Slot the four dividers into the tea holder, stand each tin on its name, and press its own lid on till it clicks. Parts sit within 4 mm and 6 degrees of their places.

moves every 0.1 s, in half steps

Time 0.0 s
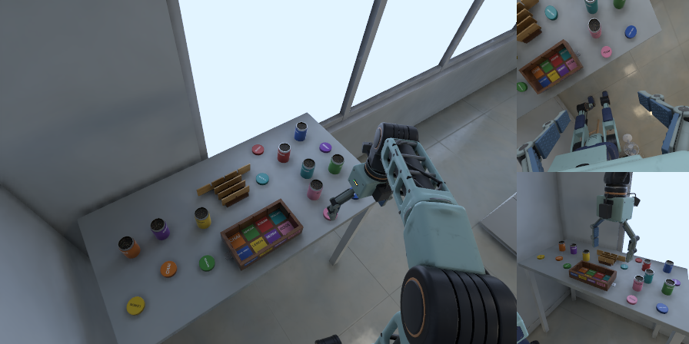C554 R573680355500600499595500530138e559587271

hold
B503501506
B512502520
B523504538
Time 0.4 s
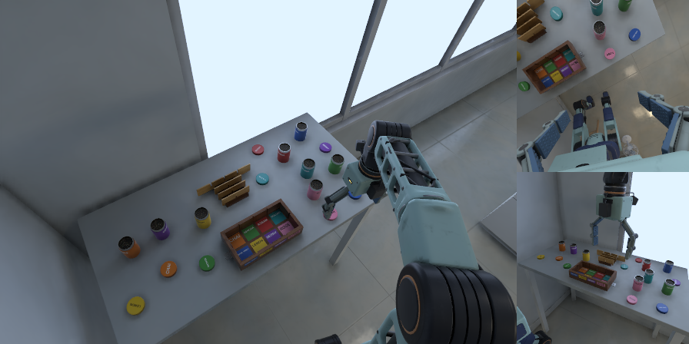C554 R570680356500600500594500533138e557587273

B531506552
B535507559
B535507559
B531506552
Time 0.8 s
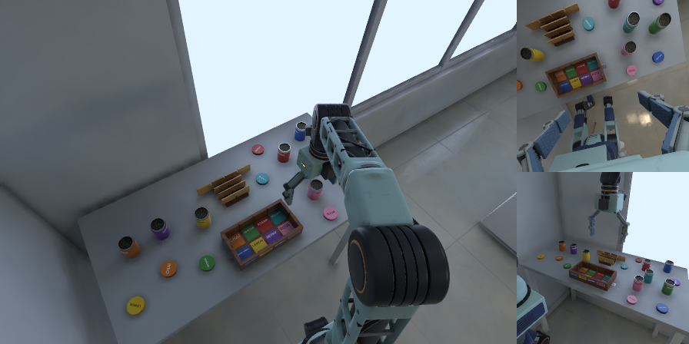C554 R540680370500600499587500550138e545587284

B523505539
B512502521
hold
hold
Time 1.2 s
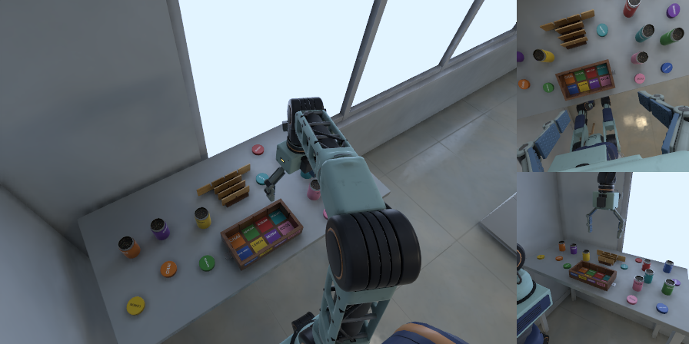C554 R531680373501600499584500555138e539587289

hold
hold
hold
hold
R491506507500504500460
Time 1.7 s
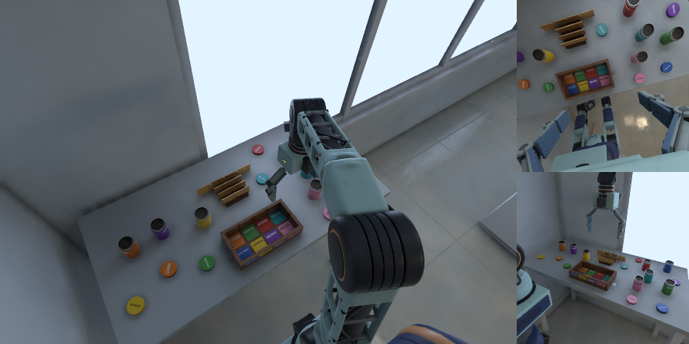C554 R531680373500600499584500555138e540587288

R480516518500510500460
R460530537500518500460
R444542553500530500460
R431552564500544500460
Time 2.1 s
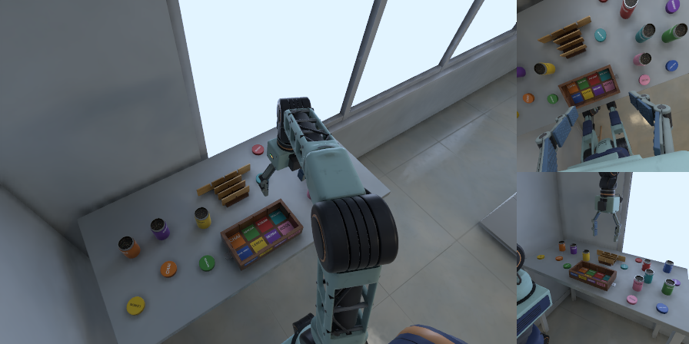C554 R523686380500600499591500542103e534590297

R425556571502554500460
R423558571502562500460
R421558571502566502460
R424558573502568502460
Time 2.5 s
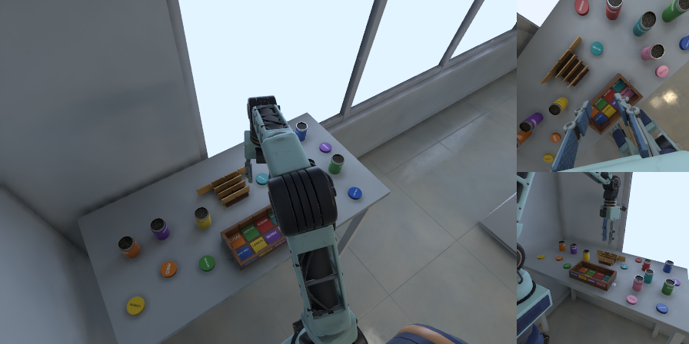C554 R506699396501600499600499498045e520600314

R422558573502572502500
R420558573502572502500
R421558571504568502500
R423560571504564500500
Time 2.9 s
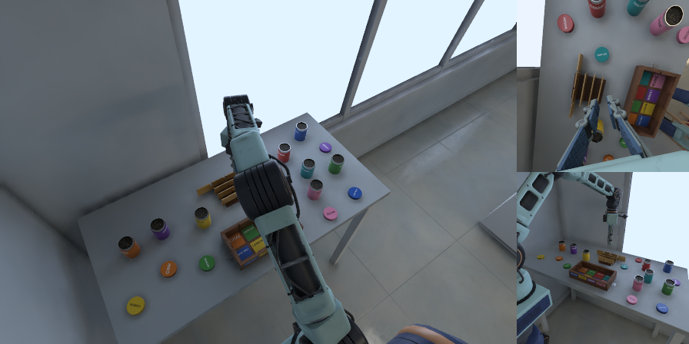C554 R489712411500600499585499447020e506617329

R427562569504558502500
R438564559502546502500
R455560545502534502500
R471554529502524502500
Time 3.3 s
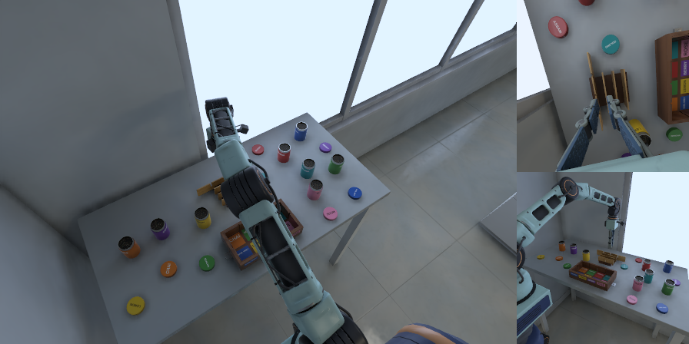C554 R475726424501600499561498420020e499639341

R482546518502514502500
R491532511502506502500
R496520504502502502500
R500508502
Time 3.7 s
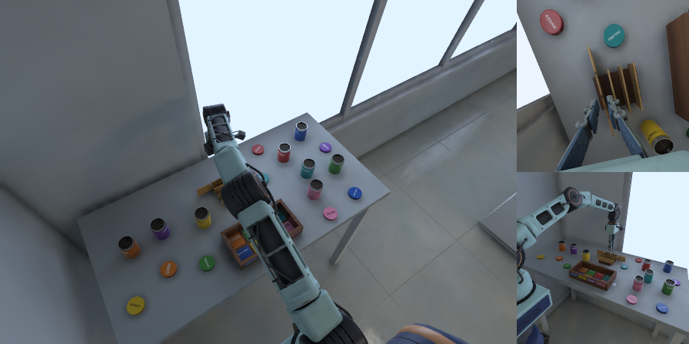C554 R473734426500600499555499416020e498646344

R500502500
hold
hold
hold
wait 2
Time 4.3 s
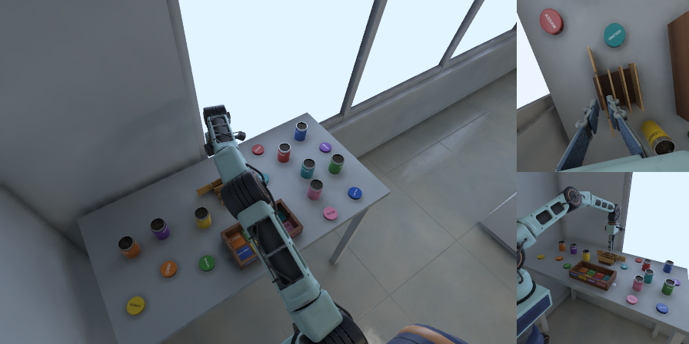C554 R473734426500600500555500417020e498646344

R500512502
R500524502
R502530502
R502530502
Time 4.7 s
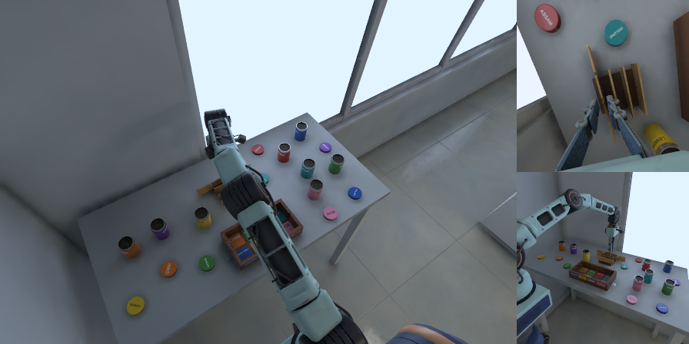C554 R473739427500600500555500417020e498648345

R500528500
R500530500
R500526500
R500520500
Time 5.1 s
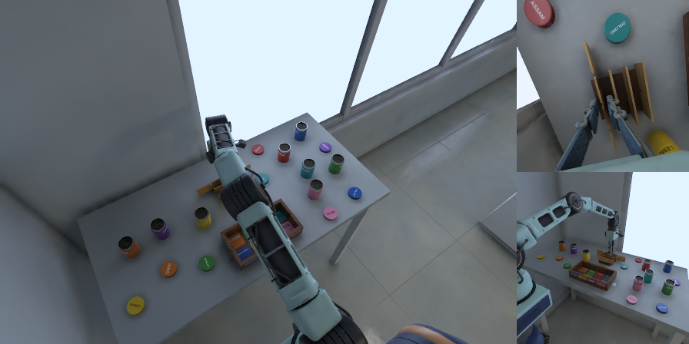C554 R473745426500600500555500417020e498651345

R500510500
hold
hold
R500500500500500500480
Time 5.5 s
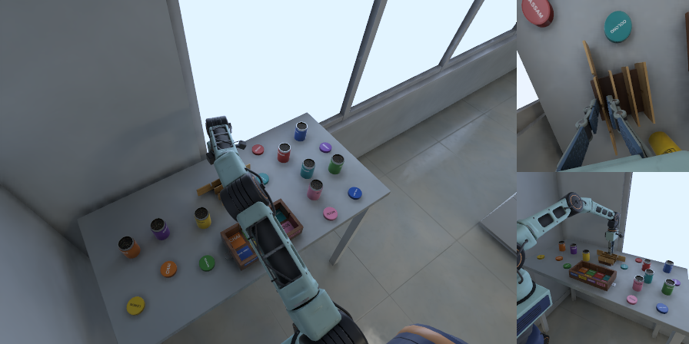C554 R473746426500600500555500417020e498651346

hold
hold
hold
hold
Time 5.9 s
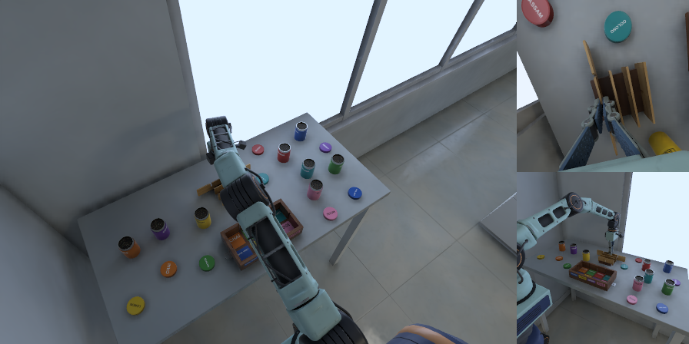C554 R473746426500600500555500417003e498651346

hold
hold
hold
R500486500
R500466500
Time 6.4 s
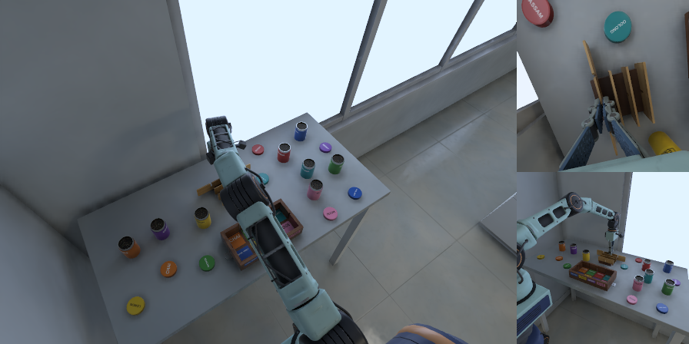C554 R473745427500600500555500417003e498650345

R507438489
R517420474
R536424444e496398442
R553442416
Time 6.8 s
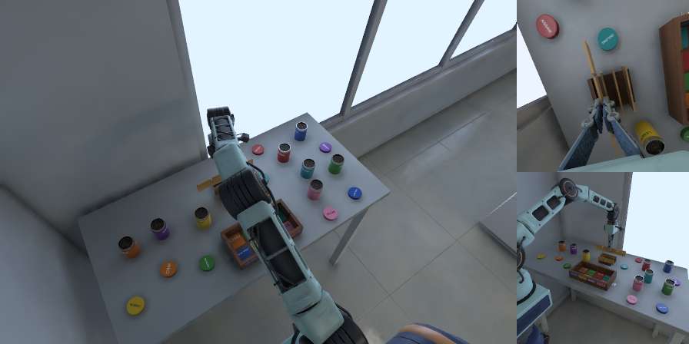C554 R477730420499600500555501417003e498634338

R562462403
R567474398
R569482394498500498500
R568486392
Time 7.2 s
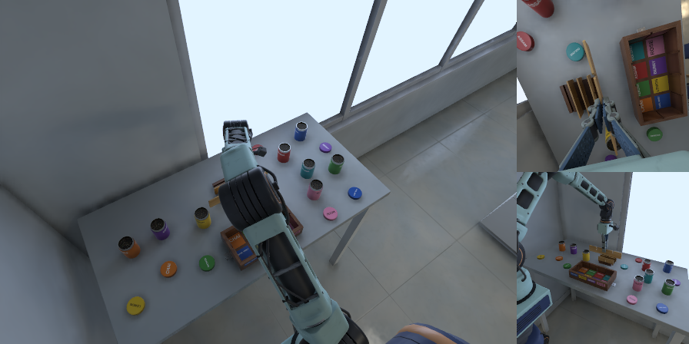C554 R491724398499600501555501417003e503612320

R567488394
R563494402
R558506409
R550520424
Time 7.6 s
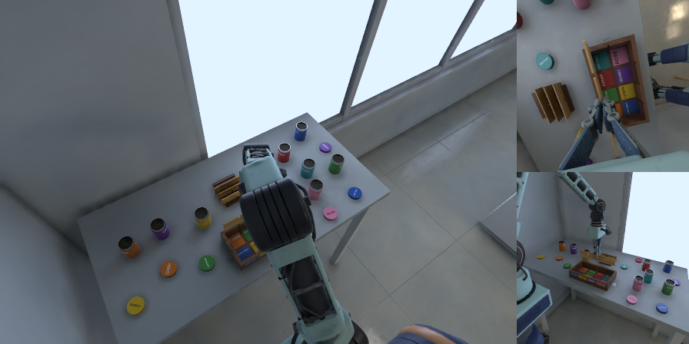C554 R505722376499600501555501416003e513598306

R533534450
R519542472
R509534489
R502522498
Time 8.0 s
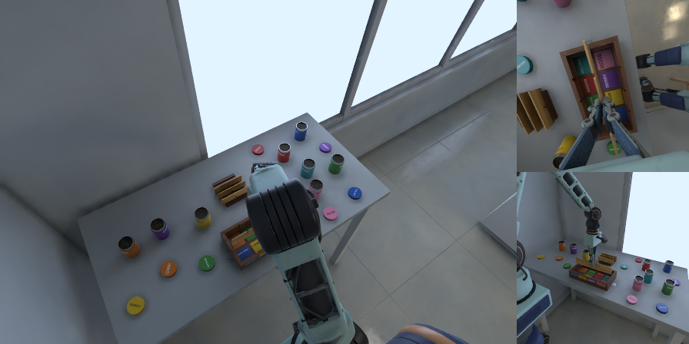C554 R510729369500600500555500417003e514598306

hold
hold
R500500500
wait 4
R500502500
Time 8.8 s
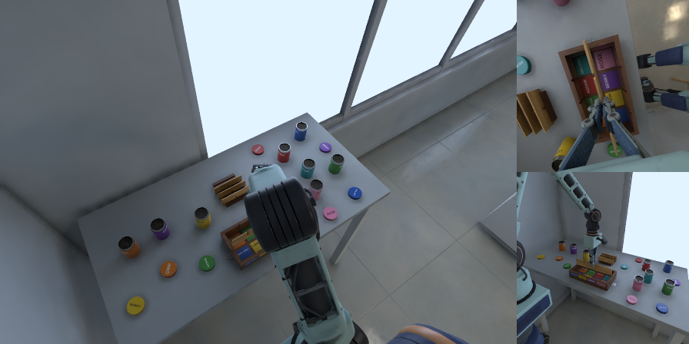C554 R510731369500600500555500417003e513598307

R500508500
R500510500
R500510502
R500510502
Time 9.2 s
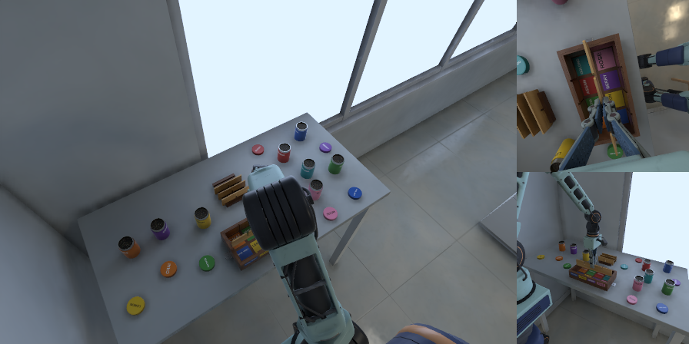C554 R510733369500600500555500417003e513599308

R500510500
R500510500
R500510500
R500510500
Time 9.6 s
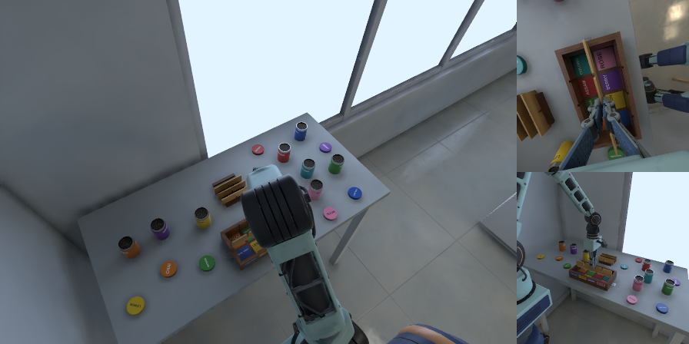C554 R510736369500600500555500416003e512600309

R500510500
R500510500
R500510500
R500510500
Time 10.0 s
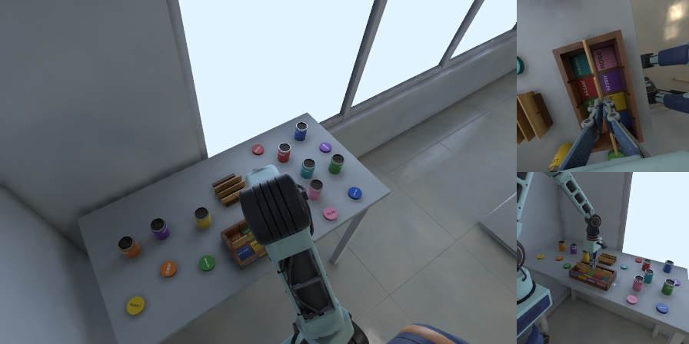C554 R510738369500600500555500416003e511601311

R500510500
R500512500
R500512500
R500510500
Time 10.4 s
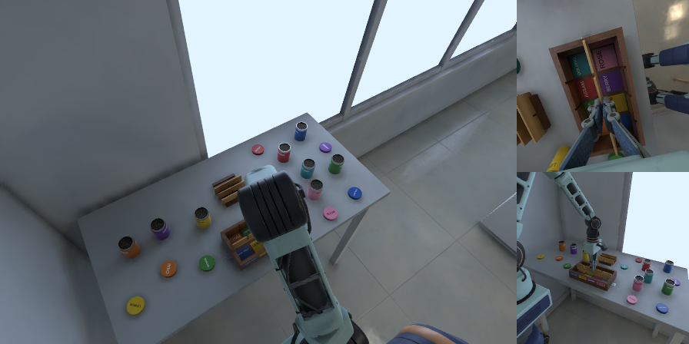C554 R510740369500600500555500417003e510602312

R500510500
R500510500
R500510500
R500510500
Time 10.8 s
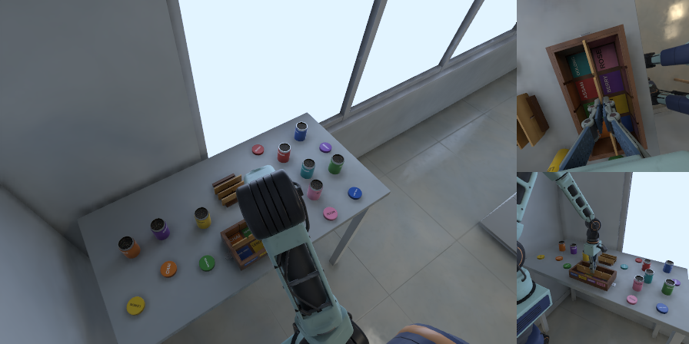C554 R510743369500600500555500416003e510603314

R500510500
R500510500
R500508500
R500506500
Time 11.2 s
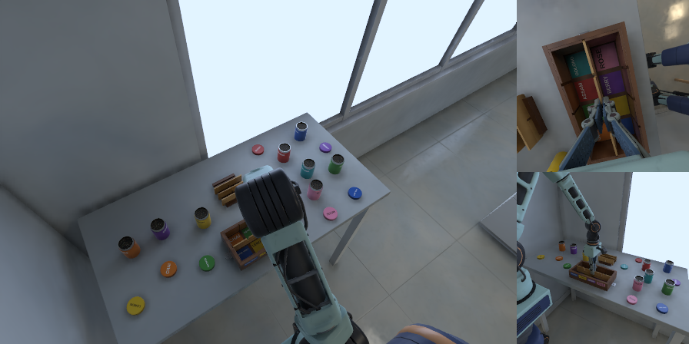C554 R510745369500600500555500416003e509604315

hold
hold
R500500500
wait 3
R500500500500500500513
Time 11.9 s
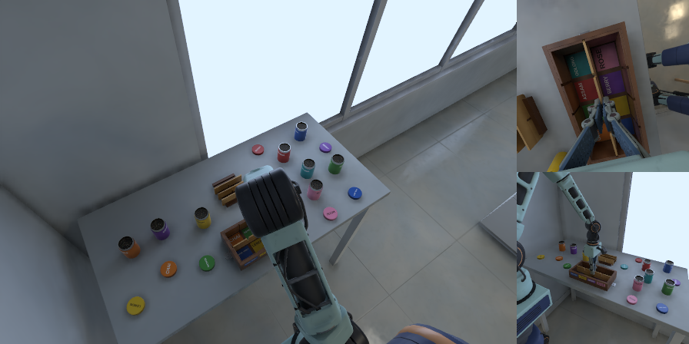C554 R510745369500600500555500416003e509604315

hold
hold
hold
hold
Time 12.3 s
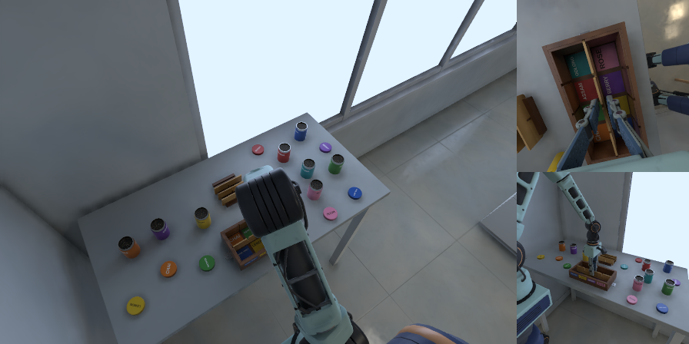C554 R510745369500600500555500416019e509604315

R500490500
R500478500
R500454500
R498434504
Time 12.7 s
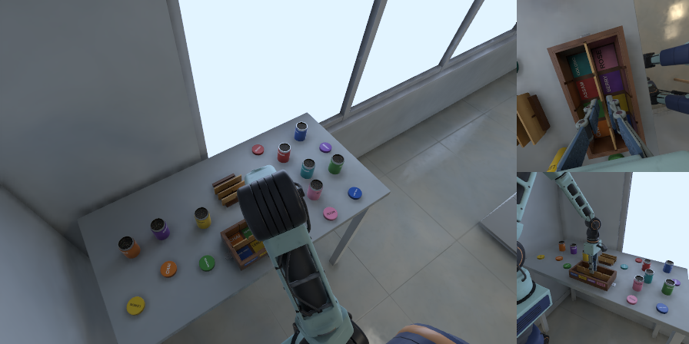C554 R511740369500600500555500416019e511602312

R485434526
R474452553
R461478581
R454506594
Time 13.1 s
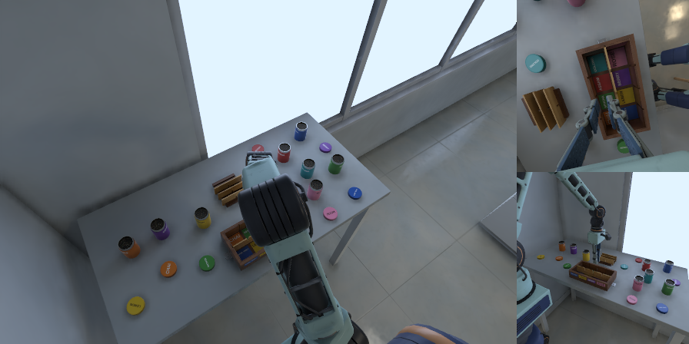C554 R505729380500600500555500416019e510602311

R451522598
R456526591
R461524579
R465522568
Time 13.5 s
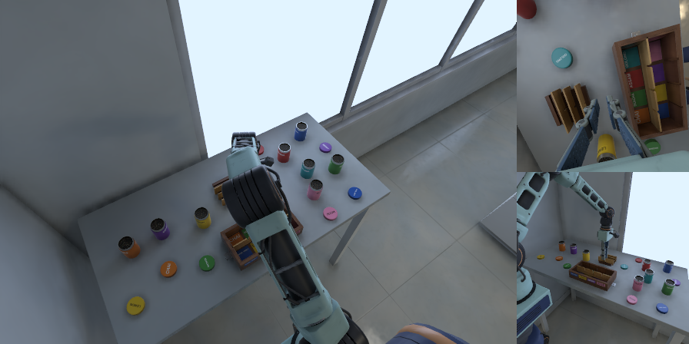C554 R495734399501600499555499416019e502616325

R472520555
R479516543
R487510530
R492506519
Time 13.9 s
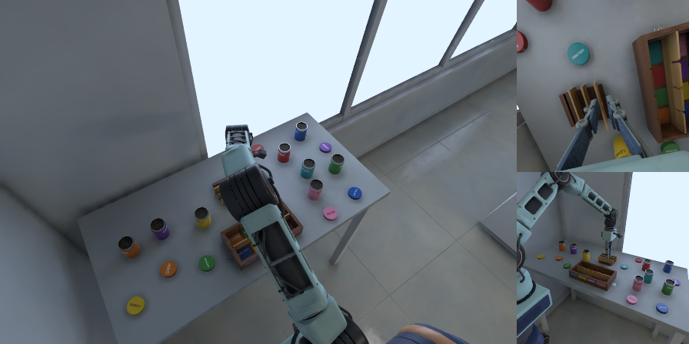C554 R490737409500600499555499416019e500625332

R495502509
R498500502
hold
hold
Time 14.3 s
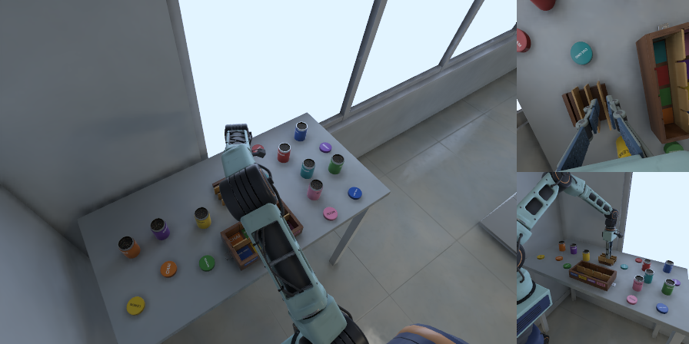C554 R490737410500600500555500416019e500625333

hold
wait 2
R500512500
R498524502
R498530502
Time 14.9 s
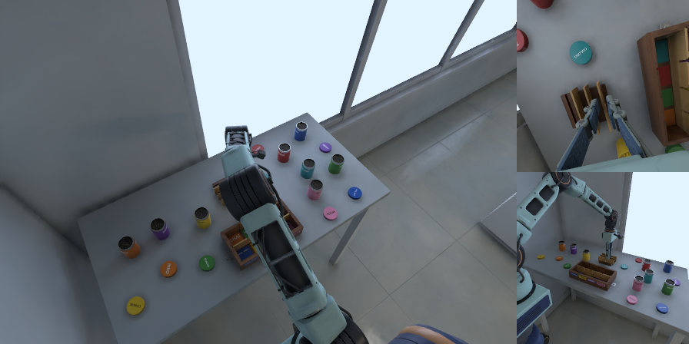C554 R490740410500600500555500416019e500627334

R498528500
R500524500
R502522500
R500512500
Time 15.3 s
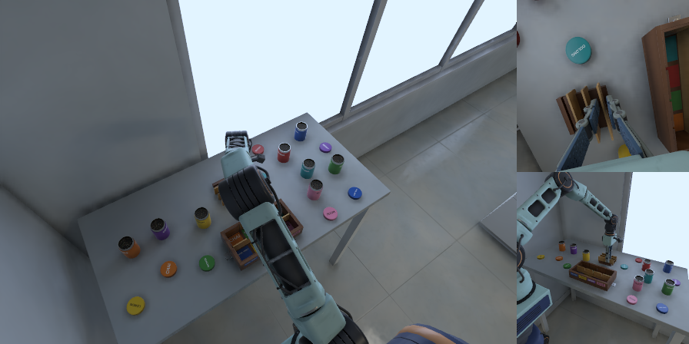C554 R489746411500600500555500416019e499629335

hold
hold
R500500500500500500481
hold
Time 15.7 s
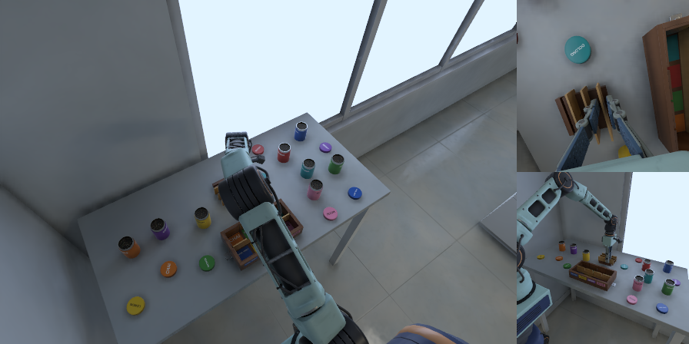C554 R489746410500600500555500416017e499630335

hold
hold
hold
hold
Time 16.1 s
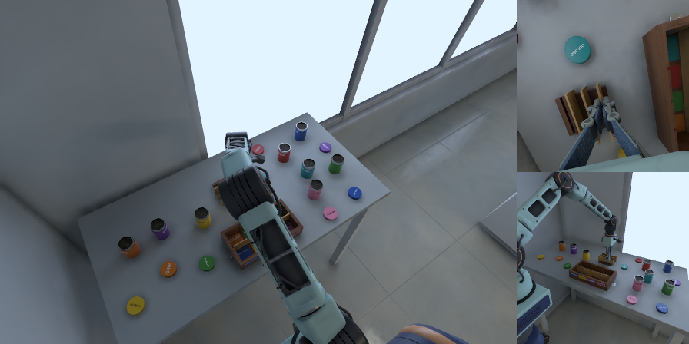C554 R489746410500600500555500416003e499630335

hold
hold
R502488500
R502472500
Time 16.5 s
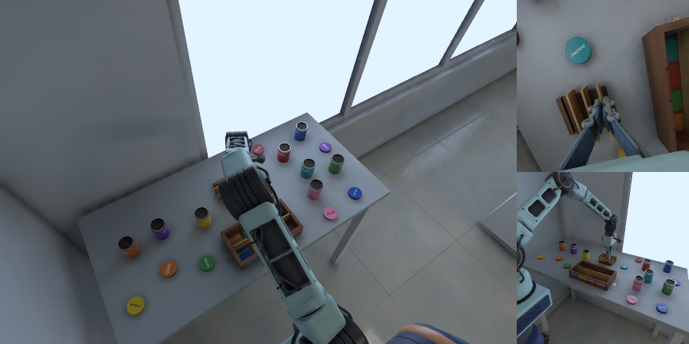C554 R490745410500600500555500416002e499629335

R501448494500496500500
R502432482500488500500
R505434455500462500500
R508448431498434498500
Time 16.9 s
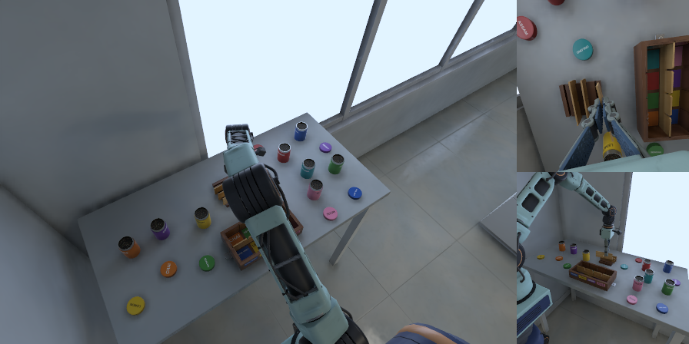C554 R491731404499600501571501430002e503619329

R509466422498422498500
R509480422498416498500
R510492426498418498500
R508496429498418498500
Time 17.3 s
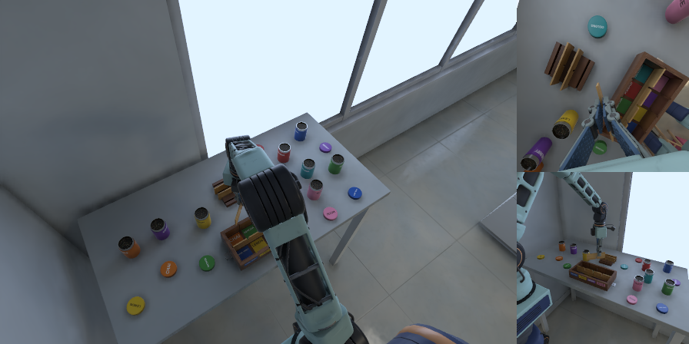C554 R493727387500600500599500485002e510606318

R508498429500420498500
R508498431500424500500
R509502433498432500500
R509506437498444498500
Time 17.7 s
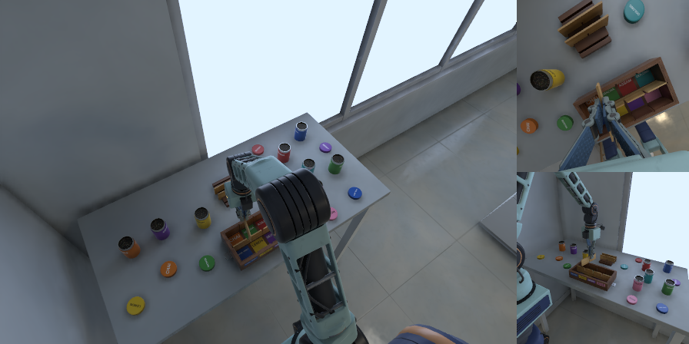C554 R495727372500600500592500538002e518599311

R504514449498458498500
R504520463500470500500
R504522479498484500500
R501516492
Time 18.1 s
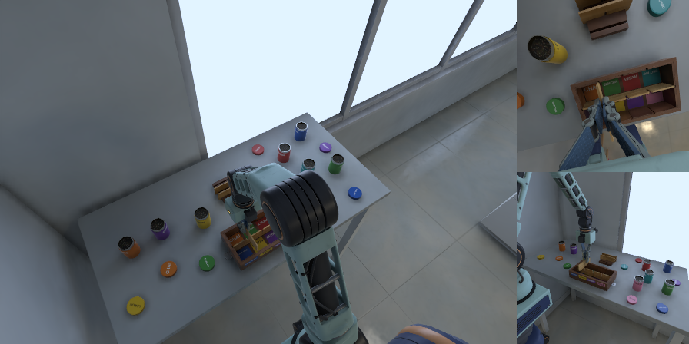C554 R495731365500600500584500555002e520597309

R498508498500500500500
hold
hold
hold
hold
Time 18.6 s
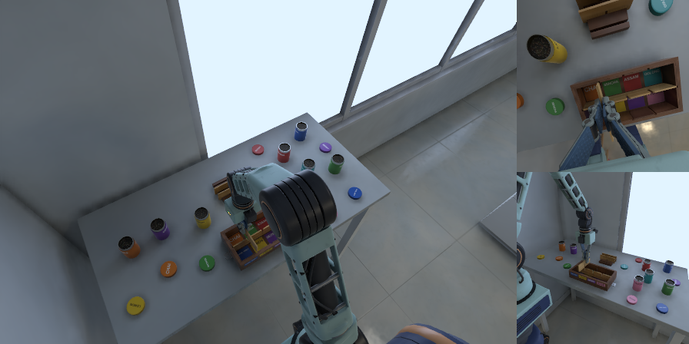C554 R495732365500600500584500555002e519597309

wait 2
R500504500
R502508500
R502510500
R500510500
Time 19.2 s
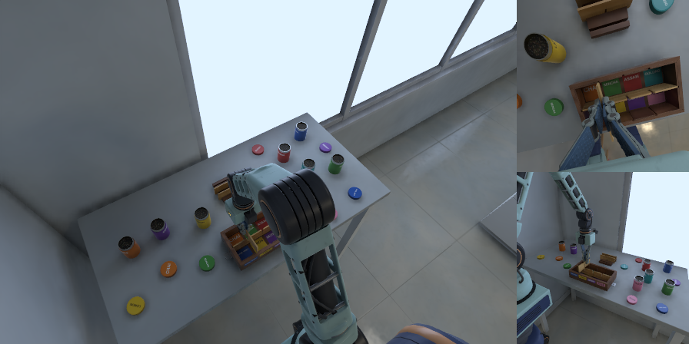C554 R495733365500600500583500555002e519598310

R498510500
R500510500
R500510500
R500510500
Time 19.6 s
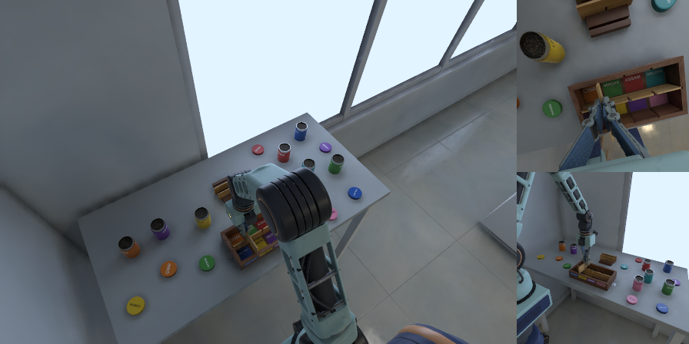C554 R495735365500600500583500555002e518599311

R500510500
R500510500
R500510500
R500510500
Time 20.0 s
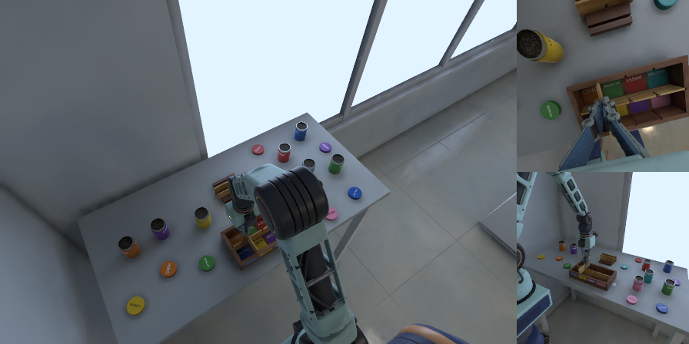C554 R495738365500600500584500555002e517600313

R500510500
R500512500
R500512500
R500510500
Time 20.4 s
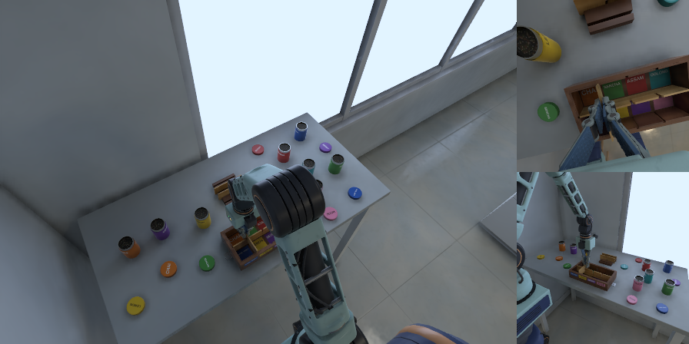C554 R495740365500600500584500555002e516601314

R500510500
R500510500
R500510500
R500510500
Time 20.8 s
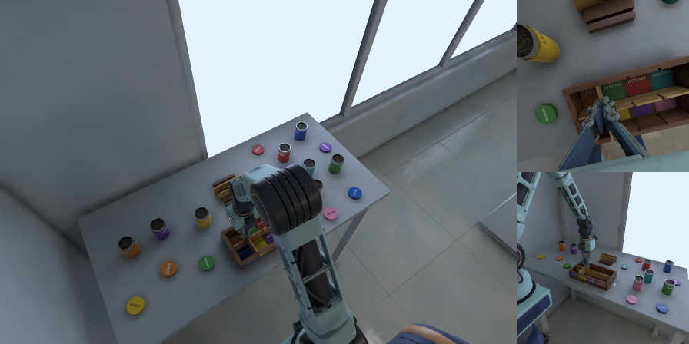C554 R495743365500600500584500555002e516602315

R500512500
R500512500
R500510500
hold
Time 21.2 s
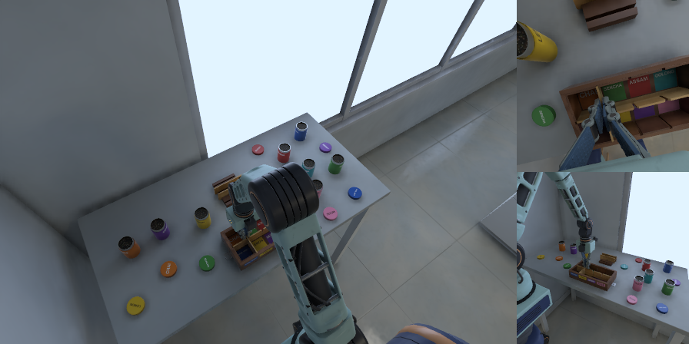C554 R495745365500600500584500555002e515603317

hold
R500502500500500500513
hold
R500502500
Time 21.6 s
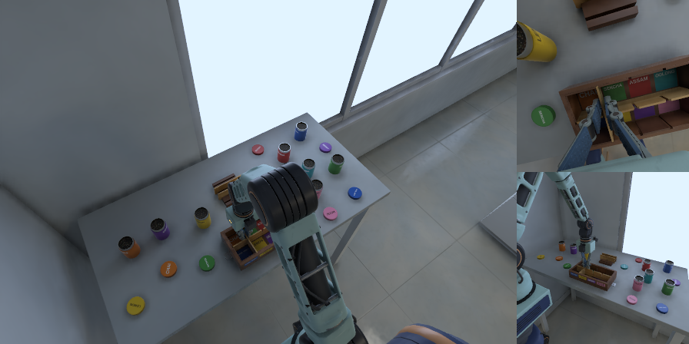C554 R495745365500600499584500555016e515603317

hold
R500498500
R500486500
R500470500
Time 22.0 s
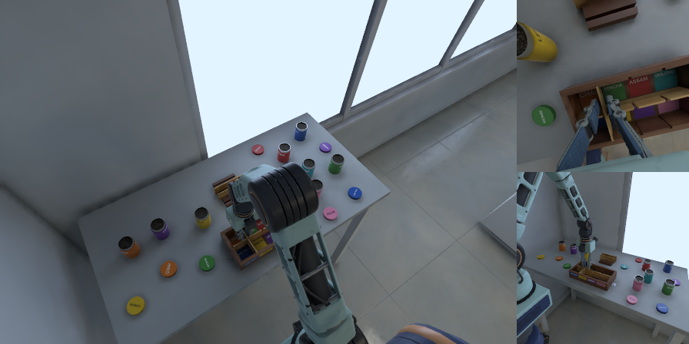C554 R495744365500600500584500555019e515603317

R500442500
R500420504500502500500
R495418531500522500500
R489430564500544500500e491500493
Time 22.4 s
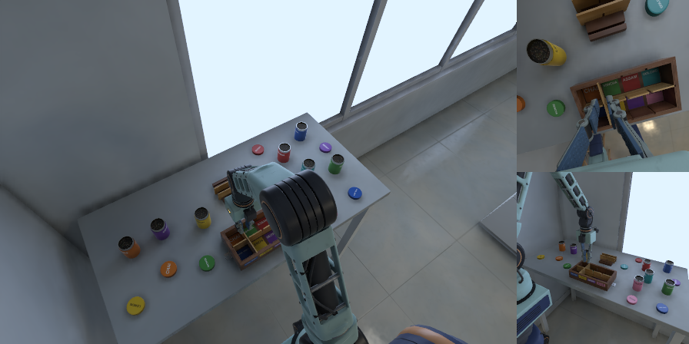C554 R495729367500600500587500549019e519597309

R482458589498568500500
R481486597498584500500
R481502601500592500500
R482510595502590500500
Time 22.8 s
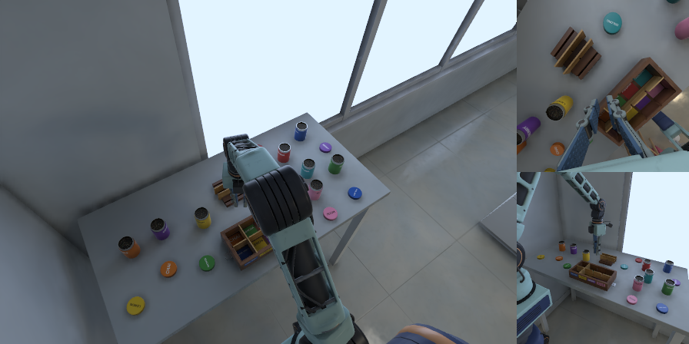C554 R491723388500600499600500492019e511605317

R482514591502588500500
R484516588502586502500
R484526588502580502500
R485534578502568502500
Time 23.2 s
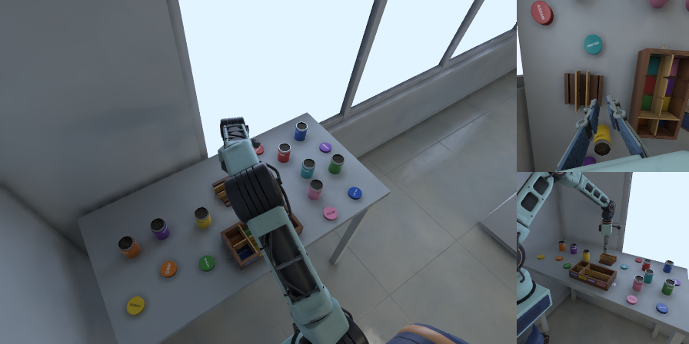C554 R487727407500600499575499434019e503619329

R489542560502550500500
R494542539502530500500
R496534521502514502500
R499522508
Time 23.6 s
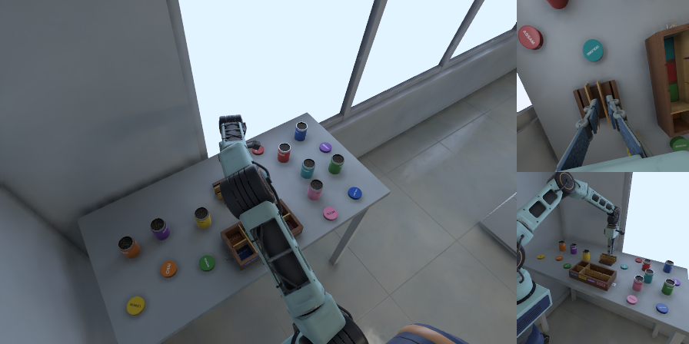C554 R486735416501600499555499416019e500631337

R500510500
hold
hold
hold
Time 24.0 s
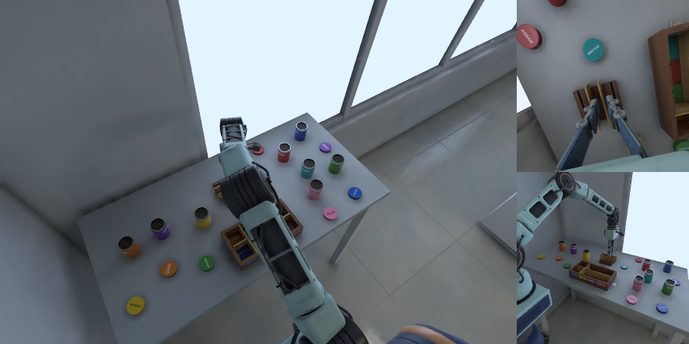C554 R485737417500600500555500416019e500631337

hold
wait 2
R500514500
R500526500
R500532500
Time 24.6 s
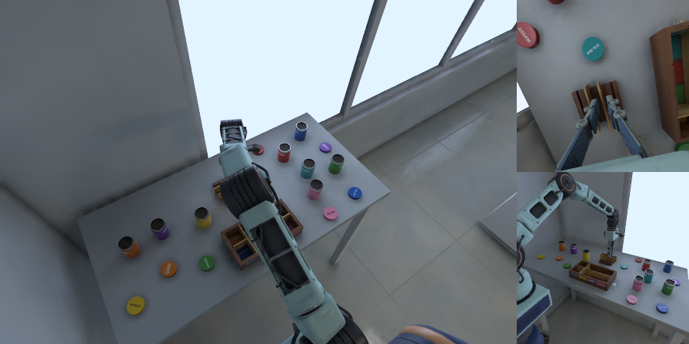C554 R485740417500600500555500416019e499633338

R500530502
R500526502
R500520500
R500512500
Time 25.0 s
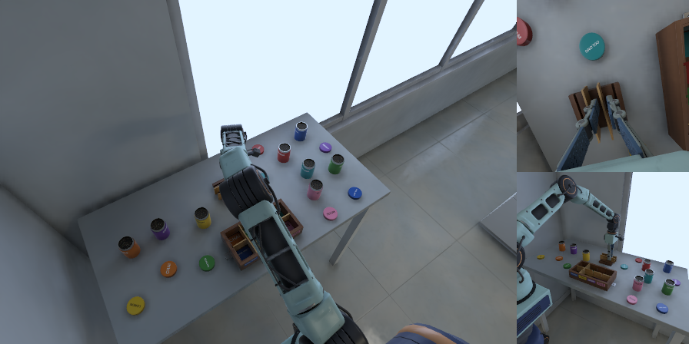C554 R485746417500600500555500416019e499635339

R500504500
hold
R500500500500500500481
hold
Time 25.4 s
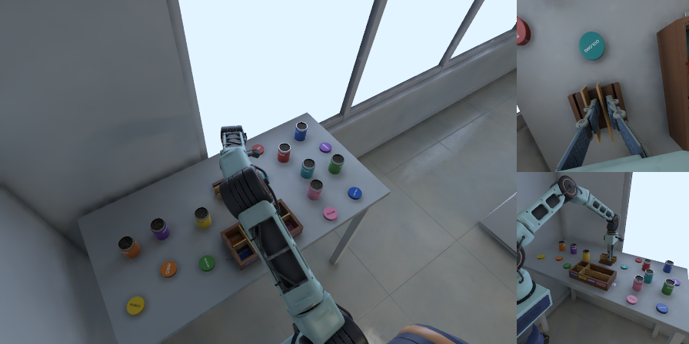C554 R485746417500600500555500416016e499636339

hold
hold
hold
hold
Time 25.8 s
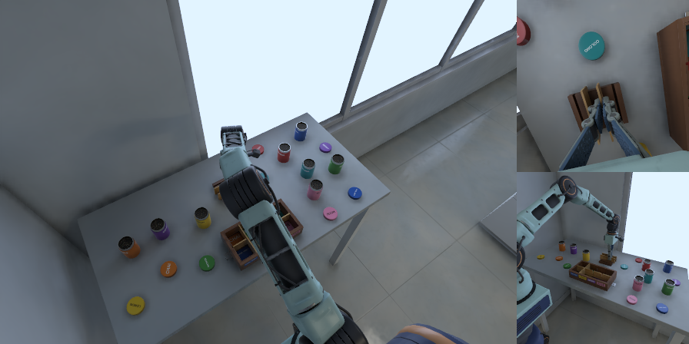C554 R485746417500600500555500416003e499636339

hold
hold
R500488500
R500472498
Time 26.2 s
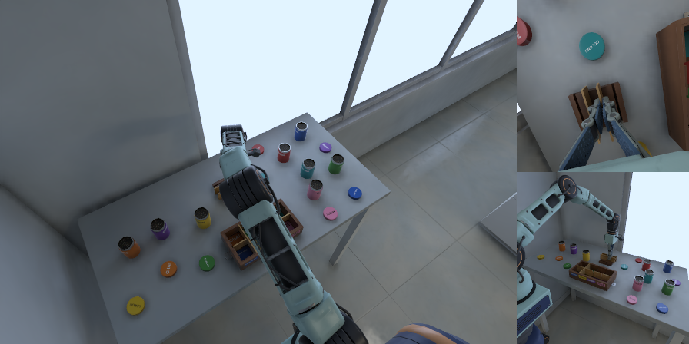C554 R485744417500600500555500416002e499635339

R503448494500496500500
R508432483500488500500
R521432457500462500500
R535448434500434498500
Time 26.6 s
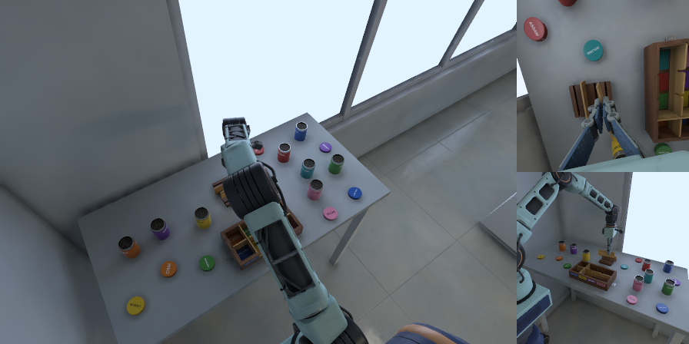C554 R489731410499600501571501430002e502624333

R538466425500422498500
R536482426498418498500
R536492430498416498500
R535496434498418498500
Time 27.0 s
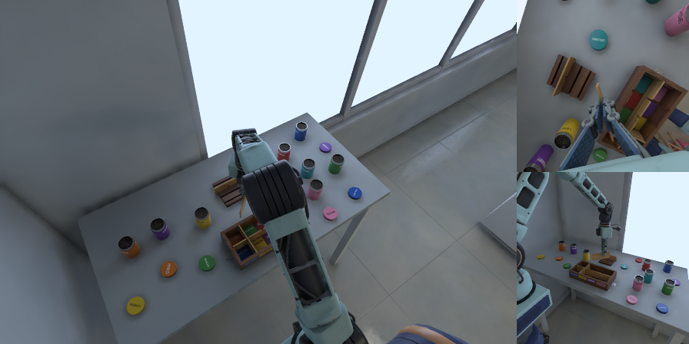C554 R497727394499600501599501486002e511609323

R535498432498420498500
R533498434498426498500
R533502434498432498500
R532506440500444498500
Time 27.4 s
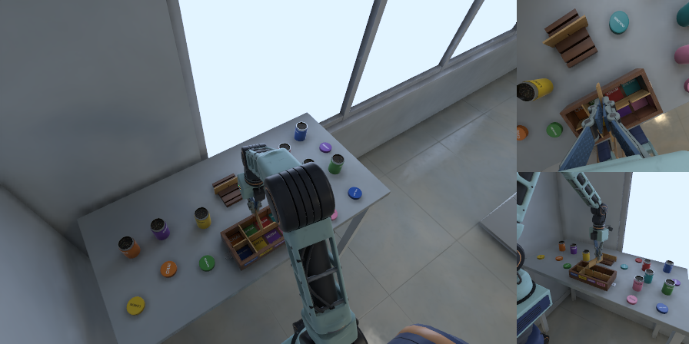C554 R504727380500600500592500538002e521600315

R525516451500458500500
R518522466498472500500
R508520483498486498500
R503516494
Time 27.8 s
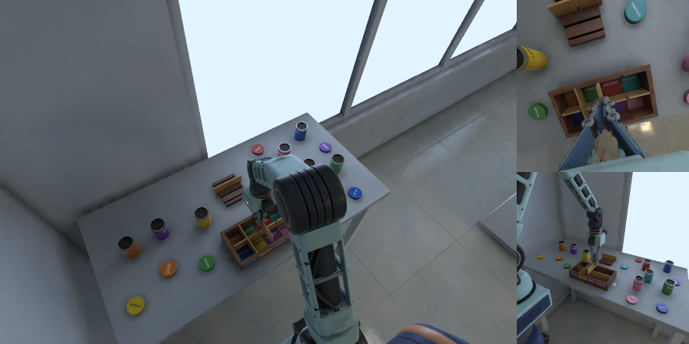C554 R508731374500600500584500555002e524598313

R500508498
hold
hold
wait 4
R500502500
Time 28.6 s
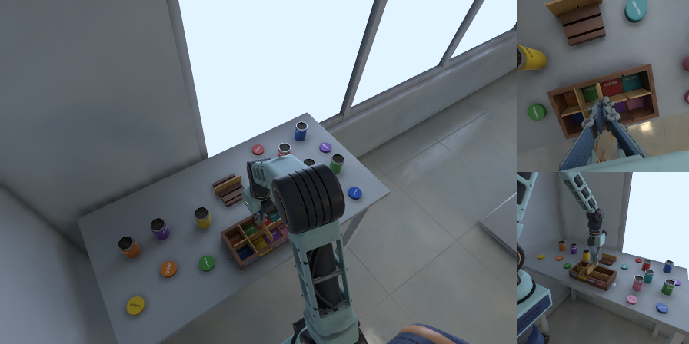C554 R508732373500600500584500555002e524598314

R500508500
R500512500
R500510500
R500510500
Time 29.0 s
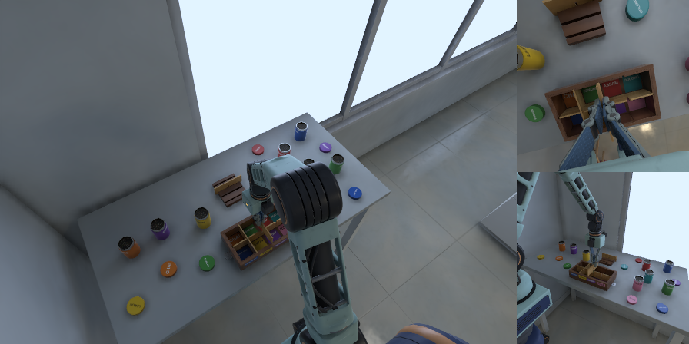C554 R508734373500600500584500555002e523599315

R500510500
R500510500e492504503
R500510500e490504503
R500510500
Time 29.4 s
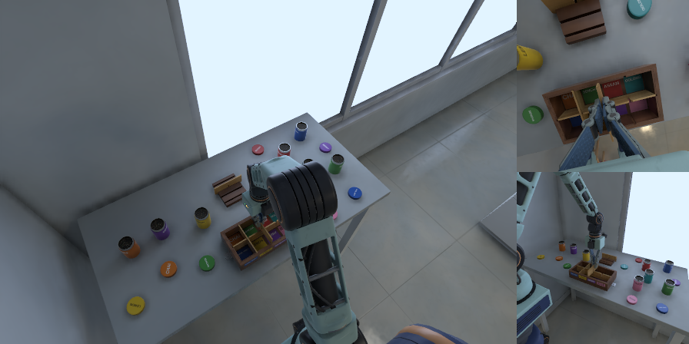C554 R508736373500600500584500555002e522600316

R500510500
R500512500
R500512500
R500510500
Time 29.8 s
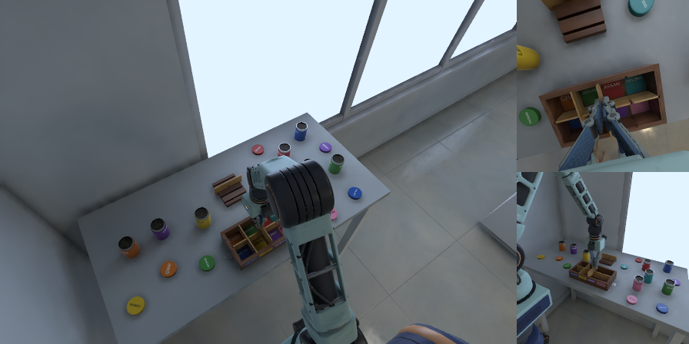C554 R508739373500600500584500555002e521601318

R500510500
R500510500
R500510500
R500512500
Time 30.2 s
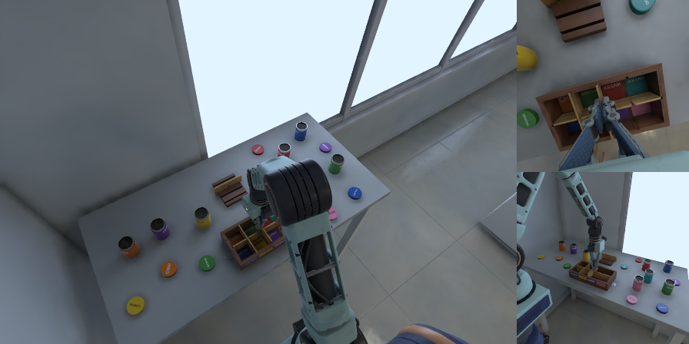C554 R508741373500600500584500555002e520602319

R500512500
R500510500
R500510500
R500510500
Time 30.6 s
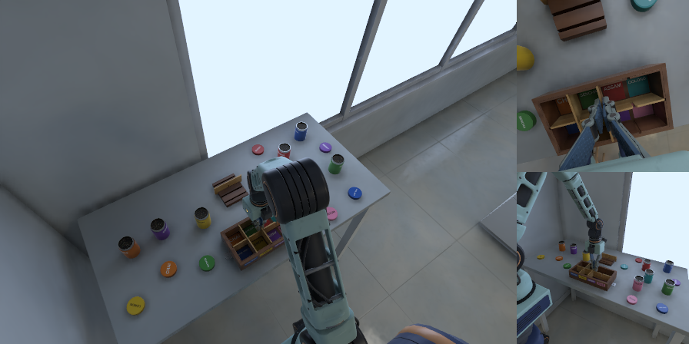C554 R508744373500600500584500555002e520603320

R500510500
R500510500
hold
hold
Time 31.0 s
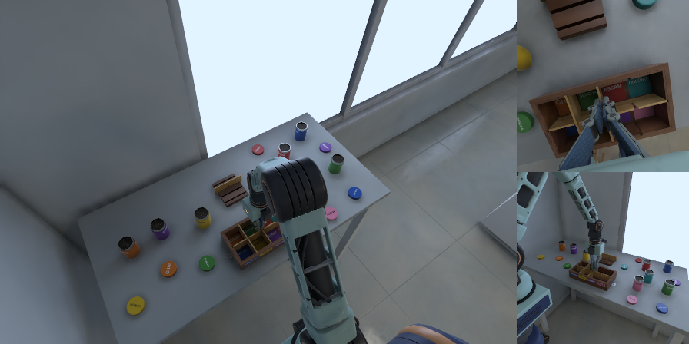C554 R508745373500600500584500555002e519604322

R500502500500500502513
hold
hold
hold
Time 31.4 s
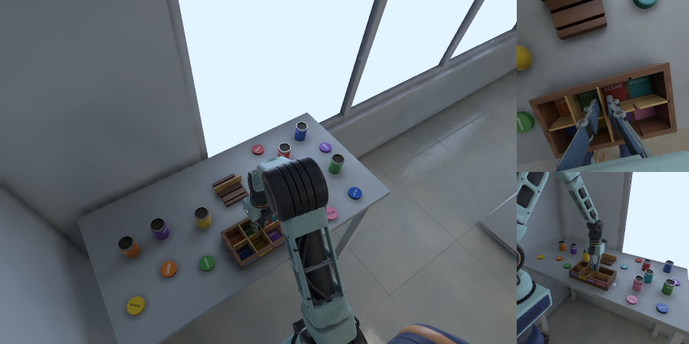C554 R508745373500600500584500555019e520604322

hold
R500490500
R500474500
R500448500
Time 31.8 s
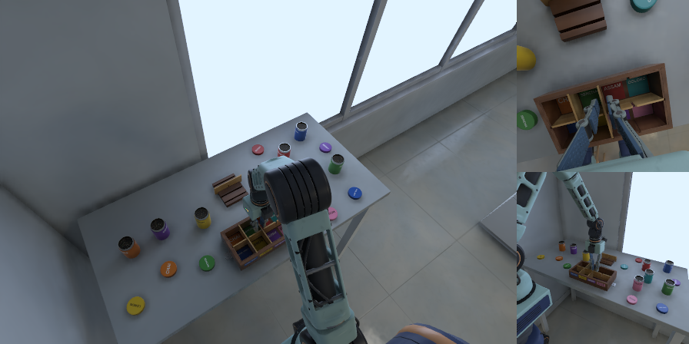C554 R508741373500600500584500554019e521603320

R500424500
R490422517500512500500
R475436545500530500500
R462466573498554498500
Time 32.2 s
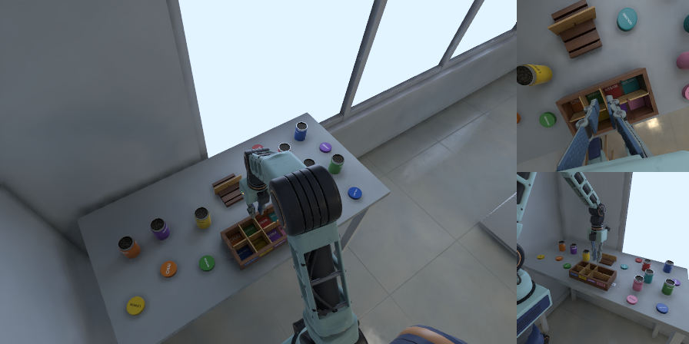C554 R504725380499600500591500540019e522598313

R454496590498576500500
R452518590500586500500
R455524586500590500500
R455526582502590502500
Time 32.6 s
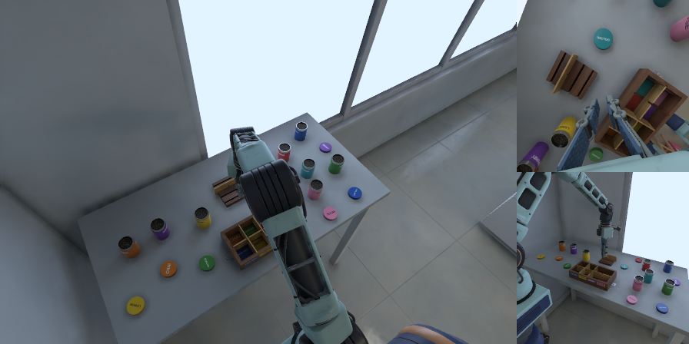C554 R495728397500600499599499484019e510610325

R457528581502588502500
R460528577502580502500
R462528573502568500500
R467522564502554500500
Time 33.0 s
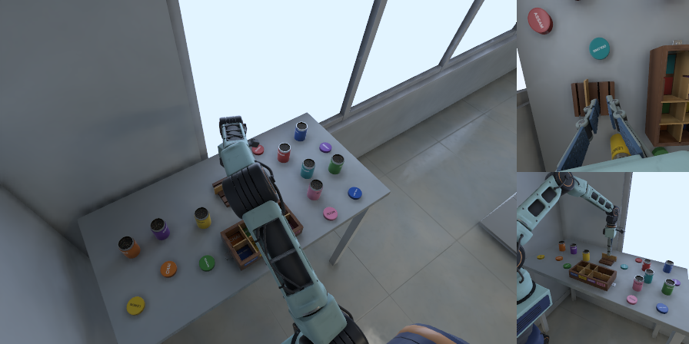C554 R485735416501600499568499427019e501628335

R474518551502538502500
R482514538502524502500
R489510523502514502500
R493504511502506502500
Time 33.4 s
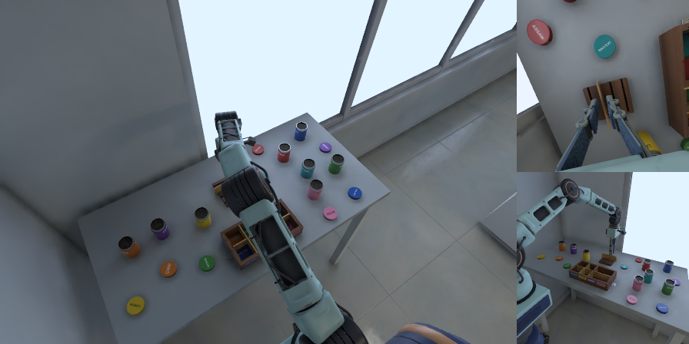C554 R481737423500600499555499417019e500638341

hold
hold
hold
hold
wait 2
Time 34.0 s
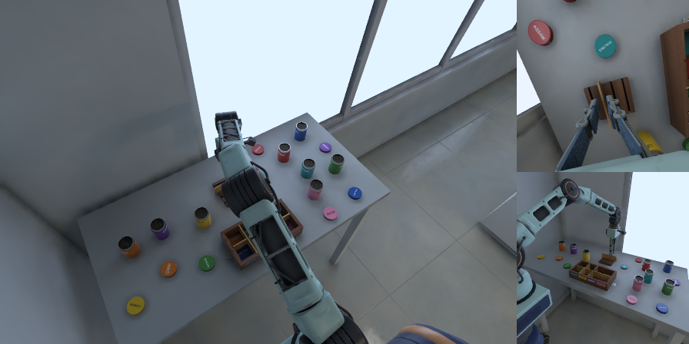C554 R481737423500600500555500416019e500638341

R500514500
R500526500
R500532500
R500528502
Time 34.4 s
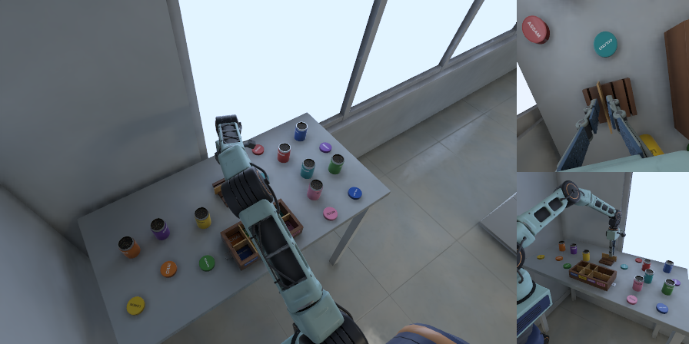C554 R481742423500600500555500416019e499640342

R500526500
R500522500
R500512500
hold
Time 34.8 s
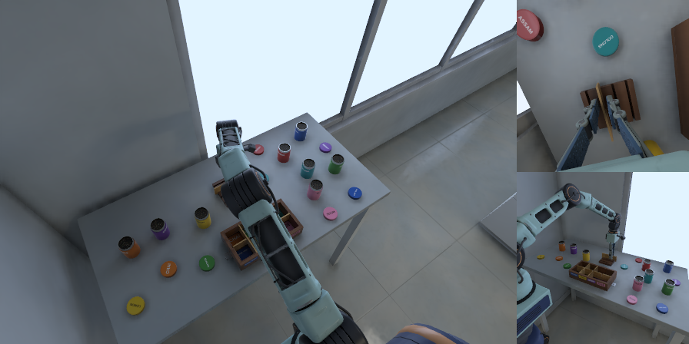C554 R481746423500600500555500416019e499643343

hold
R500500500500500500481
hold
hold
hold
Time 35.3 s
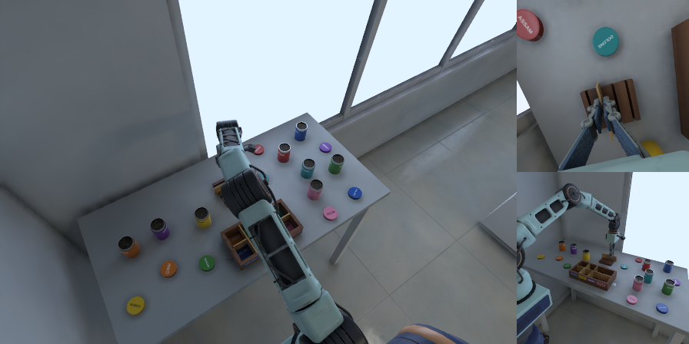C554 R481746423500600500555500416003e499643343

hold
hold
hold
hold
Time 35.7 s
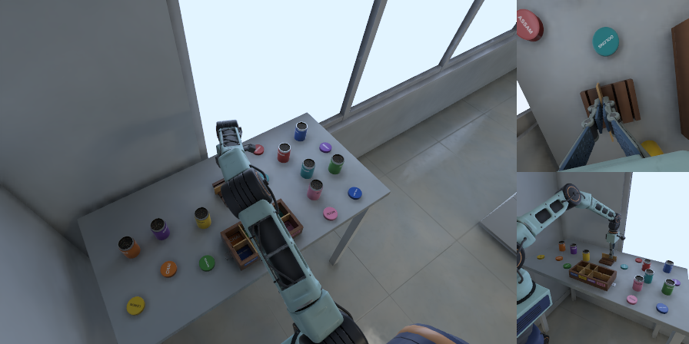C554 R481746423500600500555500416002e499643343

R500486500
R500470500
R506448495500496500500
R515434486500488500500
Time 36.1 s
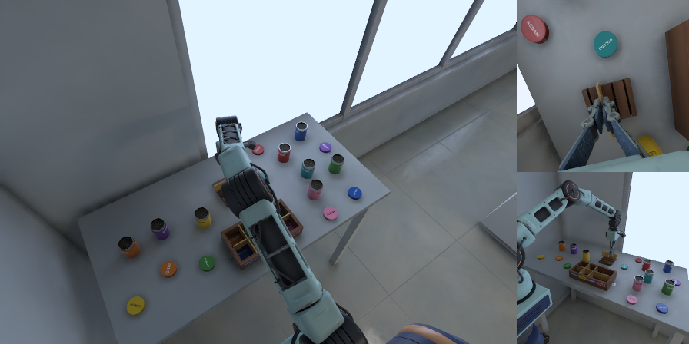C554 R482740423500600500556500417002e500639341

R536436462500464498500e512426462
R557450437500438498500e522408449
R564472428498426498500
R565488430498420498500
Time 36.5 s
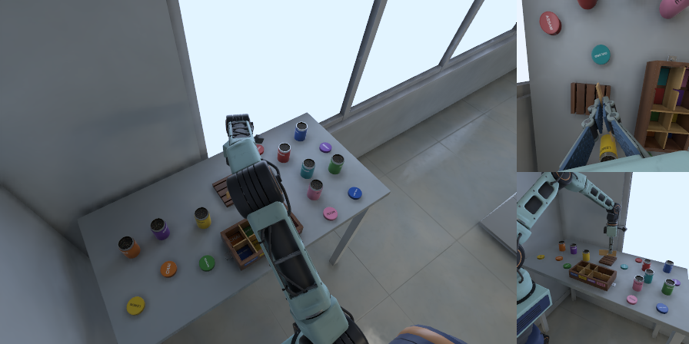C554 R492729411500600501584501446002e505620332

R565498432498416498500
R563502433498416498500
R561504435498418498500
R559504437498422498500
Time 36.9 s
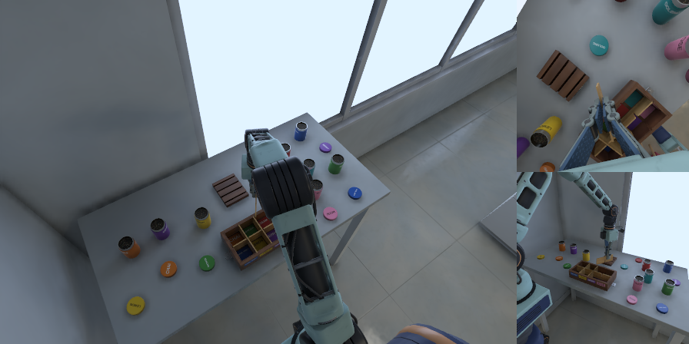C554 R506729396500600501600500507002e517607325

R556502441500434498500
R550502446500446498500
R541506453498458498500
R532510466498472500500
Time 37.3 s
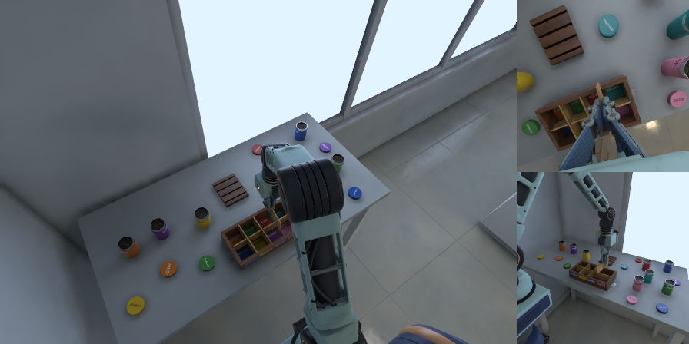C554 R517729385500600501589500546002e526600319

R518512482498484500500
R509512489
hold
R500502500
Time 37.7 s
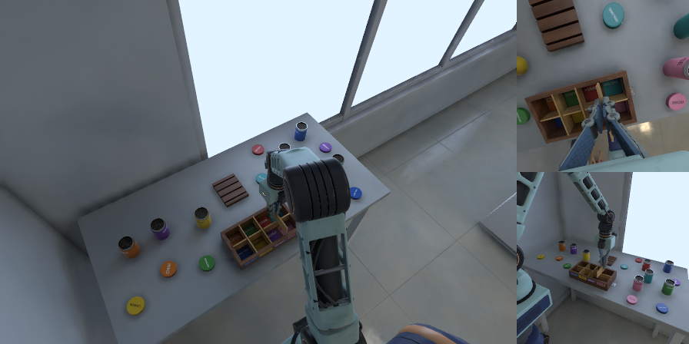C554 R520732381500600500584500555002e528600319

hold
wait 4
R500502500
R500508500
R500510500
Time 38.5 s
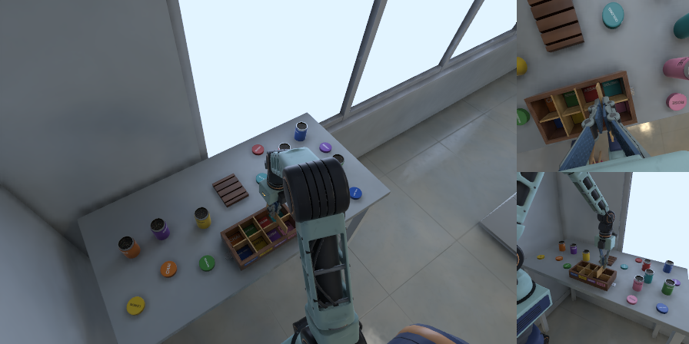C554 R520732381500600500584500554002e527600319

R500510500
R500510500
R500510500
R500510500
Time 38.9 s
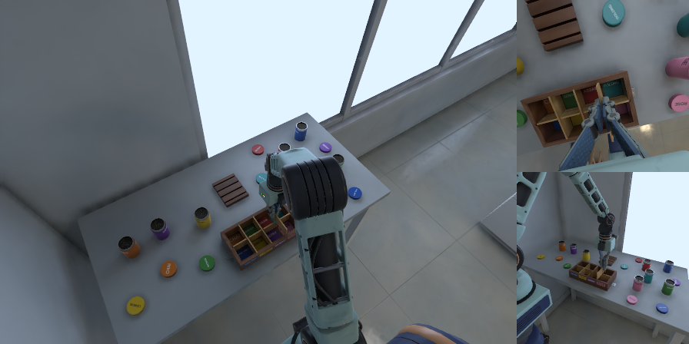C554 R520735381500600500584500554002e527601321

R500510500
R500510500
R500510500
R500512500500498500500
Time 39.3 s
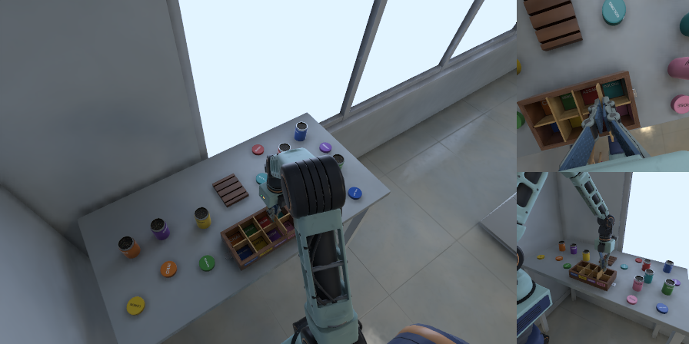C554 R520737381500600500584500554002e527602322

R500512500
R500510500
R500510500
R500510500
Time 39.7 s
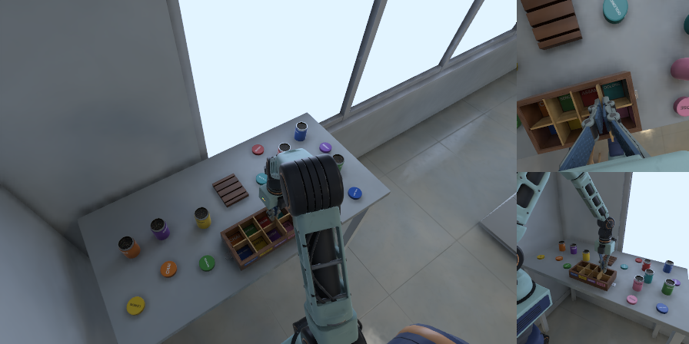C554 R520740381500600500583500555002e526603323

R500510500
R500510500
R500512500
R500512500
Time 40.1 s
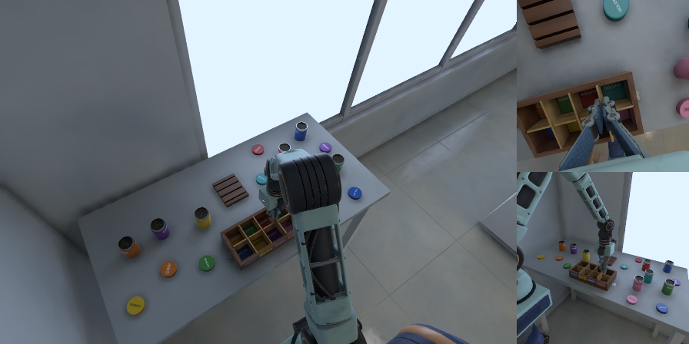C554 R520742381500600500583500555002e526604325

R500510500
R500510500
R500510500
R500510500
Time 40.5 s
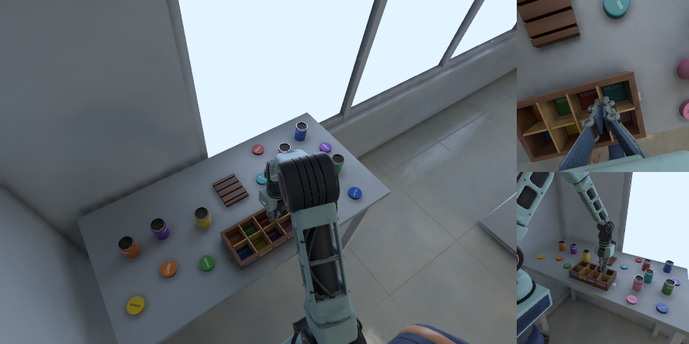C554 R520745381500600500583500555002e526606326

R500506500
hold
hold
R500500500500500500500
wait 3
R500500500500500500513
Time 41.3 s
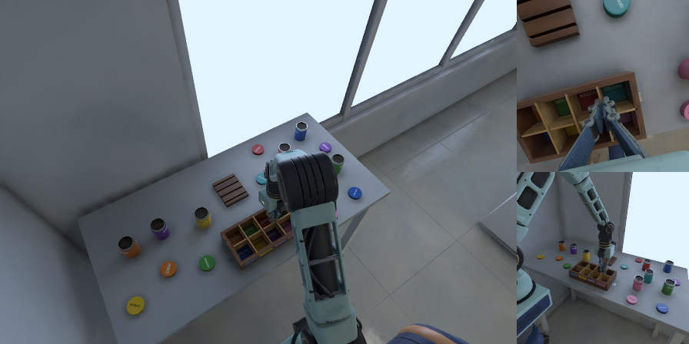C554 R520745381500600499583500555002e525606327

hold
hold
hold
R500496500
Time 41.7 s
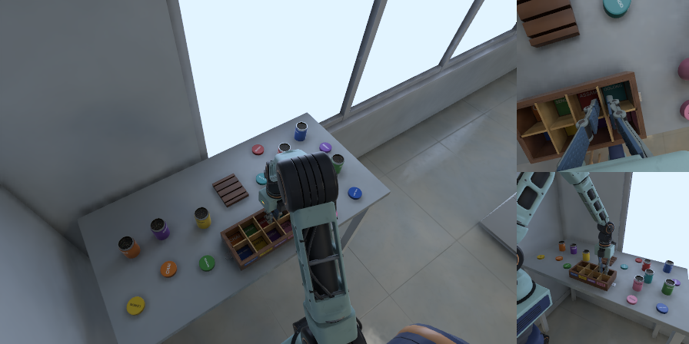C554 R520745381500600499583500555019e525606327

R500484500
R500464500502500500500
R500436498
R490418499500504500500
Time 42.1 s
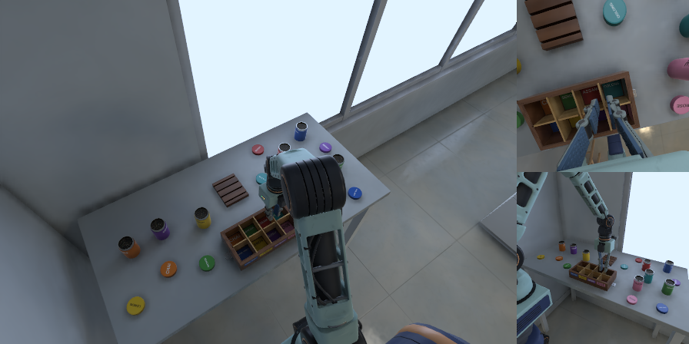C554 R520734381500600501584500555019e527602321

R462420500498512500500
R430440500498520500500
R400470501500532500500
R383494501500542500540
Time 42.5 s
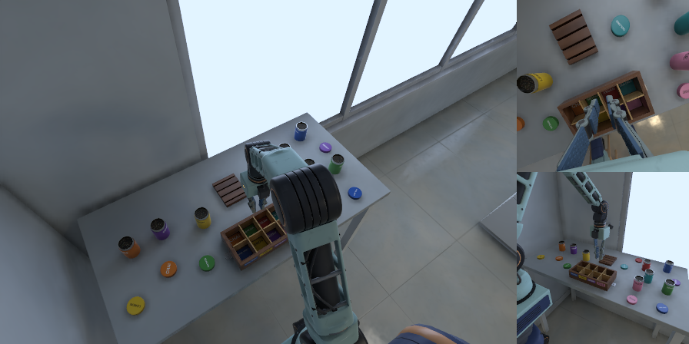C554 R503723381500600501593500537019e523598314

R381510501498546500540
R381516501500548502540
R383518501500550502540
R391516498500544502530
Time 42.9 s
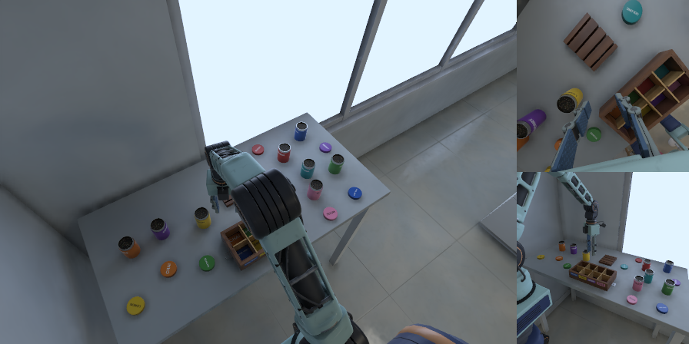C554 R477727381500600500600500501063e508605315

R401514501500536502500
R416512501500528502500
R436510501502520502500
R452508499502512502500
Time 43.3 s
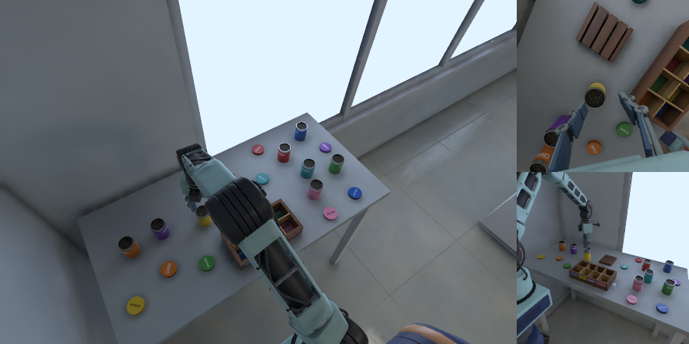C554 R460730381501600500598499482072e497612316

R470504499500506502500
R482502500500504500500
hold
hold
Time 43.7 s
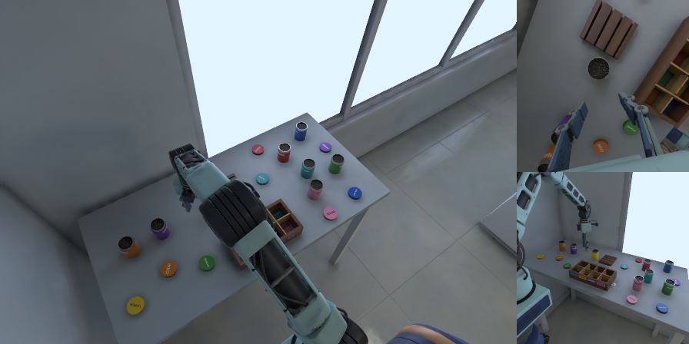C554 R457730381501600500598499480072e494614316

hold
R500500500
hold
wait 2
R505500511
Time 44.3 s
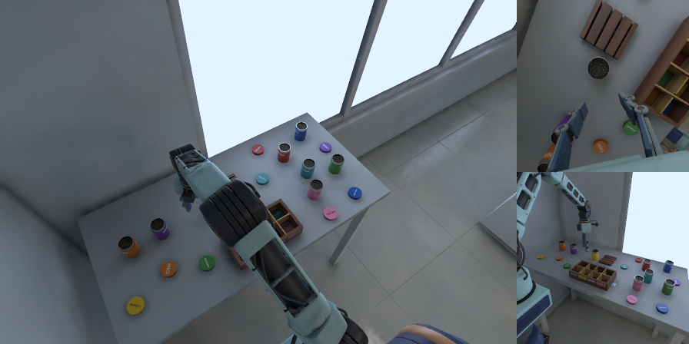C554 R457730381500600500598500480072e495614316

R509500527
R517502546
R521502558
R521500558
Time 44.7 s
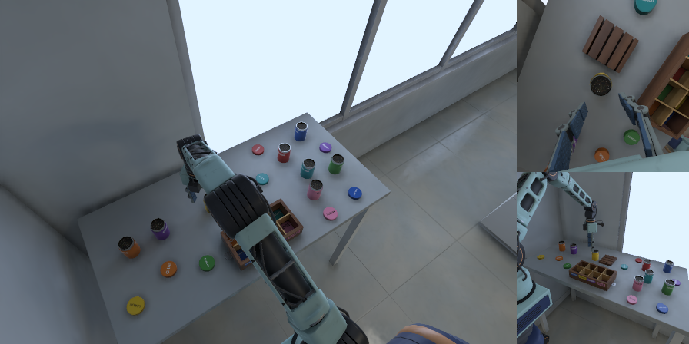C554 R460730390501600500598499480072e495618321

R515500547
R512502531
R506502519
R503500510
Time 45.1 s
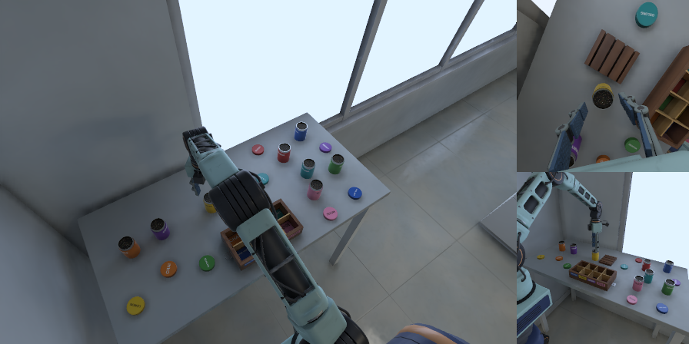C554 R462730398500600500598500480072e496621326

hold
hold
hold
hold
R500512500
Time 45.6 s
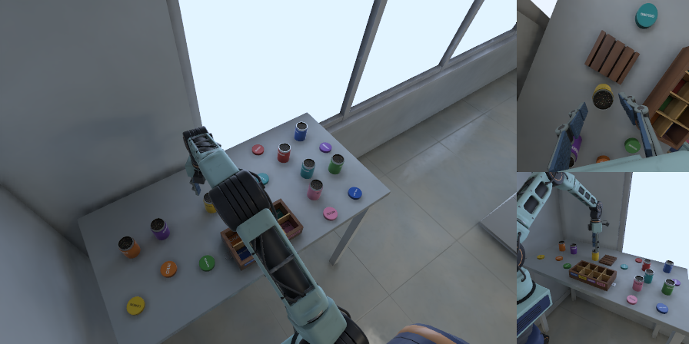C554 R463730398500600500598500480072e496621326

R502524500
R502534500
R500534500
R500532498
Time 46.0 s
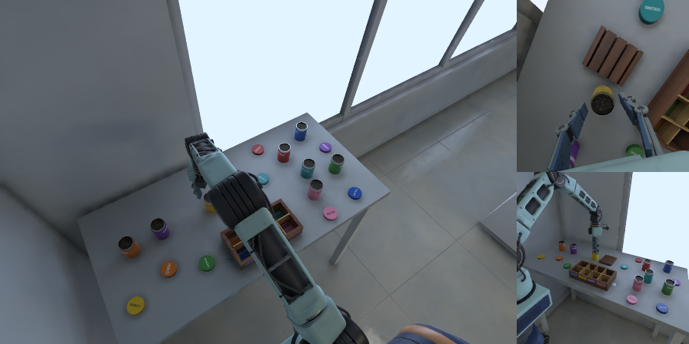C554 R463738398500600500598500480072e495624328

R500526500
R500514500
hold
hold
R498500500500500502472
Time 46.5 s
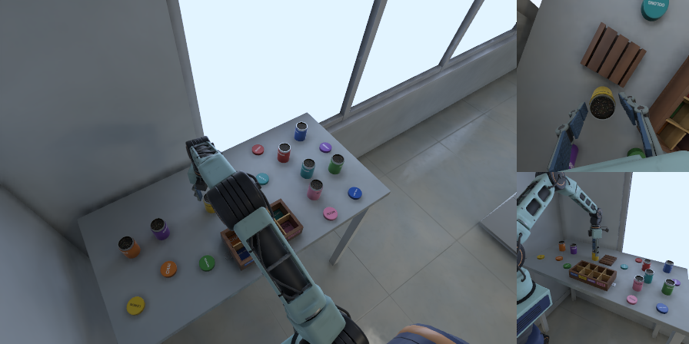C554 R463740398500600500598500480072e495626329

hold
R500500500500500500500
hold
hold
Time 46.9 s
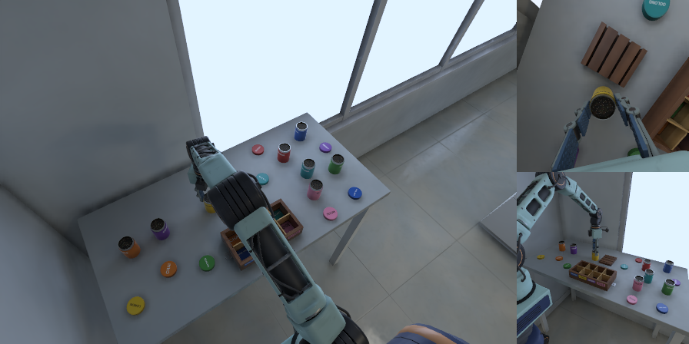C554 R463740398500600500598500480052e495625329

hold
hold
R500500500500500500490
hold
hold
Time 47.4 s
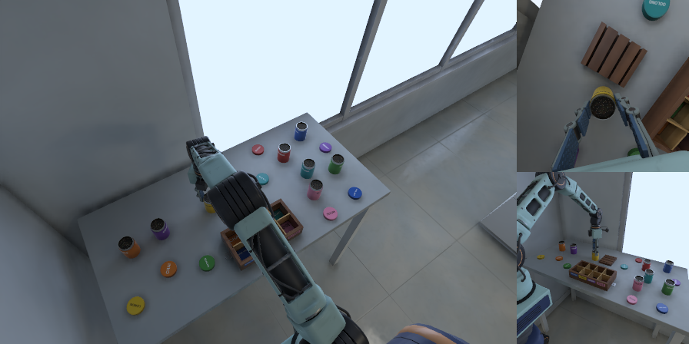C554 R463740398500600500598500480051e495625329

hold
hold
R502486498
R507468493
R524448479
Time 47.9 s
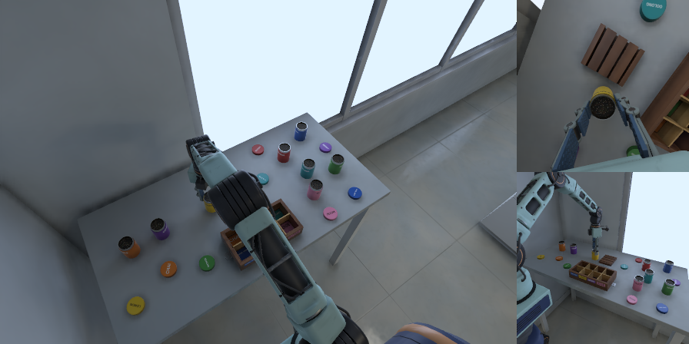C554 R463737398500600500598500480051e496623327

R544438461
R564440444
R579452431
R586462426
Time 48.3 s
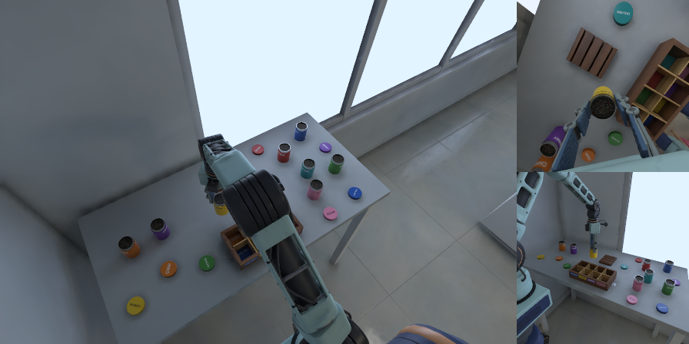C554 R477725386499600501598501480051e506607316

R590470423
R590476421
R586480424
R581490431
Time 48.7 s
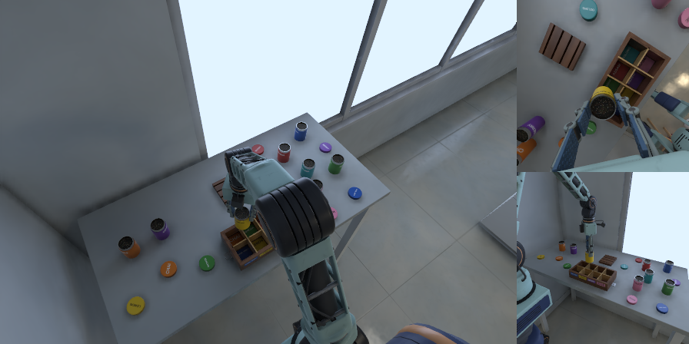C554 R493719372499600501598501480051e520594303

R568502440
R548518458
R533530472
R517528488
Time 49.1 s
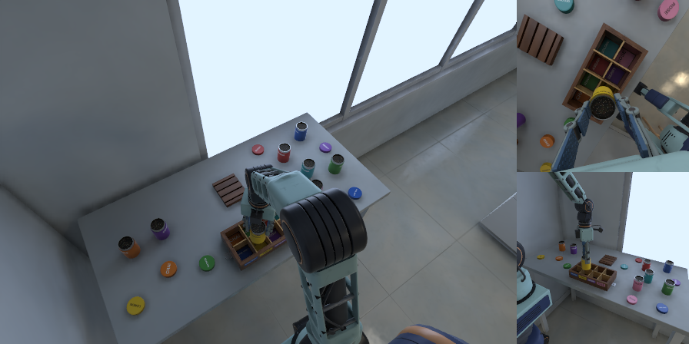C554 R507721360499600501598501480051e526591297

R506520495
R502508498
hold
R500500500
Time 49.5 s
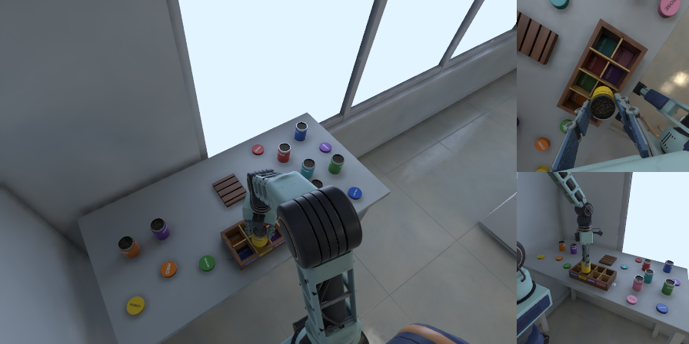C554 R508725359500600500598500480051e525592299

hold
hold
hold
R500504502
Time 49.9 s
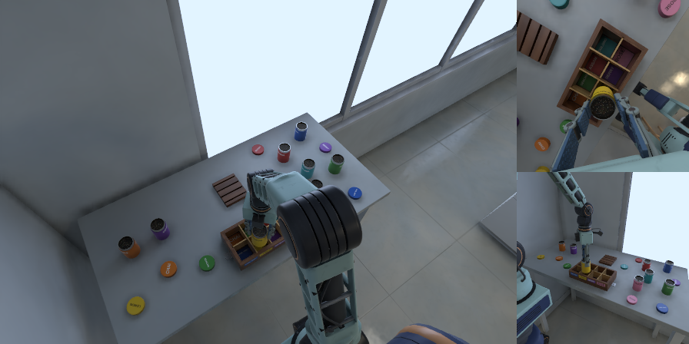C554 R508725359500600500598500480051e525592299

R500512502
R500524500
R500534500
R500542500
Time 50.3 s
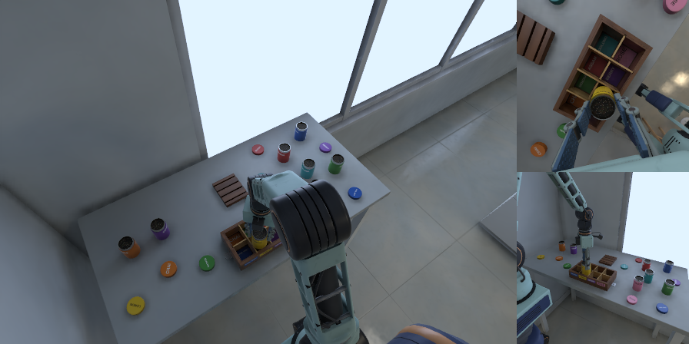C554 R508731359500600500598500480051e523593302

R500542500
R500534500e478514521
R500524500e483512514
R500512500
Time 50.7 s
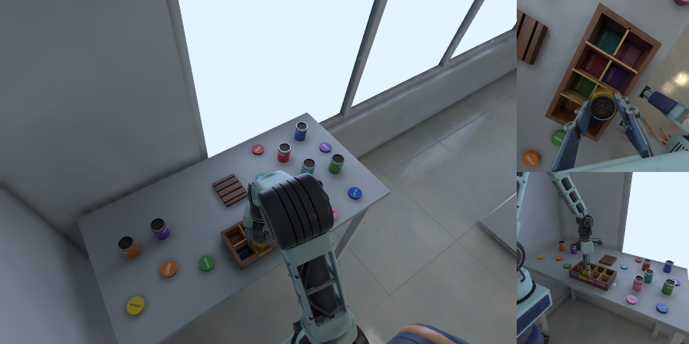C554 R508738359500600500598500480051e518597307

hold
hold
R500500500
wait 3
R500500500500500500512
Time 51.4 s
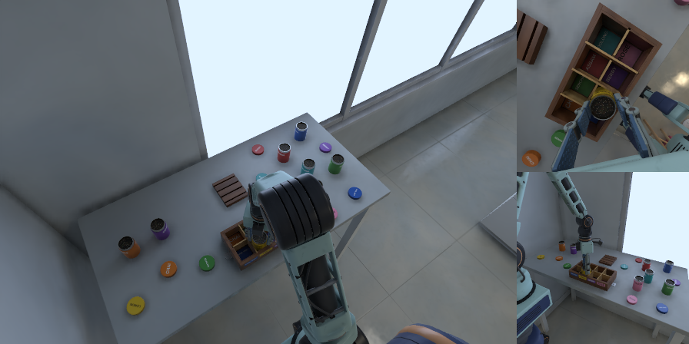C554 R508738359500600500598500480052e518597307

hold
hold
hold
R500496500
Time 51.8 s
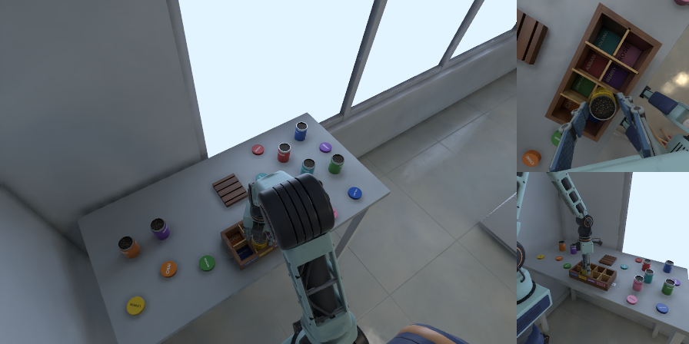C554 R508738359500600500598500480063e518597307

R500486500
R500468502
R505444506
R520436520
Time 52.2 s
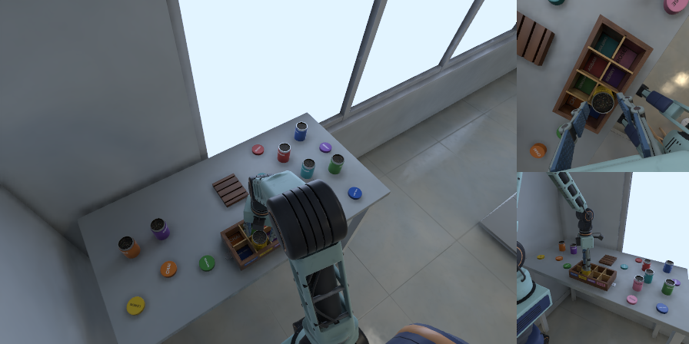C554 R509728360500600501598501480063e522594302

R545446545
R566468567498500498508
R577488578
R579504580
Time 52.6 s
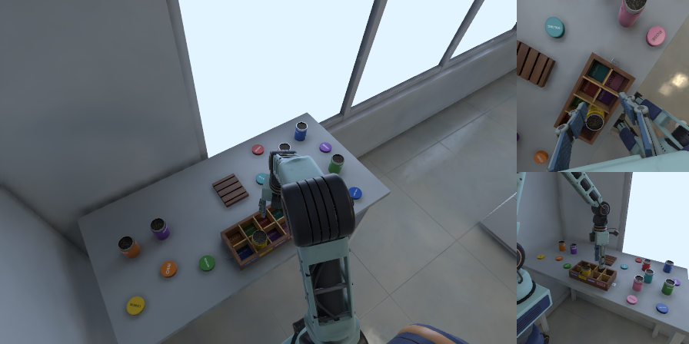C554 R521722373500600500598500480071e526594306

R579512578
R580514582
R580514582
R579514580
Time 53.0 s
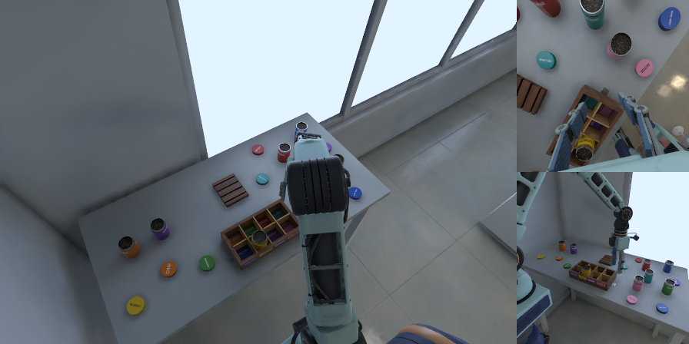C554 R541726393500600499598500480071e529602322

R575514576
R571514573
R561512562
R550508551
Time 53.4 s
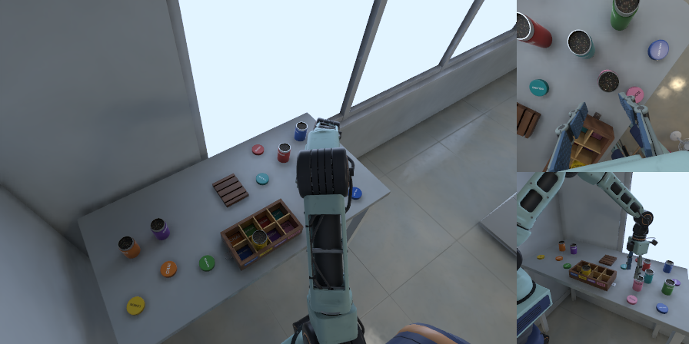C554 R554728406500600499598500480071e535611335

R539506542
R528506531
R520504520
R511502511
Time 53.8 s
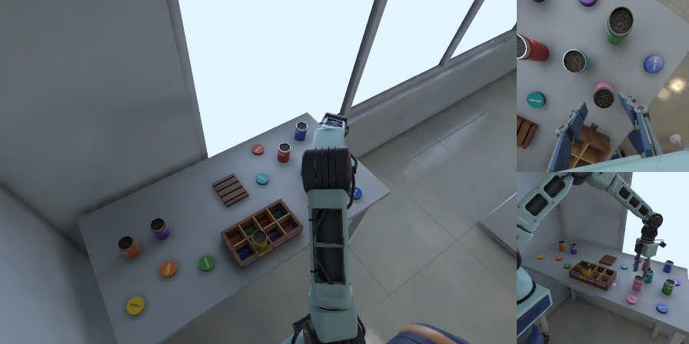C554 R561730414500600499598500480071e538616340

hold
hold
R500500500
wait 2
R500514498
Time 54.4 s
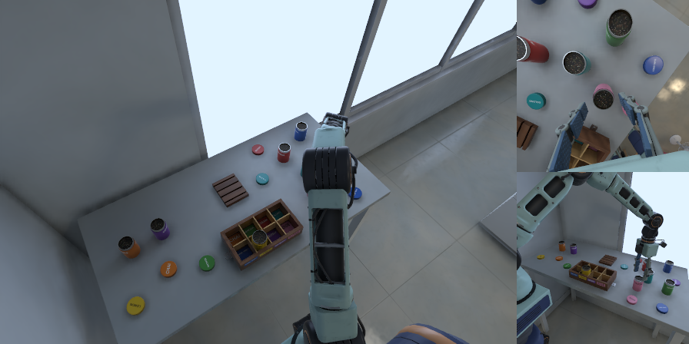C554 R562730414500600500598500480071e538616340

R502528498
R502534498
R500534500
R500532500
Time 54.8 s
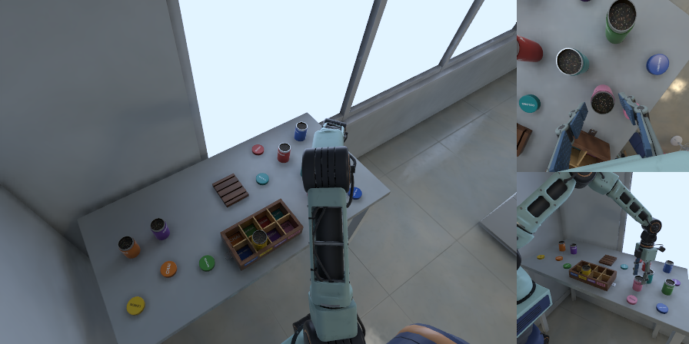C554 R562736414500600500598500480071e539619343

R500526500
hold
R500502500
hold
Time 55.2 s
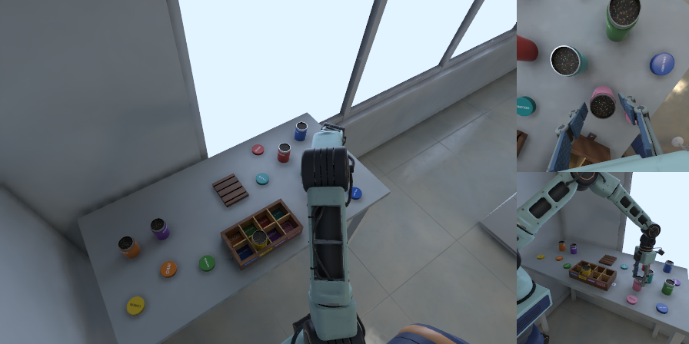C554 R562740414500600500598500480071e539620344

R500500500500500500472
hold
hold
hold
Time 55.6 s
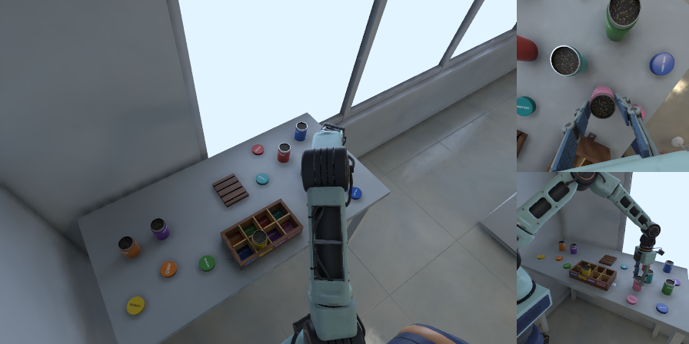C554 R562740414500600500598500480052e539620344

hold
hold
hold
R500500500500500500490
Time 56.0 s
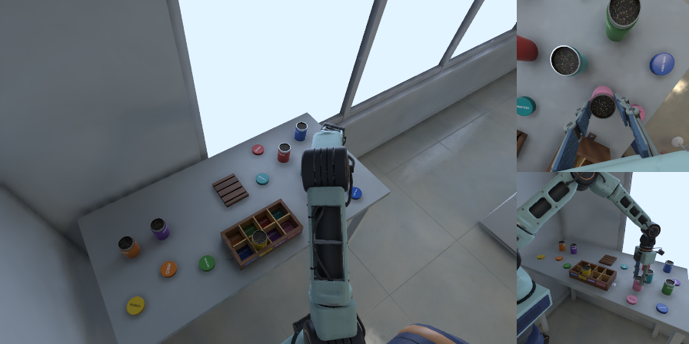C554 R562740414500600500598500480051e539620344

hold
hold
hold
hold
R498486498
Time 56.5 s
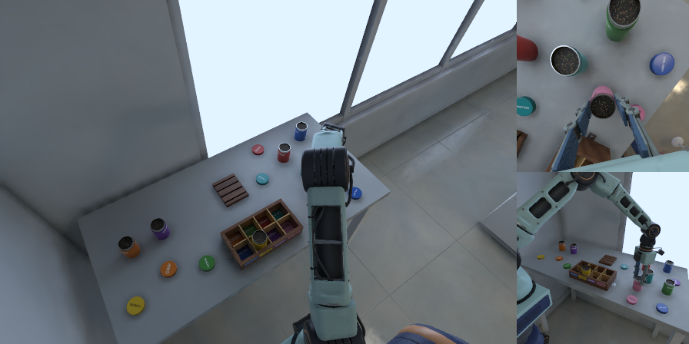C554 R562740413500600500598500480051e539620344

R495470492
R481452476
R465442454
R448444431
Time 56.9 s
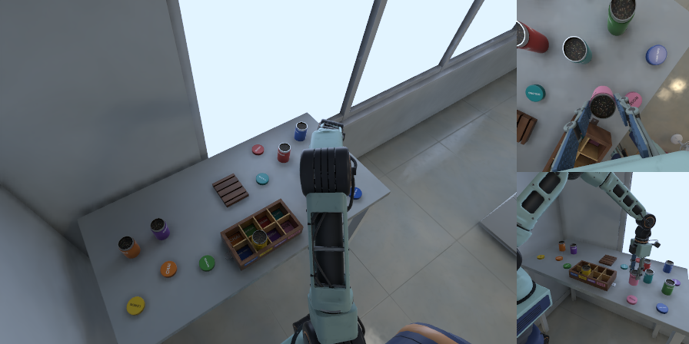C554 R556729406500600501598500480051e536612336

R436454415
R431466407
R434476411
R439484418
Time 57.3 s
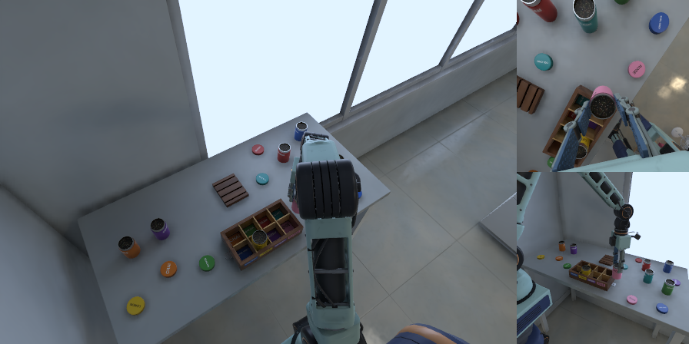C554 R542722387500600501598500480051e531599318

R448490431
R460502446
R469514461
R481518478
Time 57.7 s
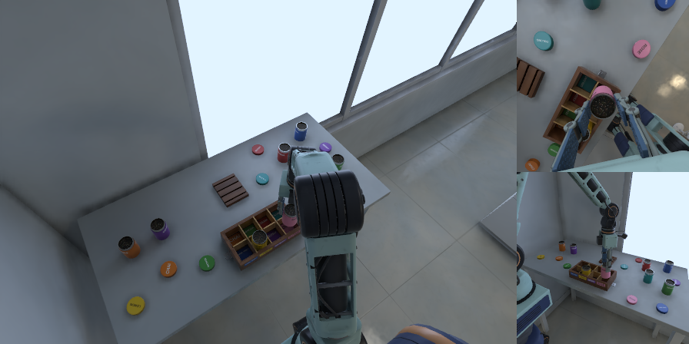C554 R534722376500600500598500480051e530595309

R493516491
R500510498
hold
hold
hold
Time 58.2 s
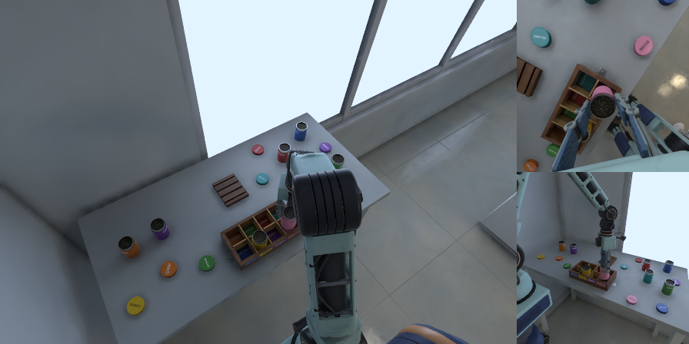C554 R533725375500600500598500480051e530595310

hold
R500502500
R500508498
R500522498
R500534500e486512520
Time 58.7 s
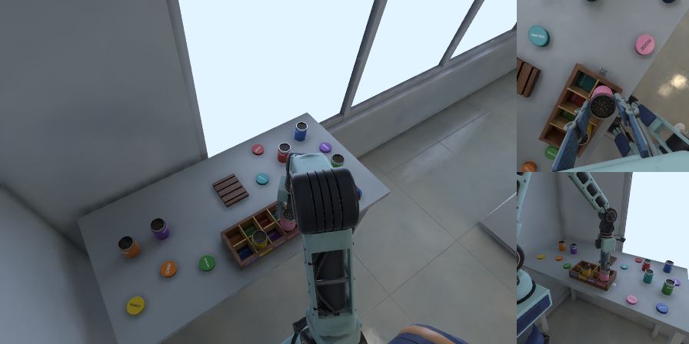C554 R533727375500600500598500480051e529596311

R500542500
R498542500
R500534500
R502524500
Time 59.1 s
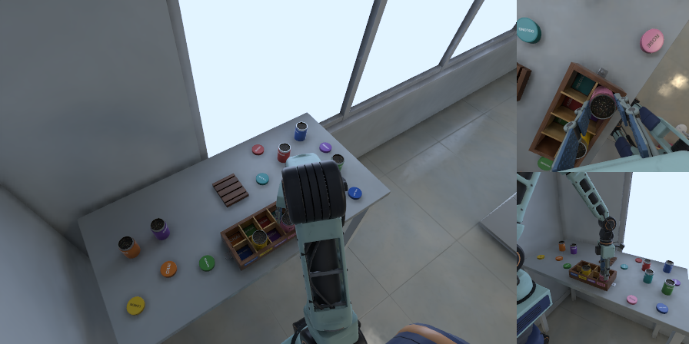C554 R533737375500600500598500480051e526599317

R500512500
hold
hold
R500500500
R500500500500500500513
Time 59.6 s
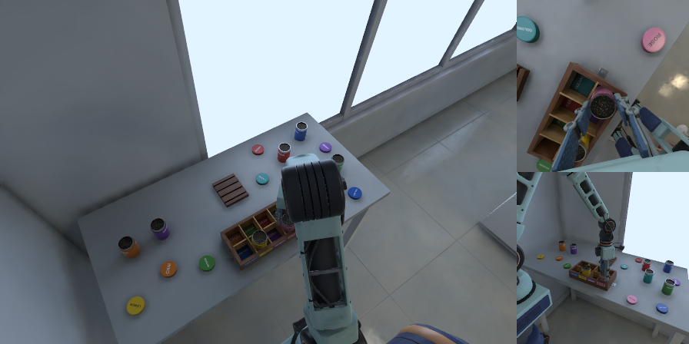C554 R533738375500600500598500480051e526600318

hold
hold
hold
R500498500
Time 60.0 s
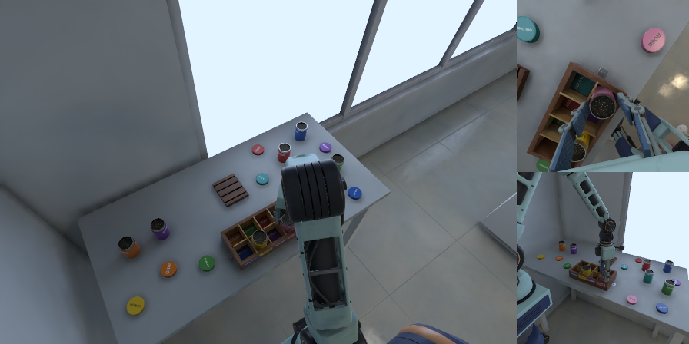C554 R533738375500600500598500480064e526600318

R500488500
R500474502
R506452513
R514440533
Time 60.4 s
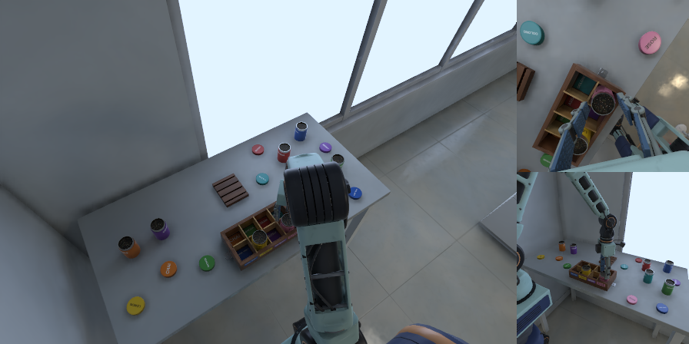C554 R534731376500600500598500480064e527598315

R525452564
R537472593500500500508
R542492606
R542504608
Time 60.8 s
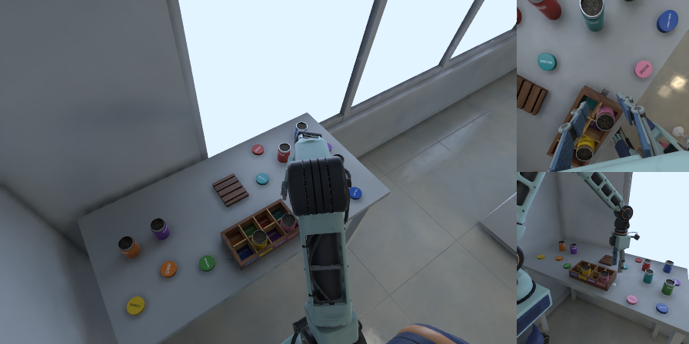C554 R541724394500600500598500480064e529603323

R540510608
R540514604
R542514604
R537514598
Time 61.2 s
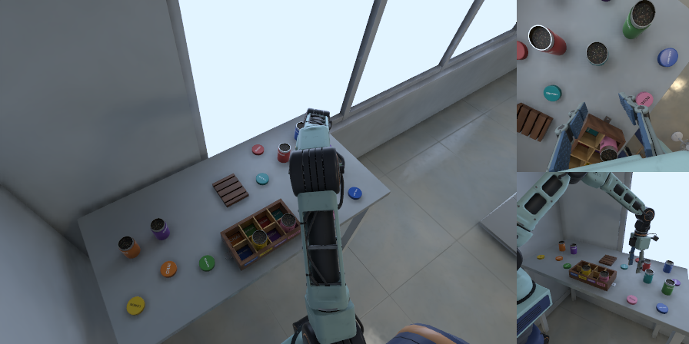C554 R550727418500600499598500480072e533617341

R532512589
R529510575
R523508560
R518506548
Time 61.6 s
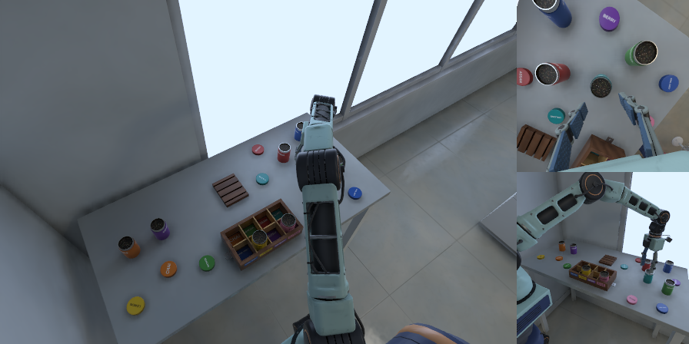C554 R556729434500600499598500480072e539633352

R512504533
R508504519
hold
R500500502
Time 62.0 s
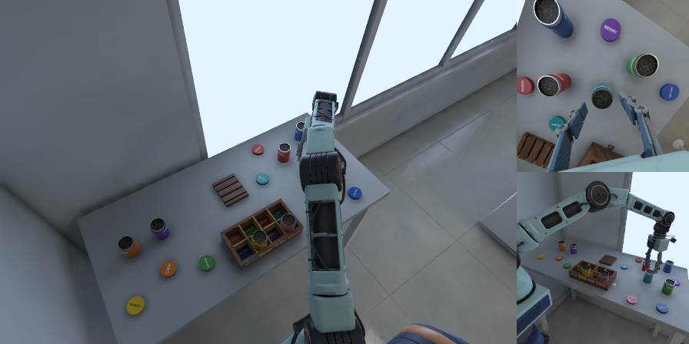C554 R558730439500600500598500480072e541639355

hold
hold
hold
R498512502
R498526502
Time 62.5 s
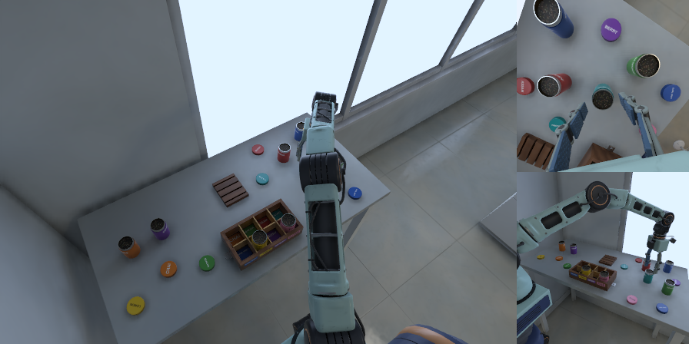C554 R557732439500600500598500480072e541639355

R498534502
R500534500
R500532500
R500526500
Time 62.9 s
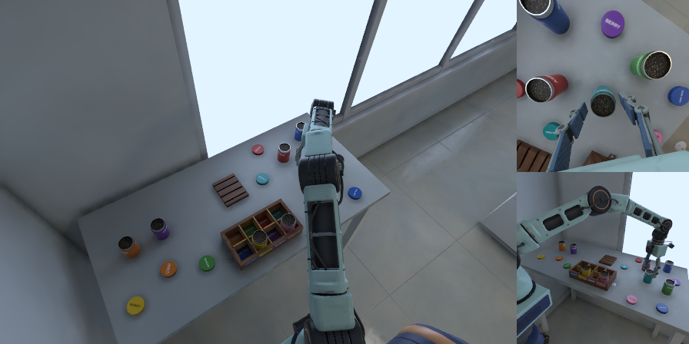C554 R557739440500600500598500480072e541642357

R500514500
hold
hold
R500498500500500500471
hold
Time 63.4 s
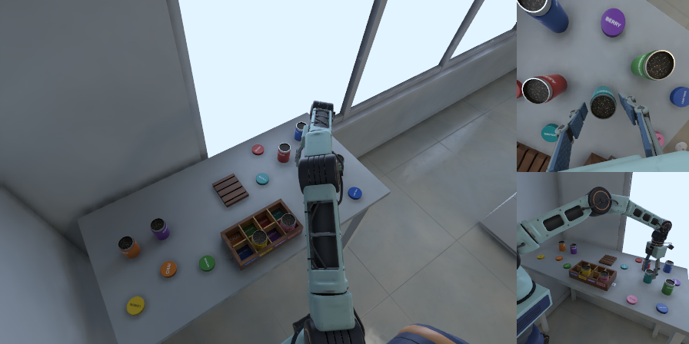C554 R557740439500600500598500480071e541643357

hold
hold
hold
hold
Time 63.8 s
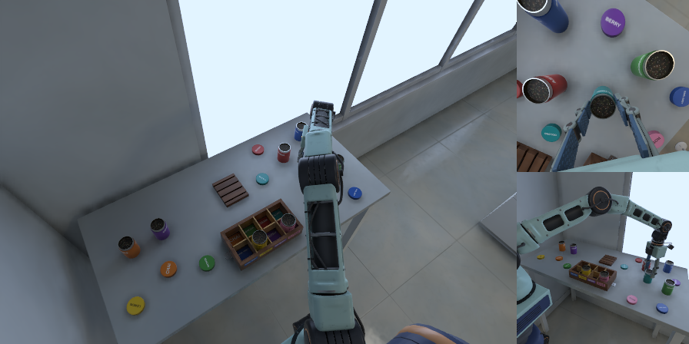C554 R557740439500600500598500480051e541643357

hold
hold
R500488498
R495472492
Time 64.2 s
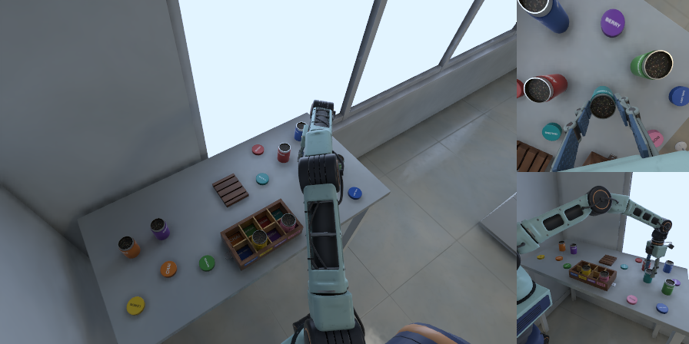C554 R557738439500600500598500480051e541642357

R483452474
R468440451
R454444427
R446458410
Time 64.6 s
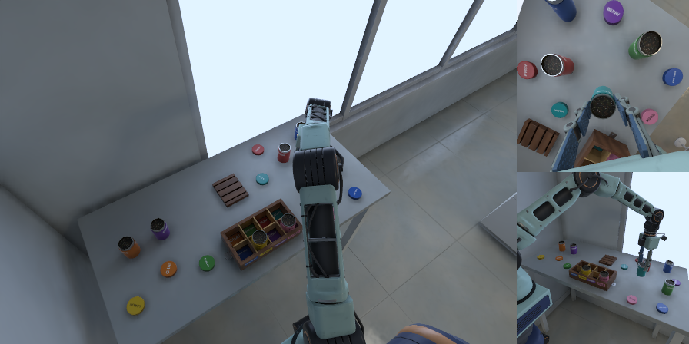C554 R549727427500600501598501480051e535626347

R438470400e454416427
R436478398
R438482400
R441484404
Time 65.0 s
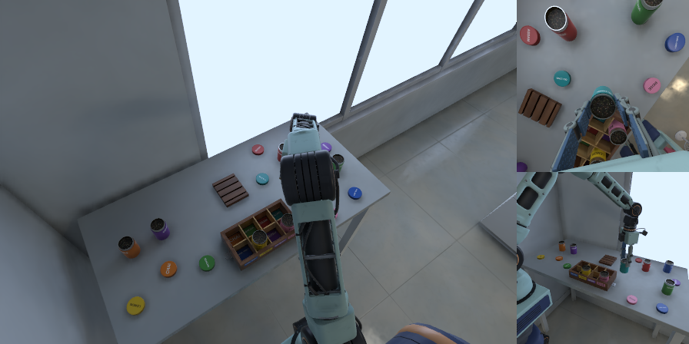C554 R536722404500600501598500480051e527608330

R448488415
R454494427
R463504442
R473514459
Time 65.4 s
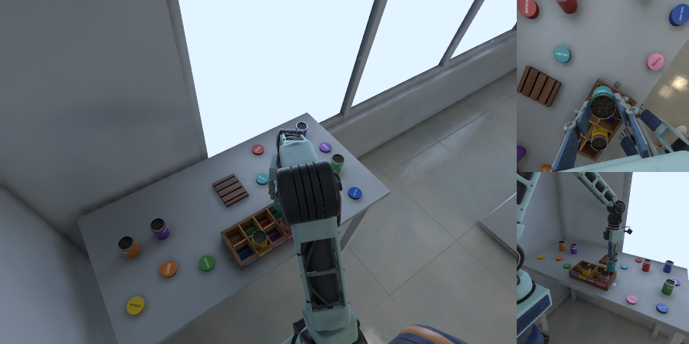C554 R526722389500600501598500480051e524600318

R486518479
R495518491
R498510498
hold
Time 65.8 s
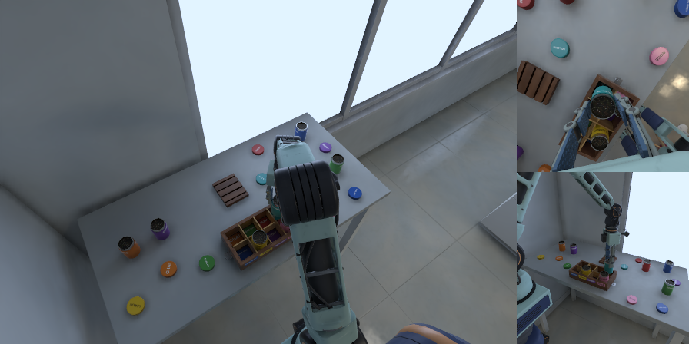C554 R525725388500600500598500480051e524600318

hold
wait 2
R500504500
R500512502
R500524502
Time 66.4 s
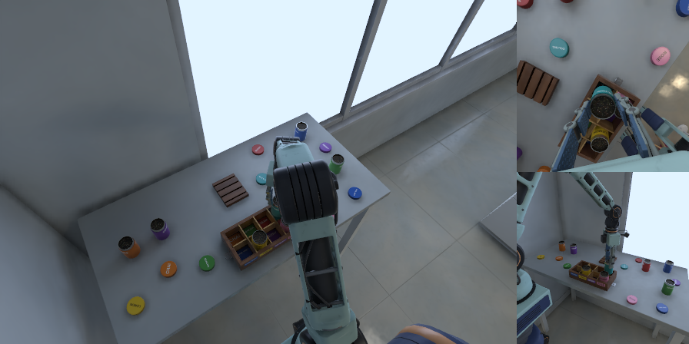C554 R525726388500600500598500480051e523601318

R500534502
R500542500
R500542498
R502534500
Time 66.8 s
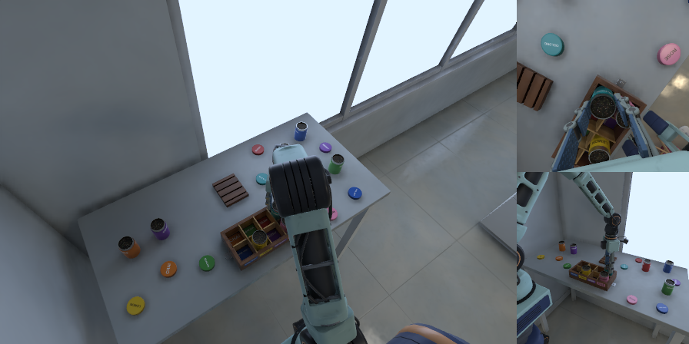C554 R525736388500600500598500480051e522604323

R500522500
R500512500
hold
hold
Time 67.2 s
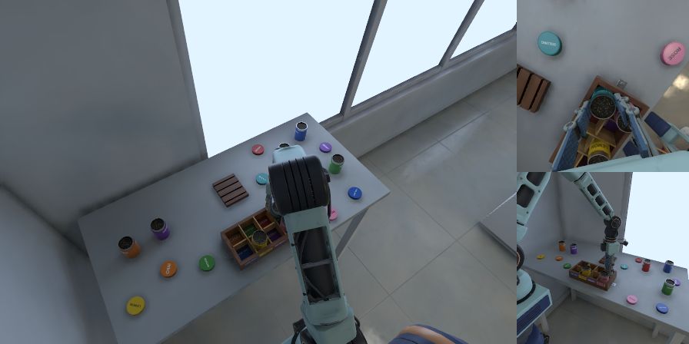C554 R525738388500600500598500480051e522605325

R500502500500500500512
hold
hold
hold
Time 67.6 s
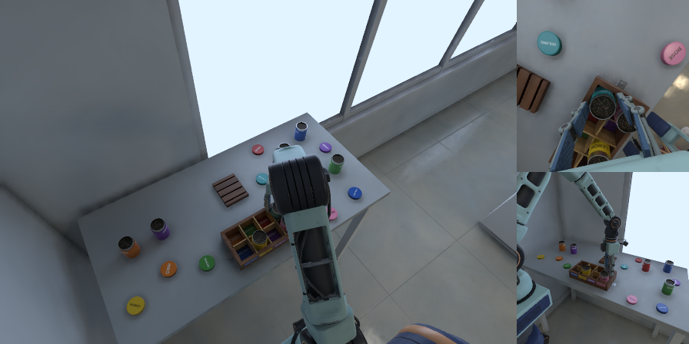C554 R525738388500600500598500480064e522606325

R500492500
R500478500
R498456500
R494432499
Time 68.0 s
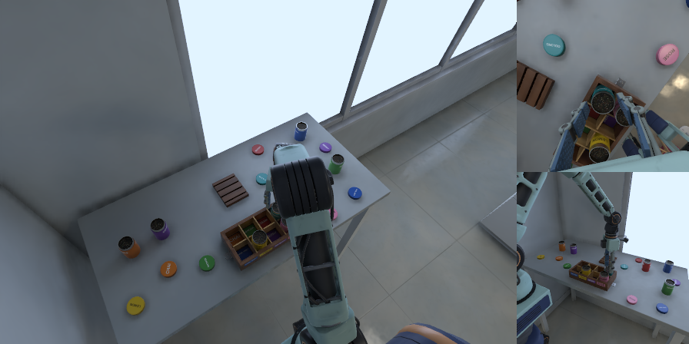C554 R525731388500600500598500480064e523603322

R473424495
R438438489
R406462484
R389488482
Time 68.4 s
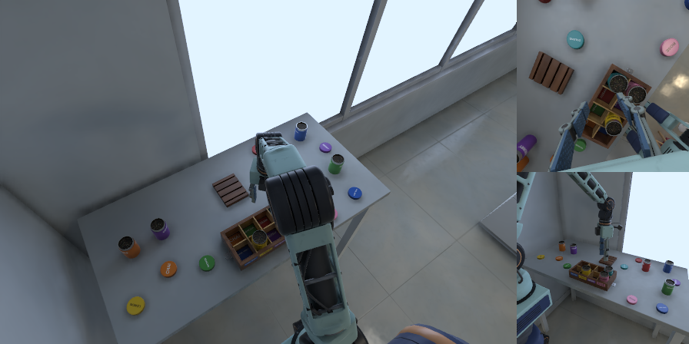C554 R509719385500600500598500480064e521599313

R385504481500500500508
R383512481
R383514481
R383516481
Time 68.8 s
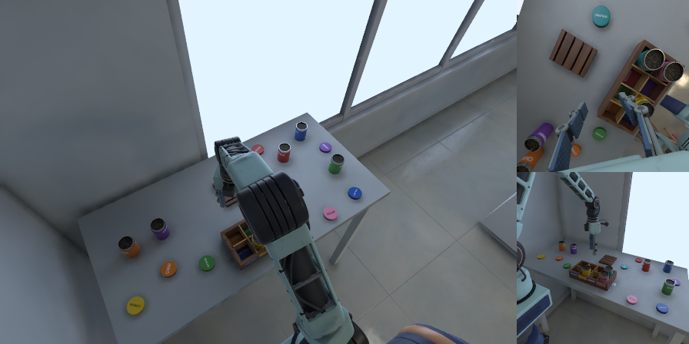C554 R484722381501600500598499480072e510602311

R381516479e443528494
R383516481e441530495
R381514479
R383514481
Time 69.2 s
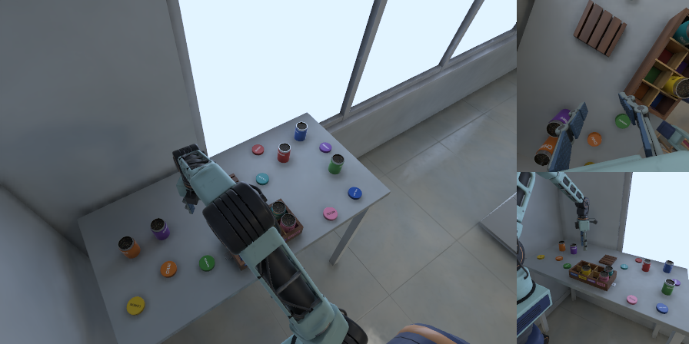C554 R458725376501600500598499480072e497609310

R385516481
R385516481
R398514483
R410512484
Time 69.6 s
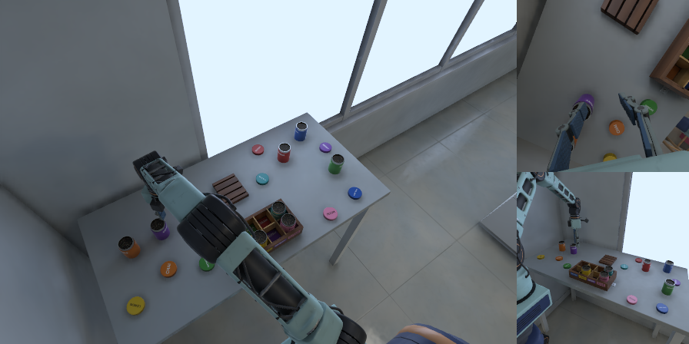C554 R433728372501600500598499480072e485619310

R424510486
R441508491
R455504493
R472502497
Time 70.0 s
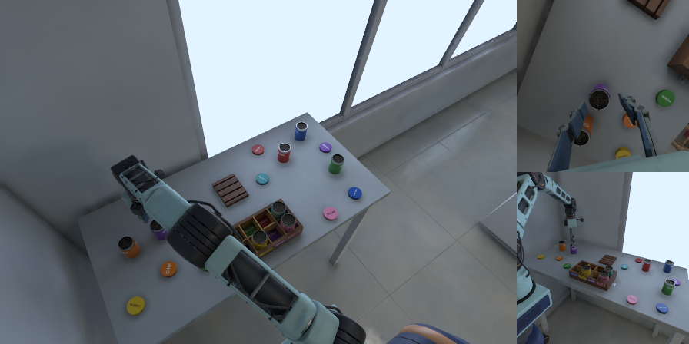C554 R421730370501600500598499480072e479627311

R486502498
hold
hold
hold
hold
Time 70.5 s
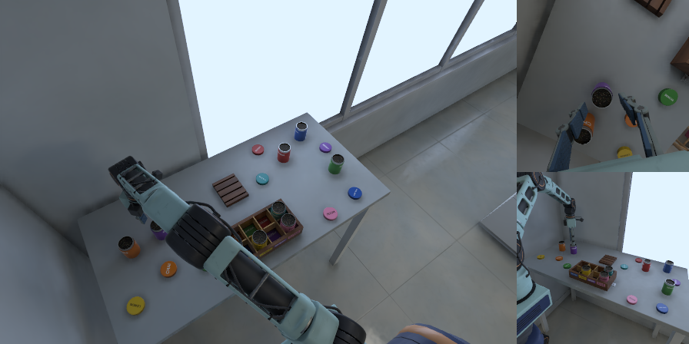C554 R420730369500600500598500480072e478628311

hold
R501512506
R501526508
R499534506
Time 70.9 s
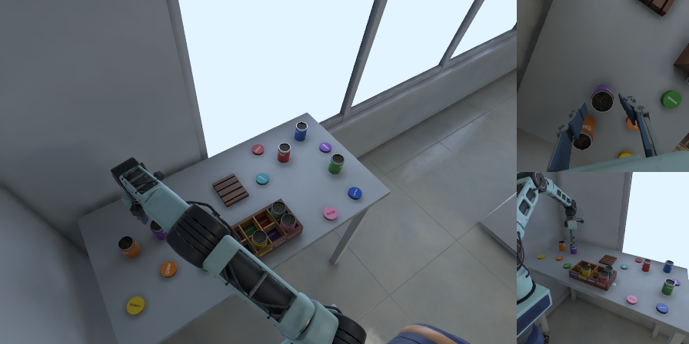C554 R420734371500600500598500480072e478630312

R498532502
R500530500
R500526500
R500514498
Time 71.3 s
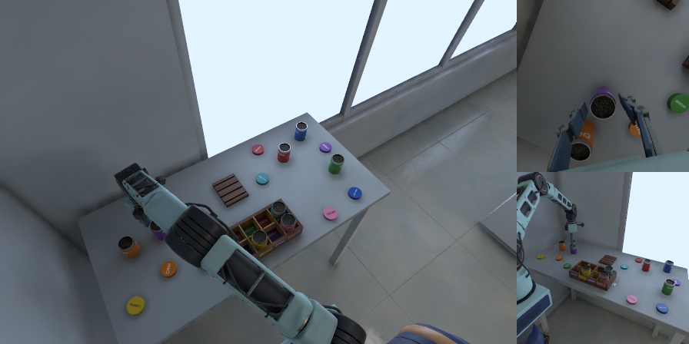C554 R420740371500600500598500480072e476633313

hold
R500500500
R500500500500500500472
hold
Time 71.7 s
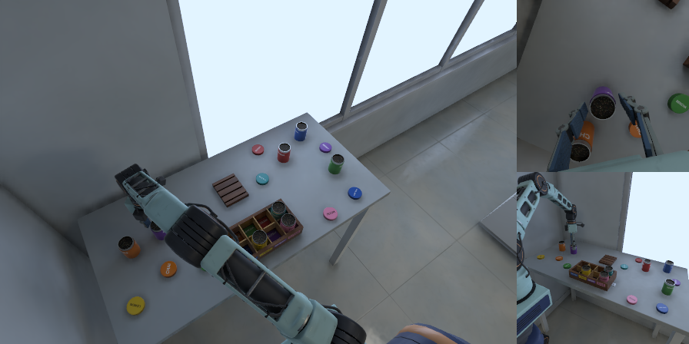C554 R420740371500600500598500480069e476633313

R500500500
hold
hold
hold
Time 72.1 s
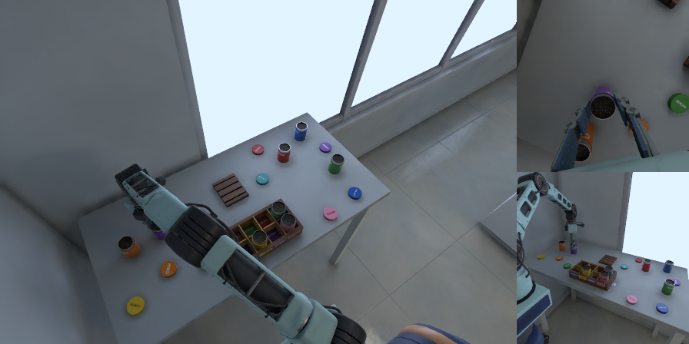C554 R420740370500600500598500480051e476633313

hold
R500500500500500500490
hold
hold
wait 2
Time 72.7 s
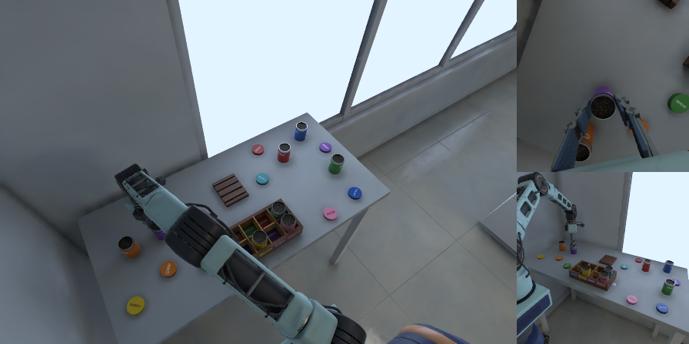C554 R420740370500600500598500480051e476633313

R502488500
R508472501
R528452499
R552440498
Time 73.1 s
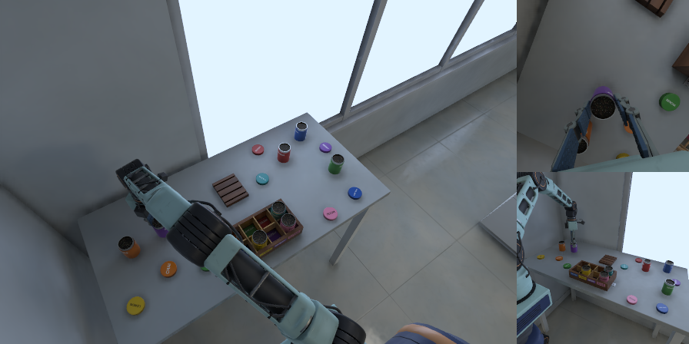C554 R424733370500600500598500480051e479628312

R580442497
R600454497
R610466496
R614472495
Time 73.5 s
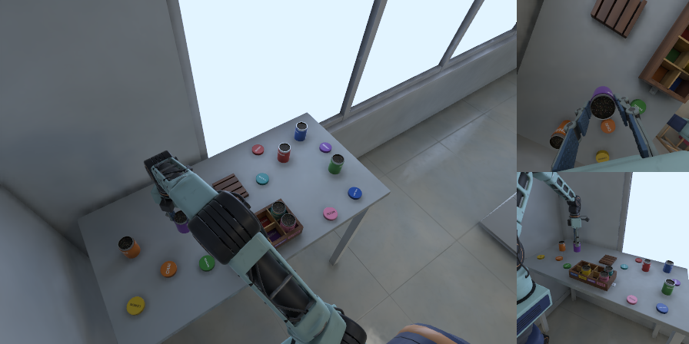C554 R447723370499600501598501480051e491612307

R612476495
R614478495
R614478495
R616478495
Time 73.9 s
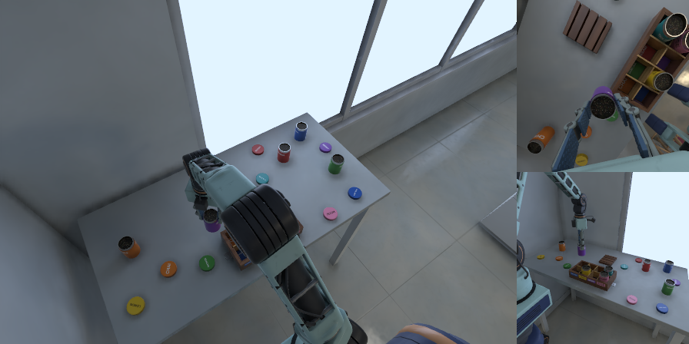C554 R472718369499600501598501480051e506600304

R616478495
R614478495
R616478497
R614480495
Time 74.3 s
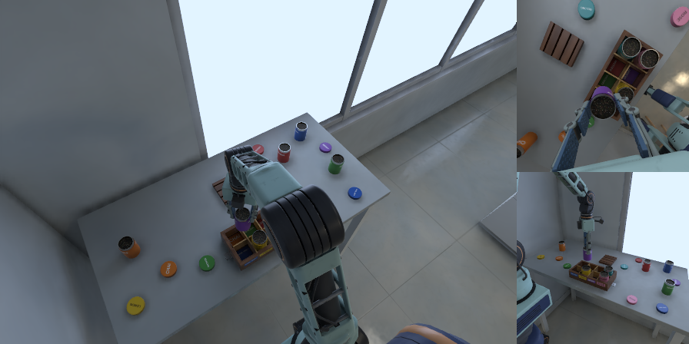C554 R497713368499600501598501480051e520593299

R610488496
R606498496
R586518498
R562536499
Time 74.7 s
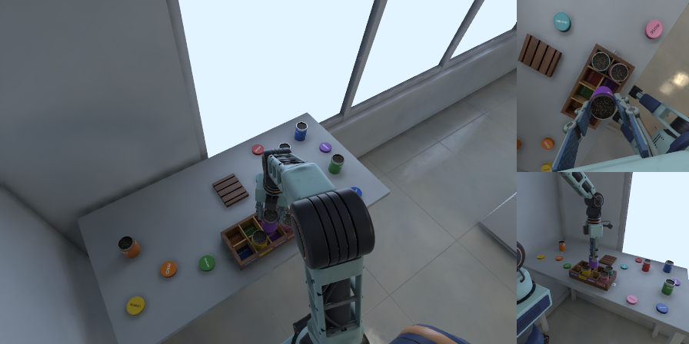C554 R518715367499600500598501480051e528590298

R534546500
R512546499
R500532500
R498518500e485508510
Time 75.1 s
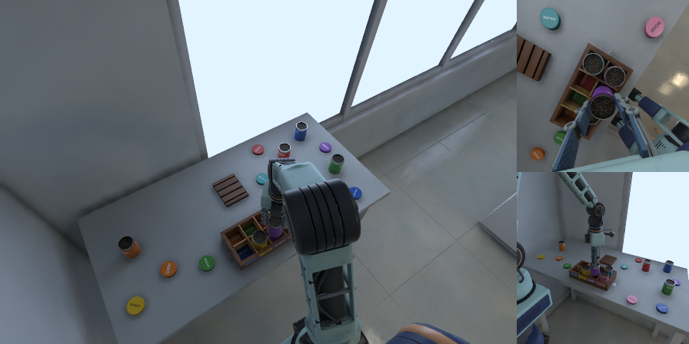C554 R521724367500600500598500480051e526592303

R500508500
hold
R500500500
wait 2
R500504500
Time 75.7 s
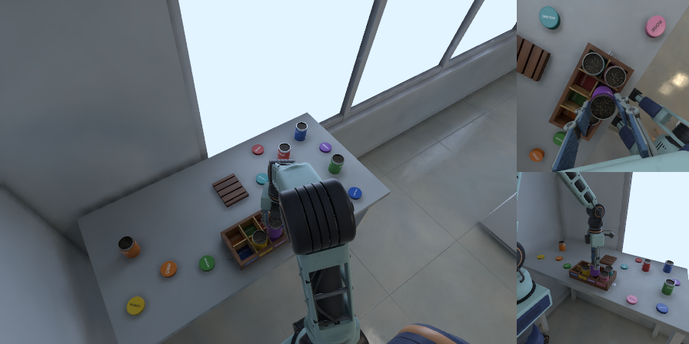C554 R521724367500600500598500480051e525593303

R500510502
R500524502
R500534500
R500540500
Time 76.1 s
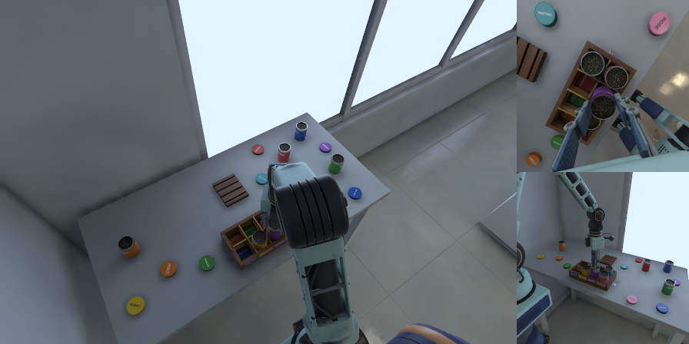C554 R521729367500600500598500480051e523595307

R500542500
R500536500
R502524500
hold
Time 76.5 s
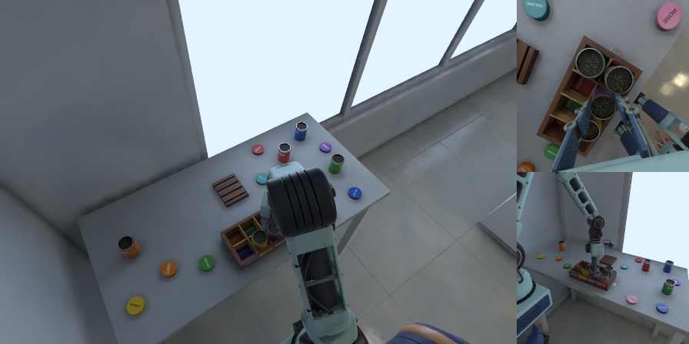C554 R521737367500600500598500480051e521598312

R500502500
hold
hold
R500500500500500500513
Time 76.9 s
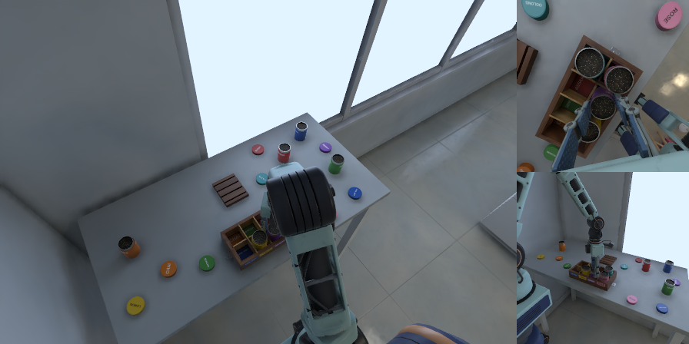C554 R521738367500600500598500480051e521598312

hold
hold
hold
R500498500
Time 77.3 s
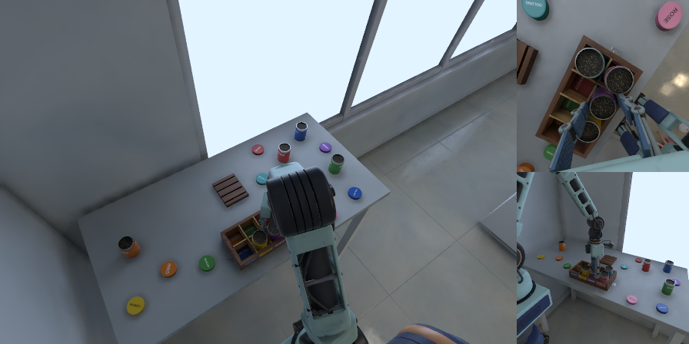C554 R521738367500600500598500480064e521598312

R500486500
R498468500
R496442498
R486422498
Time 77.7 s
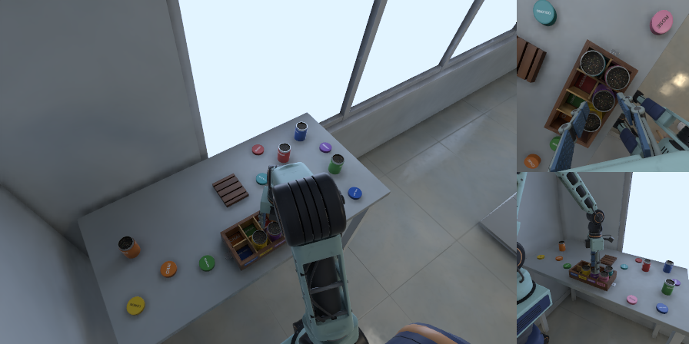C554 R520728367500600500598500480064e523595307

R451430493
R413448492
R386476489
R380496487498500500508
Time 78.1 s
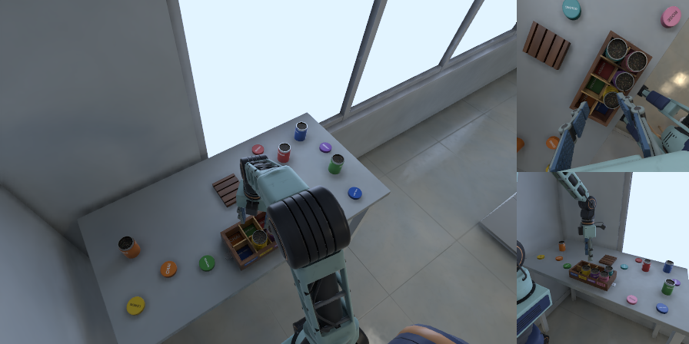C554 R501719365501600500598500480064e522592299

R378508488
R374512488
R376514486
R380514487
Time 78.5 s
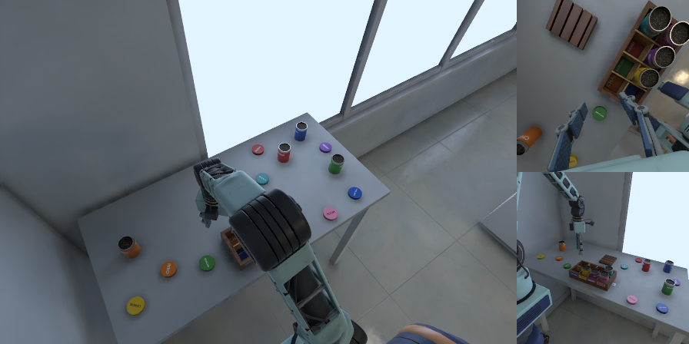C554 R474721362501600500598499480072e509597300

R380514487
R376514486
R378514488
R380514487
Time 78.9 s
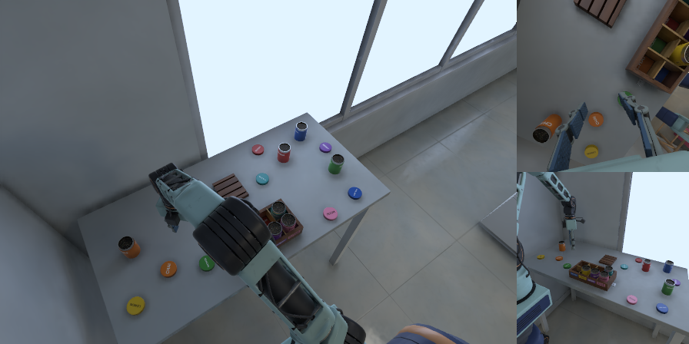C554 R446725359501600499598499480072e495606301

R380512487
R380512487e435558497
R380514489e436566499
R384514489
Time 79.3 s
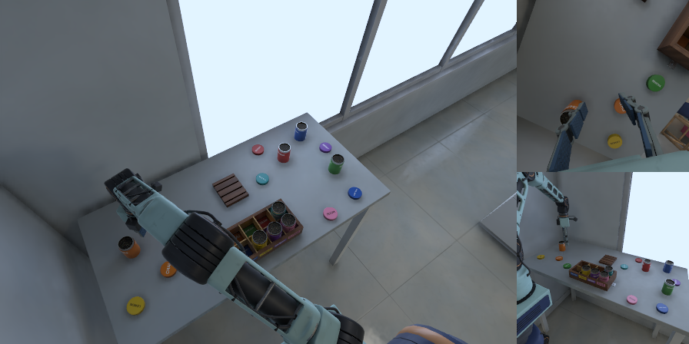C554 R420727356501600499598499480072e481619302

R394512490
R411510492
R427508492
R443506494
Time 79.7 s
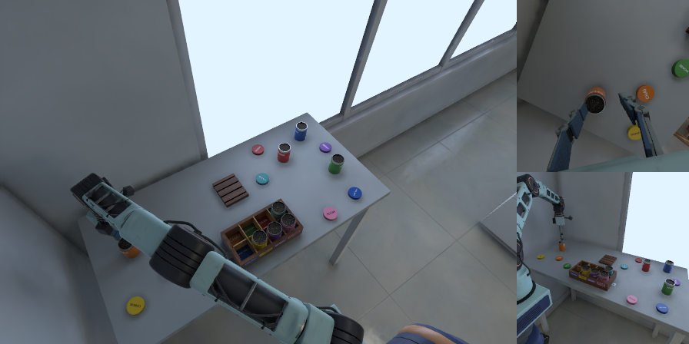C554 R401730354501600499598499480072e471635304

R461504496
R476502499
hold
hold
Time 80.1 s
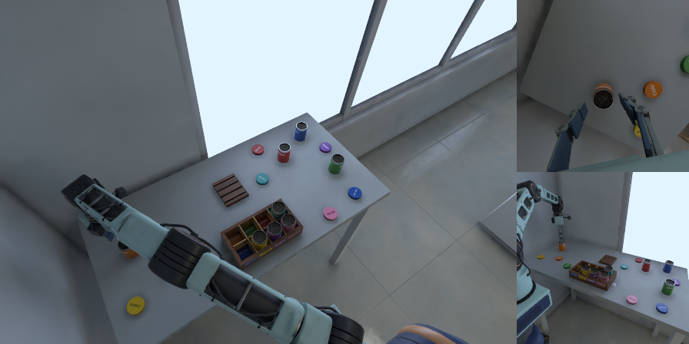C554 R397730353500600500598499480072e468641305

hold
hold
hold
R500512500
R502526500
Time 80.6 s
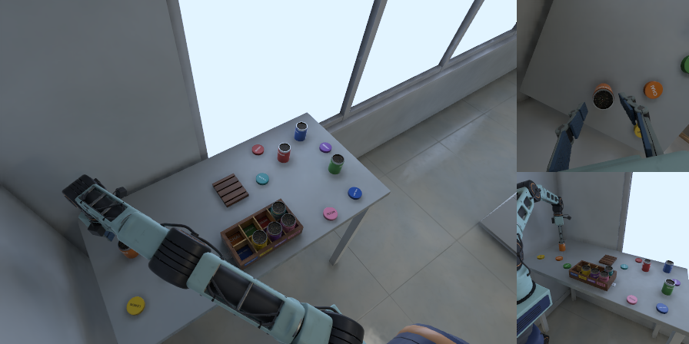C554 R397731354500600500598500480072e468641305

R502536500
R500534500
R500530500
R500526500
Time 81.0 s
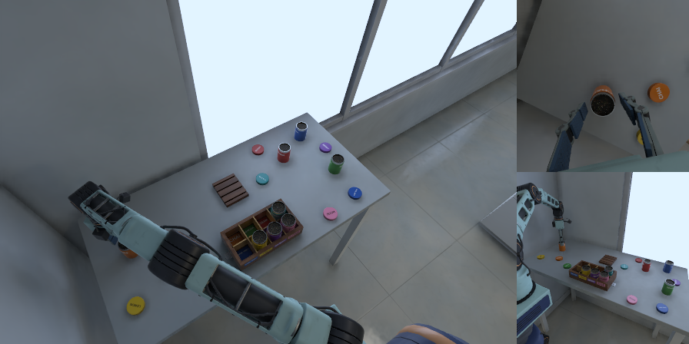C554 R397738353500600500598500480072e467644306

R500514500
hold
hold
R500500500502500500471
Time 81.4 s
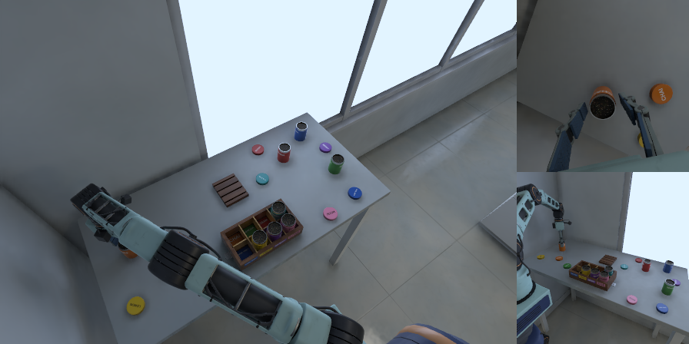C554 R397740353500600500598500480072e467644306

hold
R500500500500500500500
hold
hold
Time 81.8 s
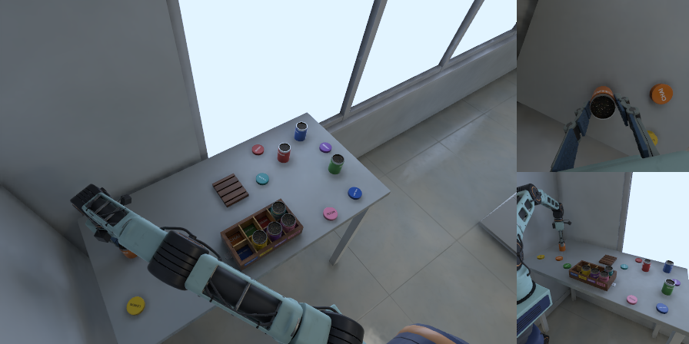C554 R397740353500600500598500480052e467644305

hold
hold
hold
R502486500
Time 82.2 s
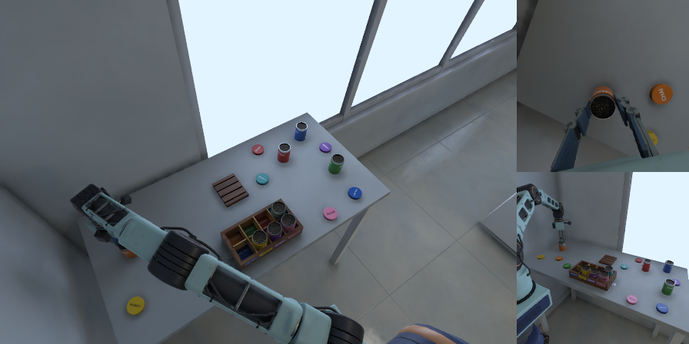C554 R398740353500600500598500480051e467644305

R510470501
R534452502
R563444507
R590452510
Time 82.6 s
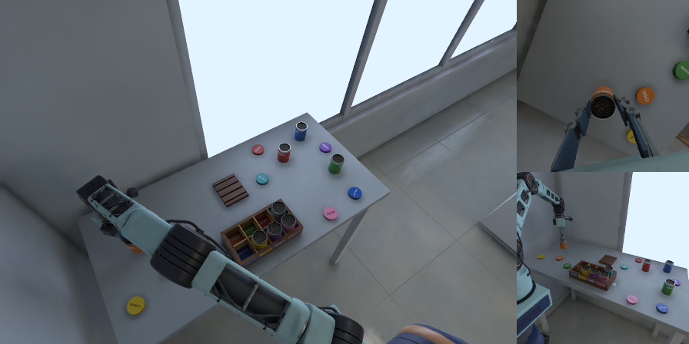C554 R407730355499600501598501480051e472632303

R610468512
R620480513
R622486510
R622492512
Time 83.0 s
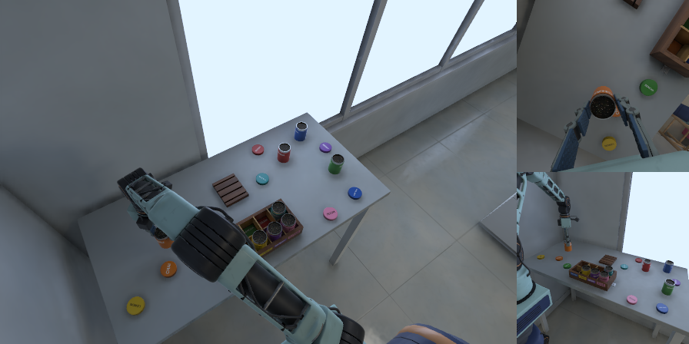C554 R433726357499600501598501480051e486614301

R620492513
R620492513
R622492512
R618492513
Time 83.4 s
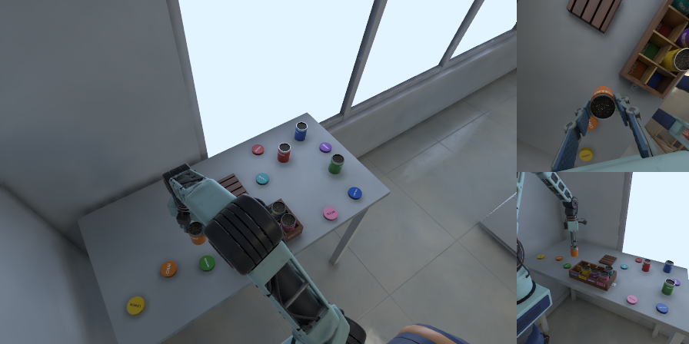C554 R457724360499600500598501480051e500603301

R614492511
R602494511
R587494508
R569500508
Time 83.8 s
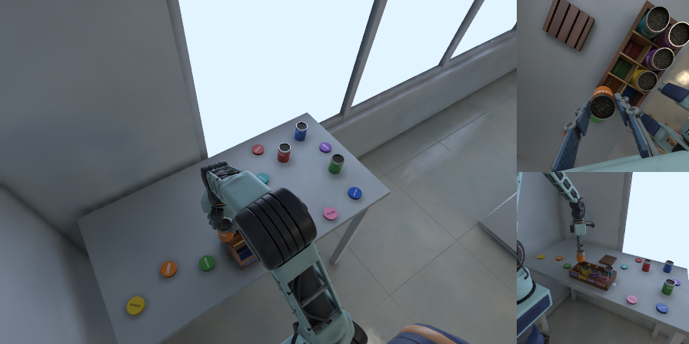C554 R482723362499600500598501480051e511597300

R553504506
R530508503
R516510502
hold
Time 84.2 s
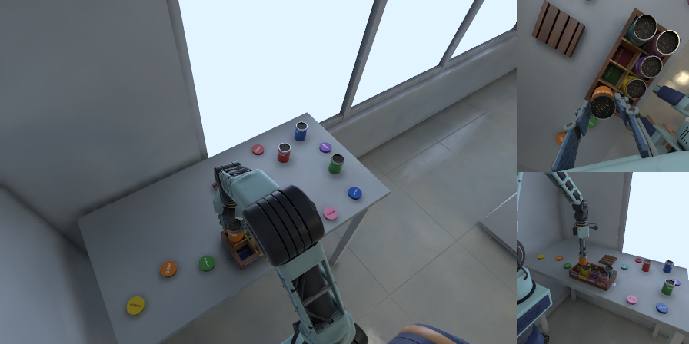C554 R488725363500600500598500480051e514596301

R500502500
hold
hold
R500500500
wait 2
R500504500
R500510500
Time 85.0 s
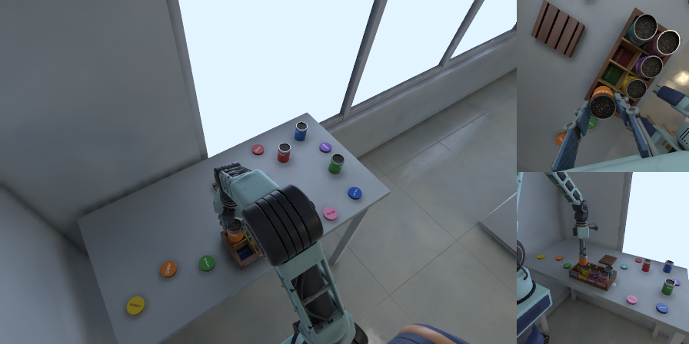C554 R488725363500600500598500480051e513596302

R500522500
R500534500
R500542502
R498542502
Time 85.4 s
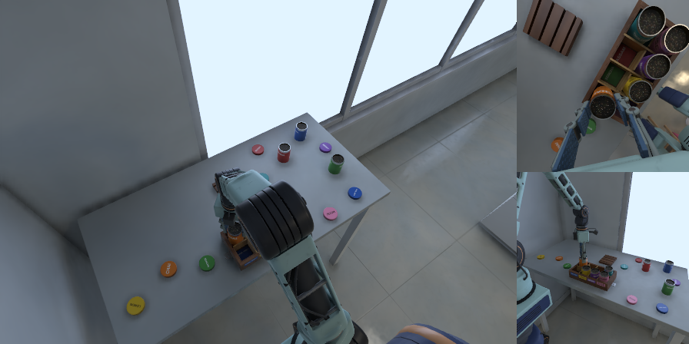C554 R488732363500600500598500480051e510599305

R500536500
R500524500
R500510500
hold
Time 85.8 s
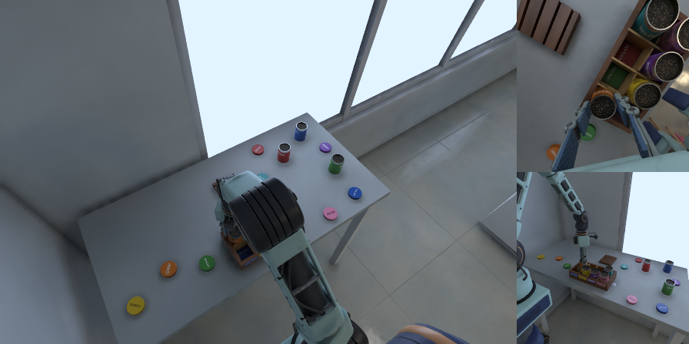C554 R488738363500600500598500480051e508601308

hold
R500502500500500500512
hold
hold
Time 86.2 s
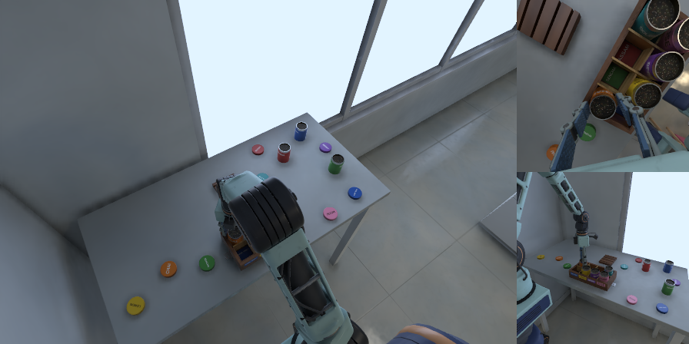C554 R488738363500600500598500480064e508601308

hold
R500494498
R500484498
R500470500
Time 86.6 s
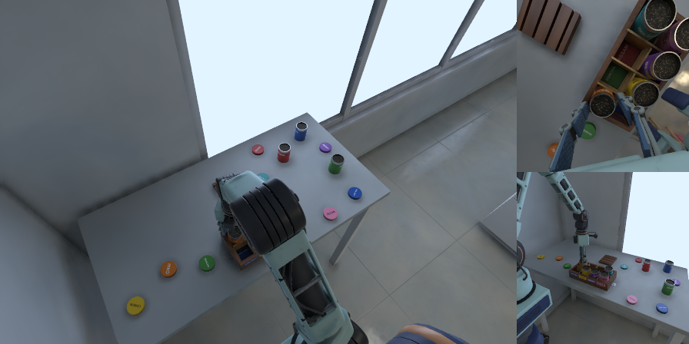C554 R488736363500600500598500480064e509601307

R500452502
R500444500
R500448500
R500462500
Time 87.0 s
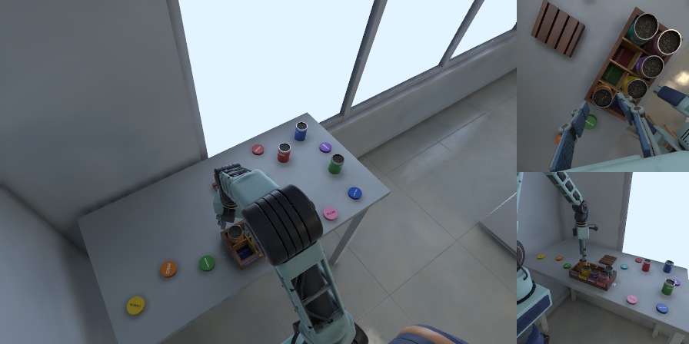C554 R488724363500600501598500480064e513596302

R500476500
R500488500
R500496500
hold
hold
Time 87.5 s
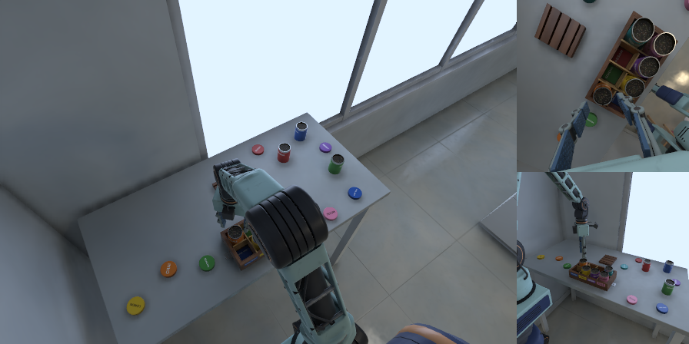C554 R488722363500600500598500480064e515595300

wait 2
B500499500
B502495500
B504490500
B506485500
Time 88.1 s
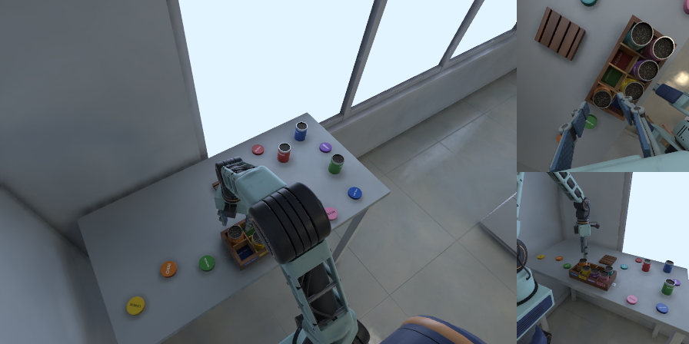C554 R489722366500600500598500480064e516595302

B507481500
B509476500
B510473500
B511470500
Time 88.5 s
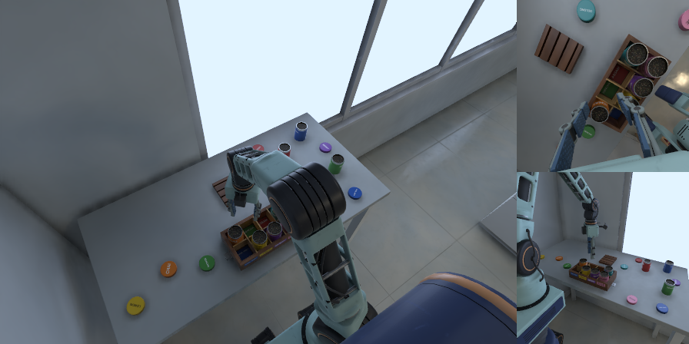C554 R496722375500600500598500480064e522595311

B512468500
B513465500
B514464500
B514464500
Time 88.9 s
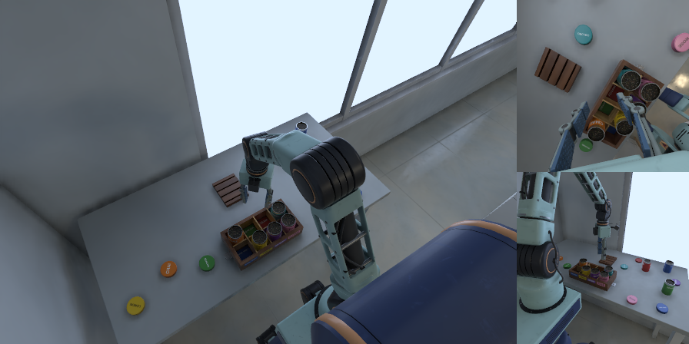C554 R506722388500600500598500480064e532595324

B513464500
B513465500
B512467500
B512469500
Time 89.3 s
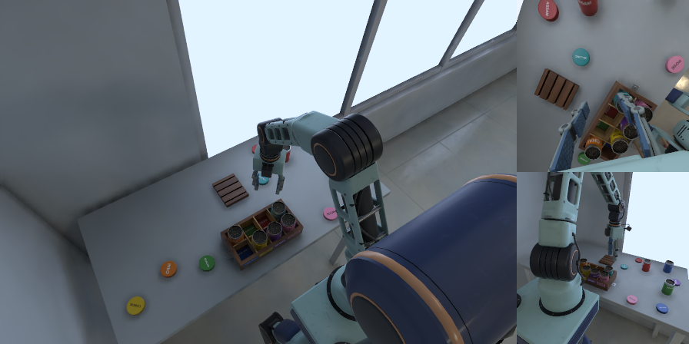C554 R516722401500600500598500480064e542595337

B511472500
B509476500
B507480501
B505485501
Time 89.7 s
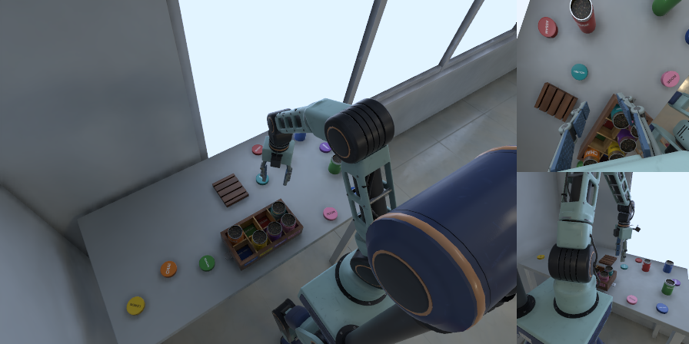C554 R522722409500600500598500480064e549595347

B504490500
B502495499
hold
hold
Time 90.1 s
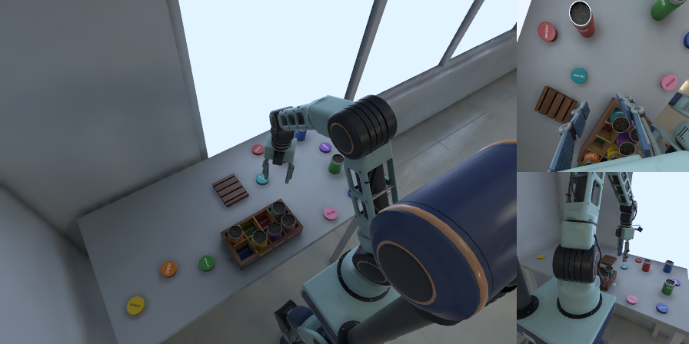C554 R523722412500600500598500480064e550595349

hold
hold
R503502512
R507504525
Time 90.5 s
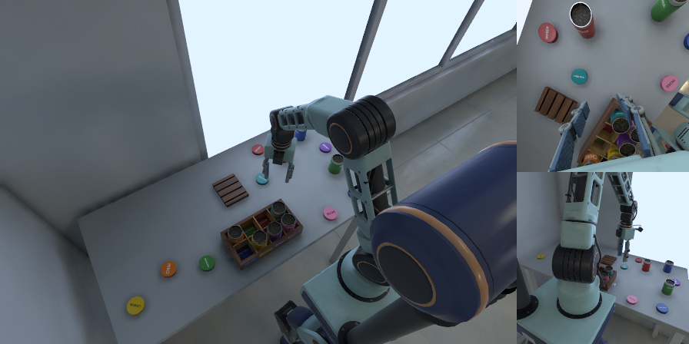C554 R524722413500600500598500480064e550596350

R512508549
R514512571500500500508
R518516591
R524518604
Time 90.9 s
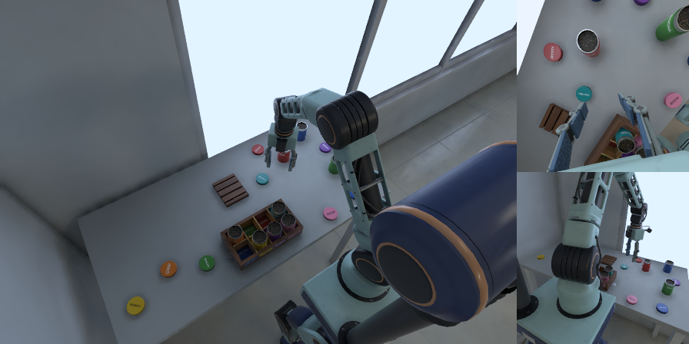C554 R527725430500600500598500480072e547601360

R524518604
R523516596
R519514582
R516512573
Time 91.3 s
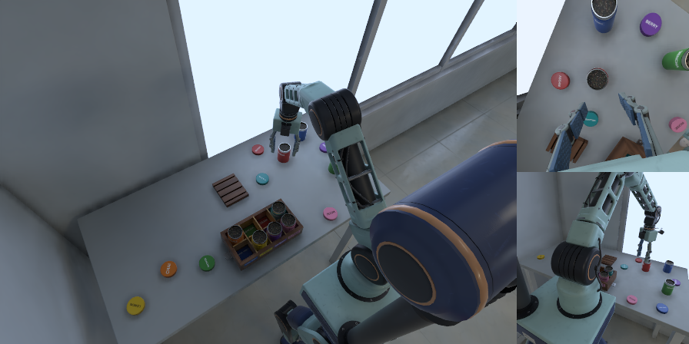C554 R531728449500600499598500480072e546612375

R512510557
R509508545
R505504530
R504502518
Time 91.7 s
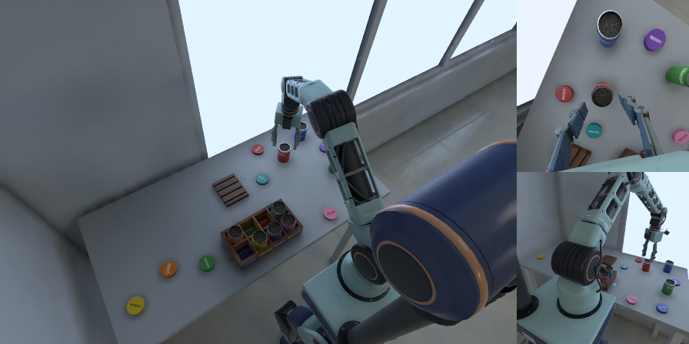C554 R533730459500600500598500480072e546618382

hold
hold
R500500500
hold
hold
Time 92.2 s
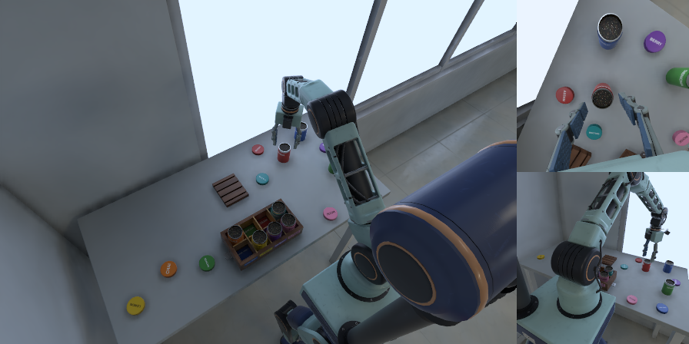C554 R534730460500600500598500480072e546619382

R500512502
R500526504
R500534504
R500534502
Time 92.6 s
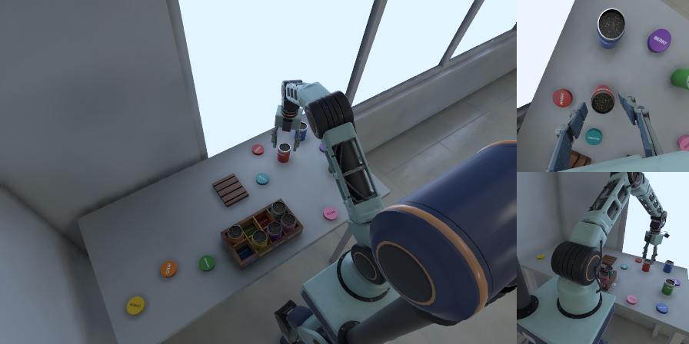C554 R534736460500600500598500480072e546621384

R500530498
R498526498
R498514500
hold
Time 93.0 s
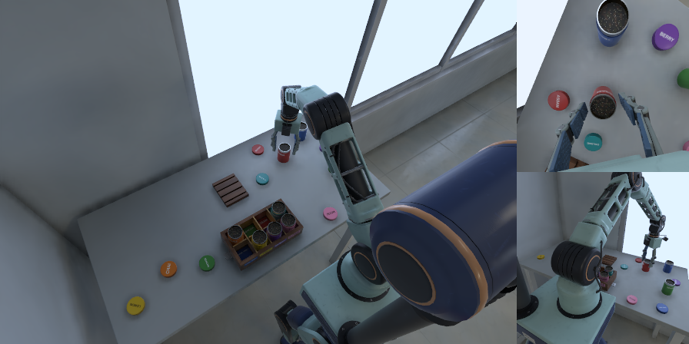C554 R534740460500600500598500480072e545623386

hold
R500500500500500500472
hold
hold
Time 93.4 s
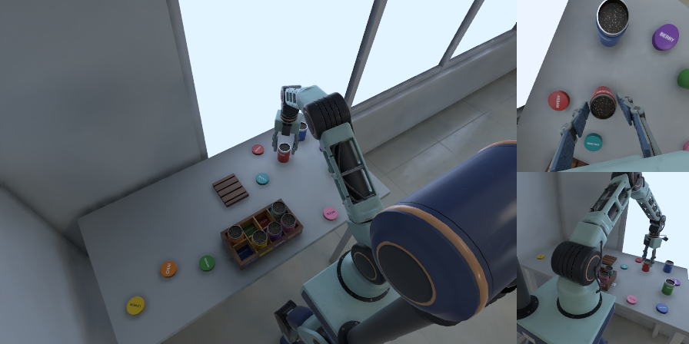C554 R534740460500600500598500480057e545623386

hold
hold
hold
hold
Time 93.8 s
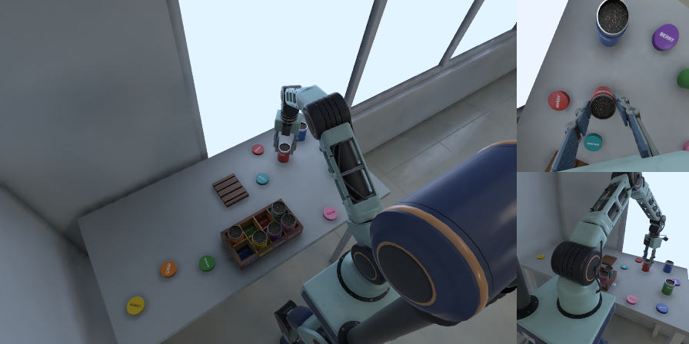C554 R534740460500600500598500480051e545623386

R500500500500500500490
hold
hold
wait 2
R500486496
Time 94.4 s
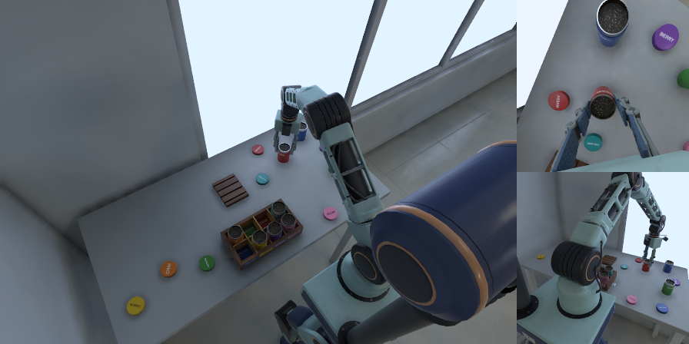C554 R534740460500600500598500480051e545623386

R496470486
R490456461
R482450432
R475452406
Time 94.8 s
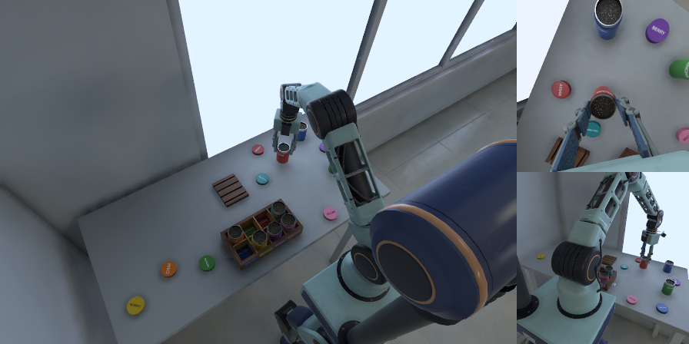C554 R531732452499600501598501480051e545614378

R472460392
R469464387
R469466385
R471466385
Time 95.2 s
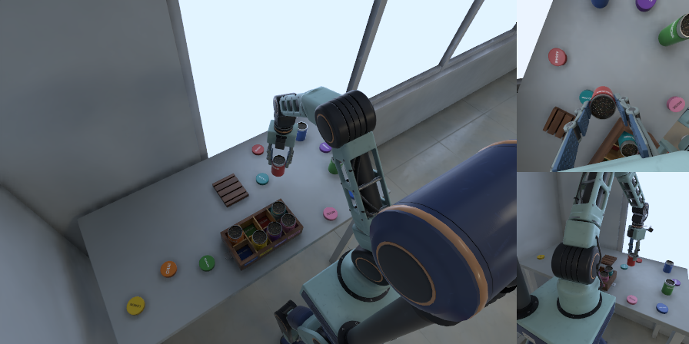C554 R525723428500600501598501480051e547601359

R469466385
R469468387
R469470387
R469472387
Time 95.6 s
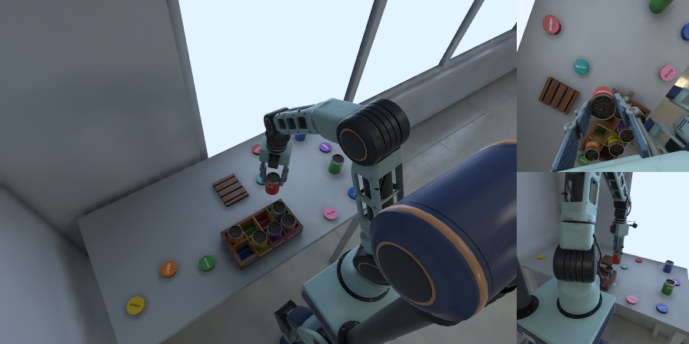C554 R518716402500600501598500480051e555592342

R472480390
R473502404
R480526426
R487544457
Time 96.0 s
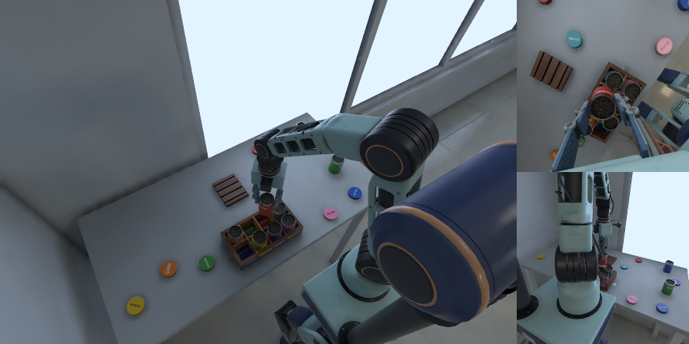C554 R513716381500600501598500480051e560589333

R494548487
R500538498
R500522500
hold
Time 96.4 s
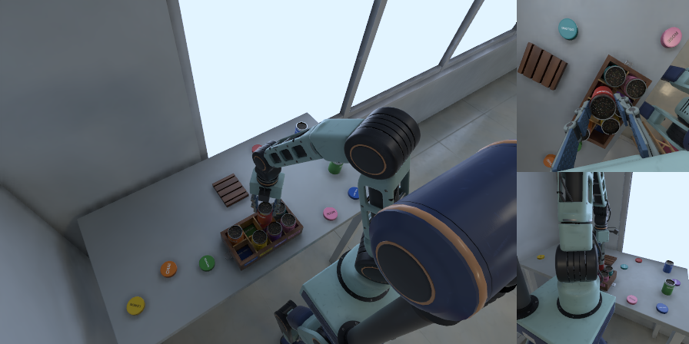C554 R513725380500600500598500480051e555590335

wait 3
R500500500
hold
hold
R500504502
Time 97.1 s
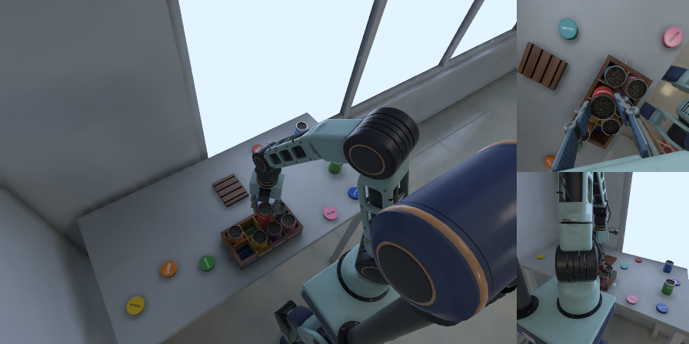C554 R512725380500600500598500480051e554591336

R500510502
R500522502
R500534502
R500542500
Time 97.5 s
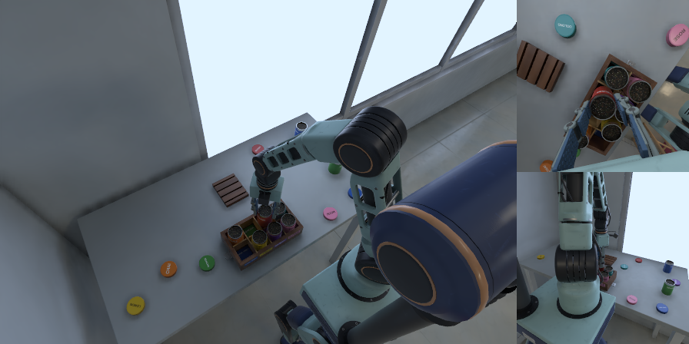C554 R512731380500600500598500480051e551592338

R500544500
R500534500
R502524500
R502512500
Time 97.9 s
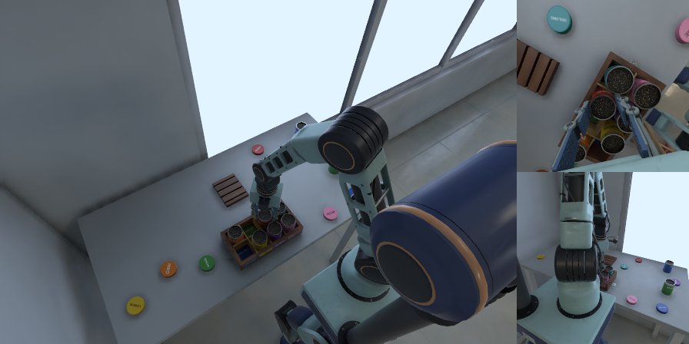C554 R513738380500600500598500480051e545595341

hold
hold
R498502500500498500512
hold
hold
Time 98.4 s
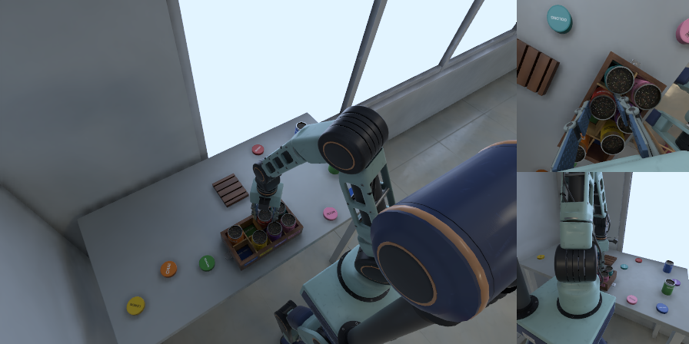C554 R513738380500600500598500480051e545595341

hold
hold
hold
hold
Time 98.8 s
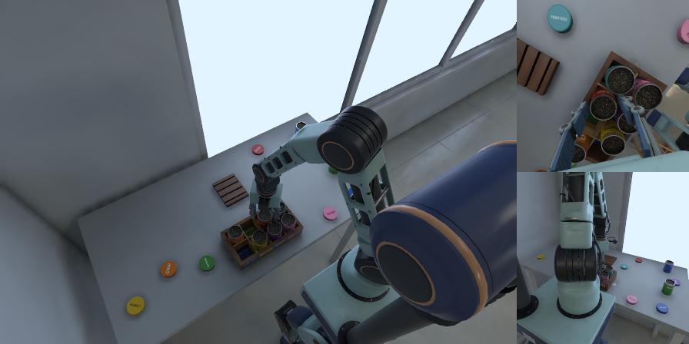C554 R513738380500600500598500480063e545595341

hold
R500492500
R500480500
R502460500
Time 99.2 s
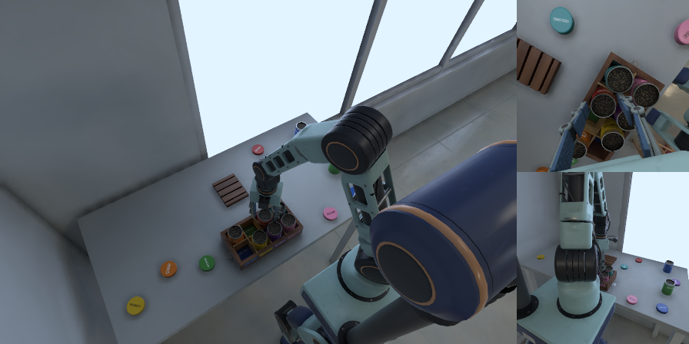C554 R513735380500600500598500480063e547594340

R504436502
R518424516
R544432537
R567454559
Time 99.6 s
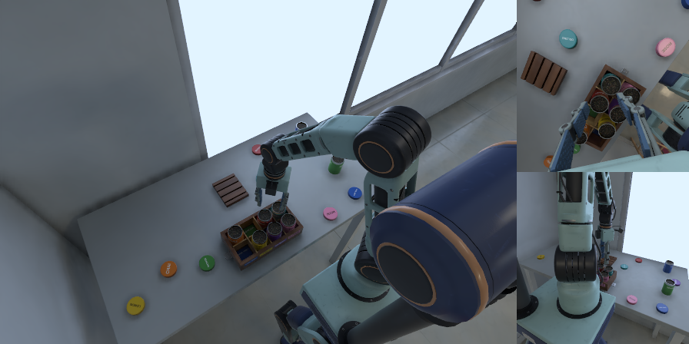C554 R519720386500600501598500481063e558589336

R580478571
R585496575500502500508
R587506577
R587510577500500498500
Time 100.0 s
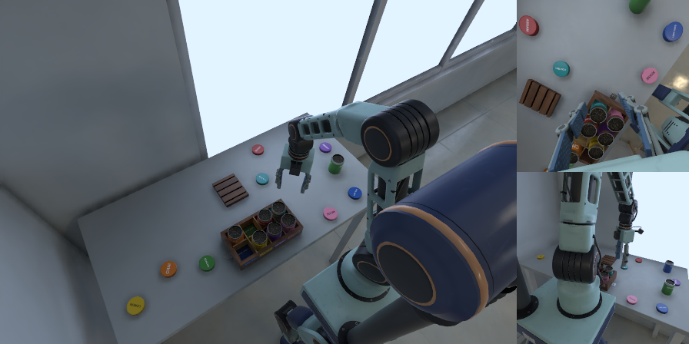C554 R538719402499600500598501480071e562589340

R589510579
R587510577e491516545
R589508577
R587508577
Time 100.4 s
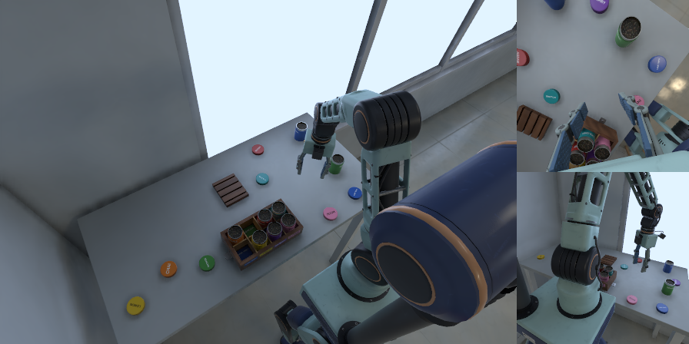C554 R557721419499600499598500480071e561593351

R587510577
R587510575
R585508575
R576510566
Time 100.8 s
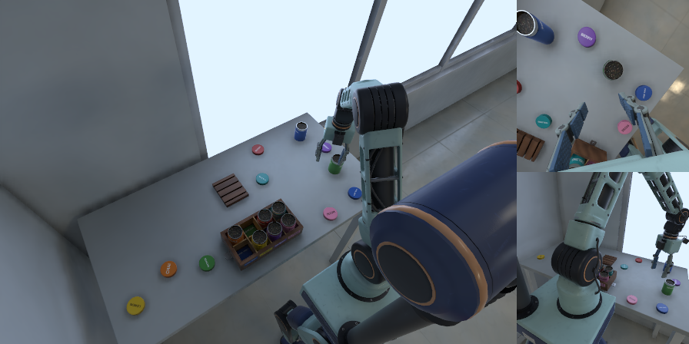C554 R576723436499600499598501480071e563599366

R565512557
R551516545
R538524534
R522526520
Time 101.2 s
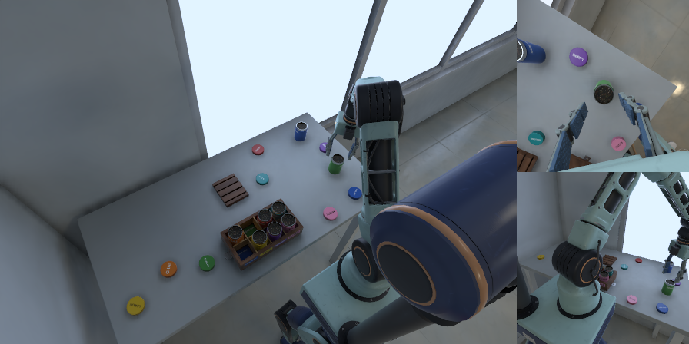C554 R586727444499600499598501480071e567605376

R509520509
R502512504
R500504500502500498500
hold
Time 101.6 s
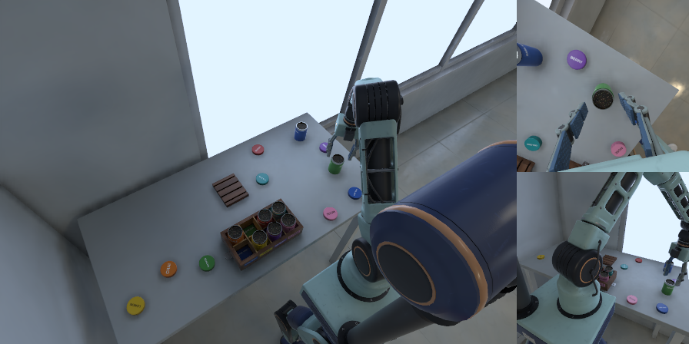C554 R587730446500600500598500480071e567607378

hold
hold
hold
R502512500
R502524502
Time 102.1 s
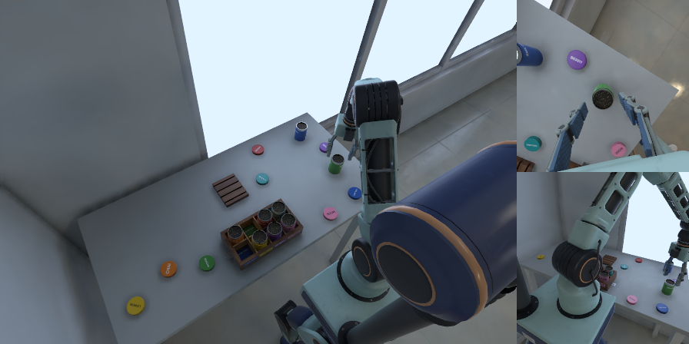C554 R587731446500600500598500480071e567607378

R500532502
R500534500
R500530500
R500524500
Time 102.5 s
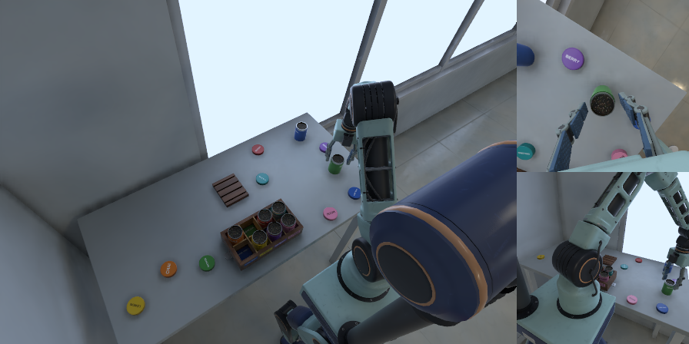C554 R587737446500600500598500480071e567610382

R500514500
hold
hold
R500500500500500500472
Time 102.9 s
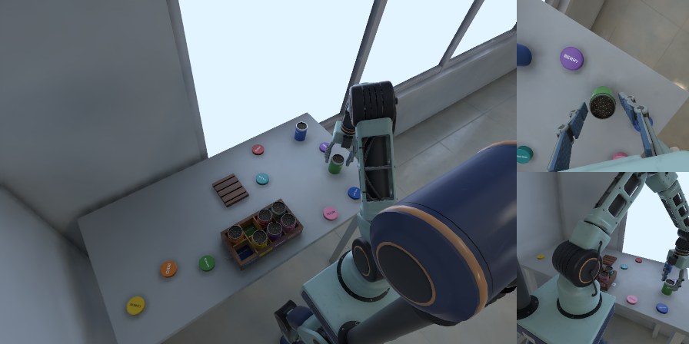C554 R587740446500600500598500480071e567611383

hold
hold
hold
hold
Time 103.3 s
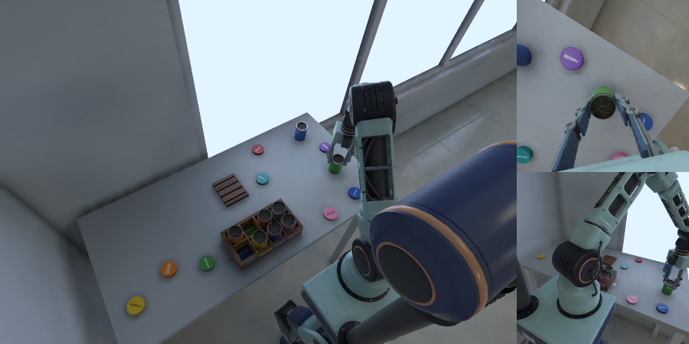C554 R587740446500600500598500480052e567611383

hold
hold
hold
R500486500
R498470496
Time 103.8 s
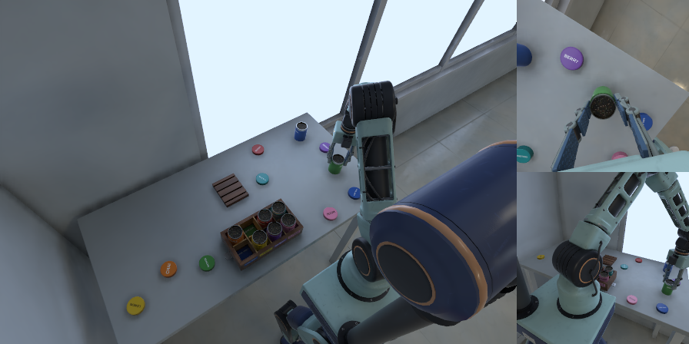C554 R587739446500600500598500480051e567610382

R482450486
R465436472
R442442450
R422454436
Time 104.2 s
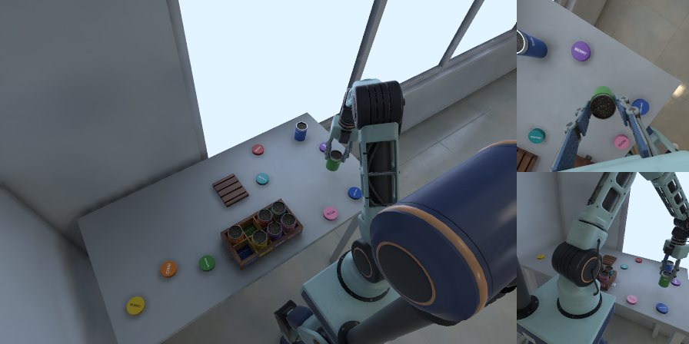C554 R580727439500600501598500480051e564602371

R416468429498500500500
R413476427
R411482425
R411484423
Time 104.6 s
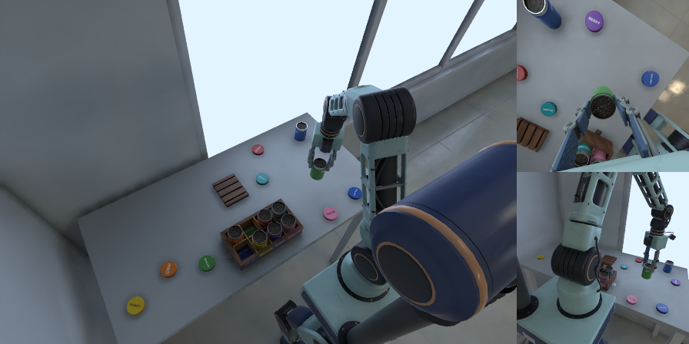C554 R561721423501600501598500480051e561594355

R409484424
R409482424
R411484425498500502500
R411484425
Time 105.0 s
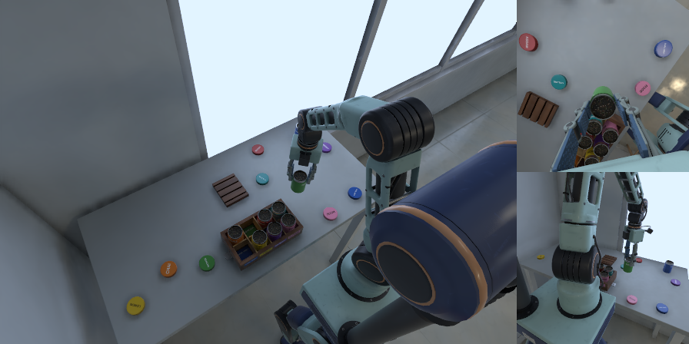C554 R541717406501600501598500480051e562590342

R411484427
R409482426
R411482425
R413486425
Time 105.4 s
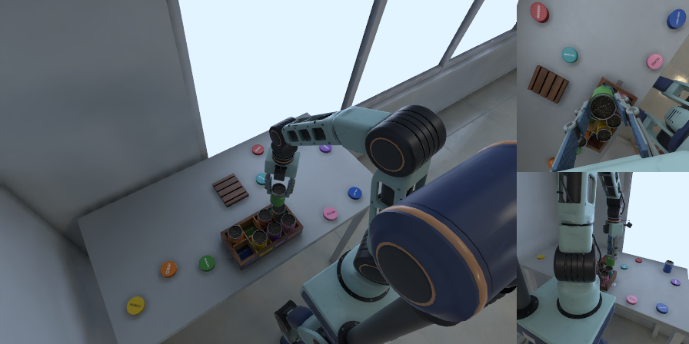C554 R524714392501600501598499480051e563588334

R413492427
R416500431
R431520441
R451540459e454510499
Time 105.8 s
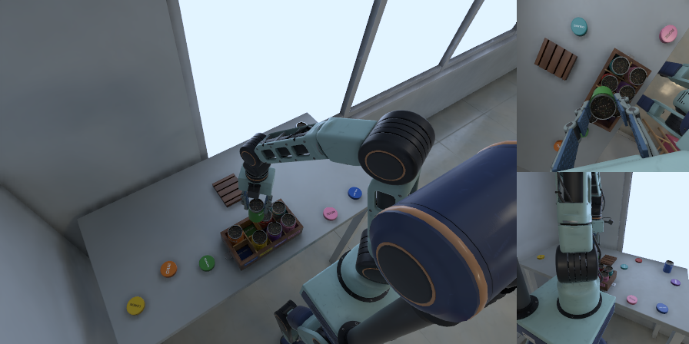C554 R505713376501600501598499480051e558589332

R474548481e456512503
R491546495
R500534500
R502520500
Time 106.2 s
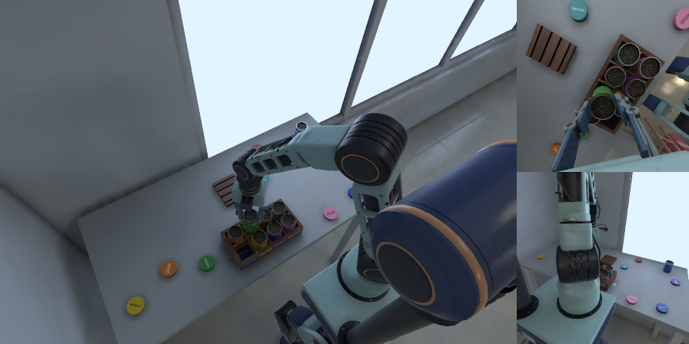C554 R500724372500600500598500480051e550592333

hold
R500502500
hold
hold
hold
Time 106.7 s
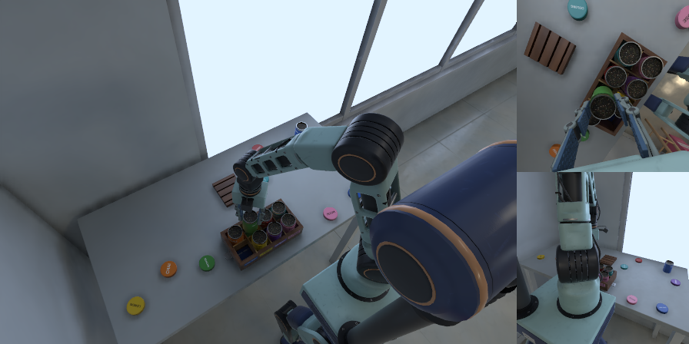C554 R500725372500600500598500480051e549592333

R500504500
R500510500
R500522500
R500534500
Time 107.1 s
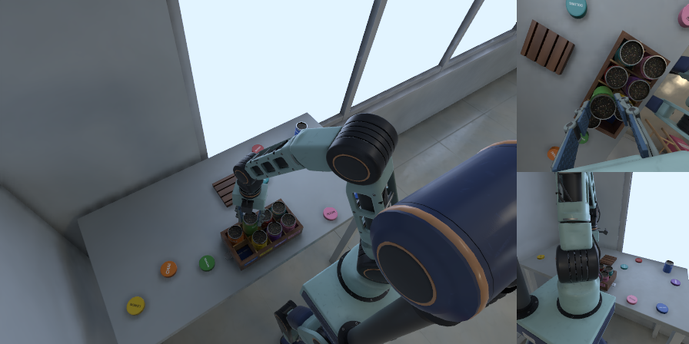C554 R500729372500600500598500480051e547593334

R500542500
R500544500
R500534500
R500524500
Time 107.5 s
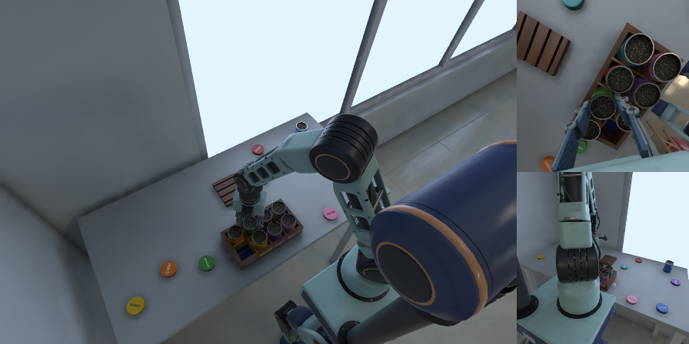C554 R500737372500600500598500480051e541596337

R500512500
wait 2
R500502500
R500500500500500502512
hold
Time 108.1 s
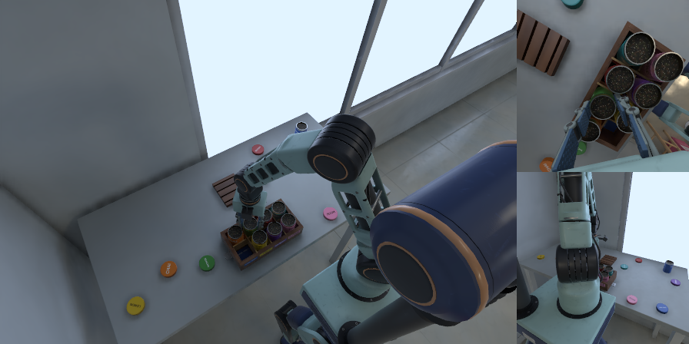C554 R500738372500600500598500480051e540597337

hold
hold
R500496500
R500486500
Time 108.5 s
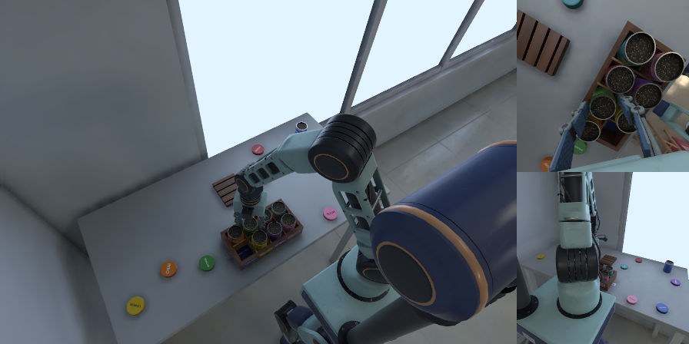C554 R500738372500600500598500480064e541596337

R500470500
R502444504
R505424511
R518430538
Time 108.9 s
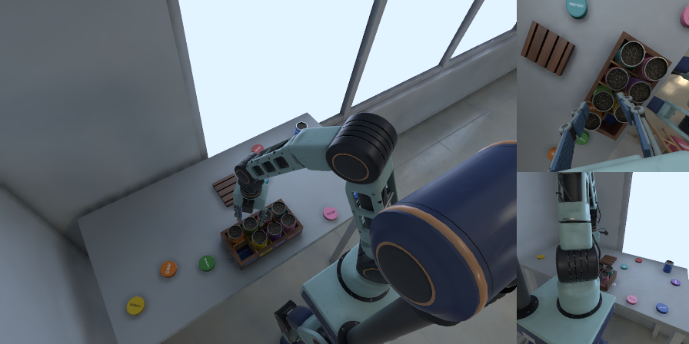C554 R501726373499600500598501480064e549592334

R532446573
R543470598
R548494603500500498508
R548506605
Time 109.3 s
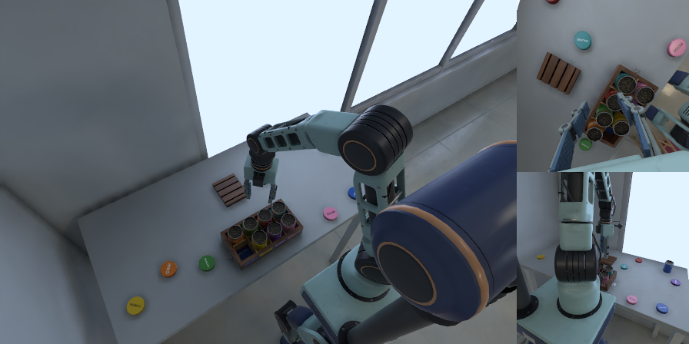C554 R509719392500600500598500480064e552592339

R550510609
R550512607
R548512607
R548512609
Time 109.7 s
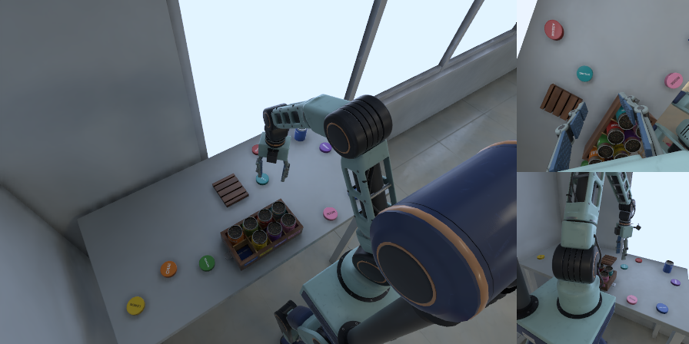C554 R520721416500600499598500480072e549597352

R548512607
R548512607
R548514607
R548514605
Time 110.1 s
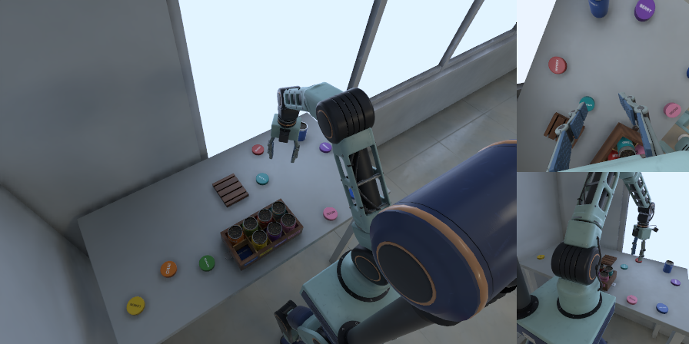C554 R530724440500600499598500480072e548606368

R550512609
R548512607
R548512605
R548512605
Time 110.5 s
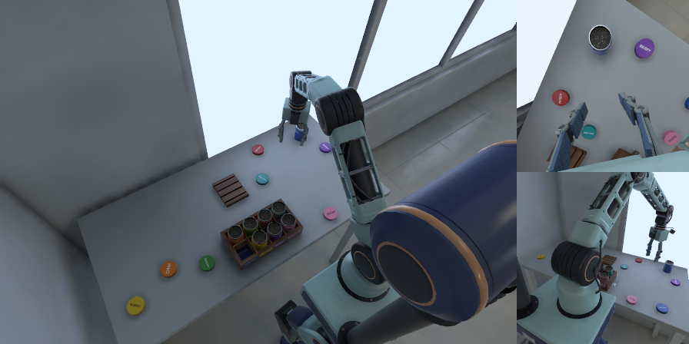C554 R541727464500600499598500480072e551619385

R545512600502500500500
R538510590
R533508579
R527506563
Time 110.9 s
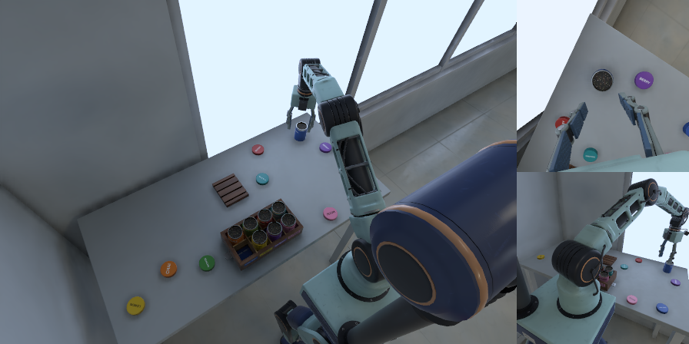C554 R550729484500600499598500480072e557637399

R521506548
R514504535
R508502521
hold
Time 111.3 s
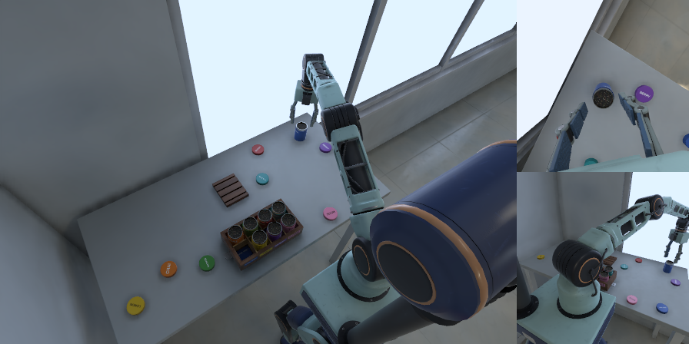C554 R554730492500600499598500480072e561647405

R500500502
hold
hold
hold
R500512500
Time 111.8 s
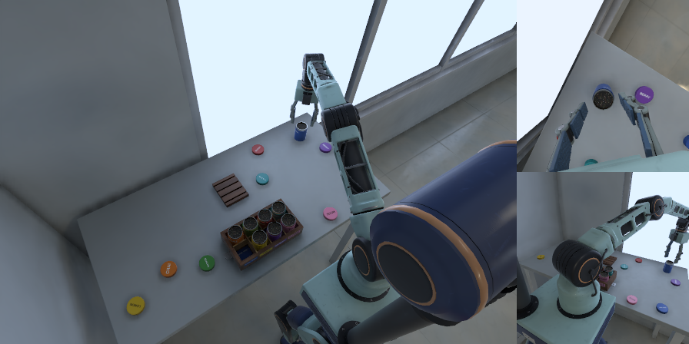C554 R554730492500600500598500480072e561647405

R502528500
R500536500
R500534500
R500532500
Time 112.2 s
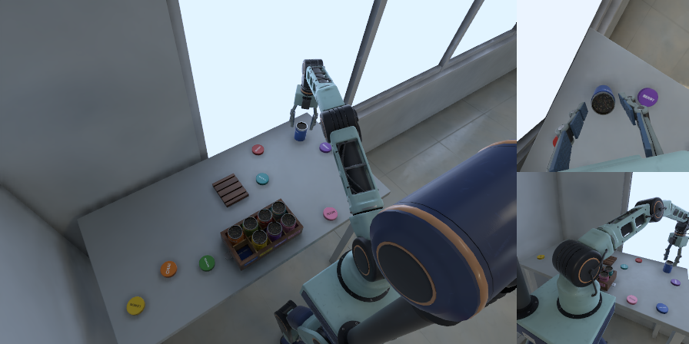C554 R554737492500600500598500480072e561650406

R500526500
R500514500
hold
hold
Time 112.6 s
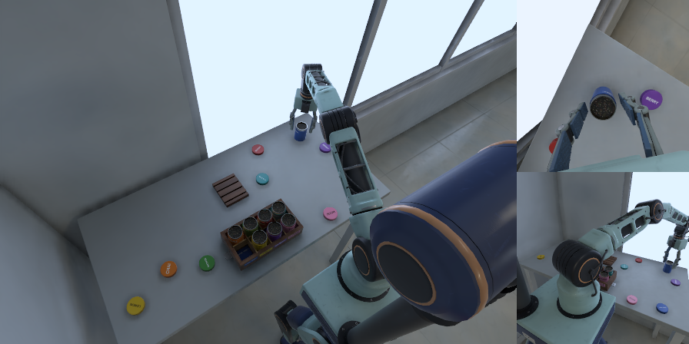C554 R554741492500600500598500480072e561651406

R500498500500500498472
hold
hold
hold
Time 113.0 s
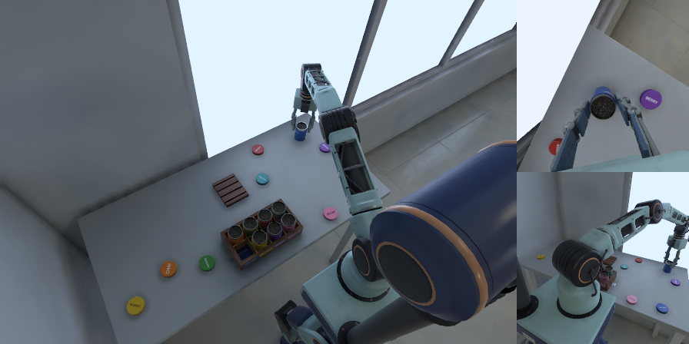C554 R554740492500600500598500480052e560651406

hold
hold
hold
R500502500500500500490
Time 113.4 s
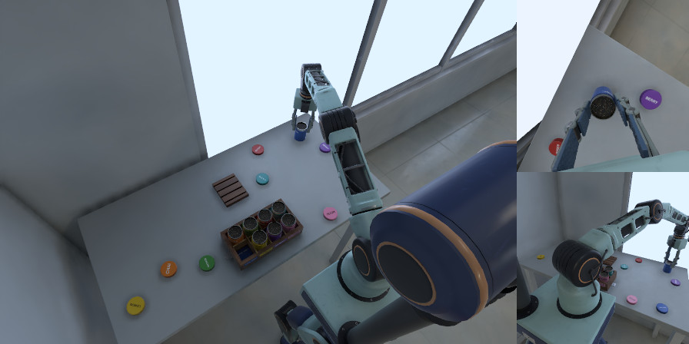C554 R554740492500600500598500480051e560651406

hold
hold
hold
hold
R500488498
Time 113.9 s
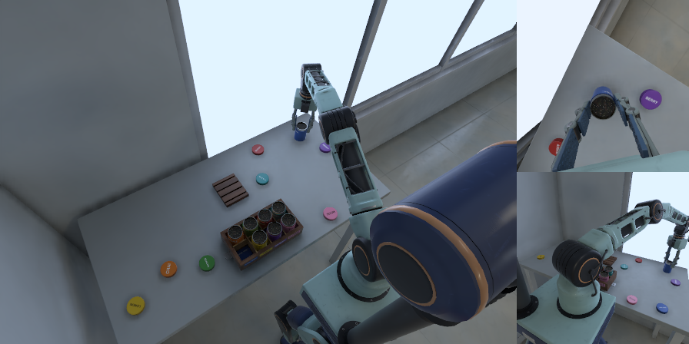C554 R554740492500600500598499480051e560651406

R495470491
R486448469
R475438440
R464446413500500500500e462388432
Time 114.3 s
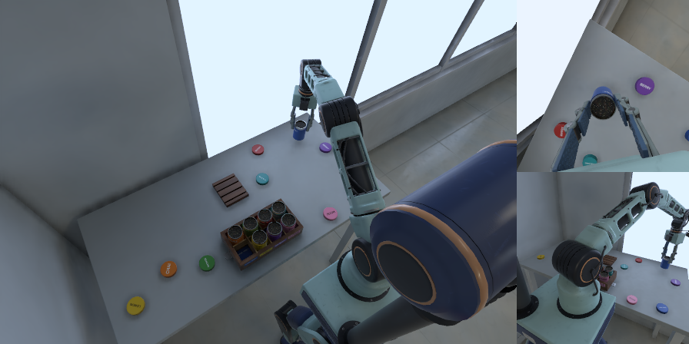C554 R550730483500600501598500480051e557637400

R456460396e461392420
R453472387498500500500e469408419
R455480388e477424422
R453484385
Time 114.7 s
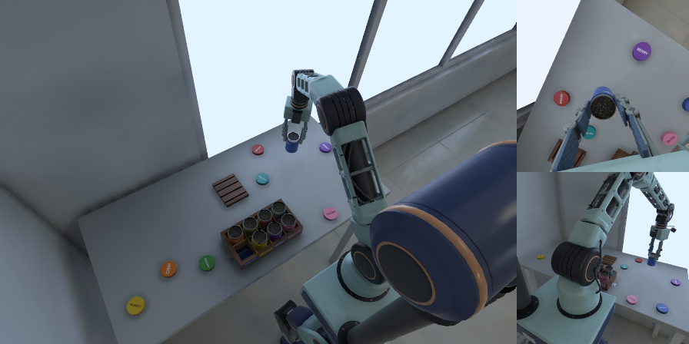C554 R541724461500600501598501480051e551615381

R453486387
R453486385
R453484385
R453484389
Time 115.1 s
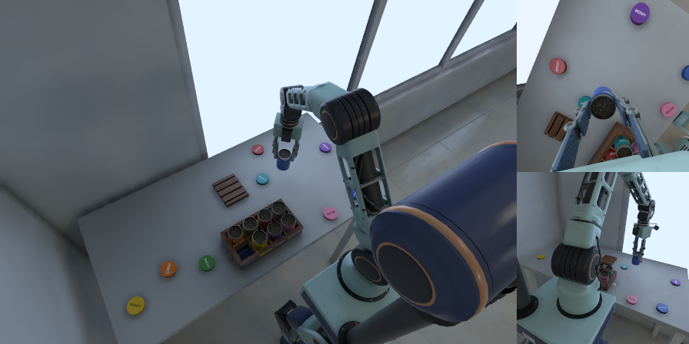C554 R530720433500600501598500480051e549602363

R451486387
R453486389
R453484389
R451484387
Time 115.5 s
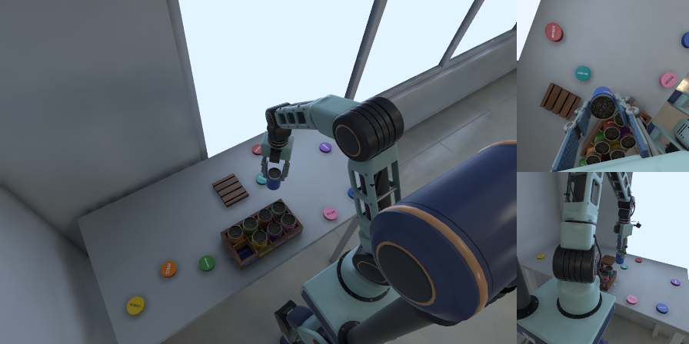C554 R519717408500600501598500480051e552594347

R451484385
R453484389
R453486391
R451484387
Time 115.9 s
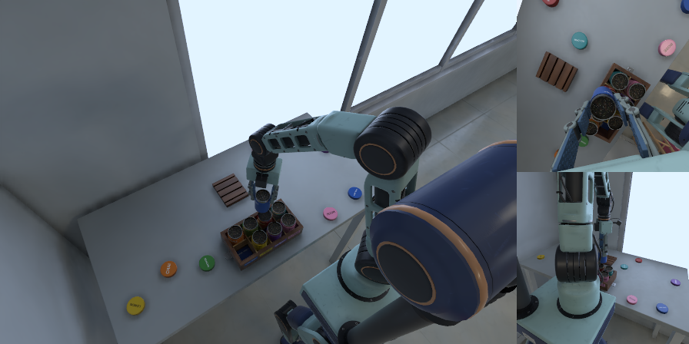C554 R509713382501600501598500480051e558589334

R451486389
R453490389
R455498390496500502500
R461518408
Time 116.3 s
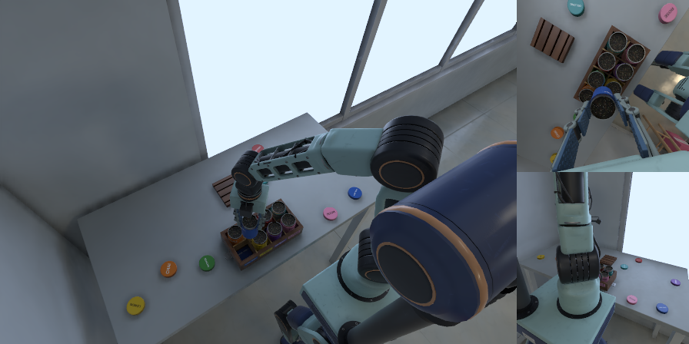C554 R499712358500600501598500480051e562588328

R470538433
R482548462498500500500
R492548487
R498536498
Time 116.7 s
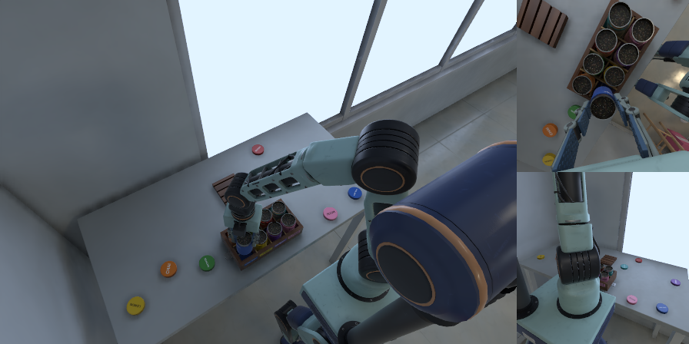C554 R496723351500600500598500480051e554590327

R500522502
R500510500
hold
hold
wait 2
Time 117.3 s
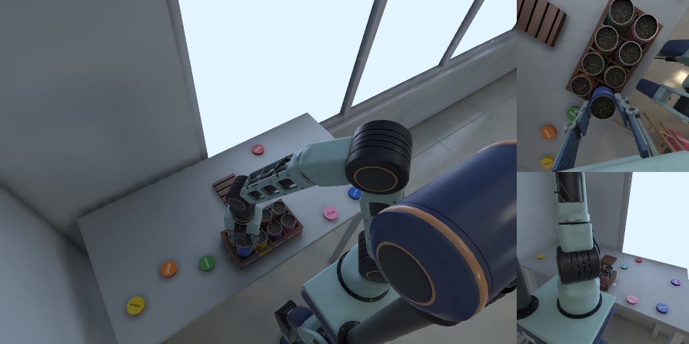C554 R496725351500600500598500480051e552590328

R500504500
R500510500
R500522500
R500534502
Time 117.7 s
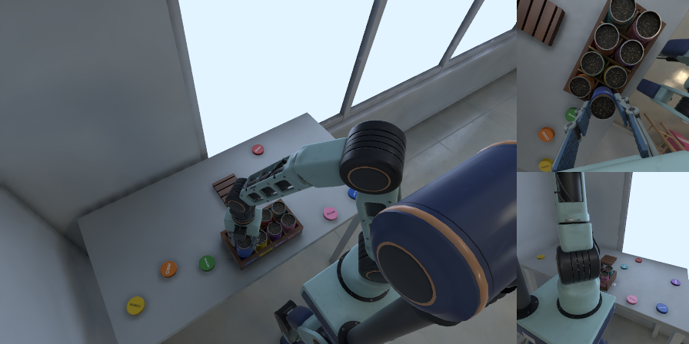C554 R496728351500600500598500480051e550591328

R500542502
R500542500
R500534500
R500524500
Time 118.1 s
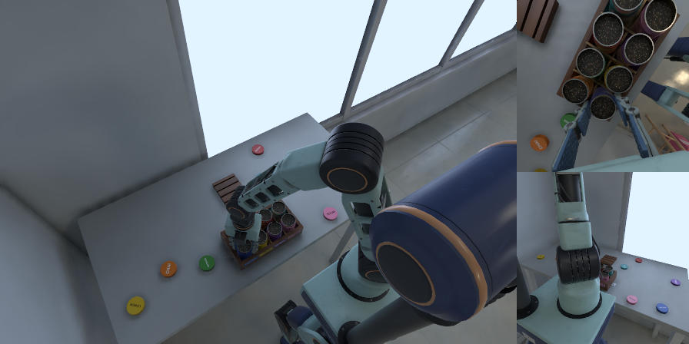C554 R496737351500600500598500480051e543594330

R500512500
hold
hold
R500502500500500500513
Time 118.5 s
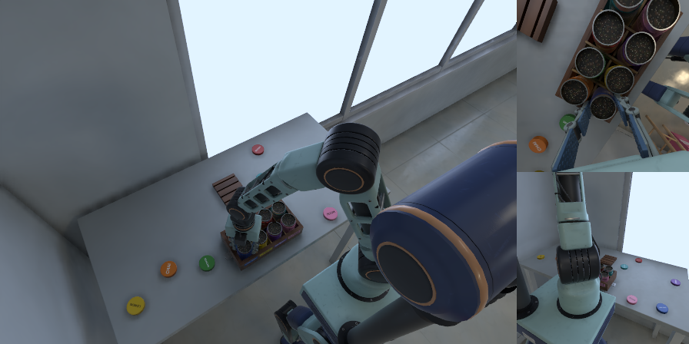C554 R496738351500600500598500480052e542595331

hold
hold
hold
R502492500
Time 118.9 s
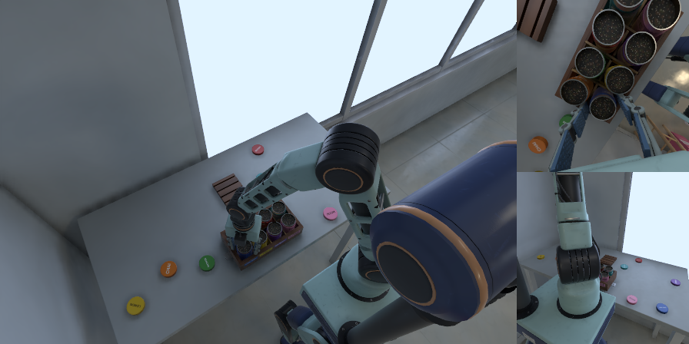C554 R496738351500600500598500480064e541595331

R500478500
R502454500
R506428501
R530426515
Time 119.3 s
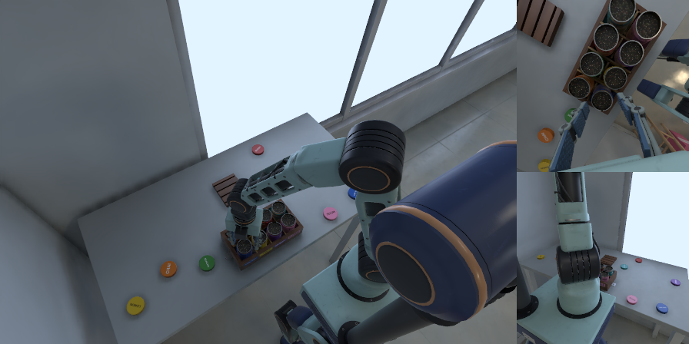C554 R497726352499600500598501480064e550591329

R562444533
R590472546
R603498553
R607514554500500498508
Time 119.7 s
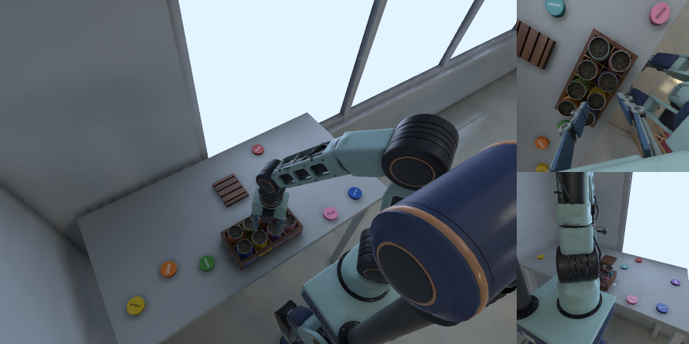C554 R517721362499600500598501480064e566587328

R609522556
R607524556
R605524559
R606526563
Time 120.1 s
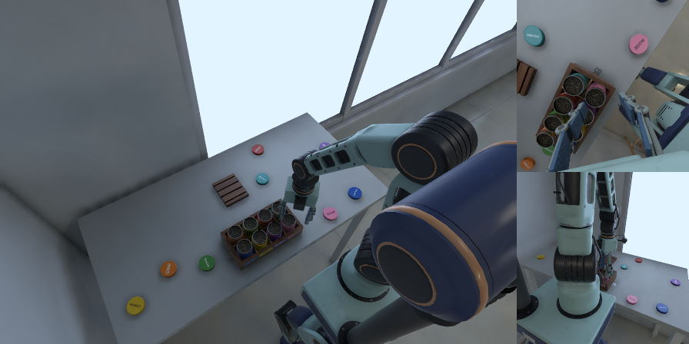C554 R540726375499600499598501480072e572586330

R606526565
R607528560
R609530552
R602536545
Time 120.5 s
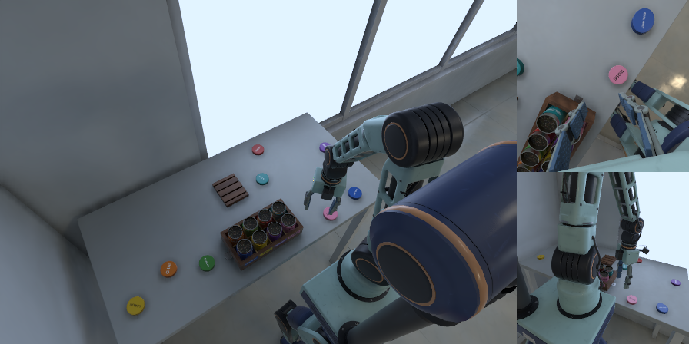C554 R563732387499600499598501480072e570588338

R587544539
R562548529504500496500
R538550520
R517542510
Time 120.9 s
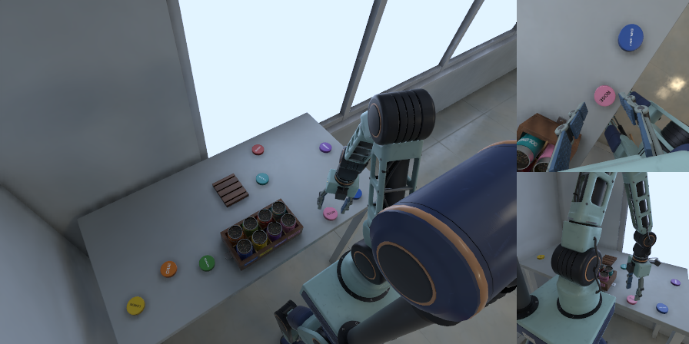C554 R575742392500600500598500480072e567592353

R506530503
R502516500
hold
R500502500
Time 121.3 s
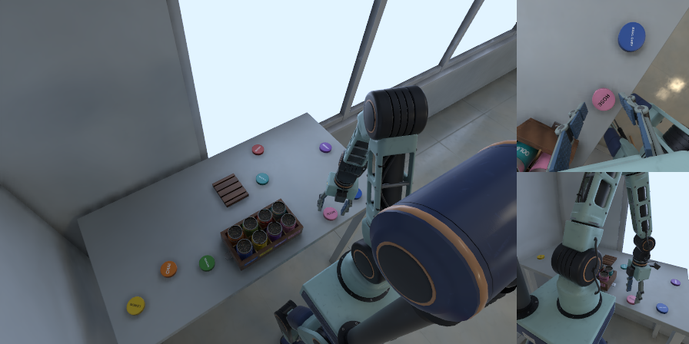C554 R575745392500600500598500480072e567594358

hold
R500500500
hold
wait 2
R502512500
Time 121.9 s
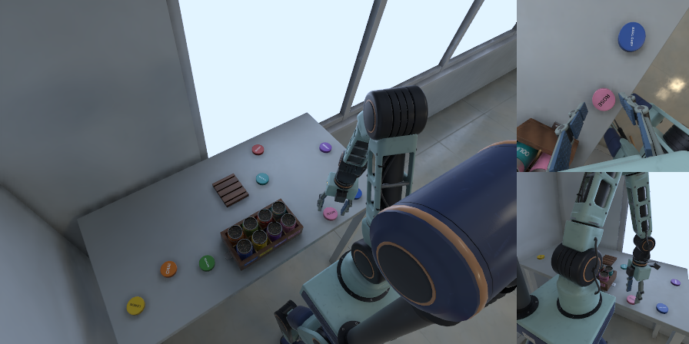C554 R575746392500600500598500480072e567594358

R504522498
R502524500
R500518500
R500512500
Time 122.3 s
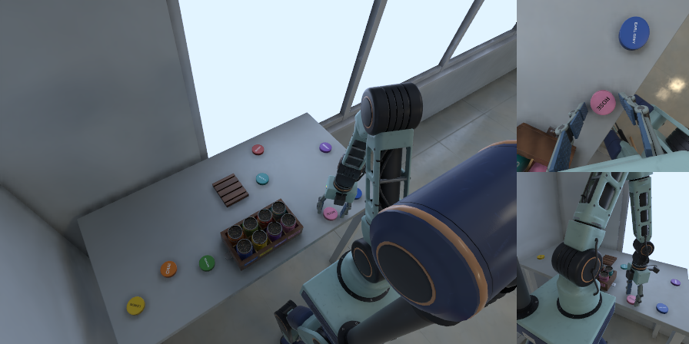C554 R576750392500600500598500480072e567597363

R500510500
R500506500
hold
hold
R500500500500500500472
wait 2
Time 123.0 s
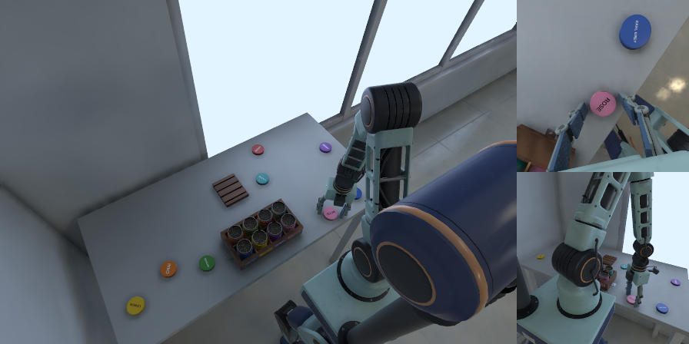C554 R576752392500600500598500480072e568598365

hold
hold
hold
hold
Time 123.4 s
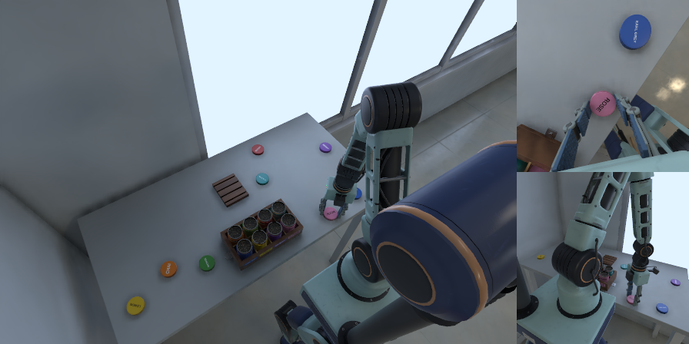C554 R576752392500600500598500480053e568598365

hold
hold
hold
R498488500
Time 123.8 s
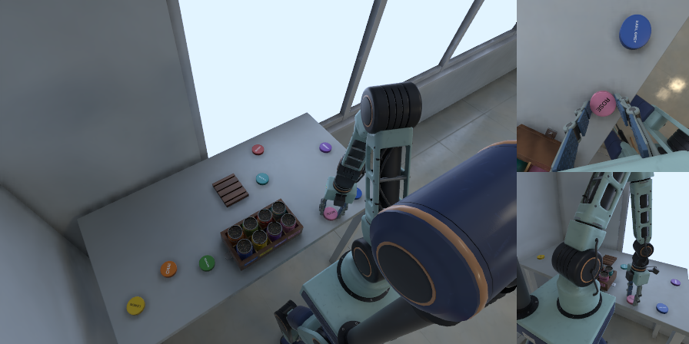C554 R576752392500600500598500480052e568598365

R496474498e482486468
R481454492500500498500e469476441
R462440488497500494500e471470419
R441434480497500490500e482470409
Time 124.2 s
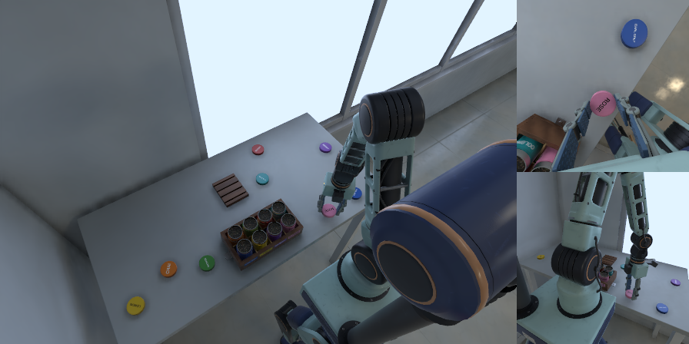C554 R573744391501600500598499480052e563593352

R425436476497500488500
R413440474496500486500
R408448472496500486500
R406454470496500486500
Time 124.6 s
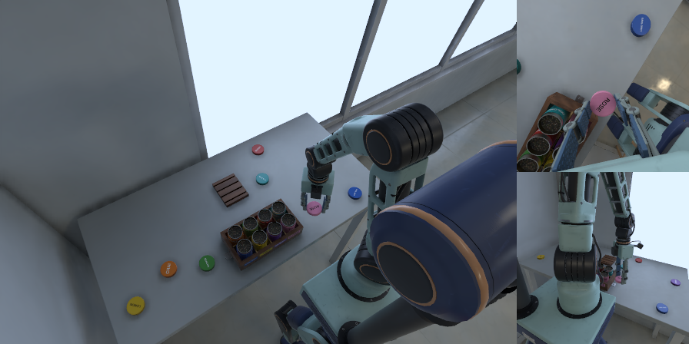C554 R553729385512599498597488480052e562588336

R410462472495500489500
R417474475495500491500
R429490478497500494500
R448510484
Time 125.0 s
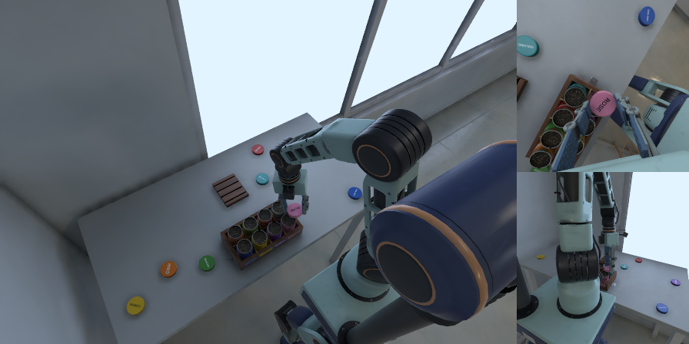C554 R536723379520598496596480481052e557589333

R467524490500500498500
R483524496
R494516499
R500506500
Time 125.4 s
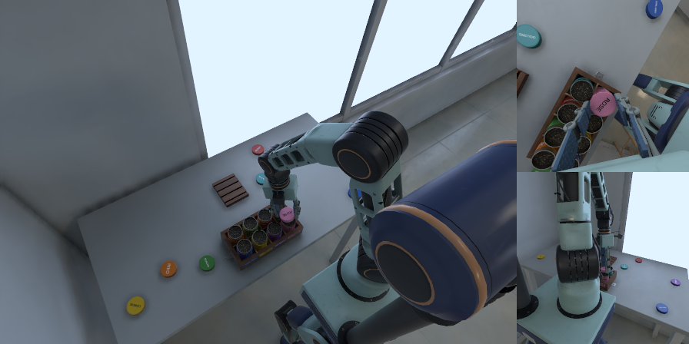C554 R531727378521598496596478481052e550592334

hold
hold
hold
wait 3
R499512492
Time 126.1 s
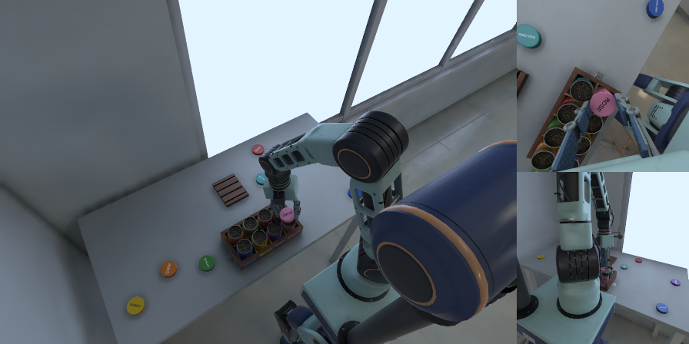C554 R531728378521598496596479481052e550592334

R498520486
R503516490
R508506497
R510500499500500502500
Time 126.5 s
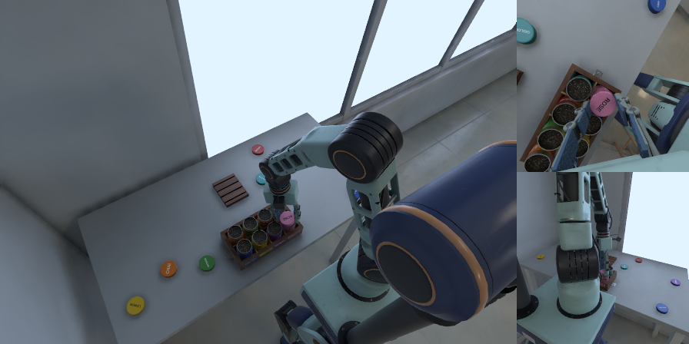C554 R532731376521598496596479481052e549592335

R510500499501500506500
R510502497502500516500
R506506499505500526500
R504508500505500526500
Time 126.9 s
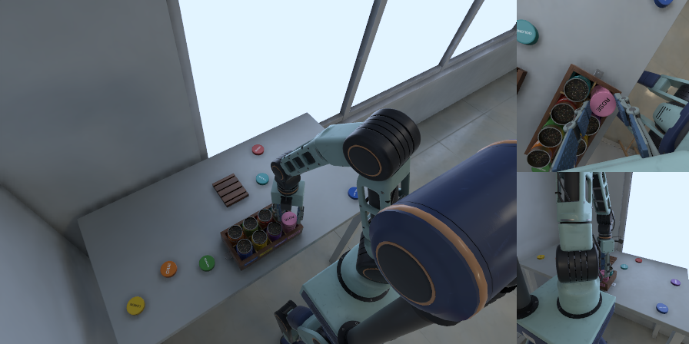C554 R534731376509600498598490480052e556590334

R500510500504500520500
R498514502503500510500
R498514502
R498512500
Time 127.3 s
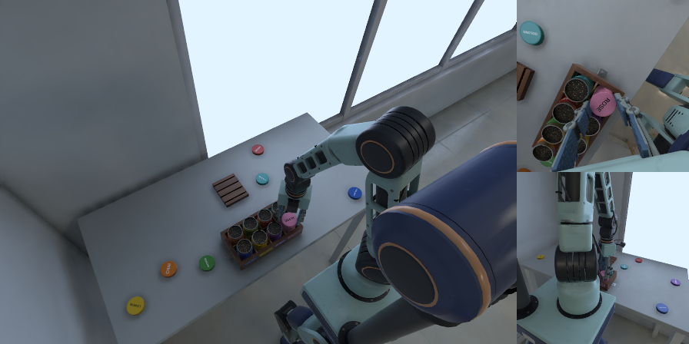C554 R534733376500600500598500480052e559589335

R498512502
hold
hold
R498506500
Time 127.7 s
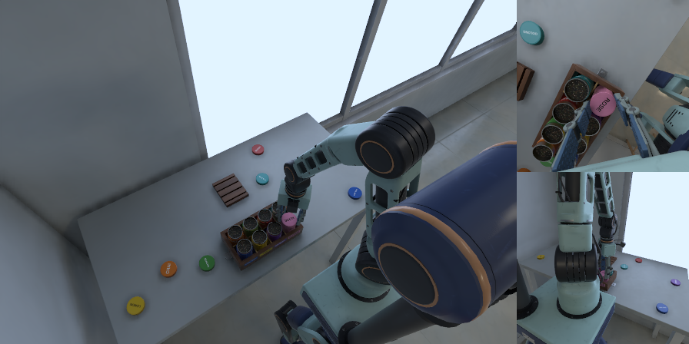C554 R534733376500600500598500480052e559589335

R498502500500500502513
R498500502
hold
R500500500
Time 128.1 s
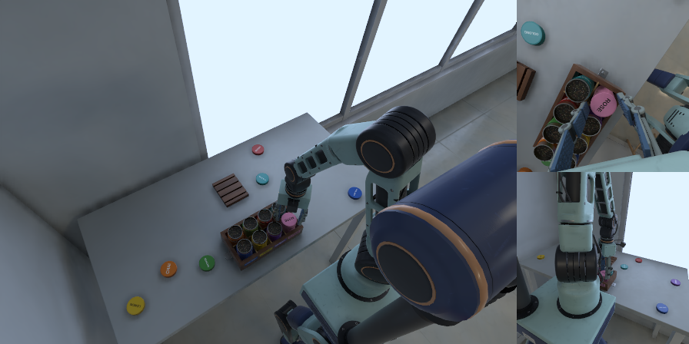C554 R533733376500600500598500480065e559589335

R500498498
R500486500
R497474506
R486468534
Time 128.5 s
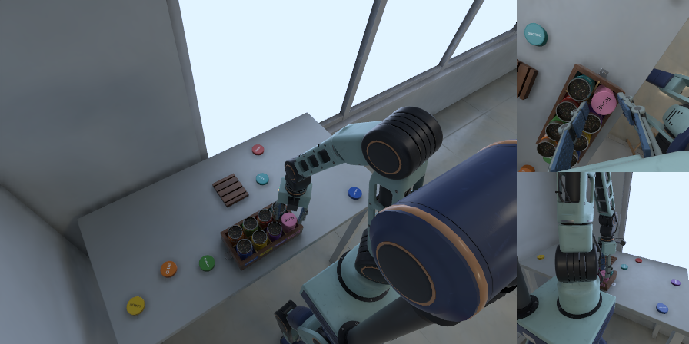C554 R533730376499600500598501480065e562588334

R475474565500500498507
R464494591
R457512603
R454520612
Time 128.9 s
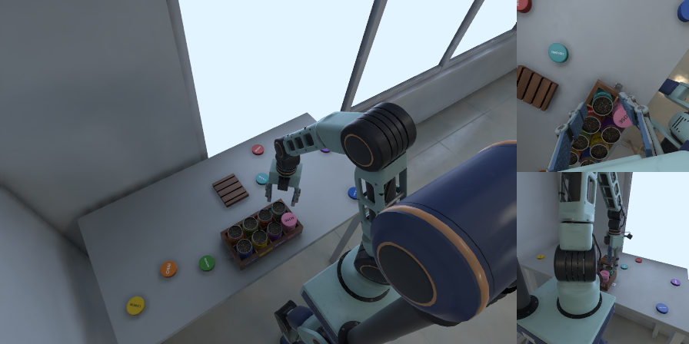C554 R526728394501600499598499480072e552592342

R454524612
R456526610
R457528603
R464534589
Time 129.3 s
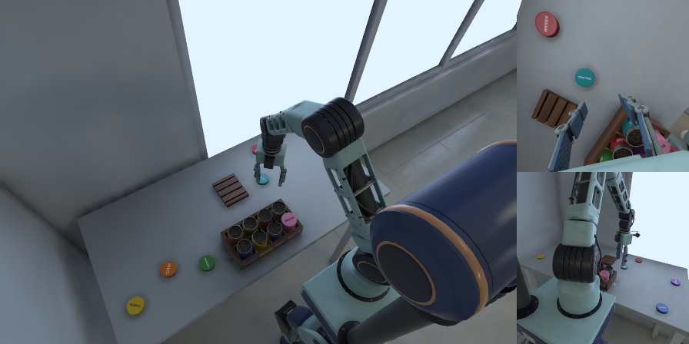C554 R516734418501600499598499480072e539604358

R470540574
R480542551
R487542532
R494532515
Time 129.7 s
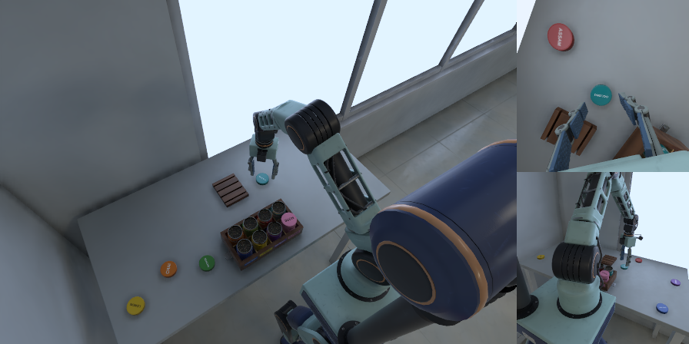C554 R511743430501600499598499480072e533615368

R496520504
hold
R500502500
hold
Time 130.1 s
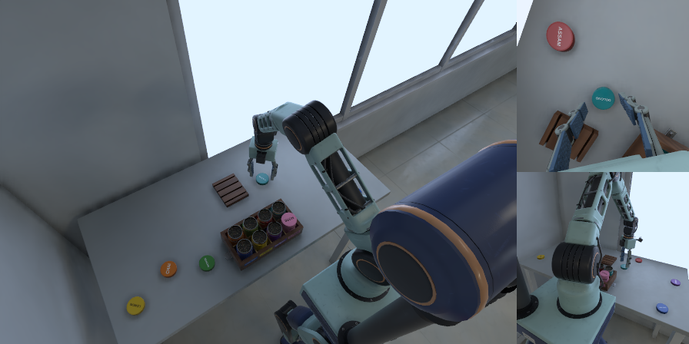C554 R511746431500600500598500480072e532616369

hold
hold
R502512502
R504524502
R502526502
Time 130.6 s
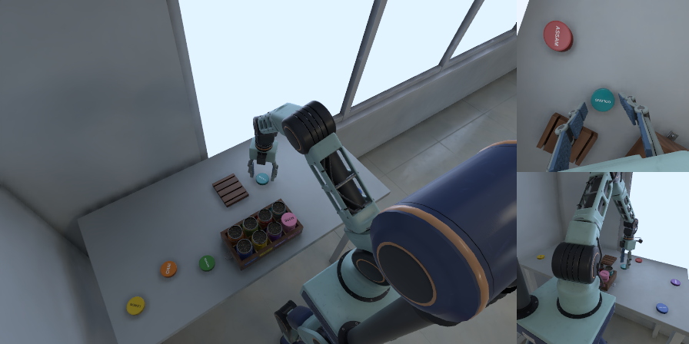C554 R511748431500600500598500480072e532618370

R500518502e490512503
R500512500
R500510500
R500506500
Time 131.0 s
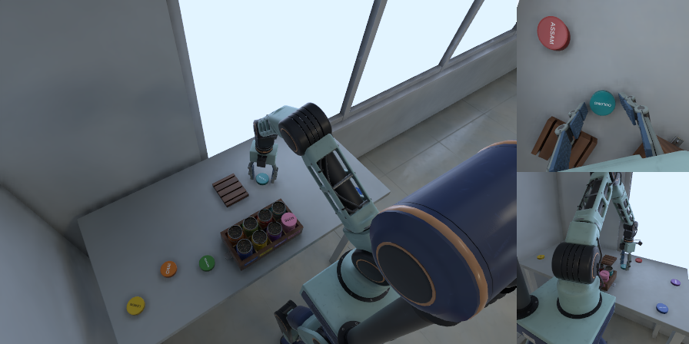C554 R511752431500600500598500480072e530620371

hold
R500500500500500500472
hold
hold
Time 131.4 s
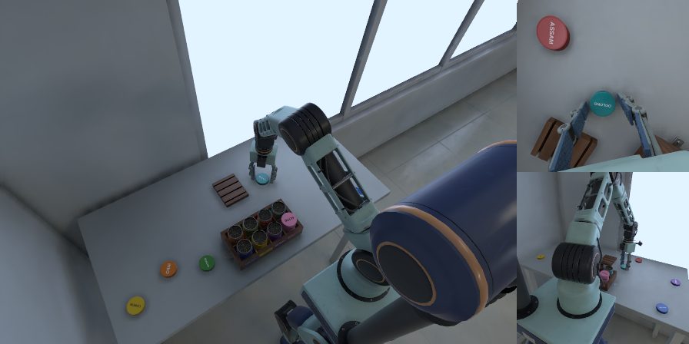C554 R511752432500600500598500480061e530620371

hold
hold
hold
hold
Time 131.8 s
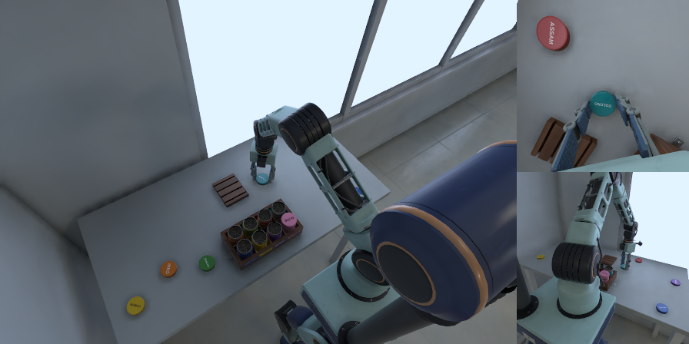C554 R511752432500600500598500480052e530620371

hold
R500488498
R501472492
R507450475500500496500
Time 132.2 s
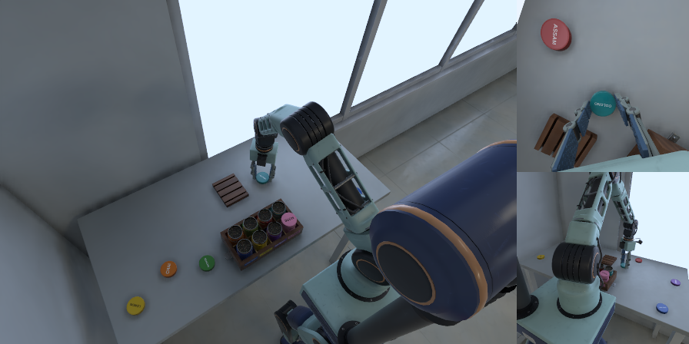C554 R511748430500600500598500480052e531618370

R513434454499500492500
R518428430497500488500
R526434411496500484500
R529444402496500482500
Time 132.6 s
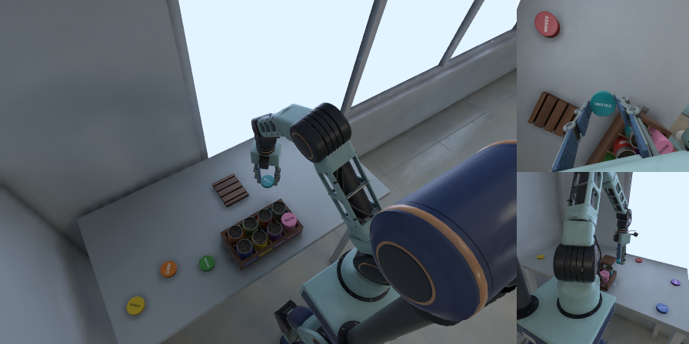C554 R516733414509600499598491480052e535606355

R529454402494502483500
R526462411494502485500
R524472423496500486500
R517488438497500490500
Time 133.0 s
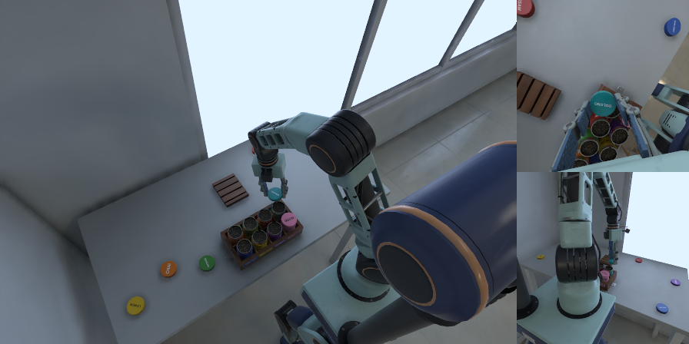C554 R522725396519598497596481480052e540598341

R513504454497500494500
R507512473
R503514490
hold
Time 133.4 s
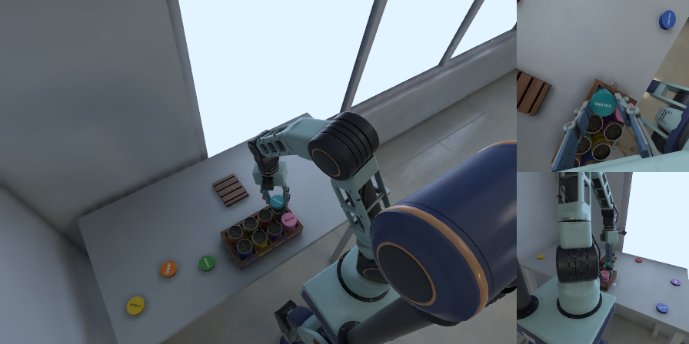C554 R523727391520598496596479480052e541597339

R500504500
hold
R500500500
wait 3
R499512492
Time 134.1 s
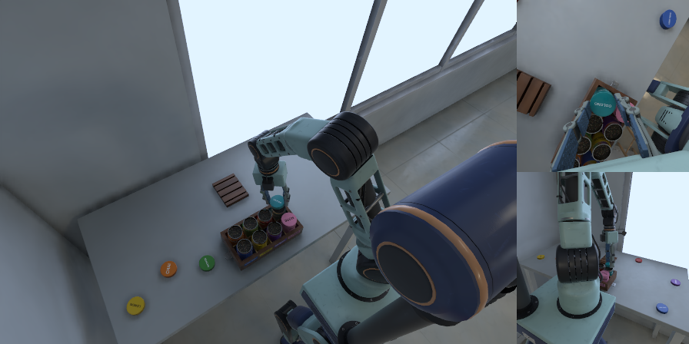C554 R523728390520598496596480480052e541597339

R498520486
R501514490
R506506495
R510500499
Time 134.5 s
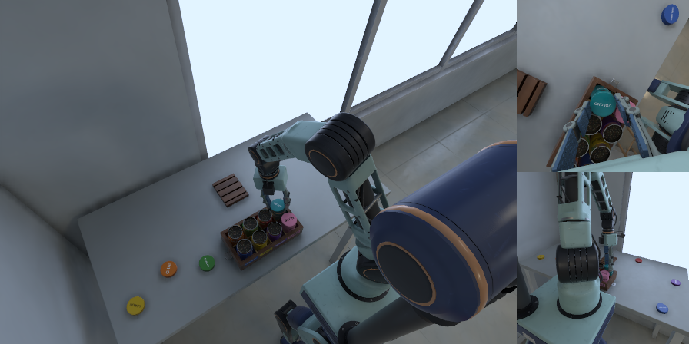C554 R524731388520598496596479480052e540597339

R510500499500500504500
R508504497502500516500
R508506497505500526500
R504508500505500526500
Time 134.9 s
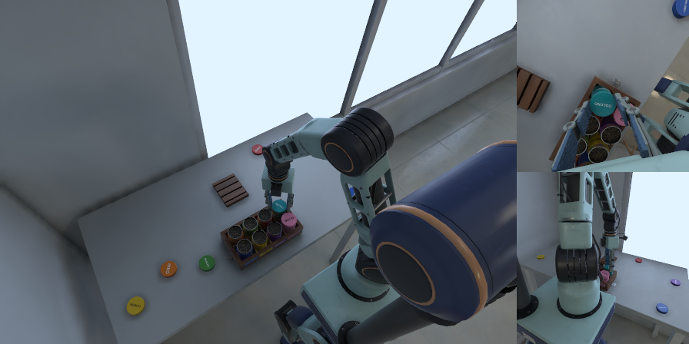C554 R525732388507600499598493480052e546594339

R500510502504500520500
R498514502503500510500
R498514500
hold
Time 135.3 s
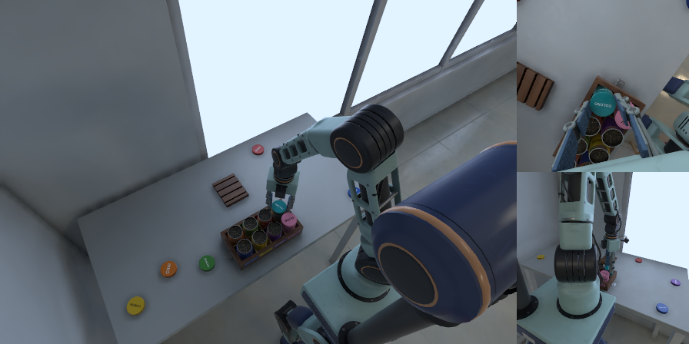C554 R525733388500600500598500480052e550593340

hold
R500506500
R500504500500500500512
R498502500
hold
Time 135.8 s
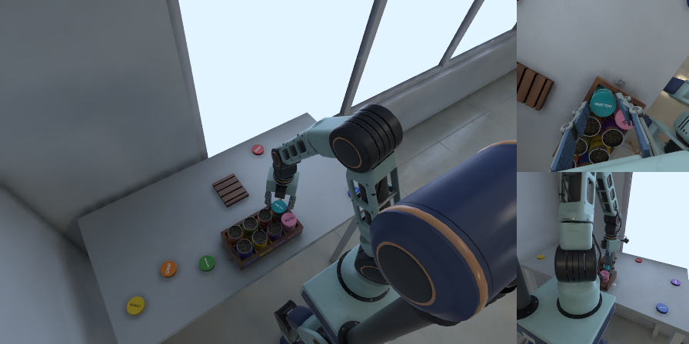C554 R525734388500600500598500480065e550593340

hold
R502498500
R502486502
R507474507
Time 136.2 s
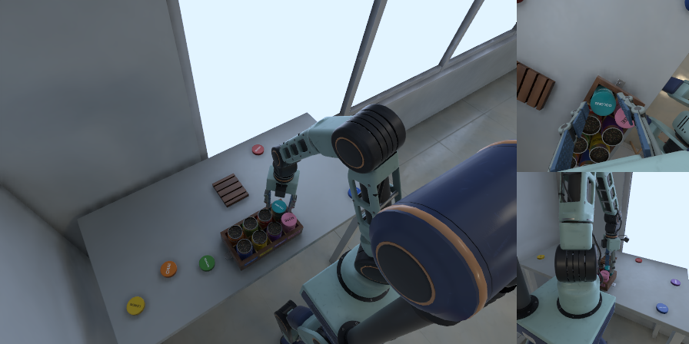C554 R525731389500600500598500480065e551593340

R522466532
R537466558
R552482583
R561504594500500500507
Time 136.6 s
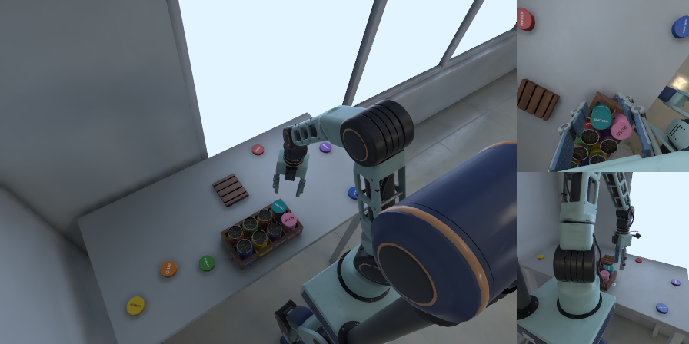C554 R534726403500600500598500480065e554592343

R565518599
R565524599
R563526598
R563528600
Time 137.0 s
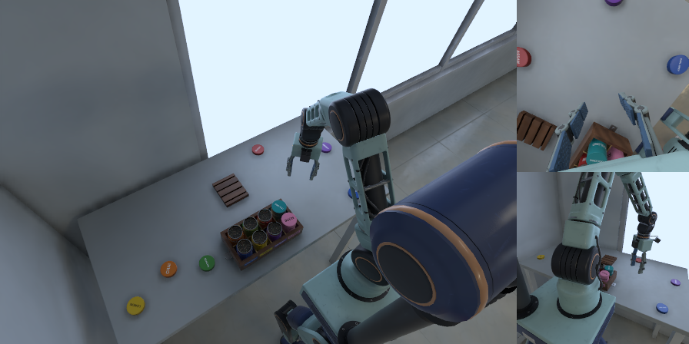C554 R549731425500600499598500480072e552599359

R563528600
R563526598e505548576
R563526596
R561528596
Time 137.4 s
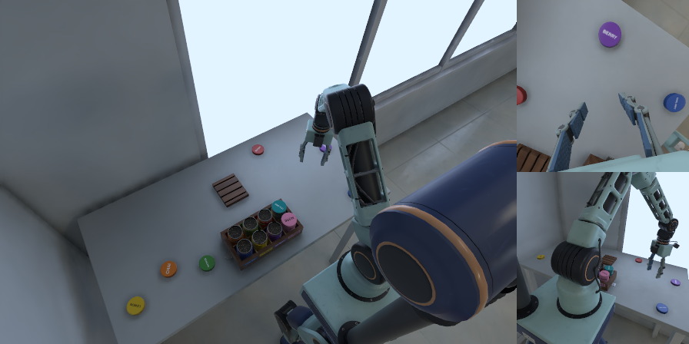C554 R563738446500600499598500480072e553610377

R561526596
R561526594
R554524585
R546520573
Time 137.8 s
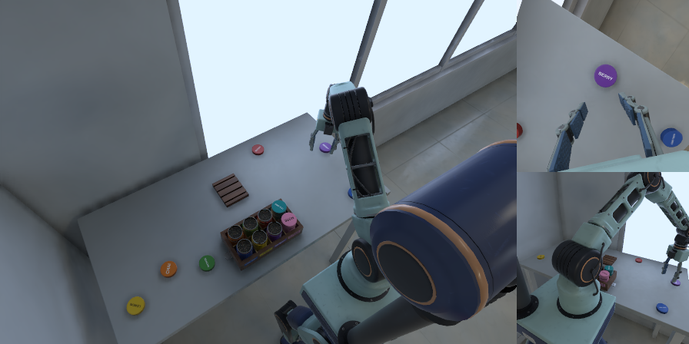C554 R575743466499600499598500480072e560624392

R535514557
R529512545
R517508528
R510504517
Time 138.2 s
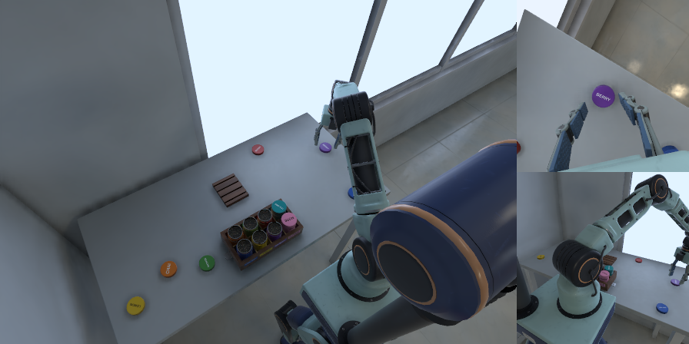C554 R581746474499600499598501480072e565632399

R503500510502500498500
hold
hold
hold
hold
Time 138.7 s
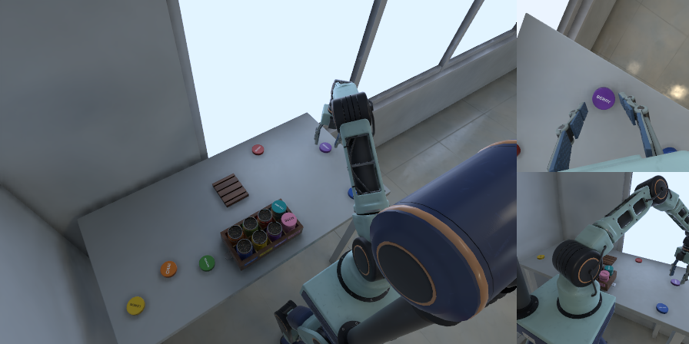C554 R581746475500600500598500480072e564633399

R502514500
R504526500
R504526502
R500518502
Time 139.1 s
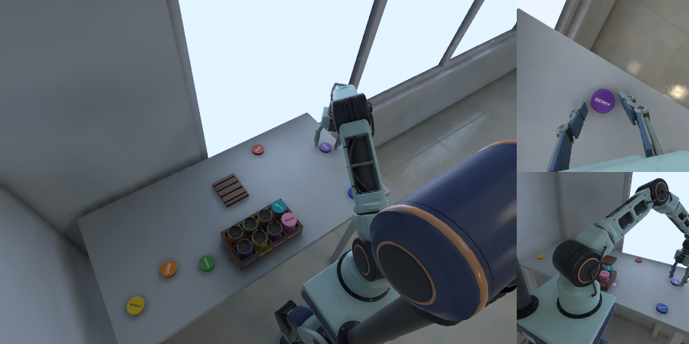C554 R582750475500600500598500480072e565635401

R500514500
R500510500
hold
R500502500
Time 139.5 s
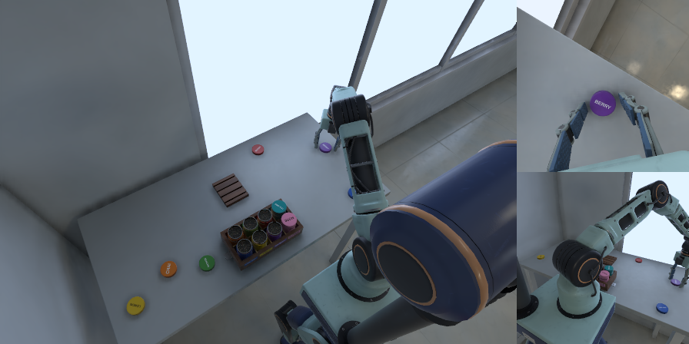C554 R581752475500600500598500480072e565636401

R500500500500500500472
hold
hold
hold
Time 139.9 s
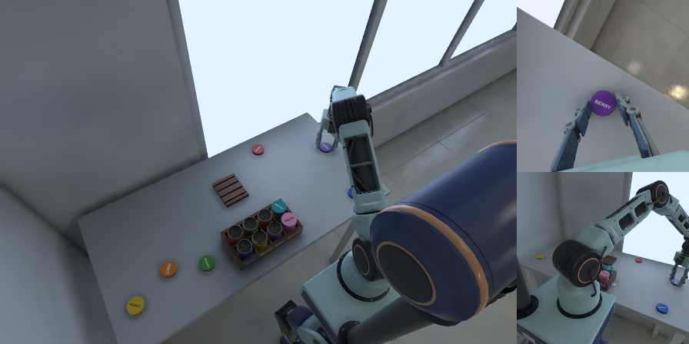C554 R581752475500600500598500480053e565636401

hold
hold
hold
hold
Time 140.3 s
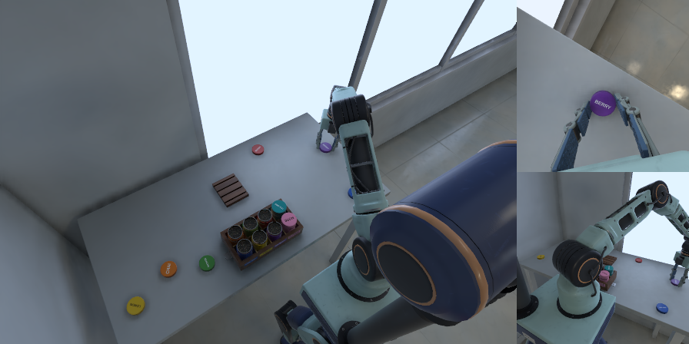C554 R581752475500600500598500480052e565636401

R498488498
R495472492
R485452474
R473442453500500498500
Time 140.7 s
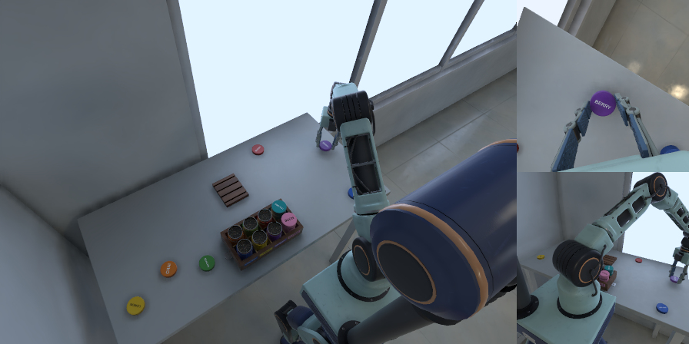C554 R579744471500600501598500480052e564631398

R458444428498500496500
R446456411498500496500
R441466402497500494500e452436427
R440474400495500494500
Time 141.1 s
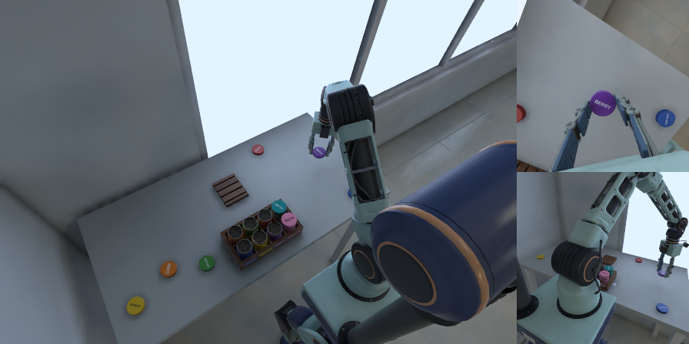C554 R567735451504600501598496480052e555614383

R440480400495500494500
R440480400495500492500
R440480400495500492500
R438480400497500492500
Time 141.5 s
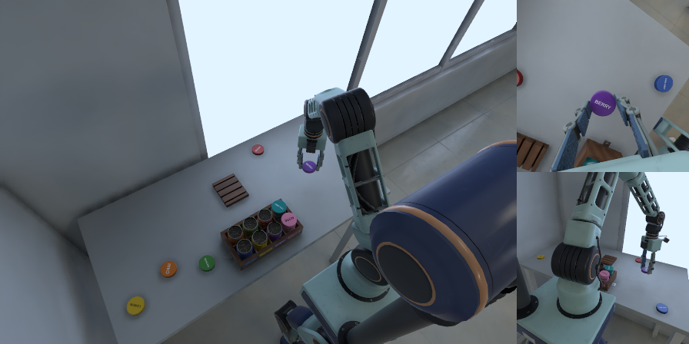C554 R556731432508600499598492480052e549604365

R440480400497500492500
R438478398495500492500
R438480400495502494500
R441480402495502494500
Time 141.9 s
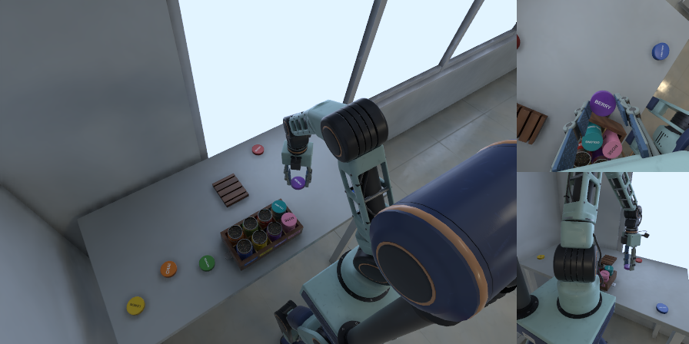C554 R543726410513599498597487480052e547596348

R440480398497500494500
R438480396497500494500
R438482400495500494500
R443486408495500494500
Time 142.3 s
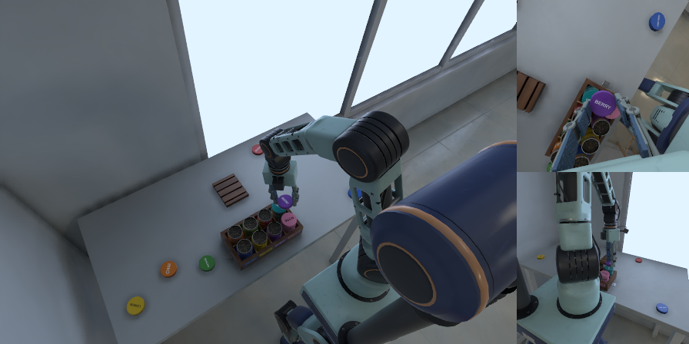C554 R528721385518598497596481480052e550592335

R450496417
R456508427498500498500e491500473
R468522447e476508483
R479530470
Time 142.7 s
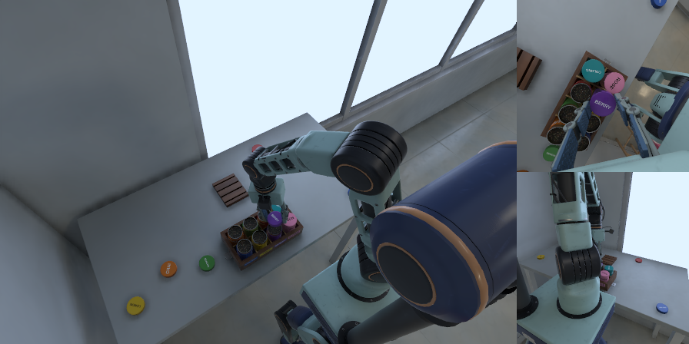C554 R520723372521598496596479480052e548592329

R488528485498500500500
R497520494
hold
R500502500
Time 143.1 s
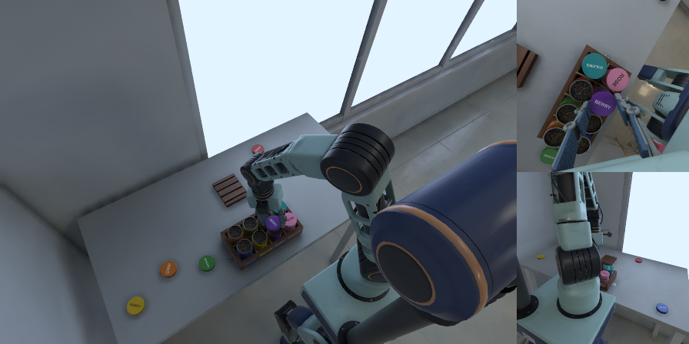C554 R519728370520598496596479480052e544593329

hold
hold
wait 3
R499510492
R498520486
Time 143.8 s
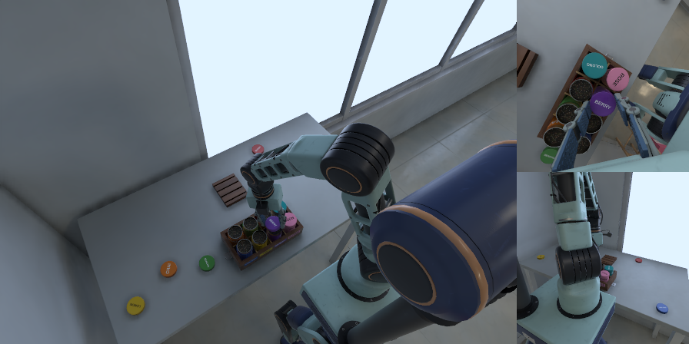C554 R519728369520598495596479480052e544594329

R501516490
R508506497
R510500499500500502500
R510500499500500504500
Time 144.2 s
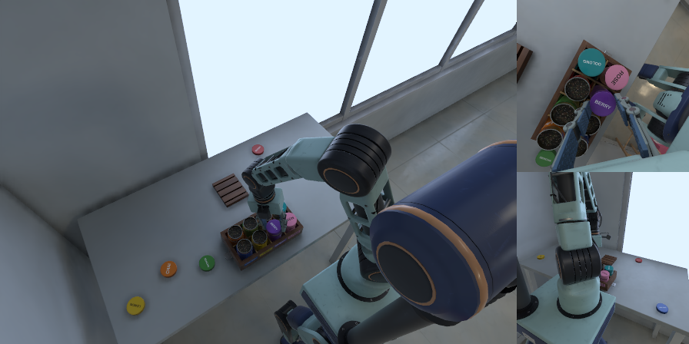C554 R520731368520598496596480480052e544594329

R508502499504500516500
R508506499505500528500
R504510500505500526500
R498512500504500520500
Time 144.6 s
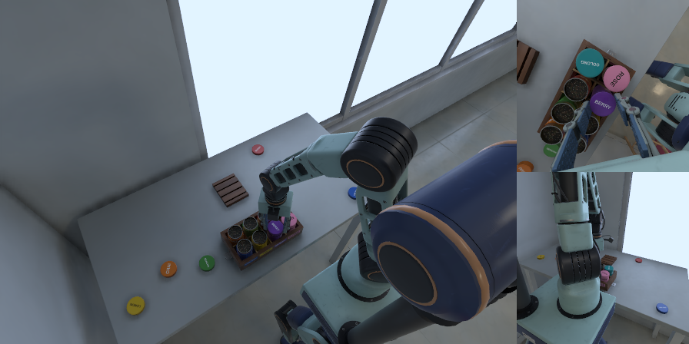C554 R521732367504600499598496480052e553590330

R496514500
R500512500
R500512500500500500500
hold
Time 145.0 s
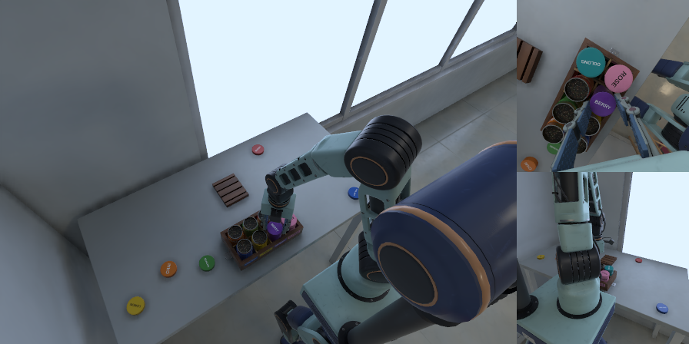C554 R521733367500600500598500480052e553590330

hold
R500506500
R500502500500500500512
hold
hold
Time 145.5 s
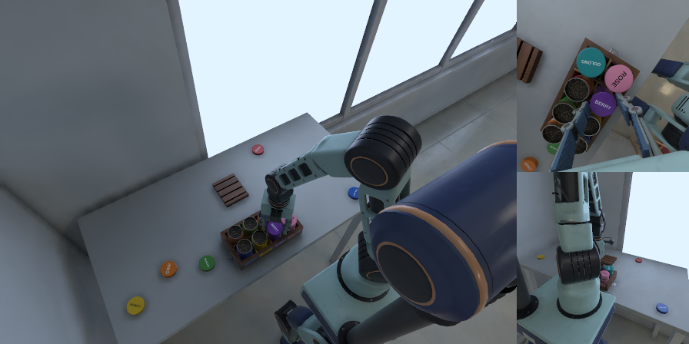C554 R521733367500600500598500480064e554590330

hold
R500496500
R500486500
R498474502
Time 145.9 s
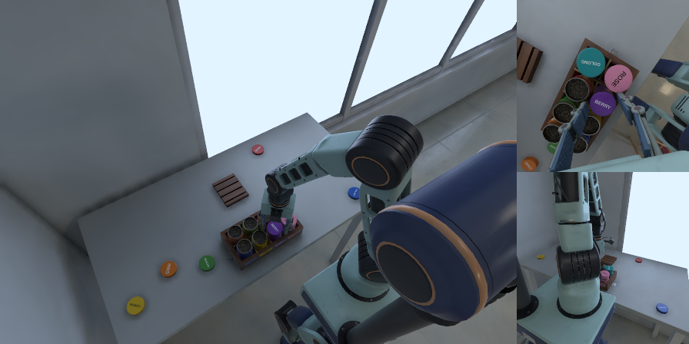C554 R521732367500600500598500480065e555590330

R498456514
R496446535
R490460570
R487486598500500500507
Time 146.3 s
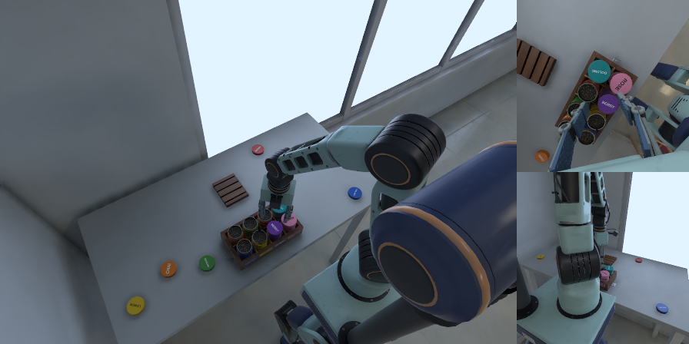C554 R520722376500600500598500480065e560588330

R484510608
R485522614
R484528612
R484530610502500500500
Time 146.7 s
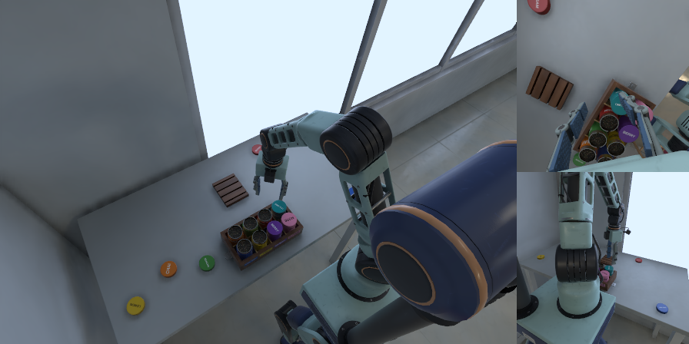C554 R516726400500600499598500480072e544596342

R484530612
R484530610
R484530610
R484530612
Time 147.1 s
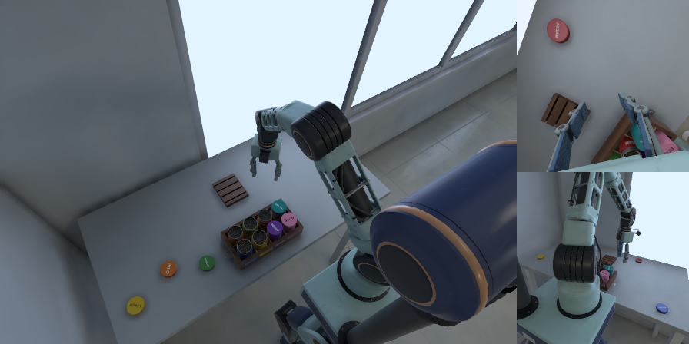C554 R513733424501600499598499480072e534608359

R484530610
R484530608
R484530608
R485530602
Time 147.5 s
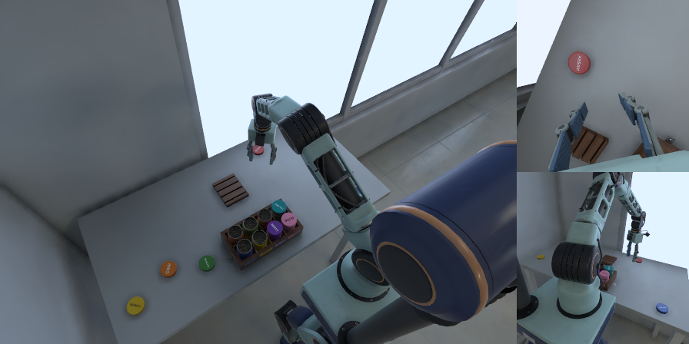C554 R509740449500600499598499480072e530625376

R488526590
R489520578
R489516564
R491512549
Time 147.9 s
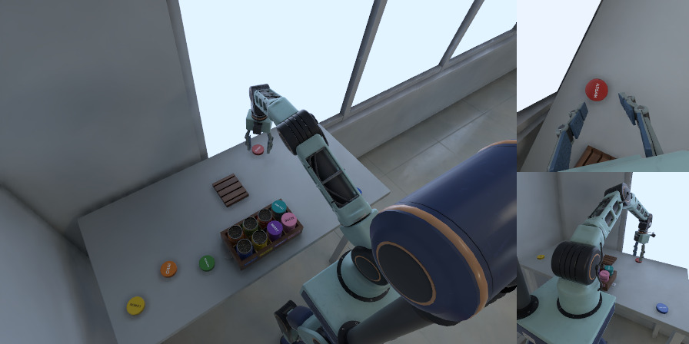C554 R507745466500600499598500480072e531641389

R493508531
R496506519
hold
R500502502502500500500
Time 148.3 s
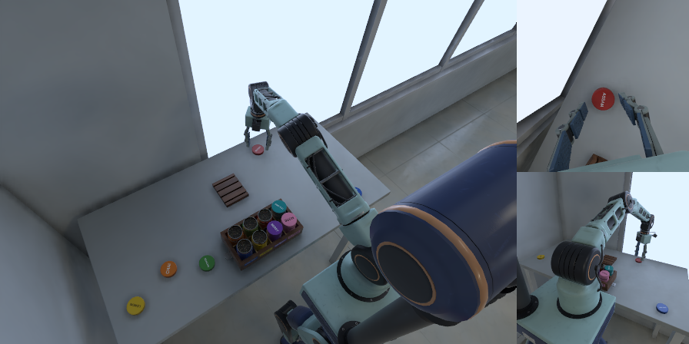C554 R506746471500600499598500480072e532647392

hold
R500498500
hold
hold
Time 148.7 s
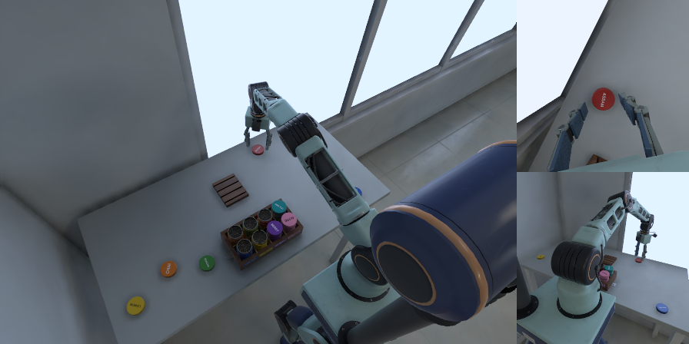C554 R506746471500600500598500480072e532646392

hold
R502514500
R502524502
R502524502
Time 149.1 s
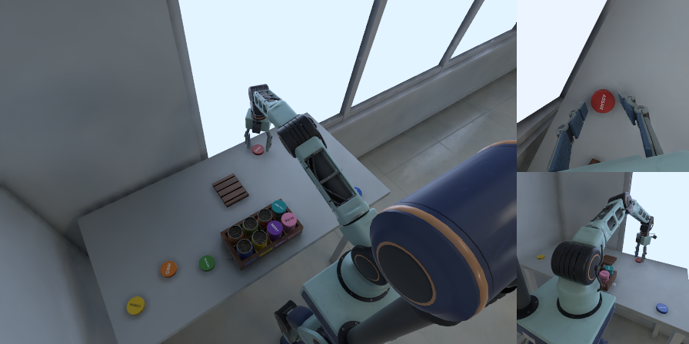C554 R506749471500600500598500480072e532648392

R500518500
R500514498
R500512500
hold
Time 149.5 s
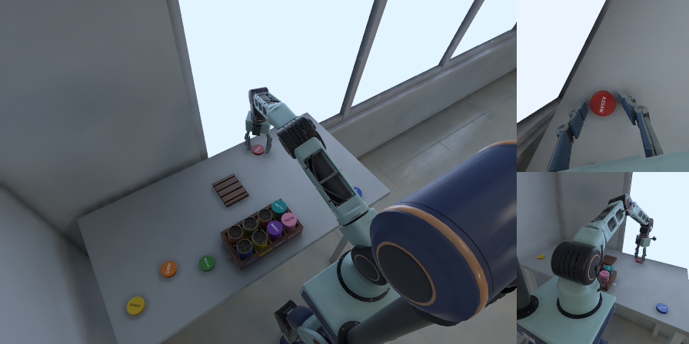C554 R506752471500600500598500480072e532649393

hold
R500498500500500500472
R500500500
hold
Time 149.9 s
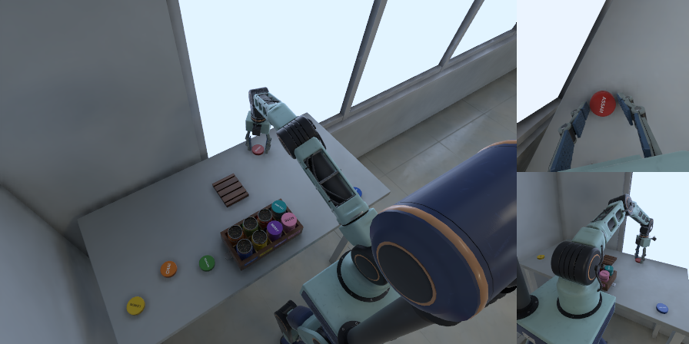C554 R506752471500600500598500480059e532650393

hold
hold
hold
hold
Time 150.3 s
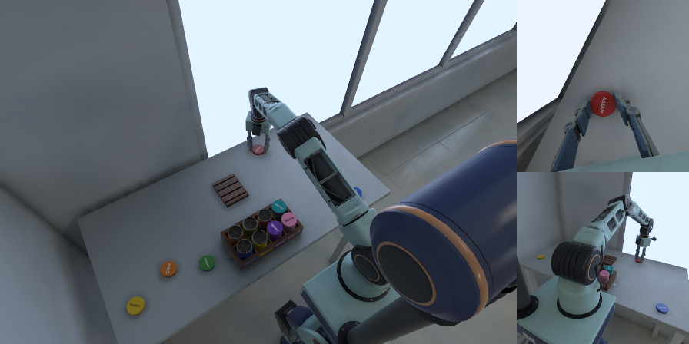C554 R507752471500600500598500480052e532650393

hold
R500486498
R501470490e492476485
R502452468500500498500
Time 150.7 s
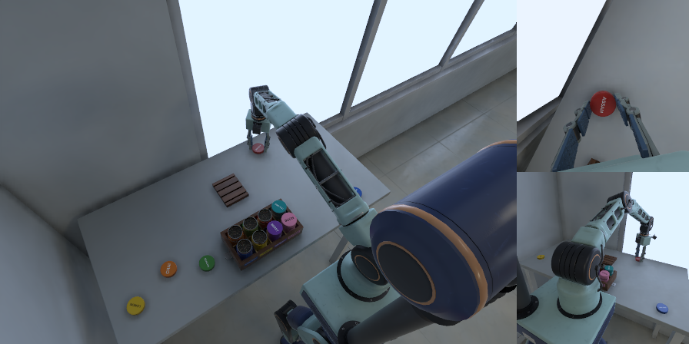C554 R507749470500600500598500480052e531647391

R501442441500500496500
R503444415497500494500
R504456395497500492500
R505468383497500490500
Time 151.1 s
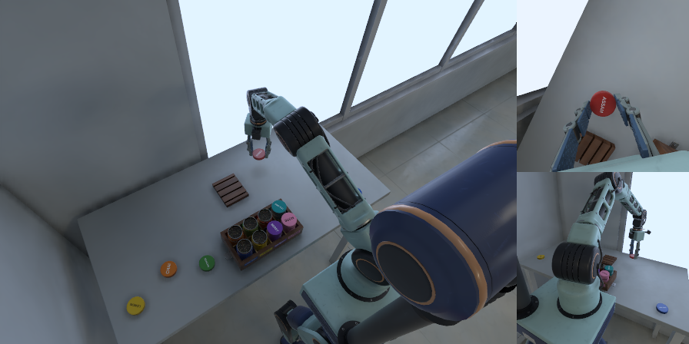C554 R507737449504600500598496480052e528628377

R505476379495500489500
R505480381495502489500
R506480379495502489500
R506480379495500489500
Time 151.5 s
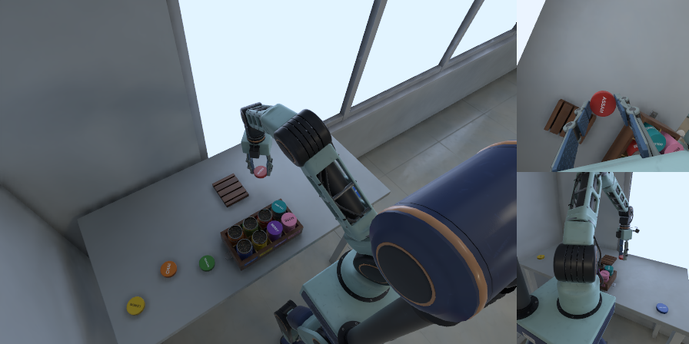C554 R509732423511599498597489480052e527613359

R505482379495500489500
R503482381497500490500
R503482387497500490500e512464426
R505484399
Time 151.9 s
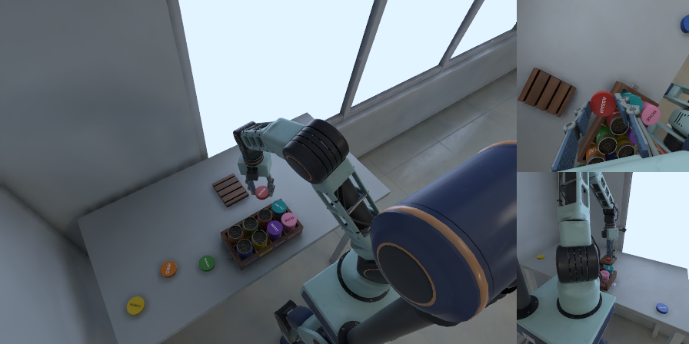C554 R510728398517598497596483480052e530604342

R502486413495500494500
R504492429497500494500
R502498445
R500506468498500498500
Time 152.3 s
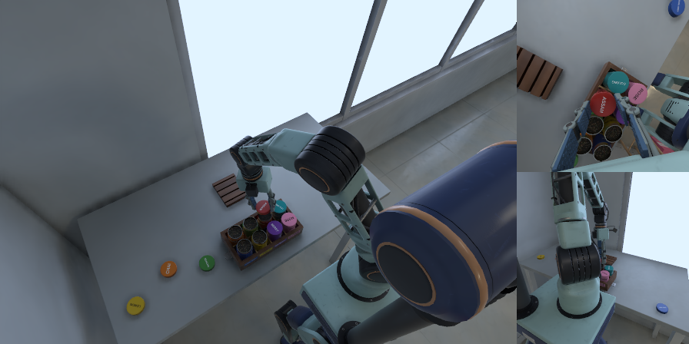C554 R511726383520598497596480481052e535599333

R500510486
R500508496
hold
hold
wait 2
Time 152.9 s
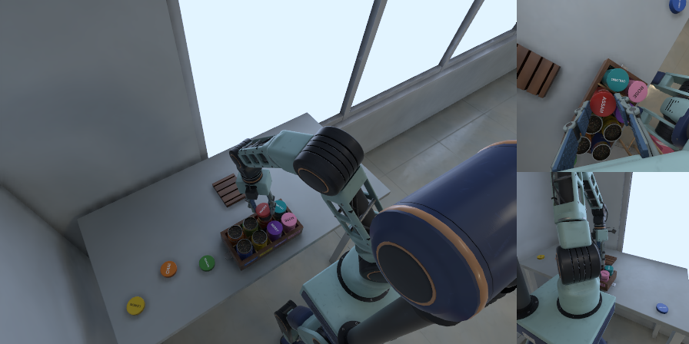C554 R511728382520598496596479481052e534599333

hold
hold
R499512492
R498522486
R503516488
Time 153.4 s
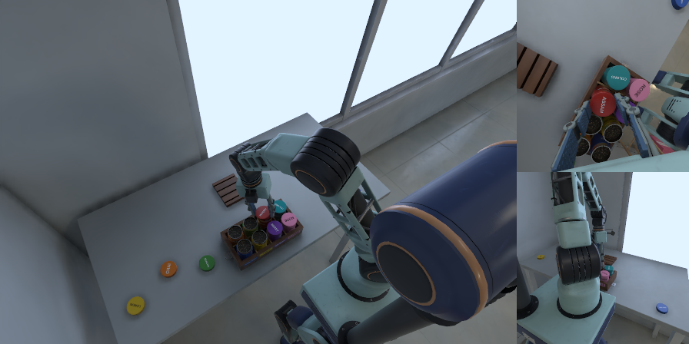C554 R510731381520598496596479481052e533600332

R506504495
R510500499
R510502499500500504500
R508504499504500516500
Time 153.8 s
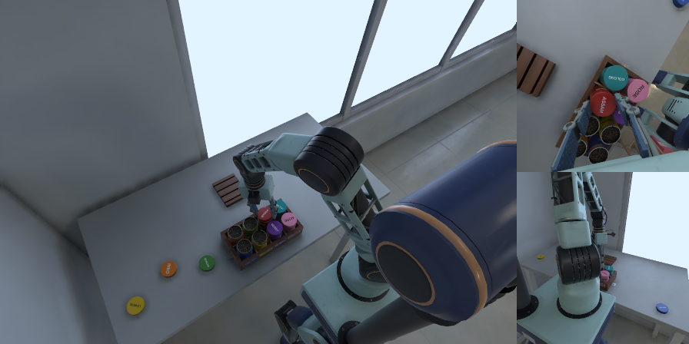C554 R512731380517598497596482481052e535599332

R506504499505500526500
R504508500505500526500
R500512500504500520500
R498514500503500510500
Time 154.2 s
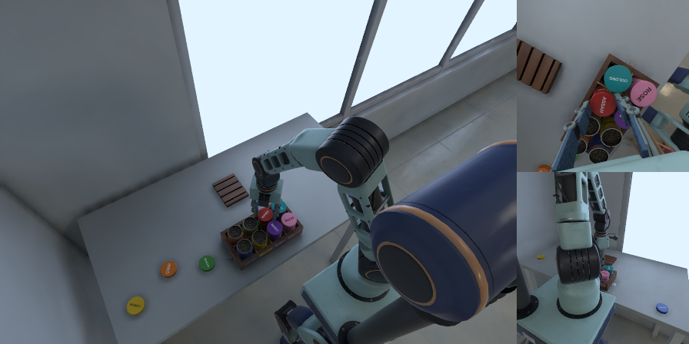C554 R513733380502600500598498480052e543595334

R498512500500500504500
R498514500
hold
hold
R498506500
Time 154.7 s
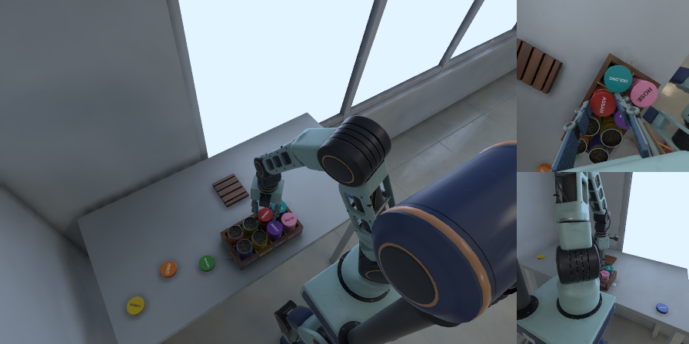C554 R513733380500600500598500480052e544594334

R498502500500500500512
hold
hold
hold
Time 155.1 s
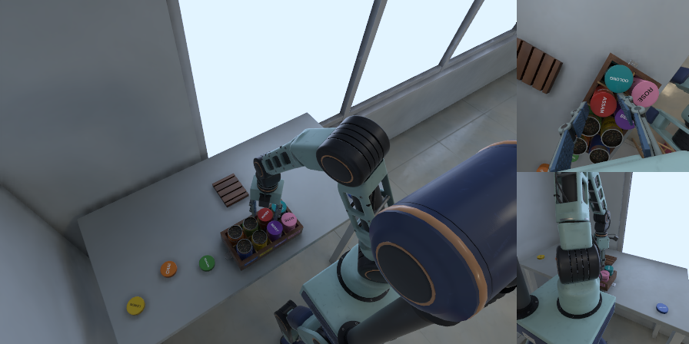C554 R513734380500600500598500480065e544594334

R500496500
R500486500
R496474496
R478458484
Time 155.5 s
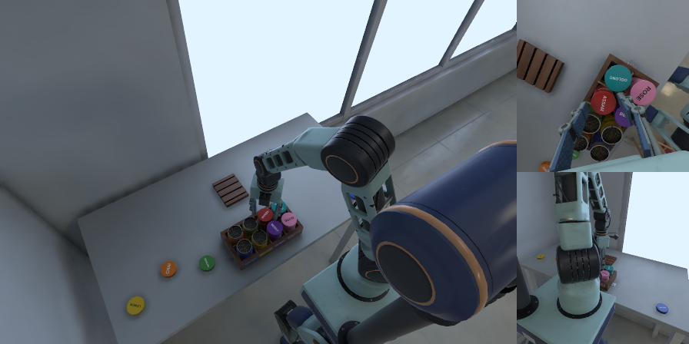C554 R512731380500600500598500480065e546593333

R456452469
R432468451
R413492439500500500507
R404510434
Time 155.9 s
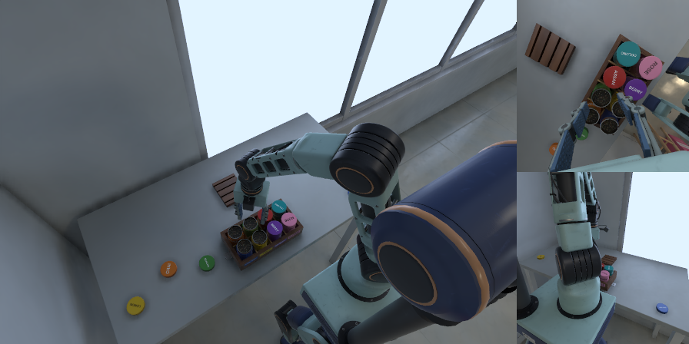C554 R498724370500600500598500480066e546593327

R404520432e440526470
R406524432e438530467
R406524432
R406524436
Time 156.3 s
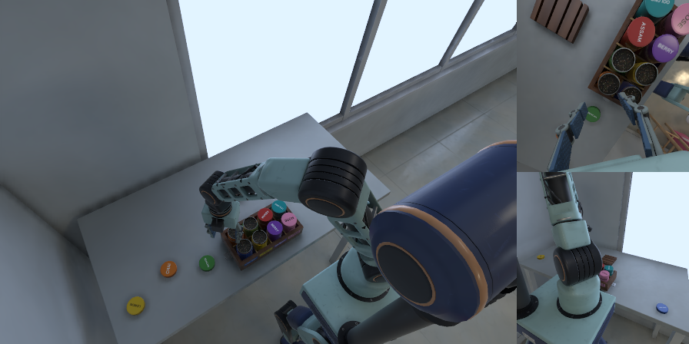C554 R480728357501600501598499480072e533599320

R406524434
R406524434
R404524432
R406524432
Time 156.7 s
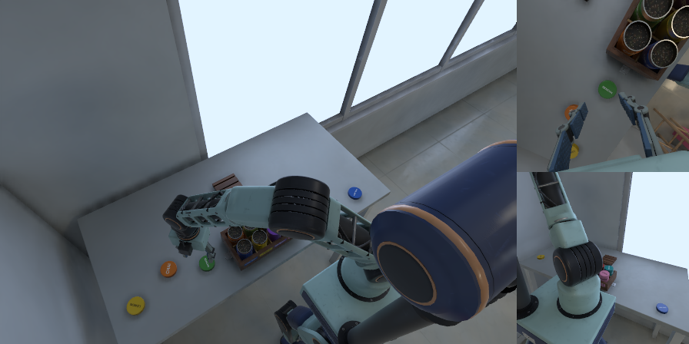C554 R459733342501600500598499480072e520609313

R408524436
R406524436
R406524436
R408522436
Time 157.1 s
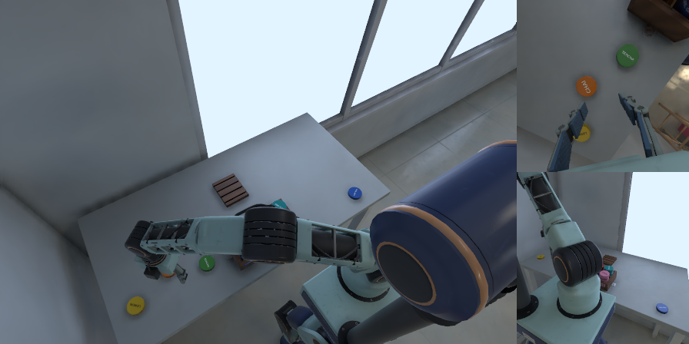C554 R436739325501600500598499480072e509623307

R413522439
R422520446
R430518453
R446514464
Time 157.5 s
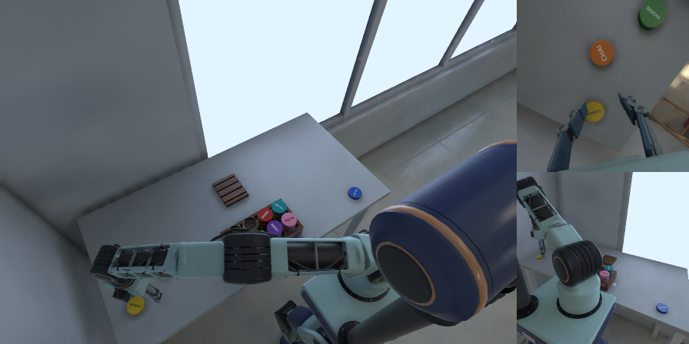C554 R419744313501600501598499480072e500640304

R459510472
R472506483
R483504490
R493502495
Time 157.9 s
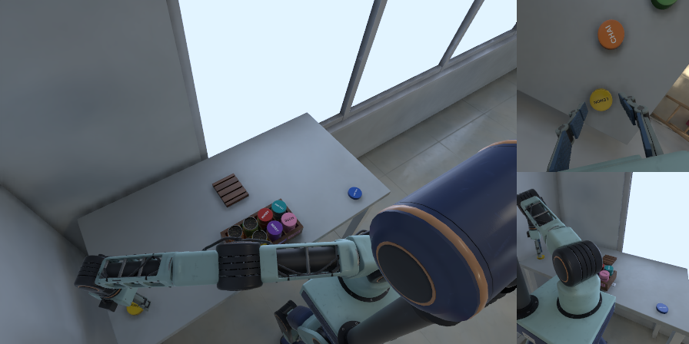C554 R412746309500600500598500480072e496649304

R498500498
hold
hold
hold
R496514500
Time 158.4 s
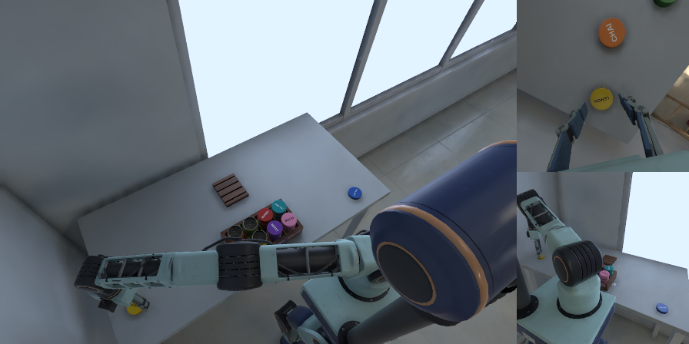C554 R412746308500600500598500480072e496648304

R494526501
R496526502
R498518502
R500514500
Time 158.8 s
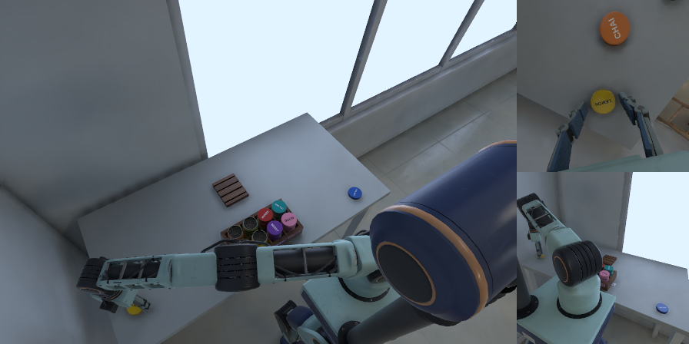C554 R411751309500600500598500480072e495652305

R500510498
R500504500
hold
R500500500500500500472
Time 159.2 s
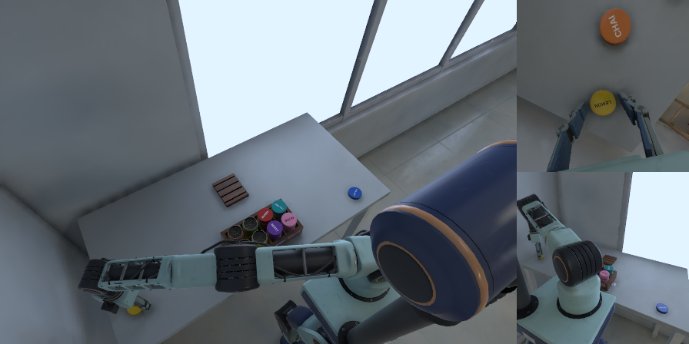C554 R411752309500600500598500480072e495653305

hold
hold
hold
hold
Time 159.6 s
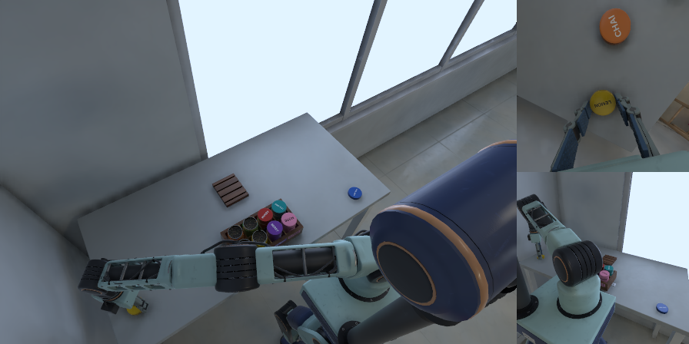C554 R411752308500600500598500480053e495653305

hold
hold
hold
R502488502
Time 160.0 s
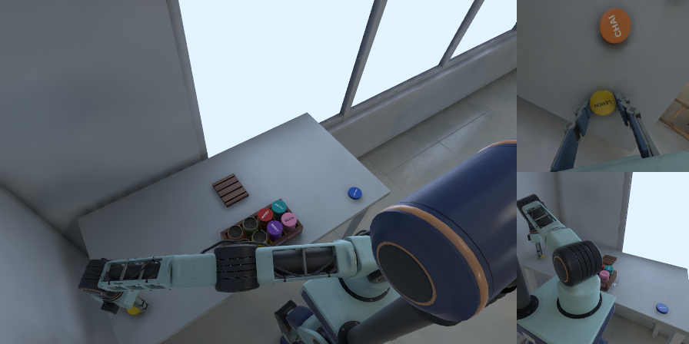C554 R411752309500600500598500480053e495653305

R506472503
R524454513500500498500
R547444527500500496500e529426493
R571444540500500496500
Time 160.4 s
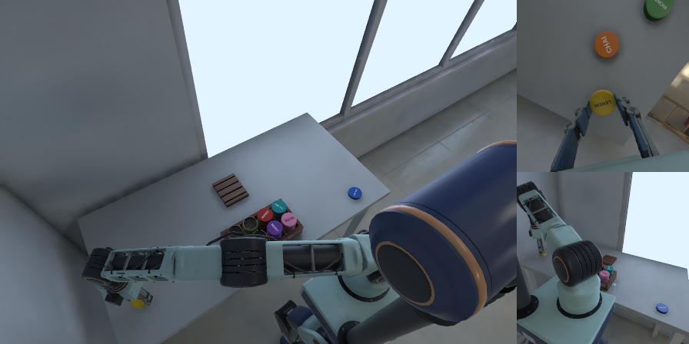C554 R418741313500600500598500480053e499642304

R590456548499500494500
R597470554499500492500
R601476557499500490500
R605480557499500490500
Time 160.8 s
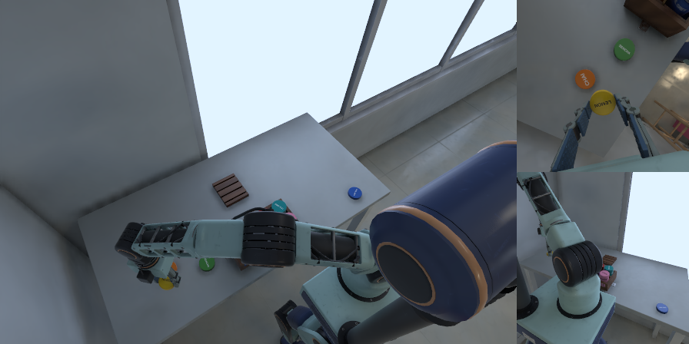C554 R440734325504600499598495480053e510622307

R601482555499500490500
R601482557499500490500
R601482557499500488500
R601482557499500488500
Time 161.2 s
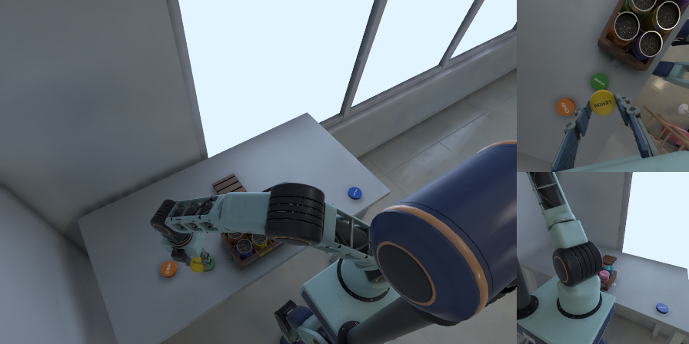C554 R462730337511599497597489480053e520609312

R599482557499500490500
R599482557499500492500
R601482555499502490500e542468517
R601482555499500490500e540472516
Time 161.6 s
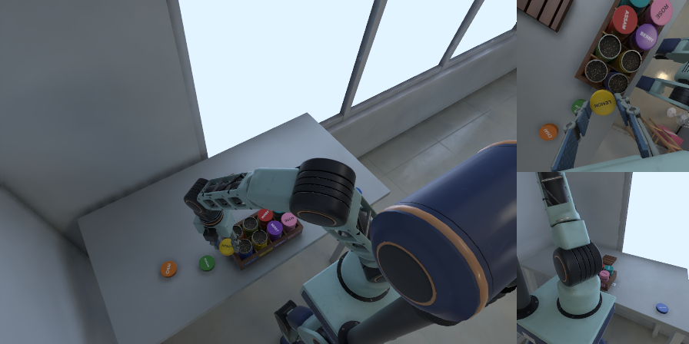C554 R485726349516599496597484480053e531601318

R595484554499500492500
R582488547501500494500
R571494540501500494500
R554506532
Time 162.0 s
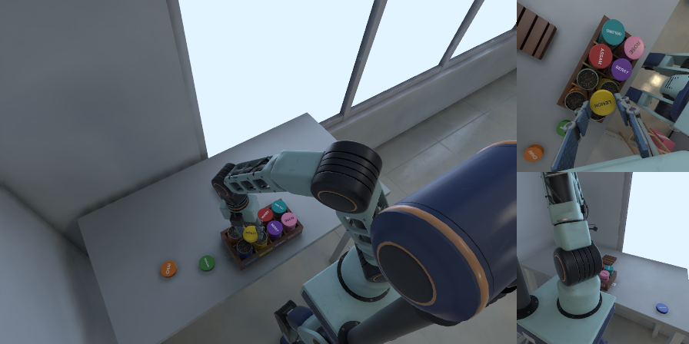C554 R502724359519598496596480480053e539595322

R539516524500500496500
R522518514
R507516505
hold
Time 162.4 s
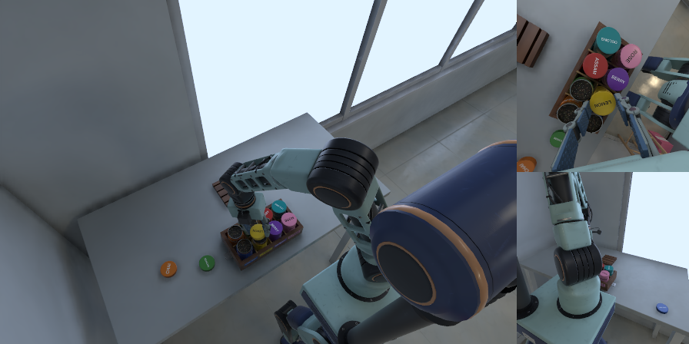C554 R506727361521598496596479480053e538596324

R500502500
hold
hold
R500500500
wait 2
R499512492
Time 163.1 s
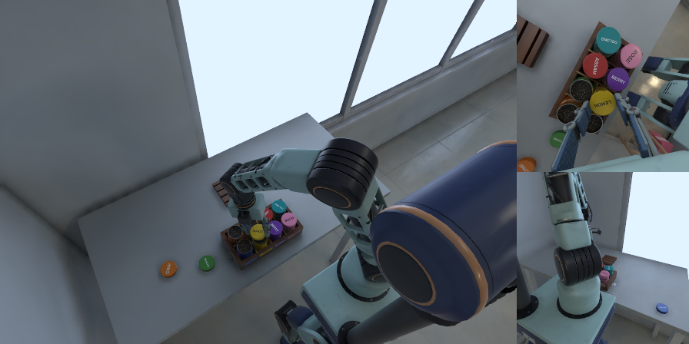C554 R506728361521598496596479480053e538596324

R498520486
R501516490
R508504497
R510500499500500502500
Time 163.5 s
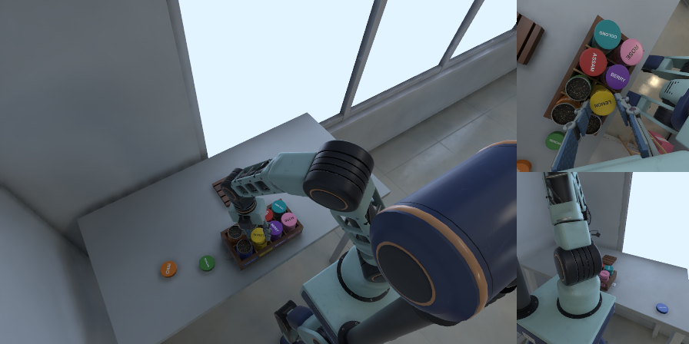C554 R507731359520598496596479480053e537597323

R510500499501500506500
R508504497504500516500
R508506499505500526500
R504508500505500526500
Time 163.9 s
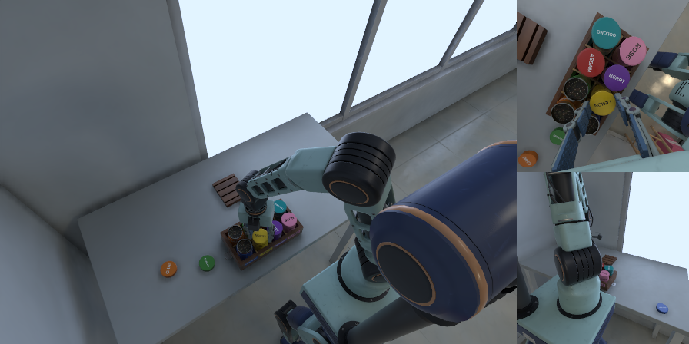C554 R509732359507600498598493480053e544593324

R500510500504500520500
R496514500
R498516500500500504500
hold
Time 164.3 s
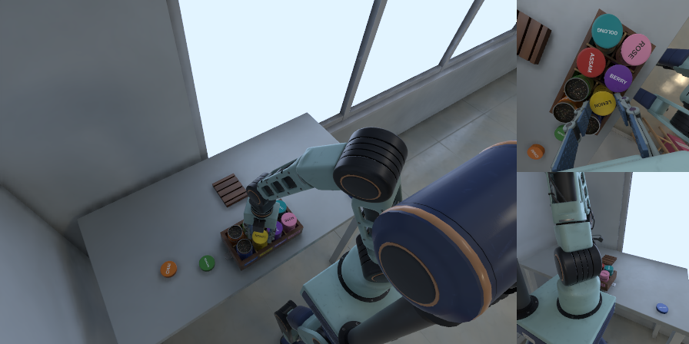C554 R509733359500600500598500480053e548592325

hold
R498514500
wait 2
R498508500
R498502500500500500512
hold
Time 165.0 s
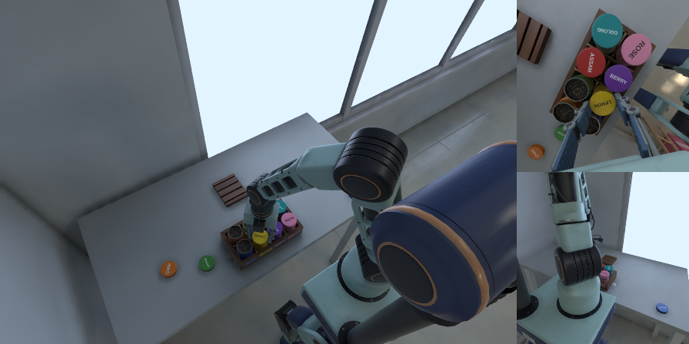C554 R508733359500600500598500480053e548592325

hold
hold
R500496500
R500486500
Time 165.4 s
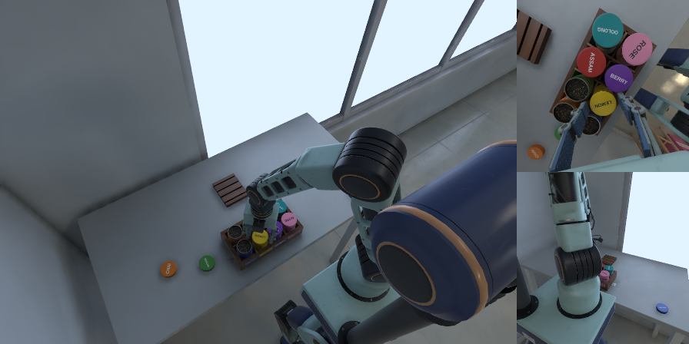C554 R508733359500600500598500480065e548592325

R496474498
R475458491
R452452481
R422470472
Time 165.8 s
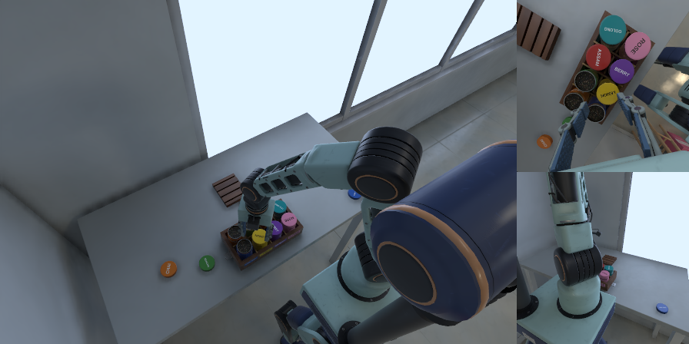C554 R504726358499600500598501480065e553590323

R401494465500500498507
R393514462
R391524460e418540473
R397534463e421544475
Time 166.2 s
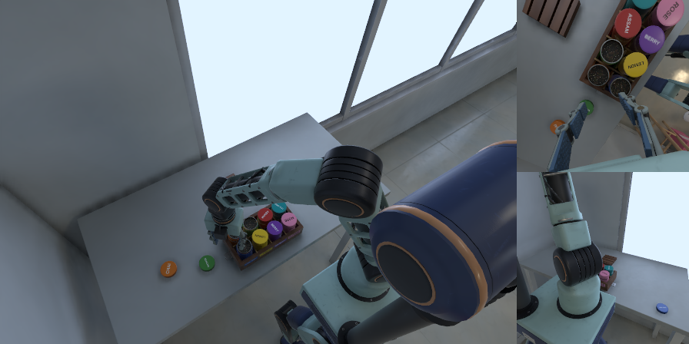C554 R480726349501600500598499480072e537597318

R406542466e425548480
R429552476
R452558483
R475556493
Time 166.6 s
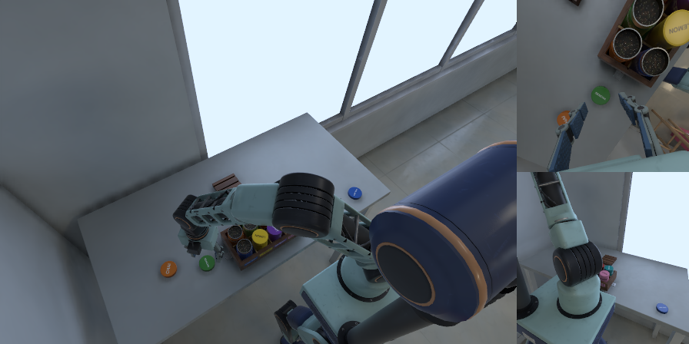C554 R464737343501600500598499480072e522607315

R492550497
R500534500
R500520502
R500510502
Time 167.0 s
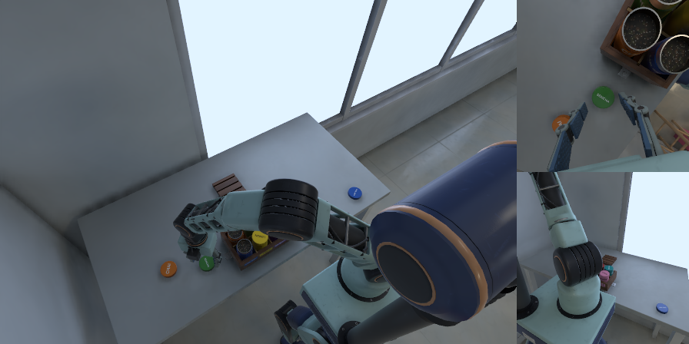C554 R463745343501600500598499480072e518611315

hold
hold
hold
hold
R502512502
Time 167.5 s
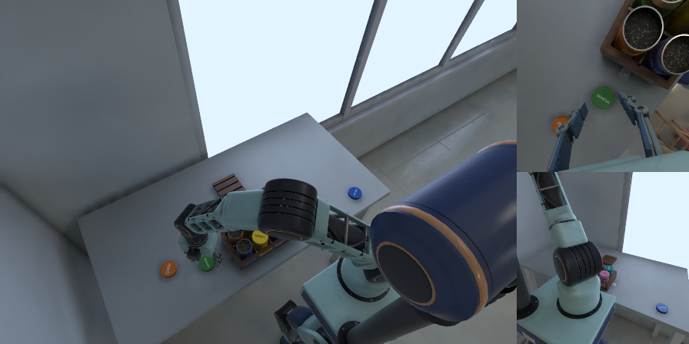C554 R463746343500600500598500480072e518611316

R504524504
R502524502
R500518500
R500514500
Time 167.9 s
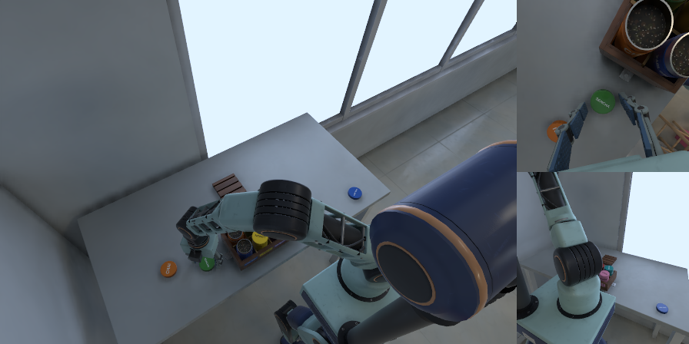C554 R464750343500600500598500480072e515614316

R500510500
R500506500
hold
R500500500
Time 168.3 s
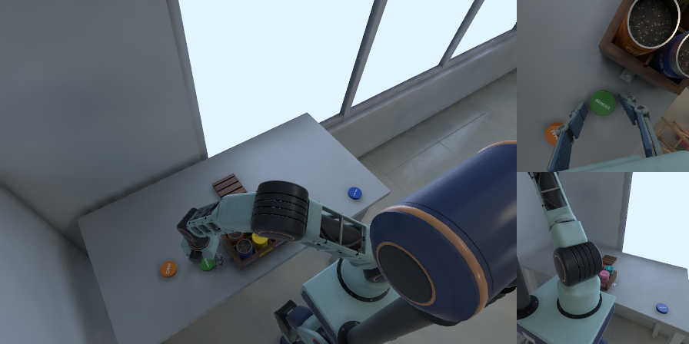C554 R464752343500600500598500480072e515614317

R500500500500500500472
hold
hold
hold
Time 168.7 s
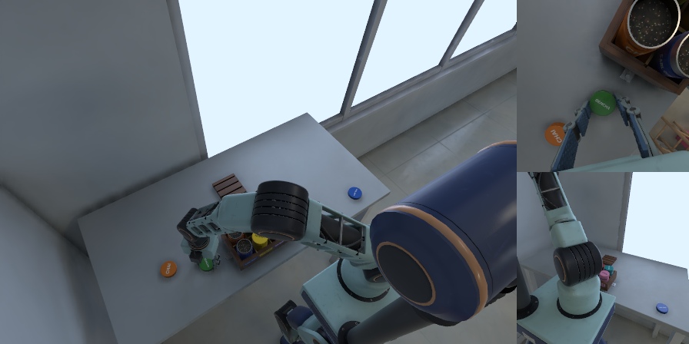C554 R464752343500600500598500480053e515614317

hold
hold
hold
hold
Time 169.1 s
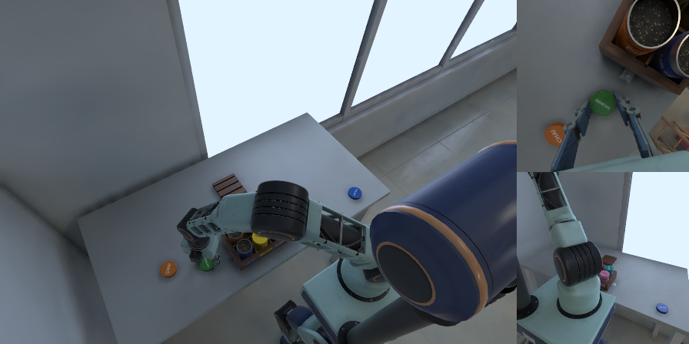C554 R464752343500600500598500480052e515614317

R500488500
R502470500
R502446502
R507426505
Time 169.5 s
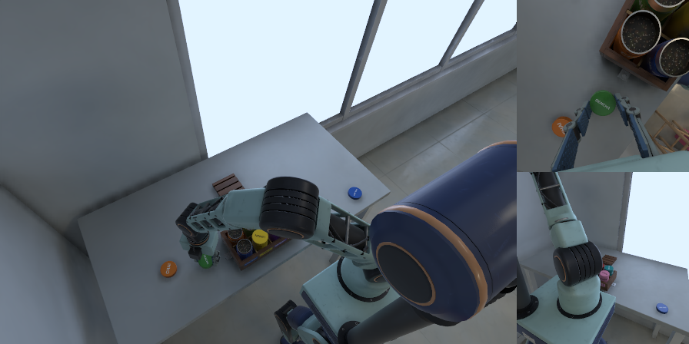C554 R464743343500600500598500480052e518611316

R527420523500500496500
R551426545499500490500
R569444563496500486500
R578460572496500482500
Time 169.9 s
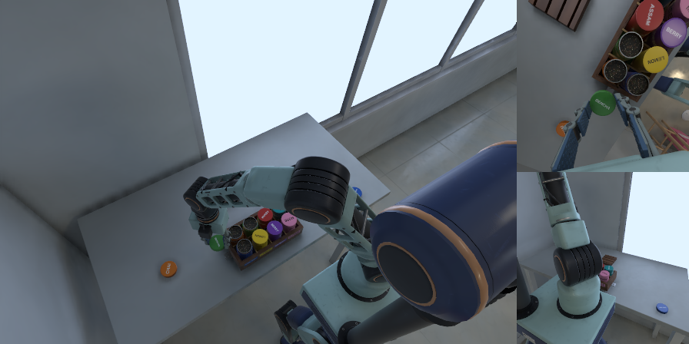C554 R476728354506600498598494480052e529602319

R578472572496500482500
R578480570498500482500
R572488564498500486500
R558496554499500490500
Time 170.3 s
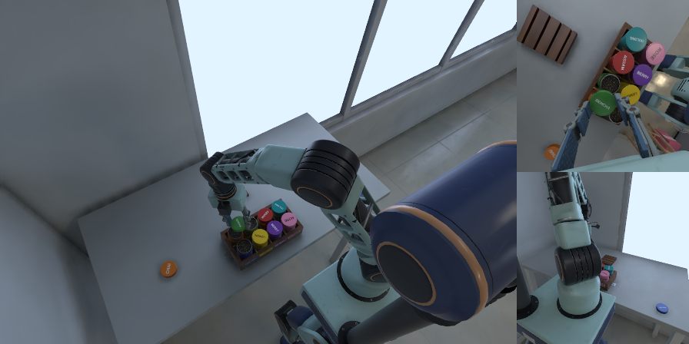C554 R492724368517598496596483480052e532600326

R545506541499500492500
R532516531499500494500e487508508
R518518516
R507514505
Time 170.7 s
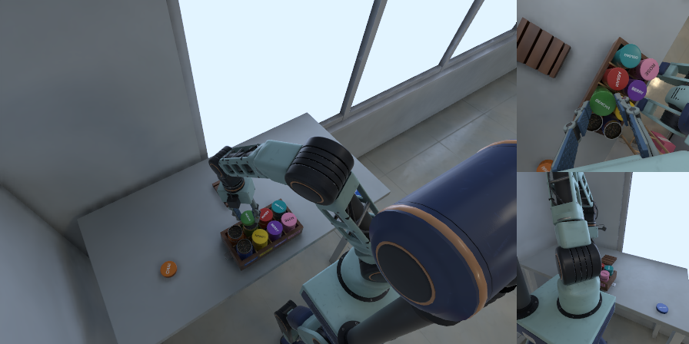C554 R498727374520598495596479480052e531601329

R502508502
hold
hold
hold
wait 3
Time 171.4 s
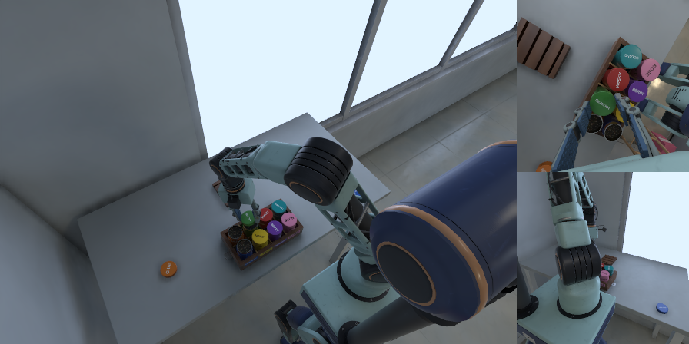C554 R498728374520598496596479480052e530601329

R499512492
R498522484
R501516488
R506504495
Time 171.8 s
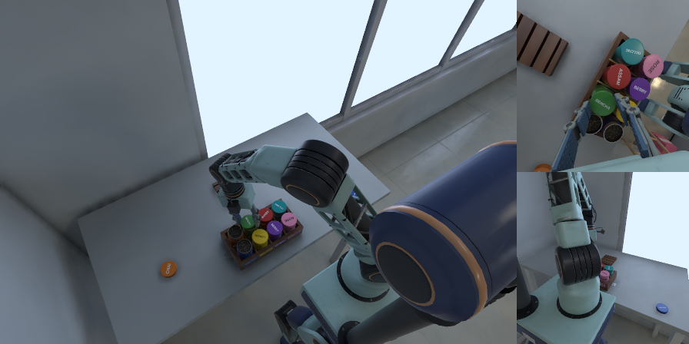C554 R498731372520598496596479480052e529602328

R510500499
R510500499500500504500
R508502497504500516500
R508506497505500526500
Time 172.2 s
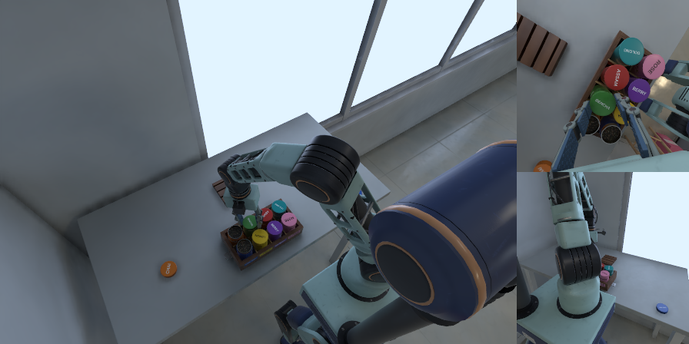C554 R500731372512599497597488480052e533600328

R504510500505500526500
R500512502504500520500
R498512502503500510500
R498514500
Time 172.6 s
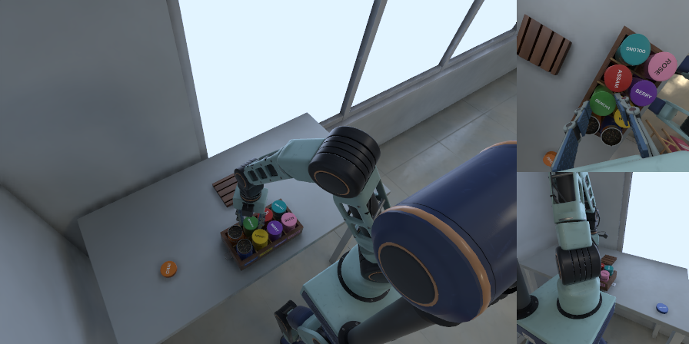C554 R500733372500600500598500480052e539596330

R498516500
hold
hold
R498508500
R498502500500500500512
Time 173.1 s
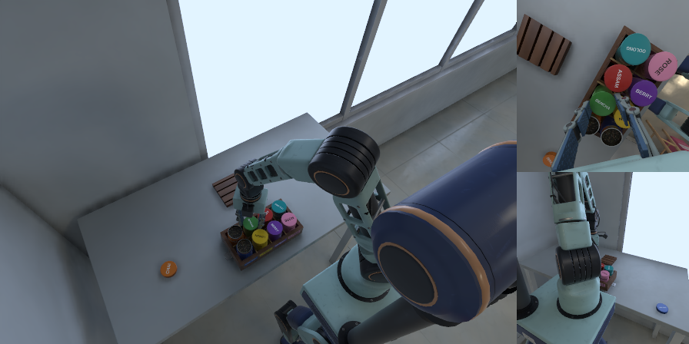C554 R500733371500600500598500480052e539596330

hold
hold
hold
R500496500
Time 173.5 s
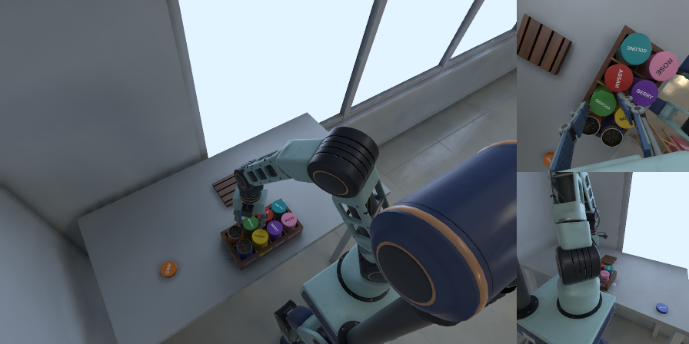C554 R500733372500600500598500480065e539596330

R500486502
R504472504
R527456511
R555448522
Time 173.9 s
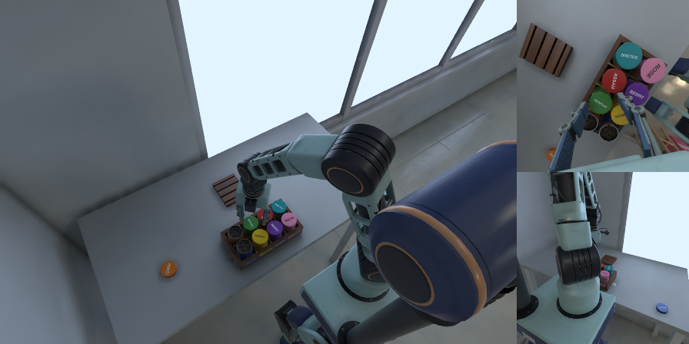C554 R504726373500600500598500480065e545593329

R584462533
R601486543500500500507
R610506548
R612514548
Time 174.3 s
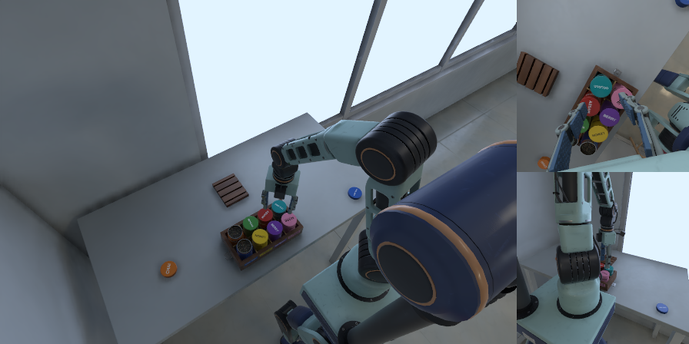C554 R527723383499600500598501480072e559589331

R612518546
R610518546
R610518546
R610518546
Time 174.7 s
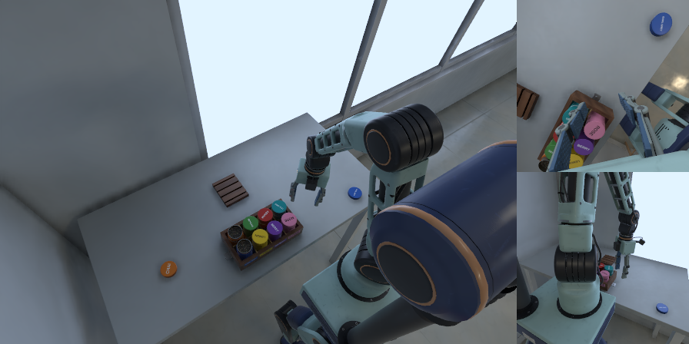C554 R551727393499600500598501480072e563589337

R612518548
R610518548
R612518550
R610518548
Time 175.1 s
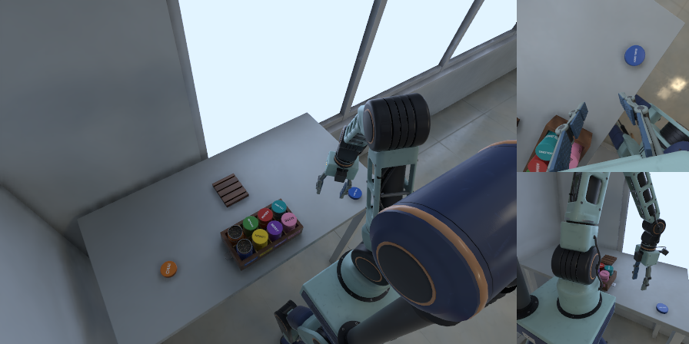C554 R576731403498600500598501480072e564591348

R610518546502500496500
R603522543e512526567
R591530538
R574536532
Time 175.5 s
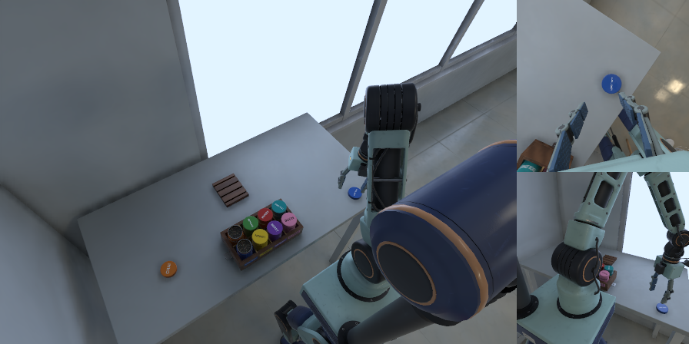C554 R597737412499600499598501480072e567597364

R551540522
R530540513
R515532506
R504520504
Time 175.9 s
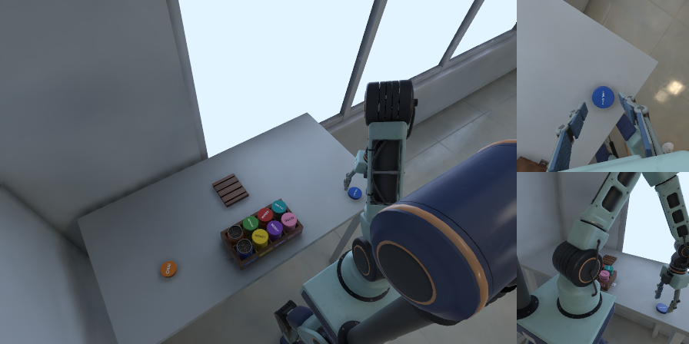C554 R603745415500600500598500480072e571603374

hold
R500502500
hold
hold
hold
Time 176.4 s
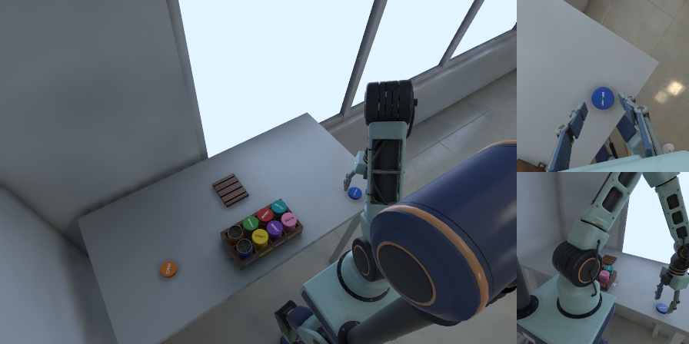C554 R603745415500600500598500480072e571603375

R500512502
R502526502
R502526502
R502518500
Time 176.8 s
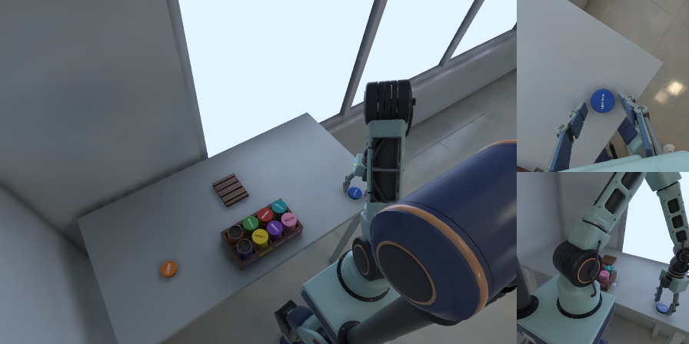C554 R603750415500600500598500480072e573606378

R500512500
R500510500
hold
R500502500
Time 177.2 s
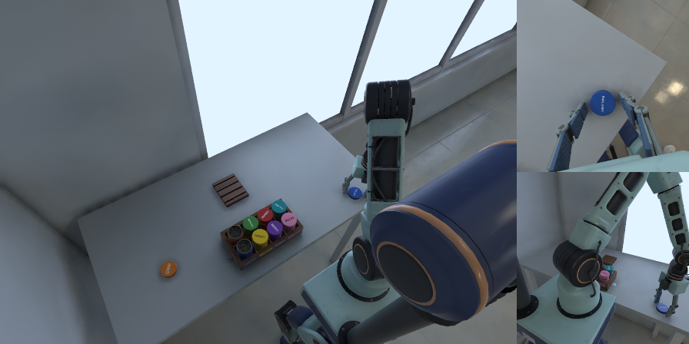C554 R603752415500600500598500480072e573607379

R500500500500500500472
hold
hold
hold
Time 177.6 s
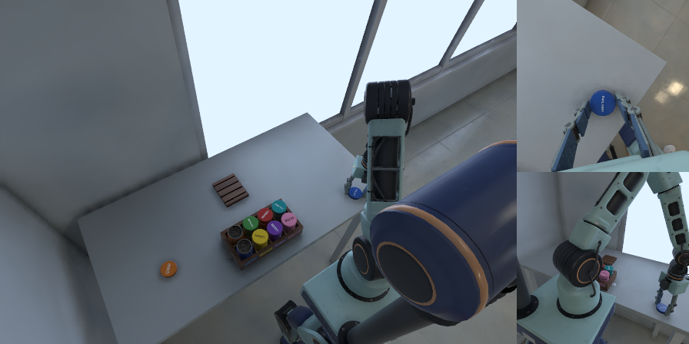C554 R603752415500600500598500480053e573607379

hold
hold
hold
hold
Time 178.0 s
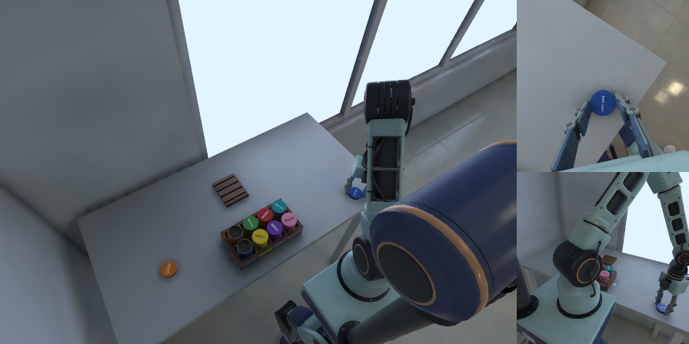C554 R603752415500600500598500480052e573607379

R500486500
R498468498
R483442488
R459426476500500498500
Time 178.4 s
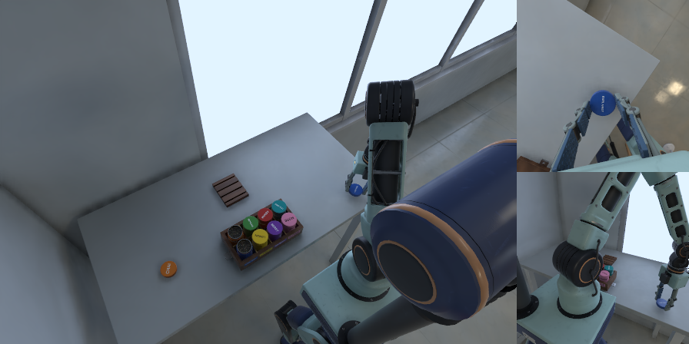C554 R601742414500600501598500480052e571602373

R431434461498500496500
R408450450498500496500
R395464441498500496500
R393476440495500494500e469476419
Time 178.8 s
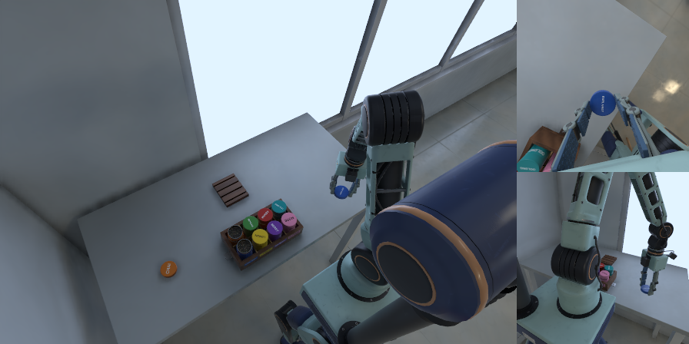C554 R580731402504600500598496480052e564593352

R393482440495500494500e476482426
R393482440497500494500e488484433
R392480438498500496500e497486440
R392480438496500496500e500492450
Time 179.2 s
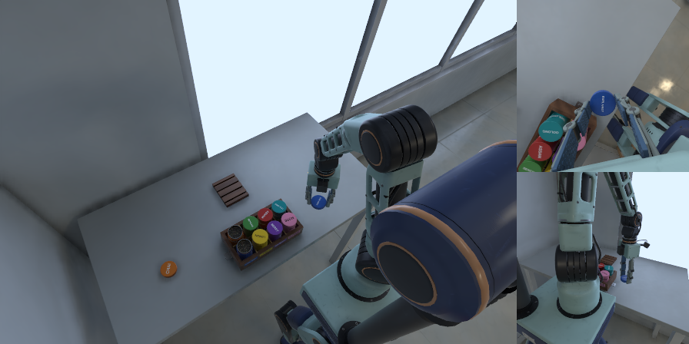C554 R557727389509600499598491480052e560589337

R390482438495502494500
R393482440497502494500
R391480440498500496500
R391480440498500496500
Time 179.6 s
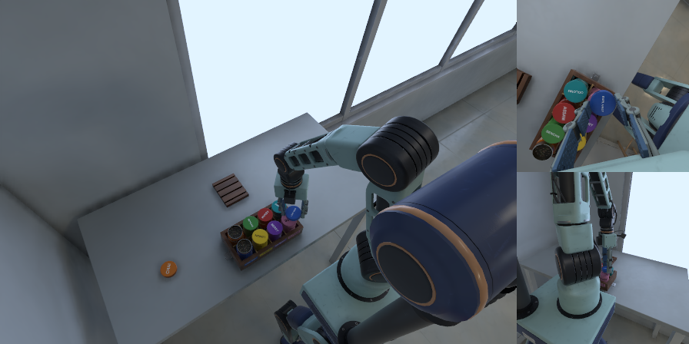C554 R536724377514599498597486480052e558589329

R391480440496500496500
R391480440496500496500
R393484440498500496500
R395488441498500496500
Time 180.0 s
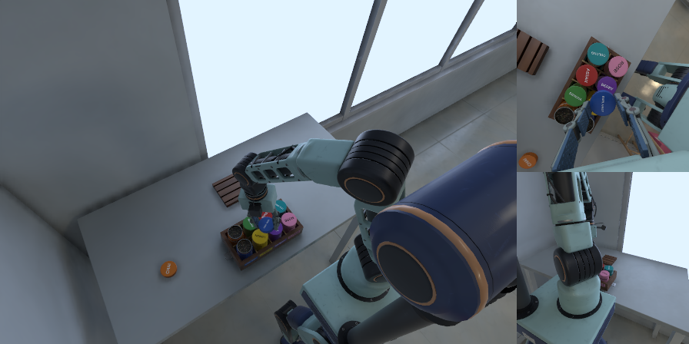C554 R513719364518598497596482480052e550591323

R401500447498500496500e437526473
R419514457
R444530470
R468540483
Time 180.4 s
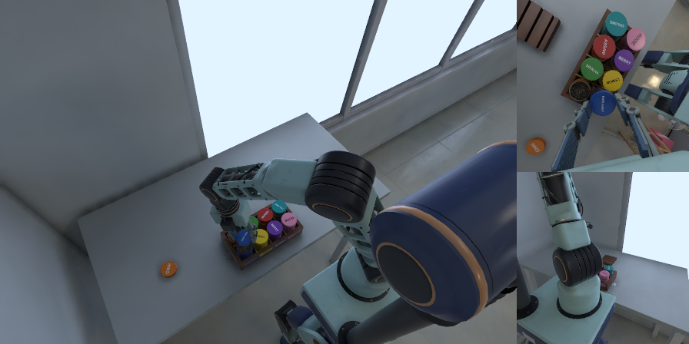C554 R494723353521598497596479481052e537597318

R485536494
R496524500
hold
R500502500
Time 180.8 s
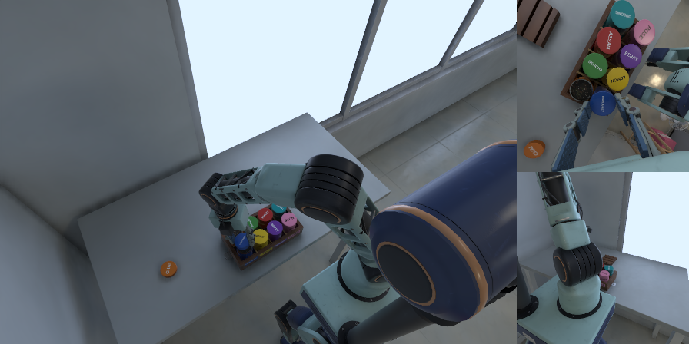C554 R493728353520598496596480480052e533599318

hold
hold
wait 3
R499510492
R498520486
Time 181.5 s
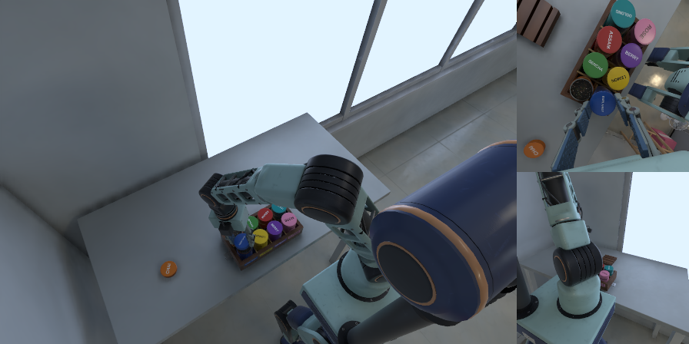C554 R493728352520598496596480480052e532599318

R501516488
R508506495
R510500499
R510500499500500504500
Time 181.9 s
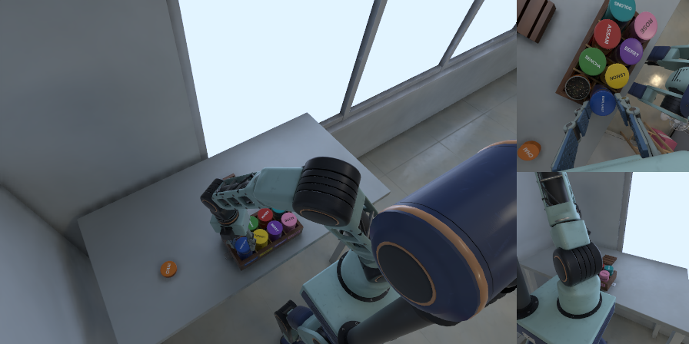C554 R494731351520598496596480480052e532600318

R508502499502500514500
R508506499505500526500
R506510499505500526500
R502514500504500518500
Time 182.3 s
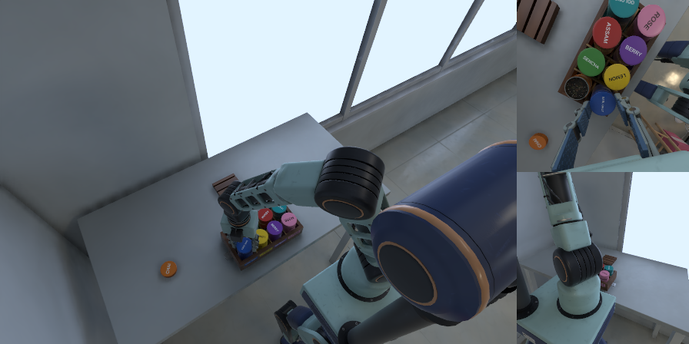C554 R496731351504600499598496480052e541595319

R498516500501502510500
R498516500
R498512500
R498510498
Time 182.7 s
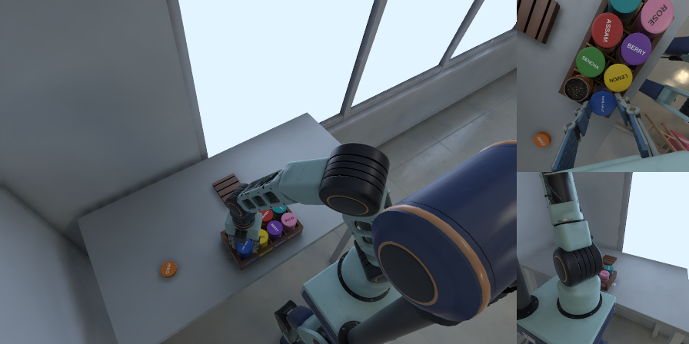C554 R496733351500600500598500480052e541594320

hold
hold
R498506498
R498502498500500500512
hold
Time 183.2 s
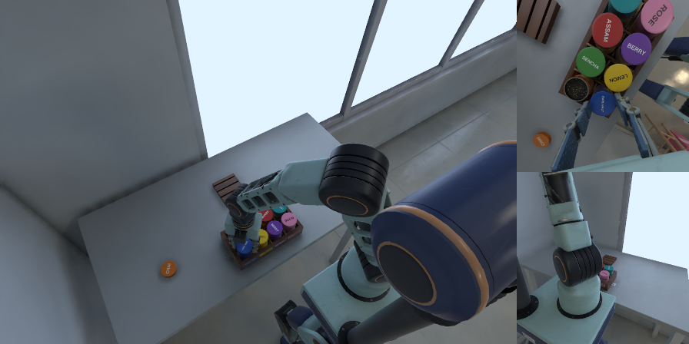C554 R496733351500600500598500480055e542594319

hold
hold
R500496500
R498484500
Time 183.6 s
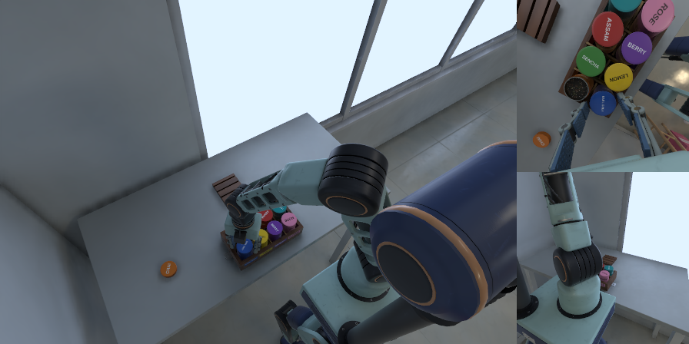C554 R496733351500600500598500480065e542594319

R494470499
R469462493
R436464489
R407490482
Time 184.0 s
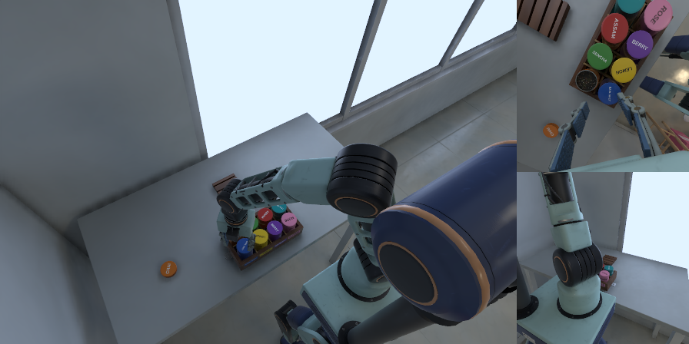C554 R488726349500600500598500480064e543594318

R387518478500500500507
R383538477e407560478
R383546477
R387546476
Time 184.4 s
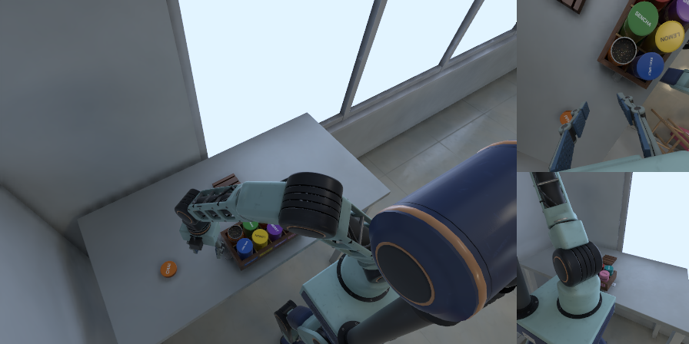C554 R466731345501600500598499479064e524606313

R389546478
R397542481
R409538482
R428530486
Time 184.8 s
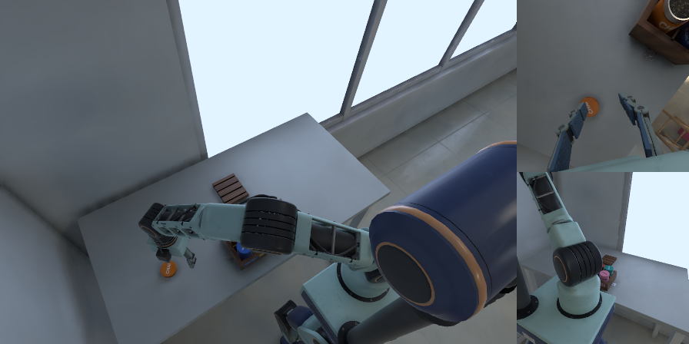C554 R443741340501600500598499480072e509622312

R445524490
R463516494
R477508496
R490504497
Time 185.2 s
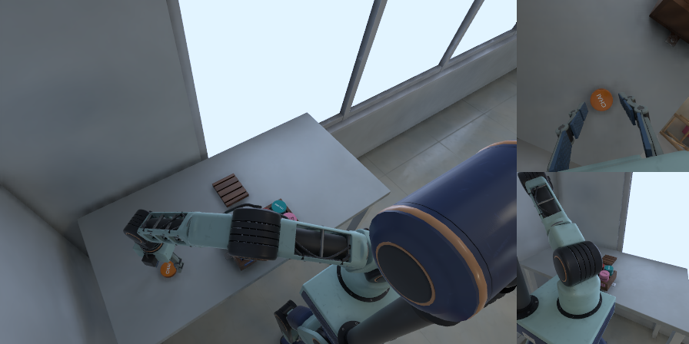C554 R432745338501600500598499479071e504630313

hold
R500500500
hold
hold
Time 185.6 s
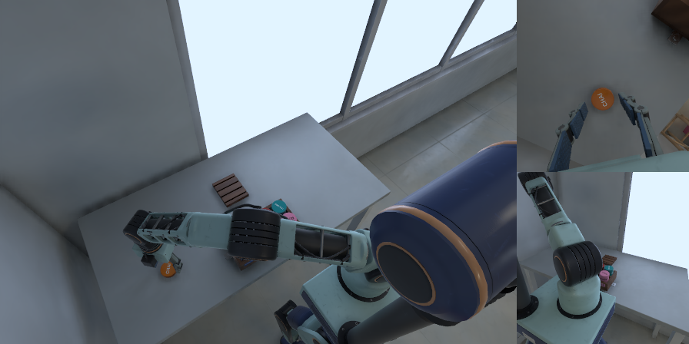C554 R432746338500600500598500479071e504630313

R498512500
R498524498
R498526498
R500520500
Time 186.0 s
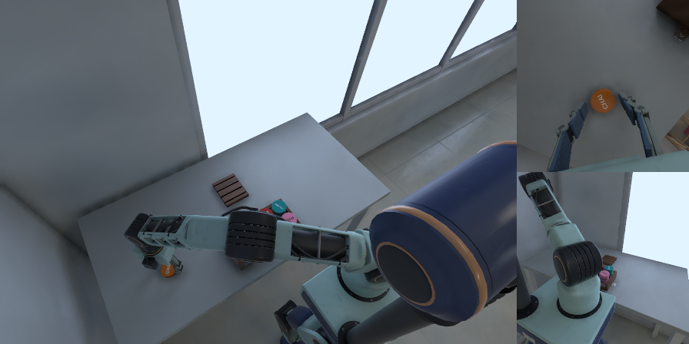C554 R432750337500600500598500479072e502632313

R500514502
R500510500
R500506500
hold
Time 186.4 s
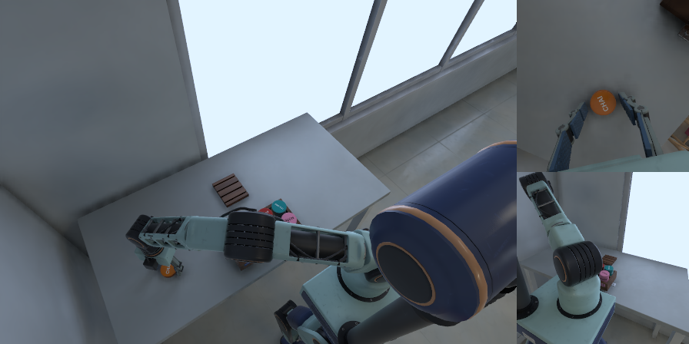C554 R432752338500600500598500479071e502633313

hold
R500500500500500500472
hold
hold
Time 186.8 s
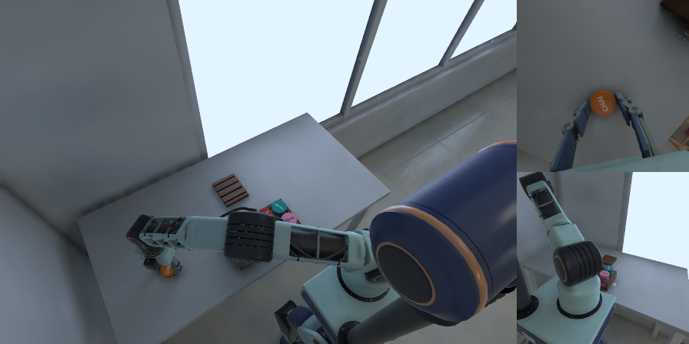C554 R432752338500600500598500479052e502633313

hold
hold
hold
hold
hold
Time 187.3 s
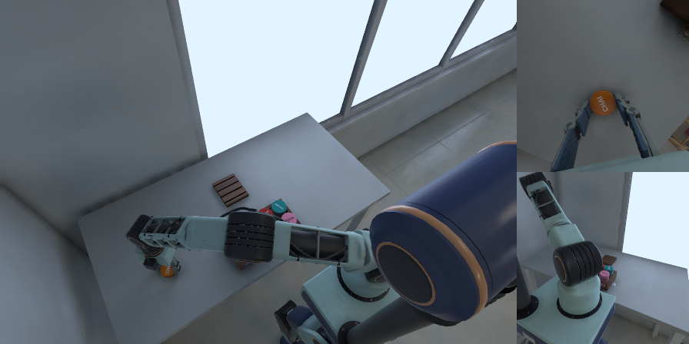C554 R432752338500600500598500479052e502633313

R502486500
R506470503
R526452513500500498500
R549438527499500494500
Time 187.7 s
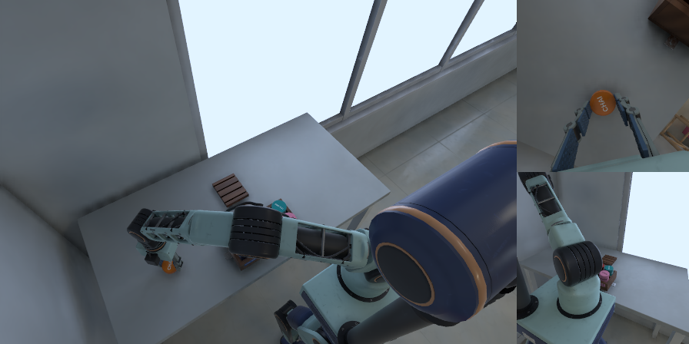C554 R436744340500600500598500480052e504628313

R573440538499500490500
R590448548498500486500
R601460553496500486500e538452516
R603468553496500484500
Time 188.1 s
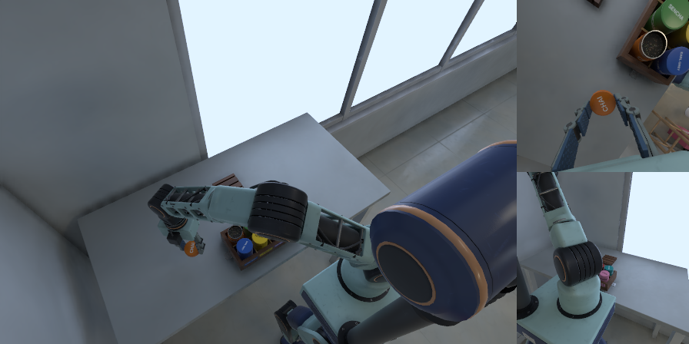C554 R453734349507600498598493480052e514615316

R600472551498500484500
R596474552498500486500
R592478548497500488500
R577480540497500490500
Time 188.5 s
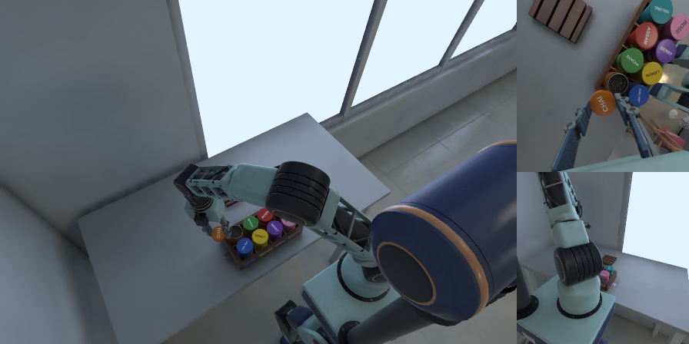C554 R476728361517598496596483480052e522607321

R560486534499500492500
R545494523501500494500
R528504515
R513510509
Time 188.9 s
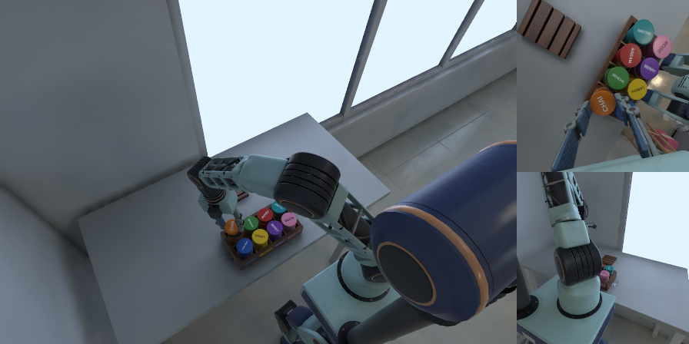C554 R485727366520598496596480480052e525605324

R504508504
hold
hold
hold
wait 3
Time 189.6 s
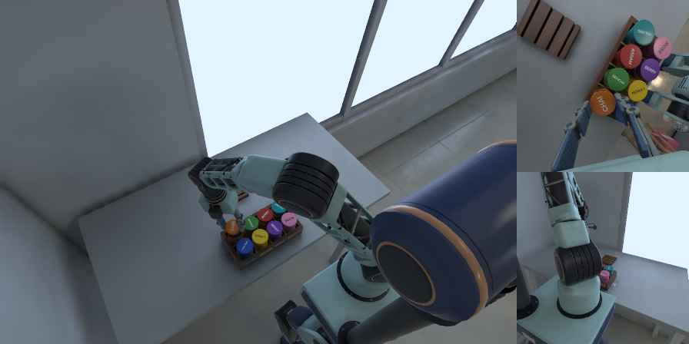C554 R485728366520598496596479480052e525605324

R499512492
R498522484
R503518488
R506506495
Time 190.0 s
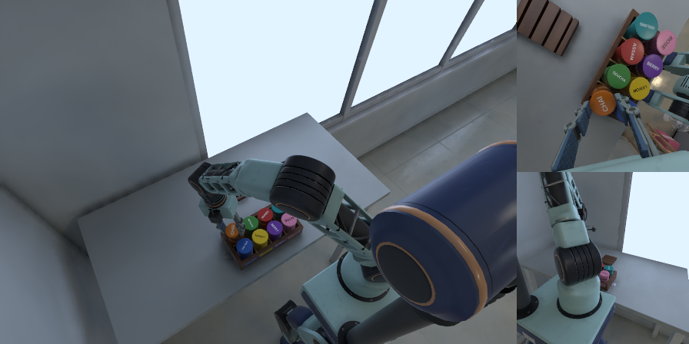C554 R485731364520598496596479480052e524606323

R508500499
R510500499500500504500
R510502499502500516500
R508506499505500526500
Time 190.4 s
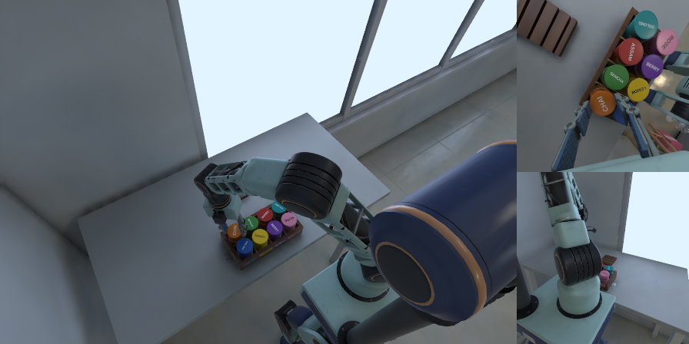C554 R487731363515599497597485480052e528603323

R504508500505500526500
R500510500504500520500
R498514500
R498514500
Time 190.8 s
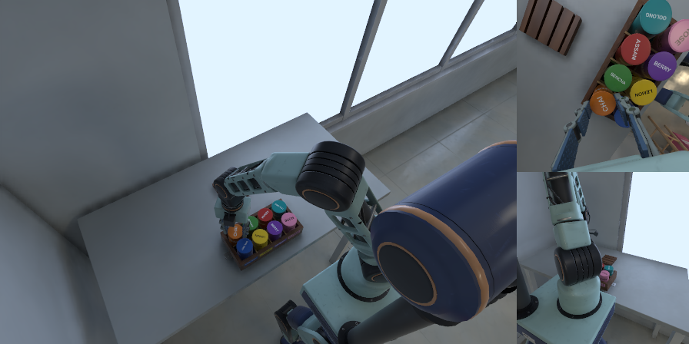C554 R488733363500600500598500480052e534599324

R498514500500500500500
hold
hold
R496508500
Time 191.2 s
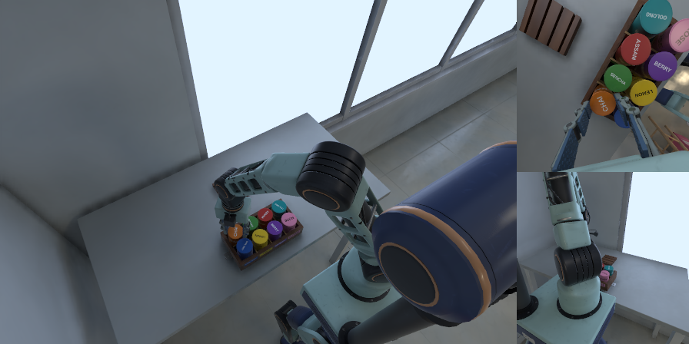C554 R488733363500600500598500480052e534599324

R496504500500500500513
hold
hold
hold
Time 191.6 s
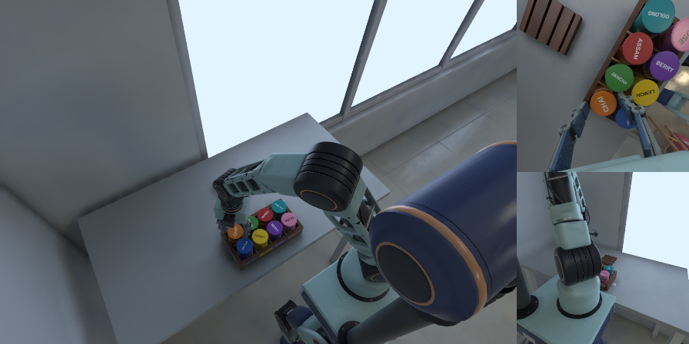C554 R487734363500600500598500480065e533599324

R500496500
R500484500
R500466500
R500440500
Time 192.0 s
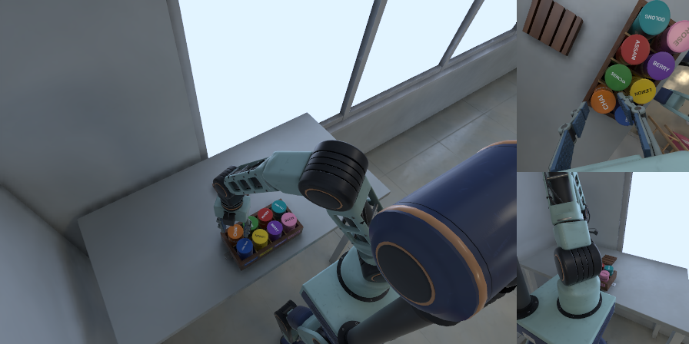C554 R487730363500600500598500480065e536597324

R500420500
R502420500
R502432500
R500452500
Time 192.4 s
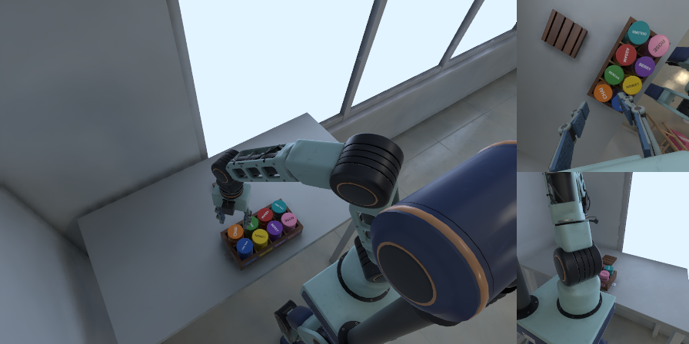C554 R487713363499600500598501480065e547592323

R500472500
R500488500
hold
hold
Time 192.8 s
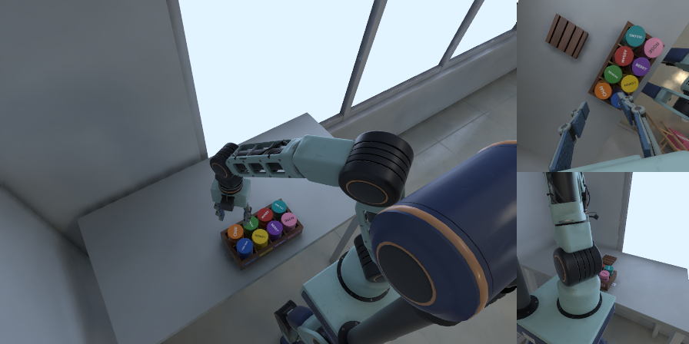C554 R487709363500600500598500480065e550591323

hold
hold
hold
hold
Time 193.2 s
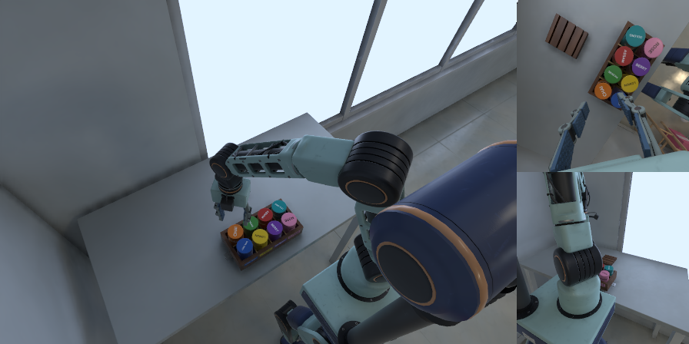C554 R487709363500600500598500480065e550591323

hold
hold
hold
hold
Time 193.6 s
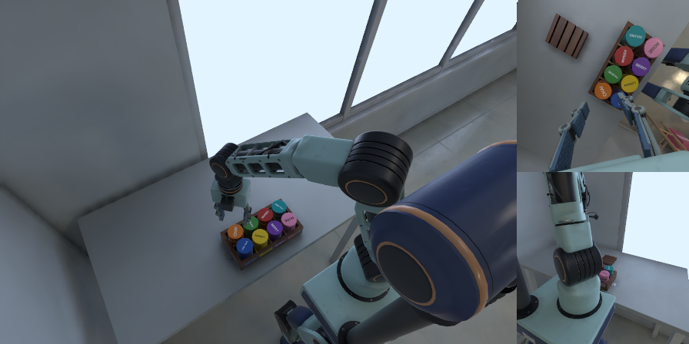C554 R487709363500600500598500480065e549591323

done
